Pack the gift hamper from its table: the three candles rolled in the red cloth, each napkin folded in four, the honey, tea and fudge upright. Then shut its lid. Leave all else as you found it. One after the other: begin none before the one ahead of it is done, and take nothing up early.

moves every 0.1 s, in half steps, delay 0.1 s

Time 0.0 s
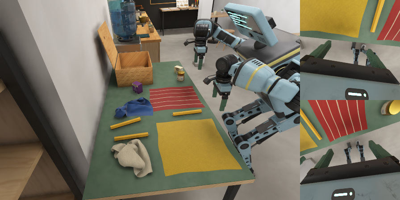C534 R576609506499600499503501600110e609568575 L586629425500600499502501600110e634586367

hold
B503500501
B513501503
B525502506
B537503509
B547503512
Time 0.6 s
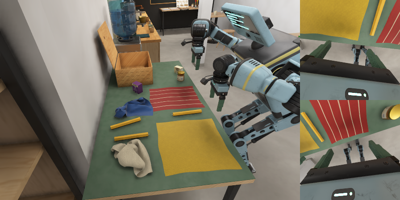C534 R566609504499600499501501600110e598568573 L578628423500600499500501600110e627586365

B555504514
B560504515
B562504515
B563505515
B561505515
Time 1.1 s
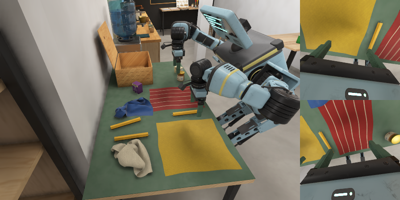C534 R532609494500600499495501600110e561568565 L549629414500600499495501600110e601586360

B556504514
B548504513
B539503510
B529502507
B517501504
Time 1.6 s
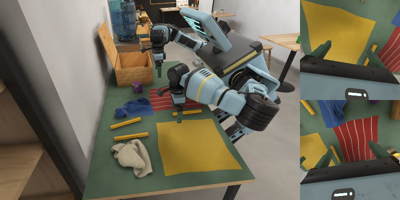C534 R507610485500600499491501600110e533568557 L527629405501600500490501600110e582586354

hold
hold
hold
hold
hold
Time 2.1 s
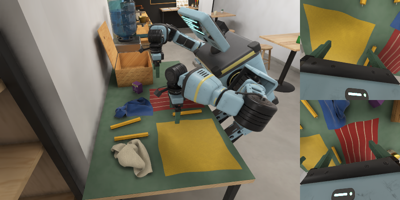C534 R507609485500600499491501600110e532568557 L527628405500600499490501599110e582586354

hold
hold
R507504519500498500496 L484500500500500500496
R511508541500494500487 L464502499500500500487
R517512566500490500500 L444506501500498500500
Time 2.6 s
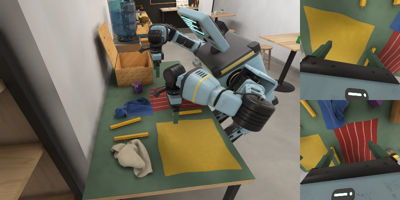C534 R508610489499600499489501599097e532568562 L523629405501600500490500599097e579585355

R523514582500486500490 L429510499500498500490
R528516589500486500500e518512588 L423516498
R527516587502486498490e523512586 L421520498500498502490
R527514583502484498500e525518582 L421524496
R525514582502484500490e526522577 L423528496498498502490
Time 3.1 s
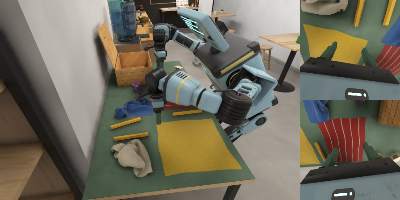C534 R515614512500600499475500597077e537572585 L502633405501600500488500599077e566586363

R524516578500484500500e530524573 L425532498
R523516572500484498490e533522568 L427536497500498502492
R523514566502488498500 L429538497500496502500
R522512562502490500489 L429540495500498502494
R522512558 L433548495
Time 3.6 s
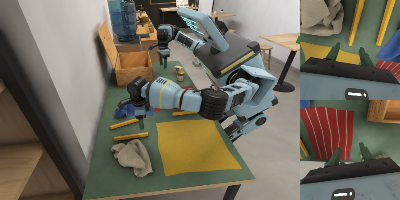C534 R522618532499600500462500593045e546579603 L482643404500600500486500599052e553591375

R519512552500498498495 L437556496
R515510538 L451552496
R509506525 L465540496
R506502511 L484520498
R502500504 L494506501498500500497
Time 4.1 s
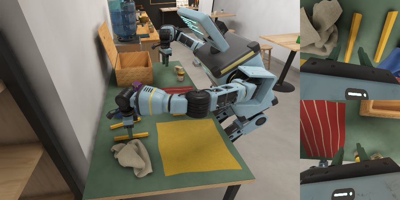C534 R525621541500600500462500592040e552583611 L470654403500600501486499599052e545598385

hold
L500500500
hold
hold
hold
L500510502500500500497
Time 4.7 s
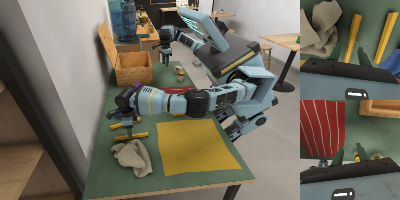C534 R526621541500600500462500592040e552583611 L470654403500600500486500599049e545598386

L500522502500500500493
L500532502e500508500
L500536502
L498532502
L500526500
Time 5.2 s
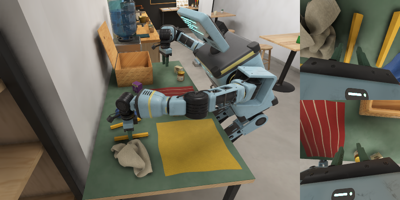C534 R526621541500600500462500592040e552583611 L470662404500600500486500599042e544601386

L500516500
L500508498
L500504500
hold
hold
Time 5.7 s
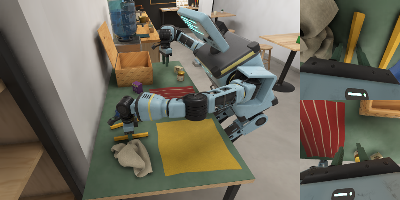C534 R525621541500600500462500592040e552583611 L470665404500600500486500599042e544602386

hold
L500500500500500500496
hold
L500500500500500500496
hold
L500500500500500500496
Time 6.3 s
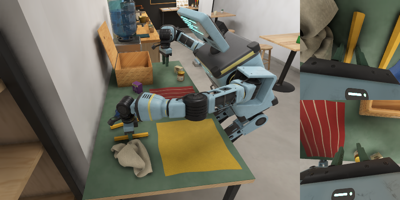C534 R526621541500600500462500592040e552583611 L470665404500600500486500599035e544602386

hold
L500500500500500500496
hold
L500500500500500500496
hold
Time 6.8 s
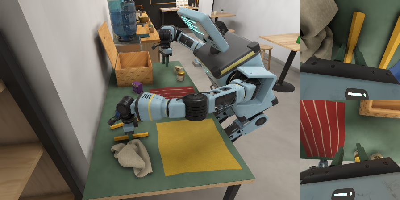C534 R526621541500600500462500592040e552583611 L470665404500600500486500599024e544602386

L500500500500500500496
hold
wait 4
L502478500500498500500
L504452499500496500500
L508428503500494500500
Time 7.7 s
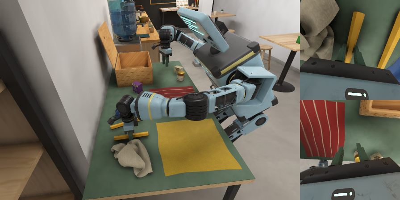C534 R525621541500600500462500592040e552583611 L470660404500600500485500599023e545599385

L517420506500492500500
L524440511502484500500
L533468518502476500500
L545486533500472500500
L556490545500468500500e523478473
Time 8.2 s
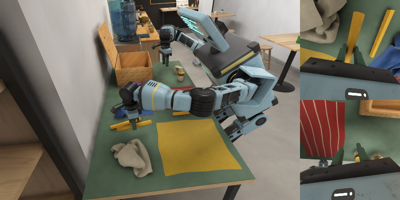C534 R525621541500600500462500592040e552583611 L478647408499600500467500595023e550592379

L566490558502468498500e521480477
L571492567502468498500e520482481
L572494571502468500500e515482488
L572494573502470500500
L572496575502472498500
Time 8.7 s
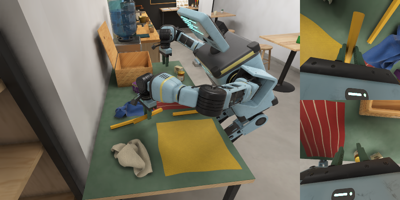C534 R526621541500600500462500592040e552583611 L498645426499600500441500581023e555587374

L569496578502470498500
L567498578500468498500
L563500579500468500500e487478526
L559500581502468500500e482478535
L555502584502468500500e477480543
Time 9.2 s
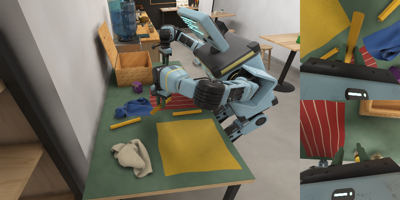C534 R526621541500600500462500592040e552583611 L516644447500600500420500560023e552582380

L553504586502468498500e473482554
L552506588502468498500e472482560
L550510590502470500500e472482566
L548512591500470500500
L546514591500468500500
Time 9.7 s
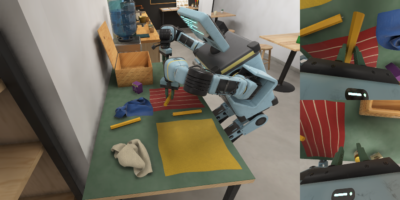C534 R526621541500600500462500592040e552583611 L531647471500600499406500534023e544577398

L544514589502468500500
L541516583502468500500
L538520576502466500500
L530522561500466500500e493494568
L522522546500468500500e497494553
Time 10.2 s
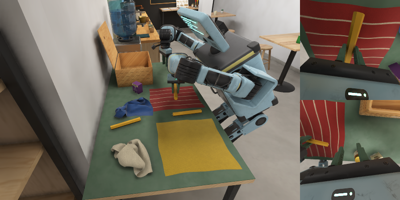C534 R525621541500600500462500592040e552583611 L541652493500600500400500503023e540575420

L514524530502476500500
L506528517502486500500
L503536510
L501542506
L501536504
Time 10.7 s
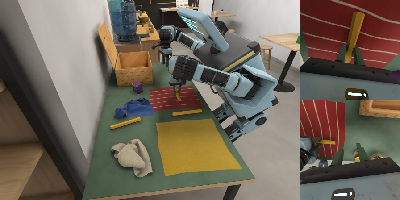C534 R525621541500600500462500592040e552583611 L543661498500600500400500491023e538579426

L500526502
L500514500
hold
hold
L500500500500500500513
hold
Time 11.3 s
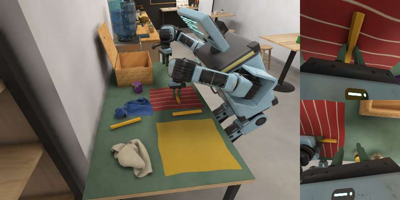C534 R526621541500600500462500592040e552583611 L543665498500600500400500491023e538581427

hold
hold
hold
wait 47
L500476500
L500454498
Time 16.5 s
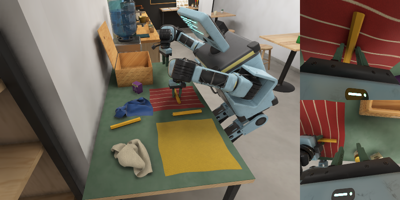C534 R525621541500600500462500592040e552583611 L543664498500600500400500491036e538580427

L498442496500508500500
L493440491500516500503e512472480
L475446475500526500500e511476464
L456456455500532500500e507494449
L440464439500532500500e506506437
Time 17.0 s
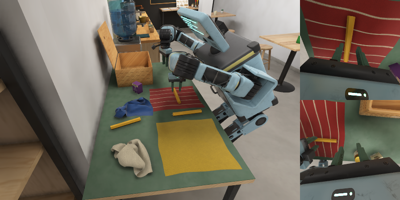C534 R526621541500600500462500592040e552583611 L540649494500600500400500506039e540574418

L431470432500532500500e508508434
L424476429498532500500
L424482425498530500504
L424486425500530500500
L422490427500530500500
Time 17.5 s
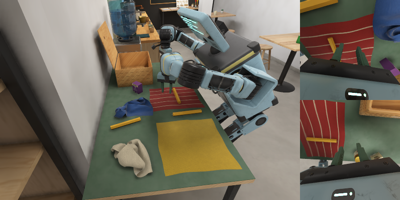C534 R526621541500600500462500592040e552583611 L520642475500600500406500535043e543578401

L420494430498532502500
L421498432498534502500
L421502432498534502500e502514484
L419504432498532500500
L417506432500532500500
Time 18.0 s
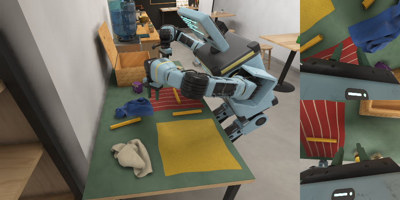C534 R526621541500600500462500592040e552583611 L498641456500600500421500562043e543584395

L417508434500532502500
L417510436498532502500
L417512438498532502500
L422516446498534502500
L429518453498534502500
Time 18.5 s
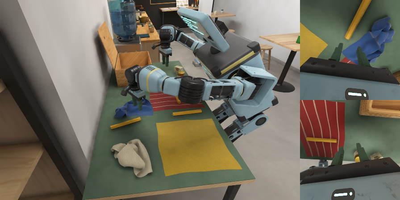C534 R526621541500600500462500592040e552583611 L475644438500600500443500582043e539591400

L443526467500530500500
L457538481500524500500
L473548491498514502500
L486546498
L494528499
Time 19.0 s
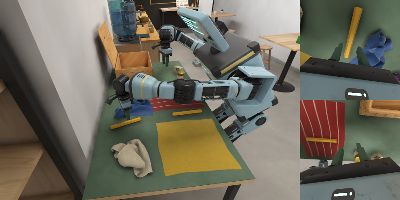C534 R525621541500600500462500592040e552583611 L462653432500600500462500592043e536599409

L498510500
hold
hold
L500506502
L500512500
L500520500
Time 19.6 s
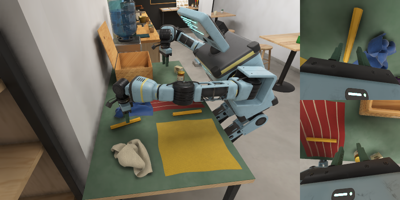C534 R526621541500600500462500592040e552583611 L462657432500600500462500592043e535601409

L500526500
L500528500
L500526500
L500522500
L500516500
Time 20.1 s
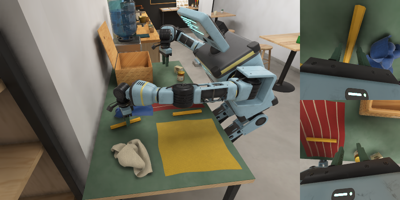C534 R525621541500600500462500592040e552583611 L462663432500600500462500592043e535604409

L500508500
hold
hold
L500500500500500500496
hold
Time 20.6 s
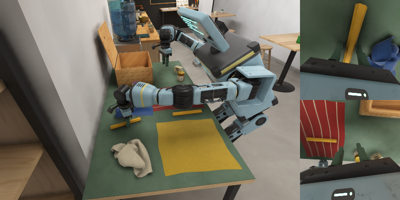C534 R525621541500600500462500592040e552583611 L462665432500600500462500592039e535605409

L500500500500500500496
hold
L500500500500500500496
hold
L500500500500500500496
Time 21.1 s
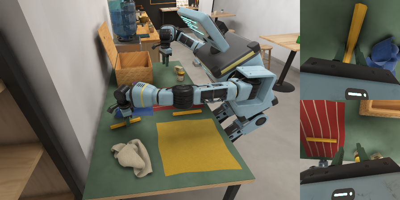C534 R526621541500600500462500592040e552583611 L462665432500600500462500592031e535605409

hold
L500500500500500500496
hold
L500500500500500500496
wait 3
L500478500
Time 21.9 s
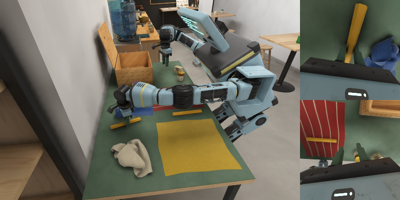C534 R525621541500600500462500592040e552583611 L462665432500600500462500592023e535605409

L502452502
L506424503500498500500
L512408502500496500500
L519420504500494500500
Re500500500 L523446507500490500500e511460478
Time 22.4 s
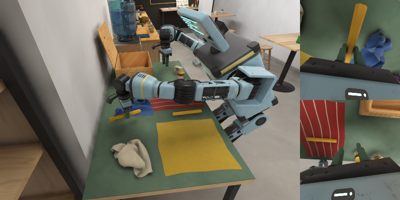C534 R526621541500600500462500592040e552583611 L465646432499600500459500591023e537595406

L535470518502482500500
L550482528502472500500
L566490540502470498500
L575490551500470498500
L582492556500470498500
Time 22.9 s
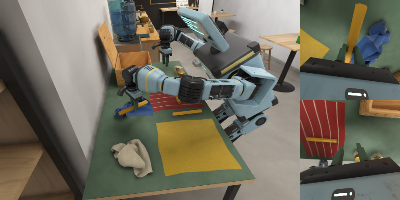C534 R525621541500600500462500592040e552583611 L480641441500600500439500579023e542588396

L584494560502472500500
L585496564502472500500e513476488
L585496564502472498500e508476499
L585496566502472498500e505478505
L583498566502472498500e502476514
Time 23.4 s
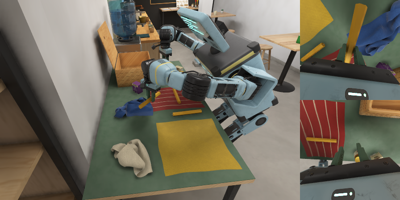C534 R525621541500600500462500592040e552583611 L503640458500600500420500560023e545581393

L581500566500472498500e499478520
L579502566500470498500e494484529
L577506569502470500500e493482537
L575512569502472500500e492482543
L576516571500472498500e489484554
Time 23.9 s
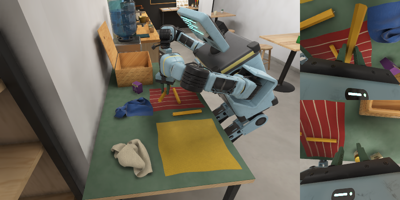C534 R526621541500600500462500592040e552583611 L525641476499600500407500536023e543576402

L576518571500472498500e490482562
L574522571500472500500
L572526569502472500500
L567530564502470500500
L558532557500468500500
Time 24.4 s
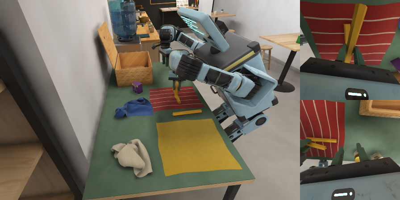C534 R525621541500600500462500592040e552583611 L545648494500600500400500509023e541573421

L542532543500470498500
L526532529502474498500
L512532517502484500500
L505534509
L502538504e496512515
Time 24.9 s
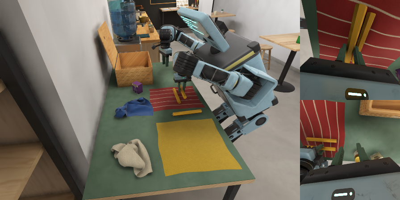C534 R525621541500600500462500592040e552583611 L552657502500600500400500490023e540575431

L502538504
L500532502
L500522500
L500512500
hold
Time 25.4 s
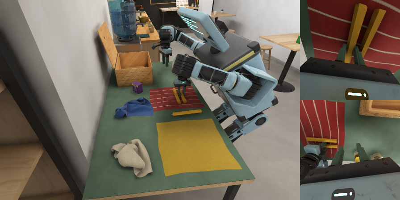C534 R525621541500600500462500592040e552583611 L553665502500600500400500490023e539578434

hold
hold
L500500500500500500510
L500500500500500500506
hold
hold
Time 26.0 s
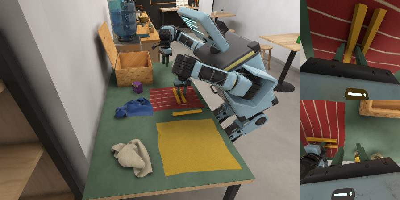C534 R526621541500600500462500592040e552583611 L553665502500600500400500490029e539578434

hold
hold
L500482500
L500464500
L500452500500502500500
L500452498500506500503
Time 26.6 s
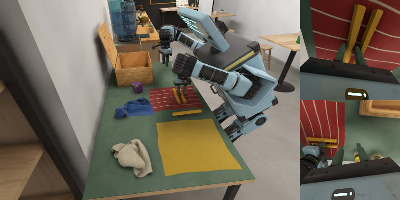C534 R525621541500600500462500592040e552583611 L553660502500600500400500491029e540575432

L499462492500516500500
L498476484500528500503
L496484472500534500500
L495486462500536500500
L494488452500534500500e503498449
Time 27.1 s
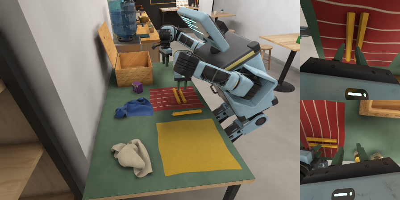C534 R525621541500600500462500592040e552583611 L552651498500600500401500513033e540574424

L495490446500534500504e507496443
R500500500 L495492442500534500500
L492492440498534500500
L492494440498534500500
L495496444500534500503
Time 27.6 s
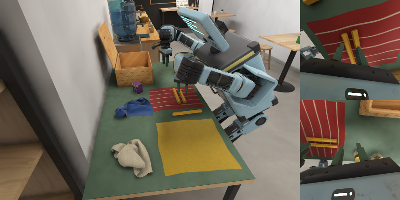C534 R525621541500600500462500592040e552583611 L550649482500600500411500545037e542575407

L497498448500534500500
L498498454500534500500
L501500458500534500500e517504458
L501504460498534500500e515504462
L503504461498534500500
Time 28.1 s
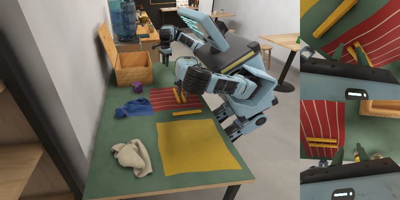C534 R525621541500600500462500592040e552583611 L550648469500600500430500571040e546577393

L503506461500534500500
L503508463500534500500
L505510463500534500500
L507510463500534502500
L510512464500534500500
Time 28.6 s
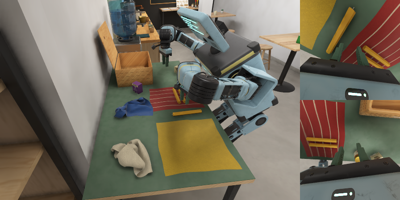C534 R525621541500600500462500592040e552583611 L551650459500600501457500590040e550582382

L510514466498534500500
L508514467498532500503e518510471
L507514473500526500500e517508478
L506510481500520500500
hold
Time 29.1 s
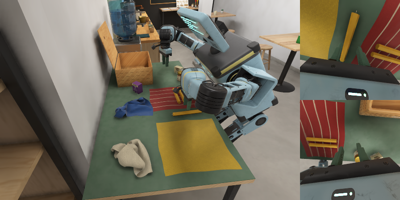C534 R525621541500600500462500592040e552583611 L553654450500600500485500599043e555586374

L502502498
L500500500500500500500
hold
L500500500
L500506500
L498514500
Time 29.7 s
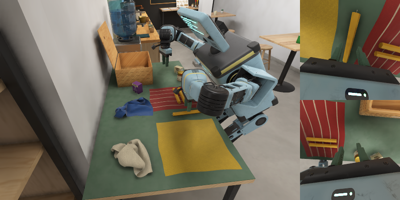C534 R525621541500600500462500592040e552583611 L553655450500600500488500599043e555586374

L498522498
L498526498
L500528498
L500528498
L500524498
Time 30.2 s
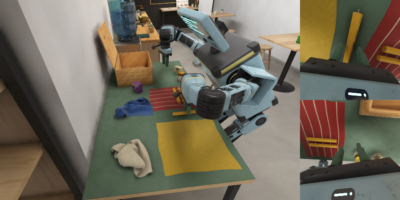C534 R525621541500600500462500592040e552583611 L553662449500600500487500599043e554591374

L500516498
L498508500
hold
L500500500
hold
L500500500500500500496
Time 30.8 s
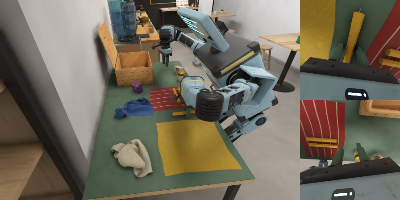C534 R525621541500600500462500592040e552583611 L553664449500600500487500599043e553593374

hold
L500500500500500500496
L500500500500500500496
L500500500500500500496
L500500500500500500496
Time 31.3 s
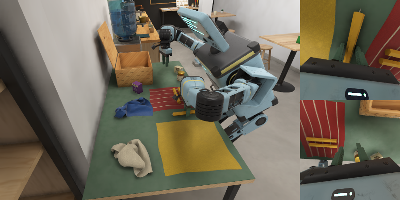C534 R525621541500600500462500592040e552583611 L553664449500600500487500599033e553593374

L500500500500500500496
L500500500500500500496
L500500500500500500496
L500500500500500500496
L500500500500500500496
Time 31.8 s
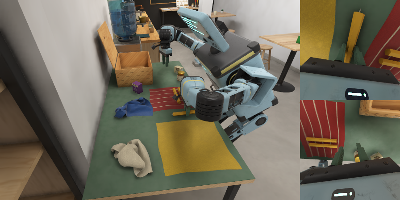C534 R525621541500600500462500592040e552583611 L553664449500600500487500599023e553593374

hold
hold
L500500500500500500496
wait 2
L500478500
L500458502e508470499
L501448504500498500500e510462499
L499448506500492500500e508466503
L497462510500480500500e501474510
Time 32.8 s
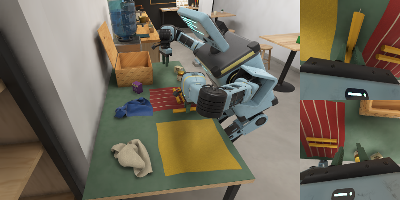C534 R526621541500600500462500592040e552583611 L553655450500600500486500599023e555586374

L496478517500472500500
L491486523500468500500
L488490530500466500500
L489492536500466500500
L489492542500466500500
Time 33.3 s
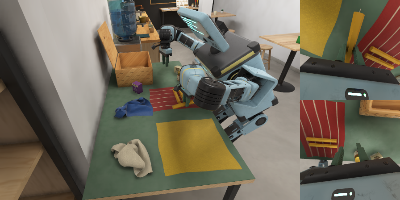C534 R525621541500600500462500592040e552583611 L551650456500600500459500591023e551582381

L488492544502468500500e480482545
L488494544502468500500
L490496544500466500500
L492496545500466500500
L494498543502466500500
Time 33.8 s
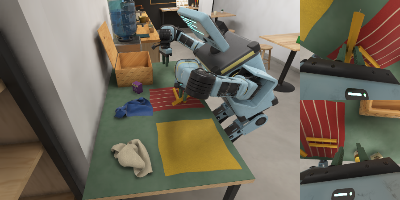C534 R525621541500600500462500592040e552583611 L548648468500600500432500573023e545578394

L497500541502466500500
L499500542500468500500e488486548
L502502546500468500500e489486552
L502504548500466500500e489490552
L502504550500466500500e489494554
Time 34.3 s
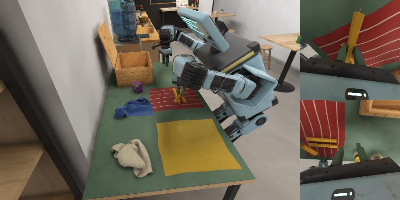C534 R525621541500600500462500592040e552583611 L547649480500600500412500548023e542575407

L502506550500468500500e491494554
L502508550502468500500e495492553
L502510546502466500500e496494549
L501510542500466500500
L503510536500466500500
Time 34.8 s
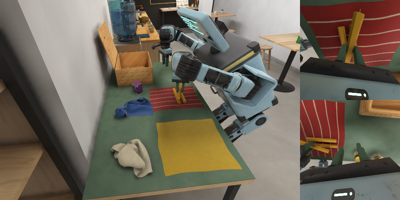C534 R525621541500600500462500592040e552583611 L548651493500600500401500517023e540574422

L502512530502468500500
L501514520502472500500
L499516510500478500500
L501522506500488500500
L501528504
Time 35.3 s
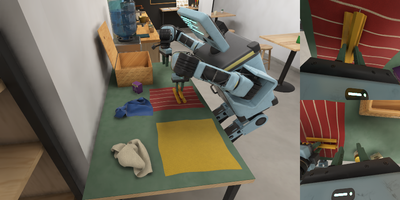C534 R525621541500600500462500592040e552583611 L548655499500600500400500491023e540575428

L500526502
L500518500
L500510500
hold
hold
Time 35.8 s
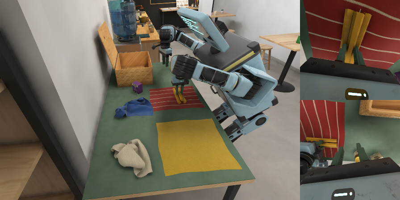C534 R526621541500600500462500592040e552583611 L548660500500600500400500491023e539577429

hold
L500502500500500500511
hold
hold
hold
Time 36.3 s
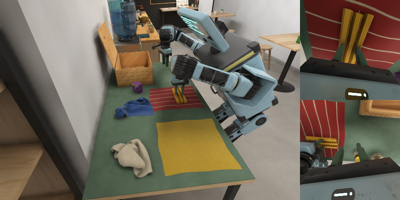C534 R525621541500600500462500592040e552583611 L548660500500600500400500491034e539577429

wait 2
L500480500
L500456498
L499440496500506500500
L498434488500514500500e513470478
L492442467500524500500e515472458
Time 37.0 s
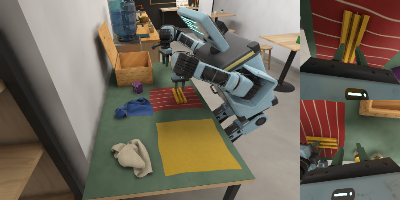C534 R526621541500600500462500592040e552583611 L548650499500600500400500494034e541572425

L487454445500530500497e512486436
L485464429500532500500
L484470425498532500500
L488480435498534500500
L489490445500534500500
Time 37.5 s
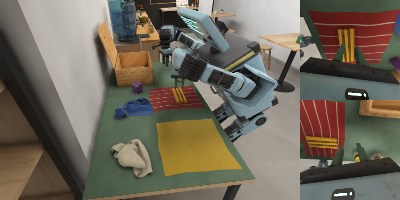C534 R525621541500600500462500592040e552583611 L544639483500600500403499523031e544571405

L490494453500532500500
L490494457498532500500
L491494459498532500500
L491496459500532500500e515508460
L493496461500534500500
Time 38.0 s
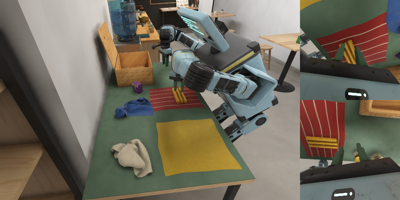C534 R525621541500600500462500592040e552583611 L542637470500600500415500552031e548575393

L493496463500534500500
L494498467498532500500
L494498469498532500500
L494498471500534500500
L494498472500534500500
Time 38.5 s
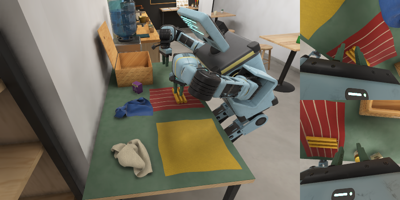C534 R525621541500600500462500592040e552583611 L540636460500600500436500576031e551579384

L495498476500532500500
L495498478500530500500e512502482
L498500484500526500500e508504487
L499500492500518500500e503504494
L499500496500510500500
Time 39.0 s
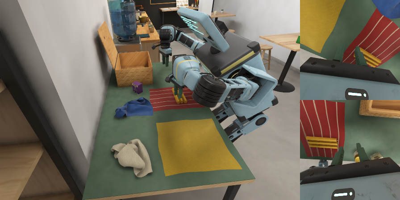C534 R526621541500600500462500592040e552583611 L539636455500600500459500591031e553581379

hold
hold
hold
B496499500
B486495500
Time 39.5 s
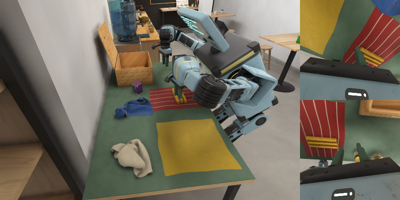C534 R526621541500600500462500592040e552583612 L539636454500600500462500592031e554581379

B472489500
R506498503500500502500 B460484499
B451481499
B447480499
B449480500
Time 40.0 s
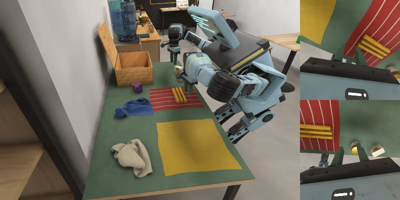C534 R547621552500600500462500592040e574583622 L560636466500600500462500593031e575581390

B455483500
B465487500
B478492499
hold
hold
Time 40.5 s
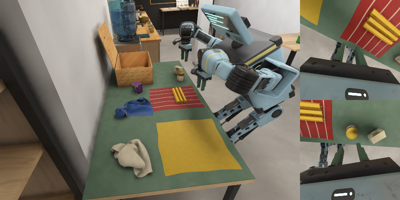C534 R564620560499600500462500592040e590583630 L577635474500600500462500593031e590581398

hold
R500500500
hold
hold
hold
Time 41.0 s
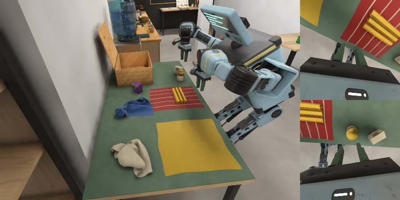C534 R563621560500600500462500592040e589583630 L576636473500600500462500593031e590581398

hold
hold
R510508481499504504500 L504500501499504504500
R519518457499508506497 L506504501499508508500
R526532436497514510500 L510510503497514510500
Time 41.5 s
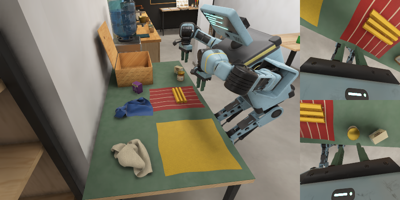C534 R565623555497600500465499594037e587582628 L576636473497600500465499594031e590580398

R532546421496518515500e464486456 L510518503496518515500
R534556421494520517500e461486449 L511526505494520517500
R531562429494522519495e458492443 L510534503496522517500
R524568438494522517500e456502439 L508540503496522517500
R519572447494520517500e457506435 L506546503496520517500
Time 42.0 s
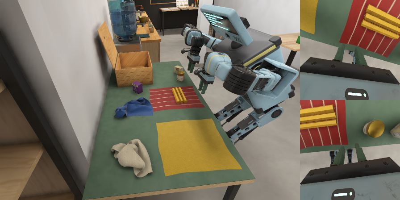C534 R573638535481598498484499599032e576580613 L579644474482598498484499599031e588582399

R517580459495514511500e460522439 L504554503496514513500
R516584468497506506500e463534444 L504560503499506506500
R511572478498502502500 L504556501500502502500
R506554487 L504546499
R501528494 L502526502
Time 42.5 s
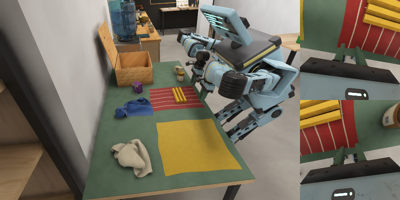C534 R576658527475597498491500600032e567588600 L580658475476597498491500600031e584590401

R500508500
L500500500
R500500500
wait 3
R498500500
hold
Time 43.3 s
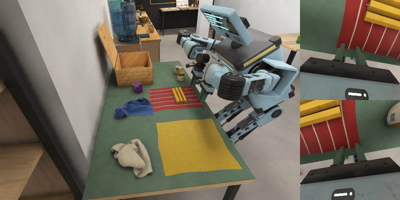C534 R576659527476597498490500600032e567589600 L580659475476597498491500600031e584590402

hold
hold
R496506499 L496508499
R491514495 L489516495
R491520495 L487520494
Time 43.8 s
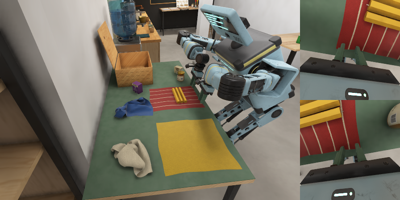C534 R575661527475597498491500600032e566590599 L579661474476597498491500600031e584592401

R492522497 L489520495
R494518497 L496518499
R500514498 L498514498
R500512500 L500510498
hold
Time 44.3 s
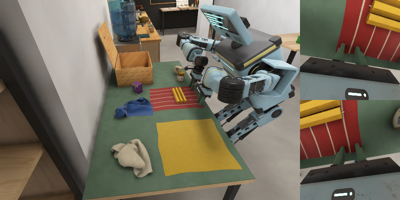C534 R573664526475597498490500600032e565592599 L578664474475597498491500600031e584594401

L500512500
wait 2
R500508500 L500508498
R500506500500500498495 L500506500500500500496
R500504498 L500504502
R501504496500500500490 L499504504500500500490
R501504496 L499504504
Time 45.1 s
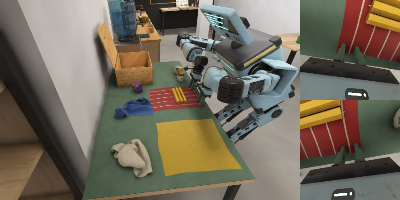C534 R574664526475597497491500600022e565592598 L578664474475597498491500600021e584594401

R501504496500500500495 L501504504500500498495
R501504494 L499504504
R499504494500500500495 L499504504500500500495
R499504494 L499504506e495496511
R501504496500500500496 L501504506500500500496
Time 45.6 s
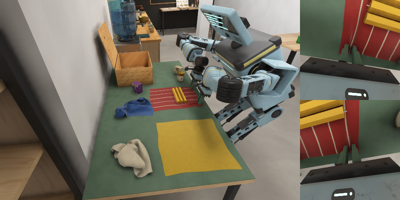C534 R574664524475597498490500600012e565592597 L578664476475597498491500600011e583593403

R501504496 L501504506
R501504496500500498495 L501504504
R501504496 L501504504
R499504496500500500500
R500504498 L500504502
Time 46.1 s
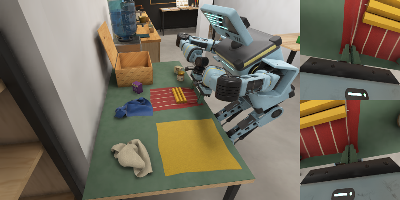C534 R574664523475597498490500600002e564592595 L578664477475597498490500600008e582593404

hold
hold
R496494501 L500494500
R494482501 L498482498
R488468502500500498500 L494466499500500498500
R486460502501500496500e511468511 L490456499501500496500
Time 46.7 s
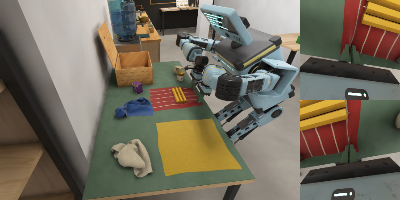C534 R572660523476597497490500600002e565590597 L577660477476597498490500600007e583591403

R482458500501500492500e512472513 L482456498501500492500
R477458497501500490500 L475458497501500490500
R471462496500500488500 L471460498502500488500
R469466498502500486500 L469466496502500486500
R465470496502500486500 L465472494502500486500e504488501
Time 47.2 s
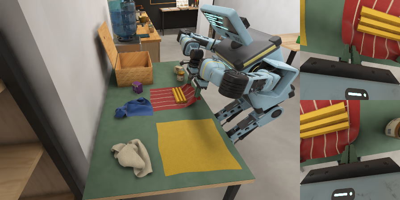C534 R566649523486599498490500600002e568585600 L570649476486599499490500600007e586587401

R463478495502500484500 L463478495502500484500
R461484495503500479500 L461482497501500480500
R459488495503500477500 L457488495501500478500
R457492495503500477500 L457492495503500477500
R459496495503500475500 L461496495503500475500
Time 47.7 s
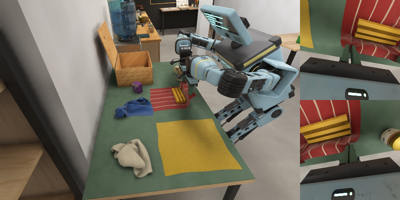C534 R555644522506600501490500600002e566587597 L559644475506600501491500600007e584588403

R463500497503500475500 L463502497503500475500
R465504496503502475500 L465506496503500475500
R467508496503502475500e487514465 L467510496501500476500
R469512496503500475500 L469512496501500476500
R469514496503500475500 L469516496503500475500
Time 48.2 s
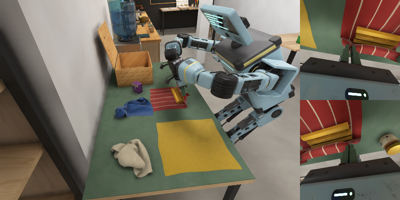C534 R545646521530595503491500600002e562592589 L550646474530595503491500600007e579593411

R469520498503500475500 L469520496503500475500
R469524498503500475500 L471524496503500475500
R471530498503500475500 L473530497501500476500
R477532497503500475500 L477532497501500476500
R482532498503500475500 L482532498503500475500
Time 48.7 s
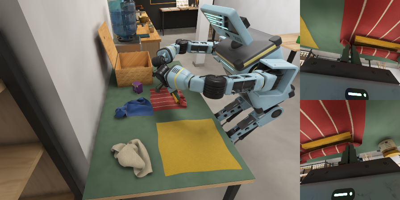C534 R537653520553585504491500600002e559601575 L542653473553585505491500600007e573602423

R488534498503500477500 L488534500503500477500
R492534499503500479500 L492536499501500480500
R496530499502500488500 L496532499500500486500
R500528500501500494500 L500524500
L500514500
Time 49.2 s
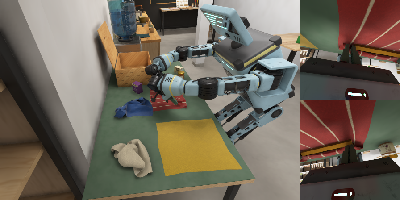C534 R535658520566575506491501600002e559609564 L540660473565575506491500600007e571610434

R500526500 L498512500500500500500
L498510500
hold
hold
hold
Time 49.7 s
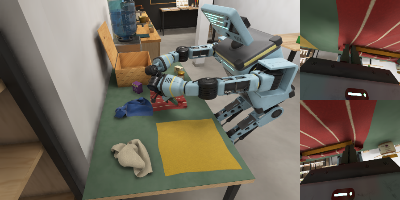C534 R535658520566574506491500600002e559609563 L540660473566575507490499600007e571611434

R502526502
hold
hold
hold
hold
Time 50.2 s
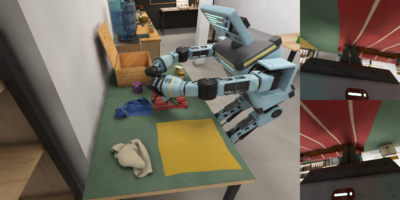C534 R535661520566575506491500600002e559610563 L540662473566575507491500600007e571611434

hold
hold
hold
R500496500501500504500 L500496500498500502500
R498486500499500506500 L498492500499500504500
R498480500499500508500e498474516 L498490500501500504500
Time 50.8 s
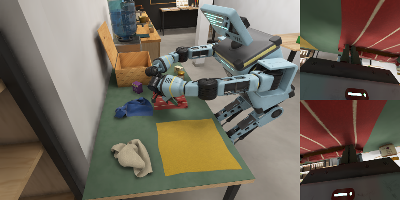C534 R536660520565576506491500600002e559609565 L540661473565576506491500600007e571610433

R498480500e499474508 L500490500501500504500
R500488500500500502500
L498498500
L498500500
hold
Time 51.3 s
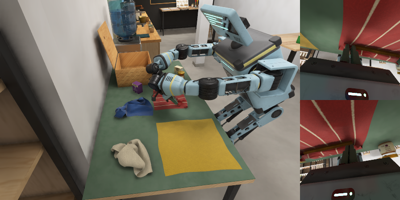C534 R535657520563578506491500600002e559606566 L540659473563578506490500600007e571609432

hold
hold
R500500500500500500516 L500500500500500500513
hold
hold
hold
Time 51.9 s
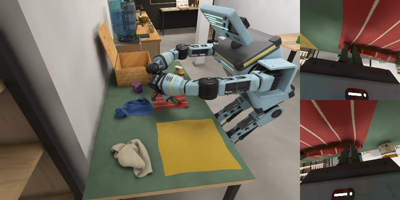C534 R535657520563578506491500600018e559606566 L540659473563578506491500600020e571609432

hold
hold
hold
R488484500499500504500 L490482497499500504500
R476466499499502510505 L477462493499500510500
R475458495502506516500 L476452487498500516500e503456490
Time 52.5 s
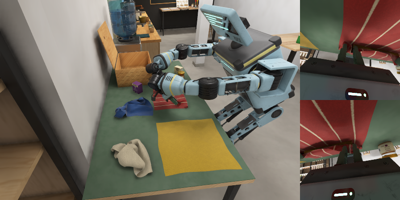C534 R533655520561579505491500600018e559603566 L538656473561579506490500600020e571606432

R481460492502512518508 L481454480496498519500
R489468491505520520500 L491462477496496519500
R499478490507526519505 L499472474496494519500
R505480489507528519500 L504476469496494519500
R507482489507528519505 L510478468496494519503
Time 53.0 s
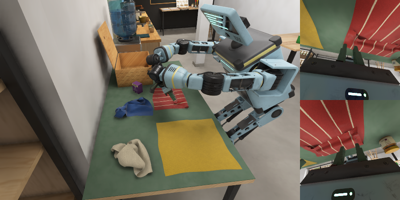C534 R530646518547588500508496600033e560595572 L535646467546589505487501599020e575596420

R507484491507528519500 L512482466497492521500
R509486491507528519505 L513484464496492519500
R511488489507528519500 L517486463496494519500
R513490488506528517505e511466521 L519488463496494519500
R515490490506528517500e510466517 L519488461496494519500
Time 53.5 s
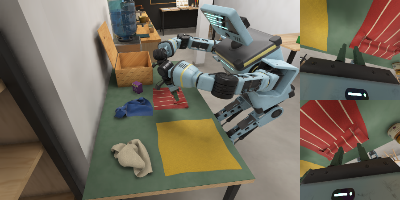C534 R533642515529596496536493593048e562586580 L539642457528596504481502598023e583591403

R515490490507528519505 L519490461496494519500
R513494488507528519500 L519490461496494519500e540484450
R513496488507528519505 L521492459496494519500e542484452
R513496488507530519500 L521492461496494519500
R513496488507530519506 L521492463496494517503
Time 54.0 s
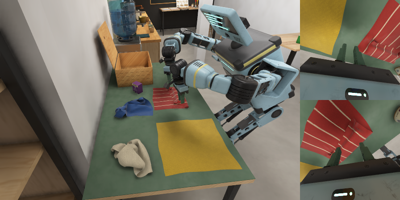C534 R536640512510599497561496579058e565578582 L545639446510600502474501597023e594588389

R515498488504530516500 L519492463496496513500
R515500488504530512506 L519492463497496510500
R514500486501532508500 L522494465
R516500484499534504506 L524494467
R516500484499534504500e507482489 L524494467
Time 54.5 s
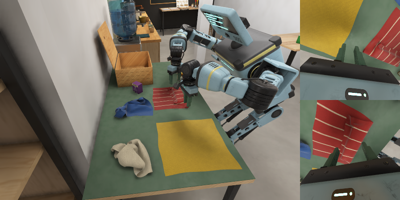C534 R541639508498600499582502558075e566573580 L551637436500600500471500596026e604588380

R516502484499534504506e508478487 L526494466
R518502482497534504500e506484485 L528496466500500500503
R520502479497534506506 L526496466
R518504482499534506500 L526496466
R518504482499534504503 L526496468
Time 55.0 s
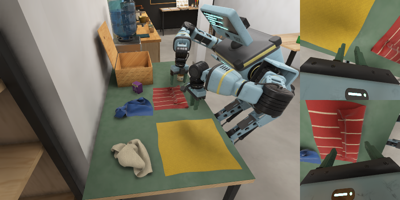C534 R545640503492600499596508528087e568568576 L558636427499600500471500596029e614590373

R514504486498528502500 L521498475
R511502489498518502500 L516500482
R505500493498510502500
R502500498 L502500498
hold
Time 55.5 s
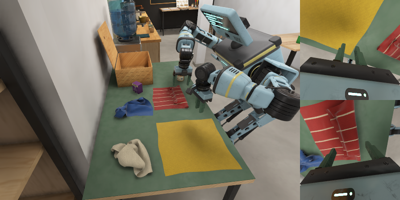C534 R548641500490599499599510509090e569567573 L562636422500600500471500596029e618591371

hold
R493500505500492498497 L489500507500502500500
R487500510502484498491 L478500519500504500500e476486515
R480502515502476498500 L466502531500506500500
R474502517502470498494 L458504538500506500500
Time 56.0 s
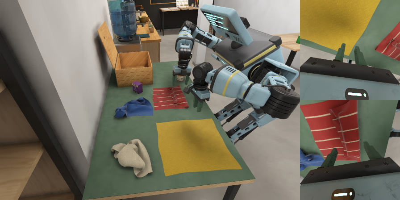C534 R546641502491600499598509520081e568569575 L558636426500600500474500596029e613589374

R470502520501468496500 L455504540500508500500
R470502520501466496494 L455504540500508500500
R470504518501466496500 L455506540500508500500
R470502518502468498494e495512507 L457508540500508500503
R470504516502468498500e497510506 L457508538500508500500
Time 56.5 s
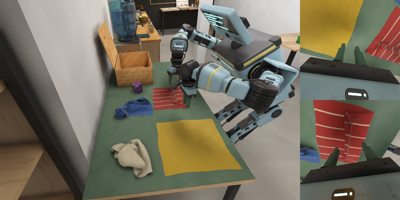C534 R537641507495600498587505550064e566574579 L545637437500600500481500598029e600588384

R470504516501466496494 L457508538500508502500
R470504518503466496500 L458510538500506502500
R470504518502468498494 L458510538500506500500
R470506516502468498500 L458508538500508500500e465496543
R468506516502466498496 L458510538500508500500
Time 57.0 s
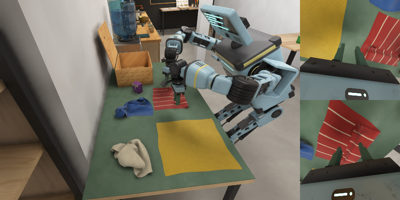C534 R529643512499600499567502574052e564579580 L533640447500600500488500599032e589588395

R468506516502466498500 L458510538500506502500
R466506517502468498497 L457512538
R462506515500468500500 L455510538
R460508515500466500497 L453512540
R458512516500466500500 L453514542
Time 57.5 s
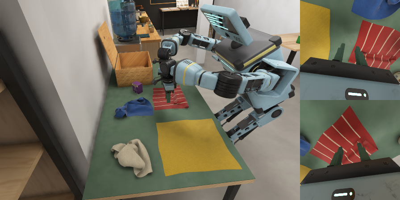C534 R519644516500600500540500592042e563584580 L521643458500600500491500600032e580590409

R458512516500466500496 L453516542
R460514515500466500500 L457518540
R461516513500466500497 L458520538
R465520513500468500500 L464524533
R471524512500468502500 L469530526
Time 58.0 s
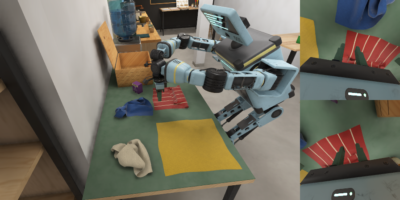C534 R508649521501600500509500600035e561590576 L510648469500600500491500600032e573595426

R477532509500470502500 L476536519
R483538506500474500500 L482542514
R491544505500486500500 L489546507
R497544504500496500497 L497546504
R500530502 L498528502
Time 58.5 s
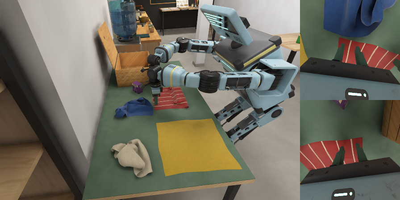C534 R504659523500600500490500600032e560597575 L505659473500600500490500600032e571601433

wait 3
L500500500
hold
hold
R498502500 L500502500
R498506500 L500506500
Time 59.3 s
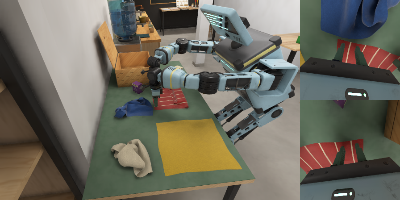C534 R504661523500600500491500600032e560597575 L505661473500600500490500600032e571602433

R498510500 L500510498
R498512502 L500512498
R498514502 L498514498
R498512502 L498514500
R498510502e500498498 L500512500
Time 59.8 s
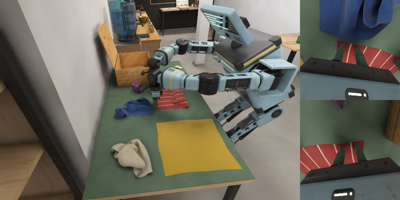C534 R504664523500600500491500600032e559599575 L505664472500600500490500600032e571604434

R500508502 L502508500
hold
R500506502500500500500
hold
hold
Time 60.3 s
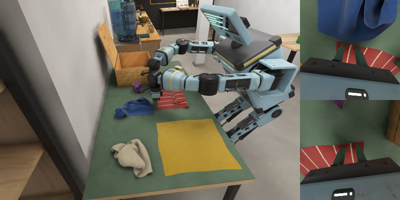C534 R504664523500600500490500600032e560598575 L505665472500600500491500600032e571604433

R500506498502500500495 L498504502500500498495
R500506498502500500490 L499504504500500498490
R501506496500500498500 L499504506500500500500
R502506498500500498494 L499504504500500500494
R501506496 L499504504
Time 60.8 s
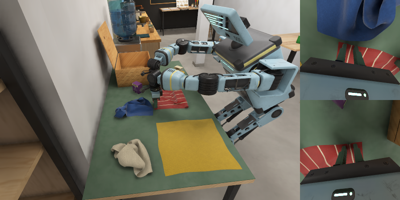C534 R504664522500600500490500600017e559598574 L505665473500600500491500600017e571604435

R499506496500500500494 L499504504500500500494
R501506494 L501504506
R501506494500500500497 L501504506500500500497
R501506494 L499504504
R501506494500500498495 L499504504500500500495
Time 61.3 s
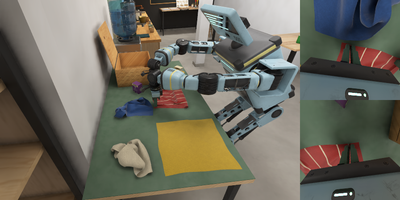C534 R504664521499600500490500600006e559598574 L505665474500600500491500600005e571604436

L499504504
R501506496 L499504504
hold
L500504502
hold
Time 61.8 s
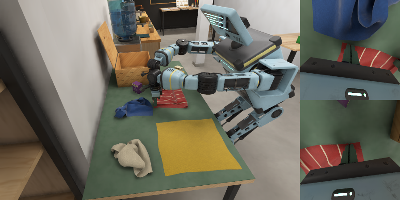C534 R504664521500600500491500600002e559599573 L505665475499600500491500600002e571604437

hold
R502494498 L502492502
R504480499 L504478501
R510462501 L510460501
R518452502 L518450502
R525450503 L526448501
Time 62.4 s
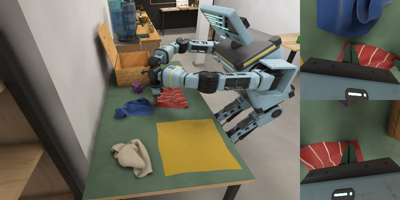C534 R506657521500600499490501600002e560594575 L507657475499600500491500600002e571600433

R531452504 L533452502e508460471
R533456502500500502500 L534456502e514462466
R533460502501500504500 L539460503500500502500
R533464502501500504500 L545464504501500504500
R533470502501500506500 L549470504501500506500
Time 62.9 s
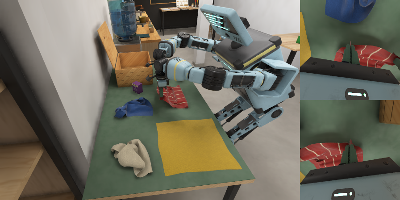C534 R515645521497600500490500600002e563586583 L518645476497600500491500600002e575591423

R539478503499500506500 L551478503501500506500
R543486505499500508500e515474534 L551484503499500508500
R549490506499500508500e517472534 L551490505499500508500
R555492505499500508500 L553492505499500508500
R555494505497500510500 L555494505499500510500
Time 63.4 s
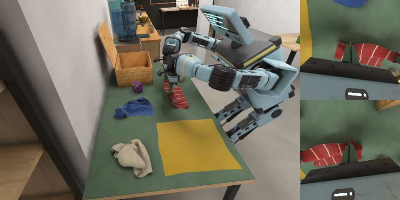C534 R528641522489599499490500600002e566580592 L532641477489599499490500600002e579586413

R553498505497500510500 L553496505499500510500
R553506505500500512500 L553504503498500512500
R549512504500500514500 L551514503498500514500
R545518502498500514500 L549520504498500514500
R545524504498500514500 L547524504498500514500
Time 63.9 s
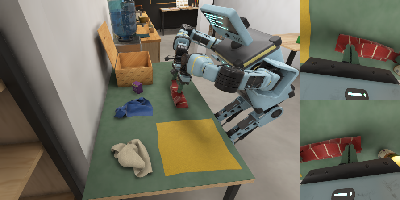C534 R542643523476597498490500600002e570577599 L546643478476597497490500600002e583584406

R543528505498500514500e505496507 L547528504500500512500
R541530503498500512500e502496504 L547530504500500512500
R539532503500500512500e498502498 L543532503498500512500
R537536503500500512500e495504493 L541536503498500512500
R533536502500500512500e492506487 L539540503499500510500
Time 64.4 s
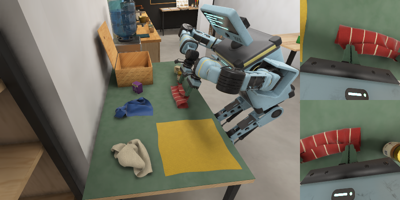C534 R553652524463593497491500600002e570577599 L559652479463593496490500600002e583585406

R526530501497500510500 L534540502499500510500
R520524499499500508500 L526534501499500508500e491512509
R512518500499500506500 L518524502499500506500e493504509
R506508501 L510514501
R502502502
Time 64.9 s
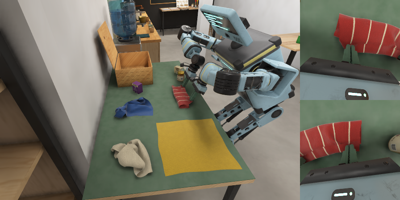C534 R558658524457590496491500600002e568580597 L565660479457590496490500600002e581588408

hold
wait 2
R500502500501500504500 L500500500499500504500
R500502500499500508500 L500502500499500508500
R502502500500500512500 L500502500500502512500
R502504502500500514500 L502502500498500514500
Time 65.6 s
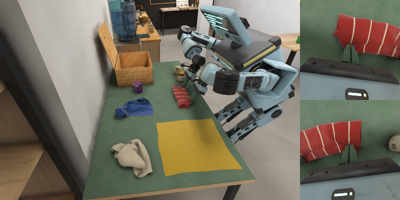C534 R558658524453588495491500600002e568580595 L565660479453588496490500600002e581588409

R504504501498500516500 L502504500496500517500
R504504501498500516500 L502504500498500516500
R504504499498500516500 L502502500498500516500
R504504499498500516500 L502502500498500514500
R502504500498500512500 L502500500500500512500
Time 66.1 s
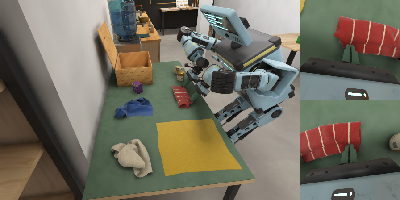C534 R559659524440580494491500600002e566582591 L566660479440580494491500600002e578590413

R502502500499500508500 L502500500499500510500
R502500500
R500500500500500502500
hold
hold
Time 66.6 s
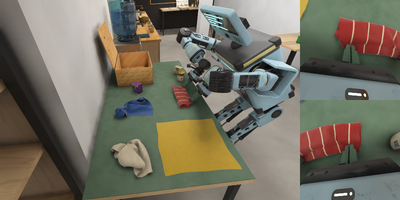C534 R559660524436576494491500600002e565582589 L566660479436576494491500600002e578590415

R500500500500500500518 L500500500500500500518
hold
hold
hold
hold
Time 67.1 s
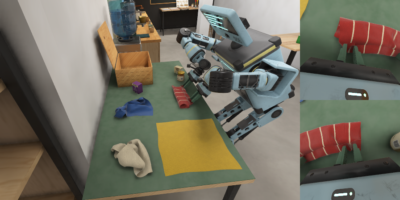C534 R559660524436576494491500600020e565582589 L566661479436576494491500600020e578590415

hold
R510500503501500492500 L508500503501500492500
R521498503502500484500e506488511 L519500504502500484500
R527492505503500477500e510482515 L525492503503500477500
R527486503504500469503e515474524 L526484501502500469500
R520474501504500465500 L520474495504500465500
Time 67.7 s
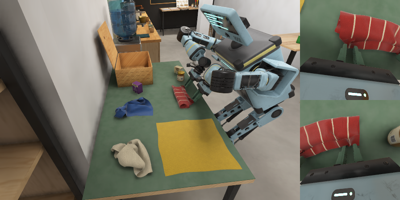C534 R564658525450586496491500600020e567579593 L571659479450586495491500600020e580588411

R510462501504500465508 L511464489504500465503
R501448496504500467500 L504448471504500467500
R495440493504502467514 L502440455504500467500
R493454491501510474500 L500450452505500473500
R491474489498518482520 L496468456504498481500e538492455
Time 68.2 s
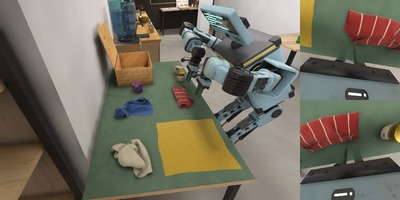C534 R565645524477597498494501600033e572573599 L572646471478597498491500600023e590583396

R488488487497526490500 L493480459500496488500
R488492487495532495506 L493486461501496490500
R488494485496534497500e498492482 L493488461501496492500
R488494483496534497505e497490480 L491488461501496494503
R488494481496532497500e495496478 L491490463499496494500
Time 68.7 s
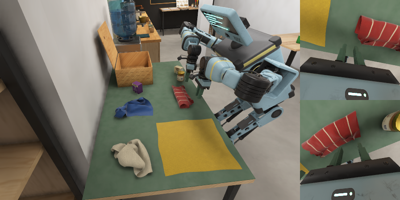C534 R561642520483599499523505597051e571572595 L570641460487599499487499599024e598584386

R488494481496532497506e495496480 L493492465499496492500
R486496482496534497500e495498478 L491492465501496492500
R485496480496534497506e495498478 L491492463501496494500
R487498479496532497500e495498478 L493494463501496494500
R487498479496532497506e495498480 L495494464501496492500
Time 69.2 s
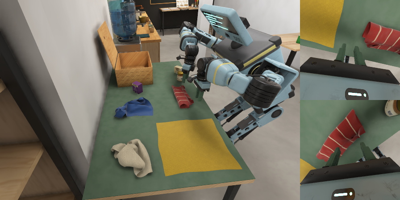C534 R558641514487599500552507585063e569571590 L568639450494600500484499599026e604585381

R488500481496532497500e496500482 L495494464501496492503
R488500481496532497506e498498482 L497494464499496494500
R488500481496534497500 L499494464499498496500
R488500481498534496507 L500494466
R488502483499532496500 L500494466500500498500
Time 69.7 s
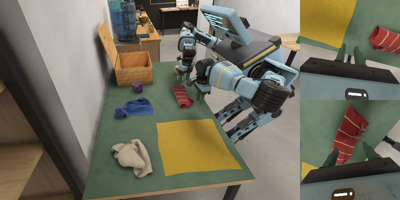C534 R554641509491600500577507564082e568571584 L568638440499600500481500598029e610588376

R490504483499532494507 L499496464
R490504483497534494500 L497496464
R488506483499534496506 L497496464
R488506485499532496500 L500496466
R490508483499532496507 L500496466500500500503e524500487
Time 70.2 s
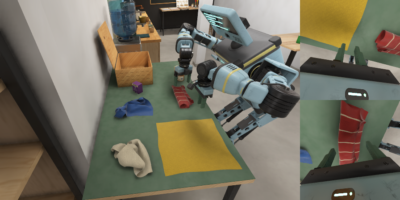C534 R551642505496600501593503536095e567572578 L567636430500600500481500598029e616590372

R490508483498532496500 L500496466
R490510485498532496504 L500496466
R490510487499526496500 L500498472
R493506491500518498500 L499498480
R498502496500510498500
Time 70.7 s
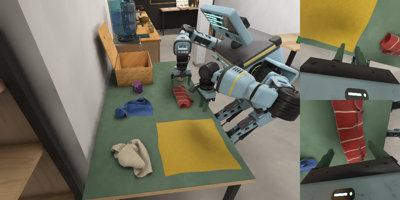C534 R548644501500600500599500511106e566574574 L567635422500600500481500598032e621591369

L500500498
hold
hold
hold
R502500504500492502496e504492503 L499500510500500502500
R503500510501484504490 L498502518
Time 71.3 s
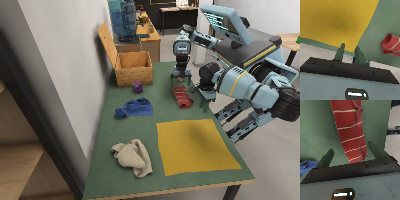C534 R548644501500600500599500512105e566573574 L567636423500600500481500598032e621591369

R504500518501476504500 L500502528499502504500
R507500521502470504493 L498504534499504506500
R509500523503468506500 L497504539499504506500
R509500521501468506493 L497506539499504506500e478486515
R507500521501468506500 L497506539499504506500
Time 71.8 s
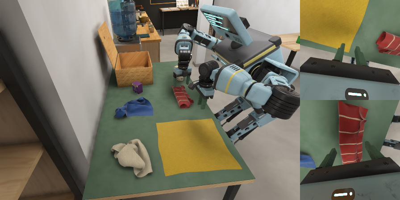C534 R550644506494600501592505538082e567573580 L566637432495600499484500599032e616589372

R507500521502466504494 L497506541501504504500
R507500521502466504500 L497506541501504504500
R509500521503468506493 L497508541501504506500
R509500519503468506500e507492523 L499508540499504506500
R509500519501468506494 L499508540499504506503
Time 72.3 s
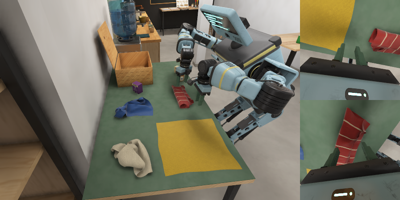C534 R553644512489599501575508565069e568572586 L566639443490599499488500599032e609587377

R507500519501468506500 L497508541499504506500
R509500519502466504494 L497508541501504506500
R509500519505468505500 L497510543501502506500
R509500519505468505496 L498510545499502506500e469488528
R509500521505468505500 L498508549499502506500e468484532
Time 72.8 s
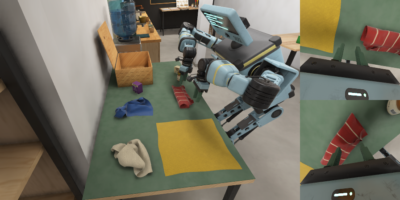C534 R555644517484599499551509586053e570573593 L565641455484599498491500600035e601585384

R509502521505468507495 L498506551499500506500
R509504521507468507500 L499508553499500506500
R511508521507468507495e508496515 L499510553501500508500
R511508519507470507500 L499512553501500508500
R509510519507470507495 L498512549499500506500
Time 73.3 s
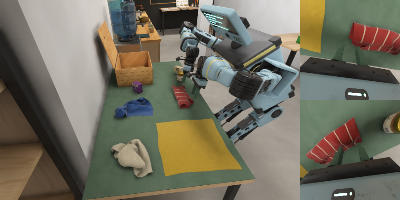C534 R558646523477597499522506597043e572572598 L565644469477597498491500600035e591583395

R506512517507468507500 L498516545499500506500
R506514515507468507496 L497520539501500506500
R506518513505470507500 L498524529501500506500e482500529
R504522512505474505500 L499528520499500506500
R501532508504484503500 L500538512
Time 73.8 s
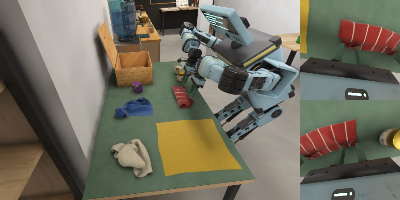C534 R559650527471596497493501600034e572575602 L564649478471596497490500600035e584584405

R501538504 L499544506
R498524500 L498528500
R500508500 L500508500
hold
hold
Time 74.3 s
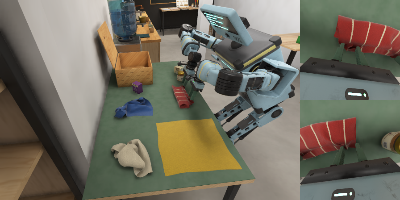C534 R559656528470595498490500600034e571578602 L564655479471596497491500600035e582587406

R498504500 L500506500
R498510500e499498496 L500512502
R498518500 L502520504
R498522500 L503524506
R500524500 L503524508
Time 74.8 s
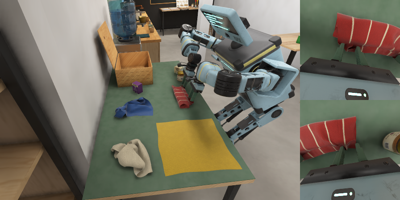C534 R559659528470595498491499600034e570579601 L565659480471596497491500600035e581590407

R500524500 L501524508
R500520500 L502520504
R498514498 L500514502500500502497
L500508502
R500502500 L500502502500500500490
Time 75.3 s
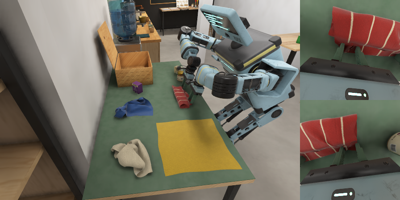C534 R559664528470595498491499600034e569582600 L565664481470595497491500600032e580593408

hold
L500502500500500500510
hold
hold
hold
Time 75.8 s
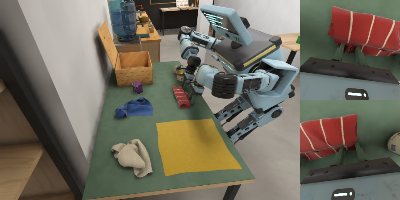C534 R559664528470595498491499600034e569582600 L565664481470595497491500600034e580593409

R500502500498500500495 L500502498500500500494
L500502500
R500502500500500498497
hold
R500502498500500500500
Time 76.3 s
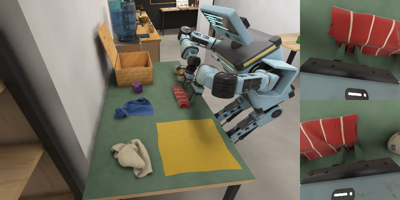C534 R559664528471596497490500600026e569582600 L565664481470595497491500600028e580593409

R500502500500500500497 L500502500500500500494
R500502500500500500497
R500502500500500500497 L498502500
hold
hold
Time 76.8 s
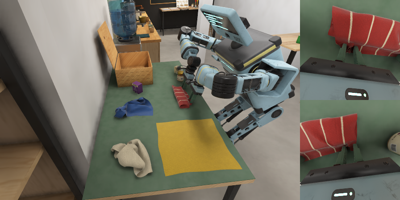C534 R559664528470595497490500600021e569582600 L565664481470595497491500600022e580593409

R500502498500500500496 L500502500500500500494
hold
hold
R500502500500500500494 L500502502500500498494
hold
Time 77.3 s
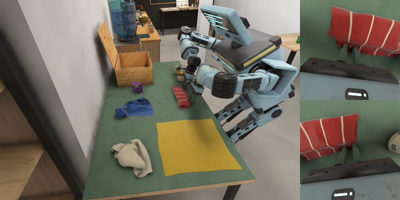C534 R559664528470595497490500600011e568582600 L565664482471596497490500600011e580593409

R500502498
R500502498500500500497 L500502500500500500497
R500502498500500500497 L500502500500500500497
L498502500500500500497
hold
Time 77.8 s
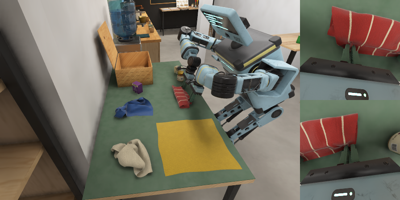C534 R559664527470595497490500600008e568582599 L565664482471596497491500600002e580593409

L500502500500500500505
L500502500500500500495
hold
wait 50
R498490498 L500488500
R498474498 L498472500
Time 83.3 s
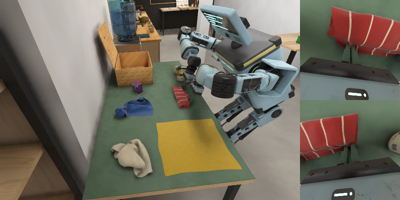C534 R559663527470595498490500600008e569581599 L565664482471596497491500600002e580592409

R498458500500500498500 L494458501e508470497
R496450501499500496500 L490448499502500498500e512464496
R484448498499500496500 L479446497501500494500
R471450498501500494500 L467450496501500492500
R463456497501500490500 L461456495501500492500
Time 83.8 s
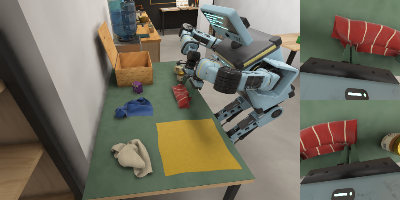C534 R556651527473596497490500600008e572576602 L561651481474596498491500600002e582585407

R459462497501500490500e506486497 L457460494501500492500
R455466496503500490500 L453466494501500490500
R451470494503500490500 L449470495501500490500
R449482495501500490500 L447480493501500490500
R447492497501500490500 L445490493501500490500
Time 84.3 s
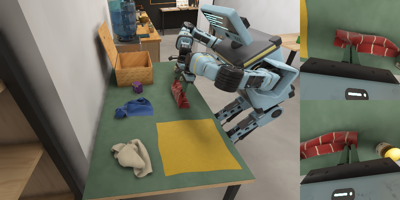C534 R544641526483599498490500600008e571574600 L549641480483599498491500600002e582584409

R447500495501500490500 L445500495501500492500
R445504495501500492500 L445506493501500492500
R445508495501502492500 L443508493501500492500
R447510495501500490500 L443510493501500492500
R447512495501500490500e483518464 L445514493501500490500
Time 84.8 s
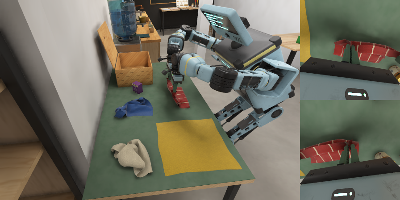C534 R529642525493600499491500600008e567580593 L533642479493600499491500600002e578588415

R449518495503500490500e485518462 L449518495500500488500
R453524494502500488500e482526456 L451524494500500488500
R455532496502500488500e482532454 L451530494500498488500
R457538497500500488500e484534456 L455538494500498488500
R461538497500500488500e486536453 L459540493500500488500
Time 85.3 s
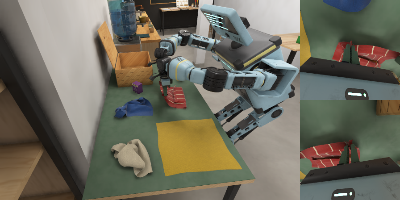C534 R516648524505600501490500600008e562587581 L519648477505600500491500600002e573595428

R465542496502500488500 L465542494500500488500
R471544498502500488500 L469544496500500488500
R480540499501500490500 L477538495501500490500
R486530500501500492500 L485528496501500494500
R494514499 L492516497
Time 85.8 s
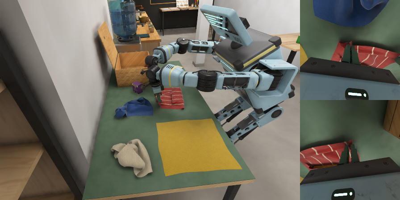C534 R508660523517599501490500600008e559598568 L511659476517598502491500600002e570604442

hold
hold
hold
hold
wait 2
L498500498
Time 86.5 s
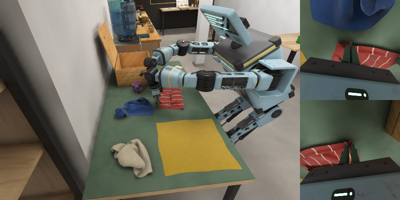C534 R507660523518598502490500600008e559599568 L510661476517598502491500600002e570604443

hold
hold
hold
hold
R500502500500500500518 L500500500500500498521
hold
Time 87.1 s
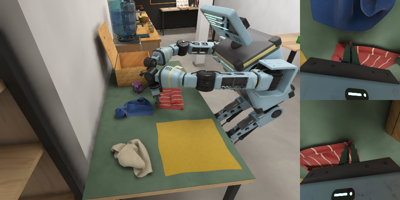C534 R507661523518598502490500600008e559599568 L510661476518598502491500600006e570604444

hold
hold
hold
hold
hold
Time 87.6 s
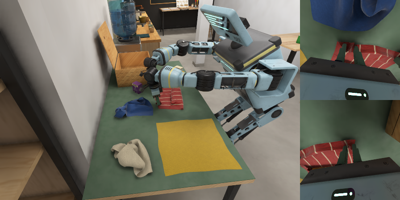C534 R507661523518598502490500600026e559599568 L510661476518598502491500600023e570604444

hold
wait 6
R500476500501500504500 L502480500499500504500
R502454502499502508503 L504458498499500508500
R506446501499508510500 L507444491500498512500
R510450499500514512509 L510444485500498512500
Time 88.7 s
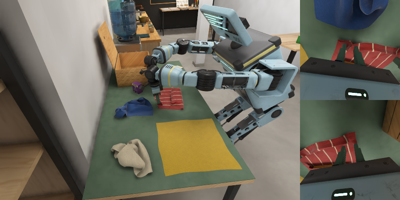C534 R508654523513599501492500600029e560593572 L510655476514599501491500600023e571599437

R513462494501522510500 L515454476499498508500
R517476492501530506505 L520466469499496506503e515468442
R523484487501534504500 L525474460501496504500
R526484484501534504506 L528476454500496502500
R528488480502534504500 L532478449501496504500
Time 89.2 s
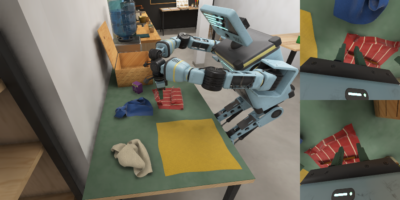C534 R513646521506600500517499599045e562586577 L516644467506600501488500599026e575592420

R530490480502534504505e506474499 L535482445499496504500
R531492478501534504500 L537484443498496502500
R531492478501534504506 L537486445500496502500
R532496480501534504500 L537490447501494504500
R531496478501534504506 L536490449
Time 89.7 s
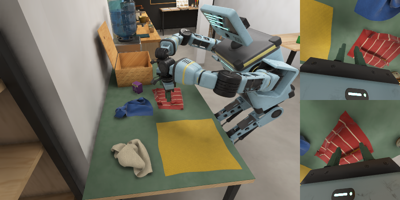C534 R521643515502600500548499588057e564580578 L526640452502600501484500599026e585589401

R530498480500534502500 L537490455498496502500
R528500482502534502507 L537492461498496502503
R528500482502534502500 L538494463
R528502482500534500507 L538494463e537494461
R528502484500534500500 L540494465
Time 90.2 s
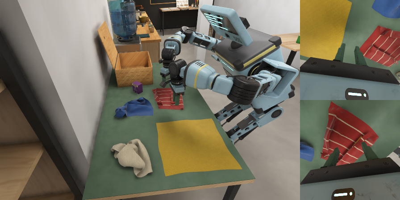C534 R529643509500600500574500567076e565576576 L536637440500600500481500598029e595588389

R530504484500534500507e507482491 L540496469
R530506482500534500500 L540496469
R528506484500534500506 L540494469
R528508484500534500500 L543496470
R528510484500534500507 L543498470500500500503
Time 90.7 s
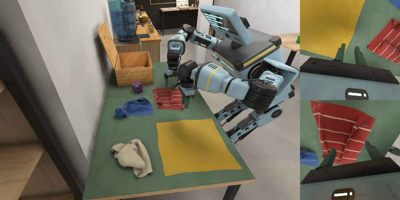C534 R537645505500600500592500540089e566573573 L547636431500600500481500598029e605589379

R530512484500534500500 L543498472
R528512484500532500504 L543498474
R523510487500526500500 L536498479
R515508492500518500500 L524498487
R508506497500510500500 L513500494
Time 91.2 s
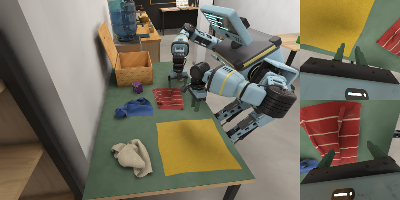C534 R544648501500600500599500512100e567571570 L558636424499600500481500598032e615591372

R502502500
hold
hold
R497510494500506500500
R495522491500512500496e498504484
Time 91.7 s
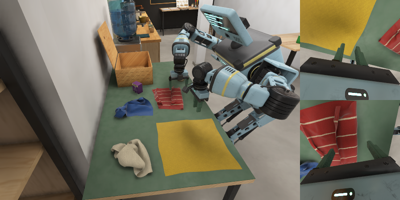C534 R544649500500600500600500508100e567571570 L559636424500600500481500598032e615591372

R493532489500520500500
R492538487500524500500
R495538493500516500500
R498534498
R500532500 L500498500
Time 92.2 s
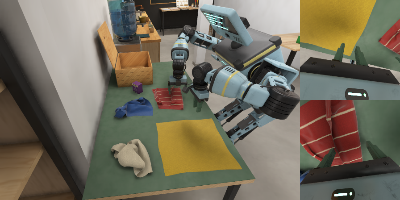C534 R543658498500600500600500493096e565575565 L559636424500600500481500598032e615591372

R500528500
R500520500
R500512500
hold
R500502500
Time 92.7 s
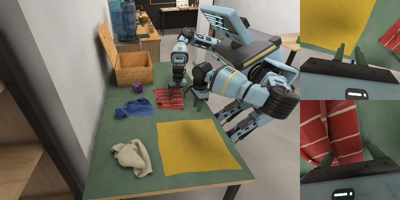C534 R543663498500600500600500493096e564578565 L559635424500600500481500598032e615591372

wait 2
R500500500500500500496
hold
R500500500500500500496
hold
R500500500500500500496
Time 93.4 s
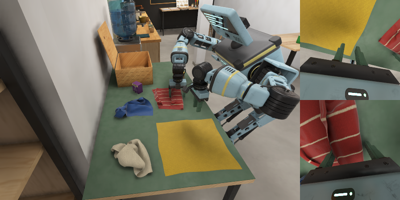C534 R543663498500600500600500493089e564578565 L559636424500600500481500598032e615591372

hold
R500500500500500500496
hold
R500500500500500500496
hold
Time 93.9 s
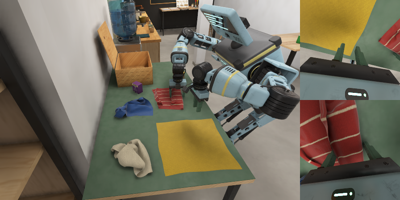C534 R543663498500600500600500493077e564578565 L559636424500600500481500598032e615591372

R500500500500500500496
hold
R500500500500500500496
hold
R500500500500500500497
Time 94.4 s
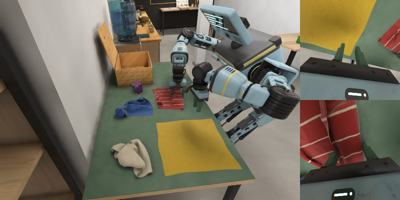C534 R543663498500600500600500493069e564578565 L559636424500600500481500598032e615591372

hold
R500500500500500500496
hold
R500498500500500500496
hold
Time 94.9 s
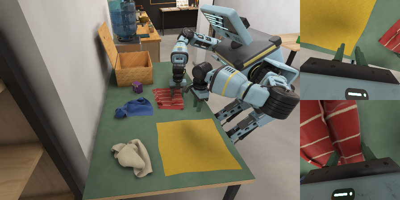C534 R543664498500600500600500493063e564578565 L559636424500600500481500598032e615591372

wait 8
R502498500
hold
hold
hold
R500498500500500500519
hold
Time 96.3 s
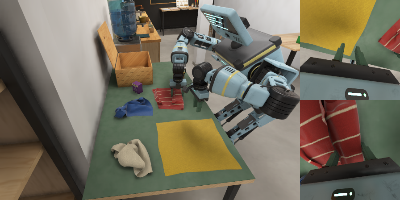C534 R543663498500600500600500493063e564577565 L559636424500600500481500598032e615591372

hold
hold
hold
hold
hold
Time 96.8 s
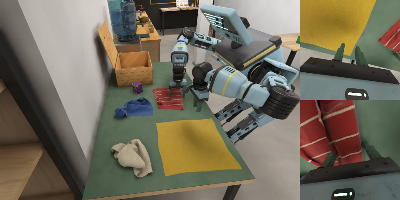C534 R543663498500600500600500493082e564577565 L559636424500600500481500598032e615591372

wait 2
R500488500 L496500502500508502500
R500472500 L495502507499514506500
R500458502 L492502513497522510500
R499452504500498500497 L486502518498526512500e496496502
R497458506500490500500 L482504520497520510500e489494507
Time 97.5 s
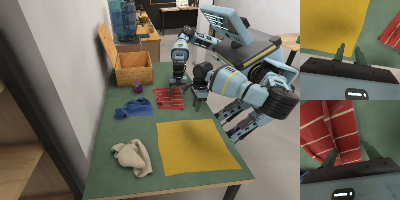C534 R543655498500600500600500494079e566574567 L557636426493600499496500600032e614591373

R495470507500480502496 L481504523499510506500e483496510
R489480509500472502500 L479504525500504502500e476496515
R481482512500468502496 L475504525e470494520
R476482517500466502500e500498514 L471506528
R474484519500466500496e500500514 L469506528
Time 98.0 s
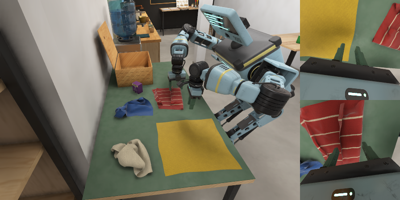C534 R539648501498600500598502520071e566572570 L551637433490600499501501600032e607589377

R471486522500466502500 L468506530
R467490522500466502496 L468508530
R465490523500466502500 L466506533
R465492525502468502496 L464506533
R465492523502468502500 L462508533
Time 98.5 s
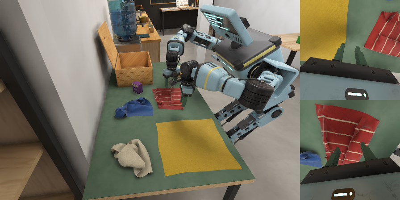C534 R530645508496600500586503550060e566574575 L541639442490600499500501600032e598589385

R464494521500466502496 L464508533
R466498520500466502500 L466508535
R470500520500466502496 L466508537
R470500518502466502500 L465508539
R468502518502468502496 L465508541e469496542
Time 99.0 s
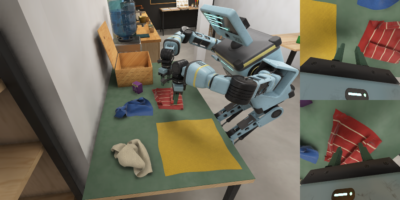C534 R521644514495600500566504575052e564578578 L532641452491600499501501600032e588590396

R468506518502468502500 L463508545
R468506520502466504496 L464508549
R466506520502466504500 L464512549
R466508519502466502496 L464512549
R468512516502466502500 L464512547
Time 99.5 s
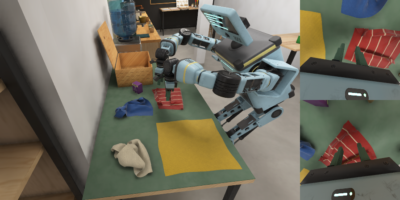C534 R512646519493600500538503592040e563582580 L522644465491600499500501600032e579590410

R470514516502468502496e498510498 L463514545
R472516514502468502500 L463518543
R475516511502466504497 L465520539
R477520511501468504500 L468524532
R481524511500472502500 L471532526
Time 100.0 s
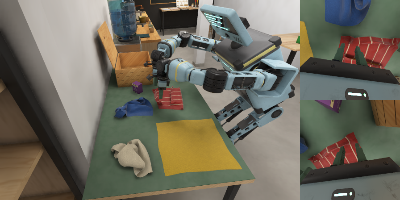C534 R505651523490600499508502600033e562587580 L512649477491600499500501600032e574594425

R489530507502484500500 L476540517
R492532503 L485542510
R496522501 L492528503
R500508500
hold
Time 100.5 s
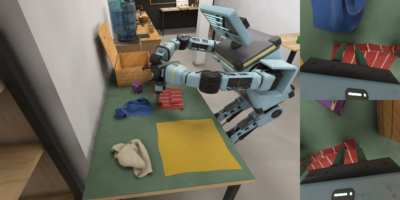C534 R503657524490600499501501600033e561590579 L508657479490600499501501600032e572599430

hold
R496504497 L503500494500500500504
R491510493500500500497 L504502487500500500511
R491516491 L504506483
R489518491 L504510485
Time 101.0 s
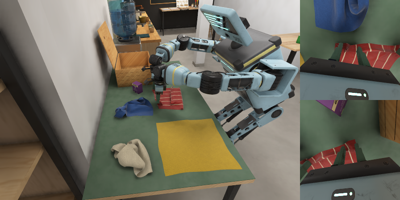C534 R501659523490600499500501600030e560592577 L509657477490600499500501600043e572599428

R493518495 L505512491
R498516498 L503512496
R500516502 L502514498
R500514500 L500516498
R500512500 L500514498
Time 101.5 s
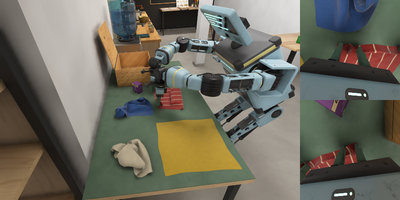C534 R501663522490600499501501600030e560595576 L510661475490600499501501600043e573601426

R500508500 L500512500
hold
hold
hold
R500504500500500500496 L500500500500500500493
R500504498500500500490 L500500498500500500490
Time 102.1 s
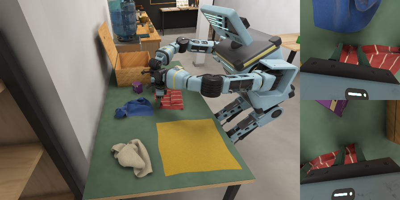C534 R501664522490600499501501600030e560595576 L510663475490600499501501600043e573602426

L500500498500500500490
R500504498500500500495 L500500498500500500490
R499504496 L500500500500500500490
R501504496500500500495 L500500500500500500490
hold
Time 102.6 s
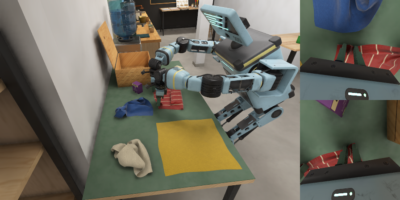C534 R500664522490599499501501600010e560595575 L510663475490600499501501600016e573602425

R500504498500500500497 L500500498500500500494
R500504498
R500504498500500500503
R500504498500500500495 L498502498500500500495
hold
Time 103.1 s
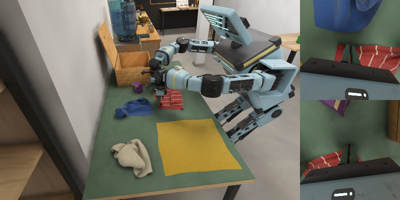C534 R501664521490599499501501600005e560595575 L510663475490600499501501600002e573602425

hold
hold
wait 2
R502492502 L494492499
R506480501 L490482499500502500500
R510466501502502500500 L488472502500504500500
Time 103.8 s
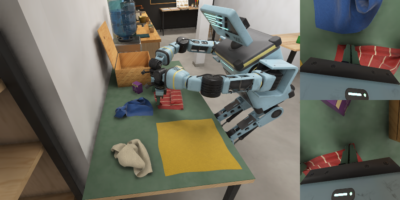C534 R501662521490599499501501600002e560594575 L508661475490600500501500600002e573601426

R514456500502504500500 L488464502502504500500
R520452501502504500500 L494458499e501472506
R524454501 L500456498500502500500e504472499
R528458500500504500500e510466515 L504458499500504500500e506478499
R533462502 L508462499
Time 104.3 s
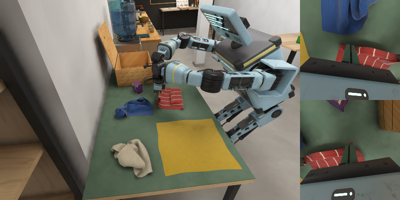C534 R507650521490599501504500600002e562586579 L507650475491600501504500600002e573595427

R532462500500502500500 L512462496500502502500
R538470499500502500500 L522468497498502502500
R540470501500502502500 L530470496498502502500
R540472501500502502500 L536472495
R534480502 L534480496500502500500
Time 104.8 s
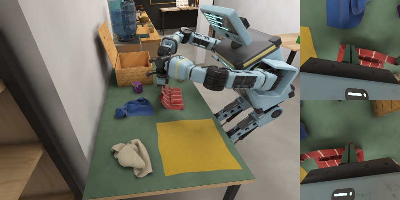C534 R517641520488599500506501600002e565578585 L514641474488599501506500600002e576590421

R526488501502502500500 L526488497500502500500
R514494502 L514494498
hold
L500502498
hold
hold
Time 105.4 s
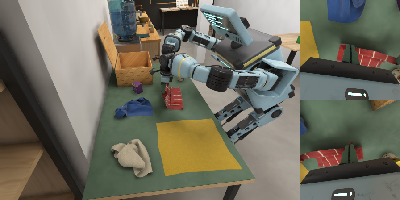C534 R521639520488599501507500600002e566576586 L518639474488599501507500600002e577589418

R496502501 L496502499
R492502501 L492502497 B498500500
R486502502 L488502498 B495500500
R484502502 L484500498 B491500501
R480500501 L480500499 B489500501
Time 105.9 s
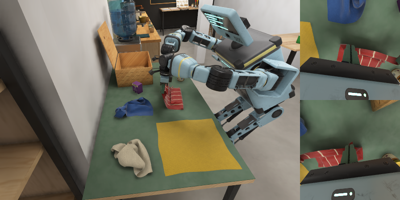C534 R521639520488599501507500600002e568577585 L517639474489599501507499600002e578589420

R476500501 L475500497 B488500501
R472502500 L471502496 B487500501
R470502500 L469502498498502500500 B486500501
R470502502500502500500e496504482 L469502498 B485500501
R472502502 L469502498 B486500501
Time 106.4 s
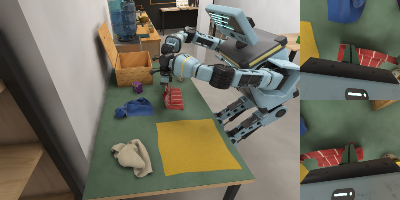C534 R521639520488599500507500600002e574579581 L517639474489599501508500600002e584590427

R474500501 L473502497 B487500501
R474502501 L475502497 B489500501
R478502501 L479502497 B491499501
R484502502 L483502496 B493499501
R490504503 B496500501
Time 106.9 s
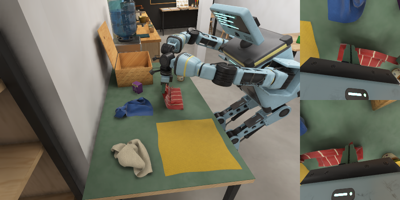C534 R521639520488599500507501600002e578581578 L518639474489599501507500600002e589591433

L496502499
R496502501
hold
L498502498
hold
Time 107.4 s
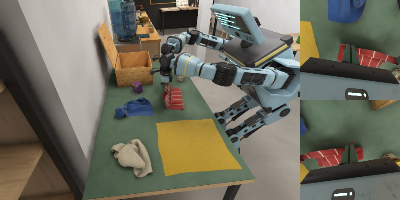C534 R521639520488599500507500600002e578581578 L517639474489599501507500600002e589591434

hold
R500500500 L500500500
R502496500501500506500 L502496500501500506500
R506490501502500514500 L508490499500500514500
R514488502503500520500 L516486496501500522500
R520486501501500526500 L520486495501500526500
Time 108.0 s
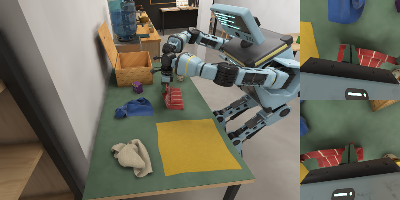C534 R522637520481598501507500600002e580577581 L518638474481598501507500600002e591589426

R524488499502500528500 L524486497502500528500
R526488501502500528500 L528488496502500530500
R528492500504502530500 L530492496502500530500
R532496500504502530500e512480515 L534496496502500528500
R538500499502500528500e506494517 L538500495502500528500
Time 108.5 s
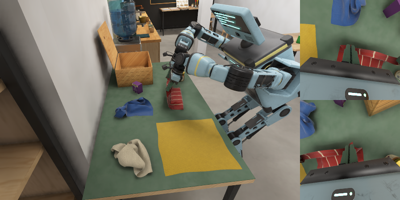C534 R529635519455589503507500600002e584570587 L526634473455589503507500600002e598586409

R542504499502500528500e500508516 L542504497502500530500
R546508500502500528500e497512508 L546508496500500530500
R548510498502500528500e498504496 L550512496500500528500
R548512498504500528500 L548514496501500526500
R546516498503500524500 L546520494501498524500
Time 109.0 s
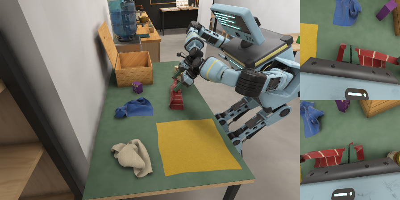C534 R542636519433574504507501600002e584571588 L539636473433574505508500600002e604587398

R544522498503500520500 L544526494501498520500
R542528501502502516500 L542530497500500516500
R540534499502502516500 L542534497500500516500
R538536499502500514500 L540538497500500516500
R538538499501500508500 L536542495
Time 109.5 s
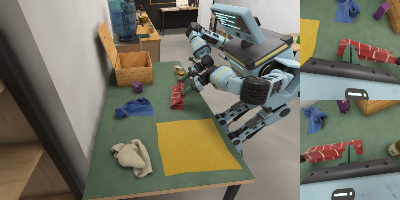C534 R554644518420560505507500600002e581574579 L551643472420560506508500600002e606595394

R536542499 L534544498e498522496
R532546500 L532546498e496524501
R528546500500500498500 L530548496500498498500e495524505
R522538499499500496500 L522542497499498496500e496524501
R514530500501502494500 L514532498499500496500e498518500
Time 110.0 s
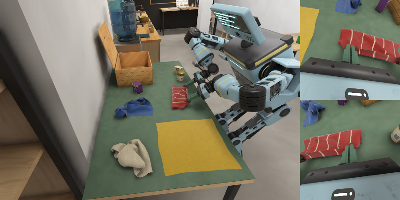C534 R563655517419559505506501600002e578581572 L559655471420559506507500600002e605602394

R506518501 L506518497498500496500e498508502
hold
hold
hold
R500500502500500500520 L500502498500500500520
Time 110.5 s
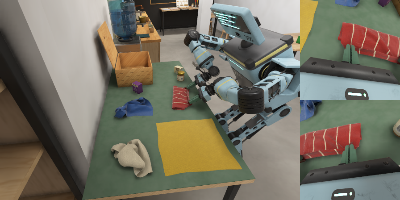C534 R564658517421560506507500600002e577583571 L561658471421561506508500600002e605603394

hold
L500500500
hold
hold
hold
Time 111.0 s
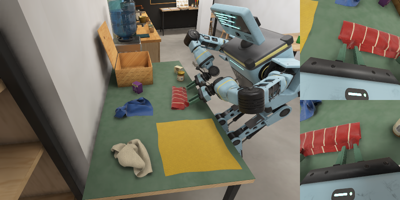C534 R564658517421560506507500600022e577583571 L561658471421561506508500600022e605603394

hold
R516498500501500492500 L516500500499500492500
R532496498500500484503 L534498500500500484503
R540492497499500476500 L538490497499498476500
R536484497498500468504 L533484494498498468500
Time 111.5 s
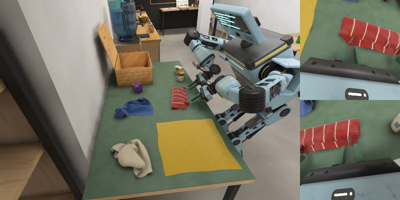C534 R570657517428569505507500600025e578582573 L566657470428569505507500600025e605600393

R518468498497500464500 L519472491497500464500
R502454498497500464504 L502458486497500464500
R494448497500500466500 L495452480499500464500
R491450495498502466506 L495452478500500466500
R487464496494508471500e510488529 L499462474498498470500e519468491
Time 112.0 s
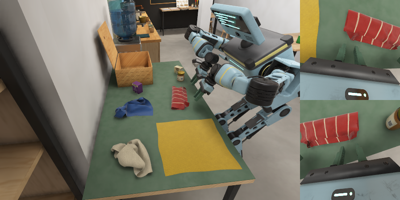C534 R571645516454589503508500600039e581576587 L568647466454589503507500600025e611589390

R485480496493516479506 L502474471499496476503e517478490
R483490494492524485500 L506480467500494482500e520488483
R481494492490530487506 L509484461500492486500
R479494493489532489500 L510486456500492486500
R477494491489532491506 L510488454500492486500
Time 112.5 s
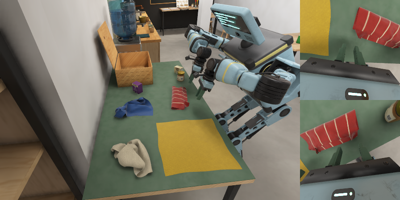C534 R566642514470595503531506595051e581577588 L570641456471596501502500600028e616585385

R474496489491532491500 L512488454500492486500
R474498487491532489506 L514490452500494486500
R476498487489532489500 L514490452500494488500
R476498487489530489506 L514492456500492488500
R478498485489530491500 L515492460500492486503
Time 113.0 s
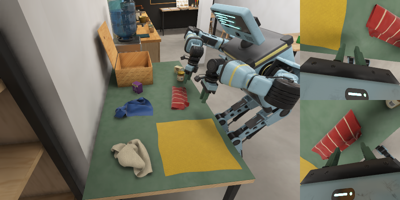C534 R559641511480598501559511580069e580580587 L574638443483599500495499600028e624587379

R478500485491532491505 L513494462500492486500e519496489
R480502486493532491500 L510494466
R480502488495532493505 L510494470499498496500
R482502486497534494500 L511496472
R482504486497534494504 L509496475
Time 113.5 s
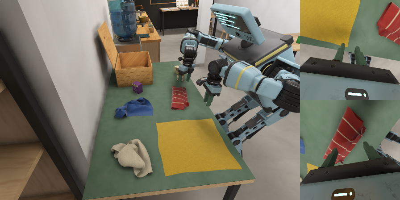C534 R554641507488599500581510557079e578582582 L577636434490600500491499600031e630588375

R482506486499534494500e499496474 L509494475
R482508486499534496505e499498474 L509494477
R484506484498534496500 L509496479
R484510484497534494505 L509496479
R484510484499534494500 L510496481
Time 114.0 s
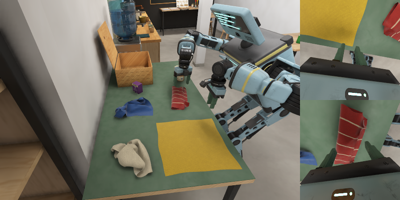C534 R549643503494600501596506527093e577583575 L579635428490600500491499600031e636589372

R486512484499534494505 L510498481
R486514482497534494500 L510498483
R486514482498532496500 L508498487
R490512485499526496500 L507500491
R493508489499518496500 L505500493
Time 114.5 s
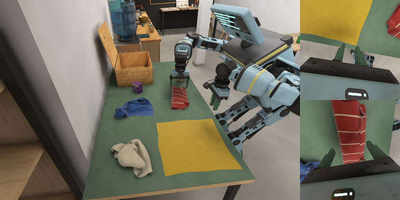C534 R545646499499600500600501497098e576586569 L581634424490600500491500600031e640591370

R497504494498510498500
R500500498498504500503
L500500500
hold
hold
hold
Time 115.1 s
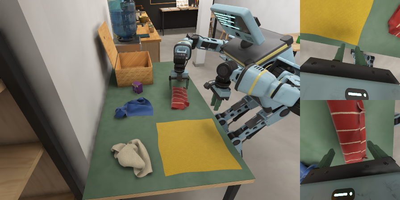C534 R545647498500600499600500492101e576587568 L582634423490600500491500600031e640591370

R498512502500500500493
R498524502500502500480
R496534502500504500500
R496540501500504500496
R498538500
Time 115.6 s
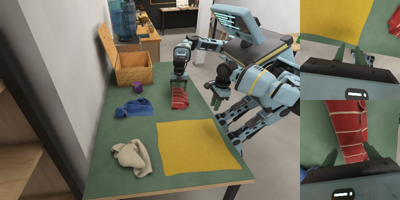C534 R544654498500600499600500490079e575591568 L582634423490600500491500600031e640591370

R500532500500502500500
R500528500
R500526500
R500522500
R500518500e500504500
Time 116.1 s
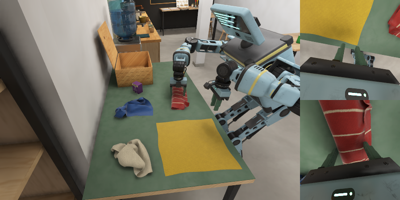C534 R544661498500600500599500489079e575595568 L582634423490600500491500600031e640591370

R500512500e499500496
R500506500 Le500492502
hold
hold
hold
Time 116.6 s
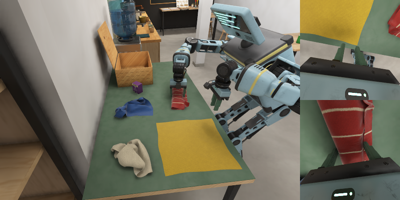C534 R544663498500600500599500489079e575594567 L582634424490600499491500600031e640590370

R500500500
R500500500500500500496
hold
R500500500500500500496
hold
R500500500500500500497
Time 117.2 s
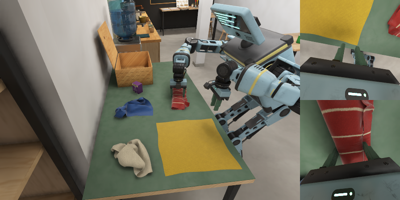C534 R544663498500600500599500489074e575594567 L582634424490600500491500600031e640590370

hold
R500500500500500500496
hold
R500500500500500500496
hold
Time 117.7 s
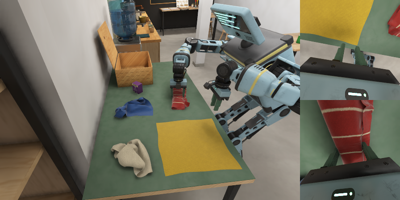C534 R544663498500600500599500489069e575594567 L582634423490600500491500600031e640590370

hold
hold
hold
R500498500
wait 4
R498490500
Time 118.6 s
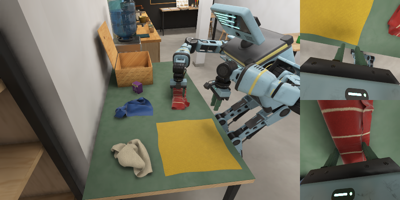C534 R544663498500600500599500489069e575594567 L582634423490600500491500600031e640590370

R496480501
R494468499
R494460499
R496458501500498500500
R498458502500494500500
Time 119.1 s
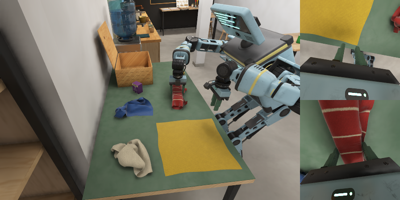C534 R543655498500600499599500490069e575591567 L582634423490600500491500600031e640590370

R499458504500492500500
R499458506500492500500
R499460508500492500500
R499460508500494500500
R501468506500494500500
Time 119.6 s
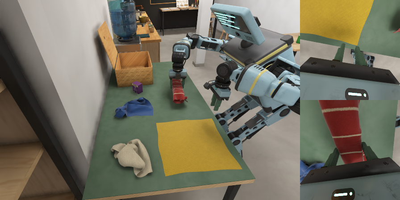C534 R542644500500600499600500497069e577586569 L582634424490600500491500600031e640590370

R501478506
R501488504502498500500
R500494500
hold
hold
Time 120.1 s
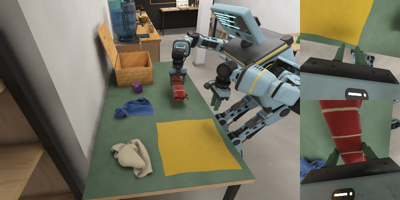C534 R542641501500600500600500499069e577584569 L582635423490600500491500600031e640590370

hold
hold
R500500500
hold
R500500500500500500506
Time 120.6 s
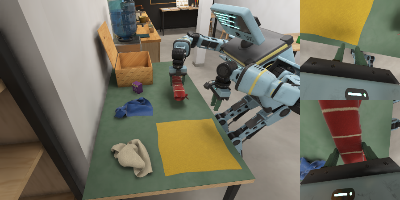C534 R542641501500600500600500499069e577584569 L582634423490600500491500600031e640590370

hold
hold
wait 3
R501480508500498500500
R502460516500494500500
R502440528498490500500
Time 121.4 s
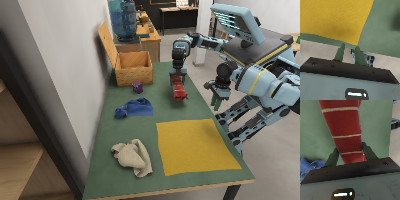C534 R542638502500600500600500500068e577582571 L582635423490600500491500600031e640590370

R501430538500490500500
R502428546500490500500
R502434550500492500500
R503440556e518468544
R504444562
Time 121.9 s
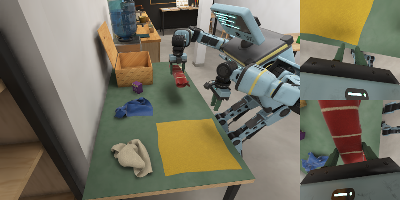C534 R543620513500600499600500509068e581574582 L582635423490600500491500600031e640590370

R505448570
R505454572
R506466562
R504478546
R503490524
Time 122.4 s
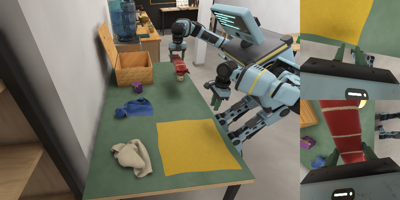C534 R545608531500600499600500509068e586571595 L582634424490600500491500600031e640590370

hold
hold
hold
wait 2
B501499500
R500498500 B503499500
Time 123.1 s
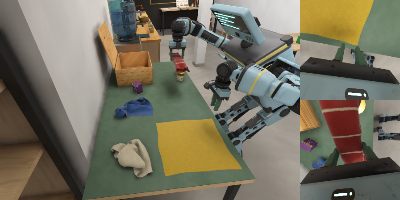C534 R545608533500600500600500509068e586571596 L582634424490600500491500600031e640590370

B505499500
B506498500
B507497500
B507497500
B508497500
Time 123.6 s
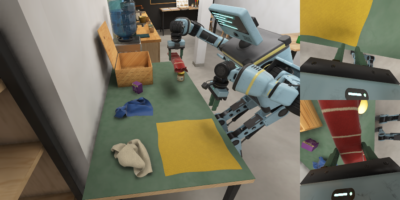C534 R542608534500600500600500509068e582571597 L579634424490600500491500600031e637590371

B509496500
B509496500
B509496500
B509496500
B509497500
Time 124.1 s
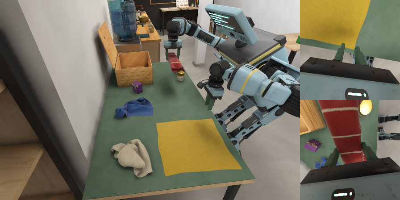C534 R537608536500600500600500509068e577571599 L573634426490600500491500600031e632590372

B508497500
B507497500
B506498500
B504499499
B503499500
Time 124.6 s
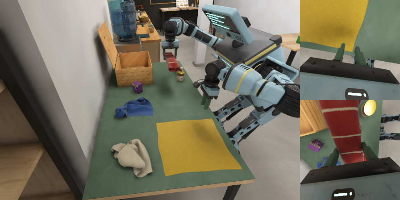C534 R533608537500600500600500509068e574571599 L569634427490600499491500600031e628590373

hold
hold
B501499499
B503498499
B505498500
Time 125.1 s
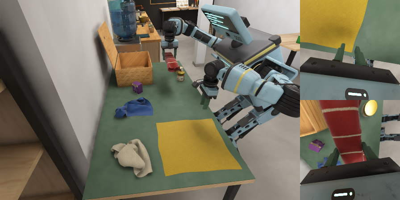C534 R532608537500600500600500509068e573571600 L569634427490600500491500600031e627590374

B506498500
B507498500
B508497500
B509496500
B509496500
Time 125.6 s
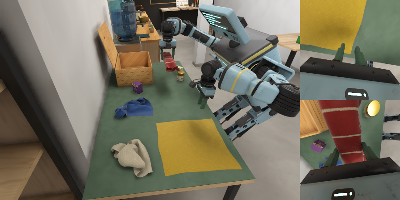C534 R528608538500600500600500509068e568571601 L565634428490600500491500600031e623590375

B509496500
B509497500
B509497500
B508497500
B508497500
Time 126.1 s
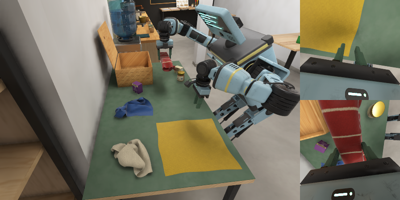C534 R523608539500600500600500509068e563571602 L559635430490600500491500600031e617590376

B507497500
B506497500
B504498500
B503499500
hold
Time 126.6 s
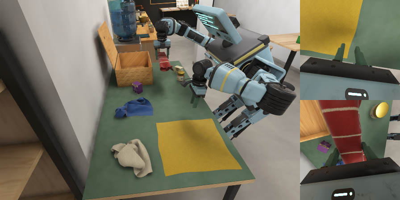C534 R519608541500600500600500509068e560571603 L556635431490600499491500600031e614590377

hold
B501499500
B503499500
B505498500
B506498500
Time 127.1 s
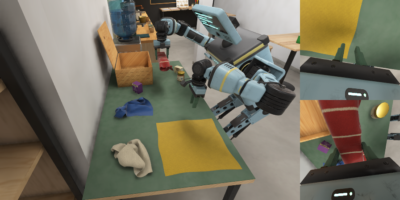C534 R519608541500600500600500509068e559571604 L555634431490600500491500600031e613590377

B507497500
B508497500
B509496500
B509496500
B509496500
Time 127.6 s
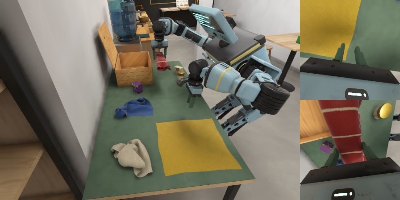C534 R514608542500600500600500509068e554571605 L550635433490600500491500600031e608590379

B509497499
B509497499
B509497500
B508497501
B506497500
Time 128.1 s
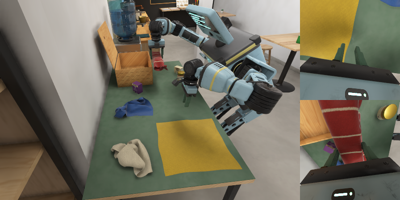C534 R509608544500600500600500509068e549571607 L545635434490600500491500600031e603590380

B505498500
B504498500
hold
B501500500
B502500500
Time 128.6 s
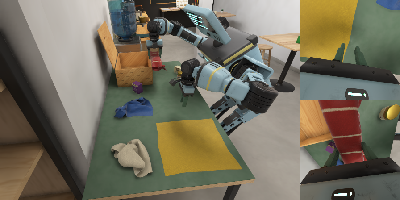C534 R506608545500600500600500509068e548571607 L543635435490600500491500600031e601590381

B503499500
B505498500
B507497500
B508496500
B508496500
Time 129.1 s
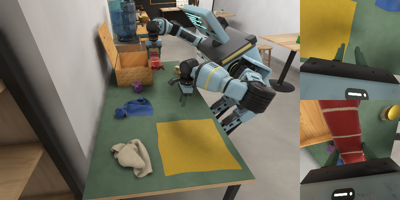C534 R504608545500600500600500509068e545571608 L540634436490600500491500600031e598590382

B509497500
B508497499
B507497499
B505498500
B503499501
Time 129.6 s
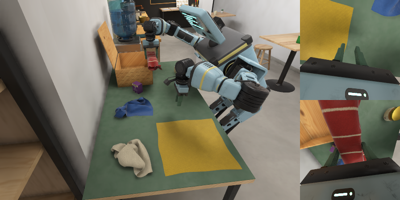C534 R499608547500600500600500508068e540571609 L536635437490600500491500600031e594590383

hold
hold
hold
hold
hold
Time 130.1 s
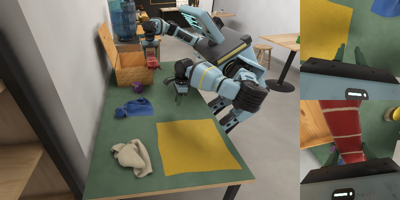C534 R499608547500600500600500509068e540571609 L535634437490600500491500600031e594590383

hold
hold
R492498517
R481498539
R468498561
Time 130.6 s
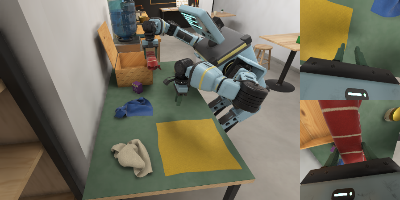C534 R498608549500600500600500509068e541572612 L535635437490600500491500600031e594590383

R459498574
R454500579
R451500575
R447498573
R447498571502498500500
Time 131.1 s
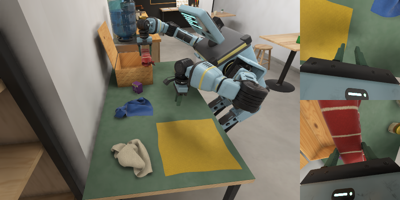C534 R486608569500600499600500509068e542575618 L535634437490600500491500600031e594590383

R446500567e495502493
R444502564502500498500e491500479
R443506560501500496500
R442516554501500496500
R449518545501500496500
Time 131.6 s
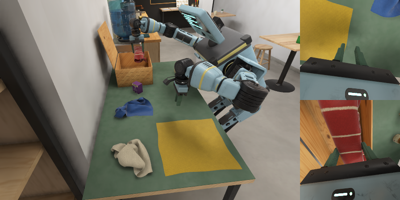C534 R471609588503600500600497509068e538577611 L535634437490600499491500600031e594590383

R462514533
R478506517
R493502505500500500500
hold
hold
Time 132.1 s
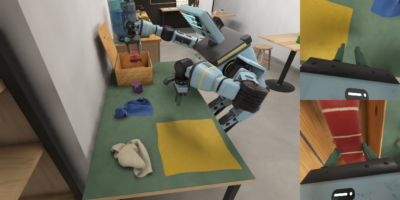C534 R464612594505600500599495509068e534579602 L535634437490600500491500600031e594590383

hold
hold
hold
R498520498
R496544499
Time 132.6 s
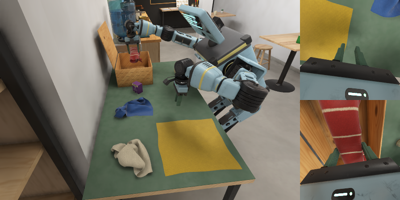C534 R464612594505600500599495509068e534580603 L535634437490600500491500600031e594590383

R492570499500500500500
R490582499500500502500
R494586499
R496578499498500502500
R498570500
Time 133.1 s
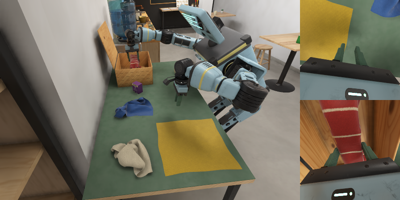C534 R462633594504600501599496509068e534590611 L535635437490600500491500600031e594590383

R502562500500500500500
R504554499500500498500
R506546499499500496500
R512536502501500494500
R520528501501500494500
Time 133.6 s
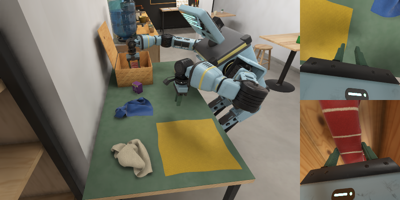C534 R463649594506600500599494509068e534597614 L535634437490600500491500600031e594590383

R527522503501500492500
R533518504501500492500
R535516504501500492500
R535516504501500492500
R533514504501500490500
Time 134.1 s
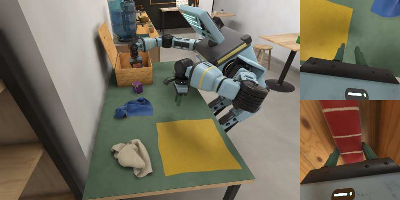C534 R471655595513599501599487509068e536599620 L535634437490600500491500600031e594590383

R533512504501500492500e509500519
R531510504499500494500e509498521
R527508503499500494500e512496519
R520508501e508500513
R512506500
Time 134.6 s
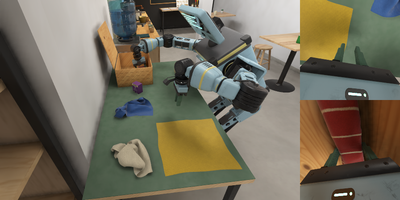C534 R479658595519598502598481509068e539599625 L535634437490600500491500600031e594590383

R506502501
hold
R500498500
hold
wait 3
R500500500500500502500
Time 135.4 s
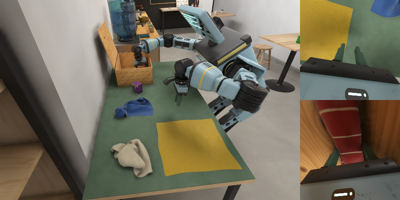C534 R480659595520598502598480509068e539599626 L535634437490600500491500600031e594590383

R498502500501500504500
R498504500499500504500
R498504500499500504500
hold
hold
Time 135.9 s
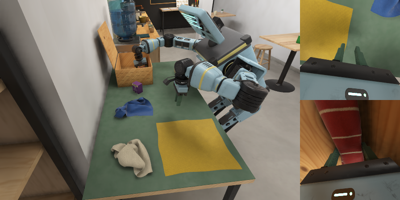C534 R479660596516599501598484509068e540600627 L535634437490600500491500600031e594590383

hold
R500500498500500500512
hold
hold
hold
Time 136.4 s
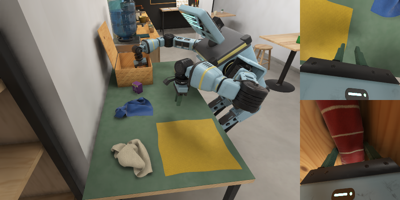C534 R479660595516599501598484509080e540600627 L535634437490600500491500600031e594590383

hold
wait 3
R498492500
R496480501
R492464499
R490450499500500500497
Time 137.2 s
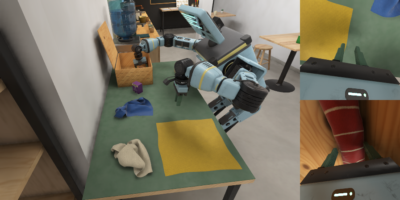C534 R478656595516599501598484509080e539598626 L535634437490600500491500600031e594590383

R486436500500500502500
R484424498501500504496
R481410494501500506500
R483402494499498508496
R491404489498492512500
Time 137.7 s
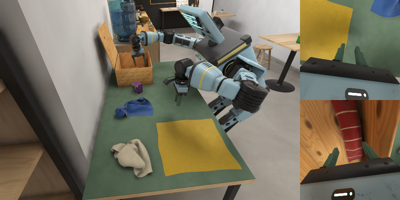C534 R474634594512599501599488510069e539589622 L535635437490600500491500600031e594590383

R500410486498486516496
R508430485498484514500e515464510
R512452484497486510496e516472512
R509478489499492506500
R501494496
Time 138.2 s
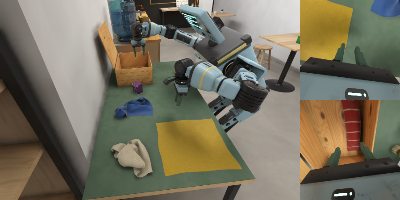C534 R476617591500600500598500522061e542581624 L535634437490600500491500600031e594590383

hold
hold
hold
B500501500
B499504500
B498507500
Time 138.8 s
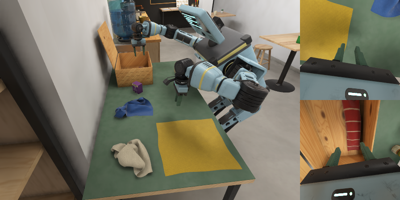C534 R476617590500600500598500521061e542581623 L536634437490600499491500600031e594590382

B498510500
B498513500
R500500500 B497515500
B496517500
B495520500
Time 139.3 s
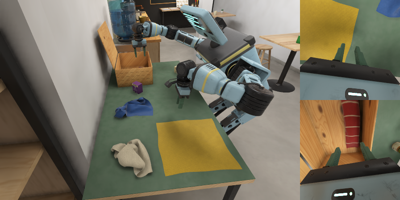C534 R478617583500600500598500522061e545581616 L538635429490600499491500600031e596590375

B495523500
B495525500
B495526500
B494528500
B493530500
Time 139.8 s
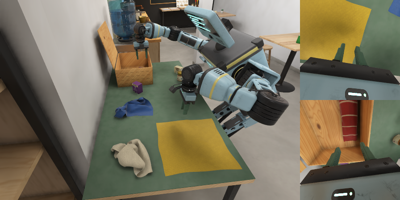C534 R482617569500600500598500521061e549581602 L542634416490600499491500600031e601590362

B493533499
B493534499
B493535500
B493536500
B492537500
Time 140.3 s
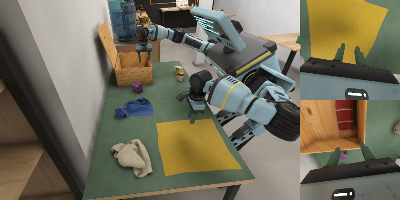C534 R488617551500600500598500521061e555581584 L548634397490600500491500600031e606590343

B492538500
B492539500
B492539500
B491539500
B491539500
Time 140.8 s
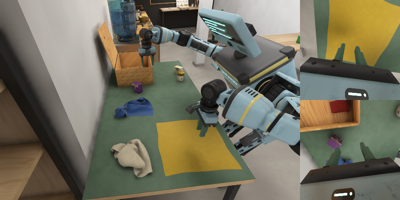C534 R495617530500600500598500521061e562581563 L554635376490600500491500600031e613590322

B492539500
B492538500
B492538499
B492537499
B493536500
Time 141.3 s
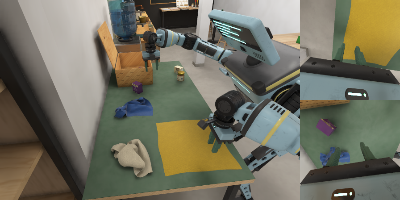C534 R502617510500600500598500521061e569581543 L561634356490600500491500600031e619590301

B493534500
B493533500
B493532500
B494530500
B494528500
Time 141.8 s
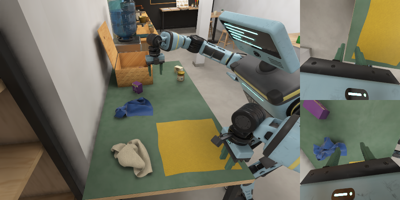C534 R507617492500600500598500521061e574581525 L567634338490600500491499600031e625590284

B494526500
B495524500
B496522500
B496519500
B496517500
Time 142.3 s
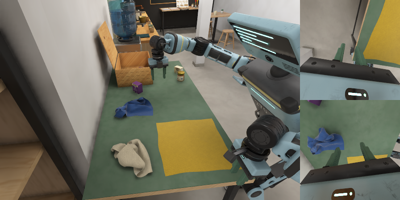C534 R511617479500600500598500521061e578581512 L570635325490600500491499600031e629590271

B497514500
B498512500
B498509500
B499506500
B499503500
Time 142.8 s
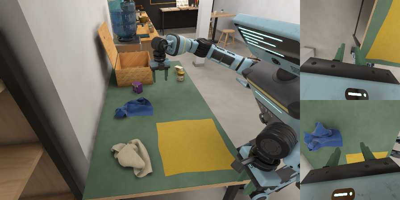C534 R513617473500600500598500521061e580581506 L572635319490600500491499600031e630590265

hold
hold
hold
hold
R509506489500500500497 L497502506500492500500
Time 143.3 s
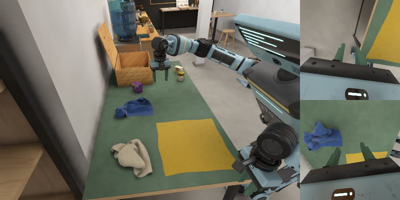C534 R513617473500600500598500521061e580581506 L572634319490600500491500600031e631590265

R519514475500502500496 L492502517502484498500
R528522464 L485506526502476498500
R535526455500504500497 L482508533502470498503
R536528453500504500500 L482510535502466498500
R536528453500504500500 L482510533502466498500
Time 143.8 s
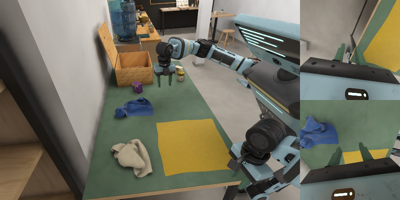C534 R521623463500600500598500519054e581583509 L569636327492600499468499595034e623588269

R535530455500504500500 L482512533502466498500
R533530457500504498496 L484512532502466498500e470488520
R531530460 L484514530502466498500e471488522
R531532462498504500497 L484514528504466498500
R530532464 L484516528504466498500
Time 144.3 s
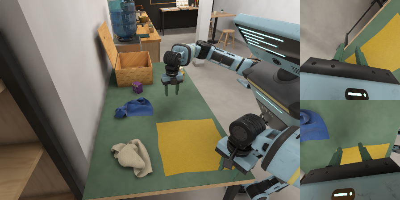C534 R529631451500600500599500515047e580585509 L564640335495600498439498579034e614586275

R528530466500504500500e498502496 L485518528502466498500
R526530468 L485518528502468498500
R526530470500504500496 L485518528502468498500
R525534473 L485520526502466498500
R521534475500504500497 L485520524504466498500
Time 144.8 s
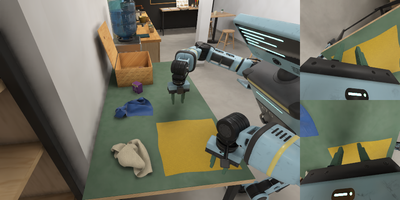C534 R537640442500600500599500512043e578587507 L560645343498600499417499555034e606586282

R519532475 L485520524504466498500e479498521
R519530477500502500500 L485520524502466498500
R520532481 L487520524500466498500
R518534484 L487522522500466500500
R516534484 L487526522500468500500
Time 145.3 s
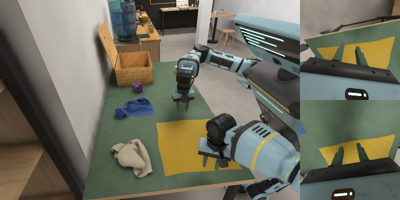C534 R542649437500600500600500510040e576590505 L556651349500600500403500525034e600587287

R516534484500500498497 L486528520502466500500
R512534486 L488530520502466502500
R513534490500500500497 L490530517500468500500
R509528493 L490524513500474500500
R505520495 L493518509500482500500
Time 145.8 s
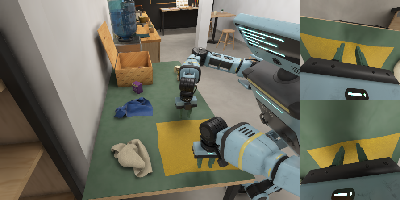C534 R545658433500600500600500510036e575594503 L553658354500600500400500495034e595590292

R504510498 L497510504500490500500e495494509
Re502494500 Le500492502
L500498500
hold
R500502500 L500502500
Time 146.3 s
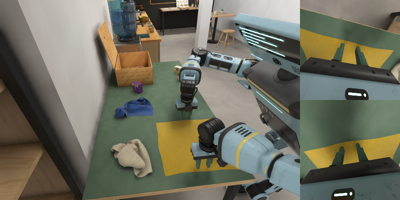C534 R546659433500600500600500510036e575594503 L552659355500600500400500491034e595590293

R498510498 L500512500
R498520498 L500522500
R498524498 L500526500
R498522500 L500524500
R500514500 L500514500
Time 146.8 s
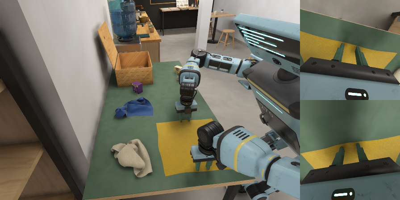C534 R545664433500600500600500510036e574596503 L552665355500600500400500491034e594592293

hold
hold
R500504500500500500493 L500504500500500500496
hold
hold
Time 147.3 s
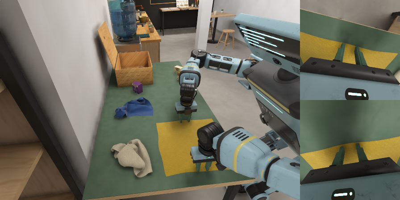C534 R545664433499600500600501510030e574597503 L552665355500600500400500491030e594592293

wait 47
R500504500500500498494 L500504500500500500493
hold
hold
hold
R502504500500500500494 L500504500500500500494
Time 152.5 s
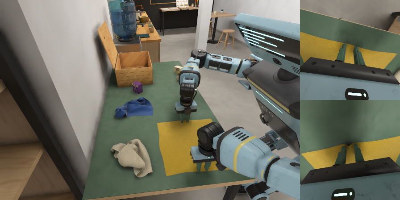C534 R545664433500600500600500510024e574597503 L552665355500600500400500491023e594592293

hold
R500506502500500500497
hold
hold
R500504500500500498496 L500504498500500500493
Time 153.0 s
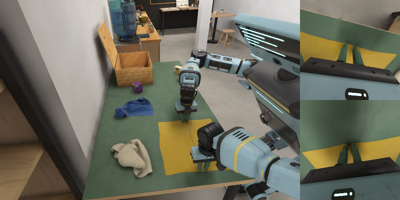C534 R545664432499600500600501510016e574597503 L553665355500600500400500491018e594592293

hold
hold
R500504500502500500496 L500504500500500500496
hold
hold
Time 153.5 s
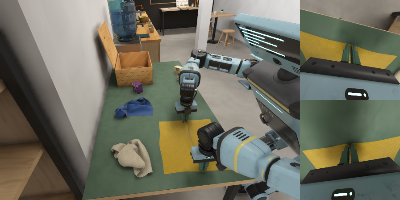C534 R545664432500600500600500510005e574597502 L553665355500600500400500491005e594592293

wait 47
R500504502500500500495 L500504498500500500495
hold
hold
hold
hold
hold
R500496500 L498496500
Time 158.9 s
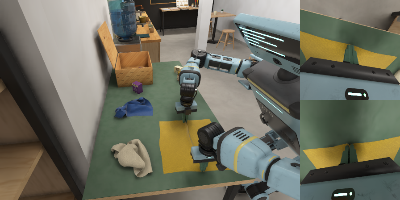C534 R545664433500600500600500510002e574597503 L553665355500600500400500491000e594592293

R500486500 L498486500
R500470500 L500468500
R500458500 L500456500
R500450500 L500450500
R498448500 L500446500
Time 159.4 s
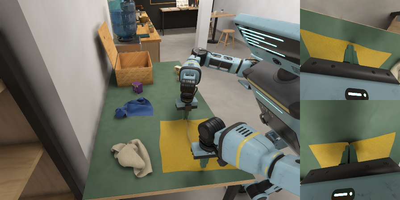C534 R545656433500600500600500510002e575593503 L552656355500600500400500491000e595589292

R498444500e506468499 L500442500e508466503
R498440500e508466497 L498440500e508466503
R498434500e505470495 L498434500
R498432500e505470493 L496432501
R496428499e507466493 L496428501
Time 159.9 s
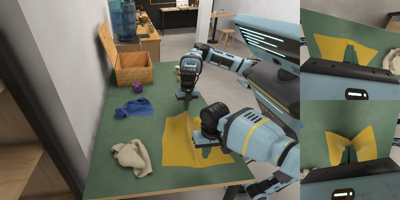C534 R545638433500600500600500510002e577584503 L552638355500600500400500491000e598580293

R496426499 L496426499
R494420499 L496420499
R494420501 L496420501
R496434501 L496434501
R496452499 L496452501
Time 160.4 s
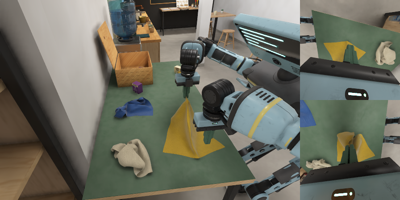C534 R544617433500600500600500510002e578576500 L551618355500600500400500491000e599572296

R498474498 L498474498
hold
hold
hold
hold
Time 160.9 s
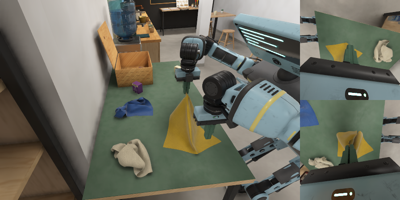C534 R543614432500600500600500510002e579575499 L550614355500600500400500491000e600571297

hold
hold
hold
hold
hold
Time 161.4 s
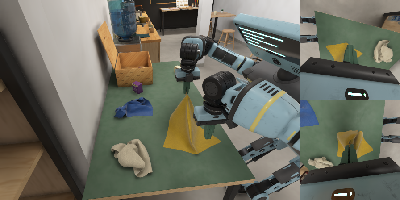C534 R543614432500600500600500510002e579575499 L550614355500600500400500491000e600571297

hold
hold
hold
hold
hold
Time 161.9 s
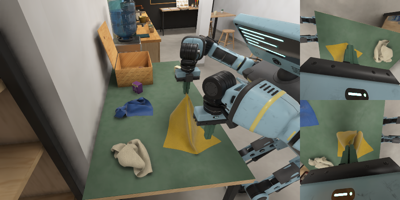C534 R543614432500600500600500510002e579575499 L550614355500600500400500491000e600571297

hold
hold
hold
hold
R500502500 L499516510500500500510
L499536520500500500517
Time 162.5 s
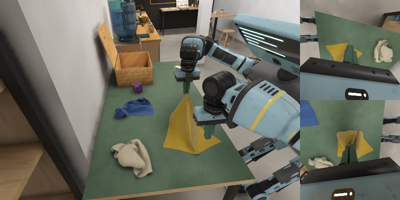C534 R543614432500600500600500510002e579575499 L550616355500600500400500491003e599572297

R500504500 L500558530e483514512
R500506500 L499572536500500500512e482516514
R500508500 L499578538
R500508502 L499578538500500500512
R502508502 L499578538
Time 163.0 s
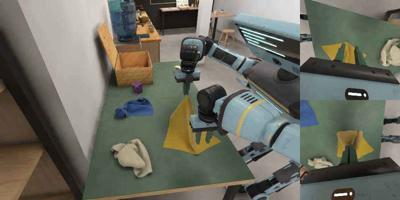C534 R543616432500600500600500510002e578576499 L550635365500600500400500491041e593578302

R502506500 L501580538
R502506500 L499580536
R502508500 L498576534
R502506502 L498562529e483522522
R502504502 L499544520
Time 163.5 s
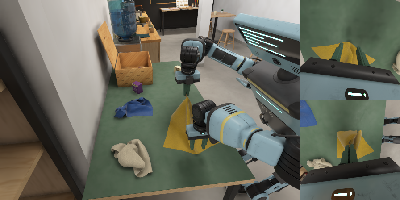C534 R544618433500600500600500510002e578576500 L550655374500600500400500491041e586587309

R502502500 L499522510
hold
hold
hold
L500500500
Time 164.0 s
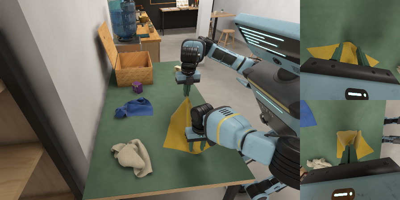C534 R544618433500600500600500510002e578576500 L550658376500600500400500491041e586588310

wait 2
L500504500
L500510500
L500516502
L500520502
L500522502
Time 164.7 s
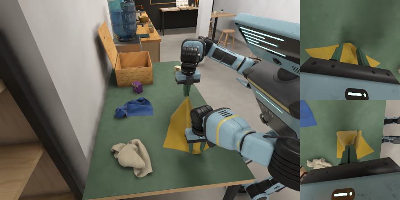C534 R544618432500600500600500510002e578576500 L550661376500600500400500491041e585590310

L500520500
L500516500
L500512500
hold
L500506500
hold
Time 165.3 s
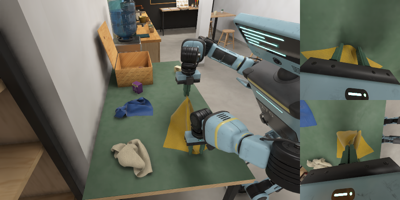C534 R544618432500600500600500510002e578576500 L550665376500600500400500491041e585591310

hold
L500506500500500500495
hold
hold
hold
L500506500500500500493
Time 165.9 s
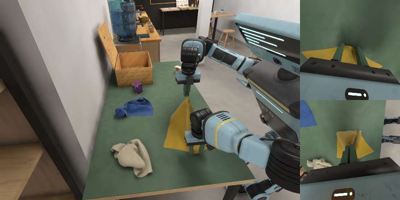C534 R544618432500600500600500510002e578576500 L550665376500600500400500491036e585592310

hold
L500506500500500500494
hold
L500506500500500500494
hold
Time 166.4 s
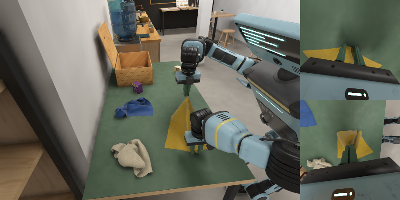C534 R544618432500600500600500510002e578576500 L550665376500600500400500491018e585592310

L500506498500500500497
hold
hold
L500506498498500500496
hold
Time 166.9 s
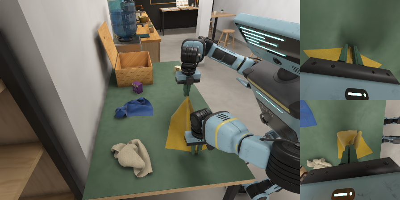C534 R544618433500600500600500510002e578576500 L550665376500600500400500491012e585592310

hold
L500506498500500500496
hold
L500506500500500500497
hold
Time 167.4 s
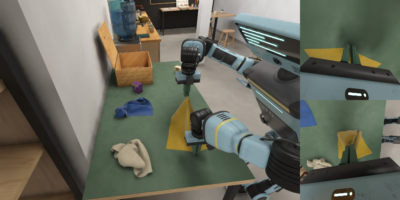C534 R544618432500600500600500510002e578576500 L550665376500600500400500491002e585592310

hold
hold
hold
L500506498500500500490
hold
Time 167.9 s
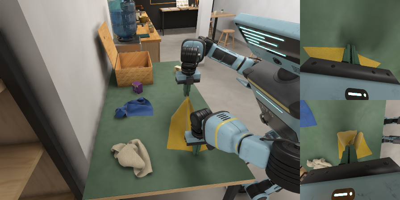C534 R544618432500600500600500510002e578576500 L550665376500600500400500491002e585592310

hold
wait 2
L499492494
L498474488
R498498500 L498454482
R498498500 L499440476
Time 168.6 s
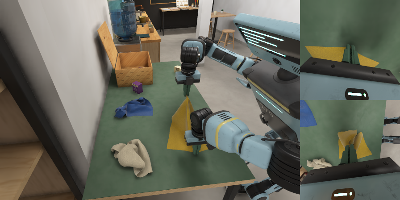C534 R544618432500600500600500510002e578576500 L550661375500600500400500491002e586589308

R496498499 L498436472
R494498499 L496438470e520466481
R490498499 L492442467
R486496498 L487444463
R477496497e496494486 L481444462
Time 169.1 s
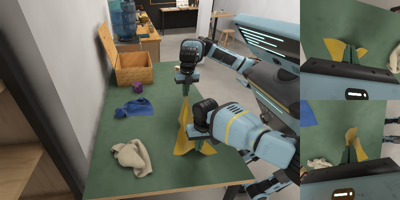C534 R542617432500600500600500510002e578576499 L548644366500600500400500491002e591581302

R473498497e496494484 L475446461
R469498496 L473448463
R465496496 L470448468
R463496497 L466448472
R461496497 L465448476
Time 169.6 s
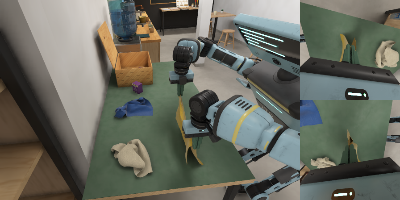C534 R534616431500600500600500510002e576576493 L541629357500600501400500491002e594577301

R459498495 L461450481
R457498495 L458452483
R463498495 L464462489
R471498498 L473474491
R486498500 L485486496
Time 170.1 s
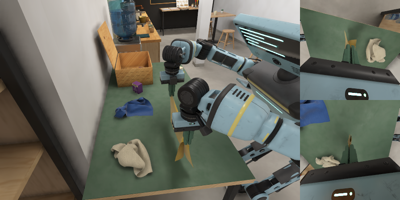C534 R523616430500600500600500510002e573577486 L531617352500600501400500491002e591575308

hold
R500500502
hold
hold
hold
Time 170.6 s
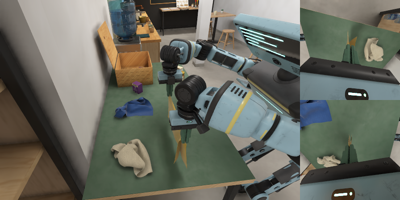C534 R522615430500600500600500510002e573577486 L529616352500600500400500491002e591574308

hold
hold
hold
hold
hold
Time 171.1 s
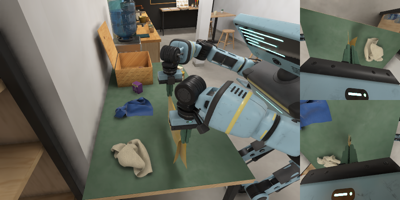C534 R522615430500600500600500510002e573577486 L529616352500600501400500491002e591574308

hold
hold
hold
hold
hold
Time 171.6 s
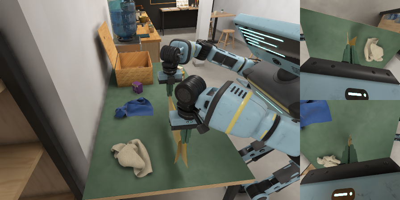C534 R522615430500600500600500510002e573577486 L529616352500600501400500491002e591574308

hold
hold
hold
hold
R482506498 L483506496
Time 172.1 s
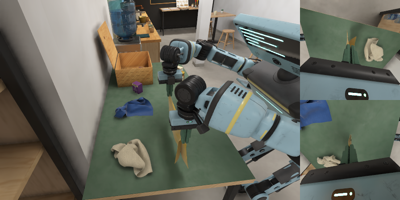C534 R522616430500600500600500510002e573577486 L529616352500600501400500491002e591574308

R465512496 L465514494
R461524497 L461526495
R467534498 L467536496498500502500
R488546500499500506500 L490544497499498506500e501508490
R510554501499500510500 L510552501497500510500e512508466
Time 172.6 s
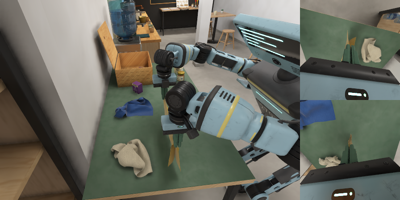C534 R514622430500600500600500510002e571581482 L522622351499600500400499491002e588578312

R527550505500500512500 L527550503500500512500
R535546506499500510500 L535548504499500510500
R541544505497500510500e512504549 L541542503499500510500
R545542506497500510500 L545540504499500510500
R547538506500500512500 L547538504499500510500
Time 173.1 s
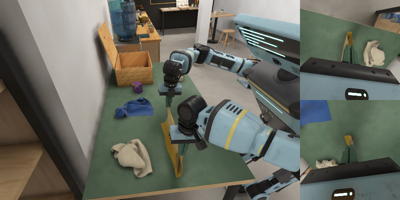C534 R523635430489599499599511510002e573584495 L530635352489599499401489491002e593581300

R547538506500500512500 L547538504500500512500
R545536506498500512500 L547538504500500512500
R545536506498500512500 L547538504500500512500
R547536506500502512500 L547536504498500512500
R547536506500500512500 L547536504498500512500e518498480
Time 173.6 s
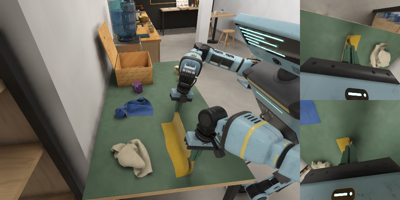C534 R535645432477597498597523509002e577587504 L542646353477597498403477491002e598583291

R547536506498500512500 L549536506500500512500e516500482
R549534506498500514500 L549534506500500514500
R549532506498500514500 L549534504498500514500
R547532506500500514500 L549532504498500514500
R547532506500500516500 L549532506498500514500
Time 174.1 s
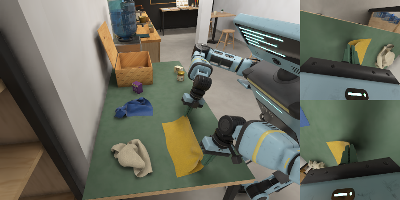C534 R548655433465593496593536509002e579591510 L555655354465593497407464492002e601585287

R547528506498500516500e503506506 L547530504498500514500
R539522505498500512500e500506502 L539524503498500512500e498512498
R527514503499500508500 L529516502499500508500e498504498
R512508502
R504506501 L504506499
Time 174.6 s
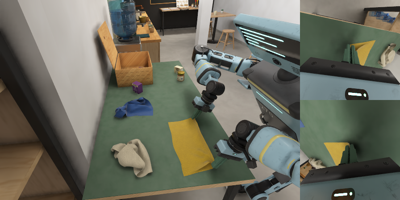C534 R558661434454589495588546509002e579593511 L565661356454589496411454492002e601588286

hold
hold
R500500500500500500514 L500498498500500502514
hold
L502500500
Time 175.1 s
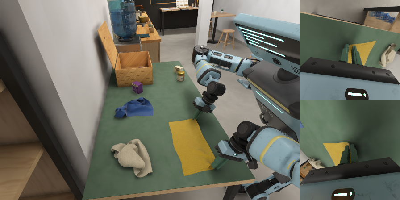C534 R558661434454589495588546509016e579593511 L565661355454589496412454492016e601588285

hold
hold
hold
R509480505501502494500 L508480497501500492500
R515460510502500486503 L517460494500500484503
R515452508506492481500 L519450491500502482500
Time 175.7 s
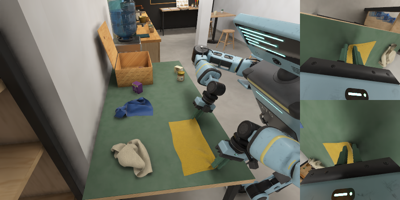C534 R559658434457590496590543508016e580590512 L567659355458590496410457492016e603585284

R513456504507486479505 L517452488501506480500
R505466493508478483500 L510460487500512482500
R496476484508470487503 L506470485498514486500
R489482477509468491500 L502476484498516488500e519488491
R486484472507468491503 L502480484499516490503
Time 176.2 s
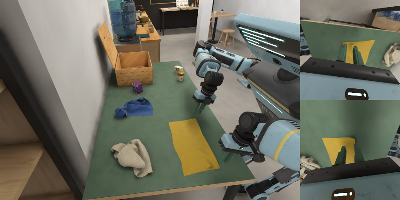C534 R561649433473596496592527529025e581585511 L570648351472596499404472501019e610581280

R483486466507468491500e485484466 L504484481497514490500
R481490462509466491500 L504486481496514488500
R481492462509466491500 L502486482496516488500
R481494462509468491505 L502488482497516490500
R483494462509468491500 L504488481499516490500e509510491
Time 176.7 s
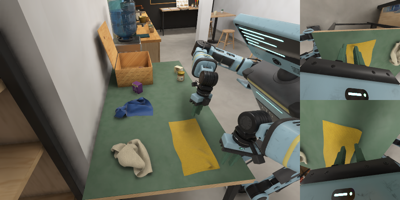C534 R556645423483598496580516558033e576583500 L571643346482598499403483516022e613580278

R483496462507468491500 L503488479499516490503
R483498464507468491500 L503488479499514490500
R486500468505466493504 L504486481499514492500
R488502469503466496500 L505486479499514494500
R488504467501466496500 L505488479497512494500
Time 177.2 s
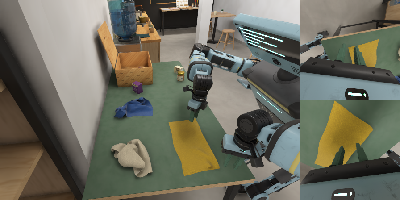C534 R551645414491600499558506581037e571585489 L572640341491600500405491530025e617582275

R485504466501466496500 L505488479499512496500
R486506468502466498503 L503488479499512496503
R488508467502466498500 L505488479499514496500
R488510467501466496500e493504465 L507488477499514496500
R488510467501466496500e493506461 L507488477499512496500
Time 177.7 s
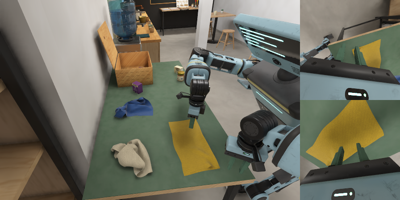C534 R548646404495600498529503596040e568588479 L573636335495600500409495542028e621583272

R489510465504466498503 L507490477499512496500
R489514465502466498500 L507492477499512494500
R490516467501466496500 L507492477499512494503
R491514475501472496500 L506492481499510496500
R493510481502480498500 L504496487500508498500
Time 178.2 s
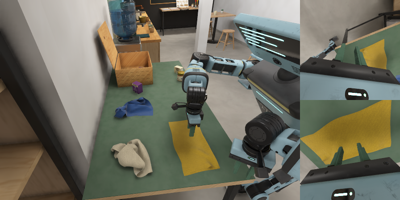C534 R544650395499600500497500600043e567592468 L575634329500600500415499552031e625584269

R497506490500490500500 L501498494
hold
hold
hold
R504518499500498500500
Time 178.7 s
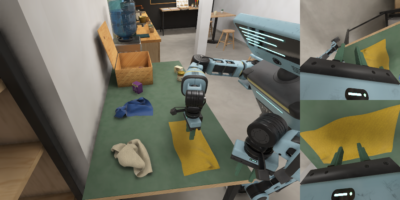C534 R544651394500600500490500600043e566592467 L576633327500600500416500555031e625585269

R508538501
R510546503500496500500
R510542501
R506526499500498500500
R502508500
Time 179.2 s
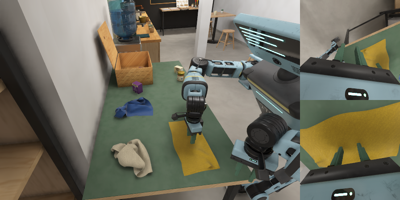C534 R546661394500600500488500599043e566597467 L576633328500600500416500555031e625585269

hold
hold
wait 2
R500508500
R500516500
R500520500
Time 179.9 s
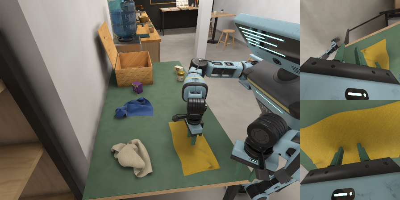C534 R546662394500600500488500599043e566598467 L576633327500600500416500555031e625585269

R500516500
R500510500
hold
hold
R500506500500500500496
hold
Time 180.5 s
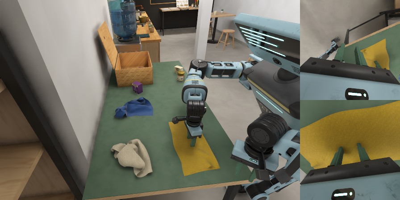C534 R546664394500600500488500599043e566599468 L576633328500600500416500555031e625585269

hold
R500504500502500500497 L500500500
R500504500502500500494
hold
R500506502500500500494
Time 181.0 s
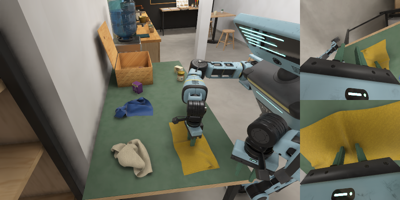C534 R546664393500600500488500599033e566599467 L576633327500600500416500555031e625585269

hold
hold
R500504502502500500494
hold
hold
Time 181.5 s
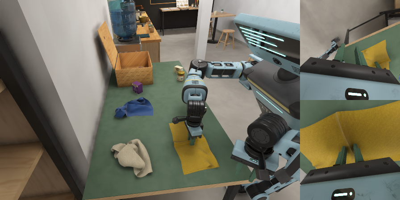C534 R546664394499600500488500599022e566599467 L576633327500600500416500555031e625585269

R500506502500500498494
hold
hold
R500504502502500500494
hold
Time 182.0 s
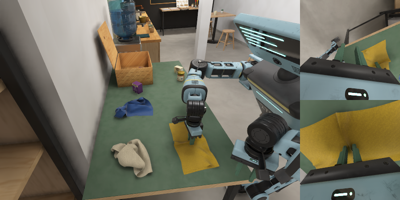C534 R546664394500600500488500599011e566599467 L576633327500600500416500555031e625585269

hold
R500504500500500500497
hold
hold
R500504500500500500495
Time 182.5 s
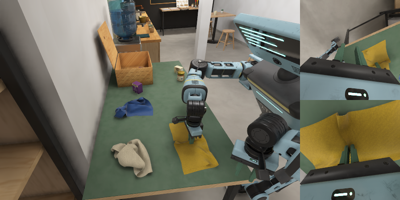C534 R546664394500600500488500599006e566599467 L576633328500600500416500555031e625585269

hold
hold
hold
R500498500
R500490500
R498480500
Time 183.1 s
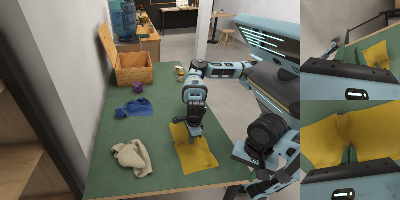C534 R546663394500600500488500599002e566599467 L576633327500600500416500555031e625585269

R500472500
R500468500
R500470500e502476500 Le500500500
R500476500
R500482500
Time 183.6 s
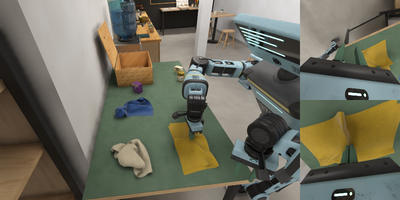C534 R546656394500600500488500599002e566594468 L576633327500600500416500555031e625585269

hold
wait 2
R500500500
R500502500
R500508500
R500516500
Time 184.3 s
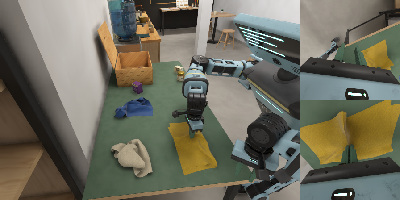C534 R546655394500600500488500599002e566594468 L576633328500600500416500555031e625585269

R500522500
R500528500
R500530500
R500528500
R500522500
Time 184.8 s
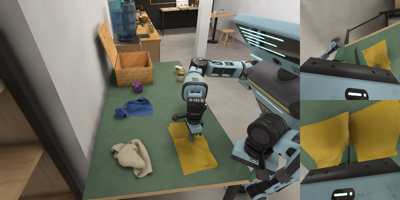C534 R546662394500600500488500599002e566598467 L576633328500600500416500555031e625585269

R500516500
hold
hold
R500504500500500500510
R500502500500500500508
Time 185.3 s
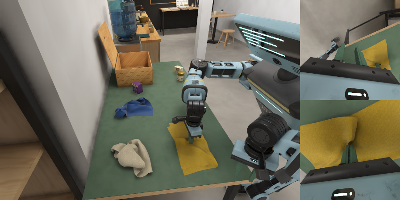C534 R546664394500600500488500599003e566599467 L576633328500600500416500555031e625585269

hold
hold
R500504500500500500511
hold
hold
R500502502
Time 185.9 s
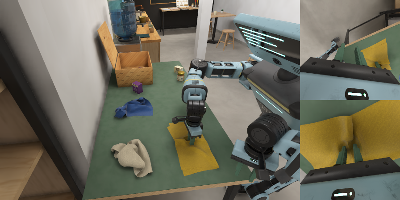C534 R546664394500600500488500599020e566599467 L576633328500600500416500555031e625585269

R500502502502500500511
hold
hold
hold
R500504500500500500510
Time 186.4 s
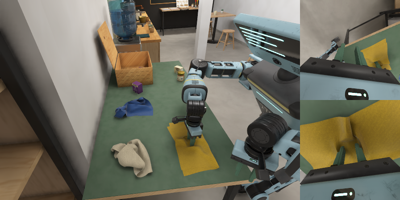C534 R546664394500600500488500599031e566599467 L576633328500600500416500555031e625585269

hold
hold
hold
R500504500500500498511
hold
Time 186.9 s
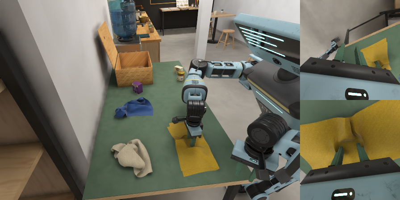C534 R546664394500600500488500599050e566599467 L576633327500600500416500555031e625585269

R500504502
hold
R500504502500500500512
hold
hold
hold
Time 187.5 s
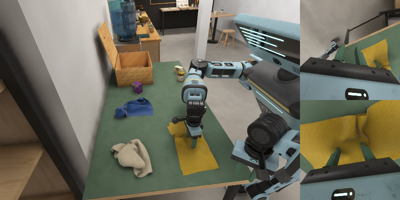C534 R546664394500600500488500599062e566599468 L576633327500600500416500555031e625585269

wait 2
R501498504 L500504512499506504500
R499492504 L499508526497514506503
R498484502 L500512544495522509500
R496480501 L499516557496526513500
R494478501 L498518565496528515500
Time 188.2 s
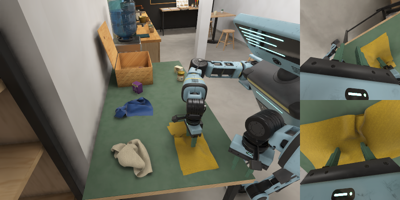C534 R546661394500600500488500599063e566598468 L576636336493600498426496567034e620583272

R494476501 L499520567496530515504
R492476501 L499522569496530515500
R492476501 L499522571496530513500
R492476501 L498524575496530513500e448486549
R490476501502500498496 L496524575494528515503
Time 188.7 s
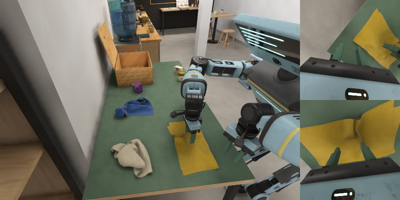C534 R544655395500600500488500599063e566594468 L575642356479598497448491585038e606581283

R488476500501500494500 L494526575492528513500
R486476500500500488497 L488528580490528513500
R480478501502500486500 L481530583490526513500e439498587
R476476501502500486496 L475530586490526513500e445496592
R472476500502500486500 L471532586490528513500
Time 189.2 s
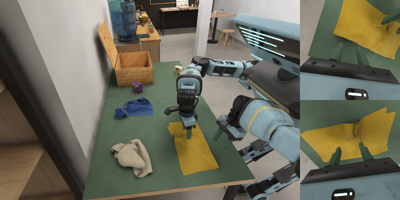C534 R539648395511599501488500599051e566594464 L571650378465594495473495596041e590580306

R470476500502500488500 L469532585490528513503
R474482499501500490500 L473528570491522511500
R482486500501500492500 L480518549495514507500
R490492501 L489508526499508504500
L497502506500502502500
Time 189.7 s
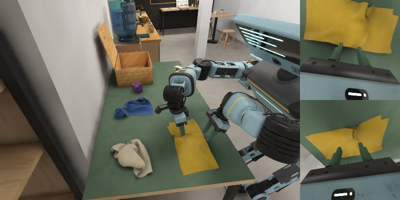C534 R533643395520598502488500599051e567594456 L565656394457590496491500600044e583583324

hold
hold
R497504510499500504495 L493492481501500496496
R495508525499500508486 L486484457501500490487
R491514539500502512500 L475478433502500484500
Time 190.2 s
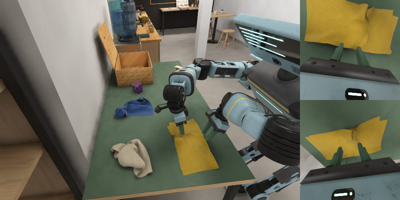C534 R532644398517599502488500599037e567593460 L564654390460592496491500600031e584582318

R490520548498504516491 L463480418501500480491e533498415
R488526548498502518500 L455486419503500477500e533504425
R486528544498502518493e501496556 L451494430503500475495
R487532536498502512500 L444504443501500476500
R488534530499502506494 L438514454501500476497
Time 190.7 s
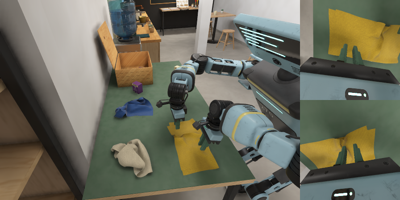C534 R529651410501600500490500600021e567594476 L551651370481598498491500600017e591585302

R487540526 L429530465501500478500
R489542522500500502497 L426544473501500480500
R492536513 L439542484502500484500
R493526507 L457532492500500488500
R496512502 L477518497
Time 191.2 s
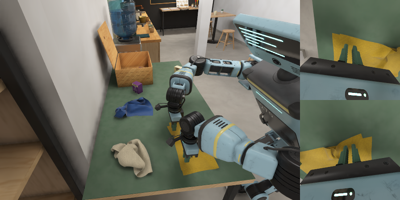C534 R526661415500600500491500600012e567599480 L534661364500600500491500600014e585595308

L494506501500500500497
hold
L500498500
R500500500
hold
hold
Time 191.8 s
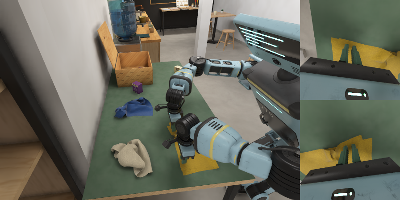C534 R526661415500600500491500600012e567599480 L533661364500600500491500600011e585596308

R500506500 L500508500
R500514500 L500516500
R500518500 L500518500
R500516500 L500516500
L500510500
hold
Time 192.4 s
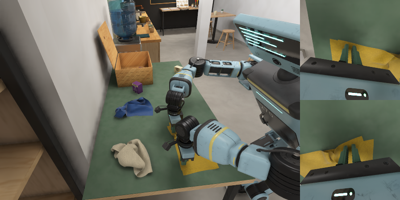C534 R526664415499600500491500600012e566600480 L533664364500600500490500600011e584597309

hold
R501506504 L499506496
R501506508 L501506494
R504506512 L501506492
R504506514 L502506488e503496494
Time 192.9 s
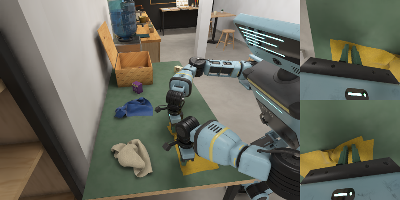C534 R527664416499600500491500600012e567600481 L533664364500600500491500600011e585597308

R504506518 L502506486e503494494
R504506518 L502506486
R504506518 L502506488
R502506518 L502506488
R502506518 L502506486
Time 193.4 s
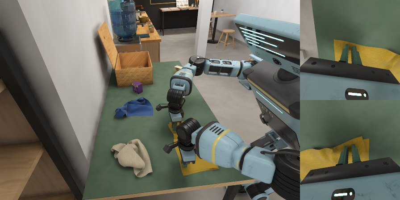C534 R528664419499600500491500600012e567600485 L534664361500600500491500600010e586596306

R504506518 L502506486
R504506516 L502506488
R502506512
L501506494
R501506504
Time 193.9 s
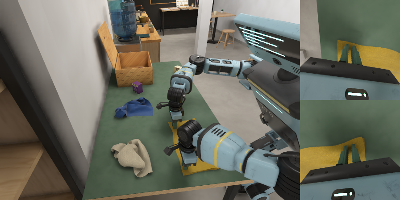C534 R529664422499600500491500600012e568600488 L534664359500600500490499600010e587596304

hold
hold
R501486504 L502484498500500498503
R500464502502500498507 L502464500500500500508
R501448494501500496500 L509454509499500506500
R504450485501500492514 L523458519498500512507
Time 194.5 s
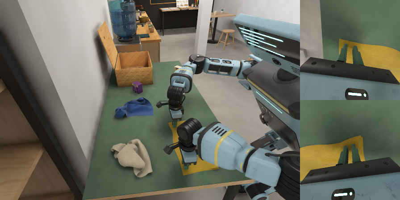C534 R529659422500600500491500600018e568597487 L535660359499600500490500600018e588593303

R503462475501500490500 L539468537498500516500
R502472466500500488506 L557478553498500518507
R503478459502500488500e493488446 L567486562498500518500
R504482455503500490507 L567490566498500518506e497472521
R506484451500498488500 L559496569498500516500e489472538
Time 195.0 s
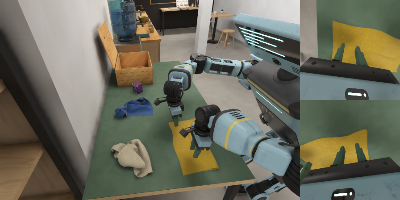C534 R529650413511599501491500600038e567594475 L548653371482598498490500600038e589586304

R509484446500498484508 L548504574498500516505
R514484440502498482500 L538518578500498514500
R520484435502496482503 L532528577500498512500
R519488443502498486500 L522528564501498510500
R515492460501498490500 L514522547501498508500
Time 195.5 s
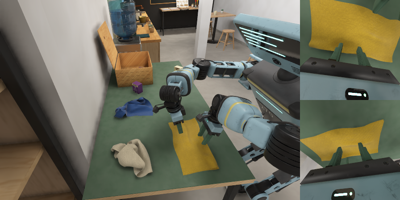C534 R533645397526596503488501599050e567595454 L560657391468595497489500599043e583584321

R507496479 L507514525501500504500
L501504508500500500503
L498500500500500500500
R500500500
hold
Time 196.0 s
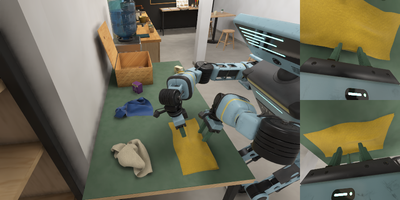C534 R534645393529596503488501599050e568596451 L561659396466594497489499599046e582585324

hold
L500504500
L500508500
L500512500
L500516500
L500518500
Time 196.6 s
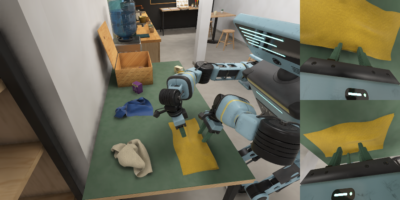C534 R534645393529596503488501599050e568596451 L561661396466594497489499599046e581587325

L500516500500500500497
L500514502500500500509
L500510502500500500490
L500506500
hold
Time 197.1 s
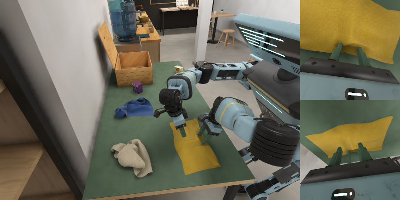C534 R535644393529596503488501599050e568595451 L561664396466594496489500599038e581588325

L500506500500500500509
hold
hold
hold
hold
L500506498502500498495
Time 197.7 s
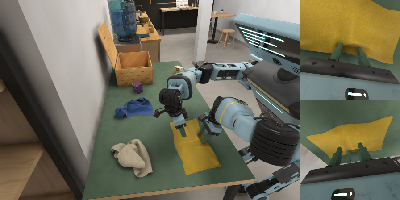C534 R535645393529596503488501599050e567596451 L561664396465594496489500599045e581588326

hold
hold
hold
L500506500500500500494
hold
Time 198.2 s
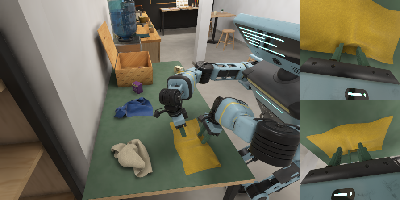C534 R535645393529596503488501599050e567596451 L561664396466594497488499599035e581588325

hold
hold
L500506500500502500494
hold
hold
hold
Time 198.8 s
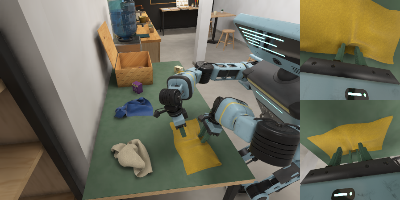C534 R535645393529596503488501599050e568596451 L561664396466594496489500599029e581588325

L500506500502500500493
hold
hold
hold
L500506500500500498494
hold
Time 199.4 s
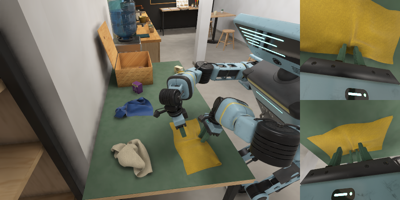C534 R535645393529596503488501599050e567596451 L561664396466594497489499599017e581588325

hold
hold
L500506502500500500494
hold
hold
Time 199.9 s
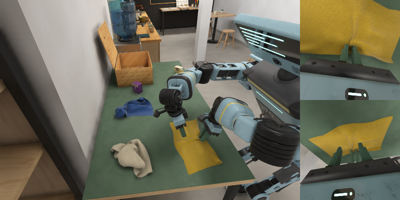C534 R535645393529596503488501599050e567596451 L561664396466594496489500599011e581588325

L500506500
L500506500502500500496e500498502
hold
hold
hold
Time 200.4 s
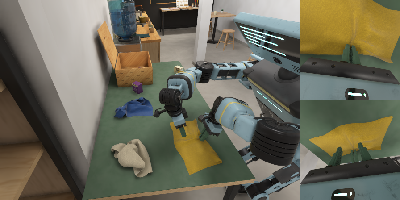C534 R535645393529596503488501599050e568595451 L561664396466594497489499599006e581587325

L500506500500500500495
hold
L500506498
hold
hold
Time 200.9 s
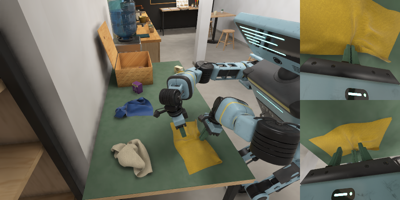C534 R535645393529596503488501599050e568595451 L561664396465594497489499599002e581587325

hold
L500498498
L500490498
L500478500
L502470500
L502468500
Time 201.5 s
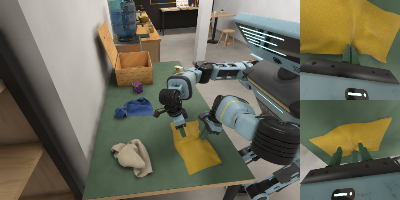C534 R534645393529596503488501599050e568595451 L561660396466594497489499599002e582585325

L502468500500500502500
L502466500499500510500
L500464502498500516500
L502466502496500519500
L502468500498500518500
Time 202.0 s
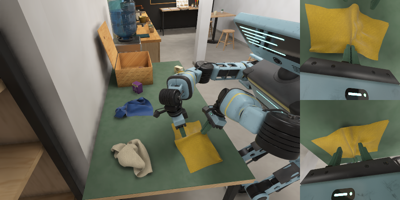C534 R534645393529596503488501599050e568595451 L562650396456590496489499599002e583579325

L502474500498500516500
L502480500499500510500
L500490502499500506500
L500498500
hold
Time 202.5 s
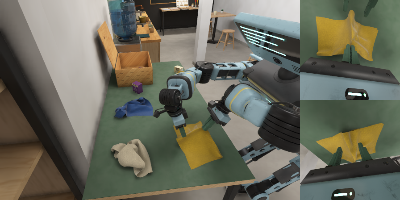C534 R534645393529596503488501599050e568595451 L562646396448585495489499599002e584575326

hold
hold
R510500501500500498503 L500500500500500502500
R520500501500498498506 Le504492503
R531502502499496496500 L502498500501500504500
R537504503499496494504 L502498500499500508500
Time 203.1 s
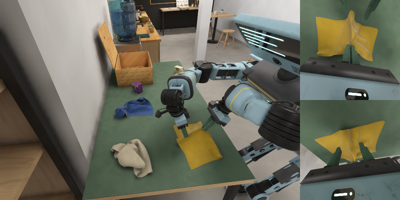C534 R539645394531595503486501599056e567596454 L562646396446584495489499599002e585574327

R535506504499496494500 L500498500499500508500
R531510504499496494500 L500500502499500506500
R527514503
R524520501
R520528501
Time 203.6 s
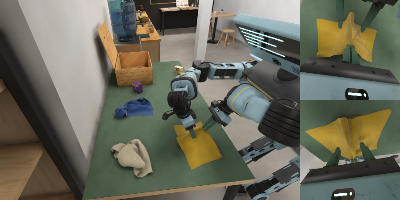C534 R547648394534594503484502599060e566598459 L562646396442582494489499599002e585574328

R516534502500498500500
R512532502
R506524501e501506508
R502514502e501500504
R502504500
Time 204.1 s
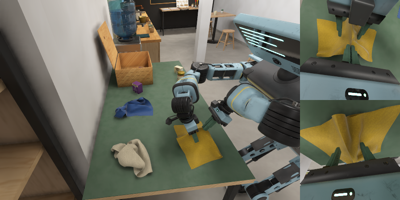C534 R550655395534594504483502599060e566600461 L562645396442582494489499599002e585573328

hold
hold
R500500500500500500489
hold
hold
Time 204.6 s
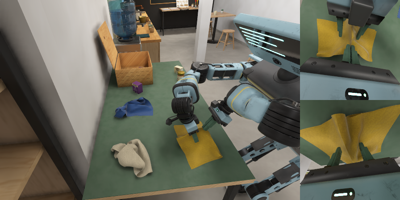C534 R550655394534594504483502598049e566600461 L562646396442582494489499599002e585574328

hold
R500500500500500500489
hold
R500500500500500500490
hold
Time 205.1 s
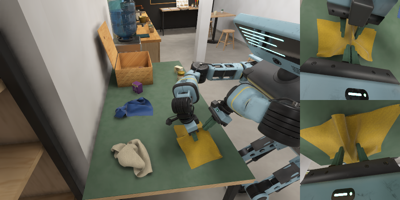C534 R550655394534594504483502598028e566601461 L562646396442582494489499599002e585574328

R500500500500500500497
hold
R500500500500500500490
hold
hold
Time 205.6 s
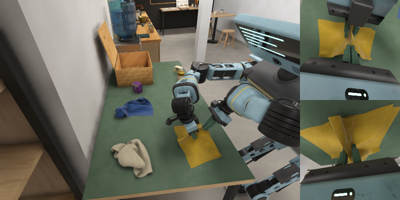C534 R550655394534594504483502598015e566601461 L562646396442582494489499599002e585574328

hold
R500500500500500500493
hold
hold
hold
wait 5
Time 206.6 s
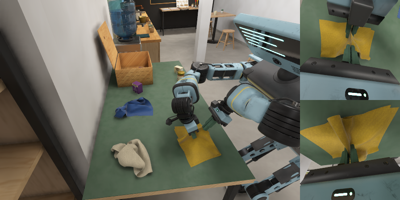C534 R550655394534594504483502598005e566600461 L562646396442582494489499599002e585574328

hold
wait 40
R500500500500500500495
hold
hold
hold
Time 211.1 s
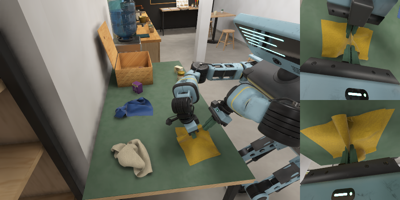C534 R550655394534594504483502598003e566600461 L562646396442582494489499599002e585574328

hold
hold
hold
hold
R498488500498500502500 L500488500500500502500
R496474501499500504500 L500476498501500504500
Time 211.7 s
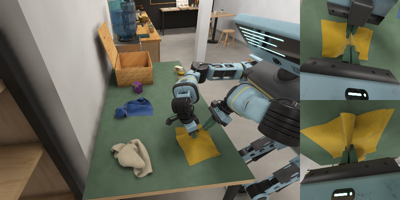C534 R550654394534594503483503598003e566600461 L562645396442581494489499599002e585573328

R496458501499500506500 L498462498499500506500
R494448499499500508500 L496452501499500508500
R492444499499500508500 L496448501499500508500
R492444499501500508500 L496448499499500510500e509486491
R492446499501500508500 L494448499499500510500e503500490
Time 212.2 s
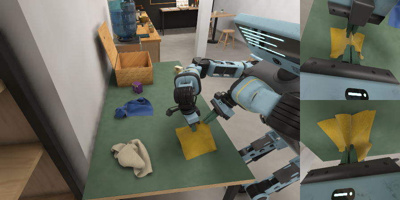C534 R548641394527596503483502598003e567592462 L562632396436577494489499599002e588568326

R492446497499500508500 L492448499499500508500e505496491
R490444497499500508500 L492448499499500508500
R488444500499500508500 L492448499499500508500e507490495
R488444500499500508500 L492448499499500508500e501502494
R488448500499500508500 L490452497499500508500e503498496
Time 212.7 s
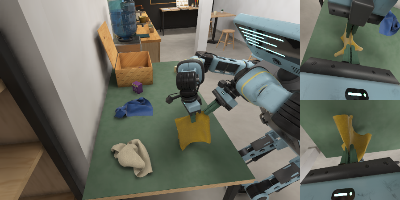C534 R545625394519598502483502598003e569583461 L559618396430571494489498599002e590566324

R490458499499500508500 L490462499499500508500
R492470499 L492472501499500506500
R496484499500500502500 L496484501
hold
R500500500
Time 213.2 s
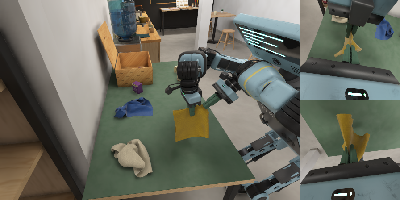C534 R543618394515599502483501598003e570579460 L558611396427568493490499599002e591564324

hold
hold
hold
hold
hold
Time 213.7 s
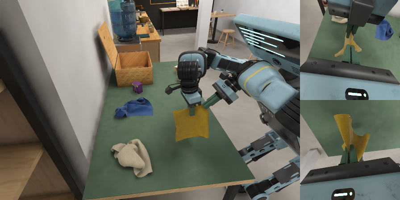C534 R543618394515599502483501598003e570579460 L558611396427568493489499599002e591564324

hold
hold
hold
hold
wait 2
L500500500500500500528
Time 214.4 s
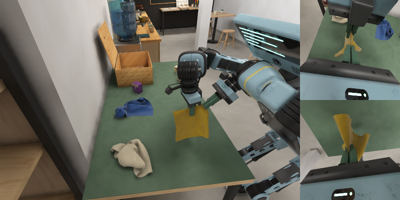C534 R543618394515599502483501598003e570580460 L558611396427568493489499599002e591564324

hold
hold
hold
hold
hold
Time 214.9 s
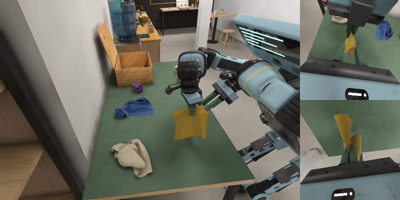C534 R543618394515599502483501598003e570580460 L558611396427568493489499599030e591564324

hold
L516484498
L533470494502500498503
R500500500501502504500 L548474480503498492500
R498500498499502506500 L555488461504496483500
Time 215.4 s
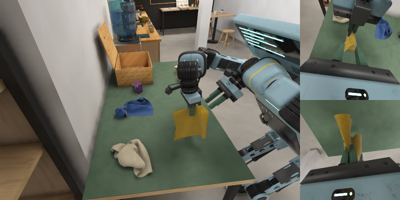C534 R543618394514599502483501599003e570579460 L564607393429570493489498599033e593562321

R496498499499502508500 L552498433505494479500
R494498499499502508500 L545502411507494477500
R494498499499502508500 L535504399509494475500e542526392
R496498501499502508500 L525504396507494475500
R498498500499500506500 L515506401506494471500
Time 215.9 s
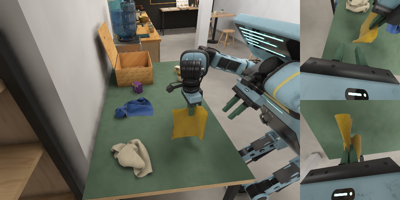C534 R542618394506600501485500599003e570578462 L575607370446584495483495598033e603567296

R498500500501500504500 L508512408506492467500
R498500500501502504500 L503516411506492467500
R498498500501502504500 L501522413506494467500e545542440
R498498500499500504500 L499526415506492467500
R500498498499500504500 L495528418504492467500
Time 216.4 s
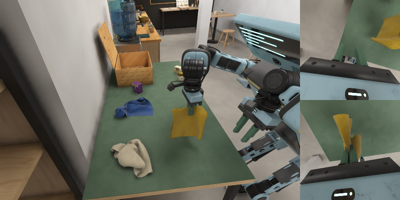C534 R542617394502600500485500599003e571577463 L576612346475597498475496597033e614580277

R500500500501500504500 L493524434503494473500
R498500500 L494518452502496482500
L495510476501498490500
hold
L500500500
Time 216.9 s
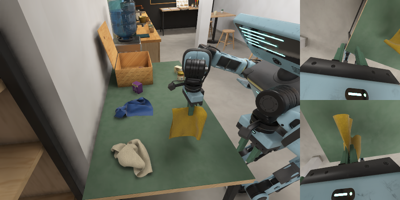C534 R541617394500600500485500599003e571577463 L575616335491600499471498596033e618585273

hold
hold
hold
hold
hold
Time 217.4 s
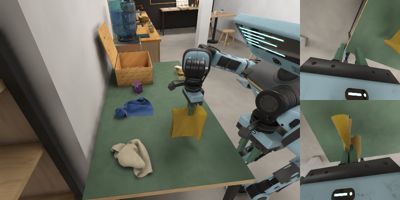C534 R541617394500600500485500599003e571577463 L575616335490600499471498596033e618585273

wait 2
R501500504
R503500522e503492526
R502500546
R504498574
R506500594
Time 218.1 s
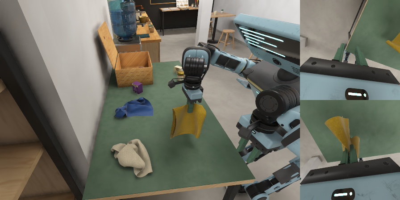C534 R542617403500600500485500599003e571576473 L575616335490600499471498596033e618586273

R507500604500500500500
R505502604
R505502602e526506593
R507502600e532504589 L500500500
R506502596
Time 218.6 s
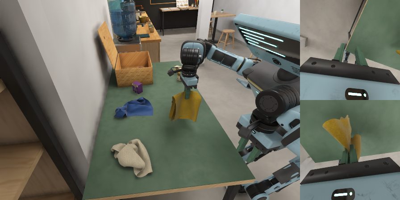C534 R544618432500600500486500599003e577578500 L575616335490600499471498596033e618585273

R506504590
R507506582
R506506574
R504506564
R505506556
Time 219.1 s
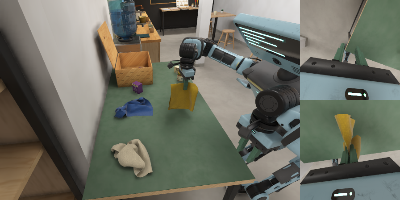C534 R546619454500600500485500599003e586583517 L575616335490600499471498596033e618585273

R506508546e527506535
R505508538
R504510532502500500500
R504516528504500499500
R503524522504500499500
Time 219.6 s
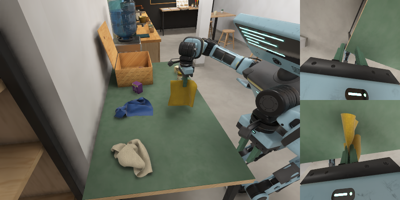C534 R547622464500600501485499599003e591586524 L575616335490600499471498596033e618585273

R505530520504500501500
R504532514506500501500
R501532508506500501500
R497534494508500501500
R494534483512500500500
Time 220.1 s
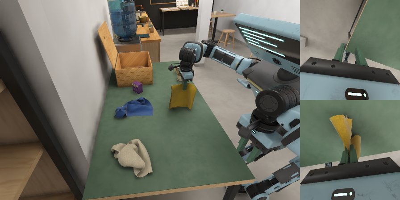C534 R548631467499600507486493599003e591589525 L575616335490600499471498596033e618585273

R492534467512500502500
R490536457512500502500e464494456
R490536455512500502500
R488534457512500502500
R489534459514500502500
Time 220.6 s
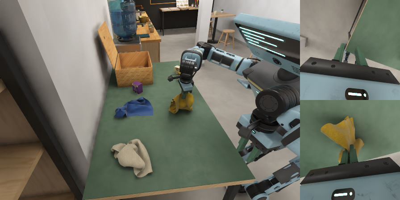C534 R545641456498598520486480597003e582589513 L575616335490600499471498596033e618585273

R491532459514500502500
R489530459514500502500
R491530461514500502500
R491530461514500502500
R491528461516500502500e475500435
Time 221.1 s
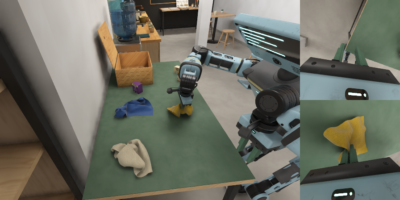C534 R542650445497594533487466593003e573591497 L575616335490600499471498596033e618585273

R491528461516500502500e479492430
R493526461514500502500e483490430
R495524462514500502500e485496429
R495524464516500502500e487506433
R495524464516500502500e491502429
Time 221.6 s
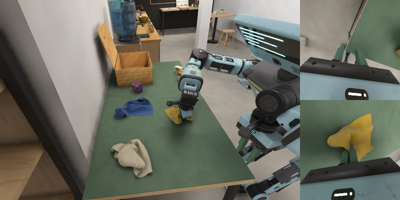C534 R540657434496588548487452587003e568590478 L575616335490600499471498596033e618585273

R497524464514498502500e495498430
R498516470512498502500e499498444
R497512480508500501500e499504460
hold
R500504498
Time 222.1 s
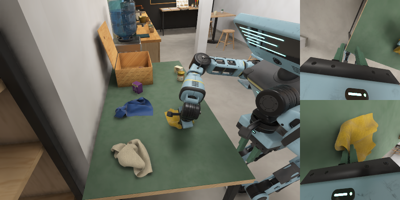C534 R539661428495583556488444582003e567590465 L575616335490600499471498596033e618585273

R502502500500500500500
hold
hold
R498498500500500500517
R498494500
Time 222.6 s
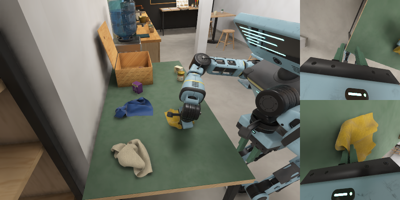C534 R539661428495582557488443581009e567590465 L575616335490600499471498596033e618585273

hold
hold
hold
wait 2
R502498488
R503494473
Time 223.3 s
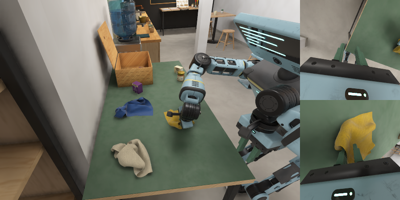C534 R539660427495582556488443582020e567590464 L575616335490600499471498596033e618585273

R505486461
R505480457500500500503e507488459
R503474461498500500500e510478464 Le502498500
R504470469494500499505e509472479
R503460475488500498500e508470499
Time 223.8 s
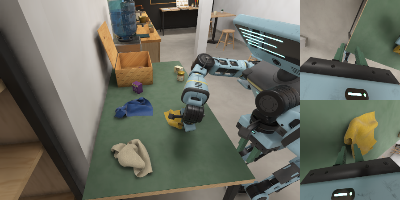C534 R540654416495584555487445583028e569586455 L575616335490600499471498596033e618585273

R502458482482500498504e505474520
R500456486476500499500e503476538
R501458492473500497503e502480544
R504464499473500495500e503482552
R504466503471500496504
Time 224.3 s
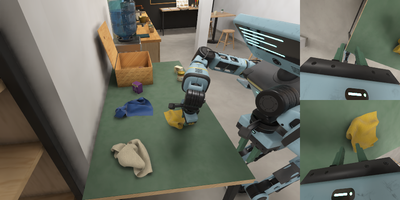C534 R541643413496594535486465593035e570580465 L575616335490600499471498596033e618585273

R506470511469500496500
R504472518469500498500
R504478518475500497500
R504486514484500498500
R501494506492500499500
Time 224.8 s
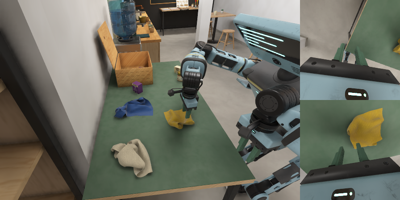C534 R542636417498599511486489598039e572579482 L575616335490600499471498596033e618585273

hold
R500500500
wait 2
B501497500
B502491500
B503484500
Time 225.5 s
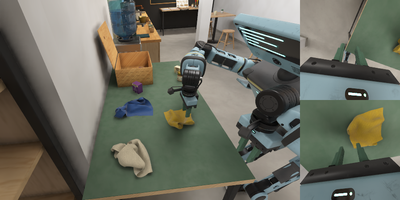C534 R542636418499599510485490598039e571579484 L575616335490600499471498596033e617585274

B503478499
B504474499
B505470499
B506467500
B506466500
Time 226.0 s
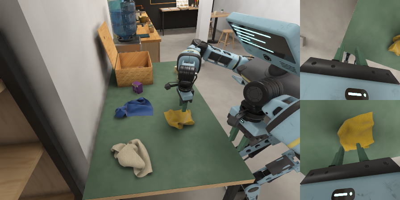C534 R538636432499599510486490598039e567579499 L571616349490600499471498596033e613585289

B506466499
B506468499
B506470499
B505473500
B504478500
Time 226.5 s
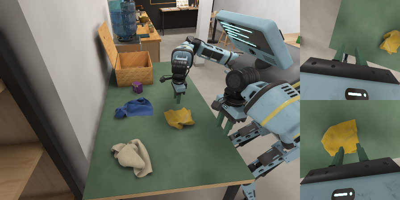C534 R533636450499599510486490598039e563579517 L566616367491600499472498596033e608585306

B503484500
B502489499
hold
hold
hold
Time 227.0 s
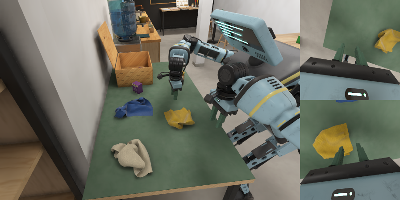C534 R532636457499599510486490599039e562579522 L564616374491600499472498596033e606585312

hold
hold
hold
hold
hold
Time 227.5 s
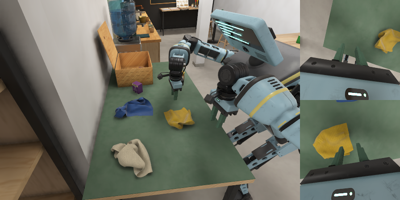C534 R532636456499599510486490598039e562579522 L564616374490600499472498596033e607585311

R502500512500506500500 L498504514500506500500
R506500528498514500500 L496510531500514498500
R508500543496524501500 L492516549499522496500
R509500553496530501500 L490518562499528496500
R509500555496532501500 L490520566498530498500
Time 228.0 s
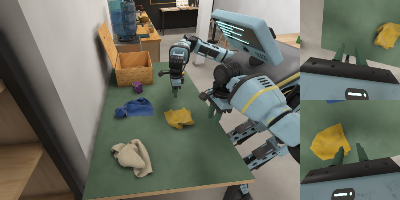C534 R533636465500600508502492600039e564579531 L563619383493600500487499599033e599585317

R511500553496532501500 L490522566498530498500e455492542
R511500551496532501500 L490522564499530496500
R511500551496532502500 L490522564499530496500
R510500549498532502500e526496547 L490524562500530498500
R510498547498532500497e525496541 L490524562500530498500
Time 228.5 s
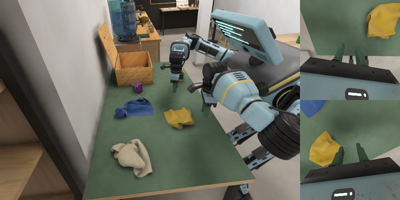C534 R536636479500600505533496594039e571579545 L560625401496600500516500599033e586585330

R510498543496532501497e526504543 L492524562499530496500
R512500543496532501500e528504543 L490524562499530496500
R511500541496532501500 L490524560500530498500
R511500537496532501500 L492526560500530498500
R511500535498532500500 L492526560500528498500
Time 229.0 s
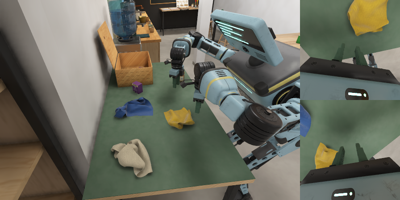C534 R540636490500600500560500580036e578581557 L557632418499600500544500590033e576588344

R511502535500532500500 L489526558500530498500
R510504533500532500500 L489526558500530500500
R510506533500532500500 L489528558500530502500e480510551
R512506531500532500500 L489528556500530502500e483508553
R512508529500532500500e517520524 L489528556500530500500
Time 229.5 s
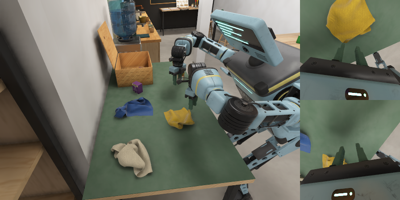C534 R543637500500600500582500557036e584583564 L555639434500600500568500574033e570592359

R512510529500532500500 L491528556500530500500
R512514529500532500500 L489530556500530500500
R512512527500532500500 L489530554500530502500
R511514525502532500500 L491530554502530502500
R513516523502532500500 L491530554502530500500
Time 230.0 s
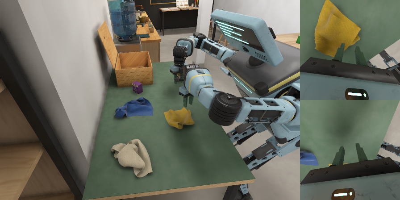C534 R546640507500600500596500529036e590587570 L552647449500600500586500551033e567597374

R513516521500530500500 L490530550500528500500
R510512515500524500500 L491526541500522502500
R505508509500518500500 L494518529500516502500
R502504504500510500500 L498508514500510500500
hold
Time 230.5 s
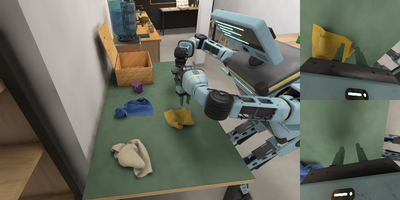C534 R548643511500600500600500509036e593590573 L550653459500600500594500534033e567600384

L500500500
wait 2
L500506500
L500516500
L498524498
L498530498
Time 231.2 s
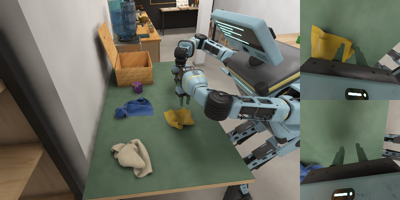C534 R548643511500600500600500509036e593590573 L550656459500600500594500534033e566602384

L498534498
L498532500
L498526500
L498518500
L498510498
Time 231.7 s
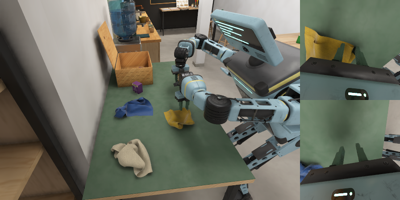C534 R548643511500600500600500509036e593590573 L549664459500600500594500534033e566606384

hold
hold
hold
L500500500500500500493
hold
hold
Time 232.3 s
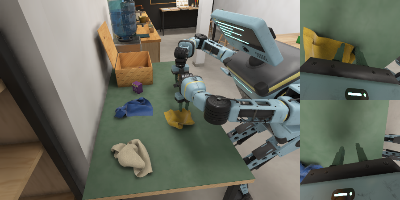C534 R548643511500600500600500509036e593590573 L549664459500600500594500534026e566606384

hold
L500502500500500500493
hold
hold
hold
L500500500500500500493
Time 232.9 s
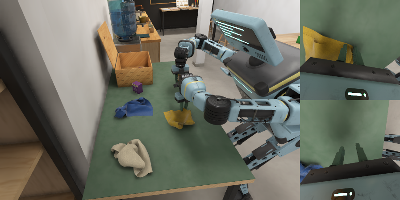C534 R548643511500600500600500509036e593590573 L549664459500600500594500534019e566606384

L498500500
hold
hold
L500502500500500500496
hold
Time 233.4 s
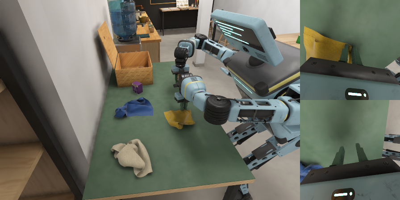C534 R548643511500600500600500509036e593590573 L549664459500600500594500534006e566606384

L500500500500500500497
hold
hold
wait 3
L498480496500498500500
L497456492500494500500
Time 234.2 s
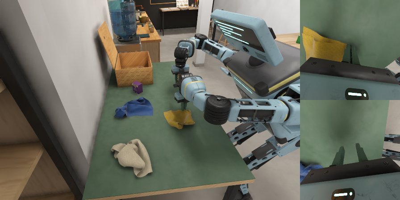C534 R548643511500600500600500509036e593590573 L549663458500600500594500534002e566605384

L498434488500492500500
L498422482500488500500
R502500498 L493426479500480500500
R501500496 L493436477500474500500
R501502492 L490444473500470498500
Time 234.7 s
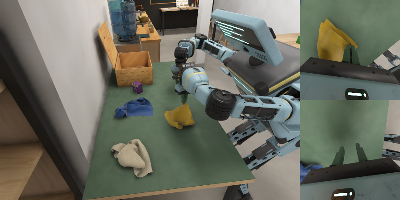C534 R549643510500600500600500509036e593590573 L547644454500600500587500548002e567596380

R502504488 L488448469500466498500e507464477
R504504483 L486452468500464500500
R504502481 L485454466500466500500
R503502479 L485462466500466500500
R503504477 L486470468500466500500
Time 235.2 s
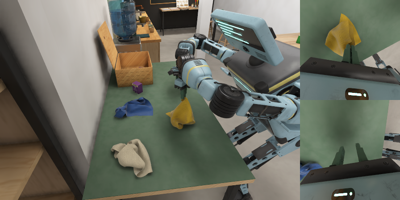C534 R549644506500600500600500509036e590589571 L544631445500600500567500574002e569588373

R503504479 L490478467500466500500
R503502479 L492482469500466500500
R503502479 L492486471500466498500
R503504479e488488485 L492486471500466498500
R503504477 L492488469500466500500
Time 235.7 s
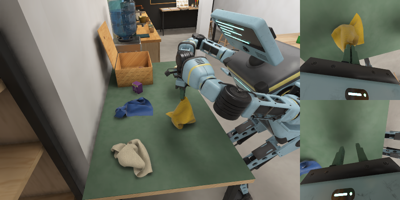C534 R550645500501600500600499509036e586587567 L541626436500600500539500592002e570585367

R503500475 L494488469500466500500
R505502475 L494488469500466500500
R505504475 L492490471500466500500
R505502473 L492492471500466500500
R503502473 L494492471500466500500e509486479
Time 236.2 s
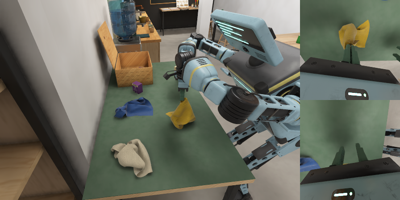C534 R551646493500600500600500509036e582586563 L539623428500600500508500600002e572583360

R503502473 L494492471500466500500
R505502475 L494492471500466500500
R505504475 L496496470500466498500
R503504475 L496496472500466498500
R503502475 L496496472500466500500
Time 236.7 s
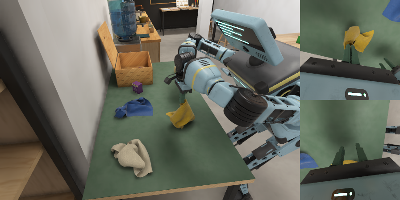C534 R552646486500600500600500509036e578584558 L538621420500600500475500597002e574581354

R503502475 L498496472498466500500
R503504477 L498498472500466500500
R503504479 L499498474500466500500
R503502479 L501500474500466500500
R503502479e489492479 L505502475500466500500
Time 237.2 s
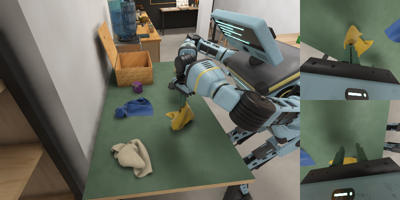C534 R553647479500600500600500509036e574584553 L537621412500600500445500583002e577581348

R503504479e489492479 L507502475500466500500
R503504479e489496481 L507502475500466500500
R503504479 L509504475500466500500e515494476
R504504481 L511506474500466498500e517490476
R504502481 L515504476500466498500e515496476
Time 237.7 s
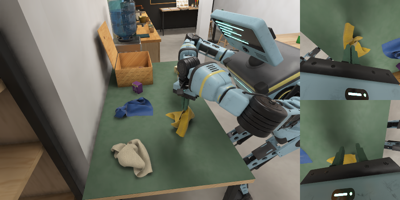C534 R554648474500600500600500509036e571582548 L540622405500600500420500561002e581579342

R504504481 L517506476500466500500e515502474
R504504481 L517508476500466500500e517500474
R501504480 L517506476500466500500
R502504482 L519508477500466500500
R504504481 L521510477500466500500
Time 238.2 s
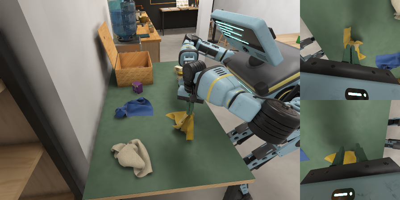C534 R554649468501600500600499509036e568582543 L545624398500600500405500531002e585579334

R504504481 L523510477500466498500
R502504482 L525510477500466498500
R502504484 L525512479500466500500
R502504486 L526514481500468500500
R502502488 L520512483500474500500
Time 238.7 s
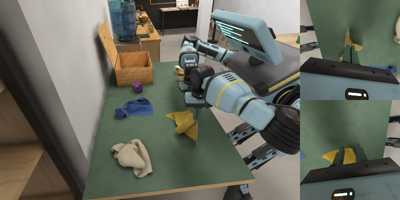C534 R555650464501600500600500509036e566582539 L552627392500600500400500500002e590581327

R503502490 L515508488500482500500
L507504493500490500500
hold
hold
hold
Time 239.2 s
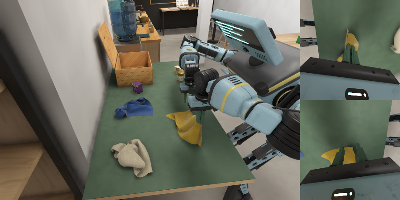C534 R555651462500600500600500509036e565582537 L553628391500600500400500491002e592581325

hold
hold
hold
hold
hold
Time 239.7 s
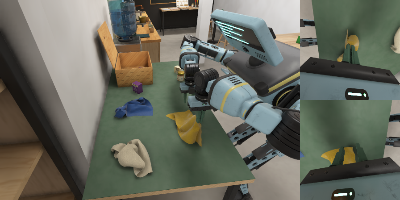C534 R556651462501600500600500509036e565583537 L553628391500600500400500491002e592581325

hold
hold
hold
hold
hold
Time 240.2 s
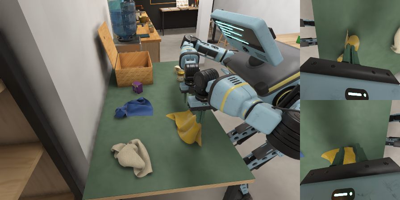C534 R556651462500600500600500509036e565583537 L553628391500600500400500491002e592581325

hold
hold
hold
hold
hold
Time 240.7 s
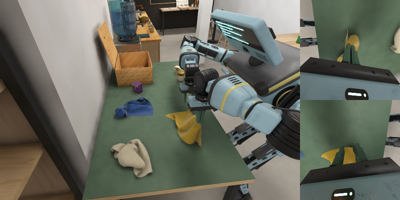C534 R556651462500600500600500509036e565583538 L553628391500600500400500491002e592581325

hold
hold
hold
hold
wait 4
R500508482
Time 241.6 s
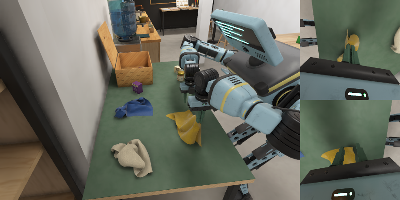C534 R556651462500600500600500509036e565582537 L553628391500600500400500491002e592581325

R501516462
R503526457
R501532464e485508460
R503538477
R500538488
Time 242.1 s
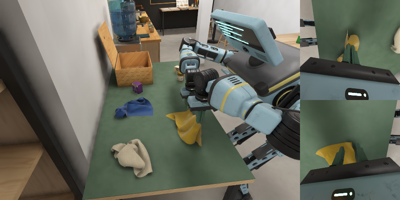C534 R556657453501600500600499509036e561585528 L553628391500600500400500491002e592581325

R499534496
R500526500
R502514500
hold
R500500500
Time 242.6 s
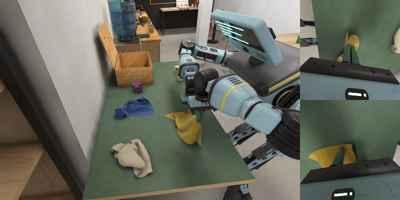C534 R556664453501600500600499509036e560588527 L553628391500600500400500491002e592581325

hold
R500500500500500502491
R500500500
R498500500500500500500
hold
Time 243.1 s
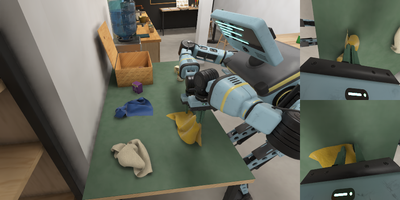C534 R556664453500600500600500509027e560588527 L553628391500600500400500491002e592581325

hold
R500500500500500500493
hold
R500500500500500500493
hold
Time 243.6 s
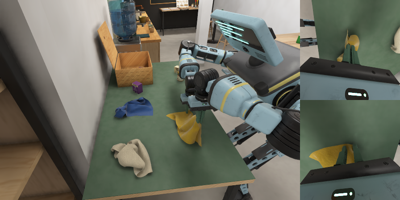C534 R556664453500600500600500509013e560588527 L553628391500600500400500491002e592581325

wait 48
R500500500500500500495
hold
hold
R498500500
hold
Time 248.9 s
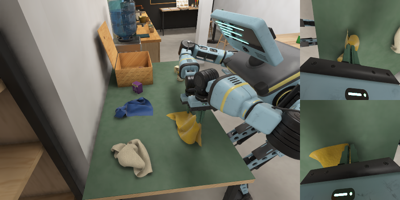C534 R556664453500600500600500509005e560588527 L553628391500600500400500491002e592581325

R500500500
hold
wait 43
R500500500500500500495
hold
hold
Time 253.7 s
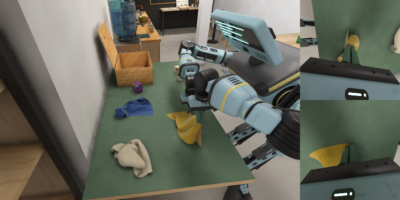C534 R555664453500600500600500509002e560588527 L553628391500600500400500491002e592581325

hold
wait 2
R497486504 L498496500
R493468511 L496490501
R488450516 L494484501e501490504
R484438518 L492482501e501486506
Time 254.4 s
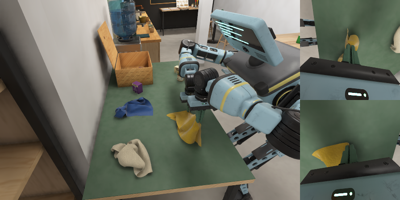C534 R555659454500600500600500509002e561585529 L553627391500600500400500491002e592580326

R480436521 L488480500
R479436521 L486480500
R475434521e518466518 L484480502
R474432519 L484478502
R472428520 L482476502
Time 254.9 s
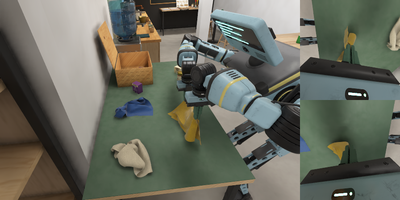C534 R549641460500600500600500509002e566577535 L549621391500600500400500491002e591577328

R471426522 L480476505
R466426520 L478474505
R464428521 L476476505
R462434517 L474478505
R458446516 L472482504
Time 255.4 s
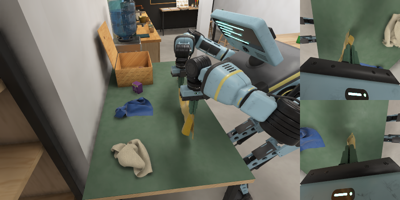C534 R540620466500600499600500509002e569572537 L543615392500600500400500491002e588575333

R455464512e500486484 L468488502
R451480510 L462496503
R442494505 L454506502
R436506504 L446514501
R444512503 L449518498
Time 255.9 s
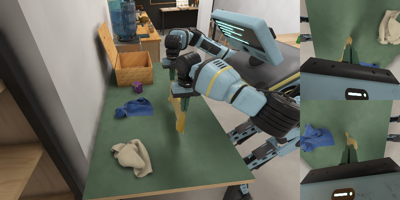C534 R526614469500600500600500510002e567572531 L533613393500600500400500491002e583576340

R458512501 L462516499
R478508501 L480508499
hold
hold
hold
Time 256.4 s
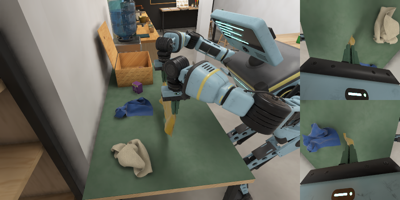C534 R518616469500600500600500510002e566573529 L526616393500600500400500491002e581577343

hold
hold
hold
hold
hold
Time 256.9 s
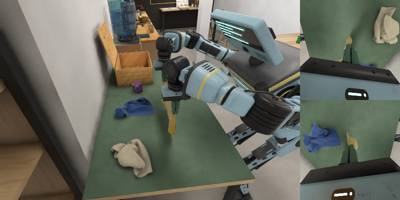C534 R518616469500600500600500509002e566573529 L526616393500600500400500491002e581577342

hold
hold
hold
hold
hold
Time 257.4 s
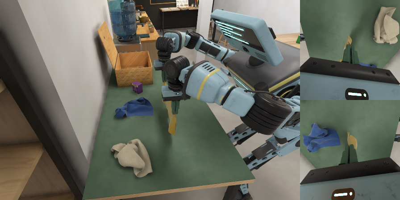C534 R518616469500600500600500509002e566573529 L526616393500600500400500491002e581577342

hold
hold
hold
hold
hold
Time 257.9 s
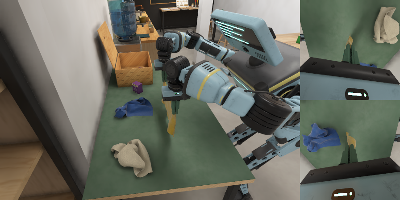C534 R518616469500600500600500509002e566573529 L526616393500600500400500491002e581577342

hold
hold
hold
hold
hold
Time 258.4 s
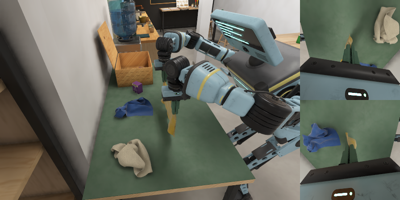C534 R518616469500600500600500509002e566573529 L526616393500600500400500491002e581577342

hold
hold
hold
hold
hold
hold
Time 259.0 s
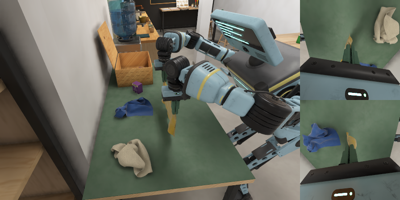C534 R518616469500600500600500509002e566573529 L526616393500600500400500491002e581577342

hold
hold
R498508502 L498508498e502496500
R497514504 L497514494
R497518504 L497516492
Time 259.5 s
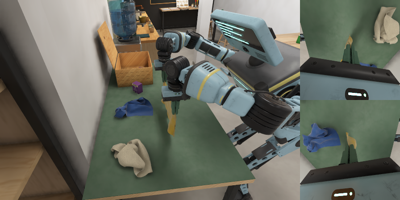C534 R518617470500600500600500509002e565574529 L525617393500600500400500491002e581577342

R497516504 L497516492
L499510494
R498502502
hold
hold
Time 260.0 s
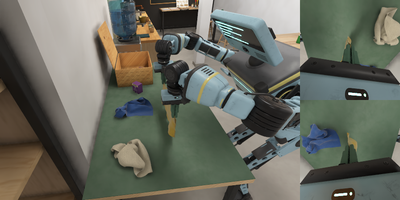C534 R518619470500600499600500510002e565575530 L525619392500600500400500491002e581578341

hold
L500500498
hold
hold
hold
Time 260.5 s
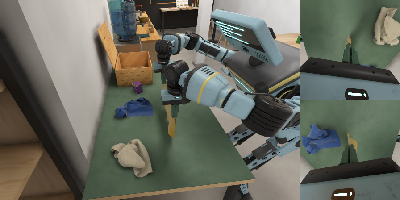C534 R518619470500600499600500510002e565575530 L525619392500600500400500491002e581578341

hold
hold
R500510500 L500512498
R500524500501500504500 L500526498499500504500
R500536500501500506500e504504514 L500538500499500506500
R502544502499500508500e502506516 L502544500499498508500
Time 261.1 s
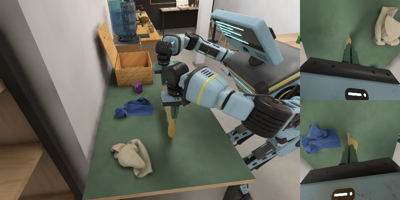C534 R518623470498600500600502509002e565576531 L525623392498600500400498491002e581580340

R508544503499500510500e503514524 L508546501499498508500
R516544502499500510500e503516526 L516544502499500510500
R529540502499500510500e508510529 L529540502497500510500
R537536505499500510500 L536536501497500510500
R539536507499500508500 L539536503499500508500
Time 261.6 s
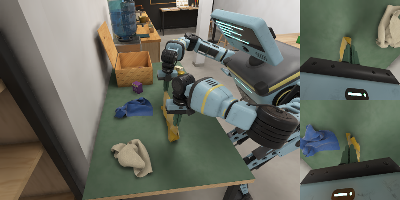C534 R522635470489599499599511510002e567580539 L530635392489599499401489490002e584584333

R539534505499500508500 L539534503499500508500
R537534505499500510500 L537534503499500510500
R537534505499500510500 L537534503499500510500
R539532505499500510500 L537532503499500508500
R539530505499500510500 L539530503499500508500
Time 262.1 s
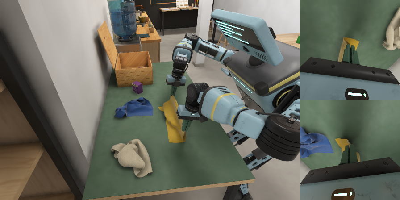C534 R533644471480598498597521509002e569582545 L540645393479598498403479491002e588587327

R537530505499500510500 L539530503499500510500
R537530505499500508500e507500511 L539532503497500510500
R539530505499500508500e505502509 L539530503497500510500e507504491
R541528505499500510500e503508510 L541528503499500510500e507502493
R541526505499502510500e501508506 L541526503499500510500
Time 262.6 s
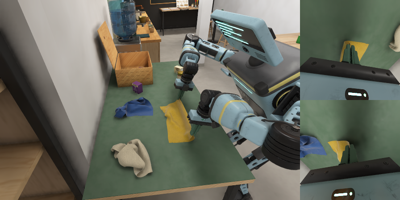C534 R544653472470595497595530509002e571584549 L551653394470595497405470491002e591589323

R541526505499502510500 L541528503499500508500
R541526505499500510500 L541526505497500508500
R539524505499500510500 L541524505497500508500
R533520506499500508500 L535520504499500508500
R525514503 L522514501499500506500
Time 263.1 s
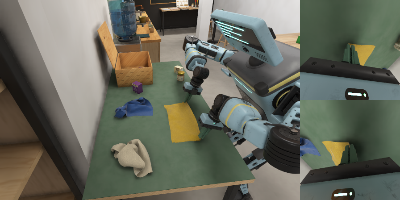C534 R555660474461592496592539508002e570587549 L562660395461592497408461492002e590593323

R512506500500500502500 L512508500
L504502499500500500500
hold
hold
hold
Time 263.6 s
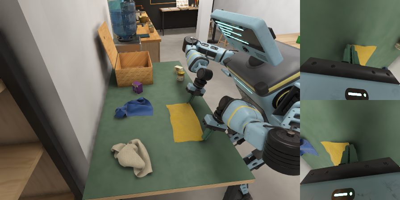C534 R557661474460591496591541508002e570588549 L564661396459591497409459492002e590594323

hold
hold
hold
hold
hold
R500500502500500500514 L500500500500500500514
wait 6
R504488499501500496500 L504488498499500496500
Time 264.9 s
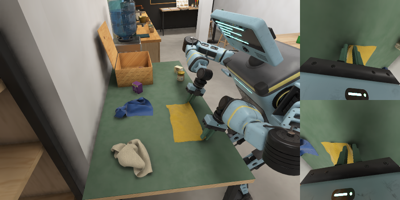C534 R557661474460591496591541508016e570588549 L564661396459591497409459492016e590594323

R506474501501500492504e510474503 L506474497501498492504
R504466503500504488500e513472508 L506464499503494490500
R503462506500510484500 L506462501504490487500
R497466506500518482500 L503468508507482491500
R491472507498526482500 L500478512509472495503
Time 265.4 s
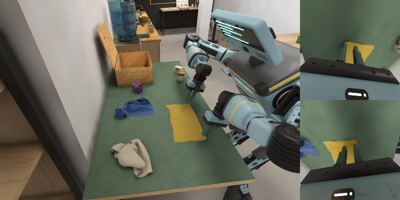C534 R558653475470595498595531503020e573582551 L566653395468595497407467485020e592589322

R481474507496528484500 L496482519512468498500e488486520
R474478505496530484504 L495484525512466498500e485484522
R469480506498530484500 L496486529510466499500
R464482505498530486500 L496486533510468499503
R462486505498528486500 L496488535510468499500
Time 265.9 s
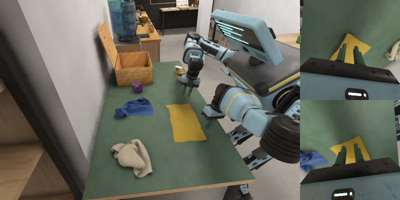C534 R552646476485599501596515476024e573581551 L565649402470595497416472454026e587586329

R462488505498528484500e495496491 L497492537510468499500
R464490503496530484500 L497496537512468498500
R468490500496530486503 L496498535512468498500
R470492500500528488500 L498498533510466499500
R472494500503528490500 L500500532508466499503
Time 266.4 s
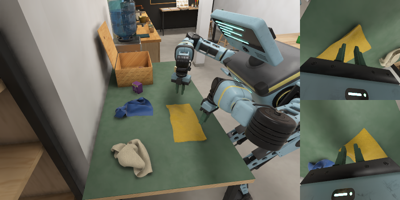C534 R542643477499600500586501450027e571581547 L564647411473596497434479428026e581585338

R474496499505530491500 L498502533510468501500e483496537
R473496497505528491500 L498504534510468501500e484494532
R473496493505528491500 L498506533510466501500
R473496491505528491500 L500508534508466499500
R473496491505528491500 L501510536508468499500
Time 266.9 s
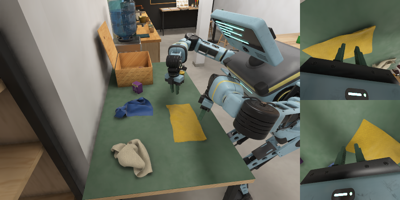C534 R534642476509600503569496428027e567581540 L564648421473596497461486409029e576584347

R475496491505528491503 L499510536510468499500
R476498487505528491500 L499512536510468501500
R476498485505528491500 L501514536510468501500
R476498485505528491500 L501516538510466499500
R476498485505528491500e489496463 L501518538508468499500
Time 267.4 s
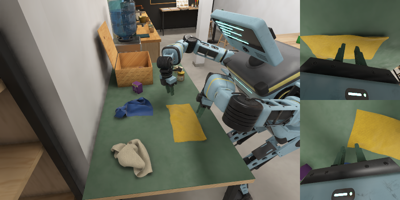C534 R527641473519598503547494412030e563582531 L564651431475597498491495400029e571587358

R480500486503524494500e490500469 L500516530506474501500
R487498490501516496500e493500479 L501512522506482501500
R493500495502508498500e496502488 L502506512504490499500
hold
hold
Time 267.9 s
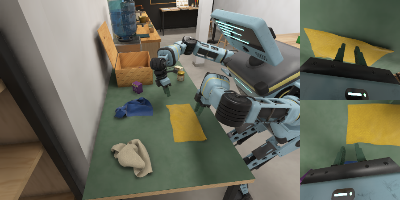C534 R523641471525597502532494405030e561582526 L564655437475597498510500400029e570589363

hold
L498514498e500498502
L498526496e498510502
L498530496e496518502
L499530496e498514498
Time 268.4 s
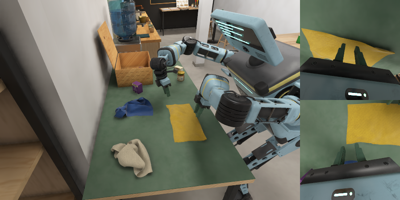C534 R523641471525597502532494405030e561582526 L564658437475597498510500400029e569591363

L500518498e498510502
Le498508500
hold
hold
L500508498
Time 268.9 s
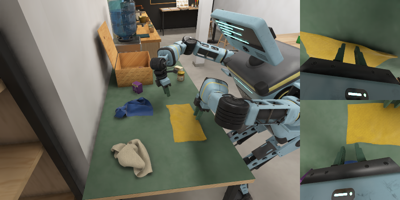C534 R523641471525597502532494405030e562582526 L564661436475597498510500400029e569593363

L498512498
L498514500
L498514500
L500508500
L500502500
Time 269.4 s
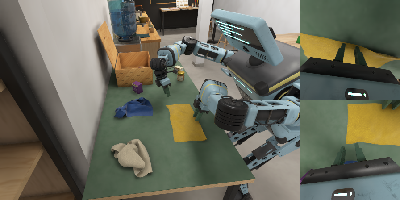C534 R523641471525597502532494405030e561582526 L563664436475597498510500400029e569594363

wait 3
L500504500
hold
hold
L500504500500500500495
hold
hold
L500504500500500500497
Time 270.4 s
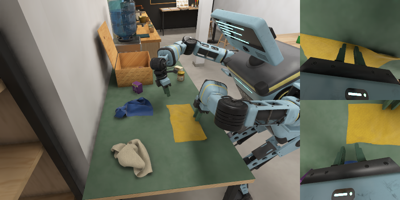C534 R523641471525597502532494405030e561582526 L563664436475597498510500400024e569594363

hold
hold
L500504500500500500496
hold
L500504500500500500497
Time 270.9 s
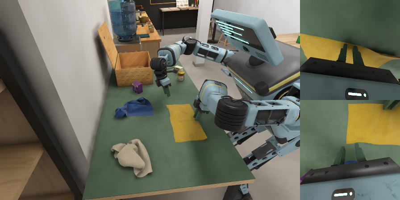C534 R523641471525597502532494405030e561582526 L563664436475597497510500400018e569594363

hold
L500504500500500500495
hold
hold
hold
L500504500500500498496
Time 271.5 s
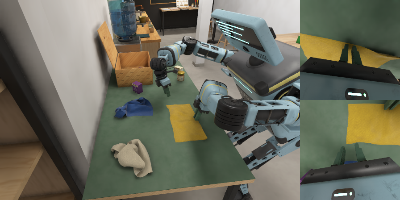C534 R523641471525597502532494405030e561582526 L563664436475597497510500400011e569594363

hold
L500504500500500500497
hold
hold
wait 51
L500496500502500498500
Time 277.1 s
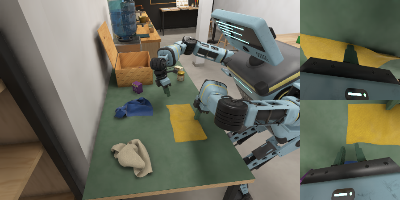C534 R523641471525597502532494405030e561582526 L563664436475597497510500400000e569594363

L500488500501500494510
L498484500501500490500
L498486500502500488528
L496492501502500486500
L496498501502500486518
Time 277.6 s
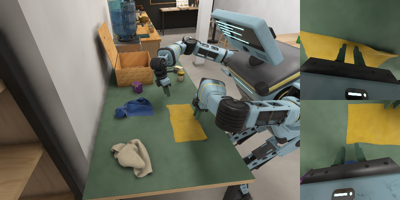C534 R523641471525597502532494405030e562582526 L563661436485599499510500400031e569595361

L498500500500500488500
L498500500501500490500
L500502500
hold
hold
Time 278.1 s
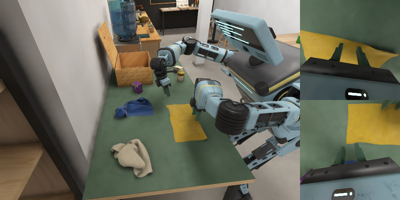C534 R523641471525597502532494405030e562582526 L563661436492600499510500400041e569596361

hold
L500506500
L500514500
L500518500e499504504
L500514500e500500500
L500508500
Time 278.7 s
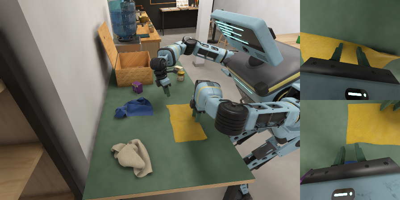C534 R523641471525597502532494405030e561582526 L563664436492600499510500400041e569597361

hold
hold
hold
hold
L500504500500500500490
L500504500500500500490
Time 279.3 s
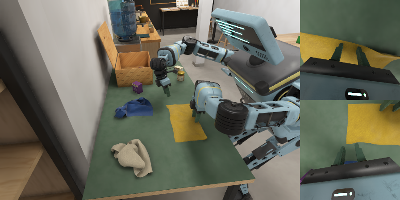C534 R523641471525597502532494405030e561582526 L562664436492600499510500400041e569597361

L500504500500500500490
L500504500500500500497
hold
hold
L500504500500500500490
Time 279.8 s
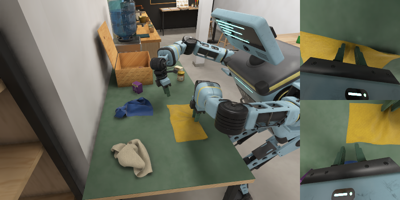C534 R523641471525597502532494405030e561582526 L562664436492600499510500400029e569597361

hold
L500504500500500500497
hold
L500504500502500500491
L502504500502500500491
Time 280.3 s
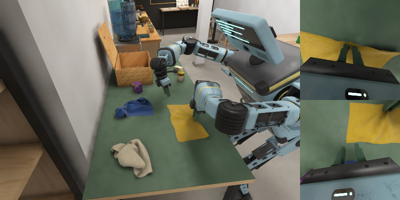C534 R523641471525597502532494405030e561582526 L562664436492600499510500400008e569597361

L502504500500502500495
hold
hold
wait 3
R498498486502504500500 L500498500
R494496469504512498500 L502488500500500502500
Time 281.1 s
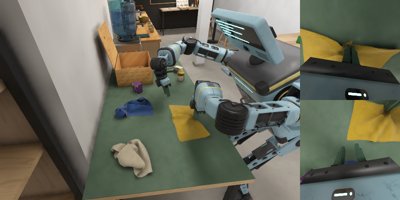C534 R523641470525597502531494405030e561582525 L562664436492600499509500400002e569597361

R494496450506518497500 L502476500501500504500
R492496440506522497500 L500468500499500506500
R495496434507522495500 L500466500
R497498434507522495500 L502464502501500504500
R497500434504514498500 L502464500501498506500
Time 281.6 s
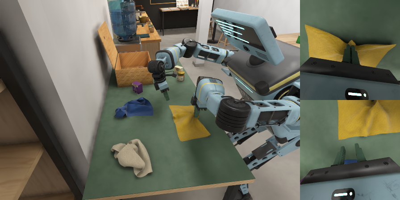C534 R522639455529596503513499401030e558583507 L563657436488599499509500400002e570592361

R499502434502504498500 L502466500499498508500
R501504433 L500464500499500508500
R504506437500500498500 L500466500499500506500
R503506449500500498500 L500472500499500504500
R503504463500500498500 L500480502
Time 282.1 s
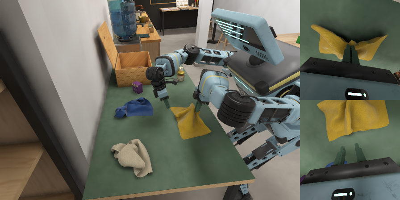C534 R522640438532595503509500400030e559587489 L563647436481598498510500400002e571586361

R502502482 L500490502500500502500
R499502494 L500498500
hold
hold
R502500512498494502500 L500506500
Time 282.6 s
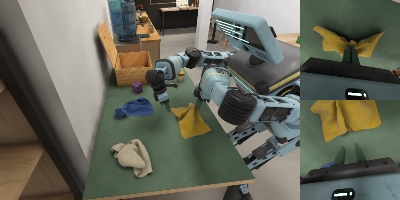C534 R522641434532595503509500400030e559588486 L563646436480598498510500400002e571585361

R505500526497488504500 L498512500500500498500
R507500541495480505500 L496520501499500496500
R508502549493474507500 L496524501501500496500e498512500
R509502553491474507500e500480575 L496526499501500494500e498510496
R511502553491474507500 L496526499
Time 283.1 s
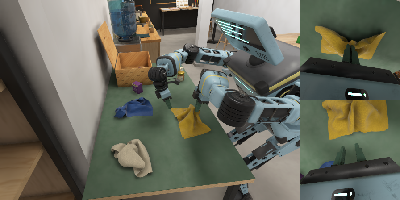C534 R524641443527596504526496403030e558584503 L562650436483599499510500400002e571588361

R511500553493472509500 L496526499499500496500
R511502553493472509500 L494526501501500494500
R511502553493472507500 L494526501501500494500
R511502551493474507500 L496526499
R507502541495480505500 L496520499499500496500
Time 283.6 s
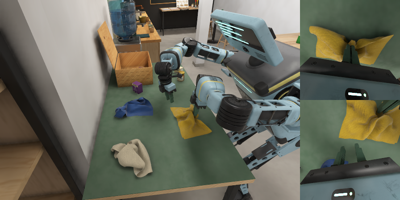C534 R527642458518598502551493414030e561581522 L561658436488599499510500400002e570593361

R506500529497484504500 L498514500
R504500514 L500508500
R501500504
hold
hold
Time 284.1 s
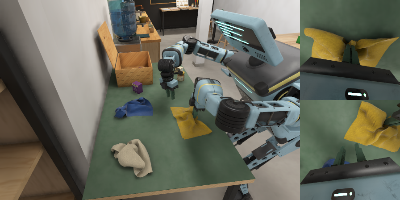C534 R528642463515599502559493419030e562581527 L561660436490599499510500400002e569594361

L500500500500500500524
hold
hold
hold
hold
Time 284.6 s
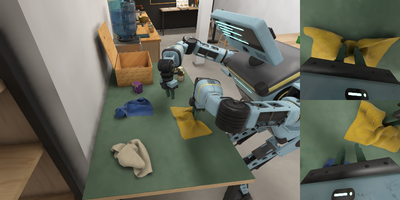C534 R528642463515599502559493419030e562581527 L561660436490599499510500400026e569594361

hold
R507500507498492500503 L500488500
R514502516496484502500 L500474500500500500503
R519504526497476504500 L500462500
R524504529497470504500 L500456498500502500500
R525504525495468505500 L499462496500504500500
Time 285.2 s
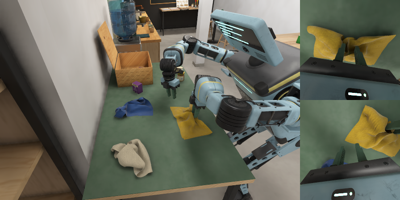C534 R531642468512599502570493429033e564582534 L561654436490599499510500400029e570591360

R527504519494470503500 L501476494500508498500
R526506513496476502500 L503486490500518498500
R523506507499480504500e510492517 L504490487498530498503
R523504505501482504500e508494513 L506494483498534498500
R523504505499484504500e508498515 L507494477498534498500
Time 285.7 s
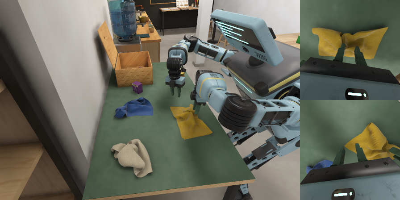C534 R538644471507600501585494448033e567582540 L561648433491600499492499400032e571589356

R521506505498484502500 L509496473498534498500
R521504505498484502503 L511496472498536498500
R521506503499484504500 L512496470498536498500
R521506503499484504500 L512498468496534499503
R521504503499484504500 L512500466496534499500
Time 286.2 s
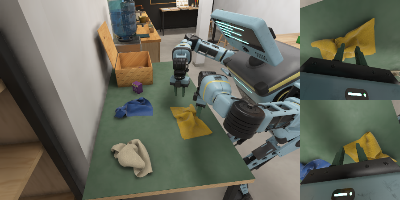C534 R544645473504600500592497462036e569582544 L564647425493600500459497409032e574590348

R521506503499484504500 L512500468498534496503e514498470
R520506501500484502500 L512498470498534496500
R518506500500484502500 L513498472498534498500
R518506500498484502500 L511500474498534498500
R520506501498484500500 L509502477500534498500
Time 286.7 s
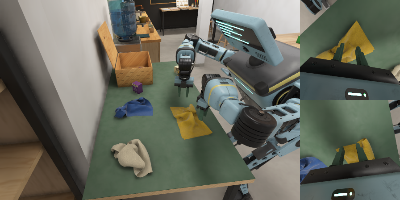C534 R549647473500600500597500477036e570583547 L567647417495600500432496427035e578591340

R520506501500484500500 L511502478500534498500
R520506499500484500500 L511504476500534498500
R518504500500486500500 L509506477500534498500
R518506500500486500500 L509506479498534498503
R518506500500484500500 L511506478498534496500
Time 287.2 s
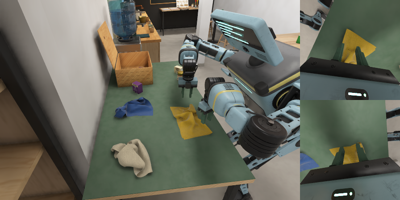C534 R555648473500600500600500491036e571584548 L570648411497600501412497453035e581594334

R518506500500484500500 L511508478499534496500
R518506500500484500500 L509508479500534498500
R518506500500484498500 L510508481500534498500e514502480
R514506500500488498500 L508508485500528498500
R510504501500492500500 L505506489500520500500
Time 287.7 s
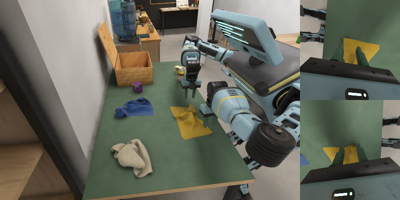C534 R560650473500600500600500507036e571585549 L573650405500600500401500484038e584596329

L503504494
hold
R500500500
hold
R500502498 L500502502
R502508486e492496483 L503510508500496500500
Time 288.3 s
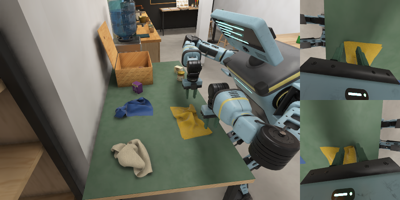C534 R561651473500600500600500509036e570585548 L574651404500600500400500490038e585596328

R507516473e484498470 L506520513500492498500
R509522462e479500462 L508532517500488498500
R509530461 L509538519500484500500
R505532475 L506536513500488500500
R503530492 L502532504500494500500
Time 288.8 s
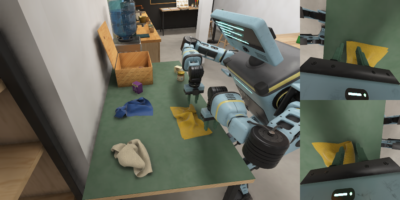C534 R562657464500600500600500509036e565586540 L575659408500600500402500480038e582601332

R502528500 L500528500
R502528500 L500526500
R500522500 L498518500
R500514500 L500510500
R500508500 L500506500
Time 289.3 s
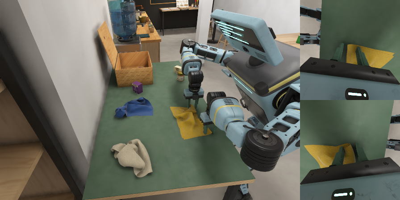C534 R563664464500600500600500509036e564590539 L575664408500600500402500479038e581604332

hold
L500504500500500500500
hold
R498500500500500500492 L500504500500500498490
hold
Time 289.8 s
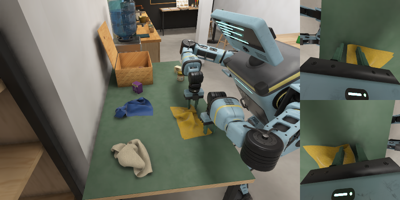C534 R563664464500600500600500509034e564590539 L575664408500600500402500478031e581604332

R496500501500500500483 L502504500500500500486
R494500499
R494500499500500500491 L502504500500500498492
R494500499500500500491 L502504500500500498491
R492500499500500500495 L500504500500500498495
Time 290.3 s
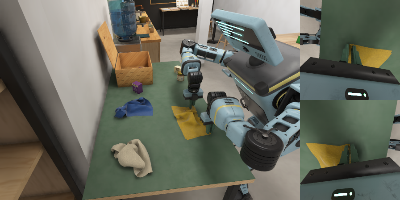C534 R561664464500600500600500509007e564590539 L575664408499600500402499478008e581604332

hold
hold
hold
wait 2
R499484506 L493488493500502500500
R496466513 L486468484500504500500
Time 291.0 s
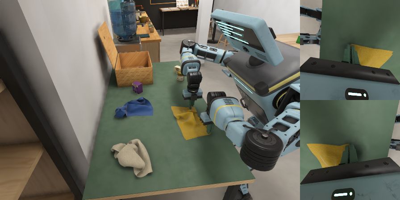C534 R561663465500600500600500509002e564590539 L575664408500600500402500479002e581604332

R490446517 L479442479500504500500e517464478
R484432520 L473426475500504500500e518458482
R480426517e520462518 L466422474500506500500e518460484
R477426513e517462510 L463422477500506500500e517464492
R471424508e515466504 L459422479500506500500e512464496
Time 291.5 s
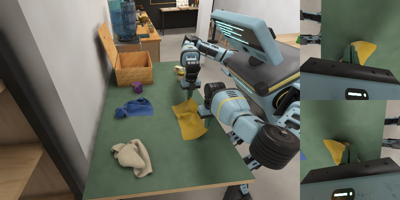C534 R556644469500600499600500509002e570581545 L567644401500600500401500483002e586593327

R467426508 L457424481500506500500
R461424507 L453424482500506500500
R456426504 L452428484500506500500
R452434502 L448434485500506500500
R448440501 L442440485500506500500
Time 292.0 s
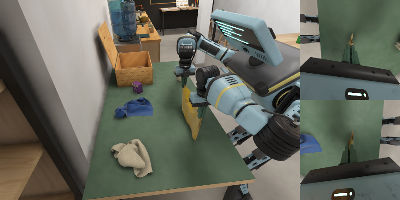C534 R545624471500600499600500509002e571575543 L554624397500600500401500489002e586586329

R441444500e497478474 L436444486
R437450498 L432450487498500502500
R445464497 L440464490e492466529
R457478497 L457476494e499464522
R478488501 L477488497e501482510
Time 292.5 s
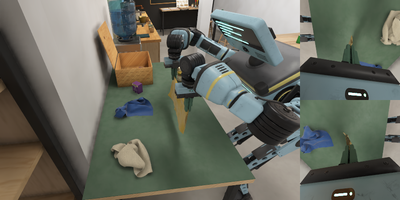C534 R530612471500600499600500509002e569571536 L538612394500600500400500491002e584578337

R494496501 Le501492504
L500500500
hold
hold
hold
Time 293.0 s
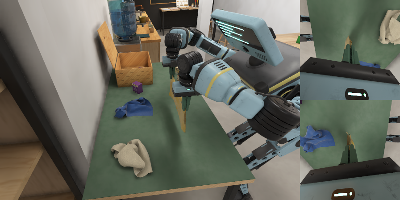C534 R530612471500600500600500509002e569571535 L537612394500600500400500491002e584577337

hold
hold
hold
hold
hold
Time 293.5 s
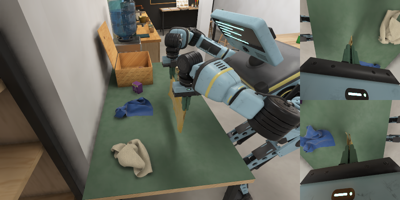C534 R530612471500600499600500509002e569571535 L537612394500600500400500490002e584577337

hold
hold
hold
hold
hold
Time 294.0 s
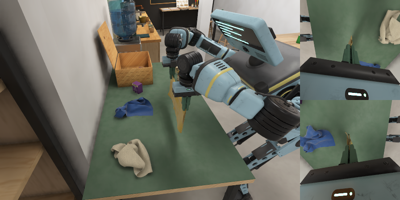C534 R530612471500600499600500509002e569571535 L537612394500600500400500490002e584577337

hold
hold
hold
hold
hold
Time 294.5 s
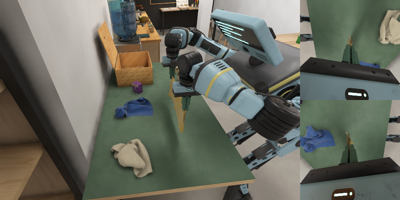C534 R530612471500600499600500509002e569571535 L537612394500600500400500490002e584577337

hold
hold
hold
hold
hold
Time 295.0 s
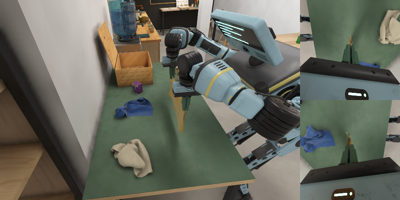C534 R530612471500600499600500509002e569571535 L537612394500600500400500490002e584577337

hold
R486500498 L486500498
R471502498 L471502496
R459506495 L459506495
R451506496 L451508494
R449508495 L451510494
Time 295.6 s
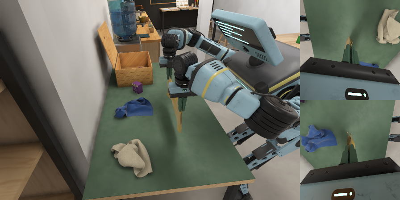C534 R523612470500600499600500509002e567572530 L530613393500600500400500490002e581578341

R451510494 L453512494
R455514496 L453516494
R457518495 L455518494
R463522497 L463522497
R475526497 L475528497
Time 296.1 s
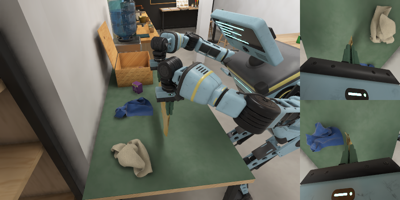C534 R510616469500600499600500509002e563576522 L517617392500600500400500490002e577581348

R500534500500500502500 L500534498498500502500
R525540503501500504500e506506533 L525538503499500504500
R543540506499500506500 L545540504499500506500
R555538507499500506500 L553540505499500508500
R559536506499500508500 L557534507501500508500
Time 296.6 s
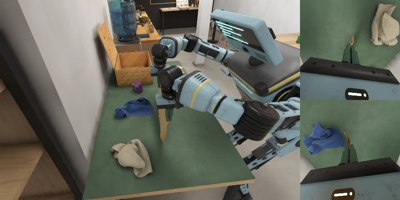C534 R515626469496600499600504509002e564579531 L522627392497600499401496491002e579586340

R559532506499500508500 L559530506501500508500
R557530507499500508500 L557530505499500508500e525506460
R555532507499500508500 L555534507499500508500e522506467
R553536507499500508500 L553538507499500508500e520506471
R551540505499500508500 L553542505499500508500e519510473
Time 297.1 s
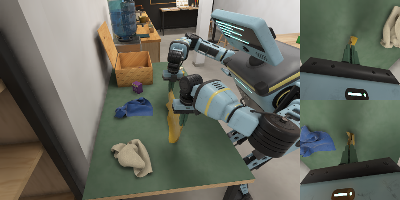C534 R531636471488599499599512509002e569580543 L538636394488599499401488491002e586588329

R549542506499500508500 L549542504499500508500e515514478
R549542506499500510500 L547542504499500508500e513518478
R547542506499500508500 L547542504499500508500
R545540504499500508500 L545540504499500508500
R545542504499500508500 L545540504499500508500
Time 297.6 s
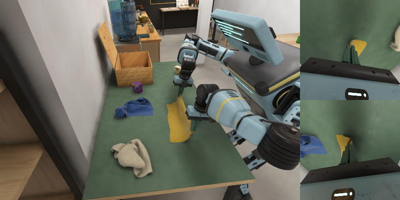C534 R544647472479598498597521509002e571583548 L551648395479598498403479491002e589593324

R543538505499500508500 L543538505499500508500
R541534505499500506500e501510506 L543536505499500506500
R541532505499500506500e500506502 L541532505499500506500
R539528505 L539530503499500504500
R537524505501500504500 L537526503e498510500
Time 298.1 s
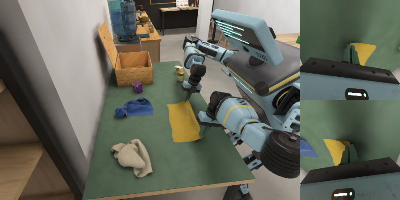C534 R556657473472596497596528509002e571587549 L563658396472596498404472491002e590598322

R529520504 L529520502500500502500e500502500
R520514501 L520514501e500502500
R510506501 L510506501e499504504
hold
hold
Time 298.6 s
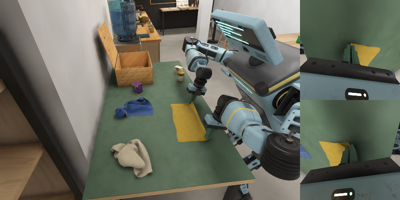C534 R562661474471596497595529509002e570588549 L569662397471596498405470491002e590599322

R500500500500500500514 L500500500500500500514
hold
hold
hold
hold
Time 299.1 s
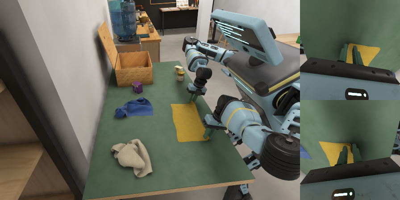C534 R562661474471596497595529509016e570588549 L569662397471596498405470491016e590599322

hold
R502486502 L504488499500500498500
R506472503499500496504 L506474499499500496504
R506462503501500494500 L506462499501500494500
R504458503501502492504 L506460499501498494505
R496464501499514490500 L504468501503486494500
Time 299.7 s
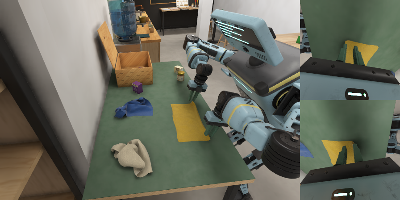C534 R563653474475597498596525508022e572584551 L570655396474597498404474490022e591595322

R486474498497526490500 L501478506505474495500
R475482497498532488500e499484490 L500484512508470497500
R465482494498532488504 L498484518508468497504
R454482490497532490500 L497486523508468497500e483484524
R450486488497532490500 L497488527506470499500
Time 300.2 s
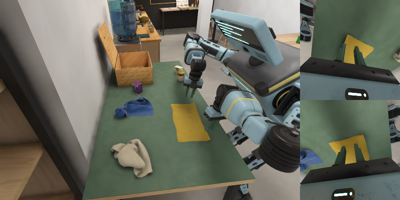C534 R555647473485599501597515480026e572581548 L570649400479598497410479462026e588592325

R448488489497532490500 L498490529506470499500
R448490487499530490504 L496492531508468497504
R450492484499530490500 L496494531508468497500
R453494482497532490500 L496494531508470497500
R463496483497532490500 L498496533508470497500
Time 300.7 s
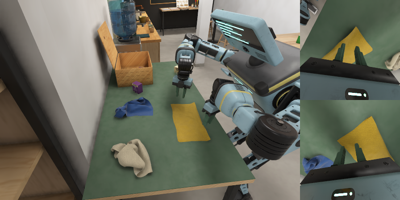C534 R541645469496600501587504452030e567582541 L569647408481598498425484436030e582590333

R473498481499532490503 L498498531506470497503
R479500479499532494500 L498500529506468499500e484492530
R483502476501532496500 L496502529506468499500e485490528
R486504472501532496500 L498502529506468497500
R486506468504532498503e489492459 L498504531506468497503
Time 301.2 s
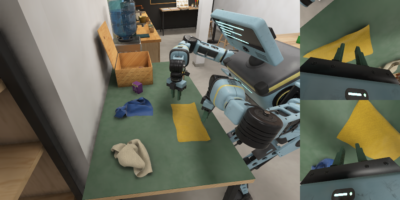C534 R535645463503600501568498427033e563583533 L568647417484599498447489416033e578589341

R487506463504534498500 L496504531506468497500
R489508461502534498500 L496506531506468497500
R490512457501532496500 L496508533506468497500
R490512455501532496500 L496510535504468498500
R492514451503532496500 L496510535504466498500
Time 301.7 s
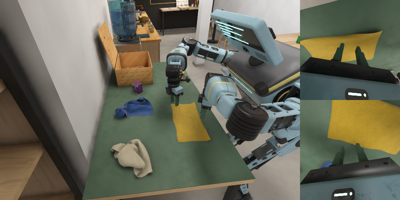C534 R532647452507600502542498409036e560583520 L567649426487599498476495403036e573590350

R493518448503534496503 L498512534506466497504
R495520446502534498500 L498514534506468497500
R495518446502532498504 L496514533506470497500
R498516454502524498500 L496512529504474498500
R500512466502518498500 L497510521502482500500
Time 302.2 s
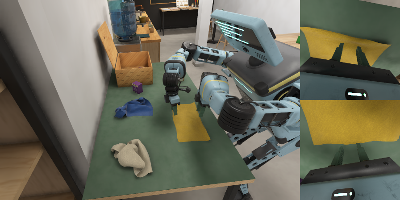C534 R530652437512599501514500401040e558586505 L567653435490600499505499400040e570592359

R500506484 L500504512502492500500
hold
R500500500 L500500500
L500502498500500500500
R500504500500502502500 L500504498
R504516499499506504500 L500516500500504500500
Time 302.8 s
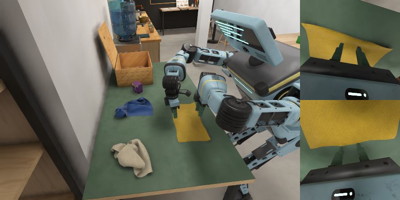C534 R530653435512599501509500400040e557587503 L566653436490600499509500400040e570593360

R506530501499508506503 L502530498498510500503e498512500
R506538501501510508500 L502538498498512500500e498510500
R506534501501512508500 L500536498498512500500e498512498
R506520501 L500522498e498514500
hold
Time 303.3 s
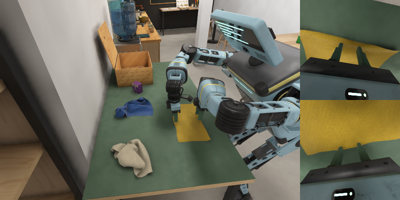C534 R532661435506600501500501400043e557588505 L567662436490600499501499400043e569596361

hold
L500500500
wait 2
R500506500 L500506500
R500514500 L500512500
R500516500 L500516500
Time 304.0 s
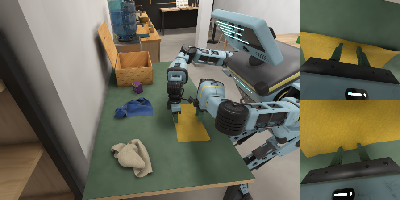C534 R532663436506600500500500400043e557589504 L567663436490600498501499400043e569597361

R500514498 L500514500500500500497
R500508498500500500497 L500508500
R500506500500500500496 L500506500
L500506500500500500500
R500506502500500500503
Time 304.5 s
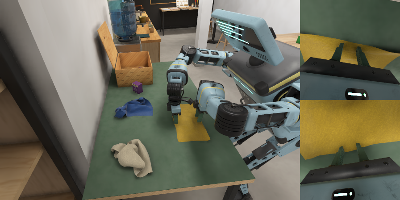C534 R532664435506600500500500400039e557590504 L566664436490599499501499400040e569598361

hold
L500506498500500500503
hold
hold
L500506500
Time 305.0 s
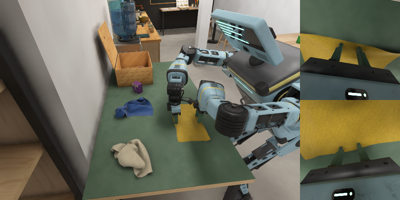C534 R532664435505600500500500400042e557590505 L566664436490599499501499400042e569598360

R500504500502500500490 L500506500500500500490
L500506500500500500490
hold
R500506502500500500497 L500506500500500498497
hold
R500504502502500498500
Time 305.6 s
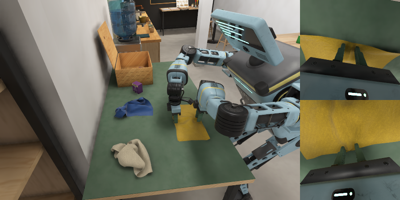C534 R532664435505600500500500400029e557590505 L566664436490600499500499400030e569598360

R500504502502500498490 L500506498500500500490
L500506498500500500490
R500506500500500500497 L500506500500500500497
hold
hold
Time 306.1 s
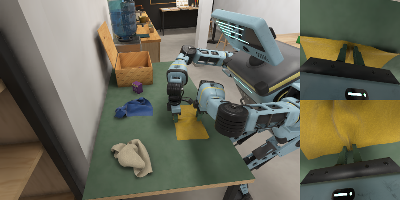C534 R532664435506600500500500400017e557590504 L567664436490599499500499400019e569598360

hold
R500504502502500500492 L500506500500500500491
R500504502502500500492 L500506500500500500491
R498506500500500500495 L500506500500500500495
L500506500500500500495
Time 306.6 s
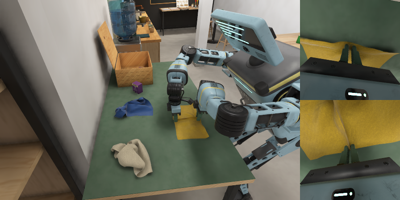C534 R532664435506600500500500400005e557590504 L566664435490599499500499400005e569598360

hold
hold
hold
L500506502500500498490
hold
hold
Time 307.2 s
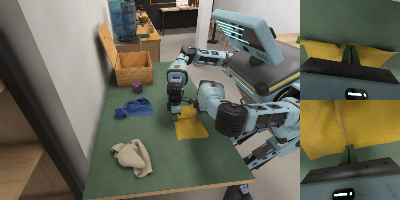C534 R532664435506600500500500400003e557590504 L566664436490600499500499400004e569598361

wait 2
R500494500 L500494500
R500480500 L502482500
R498462500e506472497 L502464500
R498450500e506472499 L502450500
R498444498e508470501 L500444500
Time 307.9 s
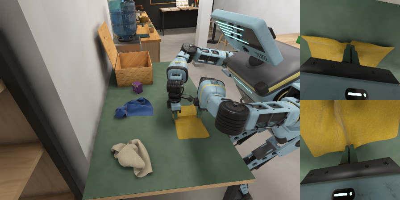C534 R532657435506600500500500400003e558586505 L567657436490600499500499400002e569594360

R498444500e508470501 L500442500
R498440500 L500438500
R496434501500504500500 L500434500500502500500
R496432501 L500434498500504500500
R496432501500504500500 L498432496500506500500
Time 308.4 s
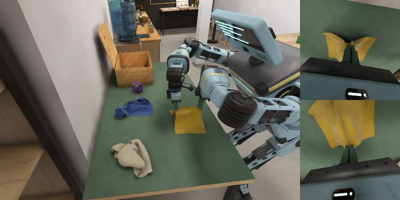C534 R532639435506600500499500400003e560577505 L566640435490599499499499400002e572585359

R496432501500504500500 L497432494e513462494
R496434501502506500500 L497434494500504500500e514462496
R496440502502510500500 L497438494500508500500
R494446503500514500500 L495444493500514498500
R491452505500522500500 L489450489500524498500
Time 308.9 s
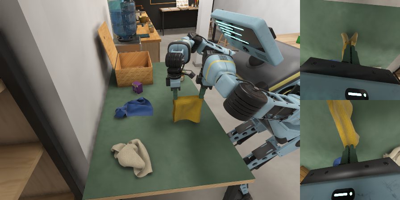C534 R531622436506600500490500400003e563570504 L565622434490600500491499400002e575577358

R487452510500530502500 L484454484500530500500
R488456514500534502500 L479456479500534502500
R486458518500534500500 L475458475500534500500
R484460520500534500500 L472460473500534500500
R486460520500534500500 L468462472500534500500
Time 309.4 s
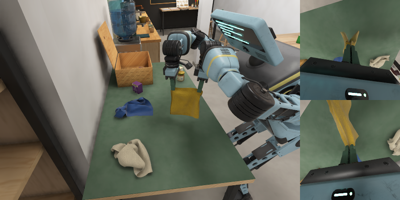C534 R527609440505600498460500408003e566565505 L559610428491600503461499408002e577576353

R488462520502534500500 L468464472500534500500
R490464517502534500500 L468464474500534502500e513482488
R494466515500532500500 L471466478500534502500e515476490
R496468515500534500500 L471466482500534502500e510482497
R498468512500534500500 L472468485500534500500
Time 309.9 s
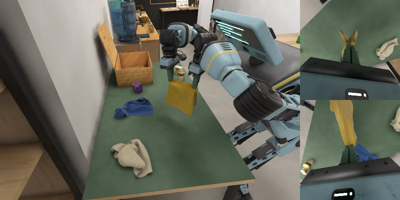C534 R525599445505600496433500426003e569560506 L551600421492599506433499426002e579573350

R499470510500534500500 L472470485500534500500
R501470510500534502500 L472472485498534500500
R503470510500534500500 L472472487498534502500e503486510
R505472509500534500500 L472472487500534502500e509476507
R505472507500534500500 L472472487500534502500
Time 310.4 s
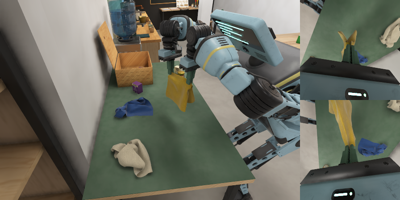C534 R526591447503600495413500452003e572556507 L543592418495600508413499451002e580570353

R507474505502532500500 L470472488500534500500
R509476505502532500500 L468476490500534500500
R509478507500534500500 L471478492500534500500
R511478507500534500500 L473480491500532502500e499484522
R511482505500526500500 L477484493500526502500e502482518
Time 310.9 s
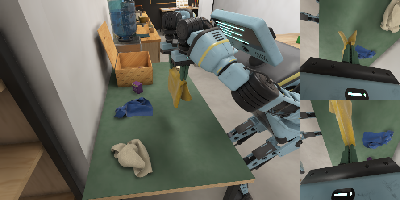C534 R528584449502600494402501482003e576552508 L535585415498599510402500481002e579568358

R508488503500518500500 L483488494500520502500e502486514
R504496501500510500500 L490494497e501492510
L496498499498502500500
hold
R500498500
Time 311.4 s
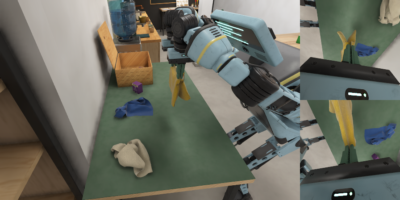C534 R529583449501600494400501490003e577551508 L532583415498600510400499490002e580566360

hold
hold
hold
hold
hold
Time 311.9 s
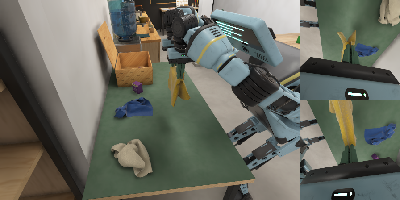C534 R529583449501600494400501490003e577551508 L532583415498600510401499490002e580566360

hold
hold
hold
hold
hold
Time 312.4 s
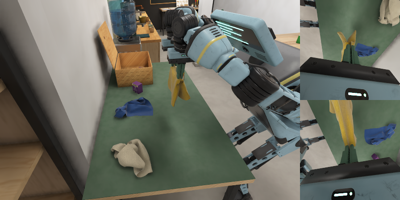C534 R529583449501600494400501490003e577551508 L532583415498600510401499490002e580566360

hold
hold
hold
hold
hold
B500498500
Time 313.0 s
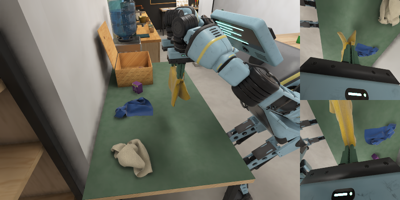C534 R529583449501600494400501490003e577551508 L532583415498600510401499490002e580566360

B501496500
L500500502 B501494500
B502492500
B502490500
B503488500
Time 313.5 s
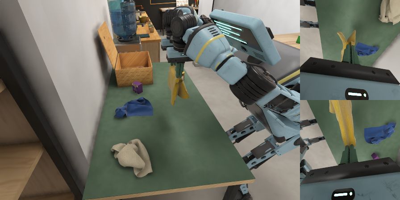C534 R528583453501600494400501490003e576551512 L531583418498600510401499490002e578566364

B503486500
B503484500
B503481500
B504480500
B505478500
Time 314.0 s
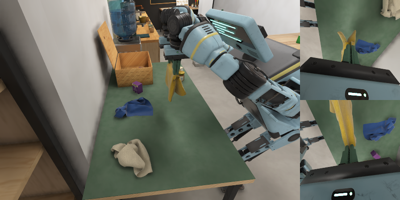C534 R526583462501600494400500490003e573551521 L529583427498600510401499490002e576566373

B505476500
B505475500
B505473500
B506472501
B506470501
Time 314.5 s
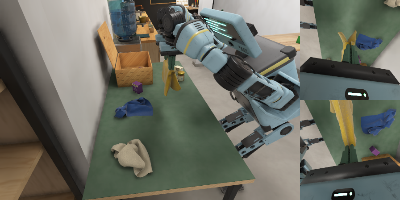C534 R521583476501600494400500490003e569551535 L525583441498600510401499490002e572566387

B507469500
B507467500
B507466500
B507465500
B507465500
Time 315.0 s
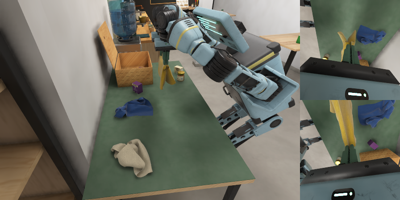C534 R516583494501600494400501490003e563551553 L519583459498600510401499490002e566566405

B507464500
B508462500
B508461500
B508461500
B508461500
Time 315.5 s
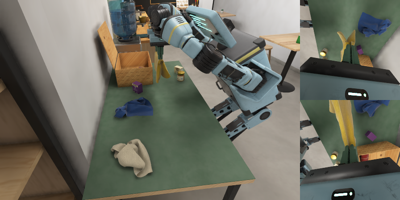C534 R509583514501600494400501490003e557551573 L513583480498600510401499490002e560566426

B508461501
B508461501
B508460500
B508460500
B508460500
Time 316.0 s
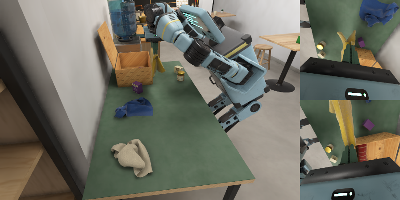C534 R503583536501600494401501490003e551551594 L506583501498600510401499490002e554566447

B508461500
B508461500
B508461500
B508462500
B508463500
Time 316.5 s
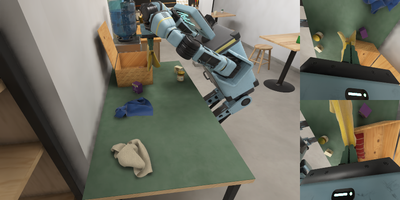C534 R497583557501600494401501490003e544551616 L500583522498600510401499490002e547566468

B507463501
B507464501
B507465500
B507466500
B507468500
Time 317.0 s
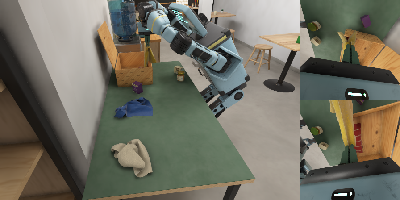C534 R491583576501600494401501490003e538551635 L494583541498600510401499489002e542566487

B506469500
B506470500
B506471500
B506473500
B505475500
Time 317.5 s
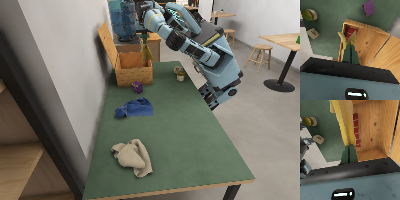C534 R486583592501600494401501490003e533551651 L489583557498600510401499489002e537566503

B505477500
B504478500
B504480500
B504482500
B503484500
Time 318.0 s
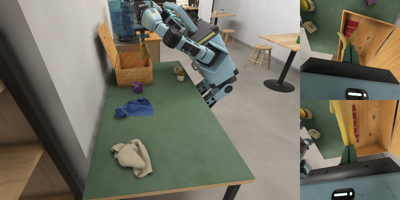C534 R482583603501600494401501490003e530551662 L486583569498600510401499489002e533566515

B503485501
B503487501
B502490500
B501492499
B501494500
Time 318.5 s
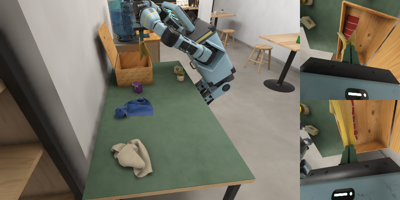C534 R480583610501600494401501490003e528551669 L484583575498600510401499489002e531566521

B501496500
hold
hold
hold
hold
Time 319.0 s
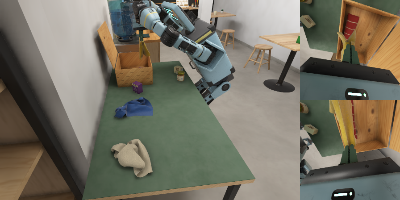C534 R480583610501600494401501490003e528551670 L484583576498600510401499489002e531566522

hold
hold
hold
hold
R500500500
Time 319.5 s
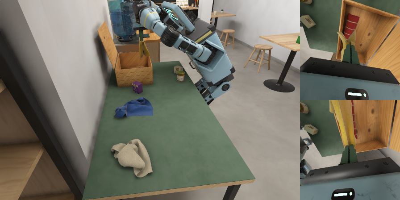C534 R480583611501600494401501490003e528551670 L484583576498600510401499489002e531566522

hold
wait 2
R494510501 L492508501
R486520504 L484520502
R478532505 L478532503
R474540505 L476540503
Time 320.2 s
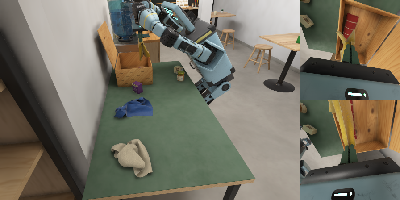C534 R478587611501600494401501490003e526552670 L481587576498600510401499489002e530568523

R480544505 L480542503500502500500
R489544506 L488542504
R499542506 L498544502
R505544505e485524526 L506544501
R511544505e485524528 L510544503
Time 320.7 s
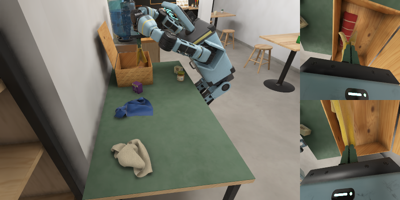C534 R475599612501600494401500490003e522558674 L479599577498599510400499490002e527574520

R513544504 L512544502
R513542504 L514544502
R513544504 L512544502
R510544503 L510542501
R504542501 L506540499
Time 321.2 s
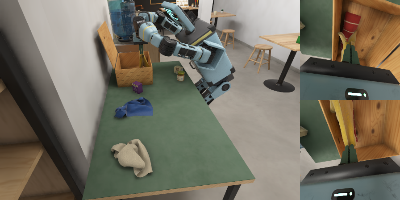C534 R479611613501600494401500490003e521561680 L482612578498599510400499490002e527580515

R494540501501500504500 L494540497498500502500
R484538500499500506500 L481538496499500506500
R469538498499500508500 L469538496499500508500
R459536497499500508500 L461538495499500508500
R455536496499500508500 L457536495499500510500
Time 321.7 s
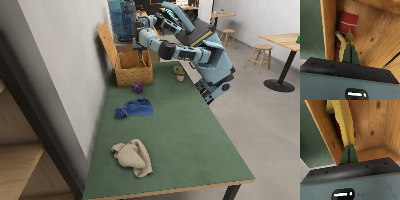C534 R473622612496600493401495490003e518566680 L476622578493599509401494490002e525586514

R455536496499500510500 L455536494497500510500
R453536496500500512500 L453536494498500512500
R451536496500500514500 L451536494498500514500
R449538495500500514500 L449536493498500514500
R447536495500500514500 L449536493498500512500e493514511
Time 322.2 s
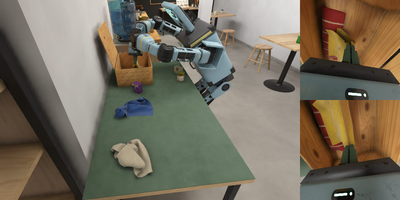C534 R460632611485599492402485490003e514572676 L463632576482598508402483490002e523591516

R449536497500500512500 L451536494498500512500e493514511
R453534496498500512500 L453534494498500512500e495512509
R457534497498500512500 L457534494500500512500e495516509
R459530497499500510500 L459532493499500510500
R461530497501500508500 L461530495499500508500
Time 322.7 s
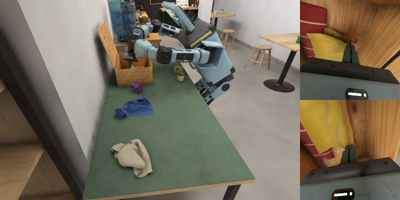C534 R448642610475596491404474490003e511578673 L451642575472596508404473491002e522595519

R463532497501502508500 L463532495497500508500
R465530496499502510500 L465530494497500510500
R467528498499500510500 L469528496499500508500
R476522499499500506500 L477522497499500506500
R482516500501500504500 L483514496499500506500
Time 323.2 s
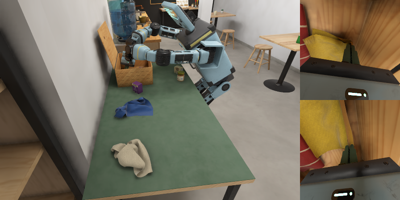C534 R439650609469594491406468491003e509584669 L442650575466594507406466491002e520600522

R490508499501500504500 L492506497
hold
hold
L500500500
hold
hold
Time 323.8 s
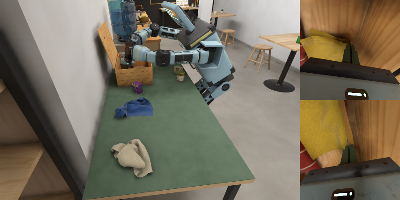C534 R438651609467594491406466491003e509585668 L441651575464593507407465491002e520601522

hold
R496504501500500502500 L496506499500500502500
R490512499501500504500 L490512497499500504500
R488516500499500506500 L488514498499500506500
R490514499 L490512497
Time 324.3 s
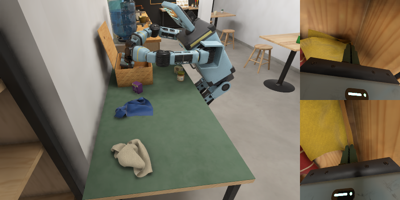C534 R436653609464593490407464491003e508586668 L439653574462592507408463491002e520602523

R494508501500500502500 L494506499
L498502498498498502500
hold
hold
hold
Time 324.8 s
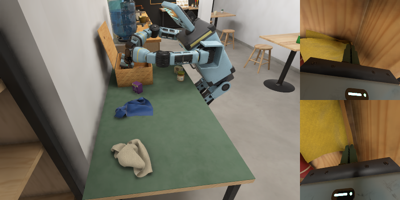C534 R435654609464593490408463491003e508587668 L439654574461592506408461491002e520602523

R500500502500500500528 L500500500500500500528
hold
L500500500
hold
hold
hold
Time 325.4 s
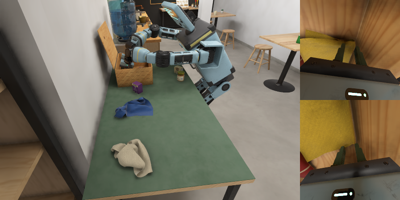C534 R435654609464593490408463491031e508587668 L439654574461592506408461491030e520602523

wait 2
R500492498 L500492500
R500484500 L500484500
R504472499 L502472500500500498500
R506464501499500496500 L506462501501500496500
R510456501501500494500 L510454503501500494500
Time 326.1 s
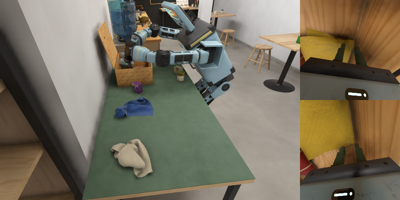C534 R436649609464593490408463491031e509584668 L439649574462592506408462491030e520599523

R514450502501500492500 L514452500501500492500
R525444503502500488500 L525444503500500488500
R531440504502500486500 L533442504502500486500
R533448502500500488500e512468502 L533448504502500488500
R527462503501500492500 L526462501501500492500
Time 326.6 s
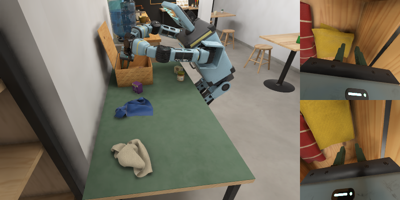C534 R442634610474596491404473490031e511577669 L445635575471595507405472490030e521592523

R514480502501500496500 L514480502
L504494501500500498500
hold
hold
R508484501502494498500 L508486499500494498500
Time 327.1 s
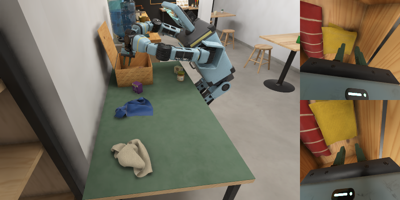C534 R445631610476597492404476490031e512575669 L448631575474596507404475490030e521591523

R517468506506488497500 L518470500499486494503
R523448509509482495500 L528452498499478492500
R530438512511478493503 L536442497499472490500
R530440512511474494500 L536444497498470488500
R530452512511474494500 L534454498498470488500
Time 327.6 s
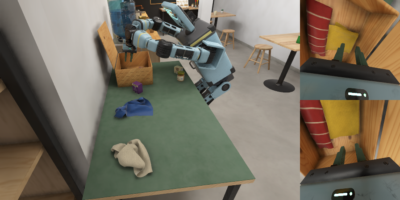C534 R451619612481598495405481474034e515569669 L455620574479598502406481473033e523583525

R524472513509472493500 L530470500501470490500
R520488512507470495500 L526486499501470492500
R520494512506470497500 L526494499501472494500
R520496512504470498500 L524496499501472496500
R520498512504468498500 L524496499501472496500
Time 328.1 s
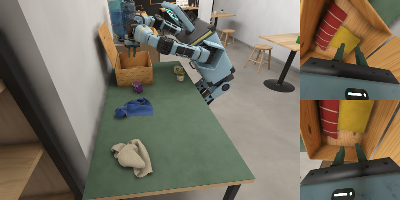C534 R457613615486599498416487447034e516567673 L463614574487599498416488447033e524580524

R518498512504468498500 L524496499503470496500
R518498512504468498500 L522496499504470498500
R518498512502468498500 L522496499502472498500
R517500510502468498500 L522498501501472496500e507492491
R515500510504468498500 L520498499503470496500e507490491
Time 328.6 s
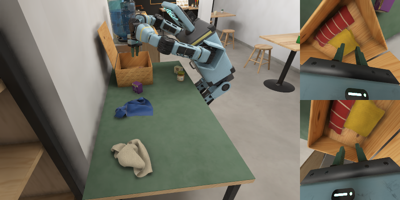C534 R462612618489599497436490424034e517567679 L469613574490599497434491426033e525578521

R515500510504468498500 L520498499503470496500
R516498512504468498500 L520498499503472496500
R514498512504470498500 L518498502503472496500
R513500510504470498500e504496512 L516498500502472498500
R512500513504468498500 L516498498502472498500
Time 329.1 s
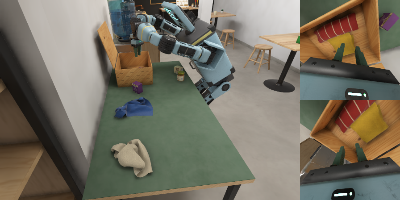C534 R466612621491600498462495408034e518567683 L475612574495600498457496410033e527577519

R512498513504468498500 L514498500503470496500
R509500511504468498500 L512500500503470496500
R507500511504468498500 L512500500501472496500
R506500511502468498500 L512500500501472496500
R504500512502470498500 L510498501504472498500
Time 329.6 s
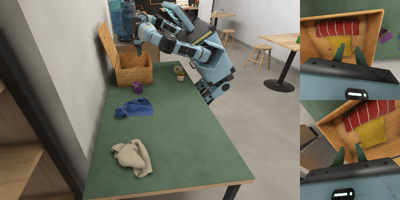C534 R469612625494600499492498400034e518568687 L478612574499600499483498401033e527576517

R503500510504476498500 L506500499502476498500
R503500506502482500500 L502500500502484498500
R501500504500490500500 L502500500502492498500
hold
L500500500
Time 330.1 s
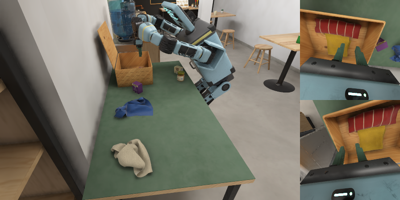C534 R470612627495600499510500400034e518569688 L480612573500600500500500400033e528576517

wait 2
B500502500
B500504500
B500507500
B500509500
B499512500
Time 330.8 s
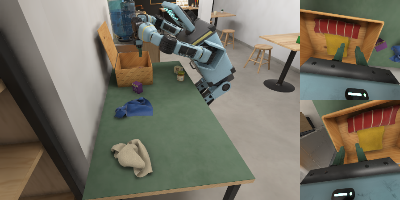C534 R470612625495600499509500400034e518569685 L480612571500600500499500400033e528576514

B499515500
B499517500
B499520500
B499522500
B500524500
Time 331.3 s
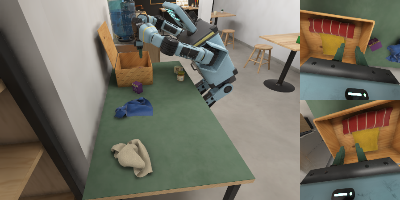C534 R471612615495600499509500400034e520569675 L481612562500600500499500400033e529576504

B500526500
B499528500
B498530500
B499532500
B499534500
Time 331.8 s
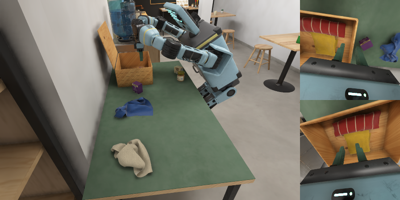C534 R473612600495600499509500400034e522569659 L483612547500600500499500400033e531576488

B499535500
B499536500
B499537500
B498537500
B498538499
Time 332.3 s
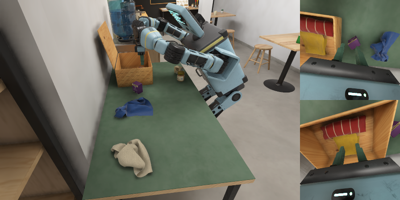C534 R476612580495600499509500400034e524569639 L486612527500600500499500400033e534576468

B499539499
B499539500
B499539500
B498539500
B498539500
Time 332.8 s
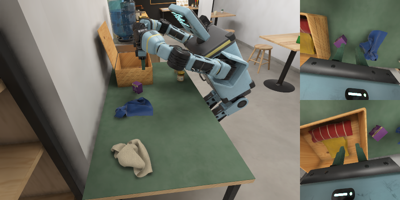C534 R478612559495600499509500400034e527569618 L488612506500600500499500400033e536576447

B499538500
B499537500
B499536500
B499536500
B498535500
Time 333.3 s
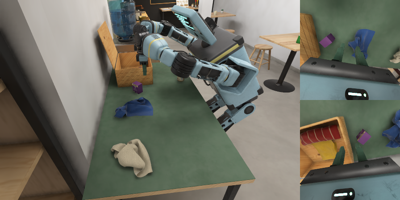C534 R481612538495600499509500400034e530569598 L491612485500600500499500400033e539576426

B498533500
B499531500
B499529500
B499527500
B499525500
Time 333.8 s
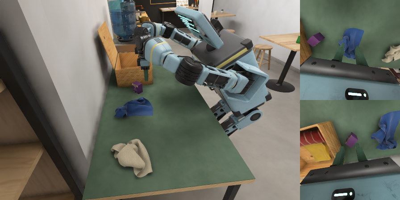C534 R483612521495600499509500400034e532569581 L493612468501600500499500400033e541576410

B499524500
B500522500
B500519500
B499516500
B499513500
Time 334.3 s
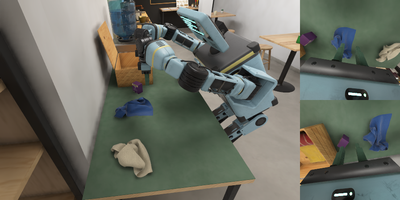C534 R485612509495600499509500400034e533569569 L495612456501600500499500400033e543576398

B500511500
B500508500
B500506500
hold
hold
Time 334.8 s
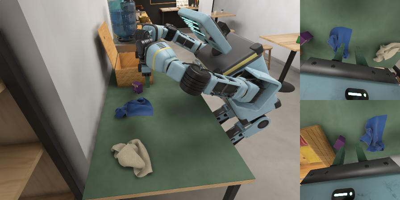C534 R485612504495600499509500400034e534569565 L495612451500600500499500400033e543576394

hold
L500518502
L500538502
L501560504
L501574506500498500500
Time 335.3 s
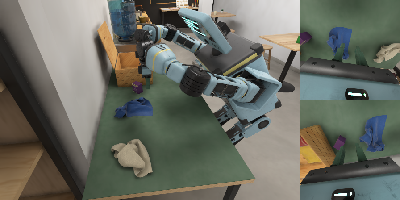C534 R486612504495600499509500400034e534569565 L496617451500600500499500400033e542580393

L501580506
L503582506
L503582506
L501580506500498500500
L501580508
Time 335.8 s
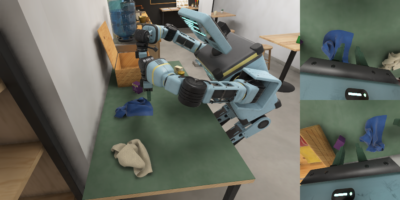C534 R486612504495600499509500400034e534569565 L496640453501600500500500400033e540591391

L503578508
L502564504498500502500
L500544502e498516500
L500524502e498506502
hold
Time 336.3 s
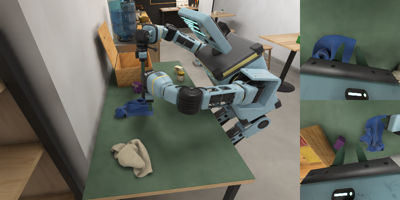C534 R486612504495600499509500400034e534569565 L496657454500600500501500400033e539598391

hold
hold
hold
L500504502
L502510502500498500503
L504518501
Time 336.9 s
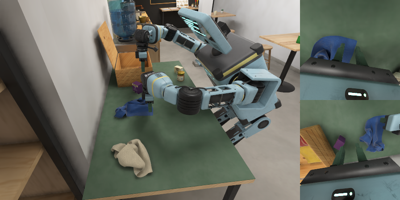C534 R486612504495600499509500400034e534569565 L497658455500600500501500400036e539598391

L504524503
L506526503
L506524503
L502520502
L502514502
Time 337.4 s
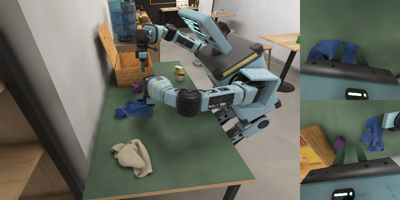C534 R486612504495600499509500400034e534569565 L498664455500600500502500400036e538601391

L502508502
hold
hold
L502506500500502498490
hold
hold
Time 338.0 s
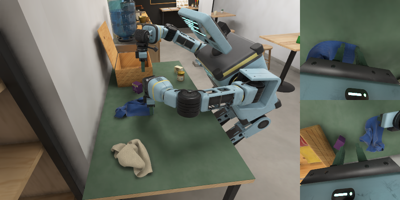C534 R486612504495600499509500400034e534569565 L498665456500600500501500400026e538601391

L500506500
L500506500500500500490
L500506500500500500490
L502506500500500500497
hold
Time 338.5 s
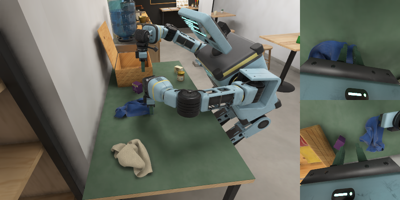C534 R486612504495600499509500400034e534569565 L498665456499600500501500400015e538602391

hold
hold
L500506500500500498493
L500506500500500498493
L500506500500500500495
hold
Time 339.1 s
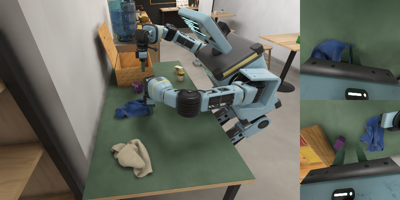C534 R486612504495600499509500400034e534569565 L498665456500600500501500400000e538602391

L502506498
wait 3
L502494498
L504484498
L502476498
L502476498
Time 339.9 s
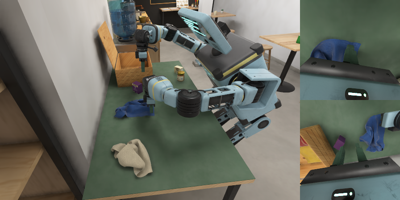C534 R485612504495600499509500400034e534569565 L498662456500600500501500400000e539600391

L502484498
hold
hold
hold
L504502503500500500524
L511504505500500500540
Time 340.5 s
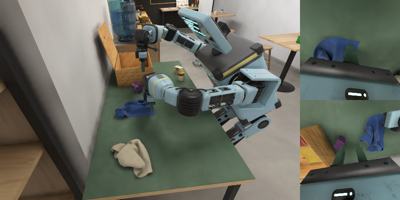C534 R486612504495600499509500400034e534569565 L499660455500600500501500400000e539599390

L515506504500500500540
L512506502500500500529
L506502501
L502500500
hold
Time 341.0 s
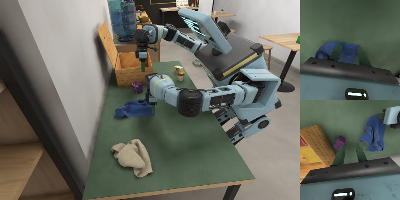C534 R486612504495600499509500400034e534569565 L502661456499600500501500400047e539599390

hold
L500508500
L500518500
L502522500
L502520502
hold
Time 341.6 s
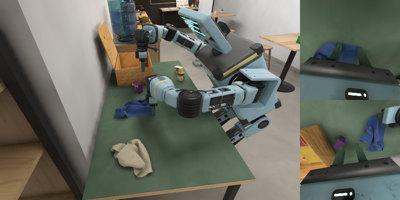C534 R486612504495600499509500400034e534569565 L502664456500600500501500400047e539602390

hold
L500506500
hold
L500506500500500498490
L500506500500500498490
hold
L502506500502500500497
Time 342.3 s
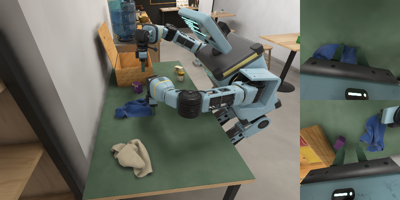C534 R486612504495600499509500400034e534569565 L502665456500600499501499400038e539602390

hold
hold
L500506500500500498490
hold
L502506500500500500497
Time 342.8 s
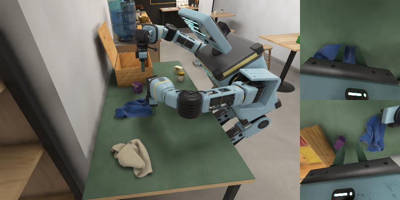C534 R486612504495600499509500400034e534569565 L502665456500600500501500400025e539602390

hold
hold
L500506500500500498490
hold
hold
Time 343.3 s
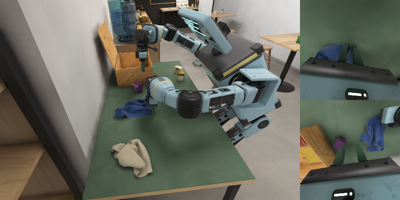C534 R486612504495600499509500400034e534569565 L502665456500600500502500400013e539602390

hold
L500506500500500500494
L500506500500500500494
L502506500500500500495
hold
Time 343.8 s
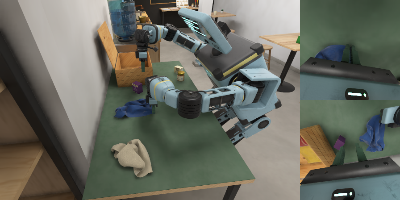C534 R486612504495600499509500400034e534569565 L502665456500600500502500400002e539602390

hold
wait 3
L503492496
L509476489e508480485
L514458480
L520452471
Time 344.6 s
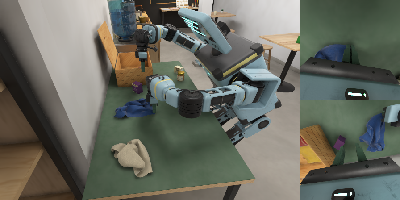C534 R485612504495600499509500400034e534569565 L503660454499600500502500400002e540598387

L526462464500498498500
L527474460500494498500
L533484455500488500500
L538488451500486500500
L543490446500486500500
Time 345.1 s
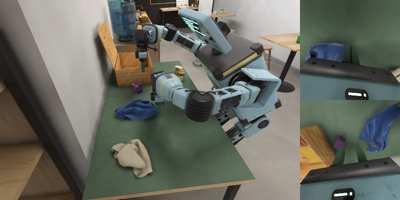C534 R486612504495600499509500400034e534569565 L512653442499600500509500400002e548595374

L547492441500486498500
L552494437500484498500e553492439
L556494432500484498500
L559494428500486500500
L561498428500486500500
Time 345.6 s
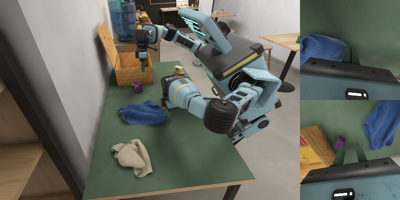C534 R486612504495600499509500400034e534569566 L527651424500600500523500403002e563594356

L551498441500490498500
L535498459500494498500
L518500480
L505500493498498500500
hold
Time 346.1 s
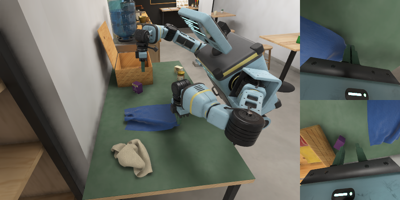C534 R486612504495600499509500400034e534569565 L535651414500600500529500404002e574596348

hold
hold
hold
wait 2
R501506496500494500500 L500506500
R503514490500486498503 L502512500500504500500
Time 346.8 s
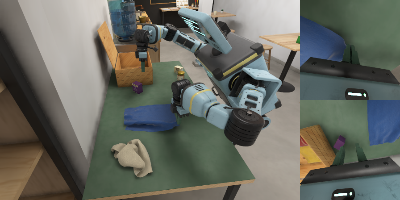C534 R486612504495600499511500401034e534569565 L535651414500600499529500404002e574596348

R504522483502478498500 L502518498500506500500
R504526481502472498500 L502522498500506500500
R505530479500468498500 L504524498500508500500
R505530479500468498500 L504524498500508500500
R505528479502470498500 L502524498500508500500
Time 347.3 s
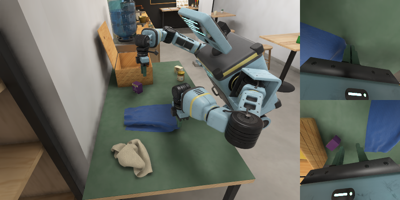C534 R487620499497600499536500407037e531573563 L536657414500600500522500402002e574599348

R505528479502470498503 L504524498500508500500e502502498
R505530479502470498500 L504524498500508500500
R506528481501470496500 L502522500500508500500
R504522483500476498500 L502518500500506500500
R503516490500484498500 L502514498
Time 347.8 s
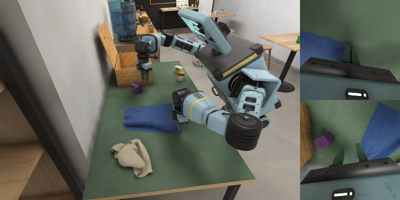C534 R488627493500600500560500420038e528578559 L536663413500600500515500401002e574600347

R501510496500492500500 L502508498500502500500
R500502498 L500502500
R500500500500500500500
hold
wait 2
L500500500500500500540
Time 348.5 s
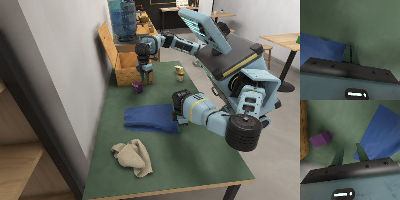C534 R488628493500600500563500422040e528579558 L536664413500600500514500401002e574601347

L500500500500500500540
L500500500500500500538
hold
hold
hold
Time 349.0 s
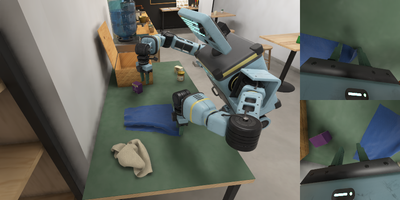C534 R488628493500600500563500422040e528579558 L536664413500600500514500401048e574601347

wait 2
R501508494500492500500 L500488500
R504520487500484500503 L500474498500502500500
R506530481500474500500 L498462498500506500500
R503534479500468500500e494510487 L496458499500508500500
R503530479500470500500e494512487 L492464497500514500500
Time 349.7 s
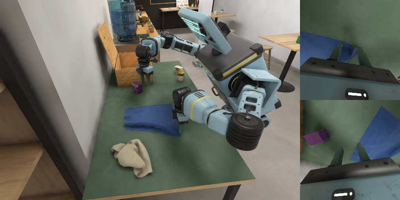C534 R489633490500600500574500433043e527581556 L536658413500600500511500401048e575598347

R504524483500476500500e494512487 L489476495500522500500
R504520487500480498500 L486484498500528500500
R503514490500482500500 L479484497500534500500
R501514490498484500500 L473486495500534500500
R501514490498484500503 L471488498500534500500
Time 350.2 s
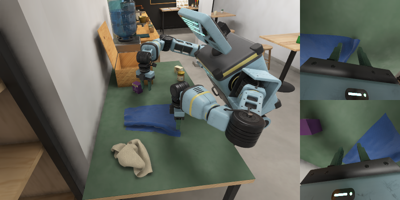C534 R490639486500600500587500450043e525584553 L532651412500600500486500401048e574597348

R501512492500484500500 L467490498500536500500
R503512492500484500500 L465492496500536500500
R501510492500484500500 L463492497500534500500e483492512
R501510494500484500500 L463494497500534502500e483494512
R501510494500484500500 L465496496500534502500e485494512
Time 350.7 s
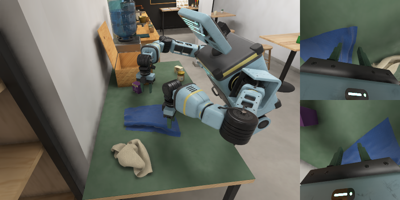C534 R490642483500600500593500464046e525586552 L522649411500600500454500411048e569596351

R501510492500484500500 L467498498500534500497e483496512
R501510492500484500500 L470498500500534500497e483500512
R501510492500484500500 L472498500500534502500
R503512492500486500500 L474500499498534502500
R501510492500486500500 L474500499498536500500
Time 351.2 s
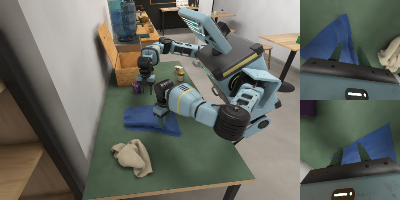C534 R490645481500600500598500479046e524588550 L514648411500600500428500431045e565595355

R501510492500486500500 L476502501500536500500
R501510492500488500500 L476502501500534500500
R501510492500488500500 L476502501500534500500
R501510492500486500500 L476504503500534500500
R501510492500486500500 L478504503500534502500
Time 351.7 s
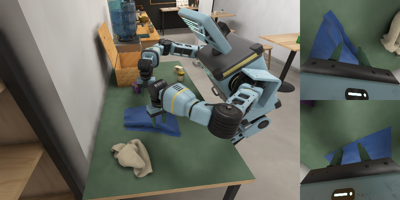C534 R491648479500600500600500491046e524590548 L507649411500600500409500459045e561597358

R503510492500488500500 L478504503500534502500
R503510492500488500500 L478506501500534500500
R501510492500486500500 L478508501500534500500
R499510494500486500500 L478508503500536500500
R501508494500488500500 L480510505500534500500e489496511
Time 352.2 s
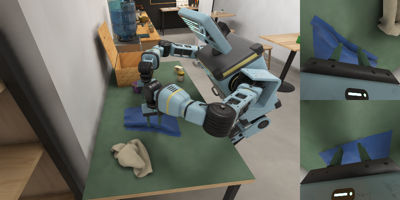C534 R491651477500600500600500504046e523592546 L501650412500600500400500491045e557598361

R501506494500490500500 L486508504500526500500e491498509
R499504496500492500500 L490506501500518502500
R500502498 L494504499500510502500
hold
hold
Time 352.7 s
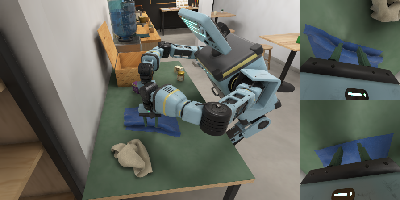C534 R491652475500600500599500511046e523593545 L498652413500600500400500510045e556598362

R500518498 L502518504500504500500
R499538494 L505538507500506500500
R499546492 L505546509500508498500
R499540494 L505542507500508500500
R500522498 L502526504
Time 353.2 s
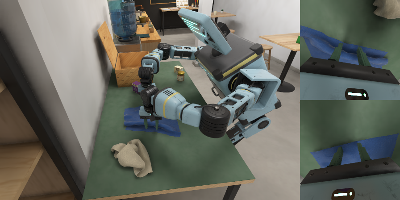C534 R491660474500600500599500511046e522598544 L499660414500600500401500515045e555602363

R500508498
hold
hold
R500506500 L500506500
R500512500 L502514500
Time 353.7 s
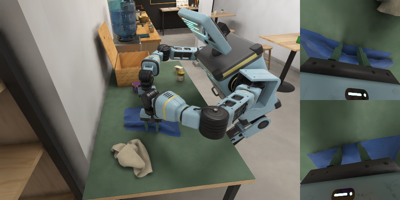C534 R491662474500600500599500511046e522599543 L499662414500600501401500516045e555603363

R500516500 L502518500
R500514500 L500516500
R500508502
hold
hold
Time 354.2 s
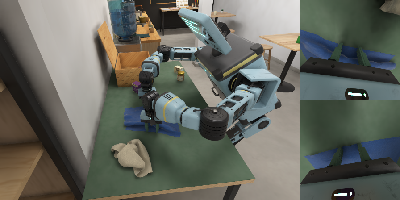C534 R491664474500600500599500511046e522600543 L499665414500600501401500515045e555604363

R500506500500500500490 L500506500500500500490
hold
hold
R498506500500500498497 L498506500500500500497
hold
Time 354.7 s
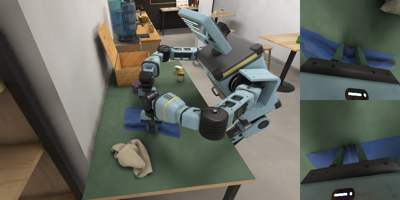C534 R491664474500600500599500511033e522600544 L499665414500600500401500515032e555604363

hold
R500506502500500500490 L498506500500500500490
hold
R498506500502500500497 L500506500
hold
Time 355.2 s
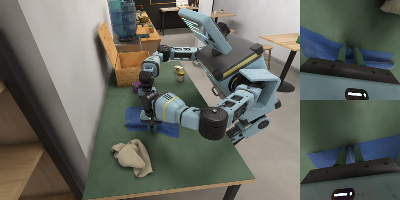C534 R491664474500600500599500511020e522600544 L499665414500600500401500516022e555604363

hold
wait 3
R500506500500500500503
hold
hold
hold
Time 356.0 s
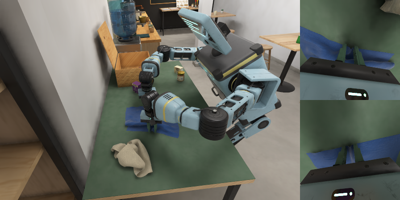C534 R491664474500600500599500511023e522600544 L499665414500600500401500516022e555604363

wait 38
R500506500500500500490 L500506500500500500490
hold
hold
L498506500500500500497
hold
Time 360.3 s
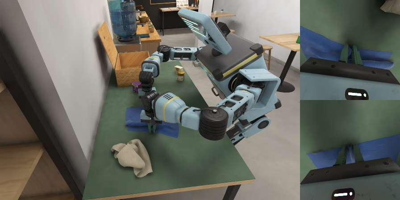C534 R491664474499600500599501511021e522600544 L499665415500600500401500516010e555604363

hold
R498506500500500498497
hold
hold
R500506502502500500495 L500506500500500500495
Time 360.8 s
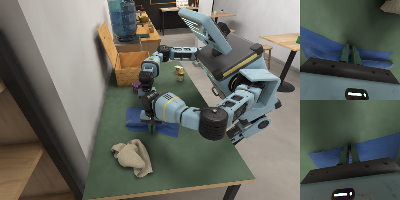C534 R491664474500600499599500511010e522600544 L499665415500600500401500516010e555604363

R500506502502500500495e502492500 L500506500500500500495
hold
R500506500500500500500
hold
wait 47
R499502510 L499504496500498500500
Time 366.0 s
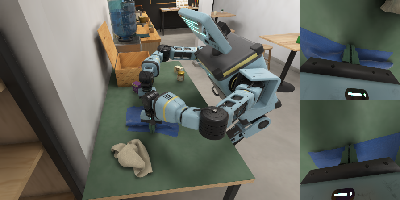C534 R491664474500600500599500511002e522599543 L499665415500600500401500516002e555604363

R499498522 L499500494500494500500
R498490534500502500500 L499492492500490500500
R497480541 L497482492500488500500
R497472541500502500500 L497472494500486500500
R498470534 L498468498500486500500
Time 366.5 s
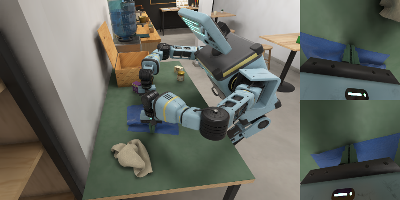C534 R490661482500600500599500510002e523596552 L499662413500600500400500508002e556603362

R498466529 L496464501500488500500
R497460527 L496460502500488500500
R497450523 L495448509500490500500
R496440519 L494440513500490500500
R496434517 L494434515500490500500
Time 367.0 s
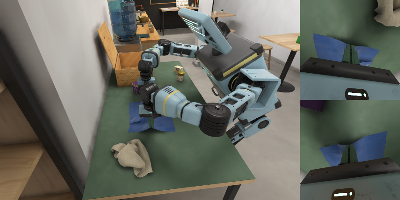C534 R490649489500600500600500510002e525590559 L498650414500600500400500496002e555597364

R496434517502502500500 L494434517500492498500e489462522
R494436515 L492434517500494498500
R492440513 L490438513
R490440513 L487440512
R487440512 L487440512
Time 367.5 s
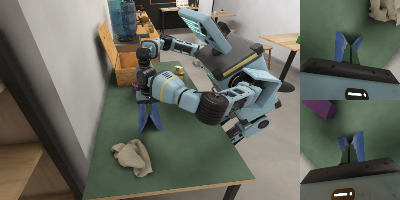C534 R488632493500600500600500509002e527583560 L495632418500600500400500491002e552588369

R485440512 L487438512
R485442512e509468491 L487442512
R487452508 L487454510
R490466503 L491466505
R494484503 L494484503
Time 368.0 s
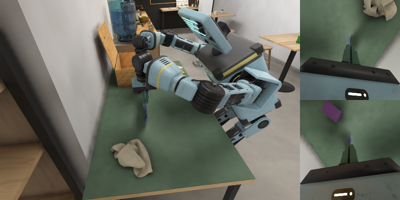C534 R485617496500600500600500509002e529576558 L492617421500600500400500491002e550582376

L498496500
hold
hold
hold
hold
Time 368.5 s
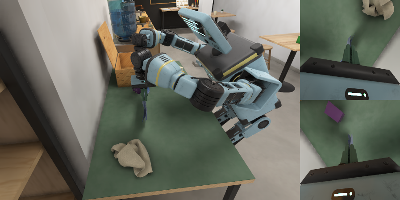C534 R484615497500600500600500509002e529576558 L492616421500600500400500491002e550582376

hold
hold
hold
hold
hold
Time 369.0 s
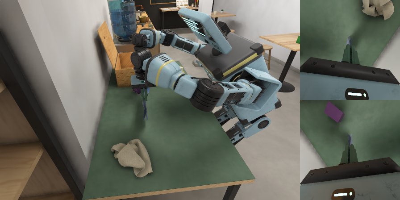C534 R484616497500600500600500509002e529576558 L492616421500600500400500491002e550582376

hold
R486504500 L486504498
R470508500 L471508496
R464516499 L465516494
R466524498 L467524494500500502500
R480530499 L479530497
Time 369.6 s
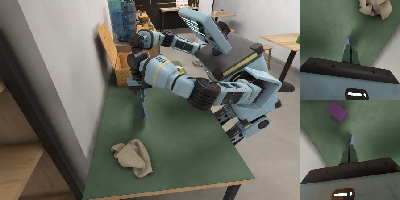C534 R478618497500600500600500509002e527578553 L486618420501600500400501491002e547583380

R498534500498500502500 L498534498498500502500
R523542503499500504500 L522542501499500504500
R541548507499500506500 L541548505501500506500e524514454
R553544505499500506500 L551544505501500506500e530512452
R557534505499500508500 L555534507499500508500
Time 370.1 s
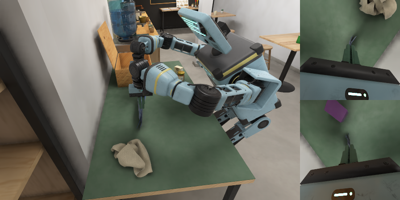C534 R483629497496600500600504509002e527582562 L490630420497600500400497491002e551588371

R559530506499500510500 L559532506499500510500
R560530508499500510500 L559530506499500510500
R557534507499500508500 L557534505499500508500
R555538505499500508500e510502531 L555538505499500508500
R553542505499500508500e510500527 L551542505499500508500
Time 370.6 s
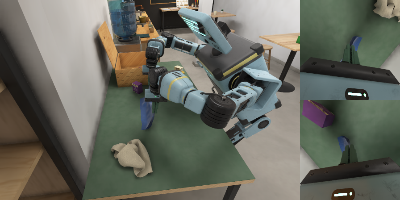C534 R499639499487599499599513509002e530584573 L506639422487599499401487491002e559592360

R551542505499500510500 L551542505499500510500
R549542506499500510500 L549542506499500510500
R547540506499500508500 L549542506499500508500
R547538506499500508500 L547540504499500508500
R547538504499500508500 L545536504499500508500
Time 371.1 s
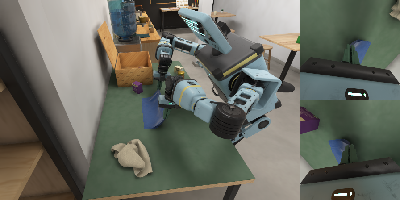C534 R513650500478597498597522509002e531586577 L520651423478597498403478491002e565597354

R545534504499500506500 L545534504501500506500e515512488
R543532505499500506500 L543532505501500506500e513510490
R541528505499500506500 L541528505499500506500e507508495
R539524505 L541526505e504510498
R531518504 L533520504
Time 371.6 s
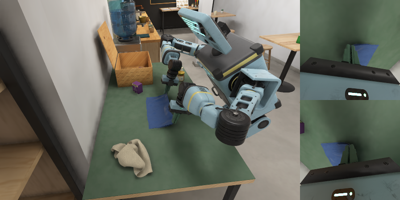C534 R525659501471596497595529509002e530589577 L532659425471596497405471491002e568600352

R523514503500500502500 L522514501500500500500
R510506501 L510506501
R504502499
hold
hold
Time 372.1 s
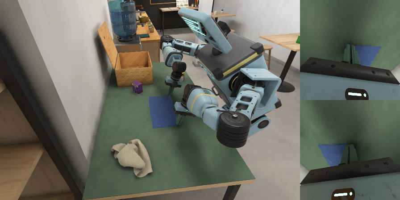C534 R529661502470595497595530508002e530590576 L536662425471596497405471491002e568601352

R500500500500498500514 L500500500500500502514
hold
L500500500
hold
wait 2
R502486502500502498500 L502486500500500498500
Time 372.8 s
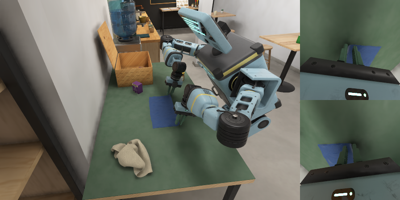C534 R529661502470595497595530509016e530590576 L536662425470595497405470491016e568601352

R504472503501502496504 L504474498499500496504
R506462503501500494500 L506464497501500494500
R504458501501502492500 L506460499503496492506
R494464501499514490500e509478507 L504468503503486494500
R486474498498526488504e504484499 L501478508505476495509
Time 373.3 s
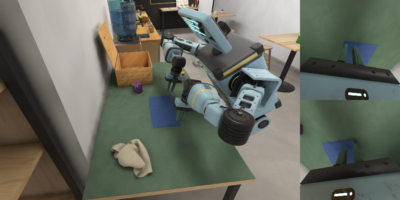C534 R529652502477597498597524504020e532585578 L537653425475597498404475486016e569597351

R475480495496530488500e501492496 L498484512508470497500
R463482493497532490503 L496484517508468499503
R453484492499532490500 L499486522506468497500e477482521
R448486489499532490500 L497488527506470497500
R446488487497532490500 L498490529508470497500
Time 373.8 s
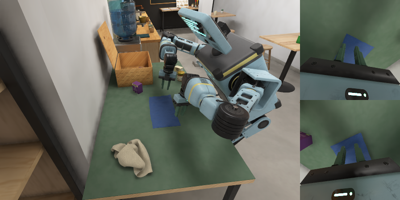C534 R519647500487599502596513474027e531584576 L537649430478598497412479457027e563594356

R445490483497530490505 L496492531508468497505
R447492483497530490500 L496492533508468497500
R453494482497532490500 L496494533508470499500
R461496481497532490500 L498496533506470499500
R471498480499532490503 L498500533506470497504
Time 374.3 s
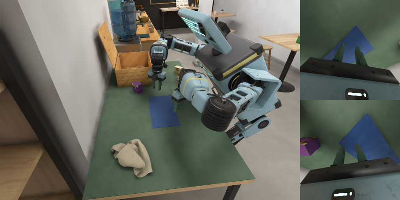C534 R505645495498600500585502447032e528586569 L536647439481598498428485432032e556592364

R479500479499532494500e492496469 L496500531506468497500
R483502476500532498500e494492469 L496502529506468497500
R484502472502532500500 L498504531506468497500e479494527
R486506468502534500503 L498504533506468497500e480492529
R485508464502534498500 L496504533506468497500
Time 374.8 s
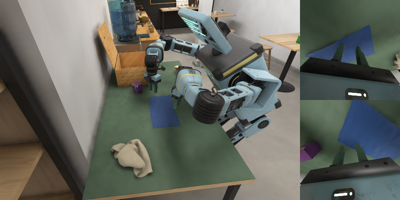C534 R500645488501600501564500423038e526585560 L535648447484599498452490413036e550591372

R487512461502532498500 L498508533506468497504
R488512457500532500500 L496510535506466497500
R490514453500532500503 L496512535506466497500
R492516451502534498500 L497512537504468498500
R493520448502534498500 L497514537504468498503
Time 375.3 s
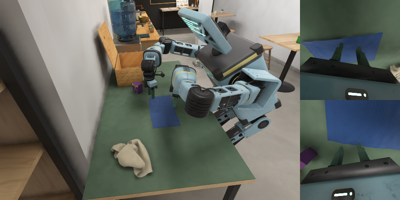C534 R497649476504600501536500407041e524588546 L534650457488599498482495402040e544592382

R493522446500532500500 L497516539506468497500
R495522446500530500503 L497516539506468497500
R498518456502526498500 L498514531504474499500
R500514468502518498500 L499512522504482499500
R500508484500510500500
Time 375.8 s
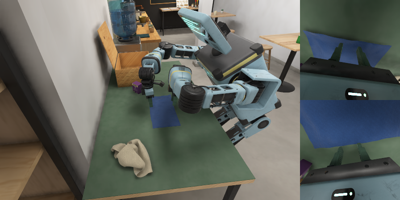C534 R496654463507600501511500401044e524592532 L534654466490599499508500400043e540595390

L500502502500498500500
L500500500
hold
R498502498 L500502500500500500503
R496512499500500502500 L500514500501500496500
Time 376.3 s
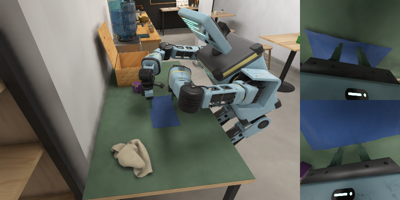C534 R495655463506600501509500400044e524592532 L534655466490599499509500400046e539595390

R494526499 L500526500501500492500e498514500
R490532497498500502500 L500532498501500492500e498518500
R490530497 L502530498501500492500e499518496
R494516499500500502500 L502520498
hold
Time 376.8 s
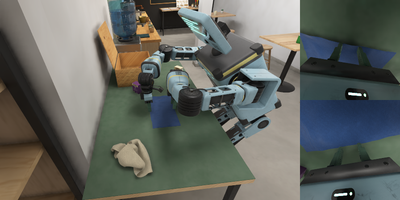C534 R493661462504600500509500400044e524595531 L534662466497600500510500400046e539599390

hold
R500500500
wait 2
R500506500 L500506500
R500512500 L500512500
R500516500 L500516500
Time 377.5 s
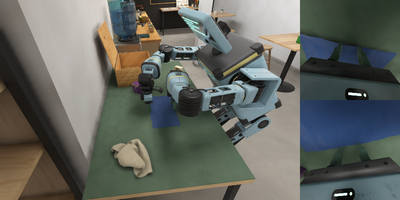C534 R493662462504600501509500400044e524596530 L534663466497600500510500400046e539600390

R500514500 L500516500
R500508500 L500510500
R500506502500500500503
hold
hold
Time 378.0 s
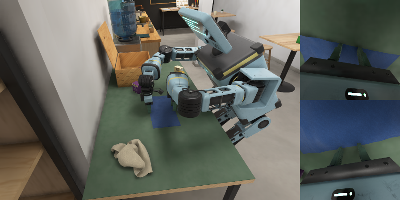C534 R493664462504600500509500400047e524597531 L534665466496600499510500400046e539601390

R500506500500498500497
hold
R500506500502500500500
hold
hold
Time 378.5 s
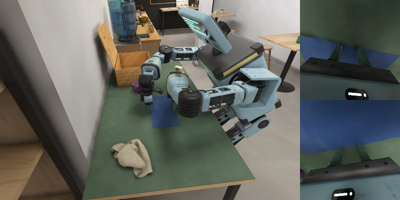C534 R493664462504600500509500400044e524597531 L534665466496600499510500400046e539601390

R506506501
R510506501
R510506503500500500503
R510506503
R508506501502500500497
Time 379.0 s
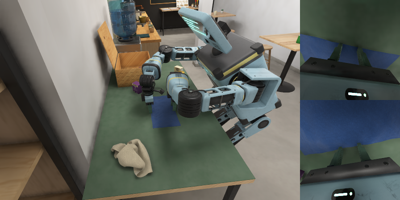C534 R495664463504600500509499400047e523596532 L534665466496600499510500400046e539601390

hold
hold
hold
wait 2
R498506500500500500490 L500506500500500500490
R496506501500500500490 L500506500500500500490
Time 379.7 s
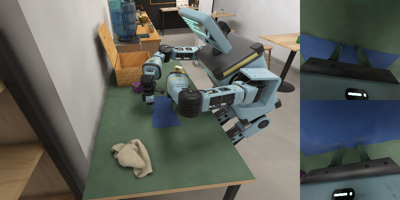C534 R496664462504600500509500400042e523596532 L534665466496600499510500400038e539601390

R496506501502500500490 L500504500502500498490
R496506501502498500490 L500506500502500498490
R494506501500498500490 L500506500500500500490
R494506501500500500490 L500506500500500500490
R494506501500502500490 L500506500500500500490
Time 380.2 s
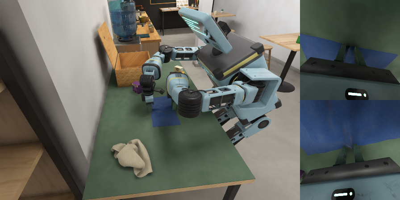C534 R494664462504600500510500400014e524596531 L534665466497600500510500400017e539601390

R494506501502500500493 L500506498500500500491
R496506501502500500494 L500506498500500500492
L500506498500500498495
hold
hold
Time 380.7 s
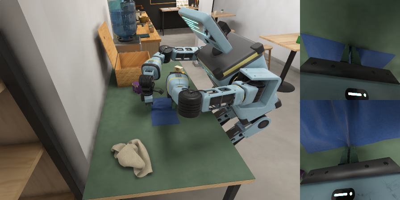C534 R494664462504600500509500400005e524597531 L534665466497600500510500400002e539601390

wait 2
R498498500 L500498498
R498488500 L500488498
R500474500 L500474500
R502462502 L502462502
R500456502 L500456500
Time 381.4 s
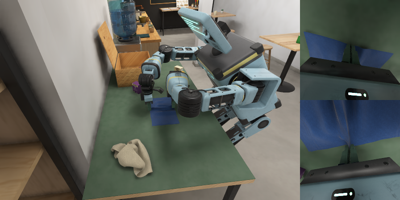C534 R494660462504600501509500400005e524594531 L534661466497600500510500400002e539598390

R500454500 L500454500
R500452500 L498450500500502500500
R498446502500502500500 L498446500500504500500
R499440504500506500500 L500442500500504500500e508464497
R497436506500506500500e508464503 L498436500500506500500e508462503
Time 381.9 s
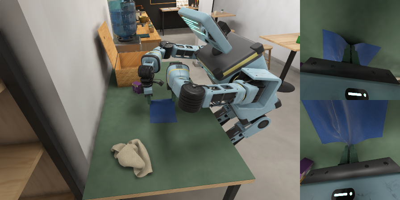C534 R494646463504600500508500400005e525587532 L533647466497600500508500400002e541590390

R495432509500506500500 L498430500500506500500e508462503
R495430509500508500500 L496430501500506500500
R495436511500508500500 L496436501500508500500
R494440513500508500500 L496440501500508500500
R494446515500516500500 L494444499500516500500
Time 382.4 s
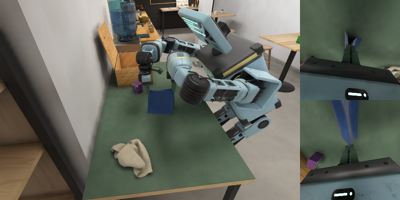C534 R493628465504600500501500400005e528578533 L533628466497600500501500400002e543581390

R494452517500526500500 L491450495500526500500
R495454521500530500500 L487456490500530500500
R493458525502532500500 L484460486500532500500
R491462527502534500500 L482462482500534500500
R494464529500534500500 L479462479500534500500
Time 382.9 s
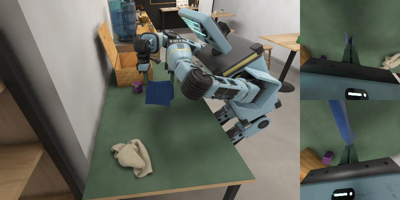C534 R491615471504600499475500403005e530572536 L529615464497600501475500403002e544578390

R494464531500534500500 L475464479500534500500e513478490
R494464531500532500500 L475466479500534500500e515472492
R494466529500532500500 L475466479500534502500e511482493
R496468529500534500500 L473468479500534502500
R497468525500534500500 L474470483500534500500
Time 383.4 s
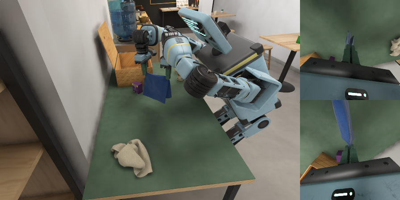C534 R490605480504600498446500416005e532566542 L523605458497600502446500416002e547574387

R499470520502534500500 L474470487498534500500e505486505
R500470518502534500500 L474470489498532502500e509476507
R504470518500532500500 L475470491500532502500e505480509
R506470517500532500500 L473472491500534500500
R506472517500534500500 L471472492500534500500
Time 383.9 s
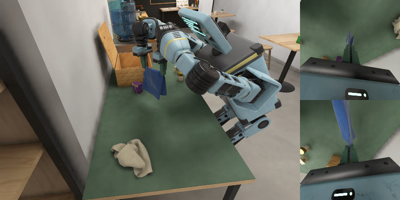C534 R490596485503600497422500438005e535562545 L515597455498600502422500437002e547570390

R506474515500534500500 L471474492500534500500e502488514
R510474515500534500500 L471474492500534502500e506478515
R514474514502534500500 L471474494500534502500e502482518
R514474514500532500500 L469474494500534502500
R513476510500532500500 L467476494500534500500
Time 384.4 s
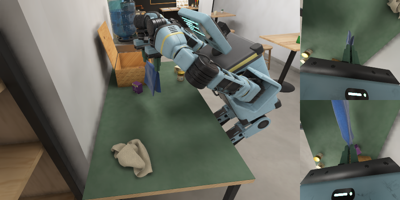C534 R493589489502600497406500466005e538557549 L507589453499600503406500466002e548567395

R513478510500532500500 L467480496500532500500
R513482506500526500500 L473484497498526502500
R509488505500518500500 L481488496498520502500e502488518
R504494503500510500500
L498498498
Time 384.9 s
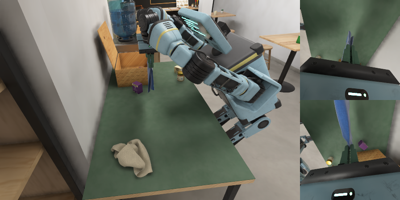C534 R496584491501600496401500489004e541554551 L500585452499600503401500490002e547565400

hold
hold
L500500500
hold
hold
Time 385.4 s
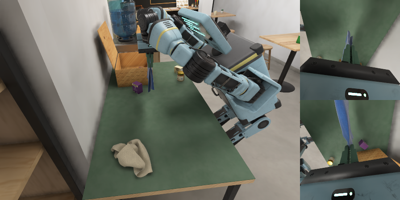C534 R496584491501600496401500490004e541554551 L500585452499600503401499490002e547565400

hold
hold
hold
hold
hold
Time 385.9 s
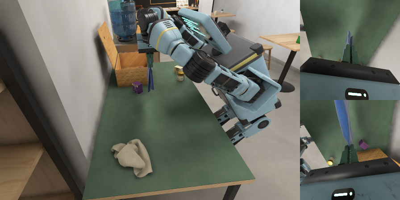C534 R496584491501600496401500490004e541554551 L500585452499600503401500490002e547565400

hold
hold
B500499500
B500496500
B500492500
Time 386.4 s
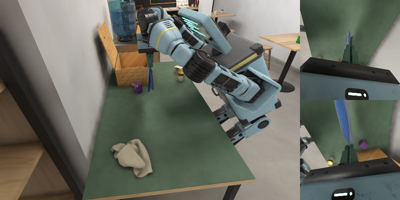C534 R496584492501600496401500490004e541554552 L500585452499600503401500490002e547565401

B500488500
B501485500
B501483500
B501480500
B501477500
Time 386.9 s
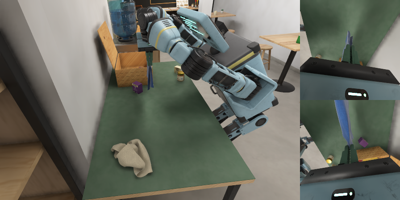C534 R495584499501600496401500490004e540554560 L499585460499600503401500490002e546565410

B500474500
B500471500
B501469500
B501468500
B501466500
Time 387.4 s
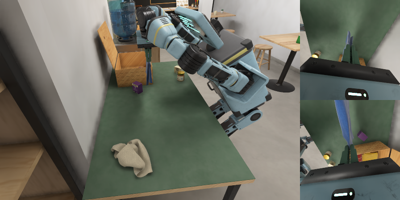C534 R493584515501600496401500490004e538554576 L497585475499600503401499490002e544565426

B501464500
B501463500
B501463500
B501462500
B502462500
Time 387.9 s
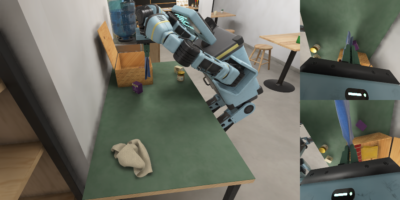C534 R491584535501600496401500490004e535554597 L495585495499600503401500490002e541565446

B502462500
B501462500
B501462500
B501464500
B501465500
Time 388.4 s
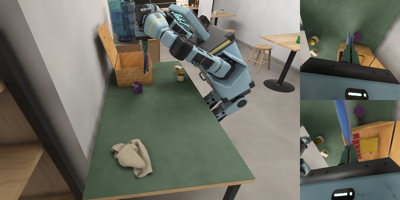C534 R488584556501600496401500490004e533554617 L492585516499600503401499489002e539565467

B501467500
B501468500
B501470500
B501472500
B500475500
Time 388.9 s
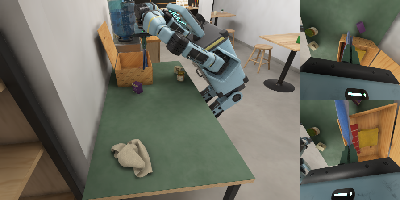C534 R486584574501600496401500490004e531554634 L490585534499600503401500490002e537565484

B500478500
B501481500
B501484500
B500487500
B500490500
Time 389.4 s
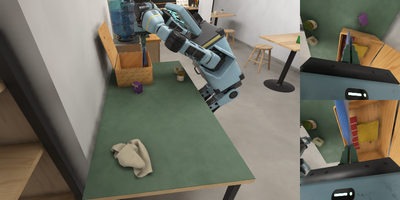C534 R485584584501600496401500490004e529554644 L488585545499600503401500490002e536565494

B500493500
hold
hold
B500499500
B500498500
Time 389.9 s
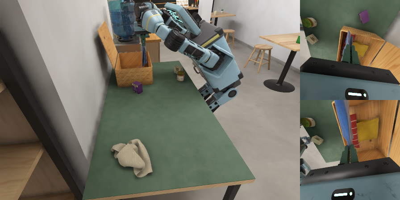C534 R484584587501600496401500490004e529554646 L488585547499600503401500490002e535565496

B500497500
B500496500
B501495500
B501494500
B500494500
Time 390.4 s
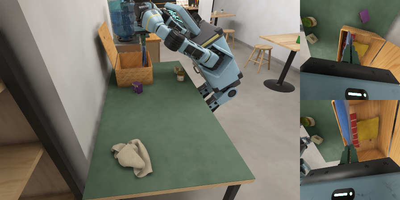C534 R484584589501600496401500490004e529554649 L488585549499600503401499490002e535565498

B500493500
B500492500
B500492500
B500492500
B500491500
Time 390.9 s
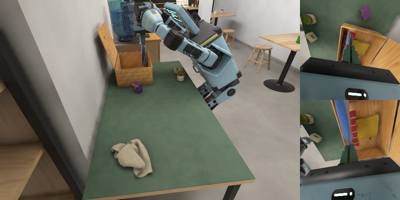C534 R484584593501600496401500490004e528554653 L488585553499600503401500490002e535565502

B500490500
B501490500
B501490500
B500489500
B500489500
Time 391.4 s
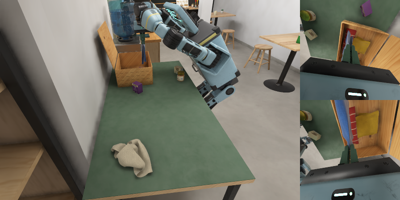C534 R483584598501600496401500490004e528554659 L487585559499600503401500490002e534565508

B500489500
B500490500
B501490500
B501490500
B500490500
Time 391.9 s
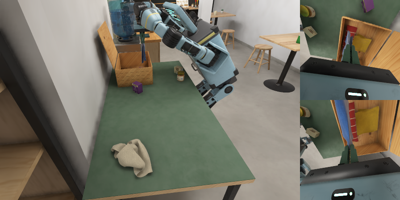C534 R482584604501600496401500490004e527554664 L486585564499600503401499490002e533565514

B500490500
B500491500
B500492500
B500492500
B500493500
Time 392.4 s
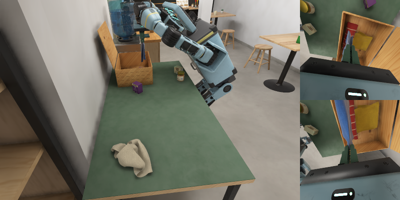C534 R482584609501600496401500490004e526554669 L486585569499600503401500490002e533565519

B500494500
B501494500
B501495500
B500496500
B500497500
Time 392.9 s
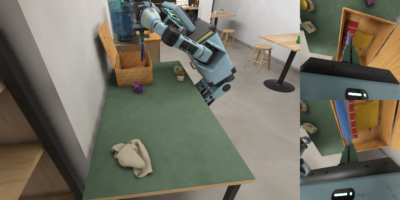C534 R481584612501600496401500490004e526554672 L485585573499600503401500490002e532565521

B500497500
hold
hold
hold
hold
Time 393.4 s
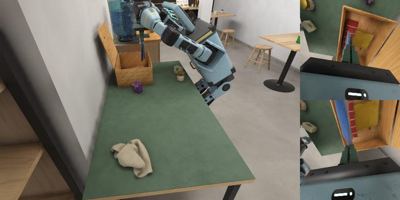C534 R481584613501600496401500490004e526554673 L485585574499600503401500490002e532565522

hold
hold
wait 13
R500514500 L498514502
R498530502 L498530502
R497546504 L496546502
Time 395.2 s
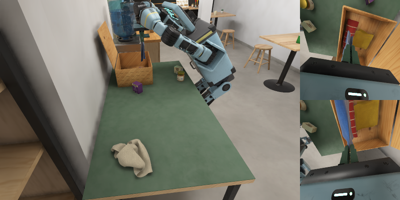C534 R481586613501600496401500490004e525555674 L485587574499600503401499490002e531567521

R497556504 L495556505
R499560504 L497558504
R498556502 L498556502
R500552502 L498552502502502500500
R500550502 L498552502
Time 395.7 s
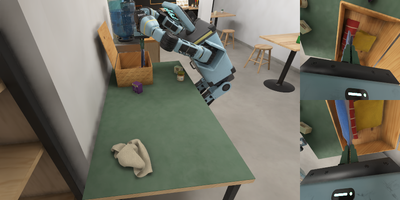C534 R480601614501600496401500490004e522560680 L484602575499600503401500490002e529575516

R500550502 L500550502
R500548502 L500548502
R500544502500500502500 L500542500
R496540501 L496540499498500502500
R484538498501500504500 L484538498499500504500
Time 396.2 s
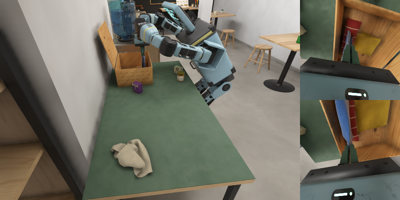C534 R480615615500600496401499490004e520565683 L484615575499600503400499490002e527581513

R471536498499500506500 L473536497499500506500
R463534497499500508500 L463534495499500508500
R457532495499500508500 L457534495499500508500
R455534494499500510500 L455532496499500510500
R455534496499500510500 L453534494499500510500e495512507
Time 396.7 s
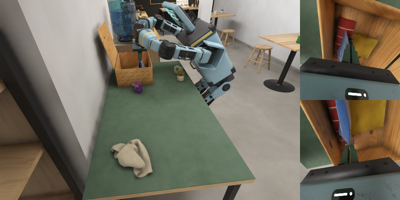C534 R471624614493600496401493490004e517570680 L475625574493600502401493490002e525586515

R453534496498500512500e492512487 L451534494500500512500e493510507
R449534495498500514500 L451534494498500514500
R449534495498500514500 L451534494498500514500
R451534494500500512500 L449534495498500512500
R453532496500500512500 L451532494500500512500
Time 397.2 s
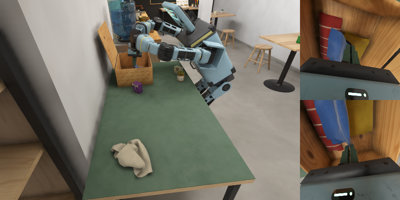C534 R457634613482598494402481490004e514575676 L461634573481598501402482490002e523590518

R455530496498500512500 L457530495500500512500
R459530495497500510500 L459530495499500510500
R461530495499500510500 L459530495497500510500
R461530495499500508500 L463530495499500510500
R463528497499500508500 L465528496499500510500
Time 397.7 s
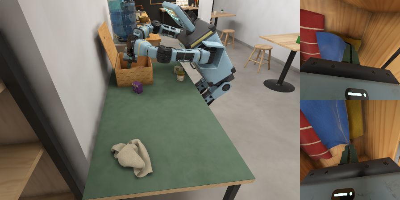C534 R446642611472596493405472490004e511581672 L449643572472596500404472491002e522595521

R467526496499500510500 L467526496499500508500
R471522498499500510500 L471524498499500508500
R475522497499500508500 L473520497499500508500
R477520497499500506500 L477520497499500508500
R484514498499500506500 L484516498499500506500
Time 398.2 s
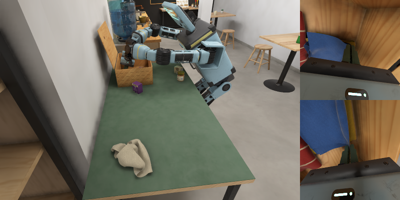C534 R437649611465593493407464491004e509586669 L441650571465593500407465491002e521599524

R490510499 L490508499499500504500
L496502499
R500500500500500502500
hold
R500500500
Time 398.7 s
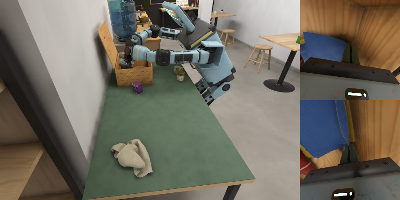C534 R435651610462592493408462491004e509587669 L439651571462592499408462491002e520600524

R500500500500500500526 L500500500500500500527
hold
R500500500
hold
hold
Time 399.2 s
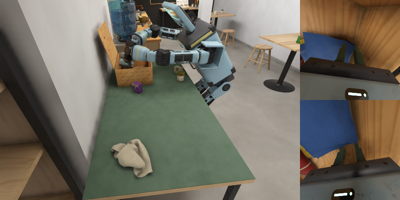C534 R435651610462592493408462491030e509587669 L439651571462592499408462491029e520600524

hold
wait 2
R500494500500500498500 L500494502
R502484500 L502484502
R504472499 L504472499502500498500
R504464501500500498500 L506464499
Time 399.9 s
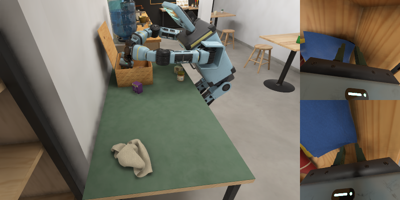C534 R436649610463593492408462491030e510586669 L439649571462593499408462491029e521598524

R508458503501500494500 L508458501501500496500
R512452502501500492500 L512454502501500492500
R522446501501500490500 L525448503500500488500
R535446504502500486500 L535444504500500486500
R535452504502500488500 L533450504500500488500
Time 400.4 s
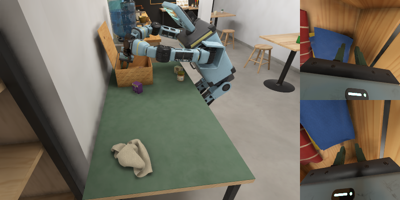C534 R440636611470595493405469490030e511580669 L444636571469595500405469491029e521592525

R527464503501500490500 L527464503501500490500
R514482502 L514482502501500494500
L504496501
R500500500
hold
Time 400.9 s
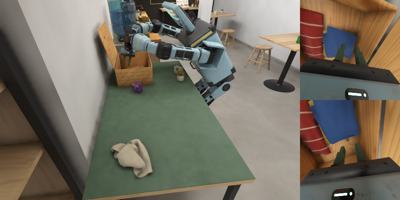C534 R445629611476597493404475490030e512577670 L448630572475597501404475490029e522589525

hold
hold
R506486499504494498500 L506486497502494498503
R512470498505486495506 L511470494501484496506
R522450499507478495500 L519454491503476492500
R526442501511474493505 L525446491505470489504
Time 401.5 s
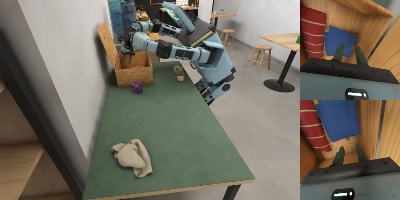C534 R448623611479598495405478480036e513574669 L451624571478598500404479480035e523586526

R526448499511472491500 L523450489505468489500
R524464497511470493500 L521464487505468491500
R520482497509468495500 L517482488505470493500
R518494498506466497500 L513494488503470496500
R516500498504466498500 L511498489504472498500
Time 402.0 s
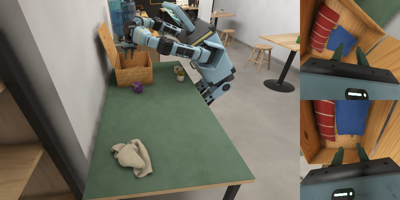C534 R454614610485599498414486451040e515571666 L456615567486599498414487451039e524581525

R516500498504466498500e503494508 L511496489504472499500
R516500496504466498500 L512496486504472499500
R515500494504466499500 L512498484504472499500
R516502496504466499500 L510500487504472499500
R514502496504466498503 L508498487504472498503
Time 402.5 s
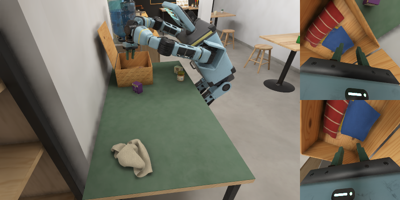C534 R458614609487599498435490425040e515570668 L459615564486599498430489429039e525581520

R514500496504466498500 L508498487504472498500e508490487
R513500494504466499500 L508500485504472499500e508492483
R513500494504466499500 L508500485504472499500
R511500494504466498500 L508500485504472498500
R510500497504466498500 L506498485504472498500
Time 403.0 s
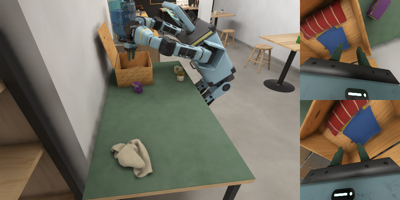C534 R462615608489599498462494408043e515571669 L461615560488599499452493413042e527580516

R509500495504466499500 L506500483502472500500
R507500495504466499500 L506500483502472500500
R507500495504466498500 L504498483504472499500
R505500493504468498500 L502500484504472499500
R503500494504468499500 L502500484504472498500
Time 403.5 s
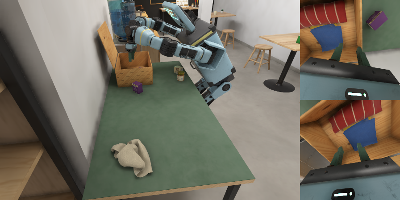C534 R464614607491600498494498400043e514572668 L463614555489599499477496403042e528580512

R503500496504474499500 L502500488504478498500
R501500496502482500500 L501500490502484500500
R500500498502490500500
L500500498500498500500
hold
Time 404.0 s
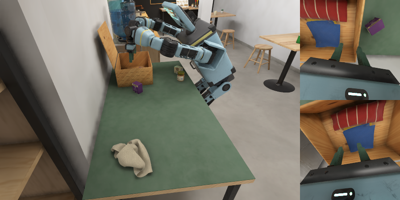C534 R464614606492600499509500400043e514572667 L463614553490600499490498401042e529580511

hold
R500500500
B500502500
B500504500
B500506500
B500508500
B500509500
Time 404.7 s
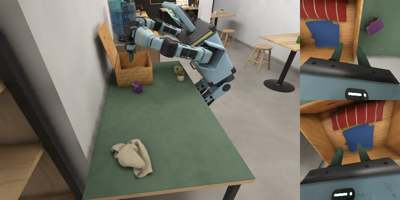C534 R464615604492600499509500400043e514572664 L463614551490600499489498401042e529580508

B500511500
B499513500
B499515500
B500517500
B500519500
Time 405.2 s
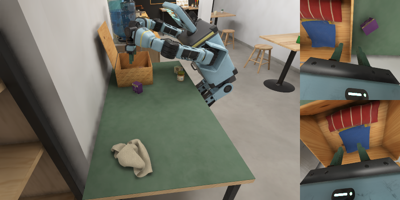C534 R465614597492600499509500400043e515572657 L464614544490600499489498401042e530580501

B500520500
B500521500
B499523500
B499525500
B500527500
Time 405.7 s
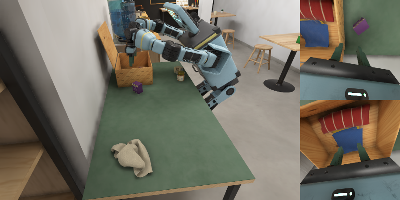C534 R466615585492600499509500400043e517572645 L465614532490600499489498401042e531580489

B500528500
B499529500
R500500500 B499530500
B499532500
B500533500
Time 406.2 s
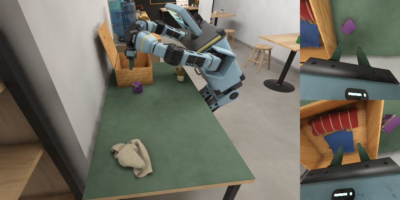C534 R468614569492600499509500400043e519572628 L467614516490600499489498401042e533580472

B500534500
B499535500
B499536500
B499536500
B499537500
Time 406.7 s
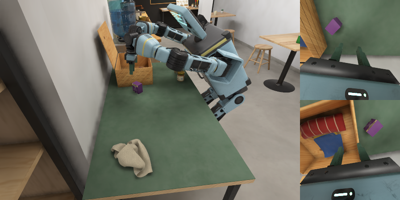C534 R471614550492600499509500400043e521572609 L469614497490600499489498401042e535580453

B500538500
B500539500
B499539500
B499539500
B499540500
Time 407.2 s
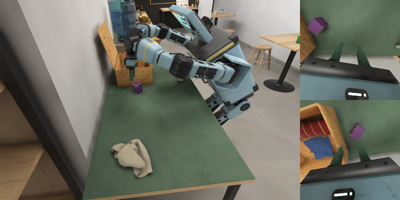C534 R473615528492600499509500400043e523572587 L471614476490600499489498401042e538580431

B499540500
B499540500
B500540500
B500540500
B499540500
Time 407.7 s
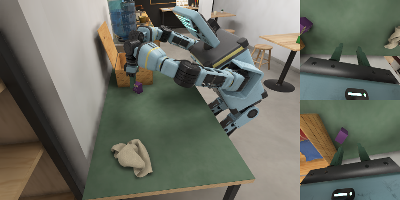C534 R475614506492600499509500400043e525572565 L474614454490600499489498401042e540580409

B499540500
B499539500
B499538500
B499538500
B500538499
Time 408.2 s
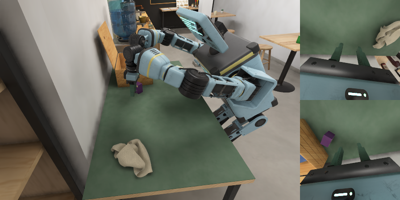C534 R478615485492600499509500400043e528572544 L476614432490600499489498401042e543580388

B500537500
B499536500
B499535500
B499534500
B500533500
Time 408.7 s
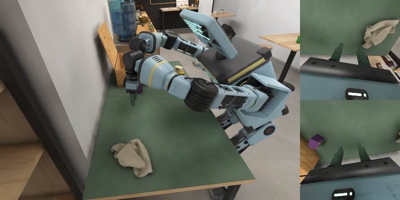C534 R480614465492600499509500400043e530572524 L479614412490600499489498401042e545580368

B500532500
B499531500
B499529500
B500528500
B500527500
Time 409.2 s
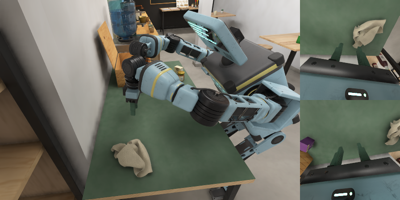C534 R482614448492600500509500400043e532572507 L480614395490600499489498401042e546580351

B499525500
B499524500
B500522500
B500521500
B500519500
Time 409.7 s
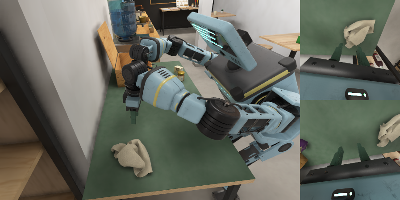C534 R483614434492600500509500400043e533572494 L482614382490600499489498401042e548580338

B499517500
B499515500
B500514500
B500512500
B500510500
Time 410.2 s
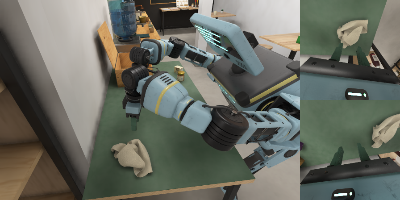C534 R484614426492600499509500400043e534572486 L483614373490600499489498401042e549580330

B500508500
B500506500
B500504500
hold
hold
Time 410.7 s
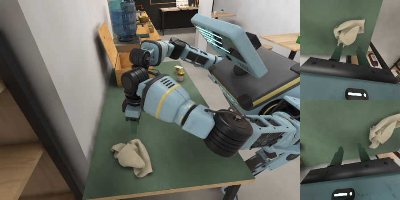C534 R484615422492600500509500400043e535572483 L483614369490600499489498401042e549580327

hold
R502500502500496500500 L503506496500506500500
R504500499500490500500 L508516487500516498500
R504502501502482498500 L512526480499524496500
R506502501502478498500 L513530476498530496497
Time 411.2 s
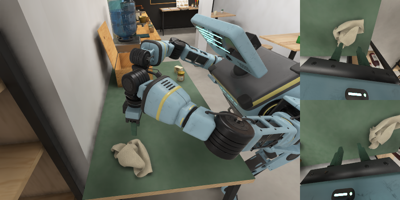C534 R485615422492600499514500401043e534573484 L484617368491600500481498402042e550582324

R508502503502478498500 L515532476498532496500
R508502503502478498500 L517532478498532496500
R508502503502478498500 L515534478498532496500
R508502503502478498500 L513534478499532496497
R508502503502476498500 L514534480499532496500
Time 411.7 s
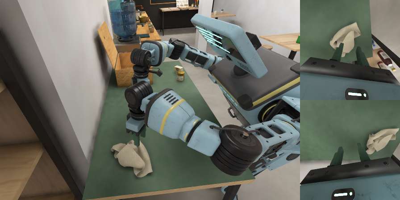C534 R487615423494600500535502406043e534574485 L488626361494600500452497412036e552587316

R508502503502476498500 L514534484498534496500
R508502503499478496500 L514534484498534498500
R508504503499480496500 L512534486500532498500
R508504503502478498500 L512534486500532498500
R508502503502478498500 L511534489500532498497
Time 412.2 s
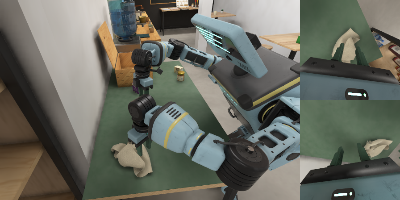C534 R489616424497600499555501416043e534575487 L492635357497600500427498432036e554593311

R508502503500480498500 L510534487500532498500
R508502503500480498500 L511532489498534498500
R508502503502480498500 L511534491498532498500
R508502503502480498500 L511534493500532498500
R508502503500478498500 L511534491500532498500
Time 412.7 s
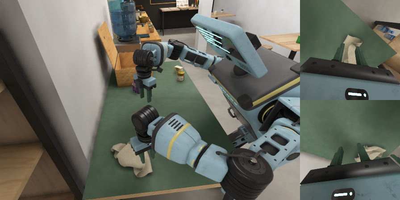C534 R492617425499600500570501429043e533576489 L495645354499600500409499458033e556598307

R508502503500480498500 L509534493500532498500
R506502503500484498500 L507528495500526498500e505504493
R506502501500488498500 L506520497500518500500e503500496
Le503504496
L500504500500502500500
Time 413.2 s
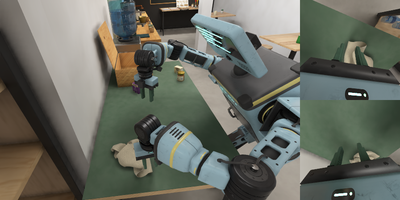C534 R494617425500600500580500441043e533576490 L497652352500600500402500480033e557600305

hold
L500498500
hold
hold
L500514500
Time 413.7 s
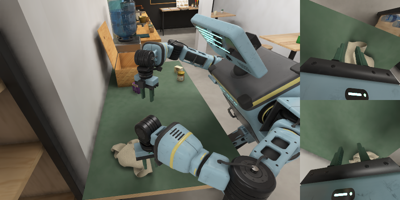C534 R494617425500600500580500440043e533576490 L497652352500600500402500481033e557600305

L500530500
L502542500
L502544500
L500538500
L500530500
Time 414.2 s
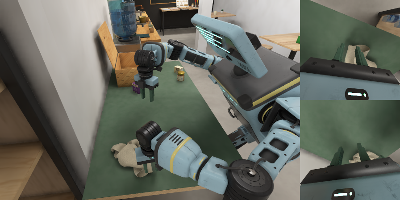C534 R494617425500600500580500440043e533576490 L497661352500600500402500480033e557605305

L500520500
L500512500
hold
hold
hold
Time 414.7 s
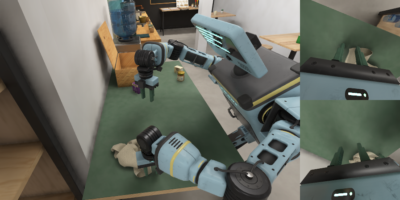C534 R494617425500600500580500440043e533576490 L497664352500600500402500480033e557606305

L500504500500500498489
hold
L500504500
hold
L500504500500500500489
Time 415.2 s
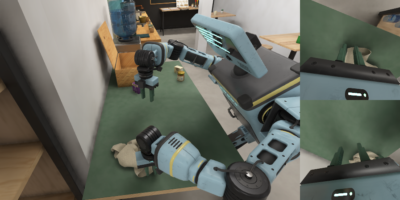C534 R494617425500600500580500440043e533576490 L497664352500600500402500480022e557606305

hold
L500504498500500500497
hold
L500504500500500498495
hold
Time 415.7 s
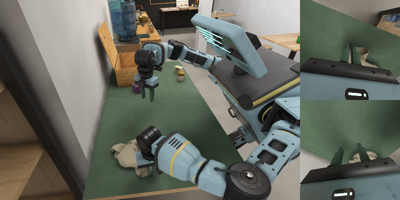C534 R494617425500600500580500440043e533576490 L497664352500600500402500480002e557606305

hold
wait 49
R504502516500492500500 L504488503
R510504531500486500503 L511470509
R514506549500480500500 L520448518
R520508560500472500500 L527436525
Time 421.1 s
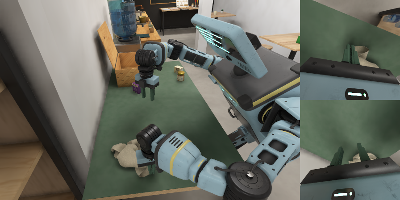C534 R495618430500600500584500446046e534577497 L499660353500600500402500480002e558604304

R520508564500470500500e515504567 L532434530e506464501
R518508562500470500500 L535436534e501462504
R516508558500474500500 L537438538
R513508557502478498500 L540442541
R513506555502478498500 L542444545
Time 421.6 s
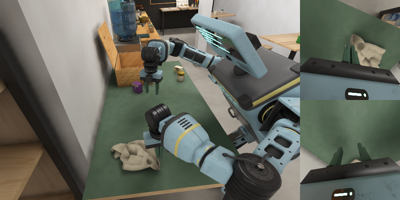C534 R500620447499600500596500471046e538579514 L508642362500600499402500480002e558595305

R513506555500480500500 L545444549
R513508555500480500500 L546446557
R513506553500480500500 L548448562
R513506551500480500500 L551450566502500498500
R511506551500480498500 L553450568e488462534
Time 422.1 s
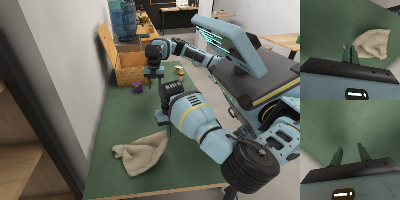C534 R504622462499600500600501490046e544583527 L521628377500600499402499480002e555586312

R510506549500480498500 L556454573e487456542
R508506545500480500500 L556456575
R507504535500484500500 L546466563
R503502526500488500500 L534478544
L517490522
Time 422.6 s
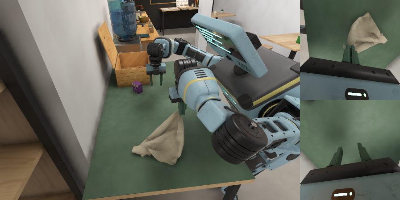C534 R507623474500600499600500508046e549586536 L535616395500600499402500480002e552577323

R500500502
hold
R500500500
L500500500
hold
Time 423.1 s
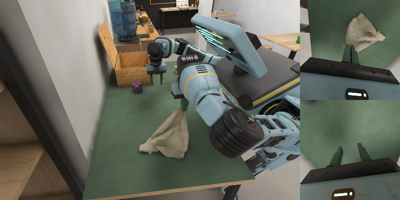C534 R507623474500600500600500509046e550586536 L536616397500600500402500480002e552576324

hold
hold
L494480499501502504500
L484456500499502508500
L476430501500500512500
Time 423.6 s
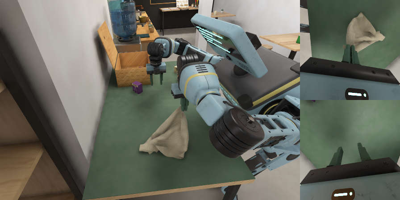C534 R507623474500600500600500509046e550586536 L535612397498600500402498481002e553574324

L468412500498500514500
L464406501498500516500e519448524
Re502494500 L462406501498500518500
L462406499498500518500
L460406499498500518500
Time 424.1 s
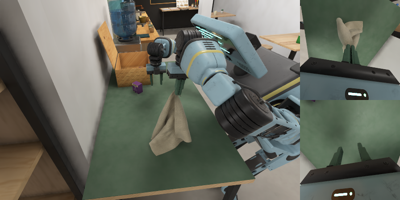C534 R507623474500600500600500509046e550586536 L526588397483599499403483481002e557561331

L458408499497500521500
L455408498497500523500
L453408498497498525500
L453412498497500523500
L462428499498500518500
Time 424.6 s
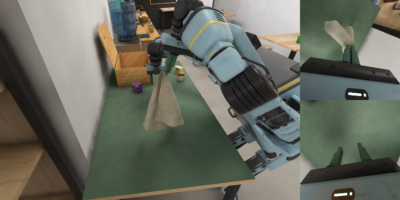C534 R507623474500600500600500509046e550586536 L514562397464593496408464481002e562551341

L472450500500500514500
L486474498499500508500
L496492499
hold
hold
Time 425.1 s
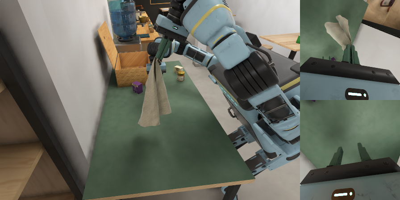C534 R507623474500600500600500509046e550586536 L509553397457590496412457482002e564548345

hold
hold
hold
hold
hold
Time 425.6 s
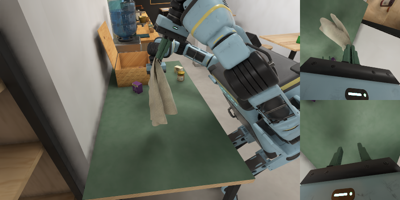C534 R507623474500600500600500509046e550586536 L509553397457590496412457482002e564548345

hold
hold
hold
hold
hold
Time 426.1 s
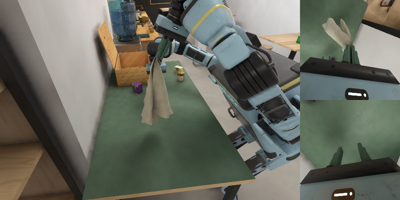C534 R507623474500600500600500509046e550586536 L509553397457590496412457482002e564548345

hold
hold
hold
hold
hold
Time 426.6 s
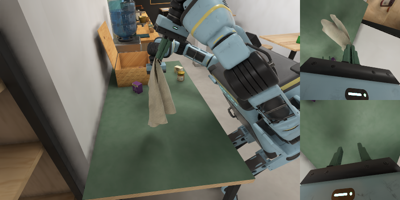C534 R507623474500600500600500509046e550586536 L509553397457590496412457482002e564548345

hold
hold
hold
hold
hold
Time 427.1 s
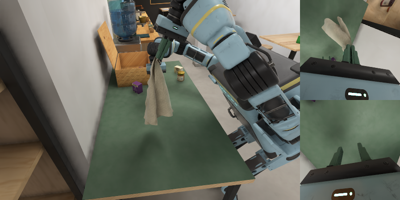C534 R507623474500600500600500509046e550586536 L509553397457590496412457482002e564548345

hold
hold
hold
hold
hold
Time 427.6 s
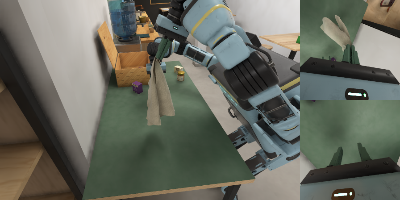C534 R507623474500600500600500509046e550586536 L509553397457590496412457482002e564548345

hold
hold
hold
hold
hold
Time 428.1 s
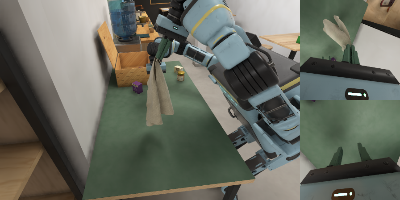C534 R507623474500600500600500509046e550586536 L509553397457590496412457482002e564548345

hold
hold
hold
hold
hold
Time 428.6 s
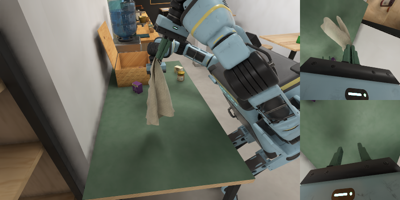C534 R507623474500600500600500509046e550586536 L509553397457590496412457482002e564548345

hold
hold
hold
hold
hold
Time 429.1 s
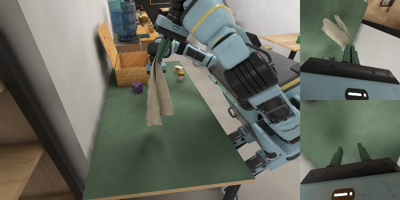C534 R507623474500600500600500509046e550586536 L509553397457590496412457482002e564548345

hold
hold
hold
hold
hold
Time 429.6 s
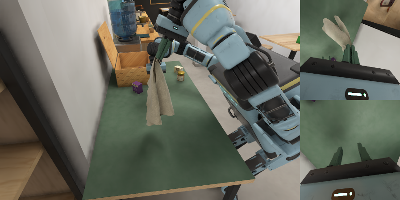C534 R507623474500600500600500509046e550586536 L509553397457590496412457482002e564548345

hold
hold
hold
R501500504 L499500504
R502500518 L491500523504500501500
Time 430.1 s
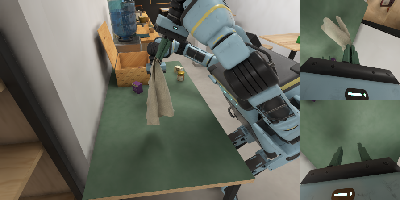C534 R507623474500600500600500509046e550586536 L509553397457590496412457482002e564548345

R505500536 L484500546510502501500
R508500561 L475504574516504500500
R512500579 L468506593522506499500
R513500585 L466508597528506500500
R513500581 L469510589530506500500
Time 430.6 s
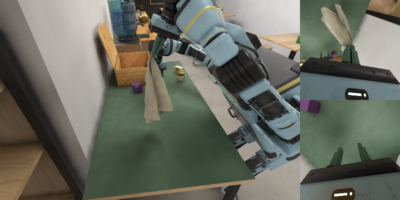C534 R509623489500600499600500509046e559590546 L503554415458590511411460479002e560551359

R512500565 L476512566530506500500
R510500545e531502522 L486516544528508500500
R507500525e518500512 L496522515518508498500
R506500511e507504505 L505532491505510495500
R505504507e507502505 L511544472497510494500
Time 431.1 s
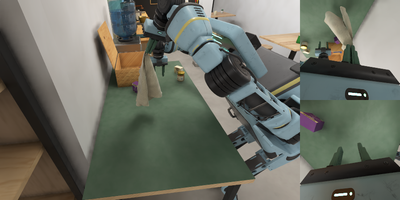C534 R512623503500600499600501509046e567592552 L499559427461586533409467477002e555557356

R505506505 L515556460493510493500
R502506502 L518558451493508493500
R502506500 L518558449493508491500
R502504500 L518558449494506489500e496530440
R502504498 L517558447498502488500e500528437
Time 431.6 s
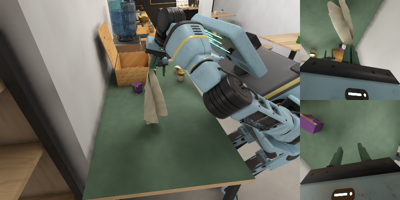C534 R513625504500600500600500509046e568592553 L503574415469590531405472486002e552566340

R501504494 L517558443498502488500
R501504492 L516560439498502488500
R501506492 L518562437498502486500
R501506490 L518562437498502486500
R501504490 L518562437496502488500
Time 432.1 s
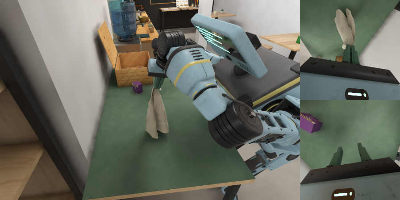C534 R513626502500600500600500509046e567592553 L508591399480593530402483488002e553576322

R499504490 L518562437498502488500
R500506488 L518564439499502490500
R500508484 L519564441499500492500
R500508482 L521566443499500492500
R499508478 L521566443501502492500
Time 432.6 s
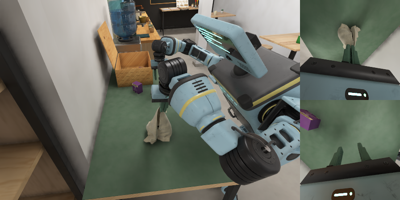C534 R513628498500600500600500509046e565592551 L513609382489595529401492489002e558589306

R499510476 L521566441501502492500
R501510474 L521566441501500492500e538534453
R500510472 L521566441499500494500e545530456
R500510470 L521562441499502494500
R498510468 L521560441
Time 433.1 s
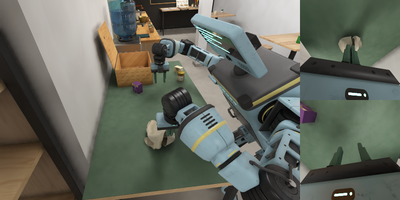C534 R513630491500600500600500509046e561592548 L519627366496596529400499490002e569599293

R498510468 L519558441
R500512466 L519556441
R499512464 L519554441
R497512460e477492477 L519552441
R497514460e479492479 L517550443
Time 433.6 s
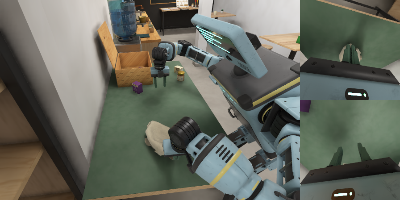C534 R512634481500600500600500509046e555591543 L524643350497596529400500491002e583606283

R498512468 L514540454
R499508476 L512528466
L506512483
R499500496 L501504496
hold
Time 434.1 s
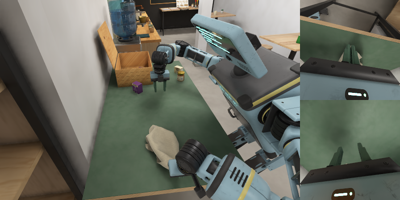C534 R512636475500600500600500509046e552591540 L527651340497596529400500491002e590609280

hold
hold
hold
R496508482500498500500
R491514459500494500500
R484522436500492500500
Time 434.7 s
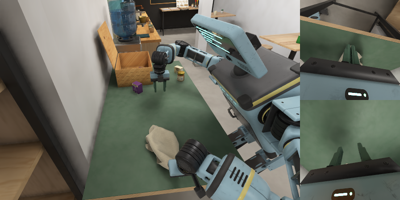C534 R511637472500600500599500510046e549591537 L527651341497596529400500491002e590609280

R481526418500490500500
R480530412500490500500e450500426
R480528410500490500503e453500421
R480528412500490500500e457506419
R480530412500490500500e463508420
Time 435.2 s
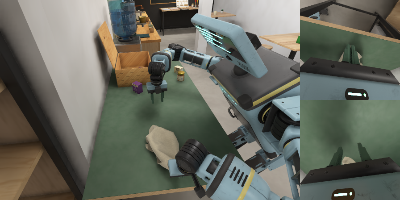C534 R506644449500600500598500519049e536592517 L527651341497596529400500491002e590608280

R479530412498490500500
R481528414498490502500
R485522429500492502500
R489516449500494500500
R493508475
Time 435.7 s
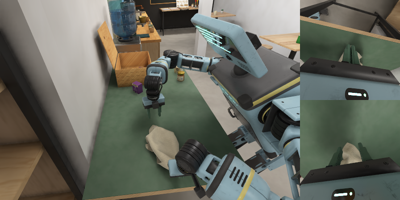C534 R500651427500600501596499528049e529595497 L527651341497596529400500491002e590608280

hold
hold
hold
R503516494500498500504
R505530489500498500507
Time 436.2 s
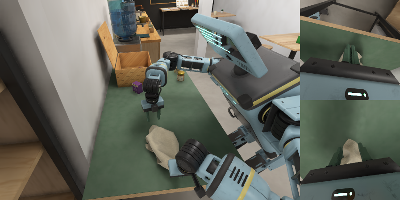C534 R500652425500600500596500529049e529596496 L527651341497596529400500491002e590608280

R506534487500500500500
R504530487
R503520494
hold
R500500500
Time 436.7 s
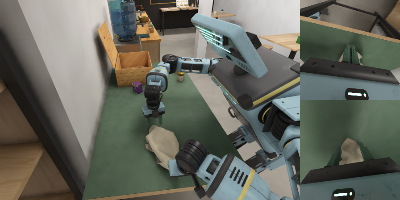C534 R501660423500600500596500529056e528600494 L527651341497596529400500491002e590608280

hold
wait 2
R500510500
R500520500
R500524498
R500522498
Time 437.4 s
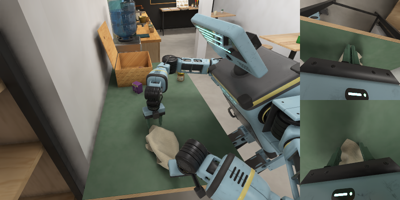C534 R501662423500600500596500529056e528601494 L527651341497596529400500491002e590608280

R500514500
hold
hold
hold
R500504500500500500490
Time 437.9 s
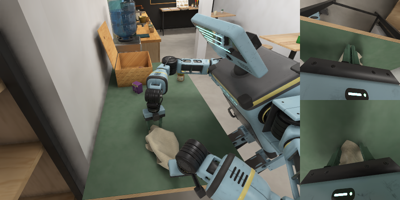C534 R501664422500600500596500529056e528602494 L527651341497596529400500491002e590608280

R500504500500500500490
R500504502500500500490
R502504502502500498494
hold
R500504500500500500500
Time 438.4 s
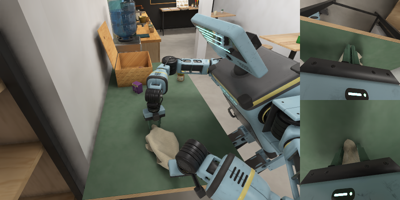C534 R501664422500600500596500529041e528602494 L527651341497596529400500491002e590608280

hold
hold
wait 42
R500504500502500500490
R500504500502500500490
R502504502500500498490
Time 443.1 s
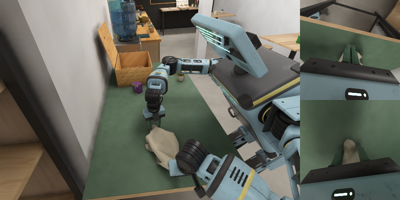C534 R501664422500600500596500529031e528602494 L527651341497596529400500491002e590608280

R502504502
hold
R500504500502500500497
hold
R500504500500500500500
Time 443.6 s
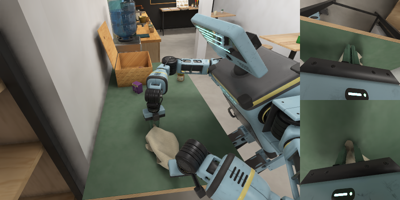C534 R501664422500600500596500529023e528602494 L527651341497596529400500491002e590608280

R500504502500500500490
R500504502500500500490
R500504500500500500493
R500504500500500500493
R500504500500500498495
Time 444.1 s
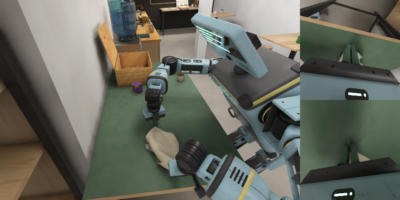C534 R501664422499600500596501529004e528602494 L527651341497596529400500491002e590608280

hold
R502504502502500500500
hold
hold
R500504500
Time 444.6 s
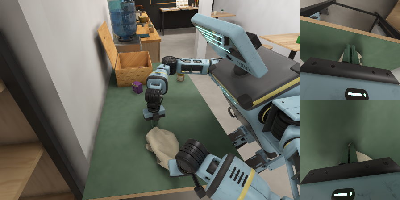C534 R501664422500600500596500529002e528602494 L527651341497596529400500491002e590608280

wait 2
R499486506500502500500 L495488505498500500500
R500466512 L487472510496500499500
R496442519500504500500 L482456516492500499500
R495426523500508500500e506458517 L479444521490500499500
R495418525500508500500e507450521 L477438521490500499500e455468524
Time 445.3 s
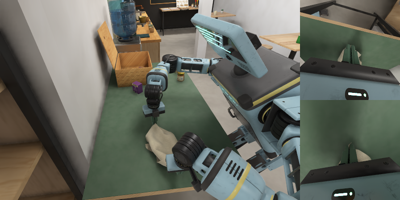C534 R500655425500600500596500526002e529596497 L524643343498597525400500491002e582605284

R495418527500508500500 L477438523490500499500
R495418527500508500500 L477438525490500499500
R496422529500506498500 L477440525490500497500
R494422529500506500500 L475436525490500499500
R496422529501506504500 L477434525490500503500
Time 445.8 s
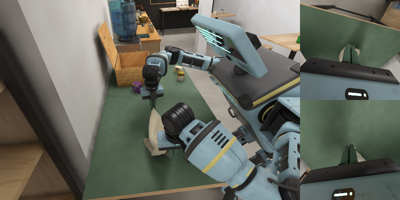C534 R499632433500600499598500520002e532585503 L517626350499599515400500491002e570596293

R496422531501506504500 L477434527493500505500
R494420531501506504500 L477436527493498505500e475446538
R492422531501504506500 L477436527492498503500e483434539
R494422533499504506500 L477432527492500503500
R494422533499506504500 L480432529493500505500
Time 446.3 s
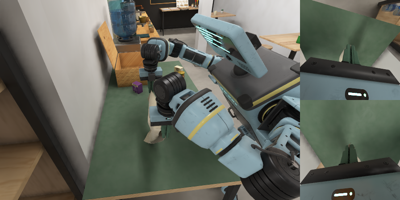C534 R498611441495600499599505515002e537576507 L511608357495600508401496490002e563582304

R494424533501506504500 L478432531493500505500
R494424535501504504500e521462507 L478432529493500505500
R494426535499504504500 L480436529493500505500
R496440529501504504500 L485446524492500503500
R495458521501504504500 L490462517494500503500
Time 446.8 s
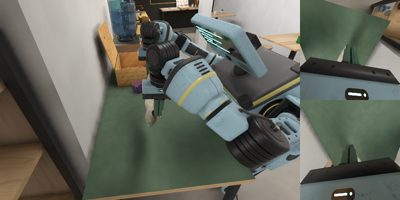C534 R497590451491600499599509510002e542567509 L505589365491600501401491491002e558570319

R497478508 L493482509
hold
R500500500 L500500500
hold
hold
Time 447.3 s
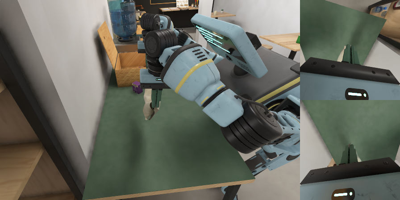C534 R496586453490600499599510509002e543566509 L504586367490599499401490491002e557569321

hold
hold
hold
hold
hold
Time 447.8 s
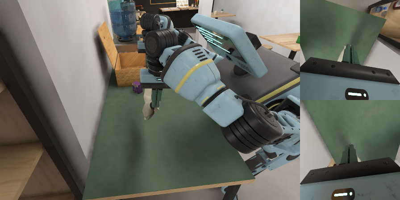C534 R496586453490600499599510509002e543566509 L504586367490599499401490491002e557569321

hold
hold
hold
hold
hold
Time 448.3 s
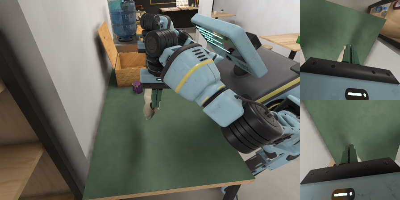C534 R496586453490600499599510509002e543566509 L504586367490599499401490491002e557569321

hold
hold
R499502508 L501502490
R498506518 L501504480
R497506525 L501506478
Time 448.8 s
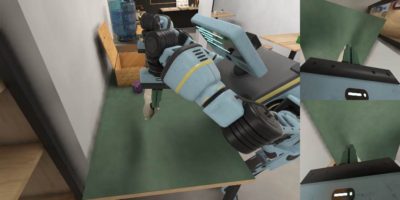C534 R496586454490599499599510509002e543566510 L504586365490599499401490491002e558569319

R497504523 L501506480
R498504514 L502504488
hold
L500500500
hold
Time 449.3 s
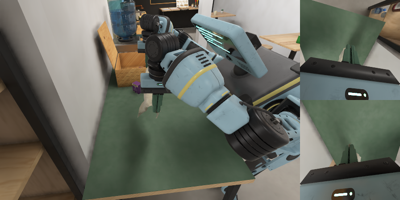C534 R496587458490599499599510509002e543567513 L505587362490599499401490491002e559570317

hold
hold
hold
hold
hold
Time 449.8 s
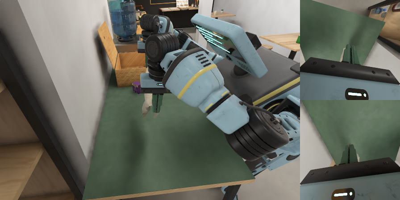C534 R496587458490600499599510509002e543567513 L505587362490599499401490491002e559570317

hold
hold
hold
hold
hold
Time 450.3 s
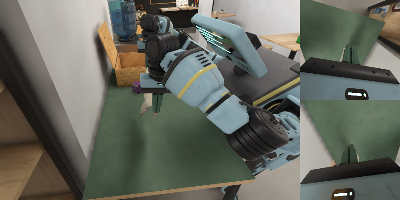C534 R496587458490600499599510509002e543567513 L505587362490599499401490491002e559570317

hold
hold
hold
hold
hold
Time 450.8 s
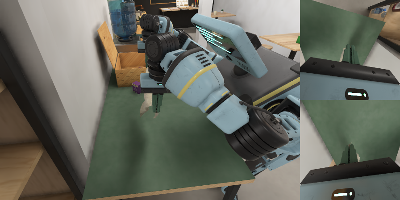C534 R496587458490600499599510509002e543567513 L505587362490599499401490491002e559570317

hold
hold
hold
hold
hold
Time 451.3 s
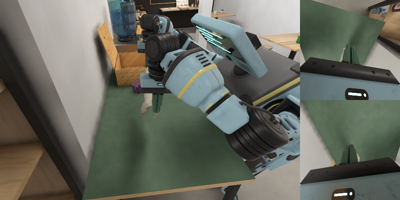C534 R496587458490600499599510509002e543567513 L505587362490599499401490491002e559570317

R494506501 L494506499
R486514500500500498500 L487514496500500498500
R478522501499500496500 L479522493499500496500e497498506
R472526502501500496500 L471528492499500496500e499492508
R470530502501500496500 L471528492499500496500e495500509
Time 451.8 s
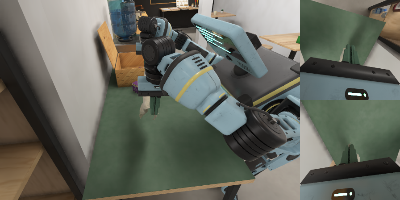C534 R492591458492600499599508509002e541570511 L501591361492600499401492491002e558570318

R470530502 L473528491501500496500
R474524501500500498500 L477524493
R482516502 L483518494500500498500
R492508501 L492508497
L498502500
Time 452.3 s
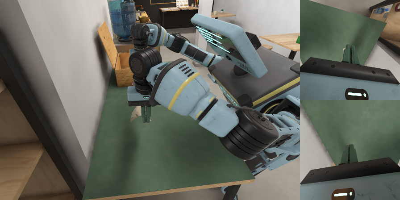C534 R486597459495600499599505509002e539572509 L495597359495600500401495491002e556573320

hold
hold
hold
R500500502500500498500 L500502500
R494508501501500496500 L494510499500500498500
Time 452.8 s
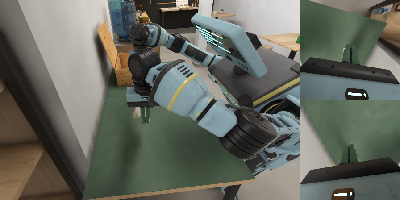C534 R486597459495600499599506509002e539572509 L495597360495600500401495491002e556573320

R488518498501500496500 L488518498499500496500
R488530498501500494500 L488532498501500494500
R496538501501500494500 L496540499501500494500
R516544502 L514546502499500496500
R535548504500500498500 L535546504500500498500
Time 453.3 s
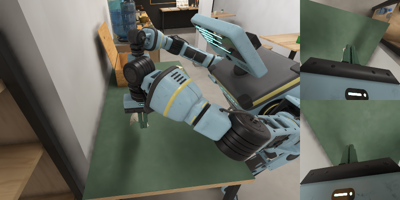C534 R484604458500600500600500509002e537577509 L493605359500600500400500491002e554577319

R547546506 L547548504
R551546507e514514547 L551546505
R553546507 L555546505
R557546507 L555546507
R557546507 L555546507e524514465
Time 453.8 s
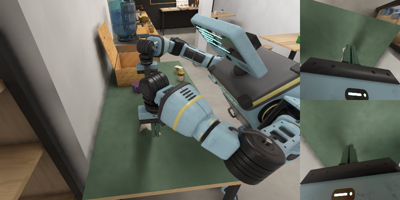C534 R497618460500600500600500509002e541582522 L507618361500600500400500491002e559584307

R557546507 L557546505
R555546505 L557546505
R555548505 L555548505
R553550507 L553548505
R553548507 L551550505
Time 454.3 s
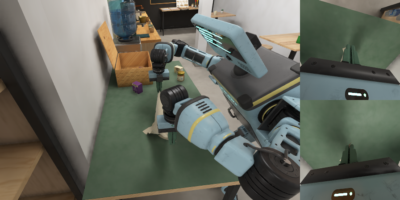C534 R513631461500600500600500509002e545588531 L522631362500600500400500491002e565589299

R551548505 L551550505
R549548506 L549548506
R547548506e513514521 L547548504e514516484
R545548504 L545550504e512516486
R541546505 L541548505e510518487
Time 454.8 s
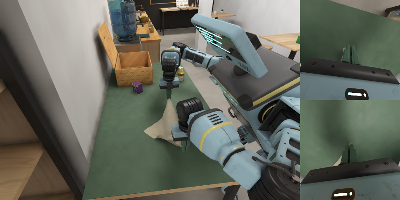C534 R527644462500600500600500509002e548593537 L536645363500600500400500491002e569594294

R539546505 L539546503e509518489
R535542504 L535542504
R531536504 L531536504
R523528503 L524528501
R514520502 L516520500
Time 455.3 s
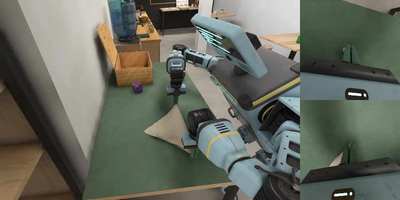C534 R536656463500600500600500509002e550598539 L546656364500600500400500491002e571599292

R508510501
hold
L500500500
hold
hold
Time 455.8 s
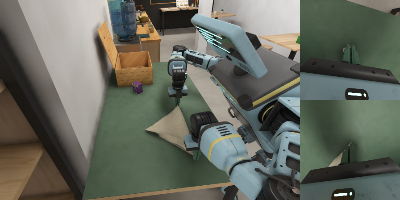C534 R538658464500600500600500509002e550599539 L547658364500600500400500491002e571600292

hold
hold
hold
L500500500500500500522
hold
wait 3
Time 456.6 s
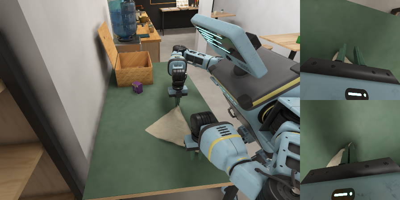C534 R538658464500600500600500509002e550599539 L547658364500600500400500491024e571600292

hold
hold
L500486498500500500503
L499470496500500500509
L498458496
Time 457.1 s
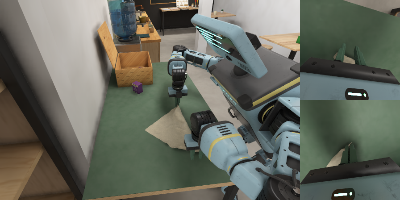C534 R538658464500600500600500509002e550599539 L547655364500600500400500491033e572599291

L498454498500502500503
L494462501500512500500
L489472506500522500500
L477480513500528500500e482484518
L468484520500532500504
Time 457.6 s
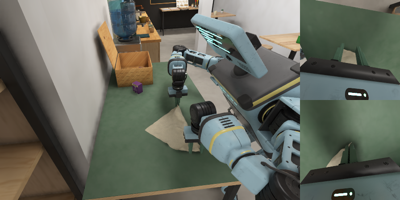C534 R538658464500600500600500509002e550599539 L544646365500600500400500505036e570594293

L459484527500532500500
L454486530500532500503
L450488535500534500500
L447490539500534500500
L445492541500532502500
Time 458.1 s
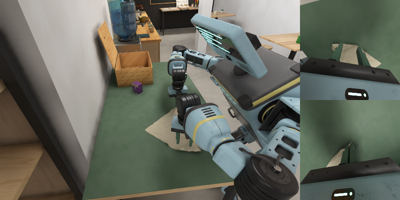C534 R538658464500600500600500509002e550599539 L531642374501600500407501537043e560593303

L445494541500532502504
L447496541500534502500
L449496541500534500500e468496549
L455498538500532500500e470494550
L458502538500532502503
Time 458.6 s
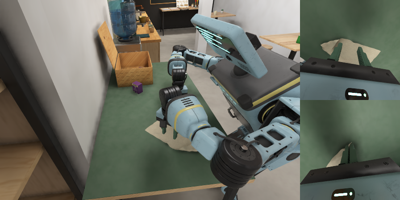C534 R538658464500600500600500509002e550599539 L517641385501600500423501564047e550592317

L463506539500532502500
L463506541500532502500
L461508541500534502500
L461512543500534500500
L463516545500532500500
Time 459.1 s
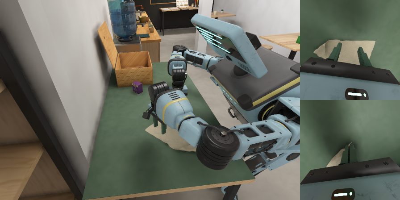C534 R538658464500600500600500509002e550599539 L506643397501600500447500585050e544595331

L465518545500532502503
L466520547500534502500
L466522549500534502500
L464524549500532502500
L466524549500532502500
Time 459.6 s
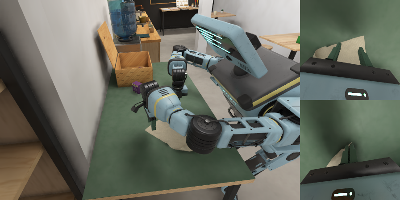C534 R538658464500600500600500509002e550599539 L497648410500600500476500597053e540598347

L475520542500526500500
L482516529500518500500
L490508513500510502500
hold
hold
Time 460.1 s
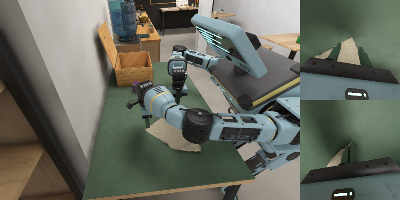C534 R538658464500600500600500509002e550599539 L492652417500600500491500600053e539600356

hold
L500504500500492500500
L502508498500484500500
L501512496500478500500
L501512494500472500497
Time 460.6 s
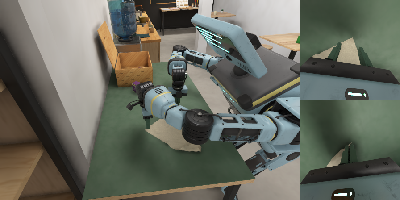C534 R538658464500600500600500509002e550599539 L493653417500600500481500598053e539601355

L503514496500470500500
L503514496500468500500
L501514496500468500500
L501514496500470500500
L503514496500470500500
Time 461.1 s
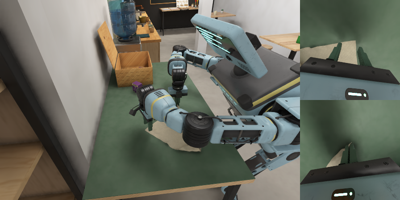C534 R538658464500600500600500509002e550599539 L493657415500600500453500588050e539603354

L503514496500468500497
L501514496500468500500
L501514494500470500496
L501512496502476500500
L502508498502484500500e499496496
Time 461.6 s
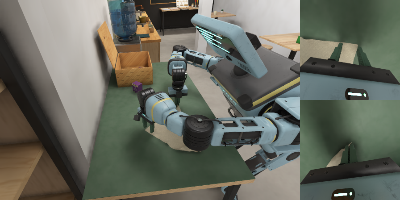C534 R538658464500600500600500509002e550599539 L494661414500600500430500571045e539605352

L502502498500492500500
L500500500
hold
hold
L500506500
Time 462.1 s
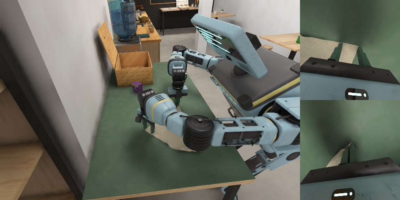C534 R538658464500600500600500509002e550599539 L494661414500600500427500569045e539604352

L500514500
L500518500
L500516500
hold
L500504500
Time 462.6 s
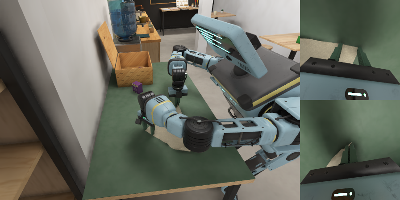C534 R538658464500600500600500509002e550599539 L494664414500600500427500569045e539606352

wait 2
L500504500500500500490
L500504500500500500490
L500504500500500500493
hold
L500504500500500500497
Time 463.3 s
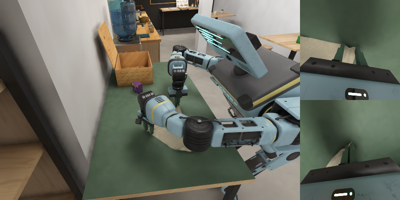C534 R538658464500600500600500509002e550599539 L494665414500600500427500569032e539606352

hold
L500504500500500500490
L500504500500500500490
L500504500500500500497
hold
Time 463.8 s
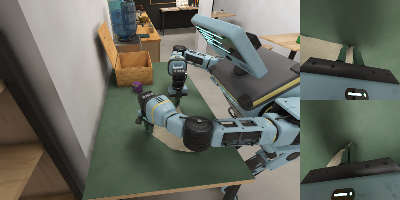C534 R538658464500600500600500509002e550599539 L494665414500600499427500569020e539606352

hold
hold
L500504500502500500492
L500504500502500500492
L498504500500500500495
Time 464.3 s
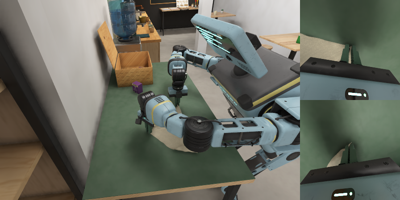C534 R538658464500600500600500509002e550599539 L494665414500600500427500569008e539606352

hold
L500504500
hold
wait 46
R500486498500508500500 L503484496500496500500
R500470498500516500500 L507462489500490500500
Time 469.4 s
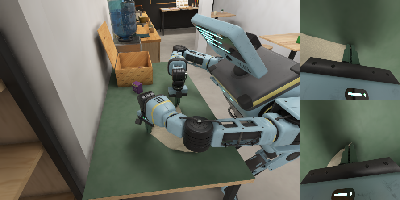C534 R538657464500600500600500509002e550599539 L494664414500600500427500569002e539605351

R501452496500524500500 L512436482500484500500
R501440494500530500500e501466494 L517420476500482500500
R499432492500530500500e501460490 L523414473500480500500
R499432492500526500500e500462488 L526418470500478498500
R499432490e500462488 L528420468500478498500
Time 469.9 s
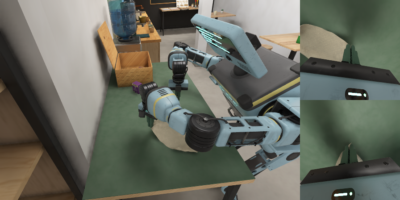C534 R538642462500600500599500484002e550590538 L499645408500600500417500556002e541594343

R498432486500500500500 L532424464500478500500
R498432484502494500500 L539428459500476500500
R496432482502494500500 L543428456500476498500
R493432481500494500500 L545428458500476498500
R493432481500494500500 L545430458500476498500
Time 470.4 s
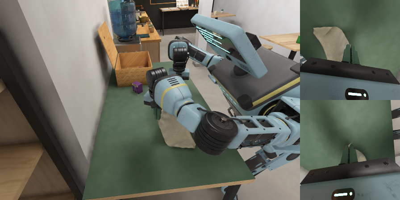C534 R537623458500600500599500484002e549580532 L509624397500600500407500536002e547584330

R493432481500494500500e496462472 L547430460500478498500
R493432481500494500500e498462472 L548430464500478500500
R493430481500490500500e498464472 L548428468500478500500
R493430481500488500500 L549428471502478498500
R492430483500486500500 L547426476502478498500
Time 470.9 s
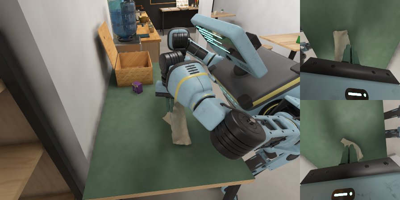C534 R536603452500600500600500492002e548571524 L522604386499600500401499515002e555573321

R490432483500484500500 L547426476500478498500e534456483
R488430483500484500500 L550424477498480500500
R488432483500486500500 L550428479500480500500
R490446485500488500500 L542442484500484498500
R493462489500492500500 L529458490500488498500
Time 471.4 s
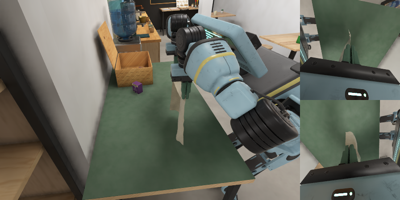C534 R533584448500600500600500506002e547563515 L535585380499600500400499495002e564563317

R495480495500496500500 L514478496
hold
hold
hold
hold
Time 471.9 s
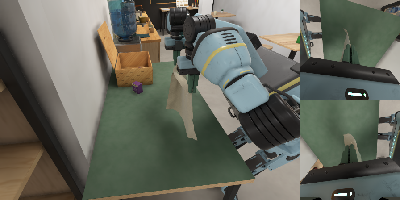C534 R532581447500600500600500509002e547562513 L538580379500600500400500491002e565562317

hold
hold
hold
hold
hold
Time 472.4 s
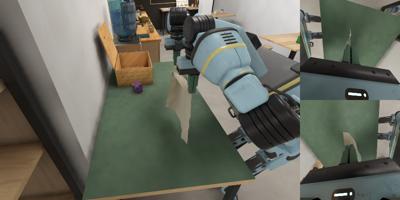C534 R532581447500600500600500509002e547562513 L538581379500600500400500491002e565562317

hold
hold
hold
hold
hold
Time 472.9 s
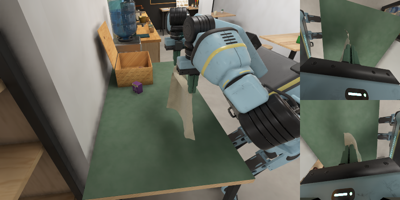C534 R532581447500600500600500509002e547562513 L538581379500600500400500491002e565562317

hold
hold
hold
hold
hold
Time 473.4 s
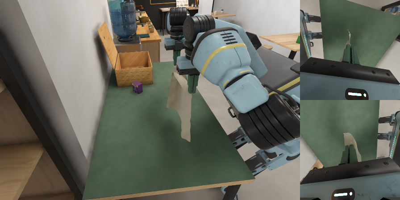C534 R532581447500600500600500509002e547562513 L538581379500600500400500491002e565562317

hold
hold
hold
hold
hold
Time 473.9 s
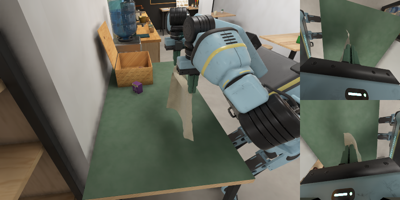C534 R532581447500600500600500509002e547562513 L538581379500600500400500491002e565562317

hold
hold
hold
hold
hold
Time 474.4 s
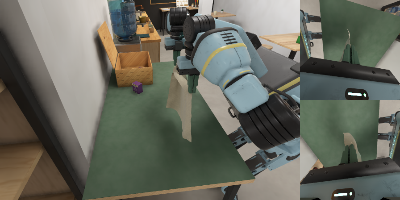C534 R532581447500600500600500509002e547562513 L538581379500600500400500491002e565562317

hold
hold
hold
R478500499501500504500e501496496 L477500497500500502500
R451500498501500506500e497500490 L453500492499498504500
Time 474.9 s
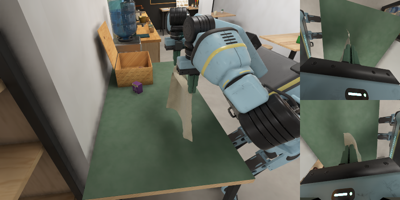C534 R530581447499600500600501509002e547562513 L536580379499600500400499491002e564562317

R425500496499500508500e489504481 L426502489499498508500
R408502494499498510500e484508474 L408504488499500510500
R402504493499500510500e484508470 L401504487497500510500
R402504493499500510500 L403504486498500512500
R404502492498500512500 L405504486498500512500
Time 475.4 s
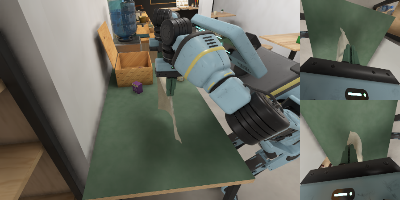C534 R506581446492600499599508509002e543564505 L513581376491600499401491491002e559564324

R406504492498500512500 L407504486500500512500
R406504492500500512500 L406506488500500512500
R404504490500500512500 L404508488498500512500
R400506489500500512500 L402508489498500512500
R398508489498500512500 L400508489498500512500
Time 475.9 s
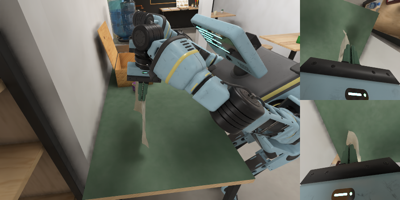C534 R480582443482598498598518509002e539565491 L486583373482598498402482491002e552566337

R410510490500500512500 L412510491498500512500
R424512492500500512500 L425510494497500510500
R438510492500500512500 L438510492499500510500
R451512494499500510500 L451512494498500512500
R469520496499500508500 L469520496
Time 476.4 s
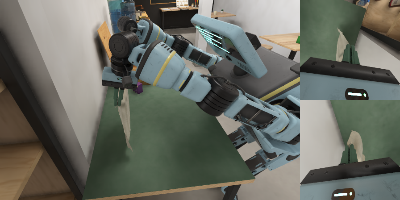C534 R461586442473596497596527509002e537568472 L467586371473596497404473491002e548568355

R498530498500500502500 L496530502500500502500
R523538503499500496500 L521536505501500496500
R541544505499500492500 L541542505501500492500
R553544507501500490500 L553544505501500490500e510512424
R564540508502500486500 L563540506502500488500
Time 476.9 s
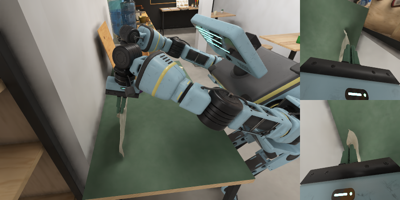C534 R467596442476597498597524509002e535573489 L473596372477597497403476491002e548572339

R571538507502500486500 L569538507502500486500
R573540507500500486500e503512556 L571540507502500486500
R572544509500500488500 L570544509502500488500
R570550509501500490500 L568548509503500492500
R568554507501500492500 L568552509501500492500
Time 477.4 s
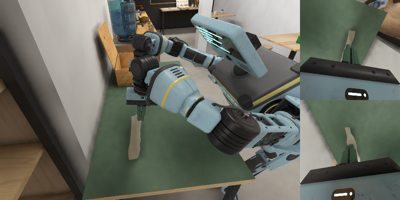C534 R486608444486599499599514509002e536577505 L493608374487599499401487491002e552577323

R567556505501500492500 L568556507501500492500
R567556505501500492500 L566558508501500492500
R566558508499500492500 L566558508501500494500
R566556508499500494500 L566556508501500494500e514520468
R566556508e508518531 L566556508501500494500e515516472
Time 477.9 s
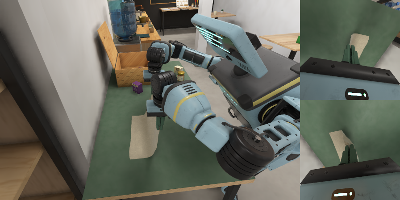C534 R505624446492600499599508509002e537585516 L511624375492600499401492490002e556584312

R566556508501500496500e508518527 L566556508
R566558508501500494500e508520527 L565558506501500496500
R561558506 L561558506
R559556506499500496500 L557556507499500496500
R557552507499500494500 L557554507499500494500
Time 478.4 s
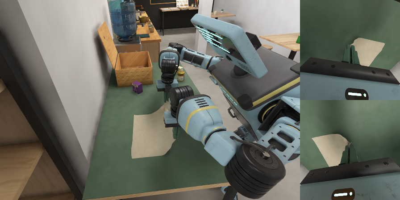C534 R522640447495600500599505509002e539591523 L529640377495600499401495490002e558590306

R555552507 L555554505501500494500
R551552505501500496500 L551552505501500496500
R549550504501500494500 L549548506501500496500
R545546504 L545546504499500496500
R539542505 L539542503499500496500e500516498
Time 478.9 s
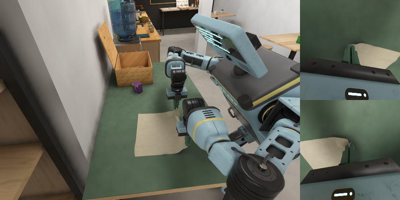C534 R536654449500600500600500509002e539598525 L543654378499600500400499490002e559598303

R531532504e501510504 L531534504e500508500
R523522503 L523524503e500512498
R514514500 L514514502e500510498
R506508501 Le500502500
L500502500
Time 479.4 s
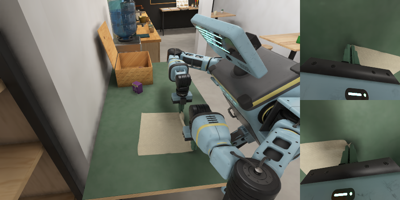C534 R542660449500600500600500509002e540600526 L548660379500600500400500490002e559600303

hold
hold
hold
R502500500500500500510 L502498500500500500509
R504498501500500500526 L502496502500500500526
R502490502 L500488502
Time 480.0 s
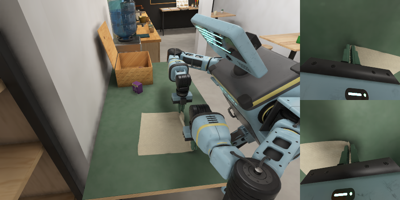C534 R542660449500600500600500509022e540600526 L548660379500600500400500490018e559600303

R496478502500502500518 L494478501500500500520
R487464506500504500500 L484466500
R479456507500504500500 L474460499500500500503
R471470506500506500503 L462474499500502500500
R463492507500506500505 L449492498500504500503
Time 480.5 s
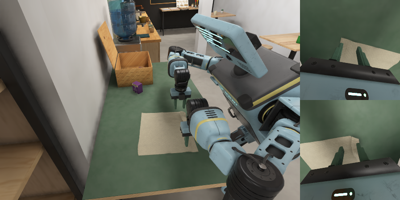C534 R538651451500600500600500505043e541596528 L543652379500600500400500491042e559596304

R455504510500506498500 L439502496500504500500
R451506510500508500500 L435506496500504500500e488500516
R457508508500506500500 L439508498
R462512505500506500500e500500500 L447510499500504502500
R468522504 L457520497
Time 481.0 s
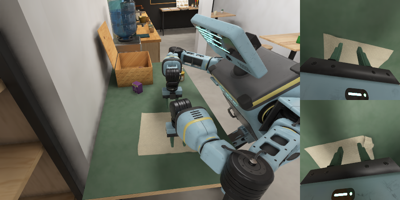C534 R526653453501600500600499499045e542598529 L526653379501600500400501495045e556597308

R476530501500504502500 L467530498
R484532500 L478530501
R490524499500502500500 L486520500
R496512501 L494512499
hold
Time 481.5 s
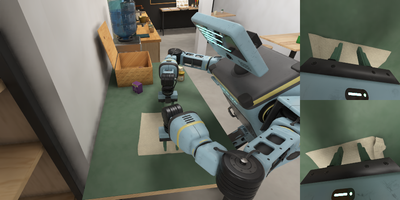C534 R522660453500600500600500497045e541601528 L521660378500600500400500495045e554600310

R500500500
hold
R500502500
R500510500 L502510500
R500518502500498500500 L502520498
R498522502 L501526496
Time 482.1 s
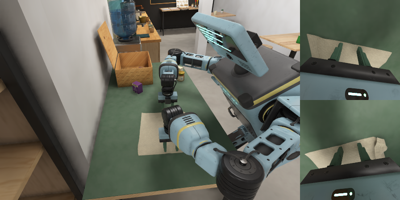C534 R522662454500600500600500497045e541602528 L521662378500600500400500495045e554601309

R498522502500498500500 L501524496
R500514502 L502514498
hold
hold
R500504500500500500490 L500504500500502500490
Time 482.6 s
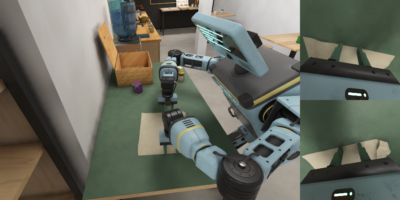C534 R522664454500600500600500498045e541603528 L521665378500600500400500495044e554603309

hold
hold
R500504500502500498497 L500504500498500500497
hold
R500504500500500500500
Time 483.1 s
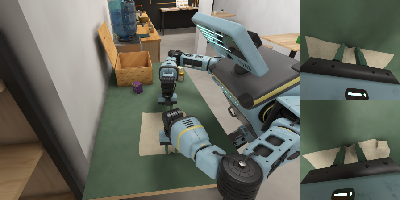C534 R522664454500600500600500499032e541603528 L521665378500600500400500496032e554603309

R500504500500500500490 L500504500500500500490
hold
hold
hold
R500504500500500500490 L500504500500500500490
hold
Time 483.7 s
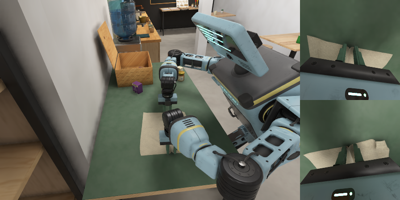C534 R522664454500600500600500499016e541603528 L521665378500600500400500496016e554603309

R500504502500500498497 L500504500500500500497
hold
R500504500500500500503
R500504500500500500495 L500504500500500498495
R500504500500500500495
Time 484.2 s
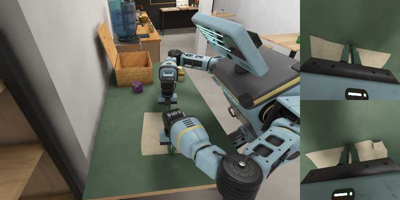C534 R522664454500600500600500499011e541603528 L521665378500600500400500496003e554603309

R500504500502502500495
hold
R500504500500500498500
hold
R500504500500500500500
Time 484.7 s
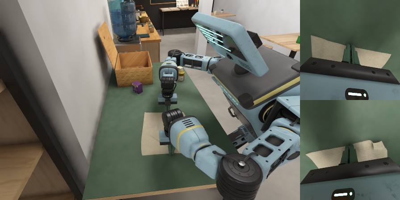C534 R521664454500600500600500498002e541603528 L521665378500600500400500496002e554603309

hold
hold
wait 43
R500496500 L500496498
R500488500 L500488498
R498474500 L498474500
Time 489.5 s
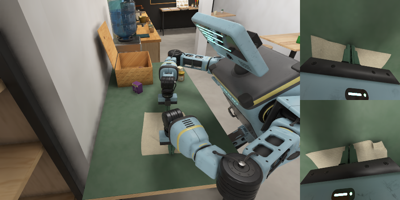C534 R521664454500600500600500498002e541603528 L521664378500600500400500496002e554602309

R496464501500498500500 L498464500
R494458499 L498456500
R492454497 L496454499
R490450497500498500500 L494450499500498500500
R486444498e499466494 L492446497
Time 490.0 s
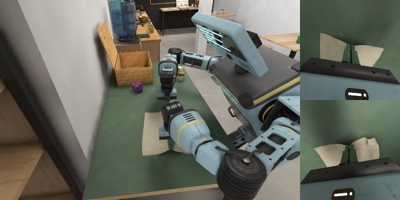C534 R520653454500600500600500499002e541598528 L520653378500600500400500496002e555597309

R482440498502498500500 L490438497
R477436497502496500500 L485434496500498500500e504464503
R473436495500496500500 L481434494e503460508
R471436494 L479438495
R469440494500496500500 L477440495500498500500
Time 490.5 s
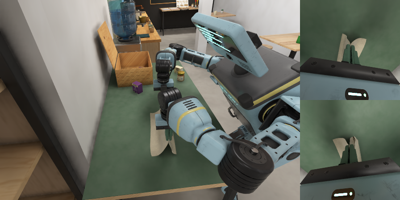C534 R514636453500600500600500502002e540589524 L517636376500600500400500494002e555588311

R467446494 L473444493
R461446495500496500500 L469446494500498500500
R457446494500496500500 L467448494500498500500
R453452492500496500500 L461450493
R453460492500496500500 L459458493500498500500
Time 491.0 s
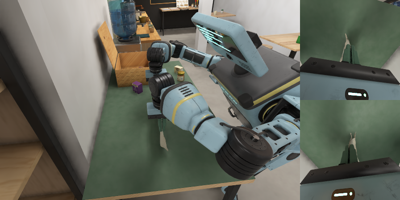C534 R504620451500600500600500506002e538583516 L508620375500600500400500492002e554582317

R453472494 L459472493500496500500
R453482494500498502500 L459484493
R453492492500498502500 L459494493
R455498492500498500500e492490467 L459498493
R455500494e492492467 L459500493
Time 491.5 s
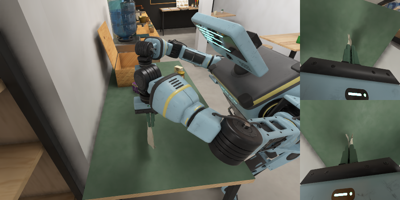C534 R491614449500600500600500508002e535581507 L497615373501600500400501491002e550580324

R455498496 L461500493
R465500494 L467500494498500502500
R475500495500498502500 L475500497
R488500498 L488498500
hold
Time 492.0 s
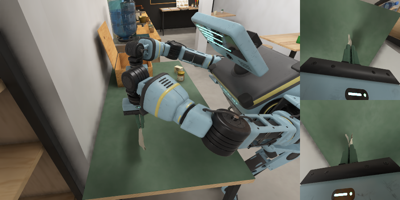C534 R481614448500600500600500510002e533581500 L488614372500600500400500491002e548580329

L500500500
hold
hold
hold
hold
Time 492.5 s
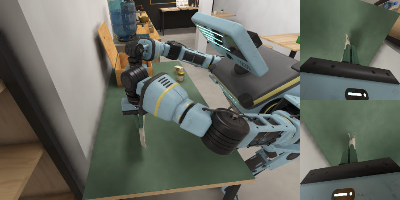C534 R481614448500600500600500510002e533581501 L488614372500600500400500491002e548580329

hold
hold
hold
hold
hold
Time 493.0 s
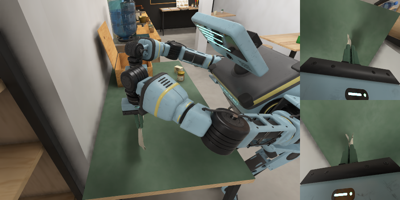C534 R481614448500600500600500510002e533581501 L488614372500600500400500491002e548580329

hold
hold
hold
hold
hold
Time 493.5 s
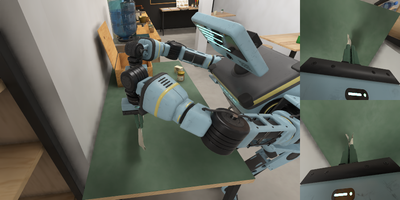C534 R481614448500600500600500510002e533581501 L488614372500600500400500491002e548580329

hold
hold
hold
hold
R500512500 L500512500
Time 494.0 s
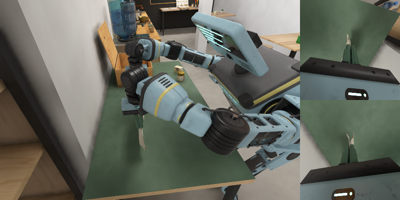C534 R481614448500600500600500510002e533581501 L488614372500600500400500491002e548580329

R500524500 L500524500
R500538500 L500538500
R504546501 L504546499
R518550502500500502500 L518548500500500502500
R535546504499500504500 L533546504501500504500
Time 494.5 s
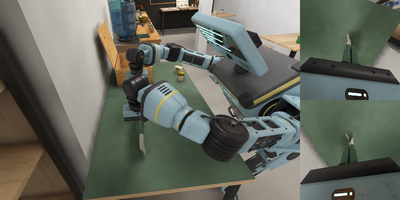C534 R482625448499600500600501509002e533586505 L489625372499600500400499491002e548585325

R545540504499500506500 L543540505501500506500
R547534506499500506500 L549534506499500508500e521508457
R551530505499500508500 L553528505499500508500e525504456
R555526507499500508500 L553526507499500508500e521506463
R555526507499500508500 L553528507499500508500e520508467
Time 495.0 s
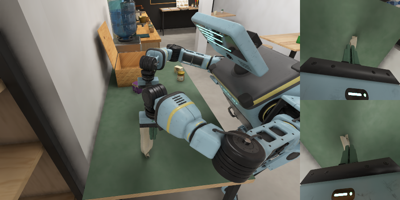C534 R496634450492600499599508509002e536590517 L503634373491600499401491491002e554588313

R551530505499500508500e515510534 L551532505501500508500
R549534504499500508500e514510532 L549534504501500508500
R547538504499500508500e514508530 L547538504499500508500
R547542506499500508500e511514525 L547540504499500508500
R545538504497500508500 L545538506499500508500
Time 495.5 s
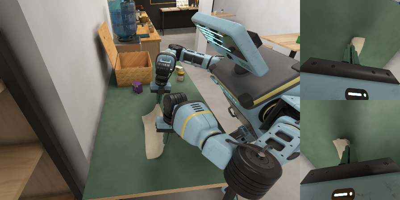C534 R510644451483598499598517509002e540593526 L517644375483598499402483491002e558591306

R547538506499500508500 L545540506499500508500
R547538506499500508500 L545538504499500508500
R545536504499500508500 L545536504499500506500
R543534505499500508500 L545536504499500506500
R543532505499500506500 L543532505499500506500
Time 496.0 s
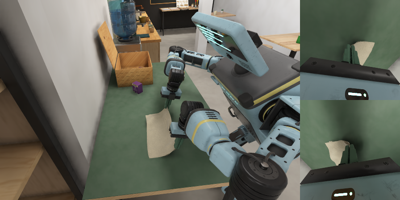C534 R522654452475597498596526509002e543598530 L529654376475597498404475491002e560596303

R541528505499500504500 L541528505499500506500
R537526505501500504500 L539526503499500504500
R535522504e498506498 L535522504500500502500
R527516503500500502500e499502496 L527516503500500502500
R518508502 L518510502
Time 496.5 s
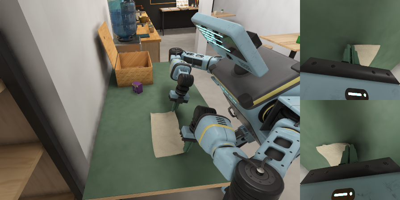C534 R532661453471596497595529509002e543601531 L539661377471596497405471491002e560600302

R508504501 L508504503
L502504502500500500500
R500500500
hold
B499500500
B490500500
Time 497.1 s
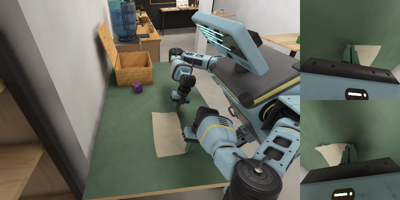C534 R533661453471596497595529509002e543601531 L540662377471596497405471491002e560600302

B476500500
B465500500
B464501500
R502500500500500502500 B474501500
R494502499
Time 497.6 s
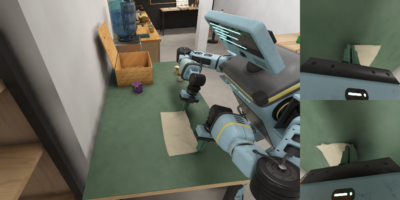C534 R550661454470595497595530509002e558601532 L557661378470595497405470491002e575600304

R492504499
hold
hold
L504498499
hold
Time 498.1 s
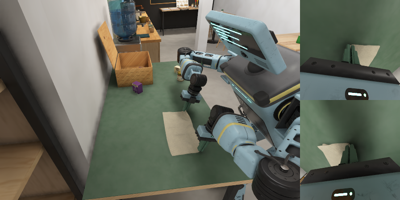C534 R549661454470595498595530509002e558601532 L556661378471596497405471491002e575600304

hold
hold
hold
R500498500500500500510 L502500500500500500510
R500496500500500500520 L500496500500498500520
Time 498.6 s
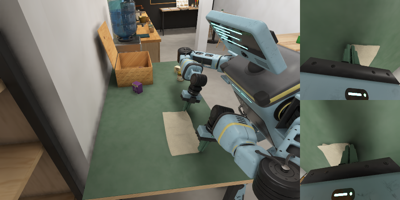C534 R549661454471596498595530509004e558601532 L556661378471596497405471491007e575600303

R498482500498504498500 L500480502502494498500
R494464499497510494511 L501462504503490496509
R488454498497516492500 L499452506505486495500
R483454494497518492503 L497452506505482493500
R477470493497522492500 L497470510505478493500
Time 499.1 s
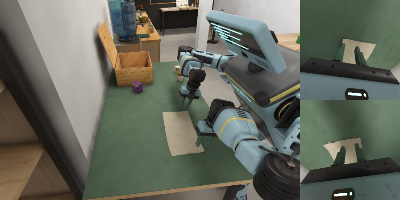C534 R546652454475597498597525498033e558597532 L555652379475597498405475480030e575595304

R473488491495528493500 L500490512505472495505
R468498488497532492500 L500498516507468495500e486492516
R462498485497532492505 L501500520507468495500
R457498481497532492500e484494474 L501500522505468495500
R455498480495532493503 L501500524505470495505
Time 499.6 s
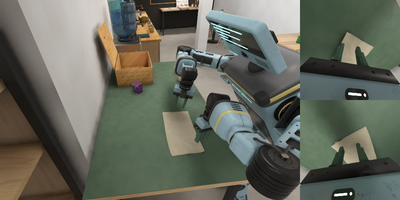C534 R537650450482598501594517469038e555596526 L556650384480598497414481452035e571593309

R457498477495530493500 L499498526507470495500
R456500475497530492500 L502500528507468495503
R458500473497532492500 L502500530505468495500
R462500473495532493505 L502500530505470495500
R468500472495532493500 L500500530507470495500
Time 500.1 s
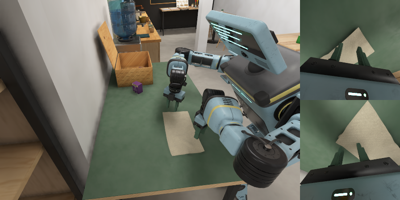C534 R525650443491600501581508442046e550597517 L556650392486599497432488428043e566594317

R476500471497532492500 L500500530507468495500
R482500468497532494500 L500500528505468495500
R486502468499532494500 L500502528504468498503
R487504465499532496500 L500504528504468498500e487492528
R489506461499532496500 L500504528503470496500e487498528
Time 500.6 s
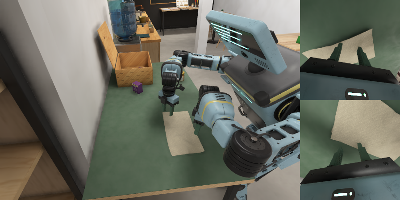C534 R520650435497600500559502419046e546598507 L556651400490599498457494410046e563594324

R490506457501532496500 L500504530503470496500e486504532
R492508455501532496500e490496451 L500508532503470496500e488504532
R494508456499532496500 L498508531503468496500
R494508456499532496500 L498510531503468496500
R497516460499532496500 L500514530501470496500
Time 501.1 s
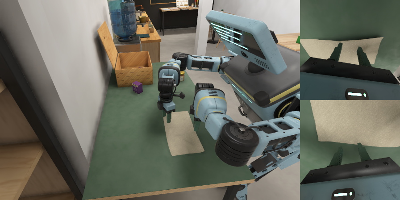C534 R518652423502600501532500405046e544598494 L556653408495600499486498401046e559595332

R497514464500530498500 L498514531502472498500
R502522469500524498500 L498520531502476498500
R505528473500518500500 L498526529502480498500
R505526479500512500500 L497524523502486500500
R506518487500506500500 L498520516502490500500
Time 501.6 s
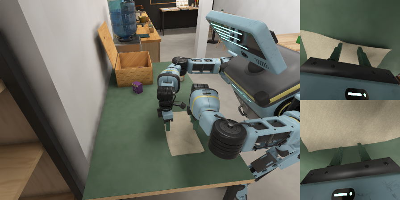C534 R518658414504600500511500401046e543602486 L555658416497600499507500400046e557599340

R503510494
R500504498500502500500 L500502502
R500500500 L500500500
hold
hold
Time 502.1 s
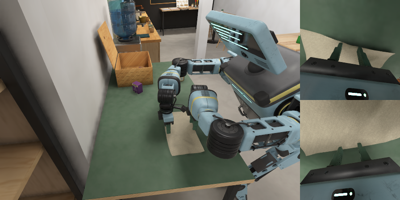C534 R518660414504600500509500400046e543602485 L555660417497600500509500400046e556600341

hold
hold
R498498500
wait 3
R500510500500500502500 L502510498
R500520500501500504500 L505522495
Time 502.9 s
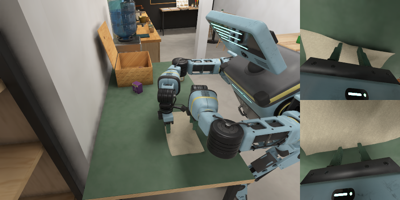C534 R518660414504600500509500400046e543602485 L555660417497600500509500400046e556600340

R500524500501500504500 L507526495
R500522500499500504500 L505522495
R500514500 L504514498500500500497
hold
hold
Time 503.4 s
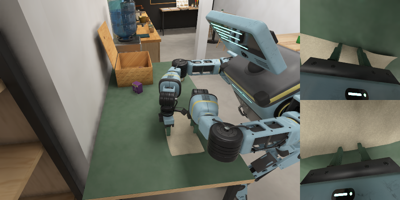C534 R518664413501600500509500400046e543604486 L556665416497600500509500400043e557603340

hold
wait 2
R500504500500500500490 L500504500500500500490
R500504500500500500490
hold
R500504500502500500497
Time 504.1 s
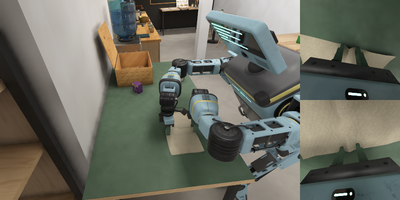C534 R518664413500600500509500400036e543604486 L556665416497600499509500400033e557603340

hold
hold
R500504500500500500490 L500504500500500500490
L500504500500500500490
R500504502500500500497 L500504500500500498496
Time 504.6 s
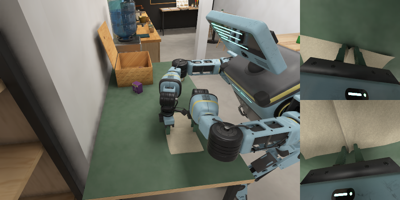C534 R518664413500600500509500400023e543604486 L556665416496600499509500400024e557603340

hold
hold
hold
R500504502502500498490 L500504500500500500490
hold
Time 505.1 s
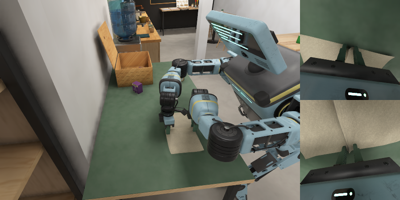C534 R518664413500600500509500400011e543604486 L556665416497600499510500400012e556603340

L500504500500500500497
R500504500500500500500
hold
hold
R500504500500500500495 L500504500500500500495
R500504500500500500495 L500504500500500500495
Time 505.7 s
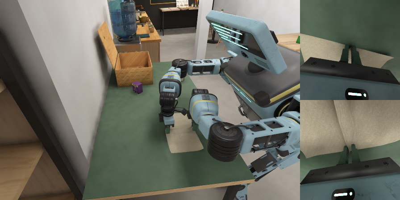C534 R518664413500600500510500400010e543604486 L556665416497600499510500400004e556603340

hold
hold
hold
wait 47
R498496500 L500496498
R498488500 L500488498
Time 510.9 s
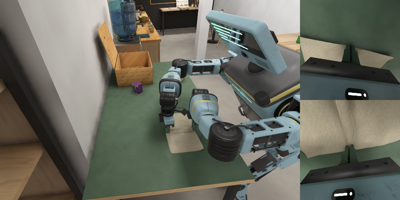C534 R518664413500600500510500400003e543604486 L556664416497600499510500400003e557603340

R500476500500500500495 L500476500
R500466500 L500466502
R500462500 L500462502
R500460500 L500462500
R500458500 L500458500
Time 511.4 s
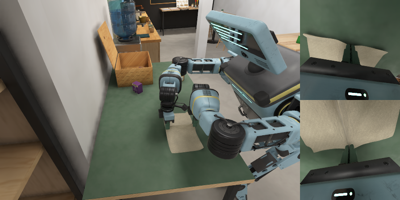C534 R518655413500600500510500400002e543600486 L556656416497600499510500400003e557598340

R498456500 L500456500500502498500
R498454500502502500500 L500454498
R498452500502504500500 L498452498500504500500
R498450500500504500500 L498450498
R496450501500504500500 L496448497500504500500
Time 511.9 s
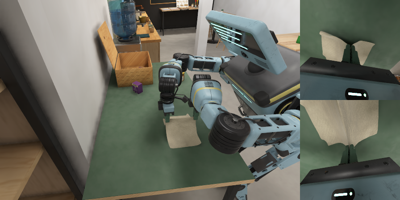C534 R518642413500600500507500400002e544593485 L556643415497600500507500400003e558591339

R494446501500504500500 L493446495500504500500
R492444501500504500500 L493444495
R492442501500504500500 L493442495500504500500
R492442501 L491442495
R494452501500502500500 L493452495500502500500
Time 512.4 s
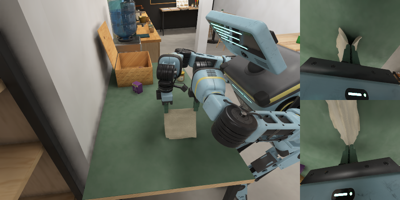C534 R516626414500600500504500400002e545585483 L554627414497600500504500400003e560584339

R494466501 L496466497500502500500
R496482501500502500500 L498482498
hold
L500500500
hold
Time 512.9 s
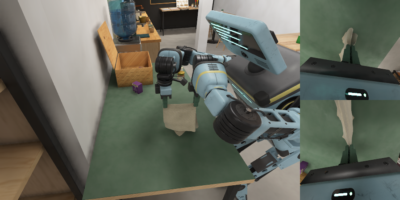C534 R515621414500600500503500400002e546583483 L553622414497600500503500400003e560582339

hold
hold
R500502500
hold
hold
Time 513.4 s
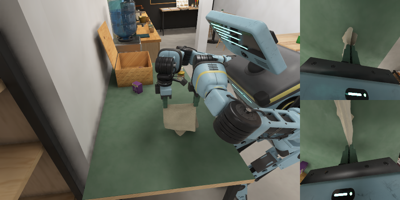C534 R515622414500600500503500400002e546583483 L553622414497600500503500400003e560581339

hold
hold
hold
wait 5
R501508504 L499508504
R499516510 L497516510500502500500
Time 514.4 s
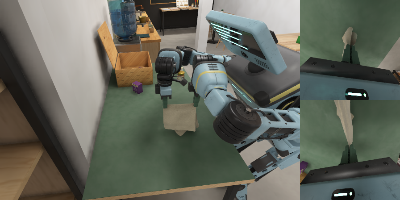C534 R515622414500600500503500400002e546583483 L553622414497600500503500400003e560582339

R497526521500502500500 L496526519
R494532529500504500500 L495532527500502500500
R494534535500504500500 L494534531500504500500
R495532541500504500500 L494532533500504500500
R496532545500504500500 L495532539500504500500
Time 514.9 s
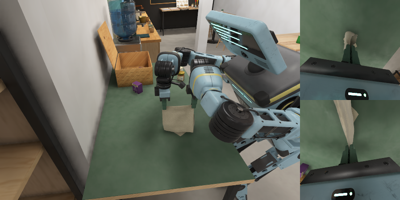C534 R514630421500600500500500400002e545588492 L552630420497600500500500400003e558586345

R494532549502504498500 L497532543500506500500
R495534551502506500500 L495534543
R496536549500506500500 L495534543500504500500
R498536549 L497538543500504500500
R498538549500504500500 L497540543500504502500
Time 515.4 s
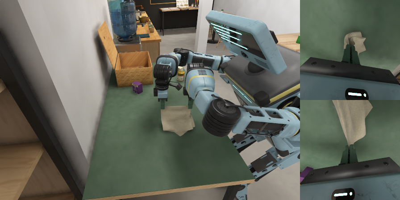C534 R513639435501600500496500400002e546594505 L551639432497600500496499400003e556591357

R498540549500504500500 L498540545502504502500
R498540549500504500500 L499540542502504500500
R500542546500504500500 L499540542500504500500
R500542546 L499540542
R500540544500502500500 L499540540500502500500
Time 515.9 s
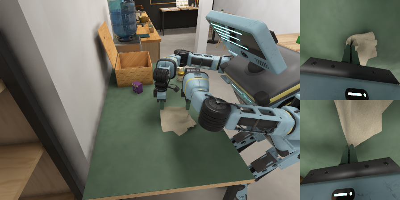C534 R513650448500600500492500400002e550600517 L551651444497600500492500400003e555597368

R501538542 L499538538
R501534538500502500500 L500536534500502502500
R500528532 L502530530
R501520522 L501520524e503520520
R500514514 L500512516e500526516
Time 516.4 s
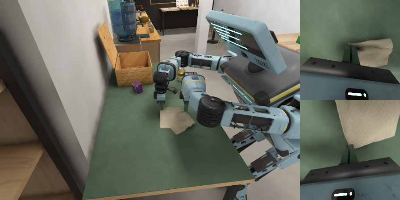C534 R513660458500600500491500400002e553605524 L551660453497600500491500400003e556603377

Re501500504 L501506506e501516504
R500498502
hold
L500502500
hold
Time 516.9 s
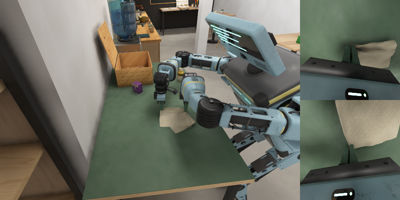C534 R513661460500600500491500400002e554605525 L551661455497600500491500400003e557605378

hold
L500498500500500498509
L500494500500502498520e500508500
L501480496500508500500e498502500
L499464492498514500511
L496452486498520500500
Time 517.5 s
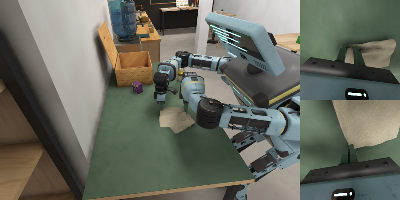C534 R513661460500600500491500400002e553605525 L551658454497600500487499401029e556604378

L496450484500522500500
L495468480500526500500
L495486480500532500500
L493496481500534500500
L493498479500534498503
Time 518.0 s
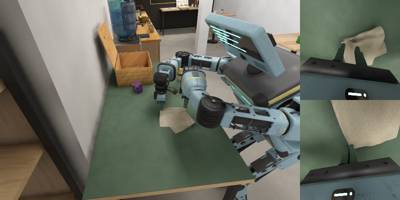C534 R513661460500600500491500400002e553605525 L550649449497600500462499407030e555600372

L493498477498536498500
L491496475498536500500
L490496473500534500500
L490498473500534500500
L490500473500534500500
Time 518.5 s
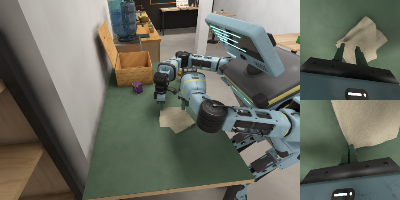C534 R513661460500600500491500400002e553605525 L547649443498600500433499425033e555601366

L490500473500534500503
L490498473500534498500
L490498473500534498500
L490498473500534500500
L490500473498534500500
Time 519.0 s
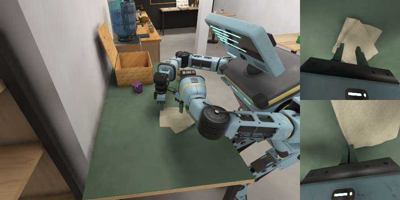C534 R513661460500600500491500400002e553605525 L545648435499600501413499451036e554602358

L488500473498534500500
L489500475500534500503
L489498477500534500500
L489500479500534498500
L489500479500534498500
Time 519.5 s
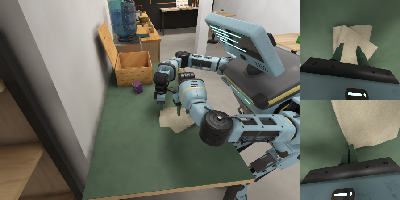C534 R513661460500600500491500400002e553605525 L542648428499600500402499482039e554602353

L489500481500534500500
L490500483500534500500
L488502485498534500500
L488504485498534500500
L488504485500534500500
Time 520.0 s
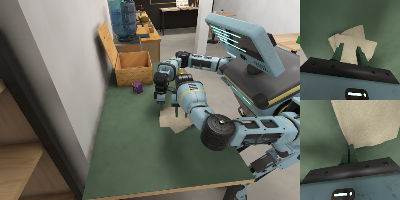C534 R513661460500600500491500400002e553605525 L539648424500600500401500515039e555603349

L486504484500534500500
L486504486500534502500
L488506487500534502500
L488508487500534500500
L486508486500534500500
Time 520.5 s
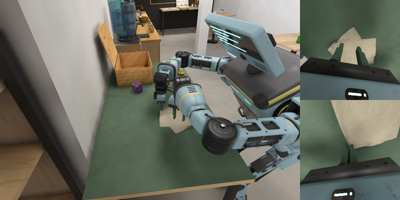C534 R513661460500600500491500400002e553605525 L535650420500600500411500547039e555604346

L486510488500536500500
L487510490500536500500
L487512490500534500500
L489512491500534500500
L489514491500534500500
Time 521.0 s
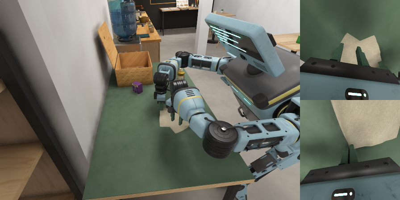C534 R513661460500600500491500400002e553605525 L531653417500600500432500573039e555606344

L489520493500532500500
L489526493500528500500
L491526495500522500500
L494522497500516502500
L498512498
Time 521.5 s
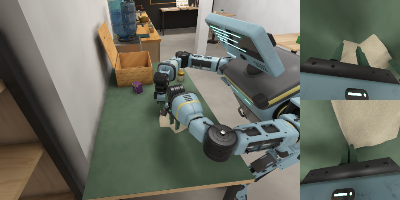C534 R513661460500600500491500400002e553605525 L529659415500600500453500589039e555610343

L500504500500502500500
hold
hold
L498510498
L498520498500498500497
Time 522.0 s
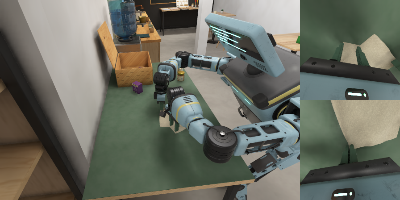C534 R513661460500600500491500400002e553605525 L528660415500600500455500590039e555610343

L498526496
L498524496
L500514498
hold
hold
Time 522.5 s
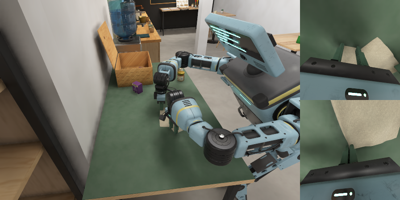C534 R513661460500600500491500400002e553605525 L528664414500600501455499589036e556613343

hold
hold
L500506500498500500490
L500506500498500500490
L500506498498500498495
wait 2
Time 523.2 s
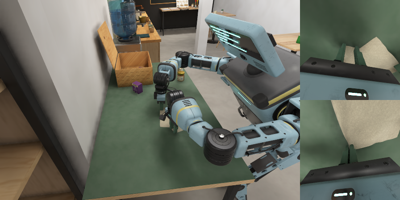C534 R513661460500600500491500400002e553605525 L528664415500600501455499589024e556613343

hold
L502506498498498500490
L502506498498498500490
L502506498498500500497
hold
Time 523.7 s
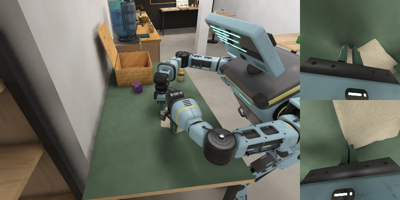C534 R513661460500600500491500400002e553605525 L528664415499600501454499589012e556613343

hold
hold
L500506498498500498494
L500506498498500498494
L501506496498500498495
hold
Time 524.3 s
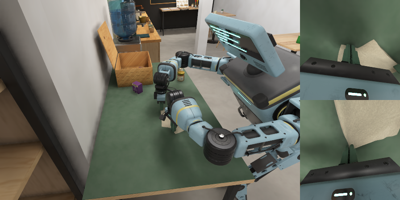C534 R513661460500600500491500400002e553605525 L528664415500600501454499589000e556613343

hold
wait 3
L499500496
L501494496498500500511
L502486498
L502480498500502500533
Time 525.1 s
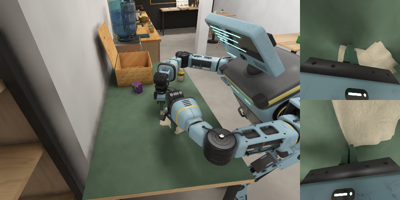C534 R513661460500600500491500400002e553605525 L528664414500600500454500589008e556612343

L503480496
L505484493500500500521
L505488491
L503494492
L501498496
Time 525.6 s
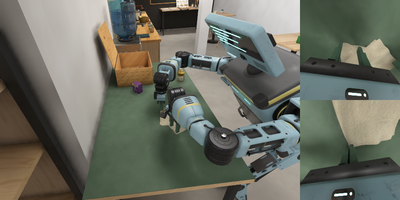C534 R513661460500600500491500400002e553605525 L529659412500600500454500589045e556610341

hold
hold
L500504502
L498508502e500496502
L499514504500498500500
L497516506
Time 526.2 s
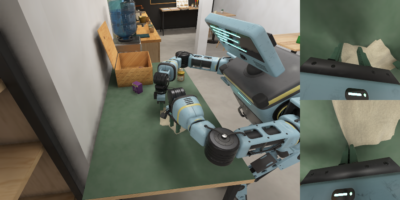C534 R513661460500600500491500400002e553605525 L529660412500600500454500589045e556610341

L497520508500498500500
L497518506
L497514504500498500500
L499510504
hold
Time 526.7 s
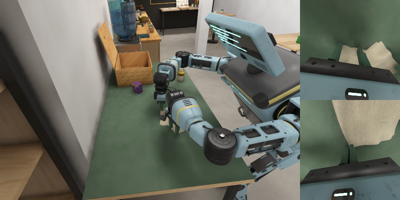C534 R513661460500600500491500400002e553605525 L528664414500600500453500588045e556612343

hold
L500506502500500500490
L500506502500500500490
L500506500500500500490
hold
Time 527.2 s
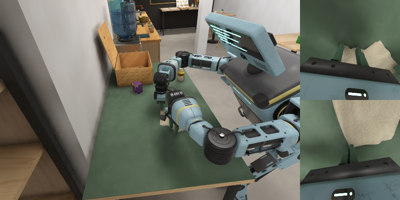C534 R513661460500600500491500400002e553605525 L528664415499600500452500588034e556612343

hold
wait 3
L500506500500500498490
L500506500500500498490
hold
L502506498500500500497
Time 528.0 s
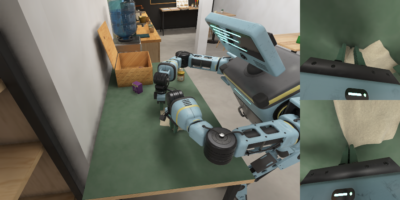C534 R513661460500600500491500400002e553605525 L528664415500600501452500588024e556612343

hold
hold
L500506500498500500490
hold
L500506498500500500497
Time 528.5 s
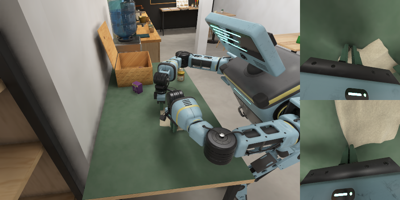C534 R513661460500600500491500400002e553605525 L528664415500600500452500588012e556612343

hold
L502506498
L502506498498500500495
hold
hold
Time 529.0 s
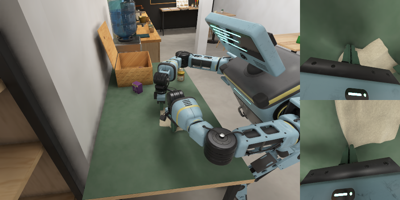C534 R513661460500600500491500400002e553605525 L528664415499600500452499588002e556612343

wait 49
R500494498500502500500 L500498498
R500488498 L502490498500496498500
R500480498500504500500 L503478496500494498500
R502472498500506500500 L505468491500492500500
R504468498502506500500 L505462489500492500500
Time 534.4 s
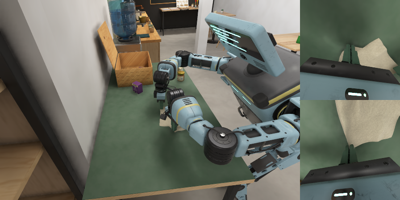C534 R513657459500600500488500401002e553603525 L529660413500600500449500586002e556610342

R506466497502508500500 L504462487500490500500
R506464497500510500500 L506460485500488500500
R506462497500514500500 L508458485500486500500
R508458497500518500500 L510456483500484500500
R512456496500520500500 L509454477500482500500
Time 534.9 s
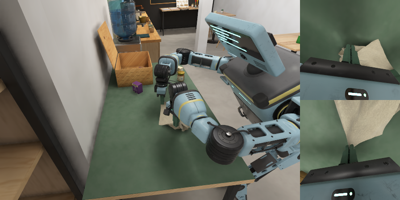C534 R515646458500600500476500403002e554598524 L531649409500600500439499579002e557604338

R514454496500522500500 L511452472500480498500
R514450496500522500500 L510450470500480498500
R516448496500522500500e503468496 L512450468500480500500
R520448495500524500500e506466497 L514448466500480500500e518456467
R520448495502524500500e504482501 L514448466500480500500e520444469
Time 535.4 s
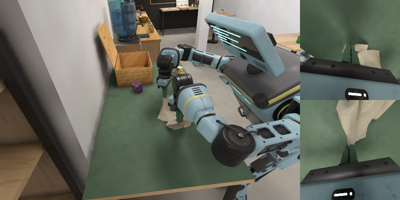C534 R519632457500600500456500410002e555591524 L534635401500600500425499566002e560596330

R520448495502522500500e503472496 L514446468500480500500e521454473
R522452495500522500500 L516448470500480498500e517466478
R522450495500524500500 L516448470500480498500e521458477
R524448495500526500500 L516446470498478500500e527450474
R528448494500526500500 L520446469500478500500e527454476
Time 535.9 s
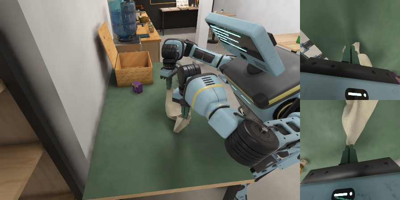C534 R525618456500600500437500423002e556583523 L538620392500600500413500549002e566583323

R531450494500528500500 L522446471500478498500
R531448494500528500500 L522442471500478500500
R531448494500526498500 L525444473500478500500
R533448494500526498500 L525446473500478498500
R533452494500528500500 L525448473500480498500
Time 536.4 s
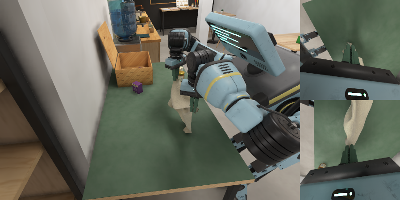C534 R534604454500600500419500441002e559575522 L545605384500600500405500530002e573575317

R534456496500528500500 L523450475500480500500
R532460498502524500500 L523456477500480500500
R530462498500520500500 L521460479500482500500
R528466496500516500500 L522464481500486500500e523478489
R526472499500512500500 L520470483500488498500e521478491
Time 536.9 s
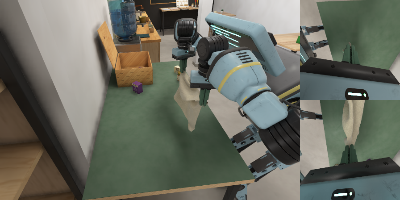C534 R543593453500600500408500460002e562567521 L551593378500600500401500513002e579569313

R520478499500510500500 L517476488498490498500
R514486500500506500500 L511484493498494500500
R506494499 L506494497500498500500
L502498498
hold
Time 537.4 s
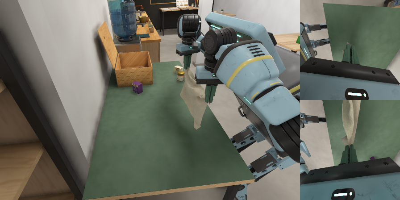C534 R547589453500600500407500464002e564565521 L554589376500600500400500508002e581566312

R500500500500502500500
hold
hold
hold
hold
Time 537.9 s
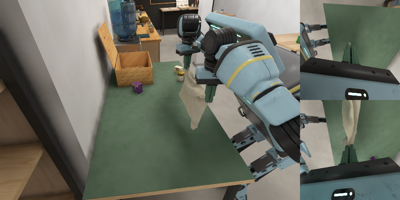C534 R547589453500600500406500465002e564565521 L554589376500600500400500508002e581566312

hold
hold
hold
hold
hold
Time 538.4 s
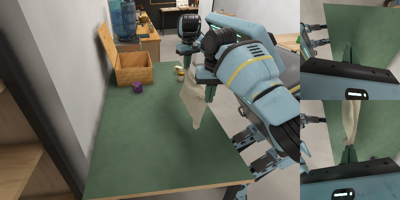C534 R547589453500600500406500465002e564565521 L554589376500600500400500508002e581566312

hold
hold
hold
hold
hold
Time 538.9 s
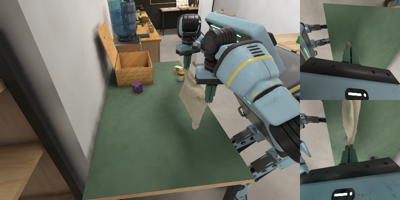C534 R547589453500600500406500465002e564565521 L554589376500600500400500508002e581566312

hold
hold
R494510501 L494510501500498502500
R488522500 L488522500
R477534497500500502500 L477534497
R471542496 L469544496500500502500
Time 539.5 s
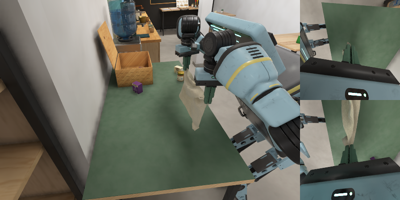C534 R545592453500600500406500465002e563567521 L552592376499600500400499507002e580569311

R465544496499500504500 L465546494499500504500
R461544497499500504500 L461544495499500504500
R457542497499500504500e492516499 L457542495501500504500
R453540494499500506500 L453542496501500506500
R449538495499500506500 L449540495499500506500
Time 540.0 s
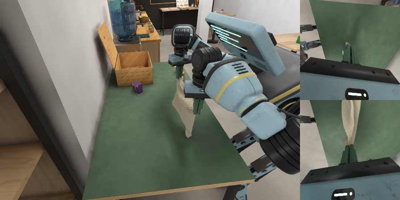C534 R534604452496600499406497465002e559573521 L541605374496600500400496507002e576576311

R447540495501500506500 L447538495499500506500e489514506
R447542495501500506500 L445540493499500506500
R447540493499500506500 L445540493499500506500
R447542493499500508500 L447544495499500506500
R447544495499500508500 L449544495499500508500
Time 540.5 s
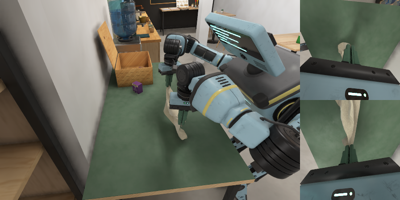C534 R519616450491600499407491465002e555579518 L526616373491600499401491508002e572581313

R449544495499500508500 L449546493499500510500
R449546495499500508500 L449546493499500510500
R449548495499500508500 L447548495499500508500
R449548495497500508500 L449548497499500508500
R449548495497500510500 L449548495499500508500
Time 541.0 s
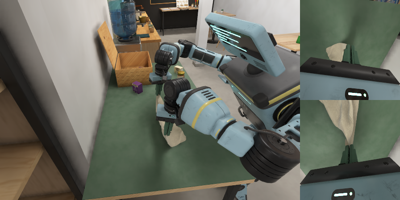C534 R505628449484599499408485465002e551586515 L512629372483599498402484508002e569588315

R451548494499500510500 L451548494499500508500
R451548494499500508500 L451548494499500508500
R451548494499500508500 L451548494499500510500e489520509
R451548494499500510500 L453550494499500510500e491518511
R453548494499500510500 L453548494499500510500
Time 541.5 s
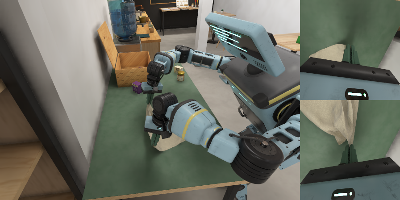C534 R491642447476597498409477465002e548593511 L498642370476597498403476508002e565595318

R455548496499500508500e492520483 L453548496499500508500
R455546496499500508500 L455546496499500508500
R457542495499500508500 L459542495499500508500
R461538495499500508500 L461536495499500508500
R465532496499500508500 L465532494499500508500
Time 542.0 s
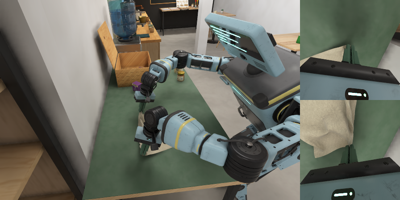C534 R478655446469595497411470465002e546600505 L486655369469595497405469508002e562602323

R469528496 L467530496
R475522497499500504500 L475522497501500504500
R484514498 L484514498
R492506499 L492506499
hold
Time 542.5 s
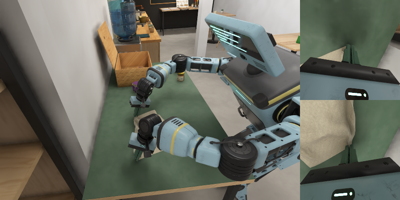C534 R472661446465594497412466466002e545603502 L479661369465594497406466508002e560605326

R500500500
hold
R500500500 L500500500498500500509
L500498498
L500494498500500500518
L502482500502498498500
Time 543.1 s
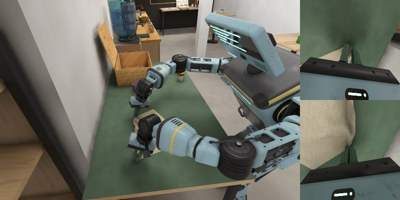C534 R471661446465594497412466466002e545603502 L479661368465594496407465509017e560605326

L506468501503496496508
L508456503503494494500
L512452502503492492505
L519468508504484487500
L530492514506478483505
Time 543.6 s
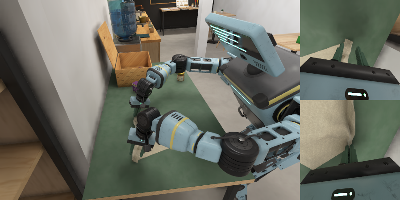C534 R471661446465594497412466466002e545603502 L481651369471596497404471502036e560600328

L539502523508476483500
L546502526508474483504
L548502526508474483500
L546504524506474483500
L541510521504480485500
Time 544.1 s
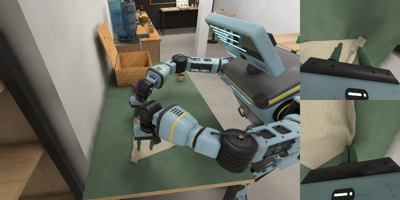C534 R471661446465594497412466466002e545603502 L493651375487599499404487477045e560600329

L535516518502486488500
L532524514503488490500
L528530513503488490500
L521530509501492492500
L513522506501494494500
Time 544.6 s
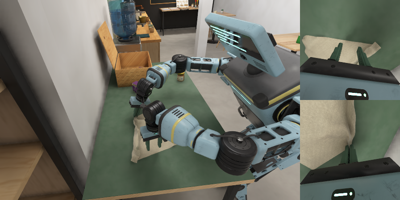C534 R471661446465594497412466466002e545603502 L502657379498600500407498464045e560603328

L506512503
hold
hold
hold
L500504498
L500508498
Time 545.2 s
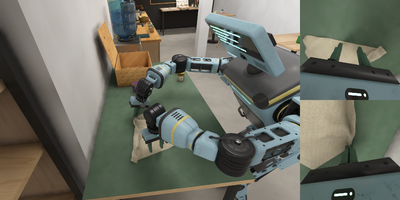C534 R471661446465594497412466466002e545603502 L503659380500600500407500462045e560604328

L500514498
L498516498
L498518496
L498518498
L498514498
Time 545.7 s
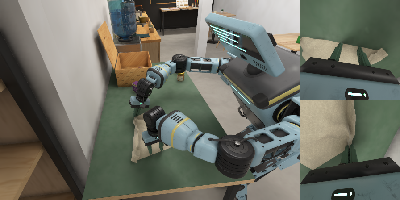C534 R471661446465594497412466466002e545603502 L503663379500600500407500462045e560606328

L498510498
hold
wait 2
L500504500500498500490
L500504498500498500490
L500504498500500500490
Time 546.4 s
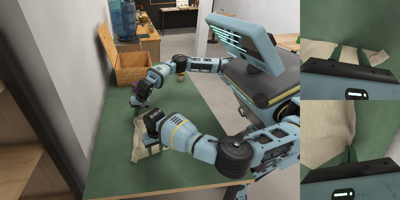C534 R471661446465594497412466466002e545603502 L502664379500600500408500461038e560607328

L500504500498500500497
hold
hold
L500504500500500500490
hold
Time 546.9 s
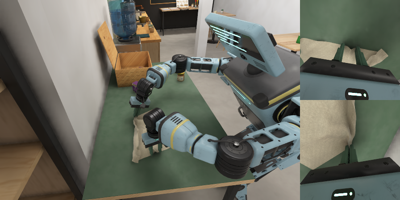C534 R471661446465594497412466466002e545603502 L502664379500600500408500461026e560607328

L500504498500500500497
hold
L500504500500500500490
hold
hold
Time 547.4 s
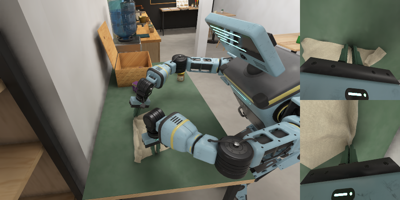C534 R471661446465594497412466466002e545603502 L502664379500600500408500462010e560607328

hold
L500504498500500500495
L500504498500500500495e500494500
L500504500
hold
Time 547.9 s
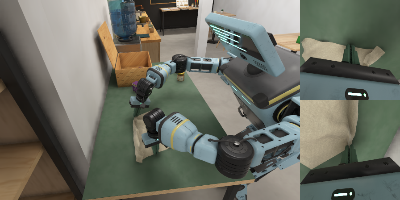C534 R471661446465594497412466466002e545603502 L502665379500600500408500462002e560606328

hold
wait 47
R500494500 L500496500
R502486502500500498500 L502486500500502500500
R504478501501498494500 L502472498500502502500
R508472503501498492500 L504460498
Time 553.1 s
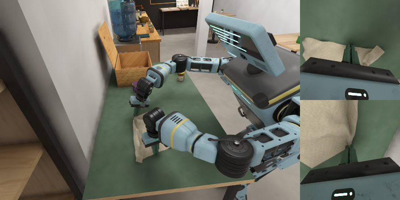C534 R472659446466594497412467465002e545602502 L502663379500600500407500462002e560604328

R512466502501498494500 L506454499500502502500
R513462504501500494500 L506454499
R514460502501500492500 L506452497500502502500
R518458502501500492500 L509450495500504502500
R523450503501504492500 L513446494498504500500
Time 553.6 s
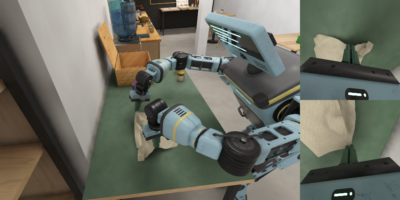C534 R475649447473596497410474464002e545596502 L504650378498600500407498464002e561598325

R529444504501506492500 L516440496498506500500
R535440504501506492500 L518436496500506500500
R537438503499506492500 L521436493500506500500
R541440503499504492500 L523438493500506500500
R543444505501506492500 L526444497500506500500
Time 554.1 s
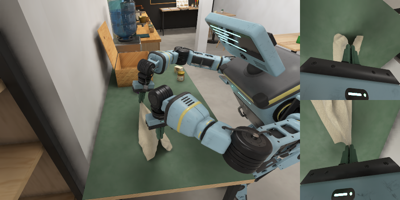C534 R484633447480598498407480469002e547588505 L509633376497600500405497469002e564590322

R545452504501506490500e511468511 L528452498500506500500
R549460504499506490500 L528458498500508498500
R553464505499506492500 L530464498500508498500
R557466505501508492500 L534466500500508498500
R561468504501508492500 L538468501500508498500e516482484
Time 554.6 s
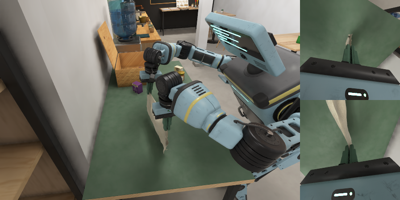C534 R498620448487599499404487474002e551581510 L517621376497600500403497476002e567585319

R565470506501508492500 L542470499500508498500e518476484
R569474507501508492500 L544472498500508498500e520472483
R569478507501508492500 L544476500502508498500e522470483
R565482506499508492500 L542482501502508498500e520478483
R563486504499508492500 L542486501500508498500
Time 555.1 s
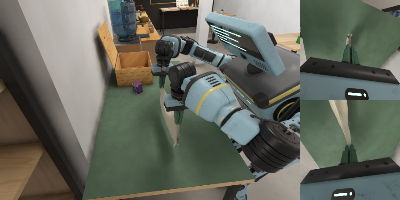C534 R517613450494600500402494482002e555577516 L529613375499600500401499484002e573578314

R559492504499506494500 L542492501500506498500
R553496505501504496500 L540496499500504498500
R549500504501502496500 L538498499500504498500
R547500504499502496500 L539500503
R545502504 L539502503500502500500
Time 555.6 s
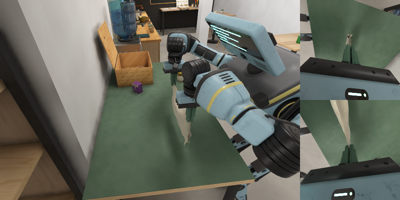C534 R532612451498600500401498486002e558576521 L540612375500600500401500489002e576577310

R545502504500502498500 L539502503
R543502503 L539502505
R538502501500502498500 L535504506500502498500
R531504502 L529504502
R521504503500502498500 L520504501502502500500
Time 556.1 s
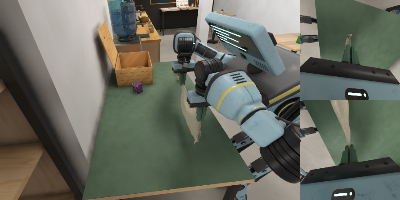C534 R543612451499600500401499488002e560576525 L550613376500600499400500490002e578577307

R510502501 L510502501
hold
hold
L500500502
hold
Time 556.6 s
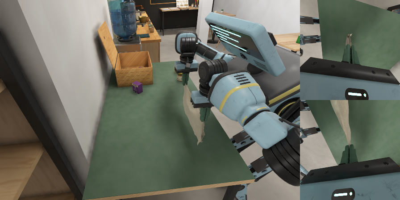C534 R545613452500600500401500488002e560576525 L552613376500600500400500491002e579578307

L500500500
hold
hold
hold
hold
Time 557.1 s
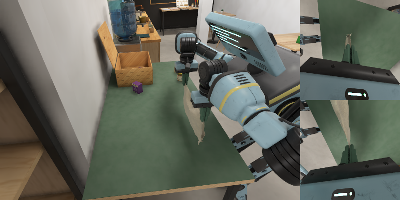C534 R545613452500600500401500488002e560576525 L552613376500600500400500491002e579578307

hold
hold
hold
R500508502 L500508500e502498500
R500518502e502502504 L500516500e502500498
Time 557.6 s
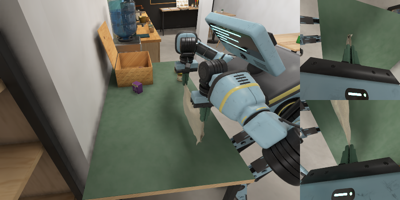C534 R545613452500600500401500488002e560576525 L552613376500600500400500491002e579578307

R500528502500502500500 L500528498
R498536502 L498538496
R492544501 L492544497500500498500
R484546498500500498500 L485546496
R471548498501500496500 L471548496499500496500
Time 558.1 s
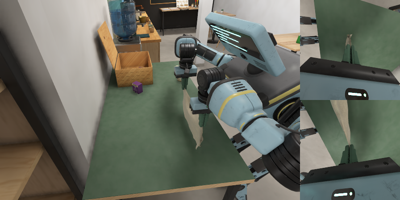C534 R544622452500600500401500489002e559581526 L551623376501600500400501491002e578583305

R459546495501500494500 L457548495501500494500
R449538495501500492500 L449542495501500494500
R445532495501500492500 L447534495501500492500e482514516
R445530493501500492500 L445530495501500490500
R445532493501500492500 L445530493501500492500
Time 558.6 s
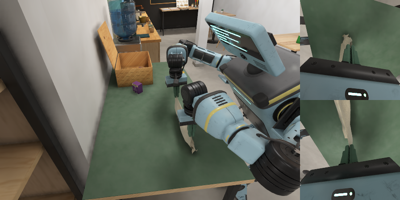C534 R531633451508600501401508489002e554587521 L539634375508600501401508491002e572589309

R445536495501500490500 L445534493501500492500
R449538495501500490500 L449538495501500492500
R451540494501500492500 L451542494501500492500
R453540494501502492500 L451542494501500492500
R453540494501502492500 L453542494501500490500
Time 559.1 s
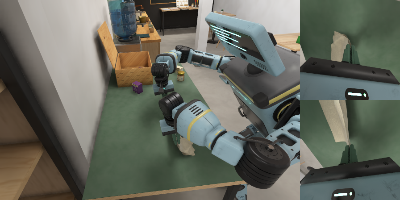C534 R517644449517598502402517489002e548594512 L524644373517599502402517491002e566596317

R451540494501500492500 L453540494499500492500
R451540496501500492500 L453540496499500492500
R453538496501500492500 L453538496501500492500
R455536494501500494500 L455536496501500494500
R457532494501500494500 L457532495501500494500
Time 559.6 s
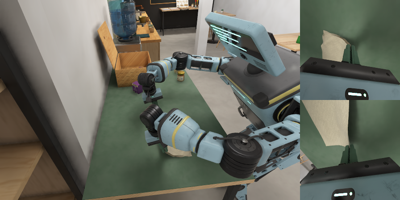C534 R504655448526597502404526490002e544601499 L511655372526597503404526491002e560602329

R461526495 L461526495
R463524497500500498500 L463524495500500498500
R471516498500500498500 L471516496
R482510498 L482510498
R490504499 L490506499
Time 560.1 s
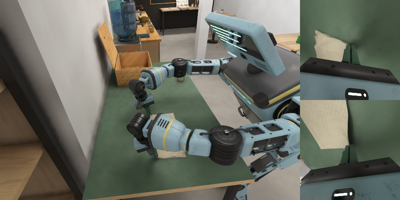C534 R494661447530595502405530490002e543605487 L501661371529596503405529491002e556606340

hold
L500500500
R500500500
hold
R500500500500500500510 L500498500500500498510
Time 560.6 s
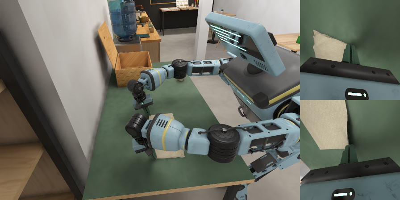C534 R493661447529596503405529490002e543605486 L500662371529596503405529491002e556606341

R500498500 L498498500
R498488498500498500520 L498488500498498502520
R496472499498492502500 L502472502499492504500
R498458496497488506528 L506456503497488506528
R498452496495488507500 L509448505495488507500
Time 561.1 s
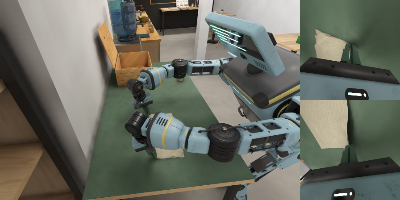C534 R493657447528596503405528486005e543602487 L501657371527596503405528487021e557603339

R497460492495482505522 L511458511495484507504
R499480490495474505500 L516478512497474506500
R500494486495470507503 L522494511497470506503
R500498484495468507500 L528496513495468505500e515488464
R502498482493468505503 L535496518495468507504e514482466
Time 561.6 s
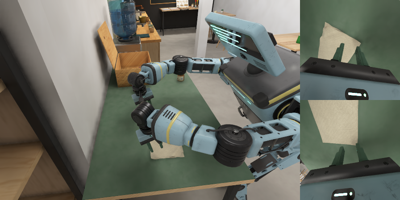C534 R492650444521598504409521464036e543599488 L505650374520598503408520465036e559598330

R503498479493468505500 L539496521495468507500e516486466
R503498477495468507503 L541496523495468507503
R503500475495468507500 L543500523495468505500
R503498473493468505503 L541498523495470507503
R505500473493468505500 L542498525497470506500
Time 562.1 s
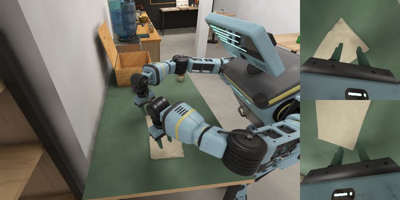C534 R493650438514599503424513436046e543598487 L517649380512599503422511438046e563595322

R504500471495468505504e503494494 L540498527497468506503
R504500471495468505500e501494490 L534500528495468507500
R502500471495468507500e501494492 L528500527495468505500
R503500473495468507500 L524500529497468504500
R504502471497468504500 L522502533499468504500
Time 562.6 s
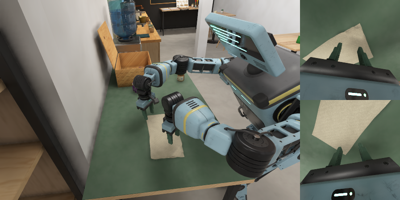C534 R494650430508600502447506416049e543597484 L526649387505600501444503418049e564592322

R504504469497468504500 L521504538499466504500
R504504467497470504500 L519506540499466504500
R504506467499470504500 L520508542501468504500
R504510467499468504500 L518508542501468504500
R504510467499468504500 L513510541501466504500
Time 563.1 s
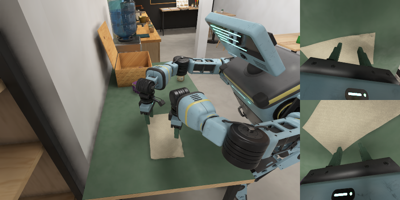C534 R495651421503600501474502403049e543598479 L532651397500600501472501404049e562590328

R504512467499470504500 L509512541501466504500
R504512467498470502500 L507514539498468502500
R504516467498472502500 L505518536498472502500e490494534
R504524469498478502500 L498524531500478502500
R505526475500484500500 L495524525502482500500
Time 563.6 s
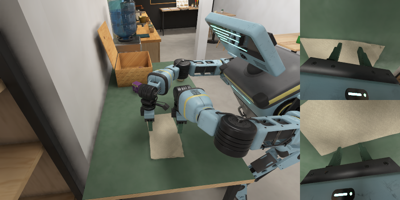C534 R496655412500600500502500400049e544601472 L534655408497600499501499400049e559590337

R502522482500490500500 L496524519502488500500
R502516488500494500500 L497516510500492500500
L499506504
hold
L500500500
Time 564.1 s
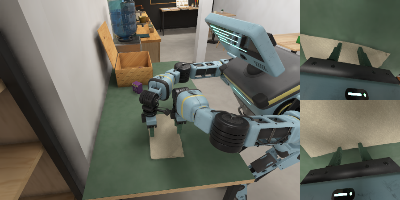C534 R497659409500600500510500400049e544603469 L533659411497600499510500400049e558592340

hold
R498506500500500500503 L500506500500500500504
R494516501500500498500 L500518498
R492524499499500496503 L498526498
R492526499499500496500 L498526498
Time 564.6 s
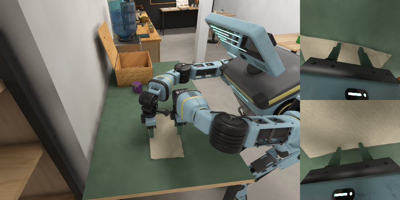C534 R495662409502600500510500400055e544605468 L533662411497600499510500400053e557594340

R496520501 L500520498
R498508500 L500510500
L500504500500500500503
hold
hold
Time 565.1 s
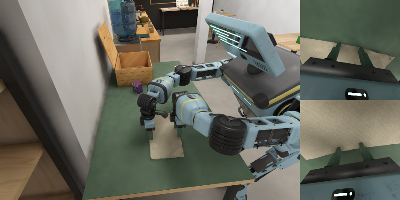C534 R495664409502600500510500400055e544606466 L533664411497600499510500400055e557595340

hold
hold
R500504500502500500490 L500504500500502500490
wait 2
R498504502500500500497 L500504500500500500497
hold
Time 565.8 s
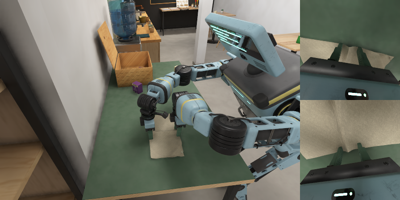C534 R495664409502600500510500400043e544606466 L533664411497600499509500400043e557595340

hold
R500504500502500500490 L500504500502500500490
hold
R500504502
hold
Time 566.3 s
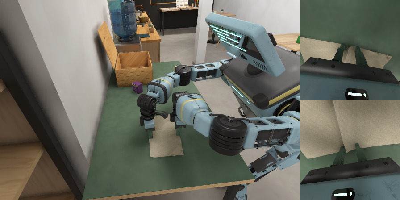C534 R495664409502600500510500400033e544606466 L533664411497600500509500400033e557595339

hold
hold
R500504502500500498490 L500504500500500500490
hold
hold
R500504500502500500497 L502504500500500498497
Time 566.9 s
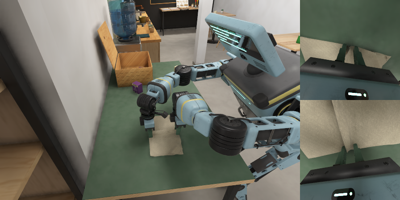C534 R495664409503600500510499400023e544606466 L533664411496600500509500400023e557595340

hold
L500504500
R500504500500500500490 L500504500500500500490
hold
hold
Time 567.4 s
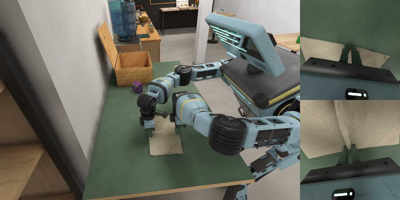C534 R495664409503600500510500400012e544606466 L533664411497600499509500400011e557595340

hold
R500504500500500500494 L500504500500500500494
R500504500500500500494 L500504500500500500494
L502504498
hold
L500504500500500498500
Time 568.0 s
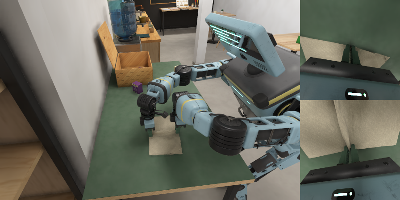C534 R495664409503600500510500400009e544606466 L533665411496600500509500400004e557595340

L500504500500500498490
hold
hold
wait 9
R500498500 L502496498
R500490500 L502488498
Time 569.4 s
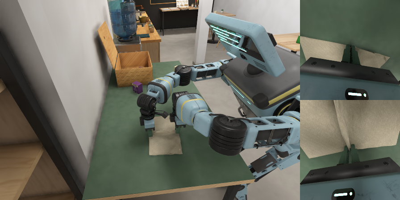C534 R495664409503600500510500400009e544606466 L533664411497600500509500400003e557595340

R500478500 L502478500
R500468500 L500470502
R500466502 L500466502
R500468502 L502466500
R500466500 L502466500
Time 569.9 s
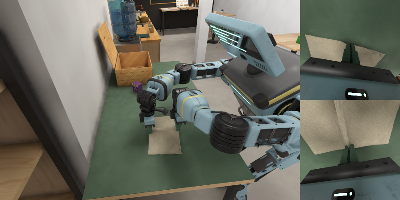C534 R495657409503600500510500400005e544602467 L533657411497600499509500400003e558591339

R502468500 L500468500
R502474500 L500474500
R500482500 L500482500
R500490500 L500490500
hold
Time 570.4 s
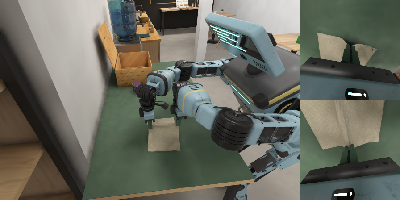C534 R495650409503600500510500400005e545599466 L533650411497600499509500400003e559588339

hold
hold
R500490500500502500500 L502488500
R500476500 L504474499500502500500
R502460500500504500500 L504460499500504500500
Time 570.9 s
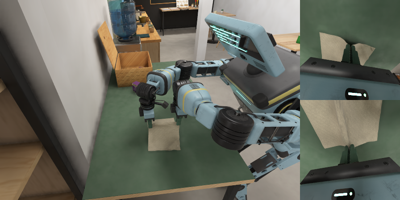C534 R495647409503600500509500400005e545597466 L534647411497600499509500400003e559587339

R502450502 L504452499500504500500
R500446502500504500500 L506448497500504500500e510470497
R502448504500506500500 L504448498500504500500e512466496
R502450504 L504450498500504498500e508474501
R503452506500504500500 L504450498500506498500
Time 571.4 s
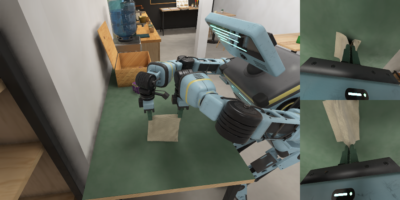C534 R496633410503600500505500400005e546590465 L535634410497600499505500400003e561579338

R505454505502506500500 L502452498500506500500
R503454506500508500500 L501456496500506500500
R505456507500514500500 L501456494500516500500
R506456511500524500500 L499456492500526500500
R508458515500532500500 L498458488500530500500
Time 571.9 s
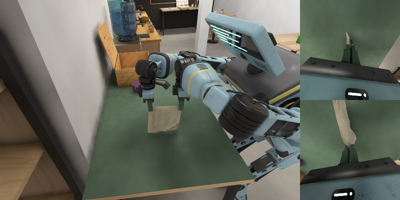C534 R497621412503600500492500400004e548584466 L535621409497600500491500400003e563575338

R509460519500534500500 L498460482500532500500
R511460523502532500500 L497460478500534500500
R512460527502532500500 L495462476500534500500
R514462526500532500500 L495462476500532500500
R514464526500534500500 L495464478500532500500
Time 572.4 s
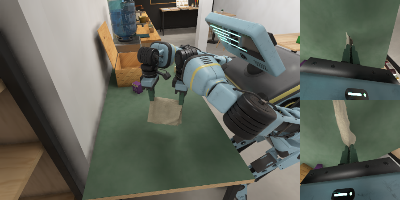C534 R501610418503600499461500408004e549577473 L534610403497600501461500408003e565573334

R513466524500534500500 L495466478500532500500
R513468523500532500500 L495468478500532500500
R515468520500532500500 L496468482500534500500
R516468516500532500500 L494468487500534500500
R514470514500532500500 L492470487500532500500
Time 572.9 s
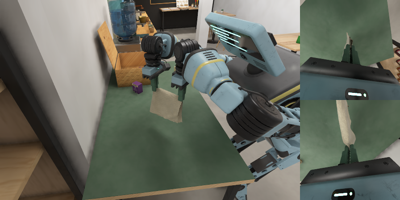C534 R505600424502600498434500425004e550572480 L532601398498600502434500425003e566571333

R516470512500532500500 L490472487500532502500
R516472514500534500500 L486472488500534502500
R518472514500534500500 L485472490500534500500
R520474512502532498500 L485474490498532500500e504486512
R520474512502532498500 L483474490498532500500e507480511
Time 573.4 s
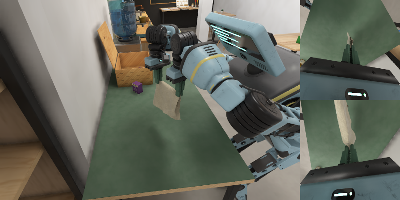C534 R509593427502600498414500449004e552568484 L529593395498600503414500449003e567569334

R521474509500532500500 L481474490500534500500e509478511
R521474509500532500500 L477476493500534502500e504482516
R521476509500534500500 L477478493500532502500
R521480507500532500500 L477478493500532500500
R519484506500526500500 L481482494500526500500
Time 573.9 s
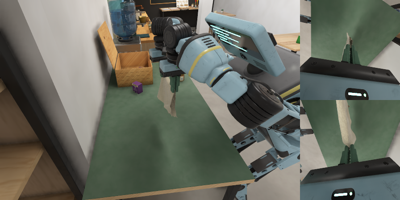C534 R515586430501600497402500478004e555563489 L523586393500600503402500478003e567566339

R513488504500518500500 L488490498500518502500
R506494501500510500500 L494494497500510500500
L498498498
hold
hold
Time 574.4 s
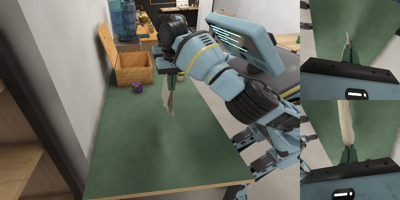C534 R517584430501600497401500487004e556562490 L521584392500600503401500487003e567566341

hold
hold
hold
hold
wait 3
B500498500
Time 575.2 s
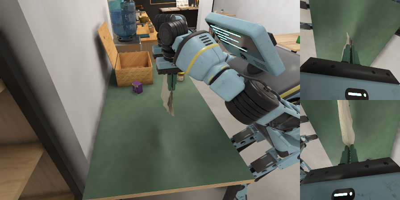C534 R517584430501600497401500487004e556562490 L521585392500600503401500487003e567566341

B501496500
B501494500
B501492500
R500500502 B501490500
B501488500
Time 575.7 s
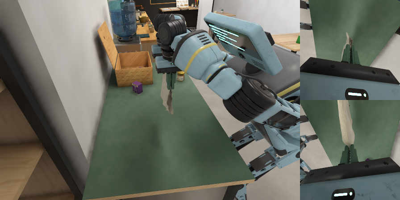C534 R516584434501600497401500487004e555562493 L520585396500600503401500487003e566566344

B501487500
B501485500
B502483500
B502481500
B502479500
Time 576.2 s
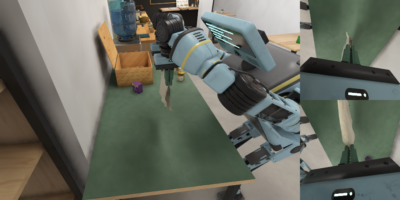C534 R515584442501600497401500487004e553562502 L519585405500600503401500487003e565566353

B502478500
B502476500
B502475500
B502473500
B503472499
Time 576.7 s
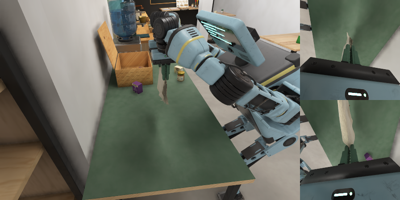C534 R512584456501600497401500487004e551562515 L516585418500600503401500487003e562566366

B503471499
B503469500
B503468500
B503467500
B503466500
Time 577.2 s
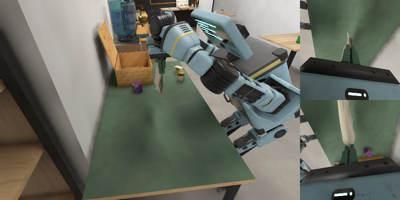C534 R509584473501600497401500487004e548562533 L513584435500600503401500487003e559566384

B503465500
B503464500
B504463500
B504462500
B504462500
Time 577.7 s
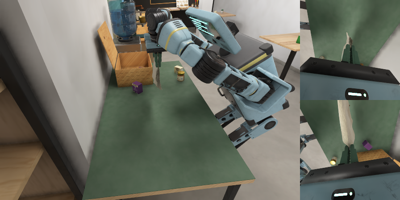C534 R506584493501600497401500487004e544562553 L509585455500600503401500487003e555566404

B503461500
B503461499
B504461499
B504460500
B504460500
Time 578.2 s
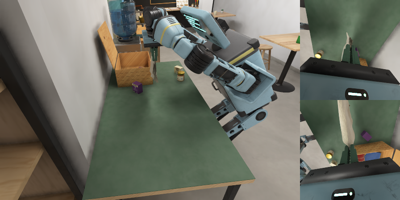C534 R502584515501600497401500487004e540562574 L505585477500600503401500487003e551566425

B504460500
B504460500
B504460500
B503460500
B503461500
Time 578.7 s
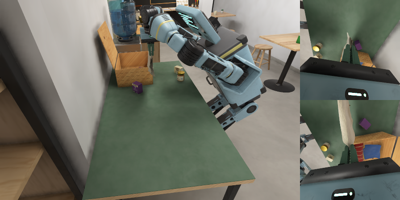C534 R497584537501600497401500487004e536562596 L501585499500600503401500487003e547566447

B504461500
B504461500
B504462500
B503463499
B503464499
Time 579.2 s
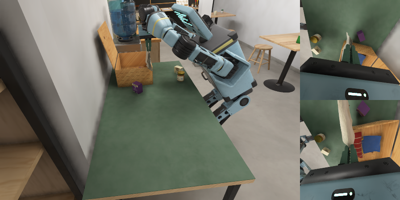C534 R494584558501600497401500487004e532562617 L497585520500600503401500487003e543566468

B503464500
B503465500
B503466500
B503468500
B503469500
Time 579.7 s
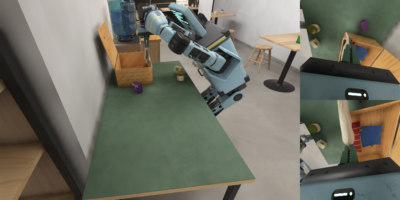C534 R490584577501600497401500487004e529562636 L494584539500600503401500487003e540566487

B503470500
B503471500
B503472500
B503474500
B502476500
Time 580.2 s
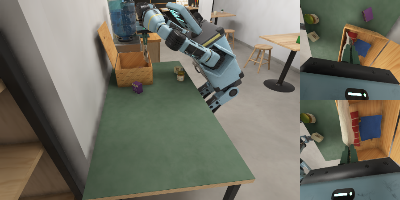C534 R487584593501600497401500487004e526562652 L491584555500600503401500487003e537566503

B502477500
B502478500
B502480500
B502482499
B501484499
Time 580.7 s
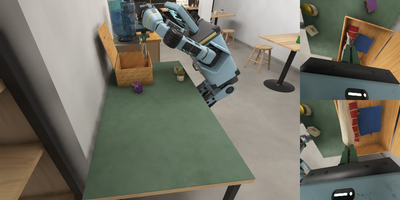C534 R485584604501600497401500487004e524562664 L489585567500600503401500487003e534566515

B501486500
B501488501
B501489500
B501491500
B501493500
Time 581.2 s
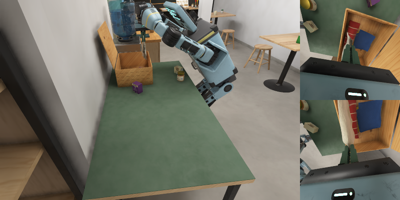C534 R484584611501600497401500487004e523562670 L488585573500600503401500487003e533566521

B501495500
B500497500
hold
hold
hold
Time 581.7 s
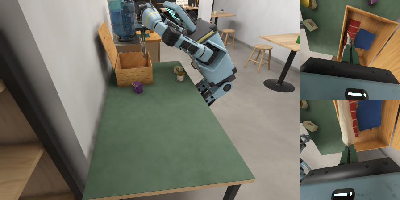C534 R484584612501600497401500487004e522562672 L487584574500600503401500487003e533566522

hold
hold
hold
hold
hold
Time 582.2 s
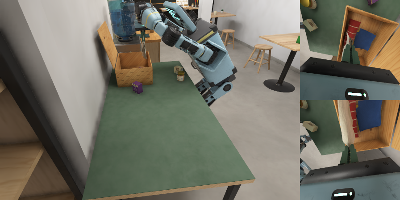C534 R484584612501600497401500487004e522562672 L487584574500600503401500487003e533566522

hold
hold
hold
hold
R490506501 L492506499
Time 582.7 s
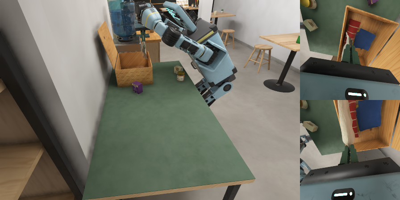C534 R484584612501600497401500487004e522562672 L487585574500600503401500487003e533566522

R480514501 L482514500
R472524500 L470524500
R468532500 L466532500
R472538500 L472538500
R480540501 L480540501
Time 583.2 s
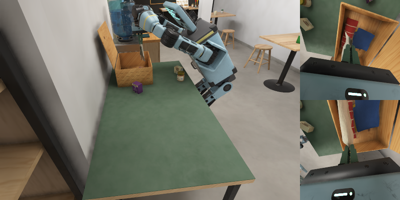C534 R477591612501600497401500487004e520566670 L480591575500600503401501487003e531569525

R490544501 L490544499
R496548501500500502500 L496548501500500502500
R498552502 L498552500
R500556502 L498556500500500502500
R500558502498500502500 L500558502
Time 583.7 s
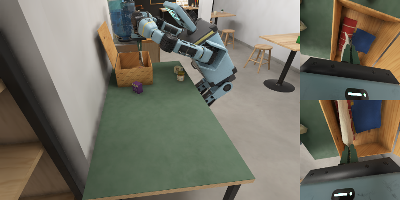C534 R475605613500600497401500487004e517573675 L479605575499600503401499487003e528576520

R498556502 L498556500498500502500
R490552501501500504500 L490554499499500504500
R482550498499500506500 L482552498499500506500
R469550496499500508500 L469548496499500508500
R459548497499500510500 L459546495499500510500
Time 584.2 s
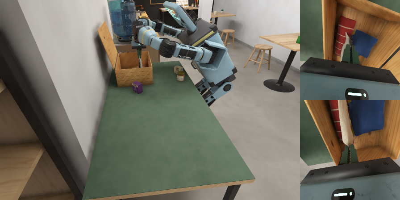C534 R471620612495600496401494487004e515580678 L475620575494600502401495487003e527584517

R455544496500500512500 L453544494500500512500
R451542494498500512500 L453544494498500514500
R449540495498498514500 L449540495498500514500
R447540495498500514500 L447538495498500514500
R447538495498500514500 L447538493498500516500
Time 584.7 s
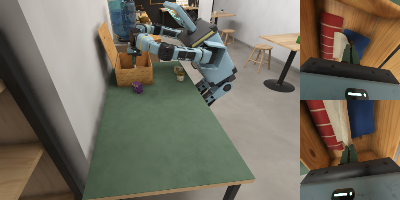C534 R457632611483598495402482487004e513586675 L461632573482598501402483487003e525590519

R449538495500500514500 L449540493498500516500
R451538494500500514500 L451538494500500512500
R453538494498500512500 L453536494500500512500
R455536496498500512500 L455536496498500512500
R459534495500500512500 L459534495498500512500
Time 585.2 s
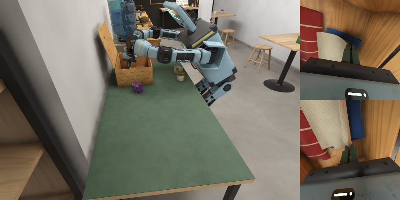C534 R444642610471595494405470488004e511592671 L447642572470595500405471487003e523596523

R463530497499500510500 L463532495499500510500
R469528498499500510500 L469528496499500510500
R480520499499500508500 L480520499499500508500
R488512500499500506500 L488512500499500506500
R494506499 L494506499
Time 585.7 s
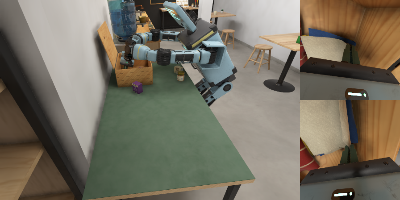C534 R436649609463593493408463488004e510597668 L440649571463593500408463487003e522600525

L498502498
hold
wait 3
R500498502
hold
hold
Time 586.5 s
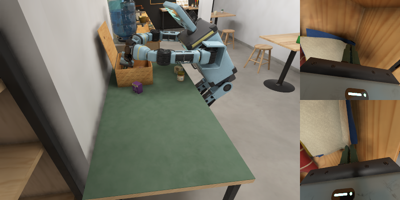C534 R436649609463593493408462488004e510597668 L440649571462593500408463487003e522600525

hold
R500500500500500500508 L500500500500500500510
L500500500500500500508
hold
L500500500
R500500500500500500518 L500498500500500500518
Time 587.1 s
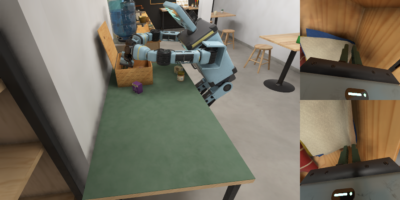C534 R436649609463593493408462488012e510597668 L440649571462593500408463487011e522600525

R500498500
R502488500 L502490500
R504476499500500498500 L502476502
R506464499 L504464501500500498500
R506458501502500498500 L508456501499500496500
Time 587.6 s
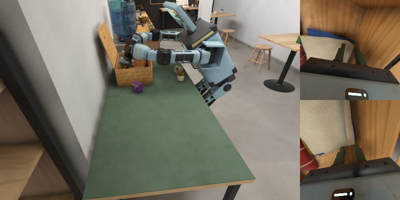C534 R437645609464593493408463488030e510594668 L440645571463593500408463487029e522598526

R510454503501500494500 L512454500501500494500
R518454502501500490500 L518454502503500490500
R525452503500500488500 L525454503500500488500
R529452502502500486500 L531452504500500488500
R531452504502500488500 L533452504502500488500
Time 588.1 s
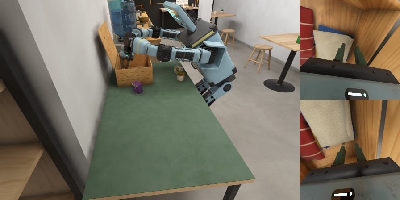C534 R442632610471596494405471487030e512588667 L445633572470596500405471487029e523591527

R533452502502500488500e510470499 L533452504502500488500
R533454504500500488500e508468499 L531454504500500488500
R533456504501500490500 L533456504500500488500
R533458504503500490500 L535458504501500490500
R535456504503500490500 L535458504501500490500
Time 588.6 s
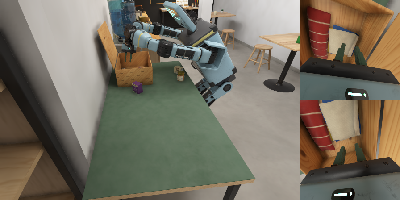C534 R451620611482598495403481487030e514580667 L454620573481598502403482487029e524584527

R533462504501500490500 L531462504501500490500
R525472503501500492500 L525470505501500492500
R514484502 L514482502
L506494499
R502498500
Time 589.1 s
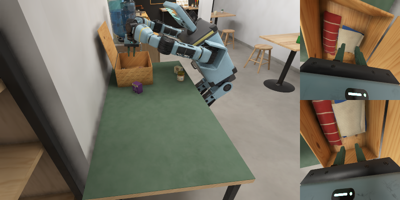C534 R457612611488599496402488487030e515577667 L461612573487599502402488487029e525581527

hold
hold
R492514499498500502497 L492514501500500502497e502500498
R484530498499500506492 L484530500499500506493
R477548497499500510500 L478546499499500510500
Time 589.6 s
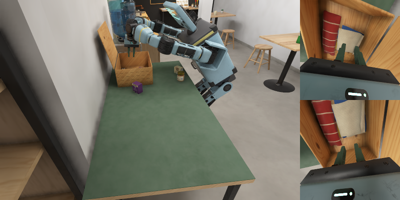C534 R456615611486599496402486487022e514578668 L459615573485599502402486487022e525581527

R473556495498500514495 L473558497500500514495
R471560494498500514500 L471560498498500514500
R473560493498500514495 L472558500498500514495
R477558497498500516500 L474558499498500516500
R480556499498500516500 L478556499498500516497
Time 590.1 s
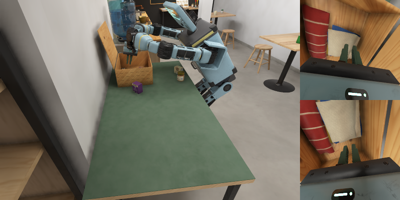C534 R449631610473596494405472487012e512586672 L452631573472596500405472487012e524589522

R481556496498500514500 L482556498500500514500
R484560498498500512496 L486560498500500512500
R488562498499500510500 L488562498498500512500
R488560500500500512500 L488560500498500512500
R490554497498500512500 L488554500499500510500
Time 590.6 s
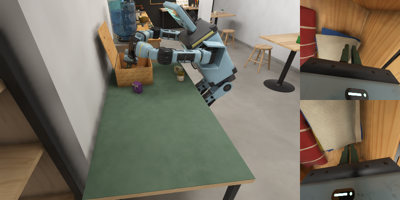C534 R444647609461592493409461488006e511594675 L448648573460592499409460488009e523598519

R488544500497500510500 L488544498499500510497
R486526498499500508500 L486528498499500510500
R484512498499500508503 L484512498499500508500
R480504499501500506503 L479504497
R474502499 L475500497500500502500
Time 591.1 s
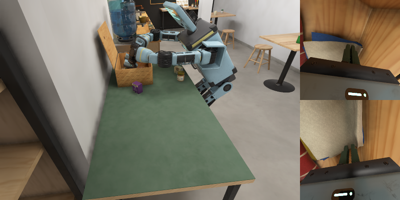C534 R440654609454588493412453488009e510598675 L443654572454589499412454488003e523602519

R471500496500500502500 L471500498
R471500496 L471500498500500502500
R473502497 L473500497
R475504497498500500503 L475502497
R479504497498500500503 L479506497
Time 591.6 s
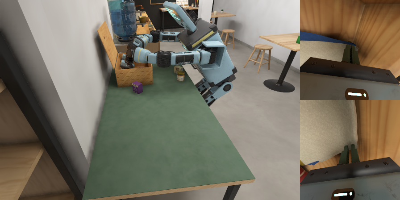C534 R432655608453588492413453488011e510600669 L436655572453588499413453488003e522603525

R486504498500500502495 L486506500
R494508499 L494508499
R498512500500500500500 L498510498
R498512500 L498512500
R500508500 L498510500
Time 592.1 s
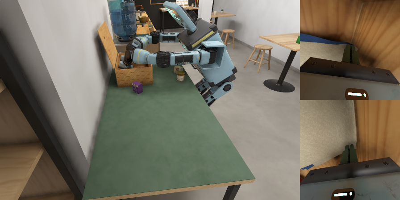C534 R430657608453588492413452488003e510602667 L434657571453588499413453488002e521605527

R500504500
hold
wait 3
R500496500 L500496500
R500488500e500488498 L502488498
R500480502e500484500 L502480498
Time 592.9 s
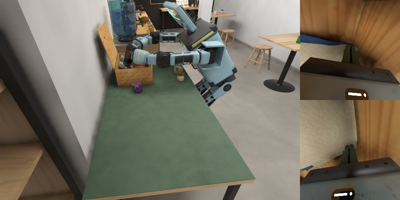C534 R430657608453588492413452488003e510601667 L434657571453588499413453488003e521605526

R502472502e500482502 L502472498
R502468504500500498500 L504468499500500498500
R504466503501500496500 L504466499499500496500
R506460503501500494500 L508460501499500494500
R512456500501500492500 L512456502501500492500
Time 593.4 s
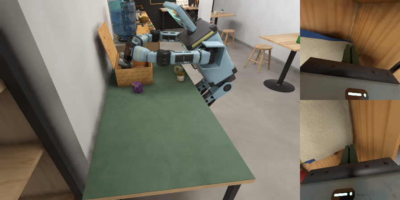C534 R431648609455589493412454488003e510596667 L434649571454589499412454488003e522600526

R516454500501500492500 L516454502501500492500
R520452501501500492506 L520454501501500492506
R527454503500500488500 L525454503502500488500
R531454504502500486505 L531454504502500486505
R535456504502500486500 L535456506502500486500
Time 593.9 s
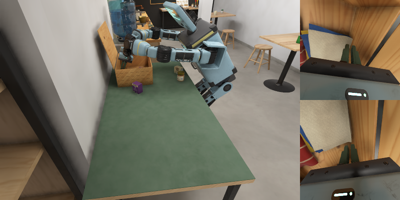C534 R437636609463593493408463488013e511590667 L440636571463593500408463487013e522593527

R537456503502500486505 L537456503502500486504
R539456505502500486500 L539456503500500486500
R539456503502500486505 L539456505500500486505
R537456503502500486500 L539458505502500486500
R537456505502500486505 L537458503502500486506
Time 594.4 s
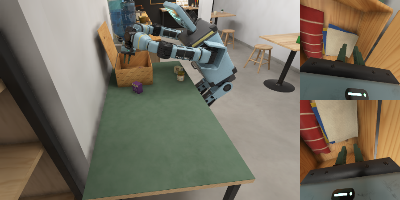C534 R447623610476597495404476487023e513583667 L451624573475597501404476487022e524586527

R537458505500500486500 L537456503502500486500
R537458503500500488500 L537458505500500488500
R531466504501500490500 L531466504501500490500
R522476501501500492500 L522476501501500492500
R510488501 L510490501
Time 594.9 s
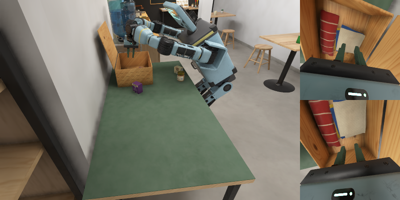C534 R457612611487599495402487487028e515578668 L460613573486599502402487487028e525581527

R502498500502500498503 L502498502500500498503
hold
hold
hold
hold
B496500500
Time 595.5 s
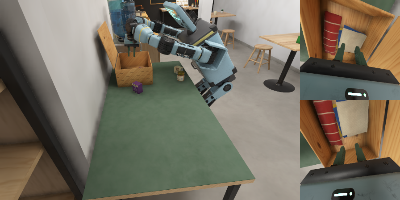C534 R458612611489599496402489487031e515578667 L461612574488599502402488487031e525581528

B485500501
B469500501
B455500501
B448500502
B447500502
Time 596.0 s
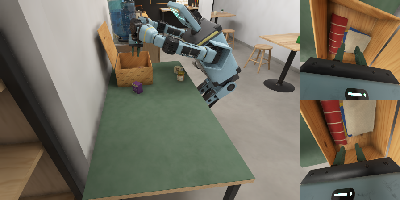C534 R472612612489599496402489486031e532578668 L476612574488599502402488487031e544581529

B452500502
B462500501
B477500501
B492500500
hold
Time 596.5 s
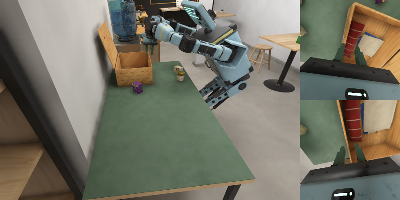C534 R494611613488599496402488486031e550578669 L498611575487599502402488486031e562581530

hold
hold
hold
L502498500
hold
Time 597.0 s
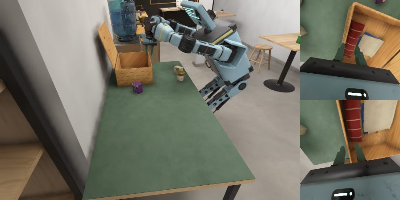C534 R493612613489599496402488486031e549578669 L496612575488599502402488486031e561581530

hold
hold
R508500501500492500500 L501500494500502500500
R514500500502484500505 L502500488498506500503
R520500499504476499500 L504500481498508500500
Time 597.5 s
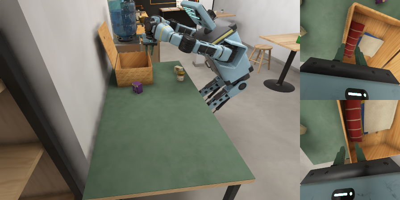C534 R494612613489599496402489482033e549578670 L496612574488599502402488487031e561581529

R526500499504468499503 L505498477498510498500
R530500500504466498500 L507500475498512498500
R530500500504466498503 L507500477498512498503
R530502498504466499500 L505500475498510500500
R532502496504464499504 L505500475498510500503
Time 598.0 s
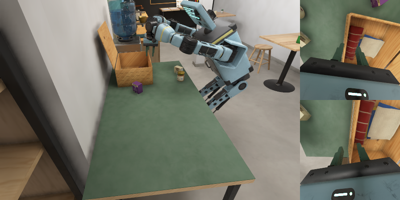C534 R501612612491600497412490453042e550578675 L498612568489599501401489498037e562581523

R532502498504464498500 L505500475498512498500
R530502498504466498504 L505500477498512498500
R528502498504466499500 L505500477498512498500
R530500496504466499503 L505500477498510500504
R532500496504466498500 L505500477498510500500
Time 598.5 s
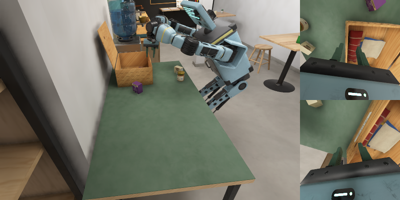C534 R509612612492600498433493426053e550578678 L499612561490599500401490509044e564582518

R532502498504466498503 L505500477498512498500
R530502498504466499500 L505500479498512498500
R530502496504466498503 L503500479498510498504
R531502494504466498500 L503500479496510499500
R531502494504466498500 L505500479496510499500
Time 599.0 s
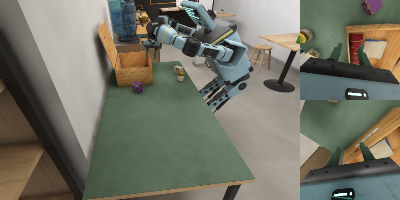C534 R518613610494600499460497408059e550579679 L500612555490600499402491519048e565582514

R533502494504466498500 L505500479498510498500
R533502492504464498505 L503500479498510498503
R533504488504464498500 L503502479496510499500
R533504488503466496503e503490496 L503502479496510501500
R533504488503466496500e505484493 L503502479498510500500
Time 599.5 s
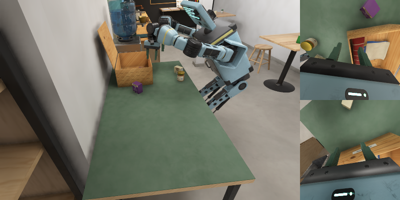C534 R527614608496600501493501400067e550578678 L502612550491600496405493529051e566582510

R534504485502466498503e501494492 L505500479498510498504
R534506485502466498500e499500490 L504502481496510499500
R532506486504466498500e500494488 L504502481496510499500e509492491
R532506484503466496500e500494484 L503502479496510499500e511492489
R534506481503466496505 L503500479498510498503
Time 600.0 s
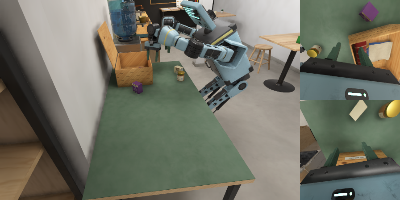C534 R536615604498600504526504404070e550576675 L503613544492600494408495538055e568581507

R534506481504466498500 L504504481498510498500
R532508482504466498503 L504504483498510498500
R532508480502466498500 L504502483496510499500
R532508480502466498500e501494480 L504502481496510499504
R532508480504466498500e503492477 L504502481498512498500
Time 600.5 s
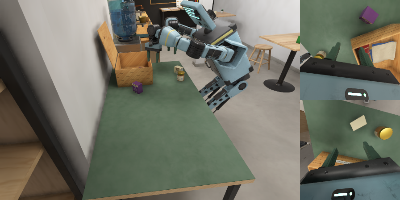C534 R546617598499600506556506418078e550577670 L504613539493599492412497547062e570582504

R530508480503466496505e501498476 L504504481498510498500
R529510478503464496500 L504504483496510501500
R529510478502466498500 L504502483496510501504
R529512478504466498500e503498475 L504502483498510498500
R529512478503466496500e509484475 L504502483498510498503
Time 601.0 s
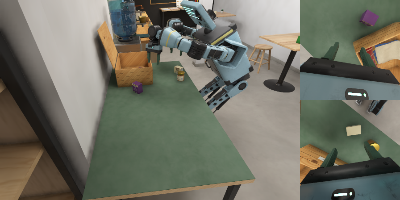C534 R554620592499600509580506441083e550577662 L505614534493599490417500556066e571582501

R527514478503466496500e507490475 L504504485496508501500
R527518476501466496503 L504504485496508502503
R527524474501466496500 L504504485496508502500
R527526472503466496500 L504504485496506502503
R524530471503466496500 L502504486498506502500
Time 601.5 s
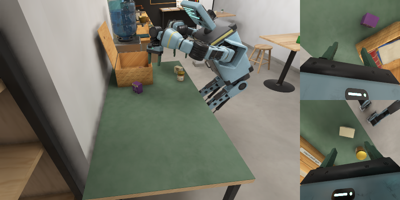C534 R561625586499599512596504471086e550578654 L506615530491599487422501563075e573583497

R524534471501466496500 L502506486498506502504
R524536471501466496500 L504506485496508502500
R522536469504466498500 L504506487496508502500
R519528473504472498500 L503504490498506502500
R514520482502482498500 L503504492498502502500
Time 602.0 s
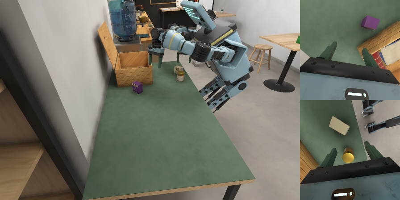C534 R568634577499599515600501503086e551584643 L507617526487598486427500568079e575584494

R507510491500490498500
hold
hold
hold
hold
B504505500
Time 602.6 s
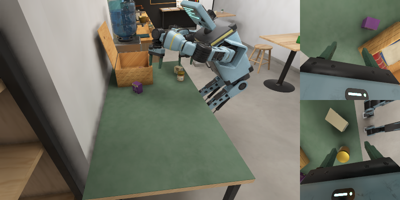C534 R569636575499599515600500509086e551585642 L507617526487598485427500568079e576584493

B509513500
B514521500
B516526500
B517527500
B515523500
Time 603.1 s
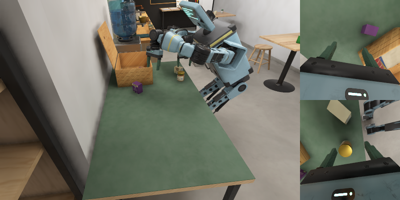C534 R564636565499599515600500509086e545585630 L501617515487598485427500568079e570584482

L500498502 B510516500
hold
hold
hold
hold
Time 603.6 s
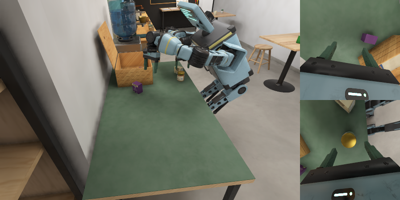C534 R561636560499599515600500509086e543585626 L499617510486598485427500568079e568584477

hold
hold
hold
hold
hold
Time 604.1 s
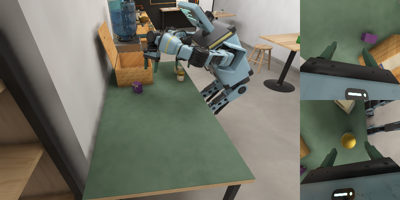C534 R561636560499599515600500509086e543585626 L499617510486598485427500568079e568584477

R498508500
R496520501
R494530501
R494538499
R496540501
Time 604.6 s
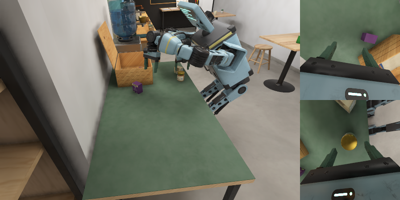C534 R560642559499599515600500509086e542588626 L499617510487598485427500568079e568584477

R498542502
R498540502
R499540504
R499542508
R501540508
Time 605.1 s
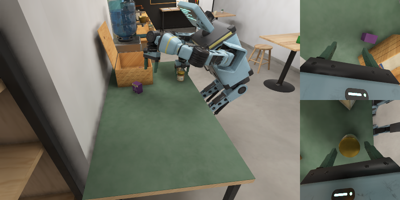C534 R559654561499599515600500509086e541594627 L499617510487598485427500568079e568584477

R501532506
R501522504
R500512502
hold
hold
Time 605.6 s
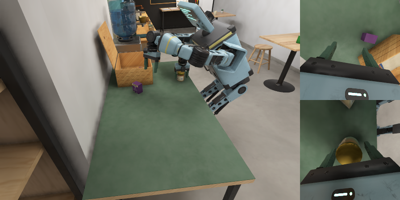C534 R559659562499599515600500509086e540597627 L499617510487598485427500568079e568584477

R500498500500500500492
hold
R500500500500500500492
hold
R500500500500500500492
hold
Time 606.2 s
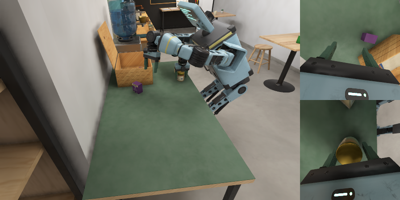C534 R559659562499599515600500509067e540597627 L499617510487598485427500568079e568584477

R500500500500500500492
hold
R500500500500500500492
hold
hold
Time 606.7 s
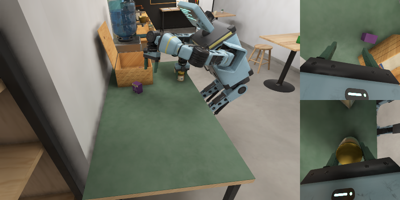C534 R559659562499599515600500509059e540597627 L499617510487598485427500568079e568584477

hold
R500492500
R500484500
R500472502
R500464502
R498458502
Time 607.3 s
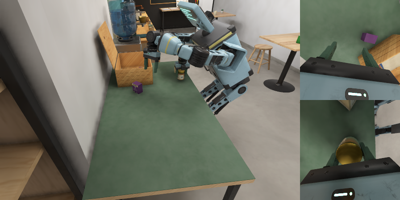C534 R559654562499599515600500509059e540594628 L499617510487598485427500568079e568584477

R496454502
R491450509
R486446518
R479442527
R472440536
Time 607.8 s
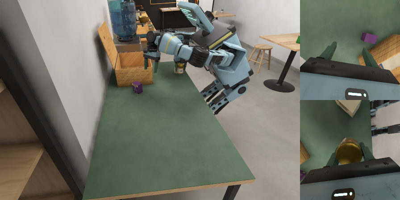C534 R556640566499599515600500509059e540587633 L499617510487598485427500568079e568584477

R465444541e502458546
R461448543e508444549
R461452541e506458550
R459458542e502480544
R451462545e500490546
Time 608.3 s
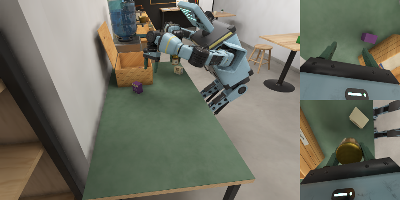C534 R546626577499599514600500509059e541577646 L499617510486598485427500568079e568584477

R446462547e504484546
R444464548e512468545
R440468550e512474545
R438472550e507488539
R438478548
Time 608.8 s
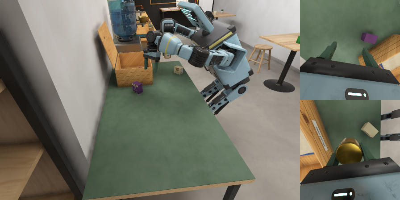C534 R530617591499599515600500509059e543573659 L499617510487598485427500568079e568584477

R437482542
R438488538
R442494536
R442496536
R442498534
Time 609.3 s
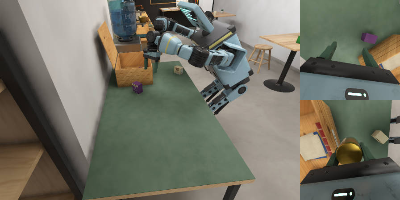C534 R513614603499599515600500509059e543575664 L499617510487598485427500568079e568584477

R441498530
R441498530e504488498
R441496528e505484493
R441494526e500496488
R441498526e496504482
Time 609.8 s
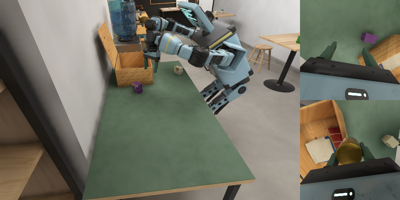C534 R497614611499599515600500509059e543574663 L499617510486598485427500568079e568584477

R441500524
R442498522
R454498516
R467498510
R484498504
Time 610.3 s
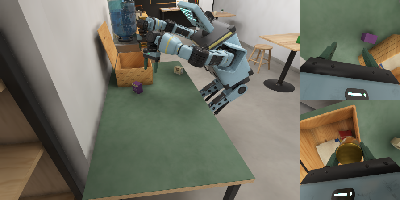C534 R483614616499599515600500509059e542576656 L499617510487598485427500568079e568584477

R496498501
hold
hold
B504498500
B514492500
B528485500
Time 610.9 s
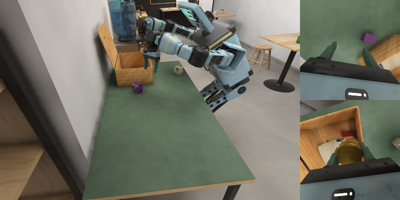C534 R481613617498599515600501510059e539576657 L497616510486598485427500568079e565584479

B539479500
B544476500
B542476500
B534481500
B522488500
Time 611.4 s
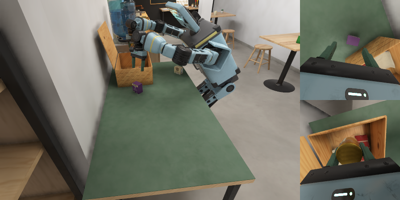C534 R457614628499599515600500509059e516576667 L473617521487598485427501568079e542584488

hold
hold
hold
hold
hold
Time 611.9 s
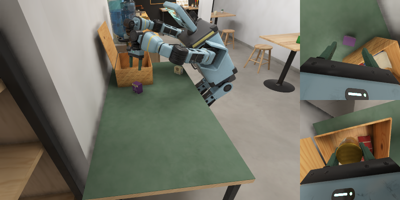C534 R456613628498599515600500510059e515576668 L472617521486598485427500568079e541584489

hold
hold
R502508498
R500522498
R498536498
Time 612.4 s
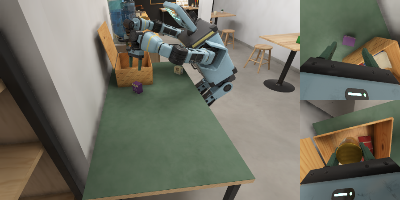C534 R456616628498599515600500510059e514577668 L472617521487598485427500568079e540584489

R498544498
R500548498
R500548498
R500550498
R500552498
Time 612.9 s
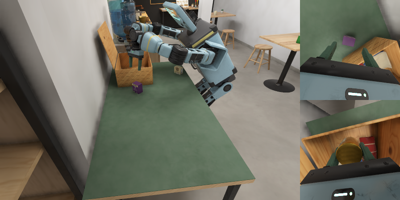C534 R455630627498599515600500509059e512584671 L471617522487598485427500568079e540584489

R500554500
R502558500
R502556500
R500554500
R500550500
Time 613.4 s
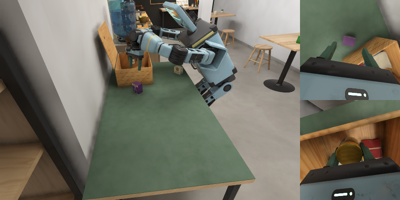C534 R455646627498599515600500509059e511591673 L471617521487598485427500568079e540584489

R502544500
R500532500
R500522500
R500516500
R500514500
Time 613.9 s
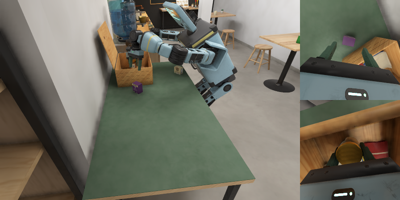C534 R455655627498599515600500509059e510596674 L471617521487598485427500568079e540584489

R500510500
R500506500
R500504500
hold
hold
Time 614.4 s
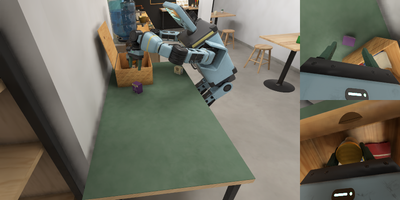C534 R455657627498599515600500509059e510597674 L471617521487598485427500568079e540584489

hold
R502500500
R502502500
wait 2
R500502500500500500511
hold
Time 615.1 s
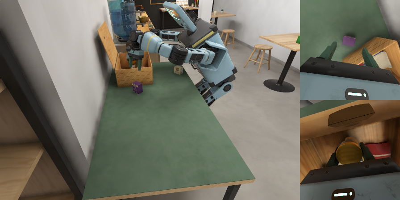C534 R455657627498599515600500509068e510597674 L472617521487598485427500568079e540584489

R500502500
hold
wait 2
R500492500
R500484498
R499472496
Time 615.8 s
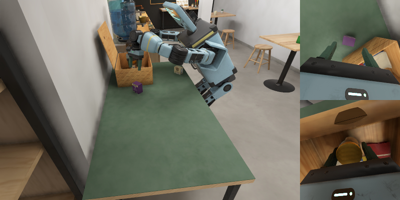C534 R455656627498599515600500509070e510596674 L472617522487598485427500568079e540584489

R499464496
R499458496
R501458496
R501456496
R501452496e505470491
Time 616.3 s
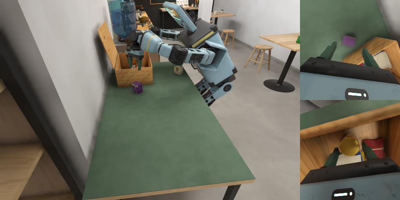C534 R455644626498599515600500509070e511591673 L472617521487598485427500568079e540584489

R501448496
R499444496
R501442496
R503442496
R505442495
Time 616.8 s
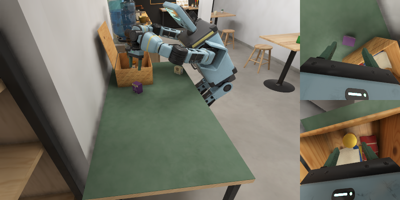C534 R456629625498599515600500509070e512583670 L471617521487598485427500568079e540584489

R507444495
R515444494
R522448495
R522460495
R516472496
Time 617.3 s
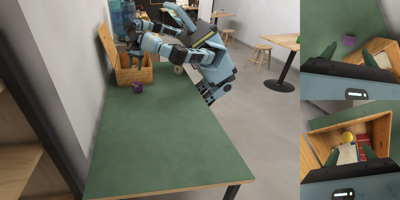C534 R460615623498599515600501509070e514576669 L472617521486598485427500568079e540584489

R508486499
R502496500
R500500500
hold
L500502500500500500503
L500512500504500498500
L500524500505500495500
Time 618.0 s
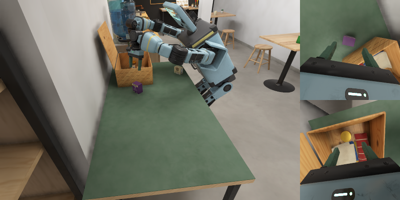C534 R461613623498599515600500509070e515575669 L472617522487598486427500568082e540585489

L500538500509500493500
L500548500513500488503
L500552500513502488500
L500552502513502490500
L502542502511500491500
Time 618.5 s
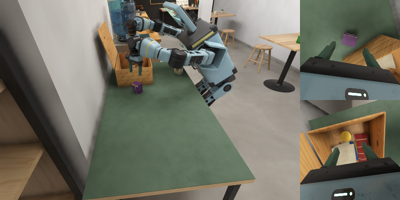C534 R461613623498599515600500509070e515576669 L471629522496600495427500569085e539592488

L502528500507500493500
L500514500
hold
hold
L500510500
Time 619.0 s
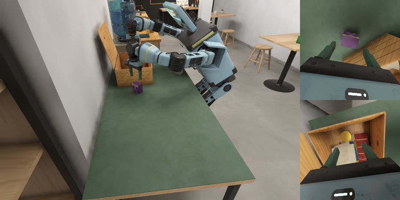C534 R461613623498599515600500509070e515576669 L472634522500600500427500569085e539594488

L500520500
L500532500
L500538500
L500542500
L500542500
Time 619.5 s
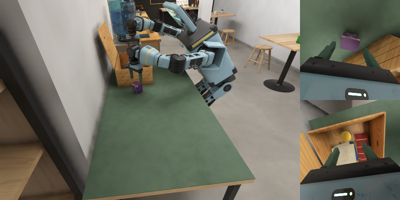C534 R461613623498599515600500509070e515576669 L472642522500600500427500569085e539599487

L500542500
L500542500
L502534500
L502524500
L500510500
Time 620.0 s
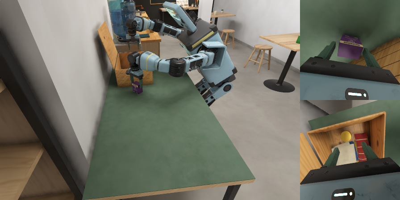C534 R461613623498599515600500509070e515576669 L472652522500600500427500569085e539603486

hold
hold
L500500500500500500497
L500500500500500500496
hold
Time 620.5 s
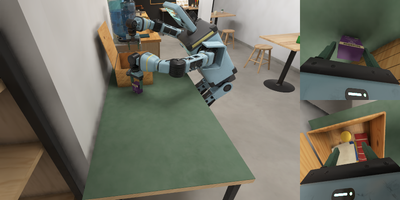C534 R461613623498599515600500509070e515576669 L472653522500600500427500569081e539603486

L500500500500500500497
hold
L500500500500500500497
hold
L500500500500500500497
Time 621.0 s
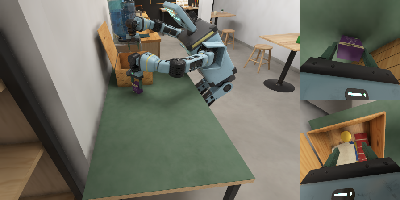C534 R461613623498599515600500509070e515576669 L472653522500600500427500569075e539603486

hold
L500500500500500500497
hold
L500500500500500500497
hold
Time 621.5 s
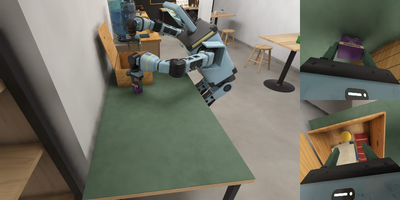C534 R461613623498599515600500509070e515576669 L472653522500600500427500569066e539603486

L500500500500500500497
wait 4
L500492500
L500484500
L500472500e500478502
L500462500e502476502
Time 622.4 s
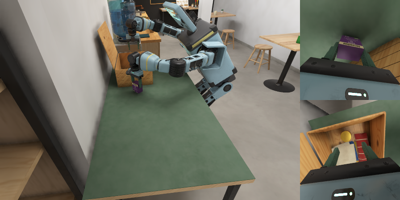C534 R461613623498599515600500509070e515575669 L472650522500600500427500569064e539601486

L500456500
L500456500
L498452500
L498452500
L500448500500498500500
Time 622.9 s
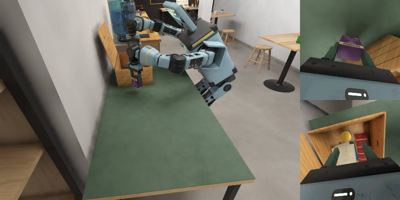C534 R461613623498599515600500509070e515575669 L472637522500600500427500569064e539595487

L500446500500496500500
L496436502500494500500
L495430507500492498500
L495426511500490500500e491454527
L493430511500490500500e498448529
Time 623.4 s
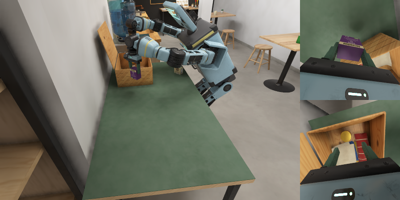C534 R461613623498599515600500509070e515575669 L471619523500600500423500564064e538586492

L493442511500490500500e496458529
L492458515500488500500e493472527
L489478522500478500500
L486488530500470500500
L485494538500466500500
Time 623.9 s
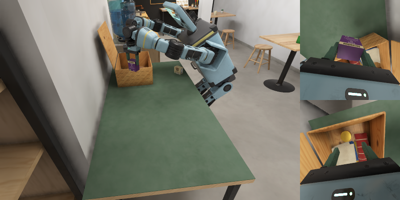C534 R461613623498599515600500509070e515575669 L468609528500600500413500549064e535579500

L484494548500466500500
L481496555500466500500
L481496557500466502500
L481498557500466502500
L483498553500468500500
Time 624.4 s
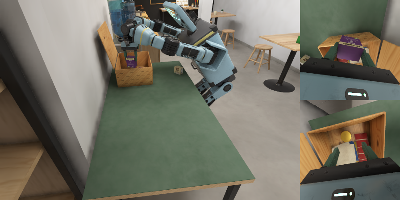C534 R461613623498599515600500509070e515575669 L463608543499600500402499518064e530577513

L484502548500472500500
L483508542500476500500
L485514538500480500500
L487518536500482500500
L490516530500486500500
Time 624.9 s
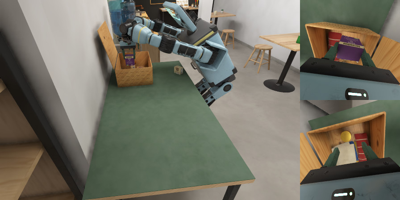C534 R461613623498599515600500509070e515575669 L459611555500600500400500495064e526578526

L493512521500490500500
L495506509
L498502502
hold
hold
L500512500
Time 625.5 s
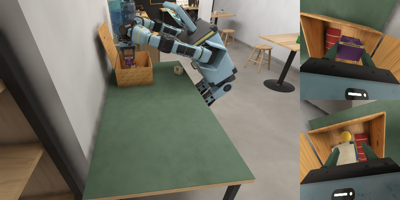C534 R461613623498599515600500509070e515575669 L458613558500600500400500491064e526579529

L498524500
L498538500
L496548501
L496552501
L496552501
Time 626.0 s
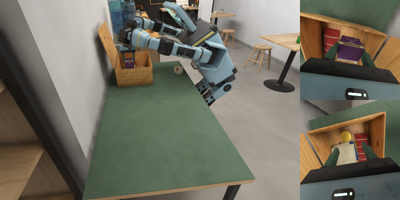C534 R461613623498599515600500509070e515575669 L457622558500600500400500491064e525585525

L498552500
L498554498
L498556498
L498556500
L498552502
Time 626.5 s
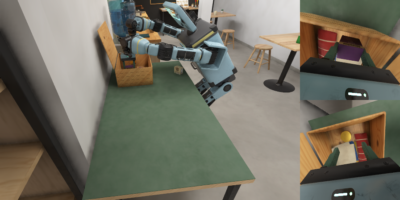C534 R461613623498599515600500509070e515575669 L457637558500600500400500491064e524592521

L498548500
L498540498
L498530498
L500522500
L500518502
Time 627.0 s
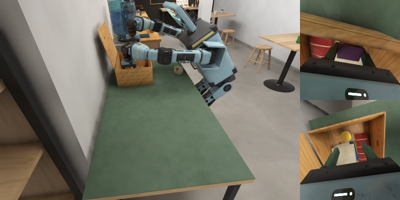C534 R461613623498599515600500509070e515575669 L456648558500600500400500491064e523597520

L500512500
L500510500
hold
L500502500
hold
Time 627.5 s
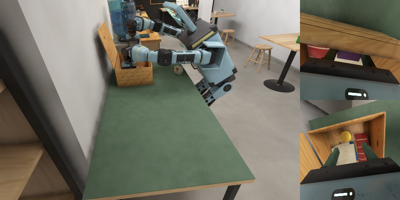C534 R461613623498599515600500509070e515575669 L456651558500600500400500491064e523599520

hold
L500500500500500500516
hold
hold
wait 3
L500492502
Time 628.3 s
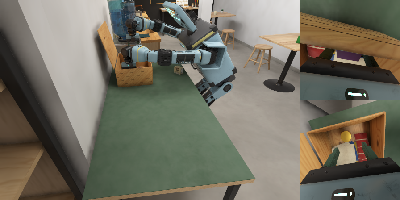C534 R461613623498599515600500509070e515575669 L456651558500600500400500491080e523599520

L500482502
L500470500
L500462500
L500456500
L500454500
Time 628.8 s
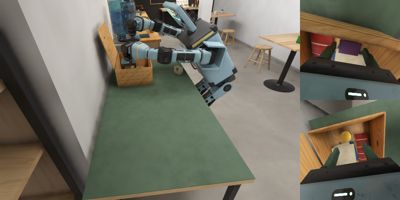C534 R461613623498599515600500509070e515575669 L456643558500600500400500491080e523595521

L502450500
L502444500
L502440500
L504438501
L506440499
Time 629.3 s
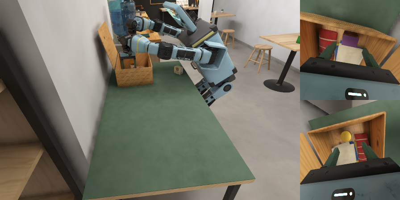C534 R461613623498599515600500509070e515575669 L457627558500600500400500491080e524587524

L510442497e509464507
L517446492
L523452489
L523464487
L519476489
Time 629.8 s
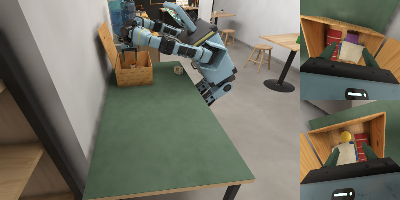C534 R461613623498599515600500509070e515575669 L461613556500600500400500491080e527579521

L509488495
L504496498
hold
hold
B499500500
B491500500
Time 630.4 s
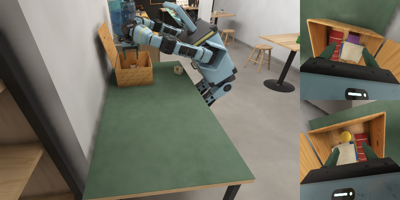C534 R461613623498599515600500509070e515575669 L463612555500600500400500491080e528578520

B476500500
B461500500
B451500500
B448500500
B452501500
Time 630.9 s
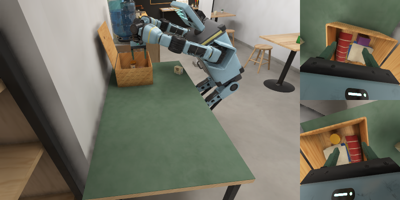C534 R483613625498599515600500509070e536575670 L484612557500600500400500491080e549578522

B462501500
B476500500
hold
hold
hold
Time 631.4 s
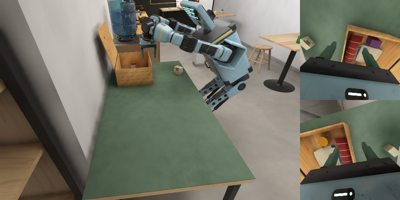C534 R494613626498599515600500509070e547575672 L495612558500600500400500491080e560578523

hold
L504496501
hold
hold
hold
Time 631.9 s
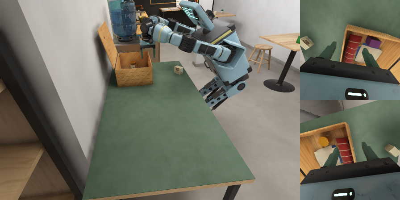C534 R493613626498599515600500509070e547575671 L495612558500600500400500491080e560578523

hold
R519500493500494500500
R541502487500488500500
R564504478502482500500
R579508472502476500497
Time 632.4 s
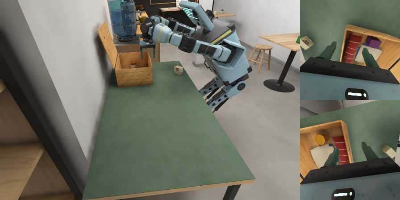C534 R502614623497599515598500518070e548575676 L495612558500600500400500491080e560578523

R585510469502474498500
R583512469502474498500
R578514468502474498500
R577516468500474498500
R576518466502474500500e503492492
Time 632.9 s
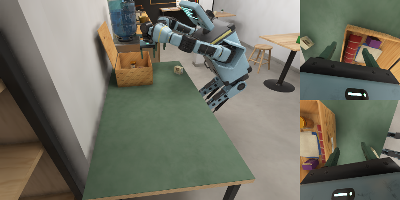C534 R524617614493599515591500542067e548574679 L495612558500600500400500491080e560578523

R574520466504476501500e502490482
R574524464504478501497e499496476
R572528462502478502500e498498470
R568532463502478504500
R564532465504478503500
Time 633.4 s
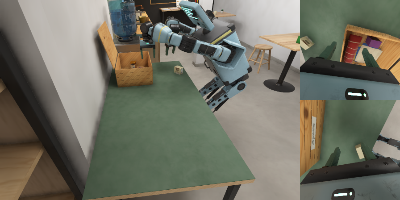C534 R544624604486598517579500561064e548572671 L495612558500600500400500491080e560578523

R558534468504478501500
R551534471502478502500
R543532476502486502500
R540532479
R536532479
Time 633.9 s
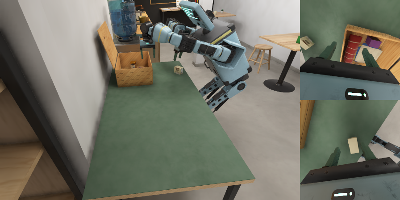C534 R557633596482597518569500572064e548574660 L495612558500600500400500491080e560578523

R530532482
R521526487
R513518492
R508510497
hold
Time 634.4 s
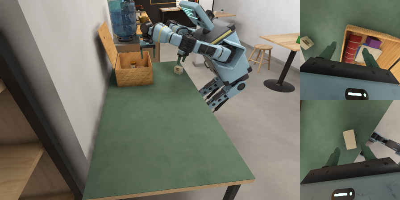C534 R563640593482597518570500572064e547577655 L495612558500600500400500491080e560578523

hold
hold
R498506502
R497514504
R495522507e499502504
R495528507e497508504
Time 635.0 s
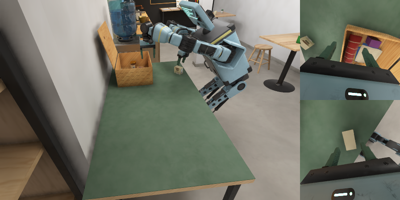C534 R562643594482597518570500572064e547577656 L495612558500600500400500491080e560578523

R493530507
R495532507
R495532507
R495532507
R493530505
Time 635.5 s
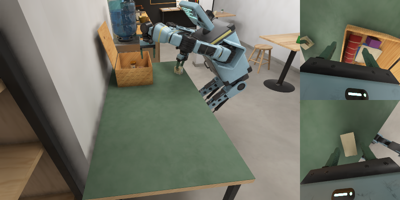C534 R561651596482597518570500572064e545582657 L495612558500600500400500491080e560578523

R493530505
R495524505
R499518504
R498510502
hold
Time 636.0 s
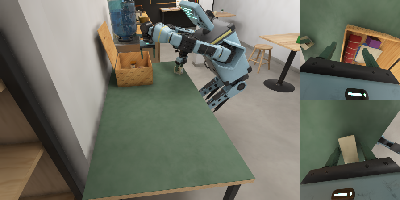C534 R559657597482597518570500572064e544586657 L495612558500600500400500491080e560578523

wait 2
R500498498500498500497
hold
R500500500
R500500500500500500497
hold
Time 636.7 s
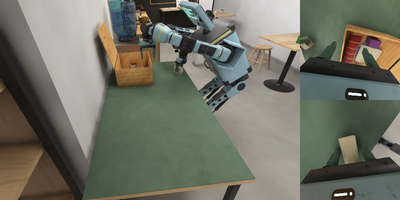C534 R559657597482597517569500572058e544586657 L495612558500600500400500491080e560578523

R500500500500500500497
hold
R502500500500500500497
hold
R500500500500500500497
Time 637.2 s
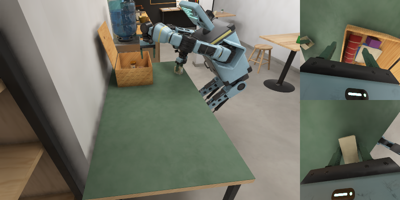C534 R559657597482597517569500572052e544586657 L495612558500600500400500491080e560578523

hold
R500500500500502500497
hold
R500500500500500500497
hold
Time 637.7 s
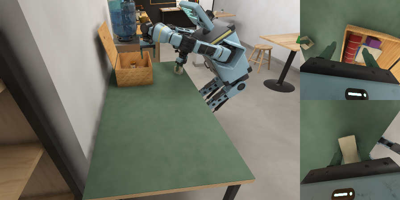C534 R559657597482597518570500572043e544586657 L495612558500600500400500491080e560578523

R500500500500500500497
hold
R500500500500500500497
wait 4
R500494500
R500484500
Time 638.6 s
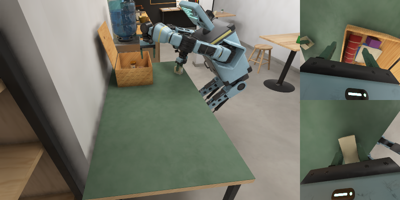C534 R559657597482597518569500572039e544585657 L495612558500600500400500491080e560578523

R498472500
R498466502
R499462504
R496458502500498500500e507472511
R493456505500494500500
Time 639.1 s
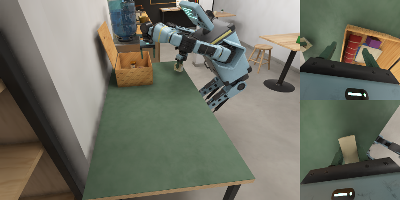C534 R559648597482597517569500572039e545580660 L495612558500600500400500491080e560578523

R487456508500492500500
R477454513500490500500
R468452518500486500500
R459452524500486500500
R455452526500486500500
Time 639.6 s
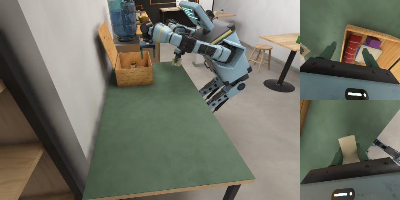C534 R553636601480597515561500579039e547575668 L495612558500600500400500491080e560578523

R451454527500486500500
R449458525500486500500
R447462525500484500500
R447464525500480500500e509490535
R445464525500480502500e508492533
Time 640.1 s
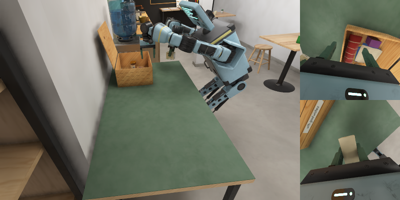C534 R539624608479597512549500587039e549574679 L495612558500600500400500491080e560578523

R441466526500478502500e506500529
R435470527502478500500
R433472527500478500500
R434478523500478500500
R434484519500478500500
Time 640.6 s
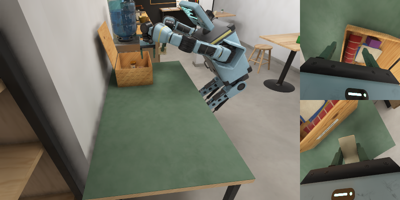C534 R522615616477597507530500595039e549575686 L495612558500600500400500491080e560578523

R435490512500480500500
R435494510500482502500
R437496510500484502500
R439496508500486500500
R439496508500486500500
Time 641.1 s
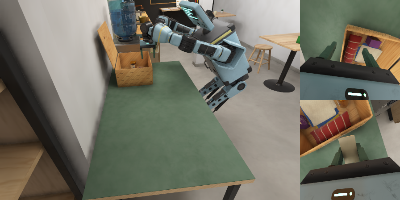C534 R504613620476597503513500599039e548578685 L495612558500600500400500491080e560578523

R438498506500484502500
R436498506500484502500e495502480
R436498504500486500500e497500474
R438496504500486500500
R440500502500486500500
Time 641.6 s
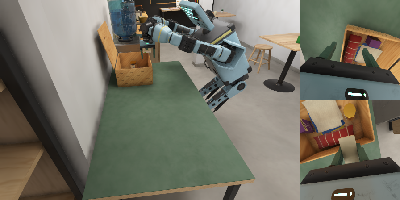C534 R486613622476597500499500600039e546580679 L495612558500600500400500491080e560578523

R450498502500488502500
R466498500500492502500
R484498500
R494500499
hold
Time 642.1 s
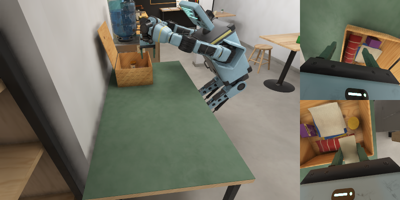C534 R477613622475597498491500600039e545581673 L495612558500600500400500491080e560578523

hold
B501500500
B509500500
B524499500
B539499500
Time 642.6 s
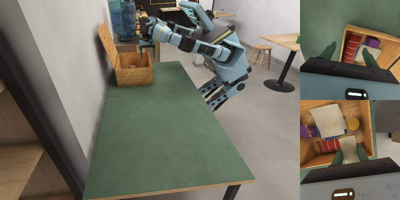C534 R473612622475597498491500600039e541581672 L492611558499600500400499491080e555578523

B549498500
B553498500
B550498501
B540499501
B525499500
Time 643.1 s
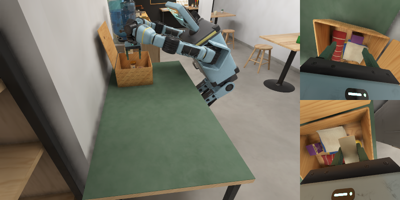C534 R445613620476597498491500600039e514581670 L463612556500600500400500491080e529578521

hold
hold
hold
hold
hold
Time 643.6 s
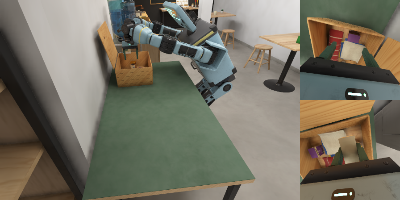C534 R444612620475597498491500600039e512581671 L462612556500600500400500491080e527578521

hold
hold
hold
hold
R498502500
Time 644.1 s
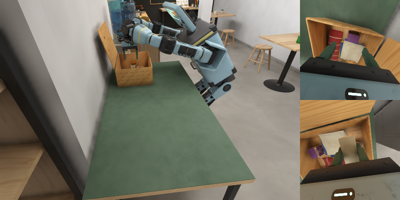C534 R444613620475597498491500600039e512581671 L462612556500600500400500491080e527578521

R492508501
R486516500
R478526501
R474534501
R476538501
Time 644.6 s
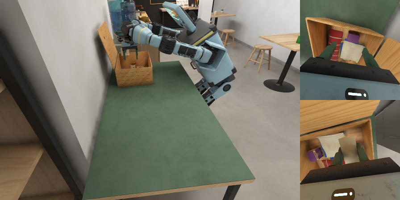C534 R439618620475597498491500600039e511584668 L462612556500600500400500491080e527578521

R482538500
R488538502
R494540501
R496540501
R496540501
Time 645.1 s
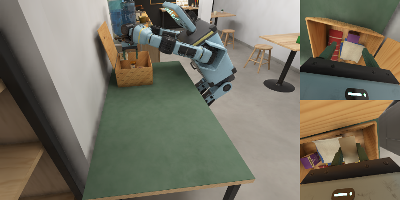C534 R436630620475597498491500600039e510590667 L462612556500600500400500491080e527578521

R496540501
R498540500
R502542500
R502542500
R500544500
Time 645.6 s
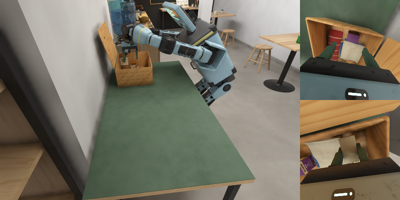C534 R435641620475597498491500600039e509595669 L462612556500600500400500491080e527578521

R500542500
R500538500
R500532500
R502526500
R502520500
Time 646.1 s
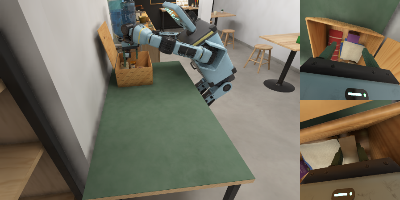C534 R435651620475597498491500600039e508600671 L462612556500600500400500491080e527578521

R500516500
R500514500
R500512500
R500508500
R500504500
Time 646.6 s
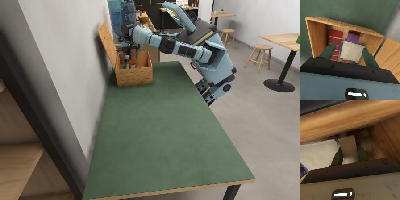C534 R435655620475597498491500600039e508602671 L462612556500600500400500491080e527578521

hold
hold
R500504500500498498511
hold
R500504500500500500500
hold
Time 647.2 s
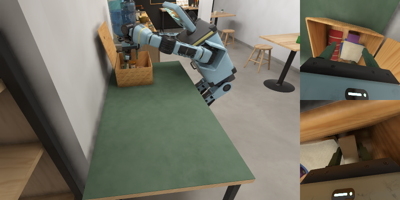C534 R435656620475597497490500600050e508603671 L462612556500600500400500491080e527578521

hold
hold
R500492500
R500482502
R502472502
R504466501
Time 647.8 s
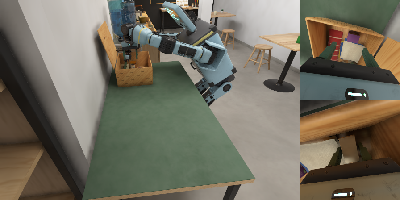C534 R435653621475597498491500600050e508601671 L462612556500600500400500491080e527578521

R504462499
R506456499
R506454499
R506450501
R508446501
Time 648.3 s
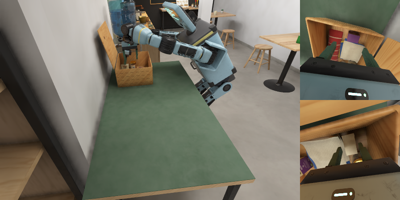C534 R437641621475597497490500600050e509595672 L462612556500600500400500491080e527578521

R508442501
R508442499
R512442498
R516446500
R518446502
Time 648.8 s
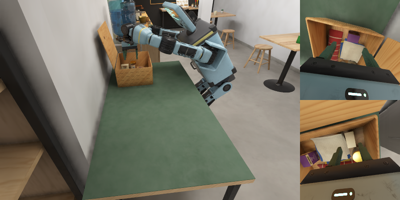C534 R440625620475597497490500600050e510587672 L462612556500600500400500491080e527578521

R525450503
R531452502
R526462501
R520474501
R510486501
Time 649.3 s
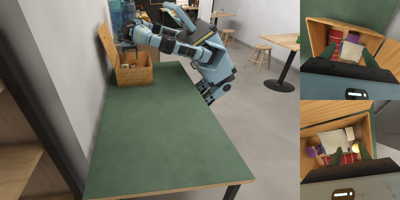C534 R447613621475597497490500600050e512581675 L462612556500600500400500491080e527578521

hold
hold
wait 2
R500502500
hold
hold
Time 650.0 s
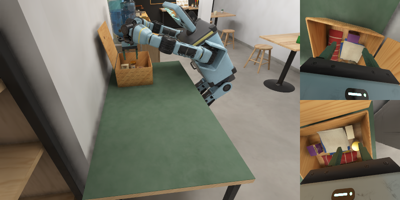C534 R447612621475597497490500600050e513581675 L462612556500600500400500491080e527578521

hold
R508500501 L497494494506498501497
R521498503500502498500 L494486487513494504500
R531494506499504496500 L489478479521490507500
R539494507499504496500e507488525 L487472476525488509497
R541494507499504496500 L484470474528486511500
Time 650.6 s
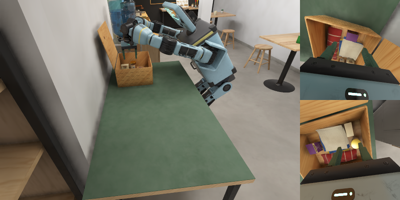C534 R453611622477597498492501600050e514580680 L460608552496599511401498485074e529579515

R543494508499504496500 L483470476528486511497
R543496508501502496500 L481472476528486511500
R543496508501502494500 L479474477528486511497
R543494508499504494500 L479474479530488510500
R543494508499504496500 L479474479528488511497
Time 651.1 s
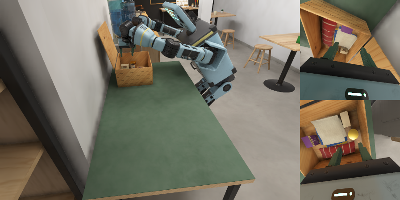C534 R465610624481598498495501600050e516578687 L455600546483592536404494471068e532581505

R543496508499504496500 L479474480528486511500
R543498508499504496500 L477474481528486511497
R543498508499504496500 L478476483528486511500
R543498508499504494500 L478478485528486511497
R543498508499504494500 L476478485527488509500
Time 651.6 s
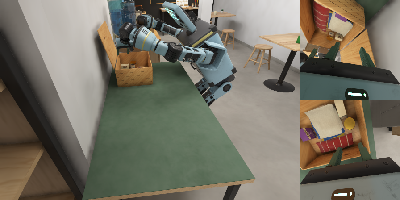C534 R477609626484599498499502600050e518578693 L449593541469577555410494457059e535585498

R544498510501504496500 L476478485528488511500
R546498510501504496500 L474480487530486510500
R545498508499504496500e510492517 L474482485530486510497
R543498508499504494500e512490519 L472480485528486511500
R544500510499504494500 L472480487528486511500
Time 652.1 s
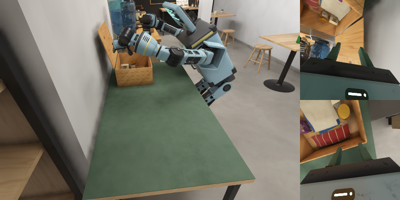C534 R489609628488599499503501600050e521577699 L442588537455557569416500446056e536590493

R544500510499504496500 L470482488528486511500
R545498508501504496500 L468482488528488511497
R546498510501504496500 L468484488528488511496
R546500510499504494500 L468484490528486511497
R546500510499506494500 L469484492528486511500
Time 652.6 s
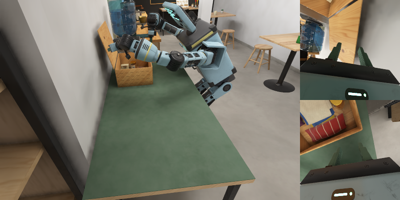C534 R502609631492600499507501600050e524576703 L434582534442533575423508437050e536597491

R543498508499506496500 L469486492528486511500
R535500508 L473490493521490509500
R525500505500502498500e509492509 L481492496515492506500
R512500502 L490496497
R504500501
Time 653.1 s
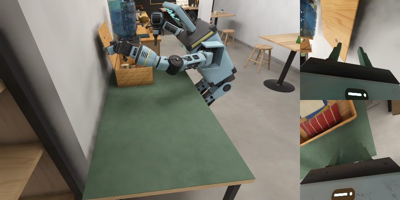C534 R511608633494600499511502599050e526575706 L427579533433513573429516432050e535601492

R502500500502500498500 L500500500502500500500
R500500500
L500500500500500500500
hold
L497500508
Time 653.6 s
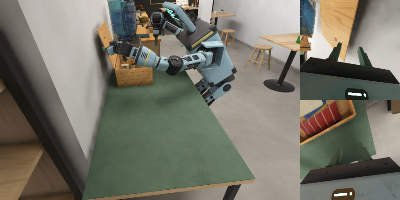C534 R512608633495600500511501599050e526575706 L427579532433513573429516432050e535602492

L494502517500500500497
L491502525
L488502530
L486502530
L485502528
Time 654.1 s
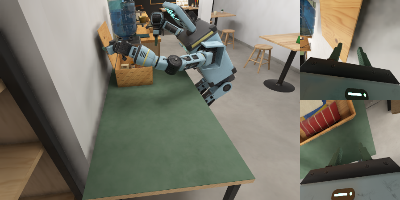C534 R512608633495600500511501599050e526575706 L424579538433513573429516432047e532601496

L481504527
L479504525
L479504523
L480504519500500500497
L487504512
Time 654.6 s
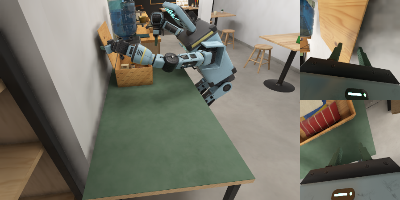C534 R512608633495600500511501599050e526575706 L419580545433512573429516432047e528600504

L495502505
L498500500500500500497
hold
L500500500500500500497
hold
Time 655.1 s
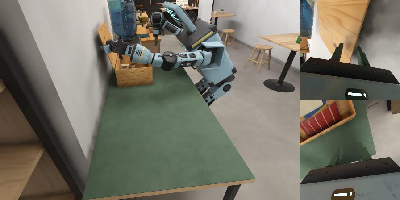C534 R512608633495600500511501599050e526575706 L418581546433512573429516432038e527599505

L500500498500500500497
hold
L500500502500500500497
hold
L500500500500500500497
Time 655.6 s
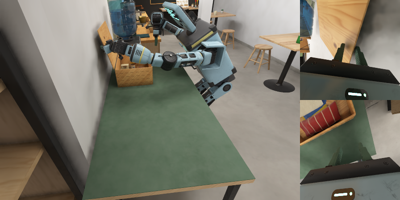C534 R512608633495600500511501599050e526575706 L418581546433512573429516432032e527599505

L500500498
hold
hold
hold
L502498502498500502500
L506498501499502506497
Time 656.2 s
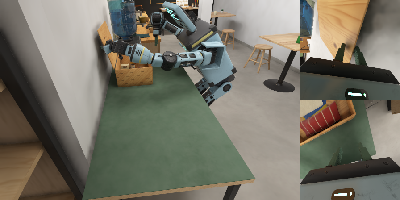C534 R512608633495600500511501599050e526575706 L418580546433512573428515432029e527599505

L512496500501504508500
L516494502501506510500
L519492504500506512500
L521492503500506512500
L521492503500508512500
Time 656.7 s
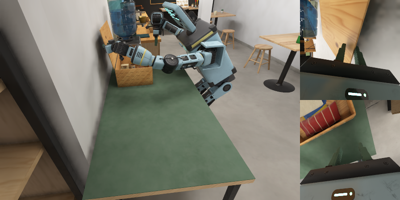C534 R512608633495600500511501599050e526575706 L423579547436506576424508435026e529604500

L521492503500508514500
L523494505498508514500
L523494505498508514500
L523494503500508512500
L523494503500510512497
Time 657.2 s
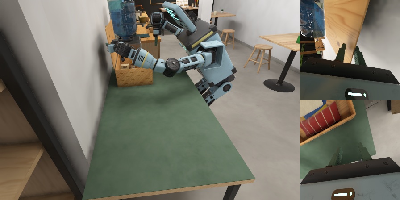C534 R512608633495600500511501599050e526575706 L429577548441499581419497441026e531608497

L525494503498510512500
L523494503498510512500
L518494502497508510500
L512498502499506508500
L506500501
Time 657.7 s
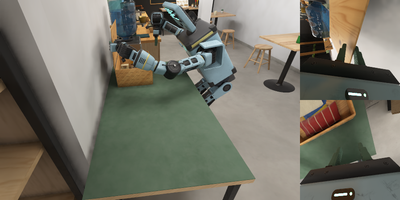C534 R512608633495600500511501599050e526575706 L434576548448494585416487448023e532611496

hold
hold
hold
L508500501499504504500e503494494
L519500504497508510500e507502491
L531498504494512517500e509514493
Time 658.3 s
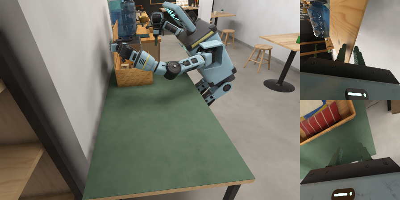C534 R512608633495600500511501599050e526575706 L436576548451493587415485450023e533611494

L539502507493516521497
L543502506493516523500
L545504504493516523500
L545506504493516523500
L545508506491516523500
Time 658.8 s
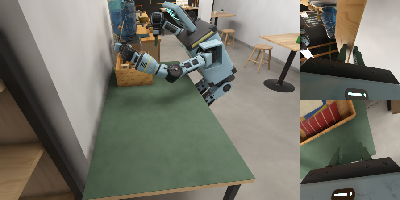C534 R512608633495600500511501599050e526575706 L447576550465490593414464464020e535617492

L545514506491514523500
L545516506491512523497
L543520506491512523500
L541518505491512523500
L541522505491510523500
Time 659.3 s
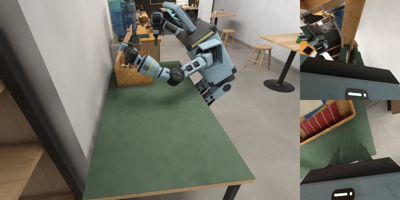C534 R512608633495600500511501599050e526575706 L460581551479493597421443479018e539622489

L541524505491508523500
L539526505491508523500
L537526503493508521500
L533528504493506521500
L531530504495504521497
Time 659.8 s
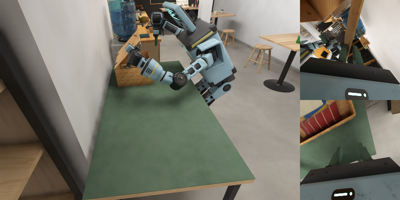C534 R512608633495600500511501599050e526575706 L470588552488497599434425489018e543629485

L529530502495502521500
L527532503495502521500
L526532501497502521500
L524534501496500519500e524522487
L522534501496500519500e523518487
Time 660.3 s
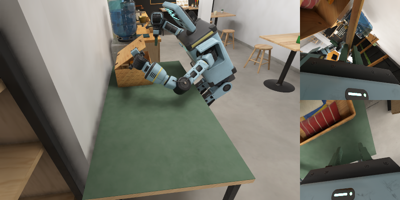C534 R512608633495600500511501599050e526575706 L478597553490499599451413494015e550636482

L520532501496502519500
L516530500496502519500
L512528500498500516500
L512528500498500514500
L512528498498500512500
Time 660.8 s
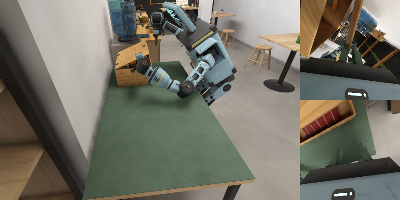C534 R512608633495600500511501599050e526575706 L483606553490500600466406497015e555641481

L510526499498500512500
L510526499500500512500
L508524501500500514500
L508524501498500514500
L506524501498500512500
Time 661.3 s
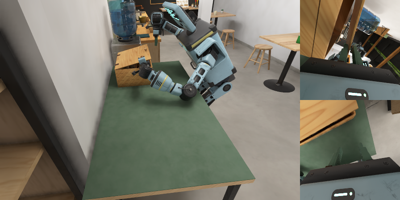C534 R512608633495600500511501599050e526575706 L485613553490500600479402498015e558646481

L504522499500502512500
L502518500499502510500
L500512500499500506500
hold
hold
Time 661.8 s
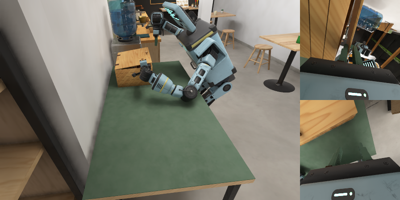C534 R512608633495600500511501599050e526575706 L486618553491501600488401499015e560648482

hold
Le505488489
L500500500500500502500e507472477
Le508464471
Le507460473
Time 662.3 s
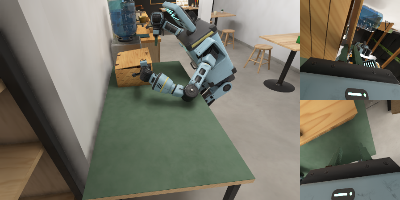C534 R512609633495600500511501599050e526575706 L486618553491500600488401499015e561643478

Le507460475
Le505460477
Le504464481
Le504462483
Le502460484
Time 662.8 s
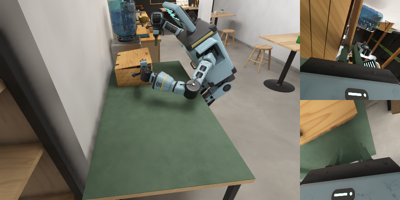C534 R512608633495600500511501599050e526575706 L486618553491500600488401499015e562633472

Le502462486
Le501466490
hold
hold
hold
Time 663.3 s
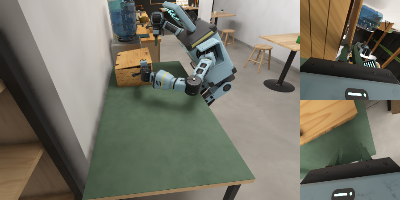C534 R512608633495600500511501599050e526575706 L486618553491500600488401499015e562626470

hold
L499500496
L501502492
L500504488e506510499
L502506486e508514499
L502508486e508514499
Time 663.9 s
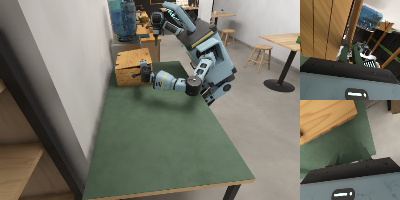C534 R512609633495600500511501599050e526575706 L486619551491500600488401499015e563628469

L500506488e506514501
L501504490500500500500e504510501
L501506492e504510501
L501506494
L501504494
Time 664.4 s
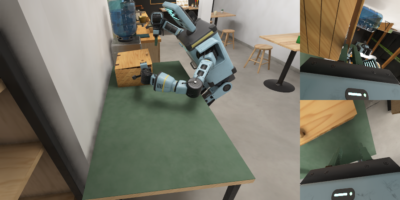C534 R512608633495600500511501599050e526575706 L486621548491500600488401499015e564631470

L501504494
L501504494e502508502
L501504494e501514504
L501504494e502510502
L499506492e504506499
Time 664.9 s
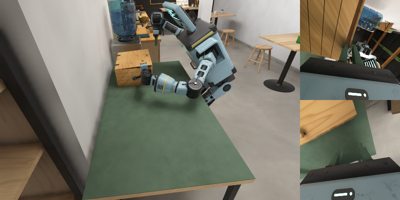C534 R512609633495600500511501599050e526575706 L487621547491500600488401499014e564633470

L501506490498500498503
L500506488498500498503
L501502490500500500504
L502500486
L504500481500500500504
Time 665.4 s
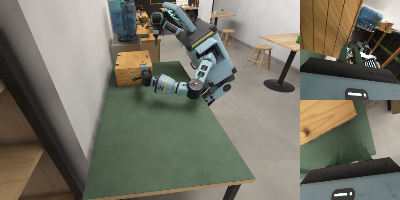C534 R512608633495600500511501599050e526575706 L487622544491500600488401499020e565633470

L502500482
L500500486
L501500492
hold
hold
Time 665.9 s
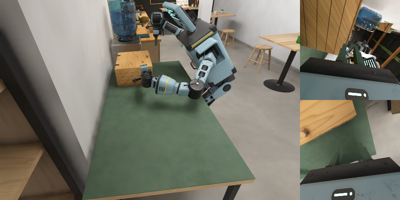C534 R512608633495600500511501599050e526575706 L487622541491500600488401499021e566632469

hold
R502498502500500500504 L503496492500500500507
R504494503500500500512 L506490481500500500521
R506492503 L510482470
R507490505500500498508 L515478464500500500519
R507490507 L520476465
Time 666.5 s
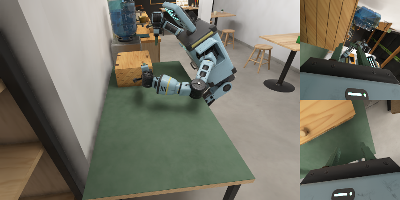C534 R513607634496600500511501599070e527575706 L489619535491500600488401499055e569630467

R507490507500500498506 L520476471498498498508
R507490507 L521478477491490491500
R507490507500500500505 L521478479486484484508
R509490507500500498500 L524478481483482480500
R509490507500500498505 L526480481481482478508
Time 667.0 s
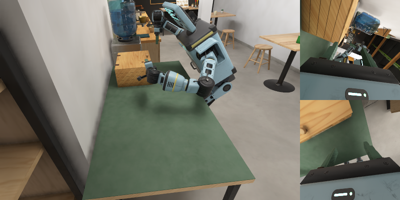C534 R515604636497600499511501599081e528574708 L495613528481512597477403507071e580622461

R507492505500500498500 L528480482481482480500
R507492505500500498506 L530478484481482480508
R507490507 L534478483481484480500
R507490507502500498505 L536478485483484480508
R507492507 L539478489483482480500
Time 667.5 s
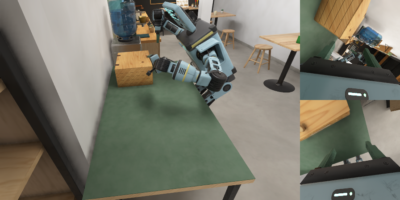C534 R517602637499600500511501599097e529573709 L504607524469534589457412518095e592611457

R507494505500500498503 L541476491483484480504
R507494505 L536480495486488484500
R504496503 L524488497488490487500
L512494498
hold
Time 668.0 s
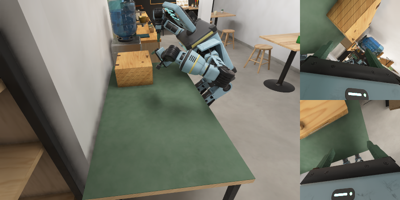C534 R518600638500600499511501599100e530573710 L512603522465548580443421523099e598606456

hold
hold
hold
hold
hold
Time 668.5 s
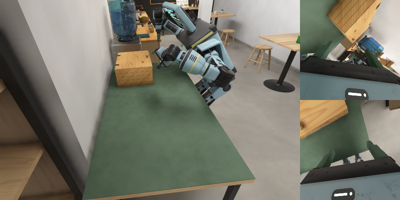C534 R518600638500600499511501599100e530573710 L512603522465548580443421523099e598606456

hold
hold
hold
hold
hold
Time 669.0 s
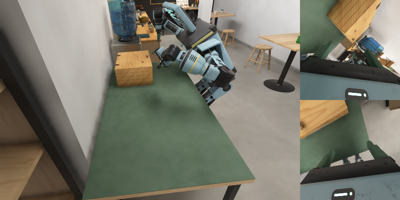C534 R518600638500600499511501599100e530573710 L512603522465548580443421523099e598606456

done
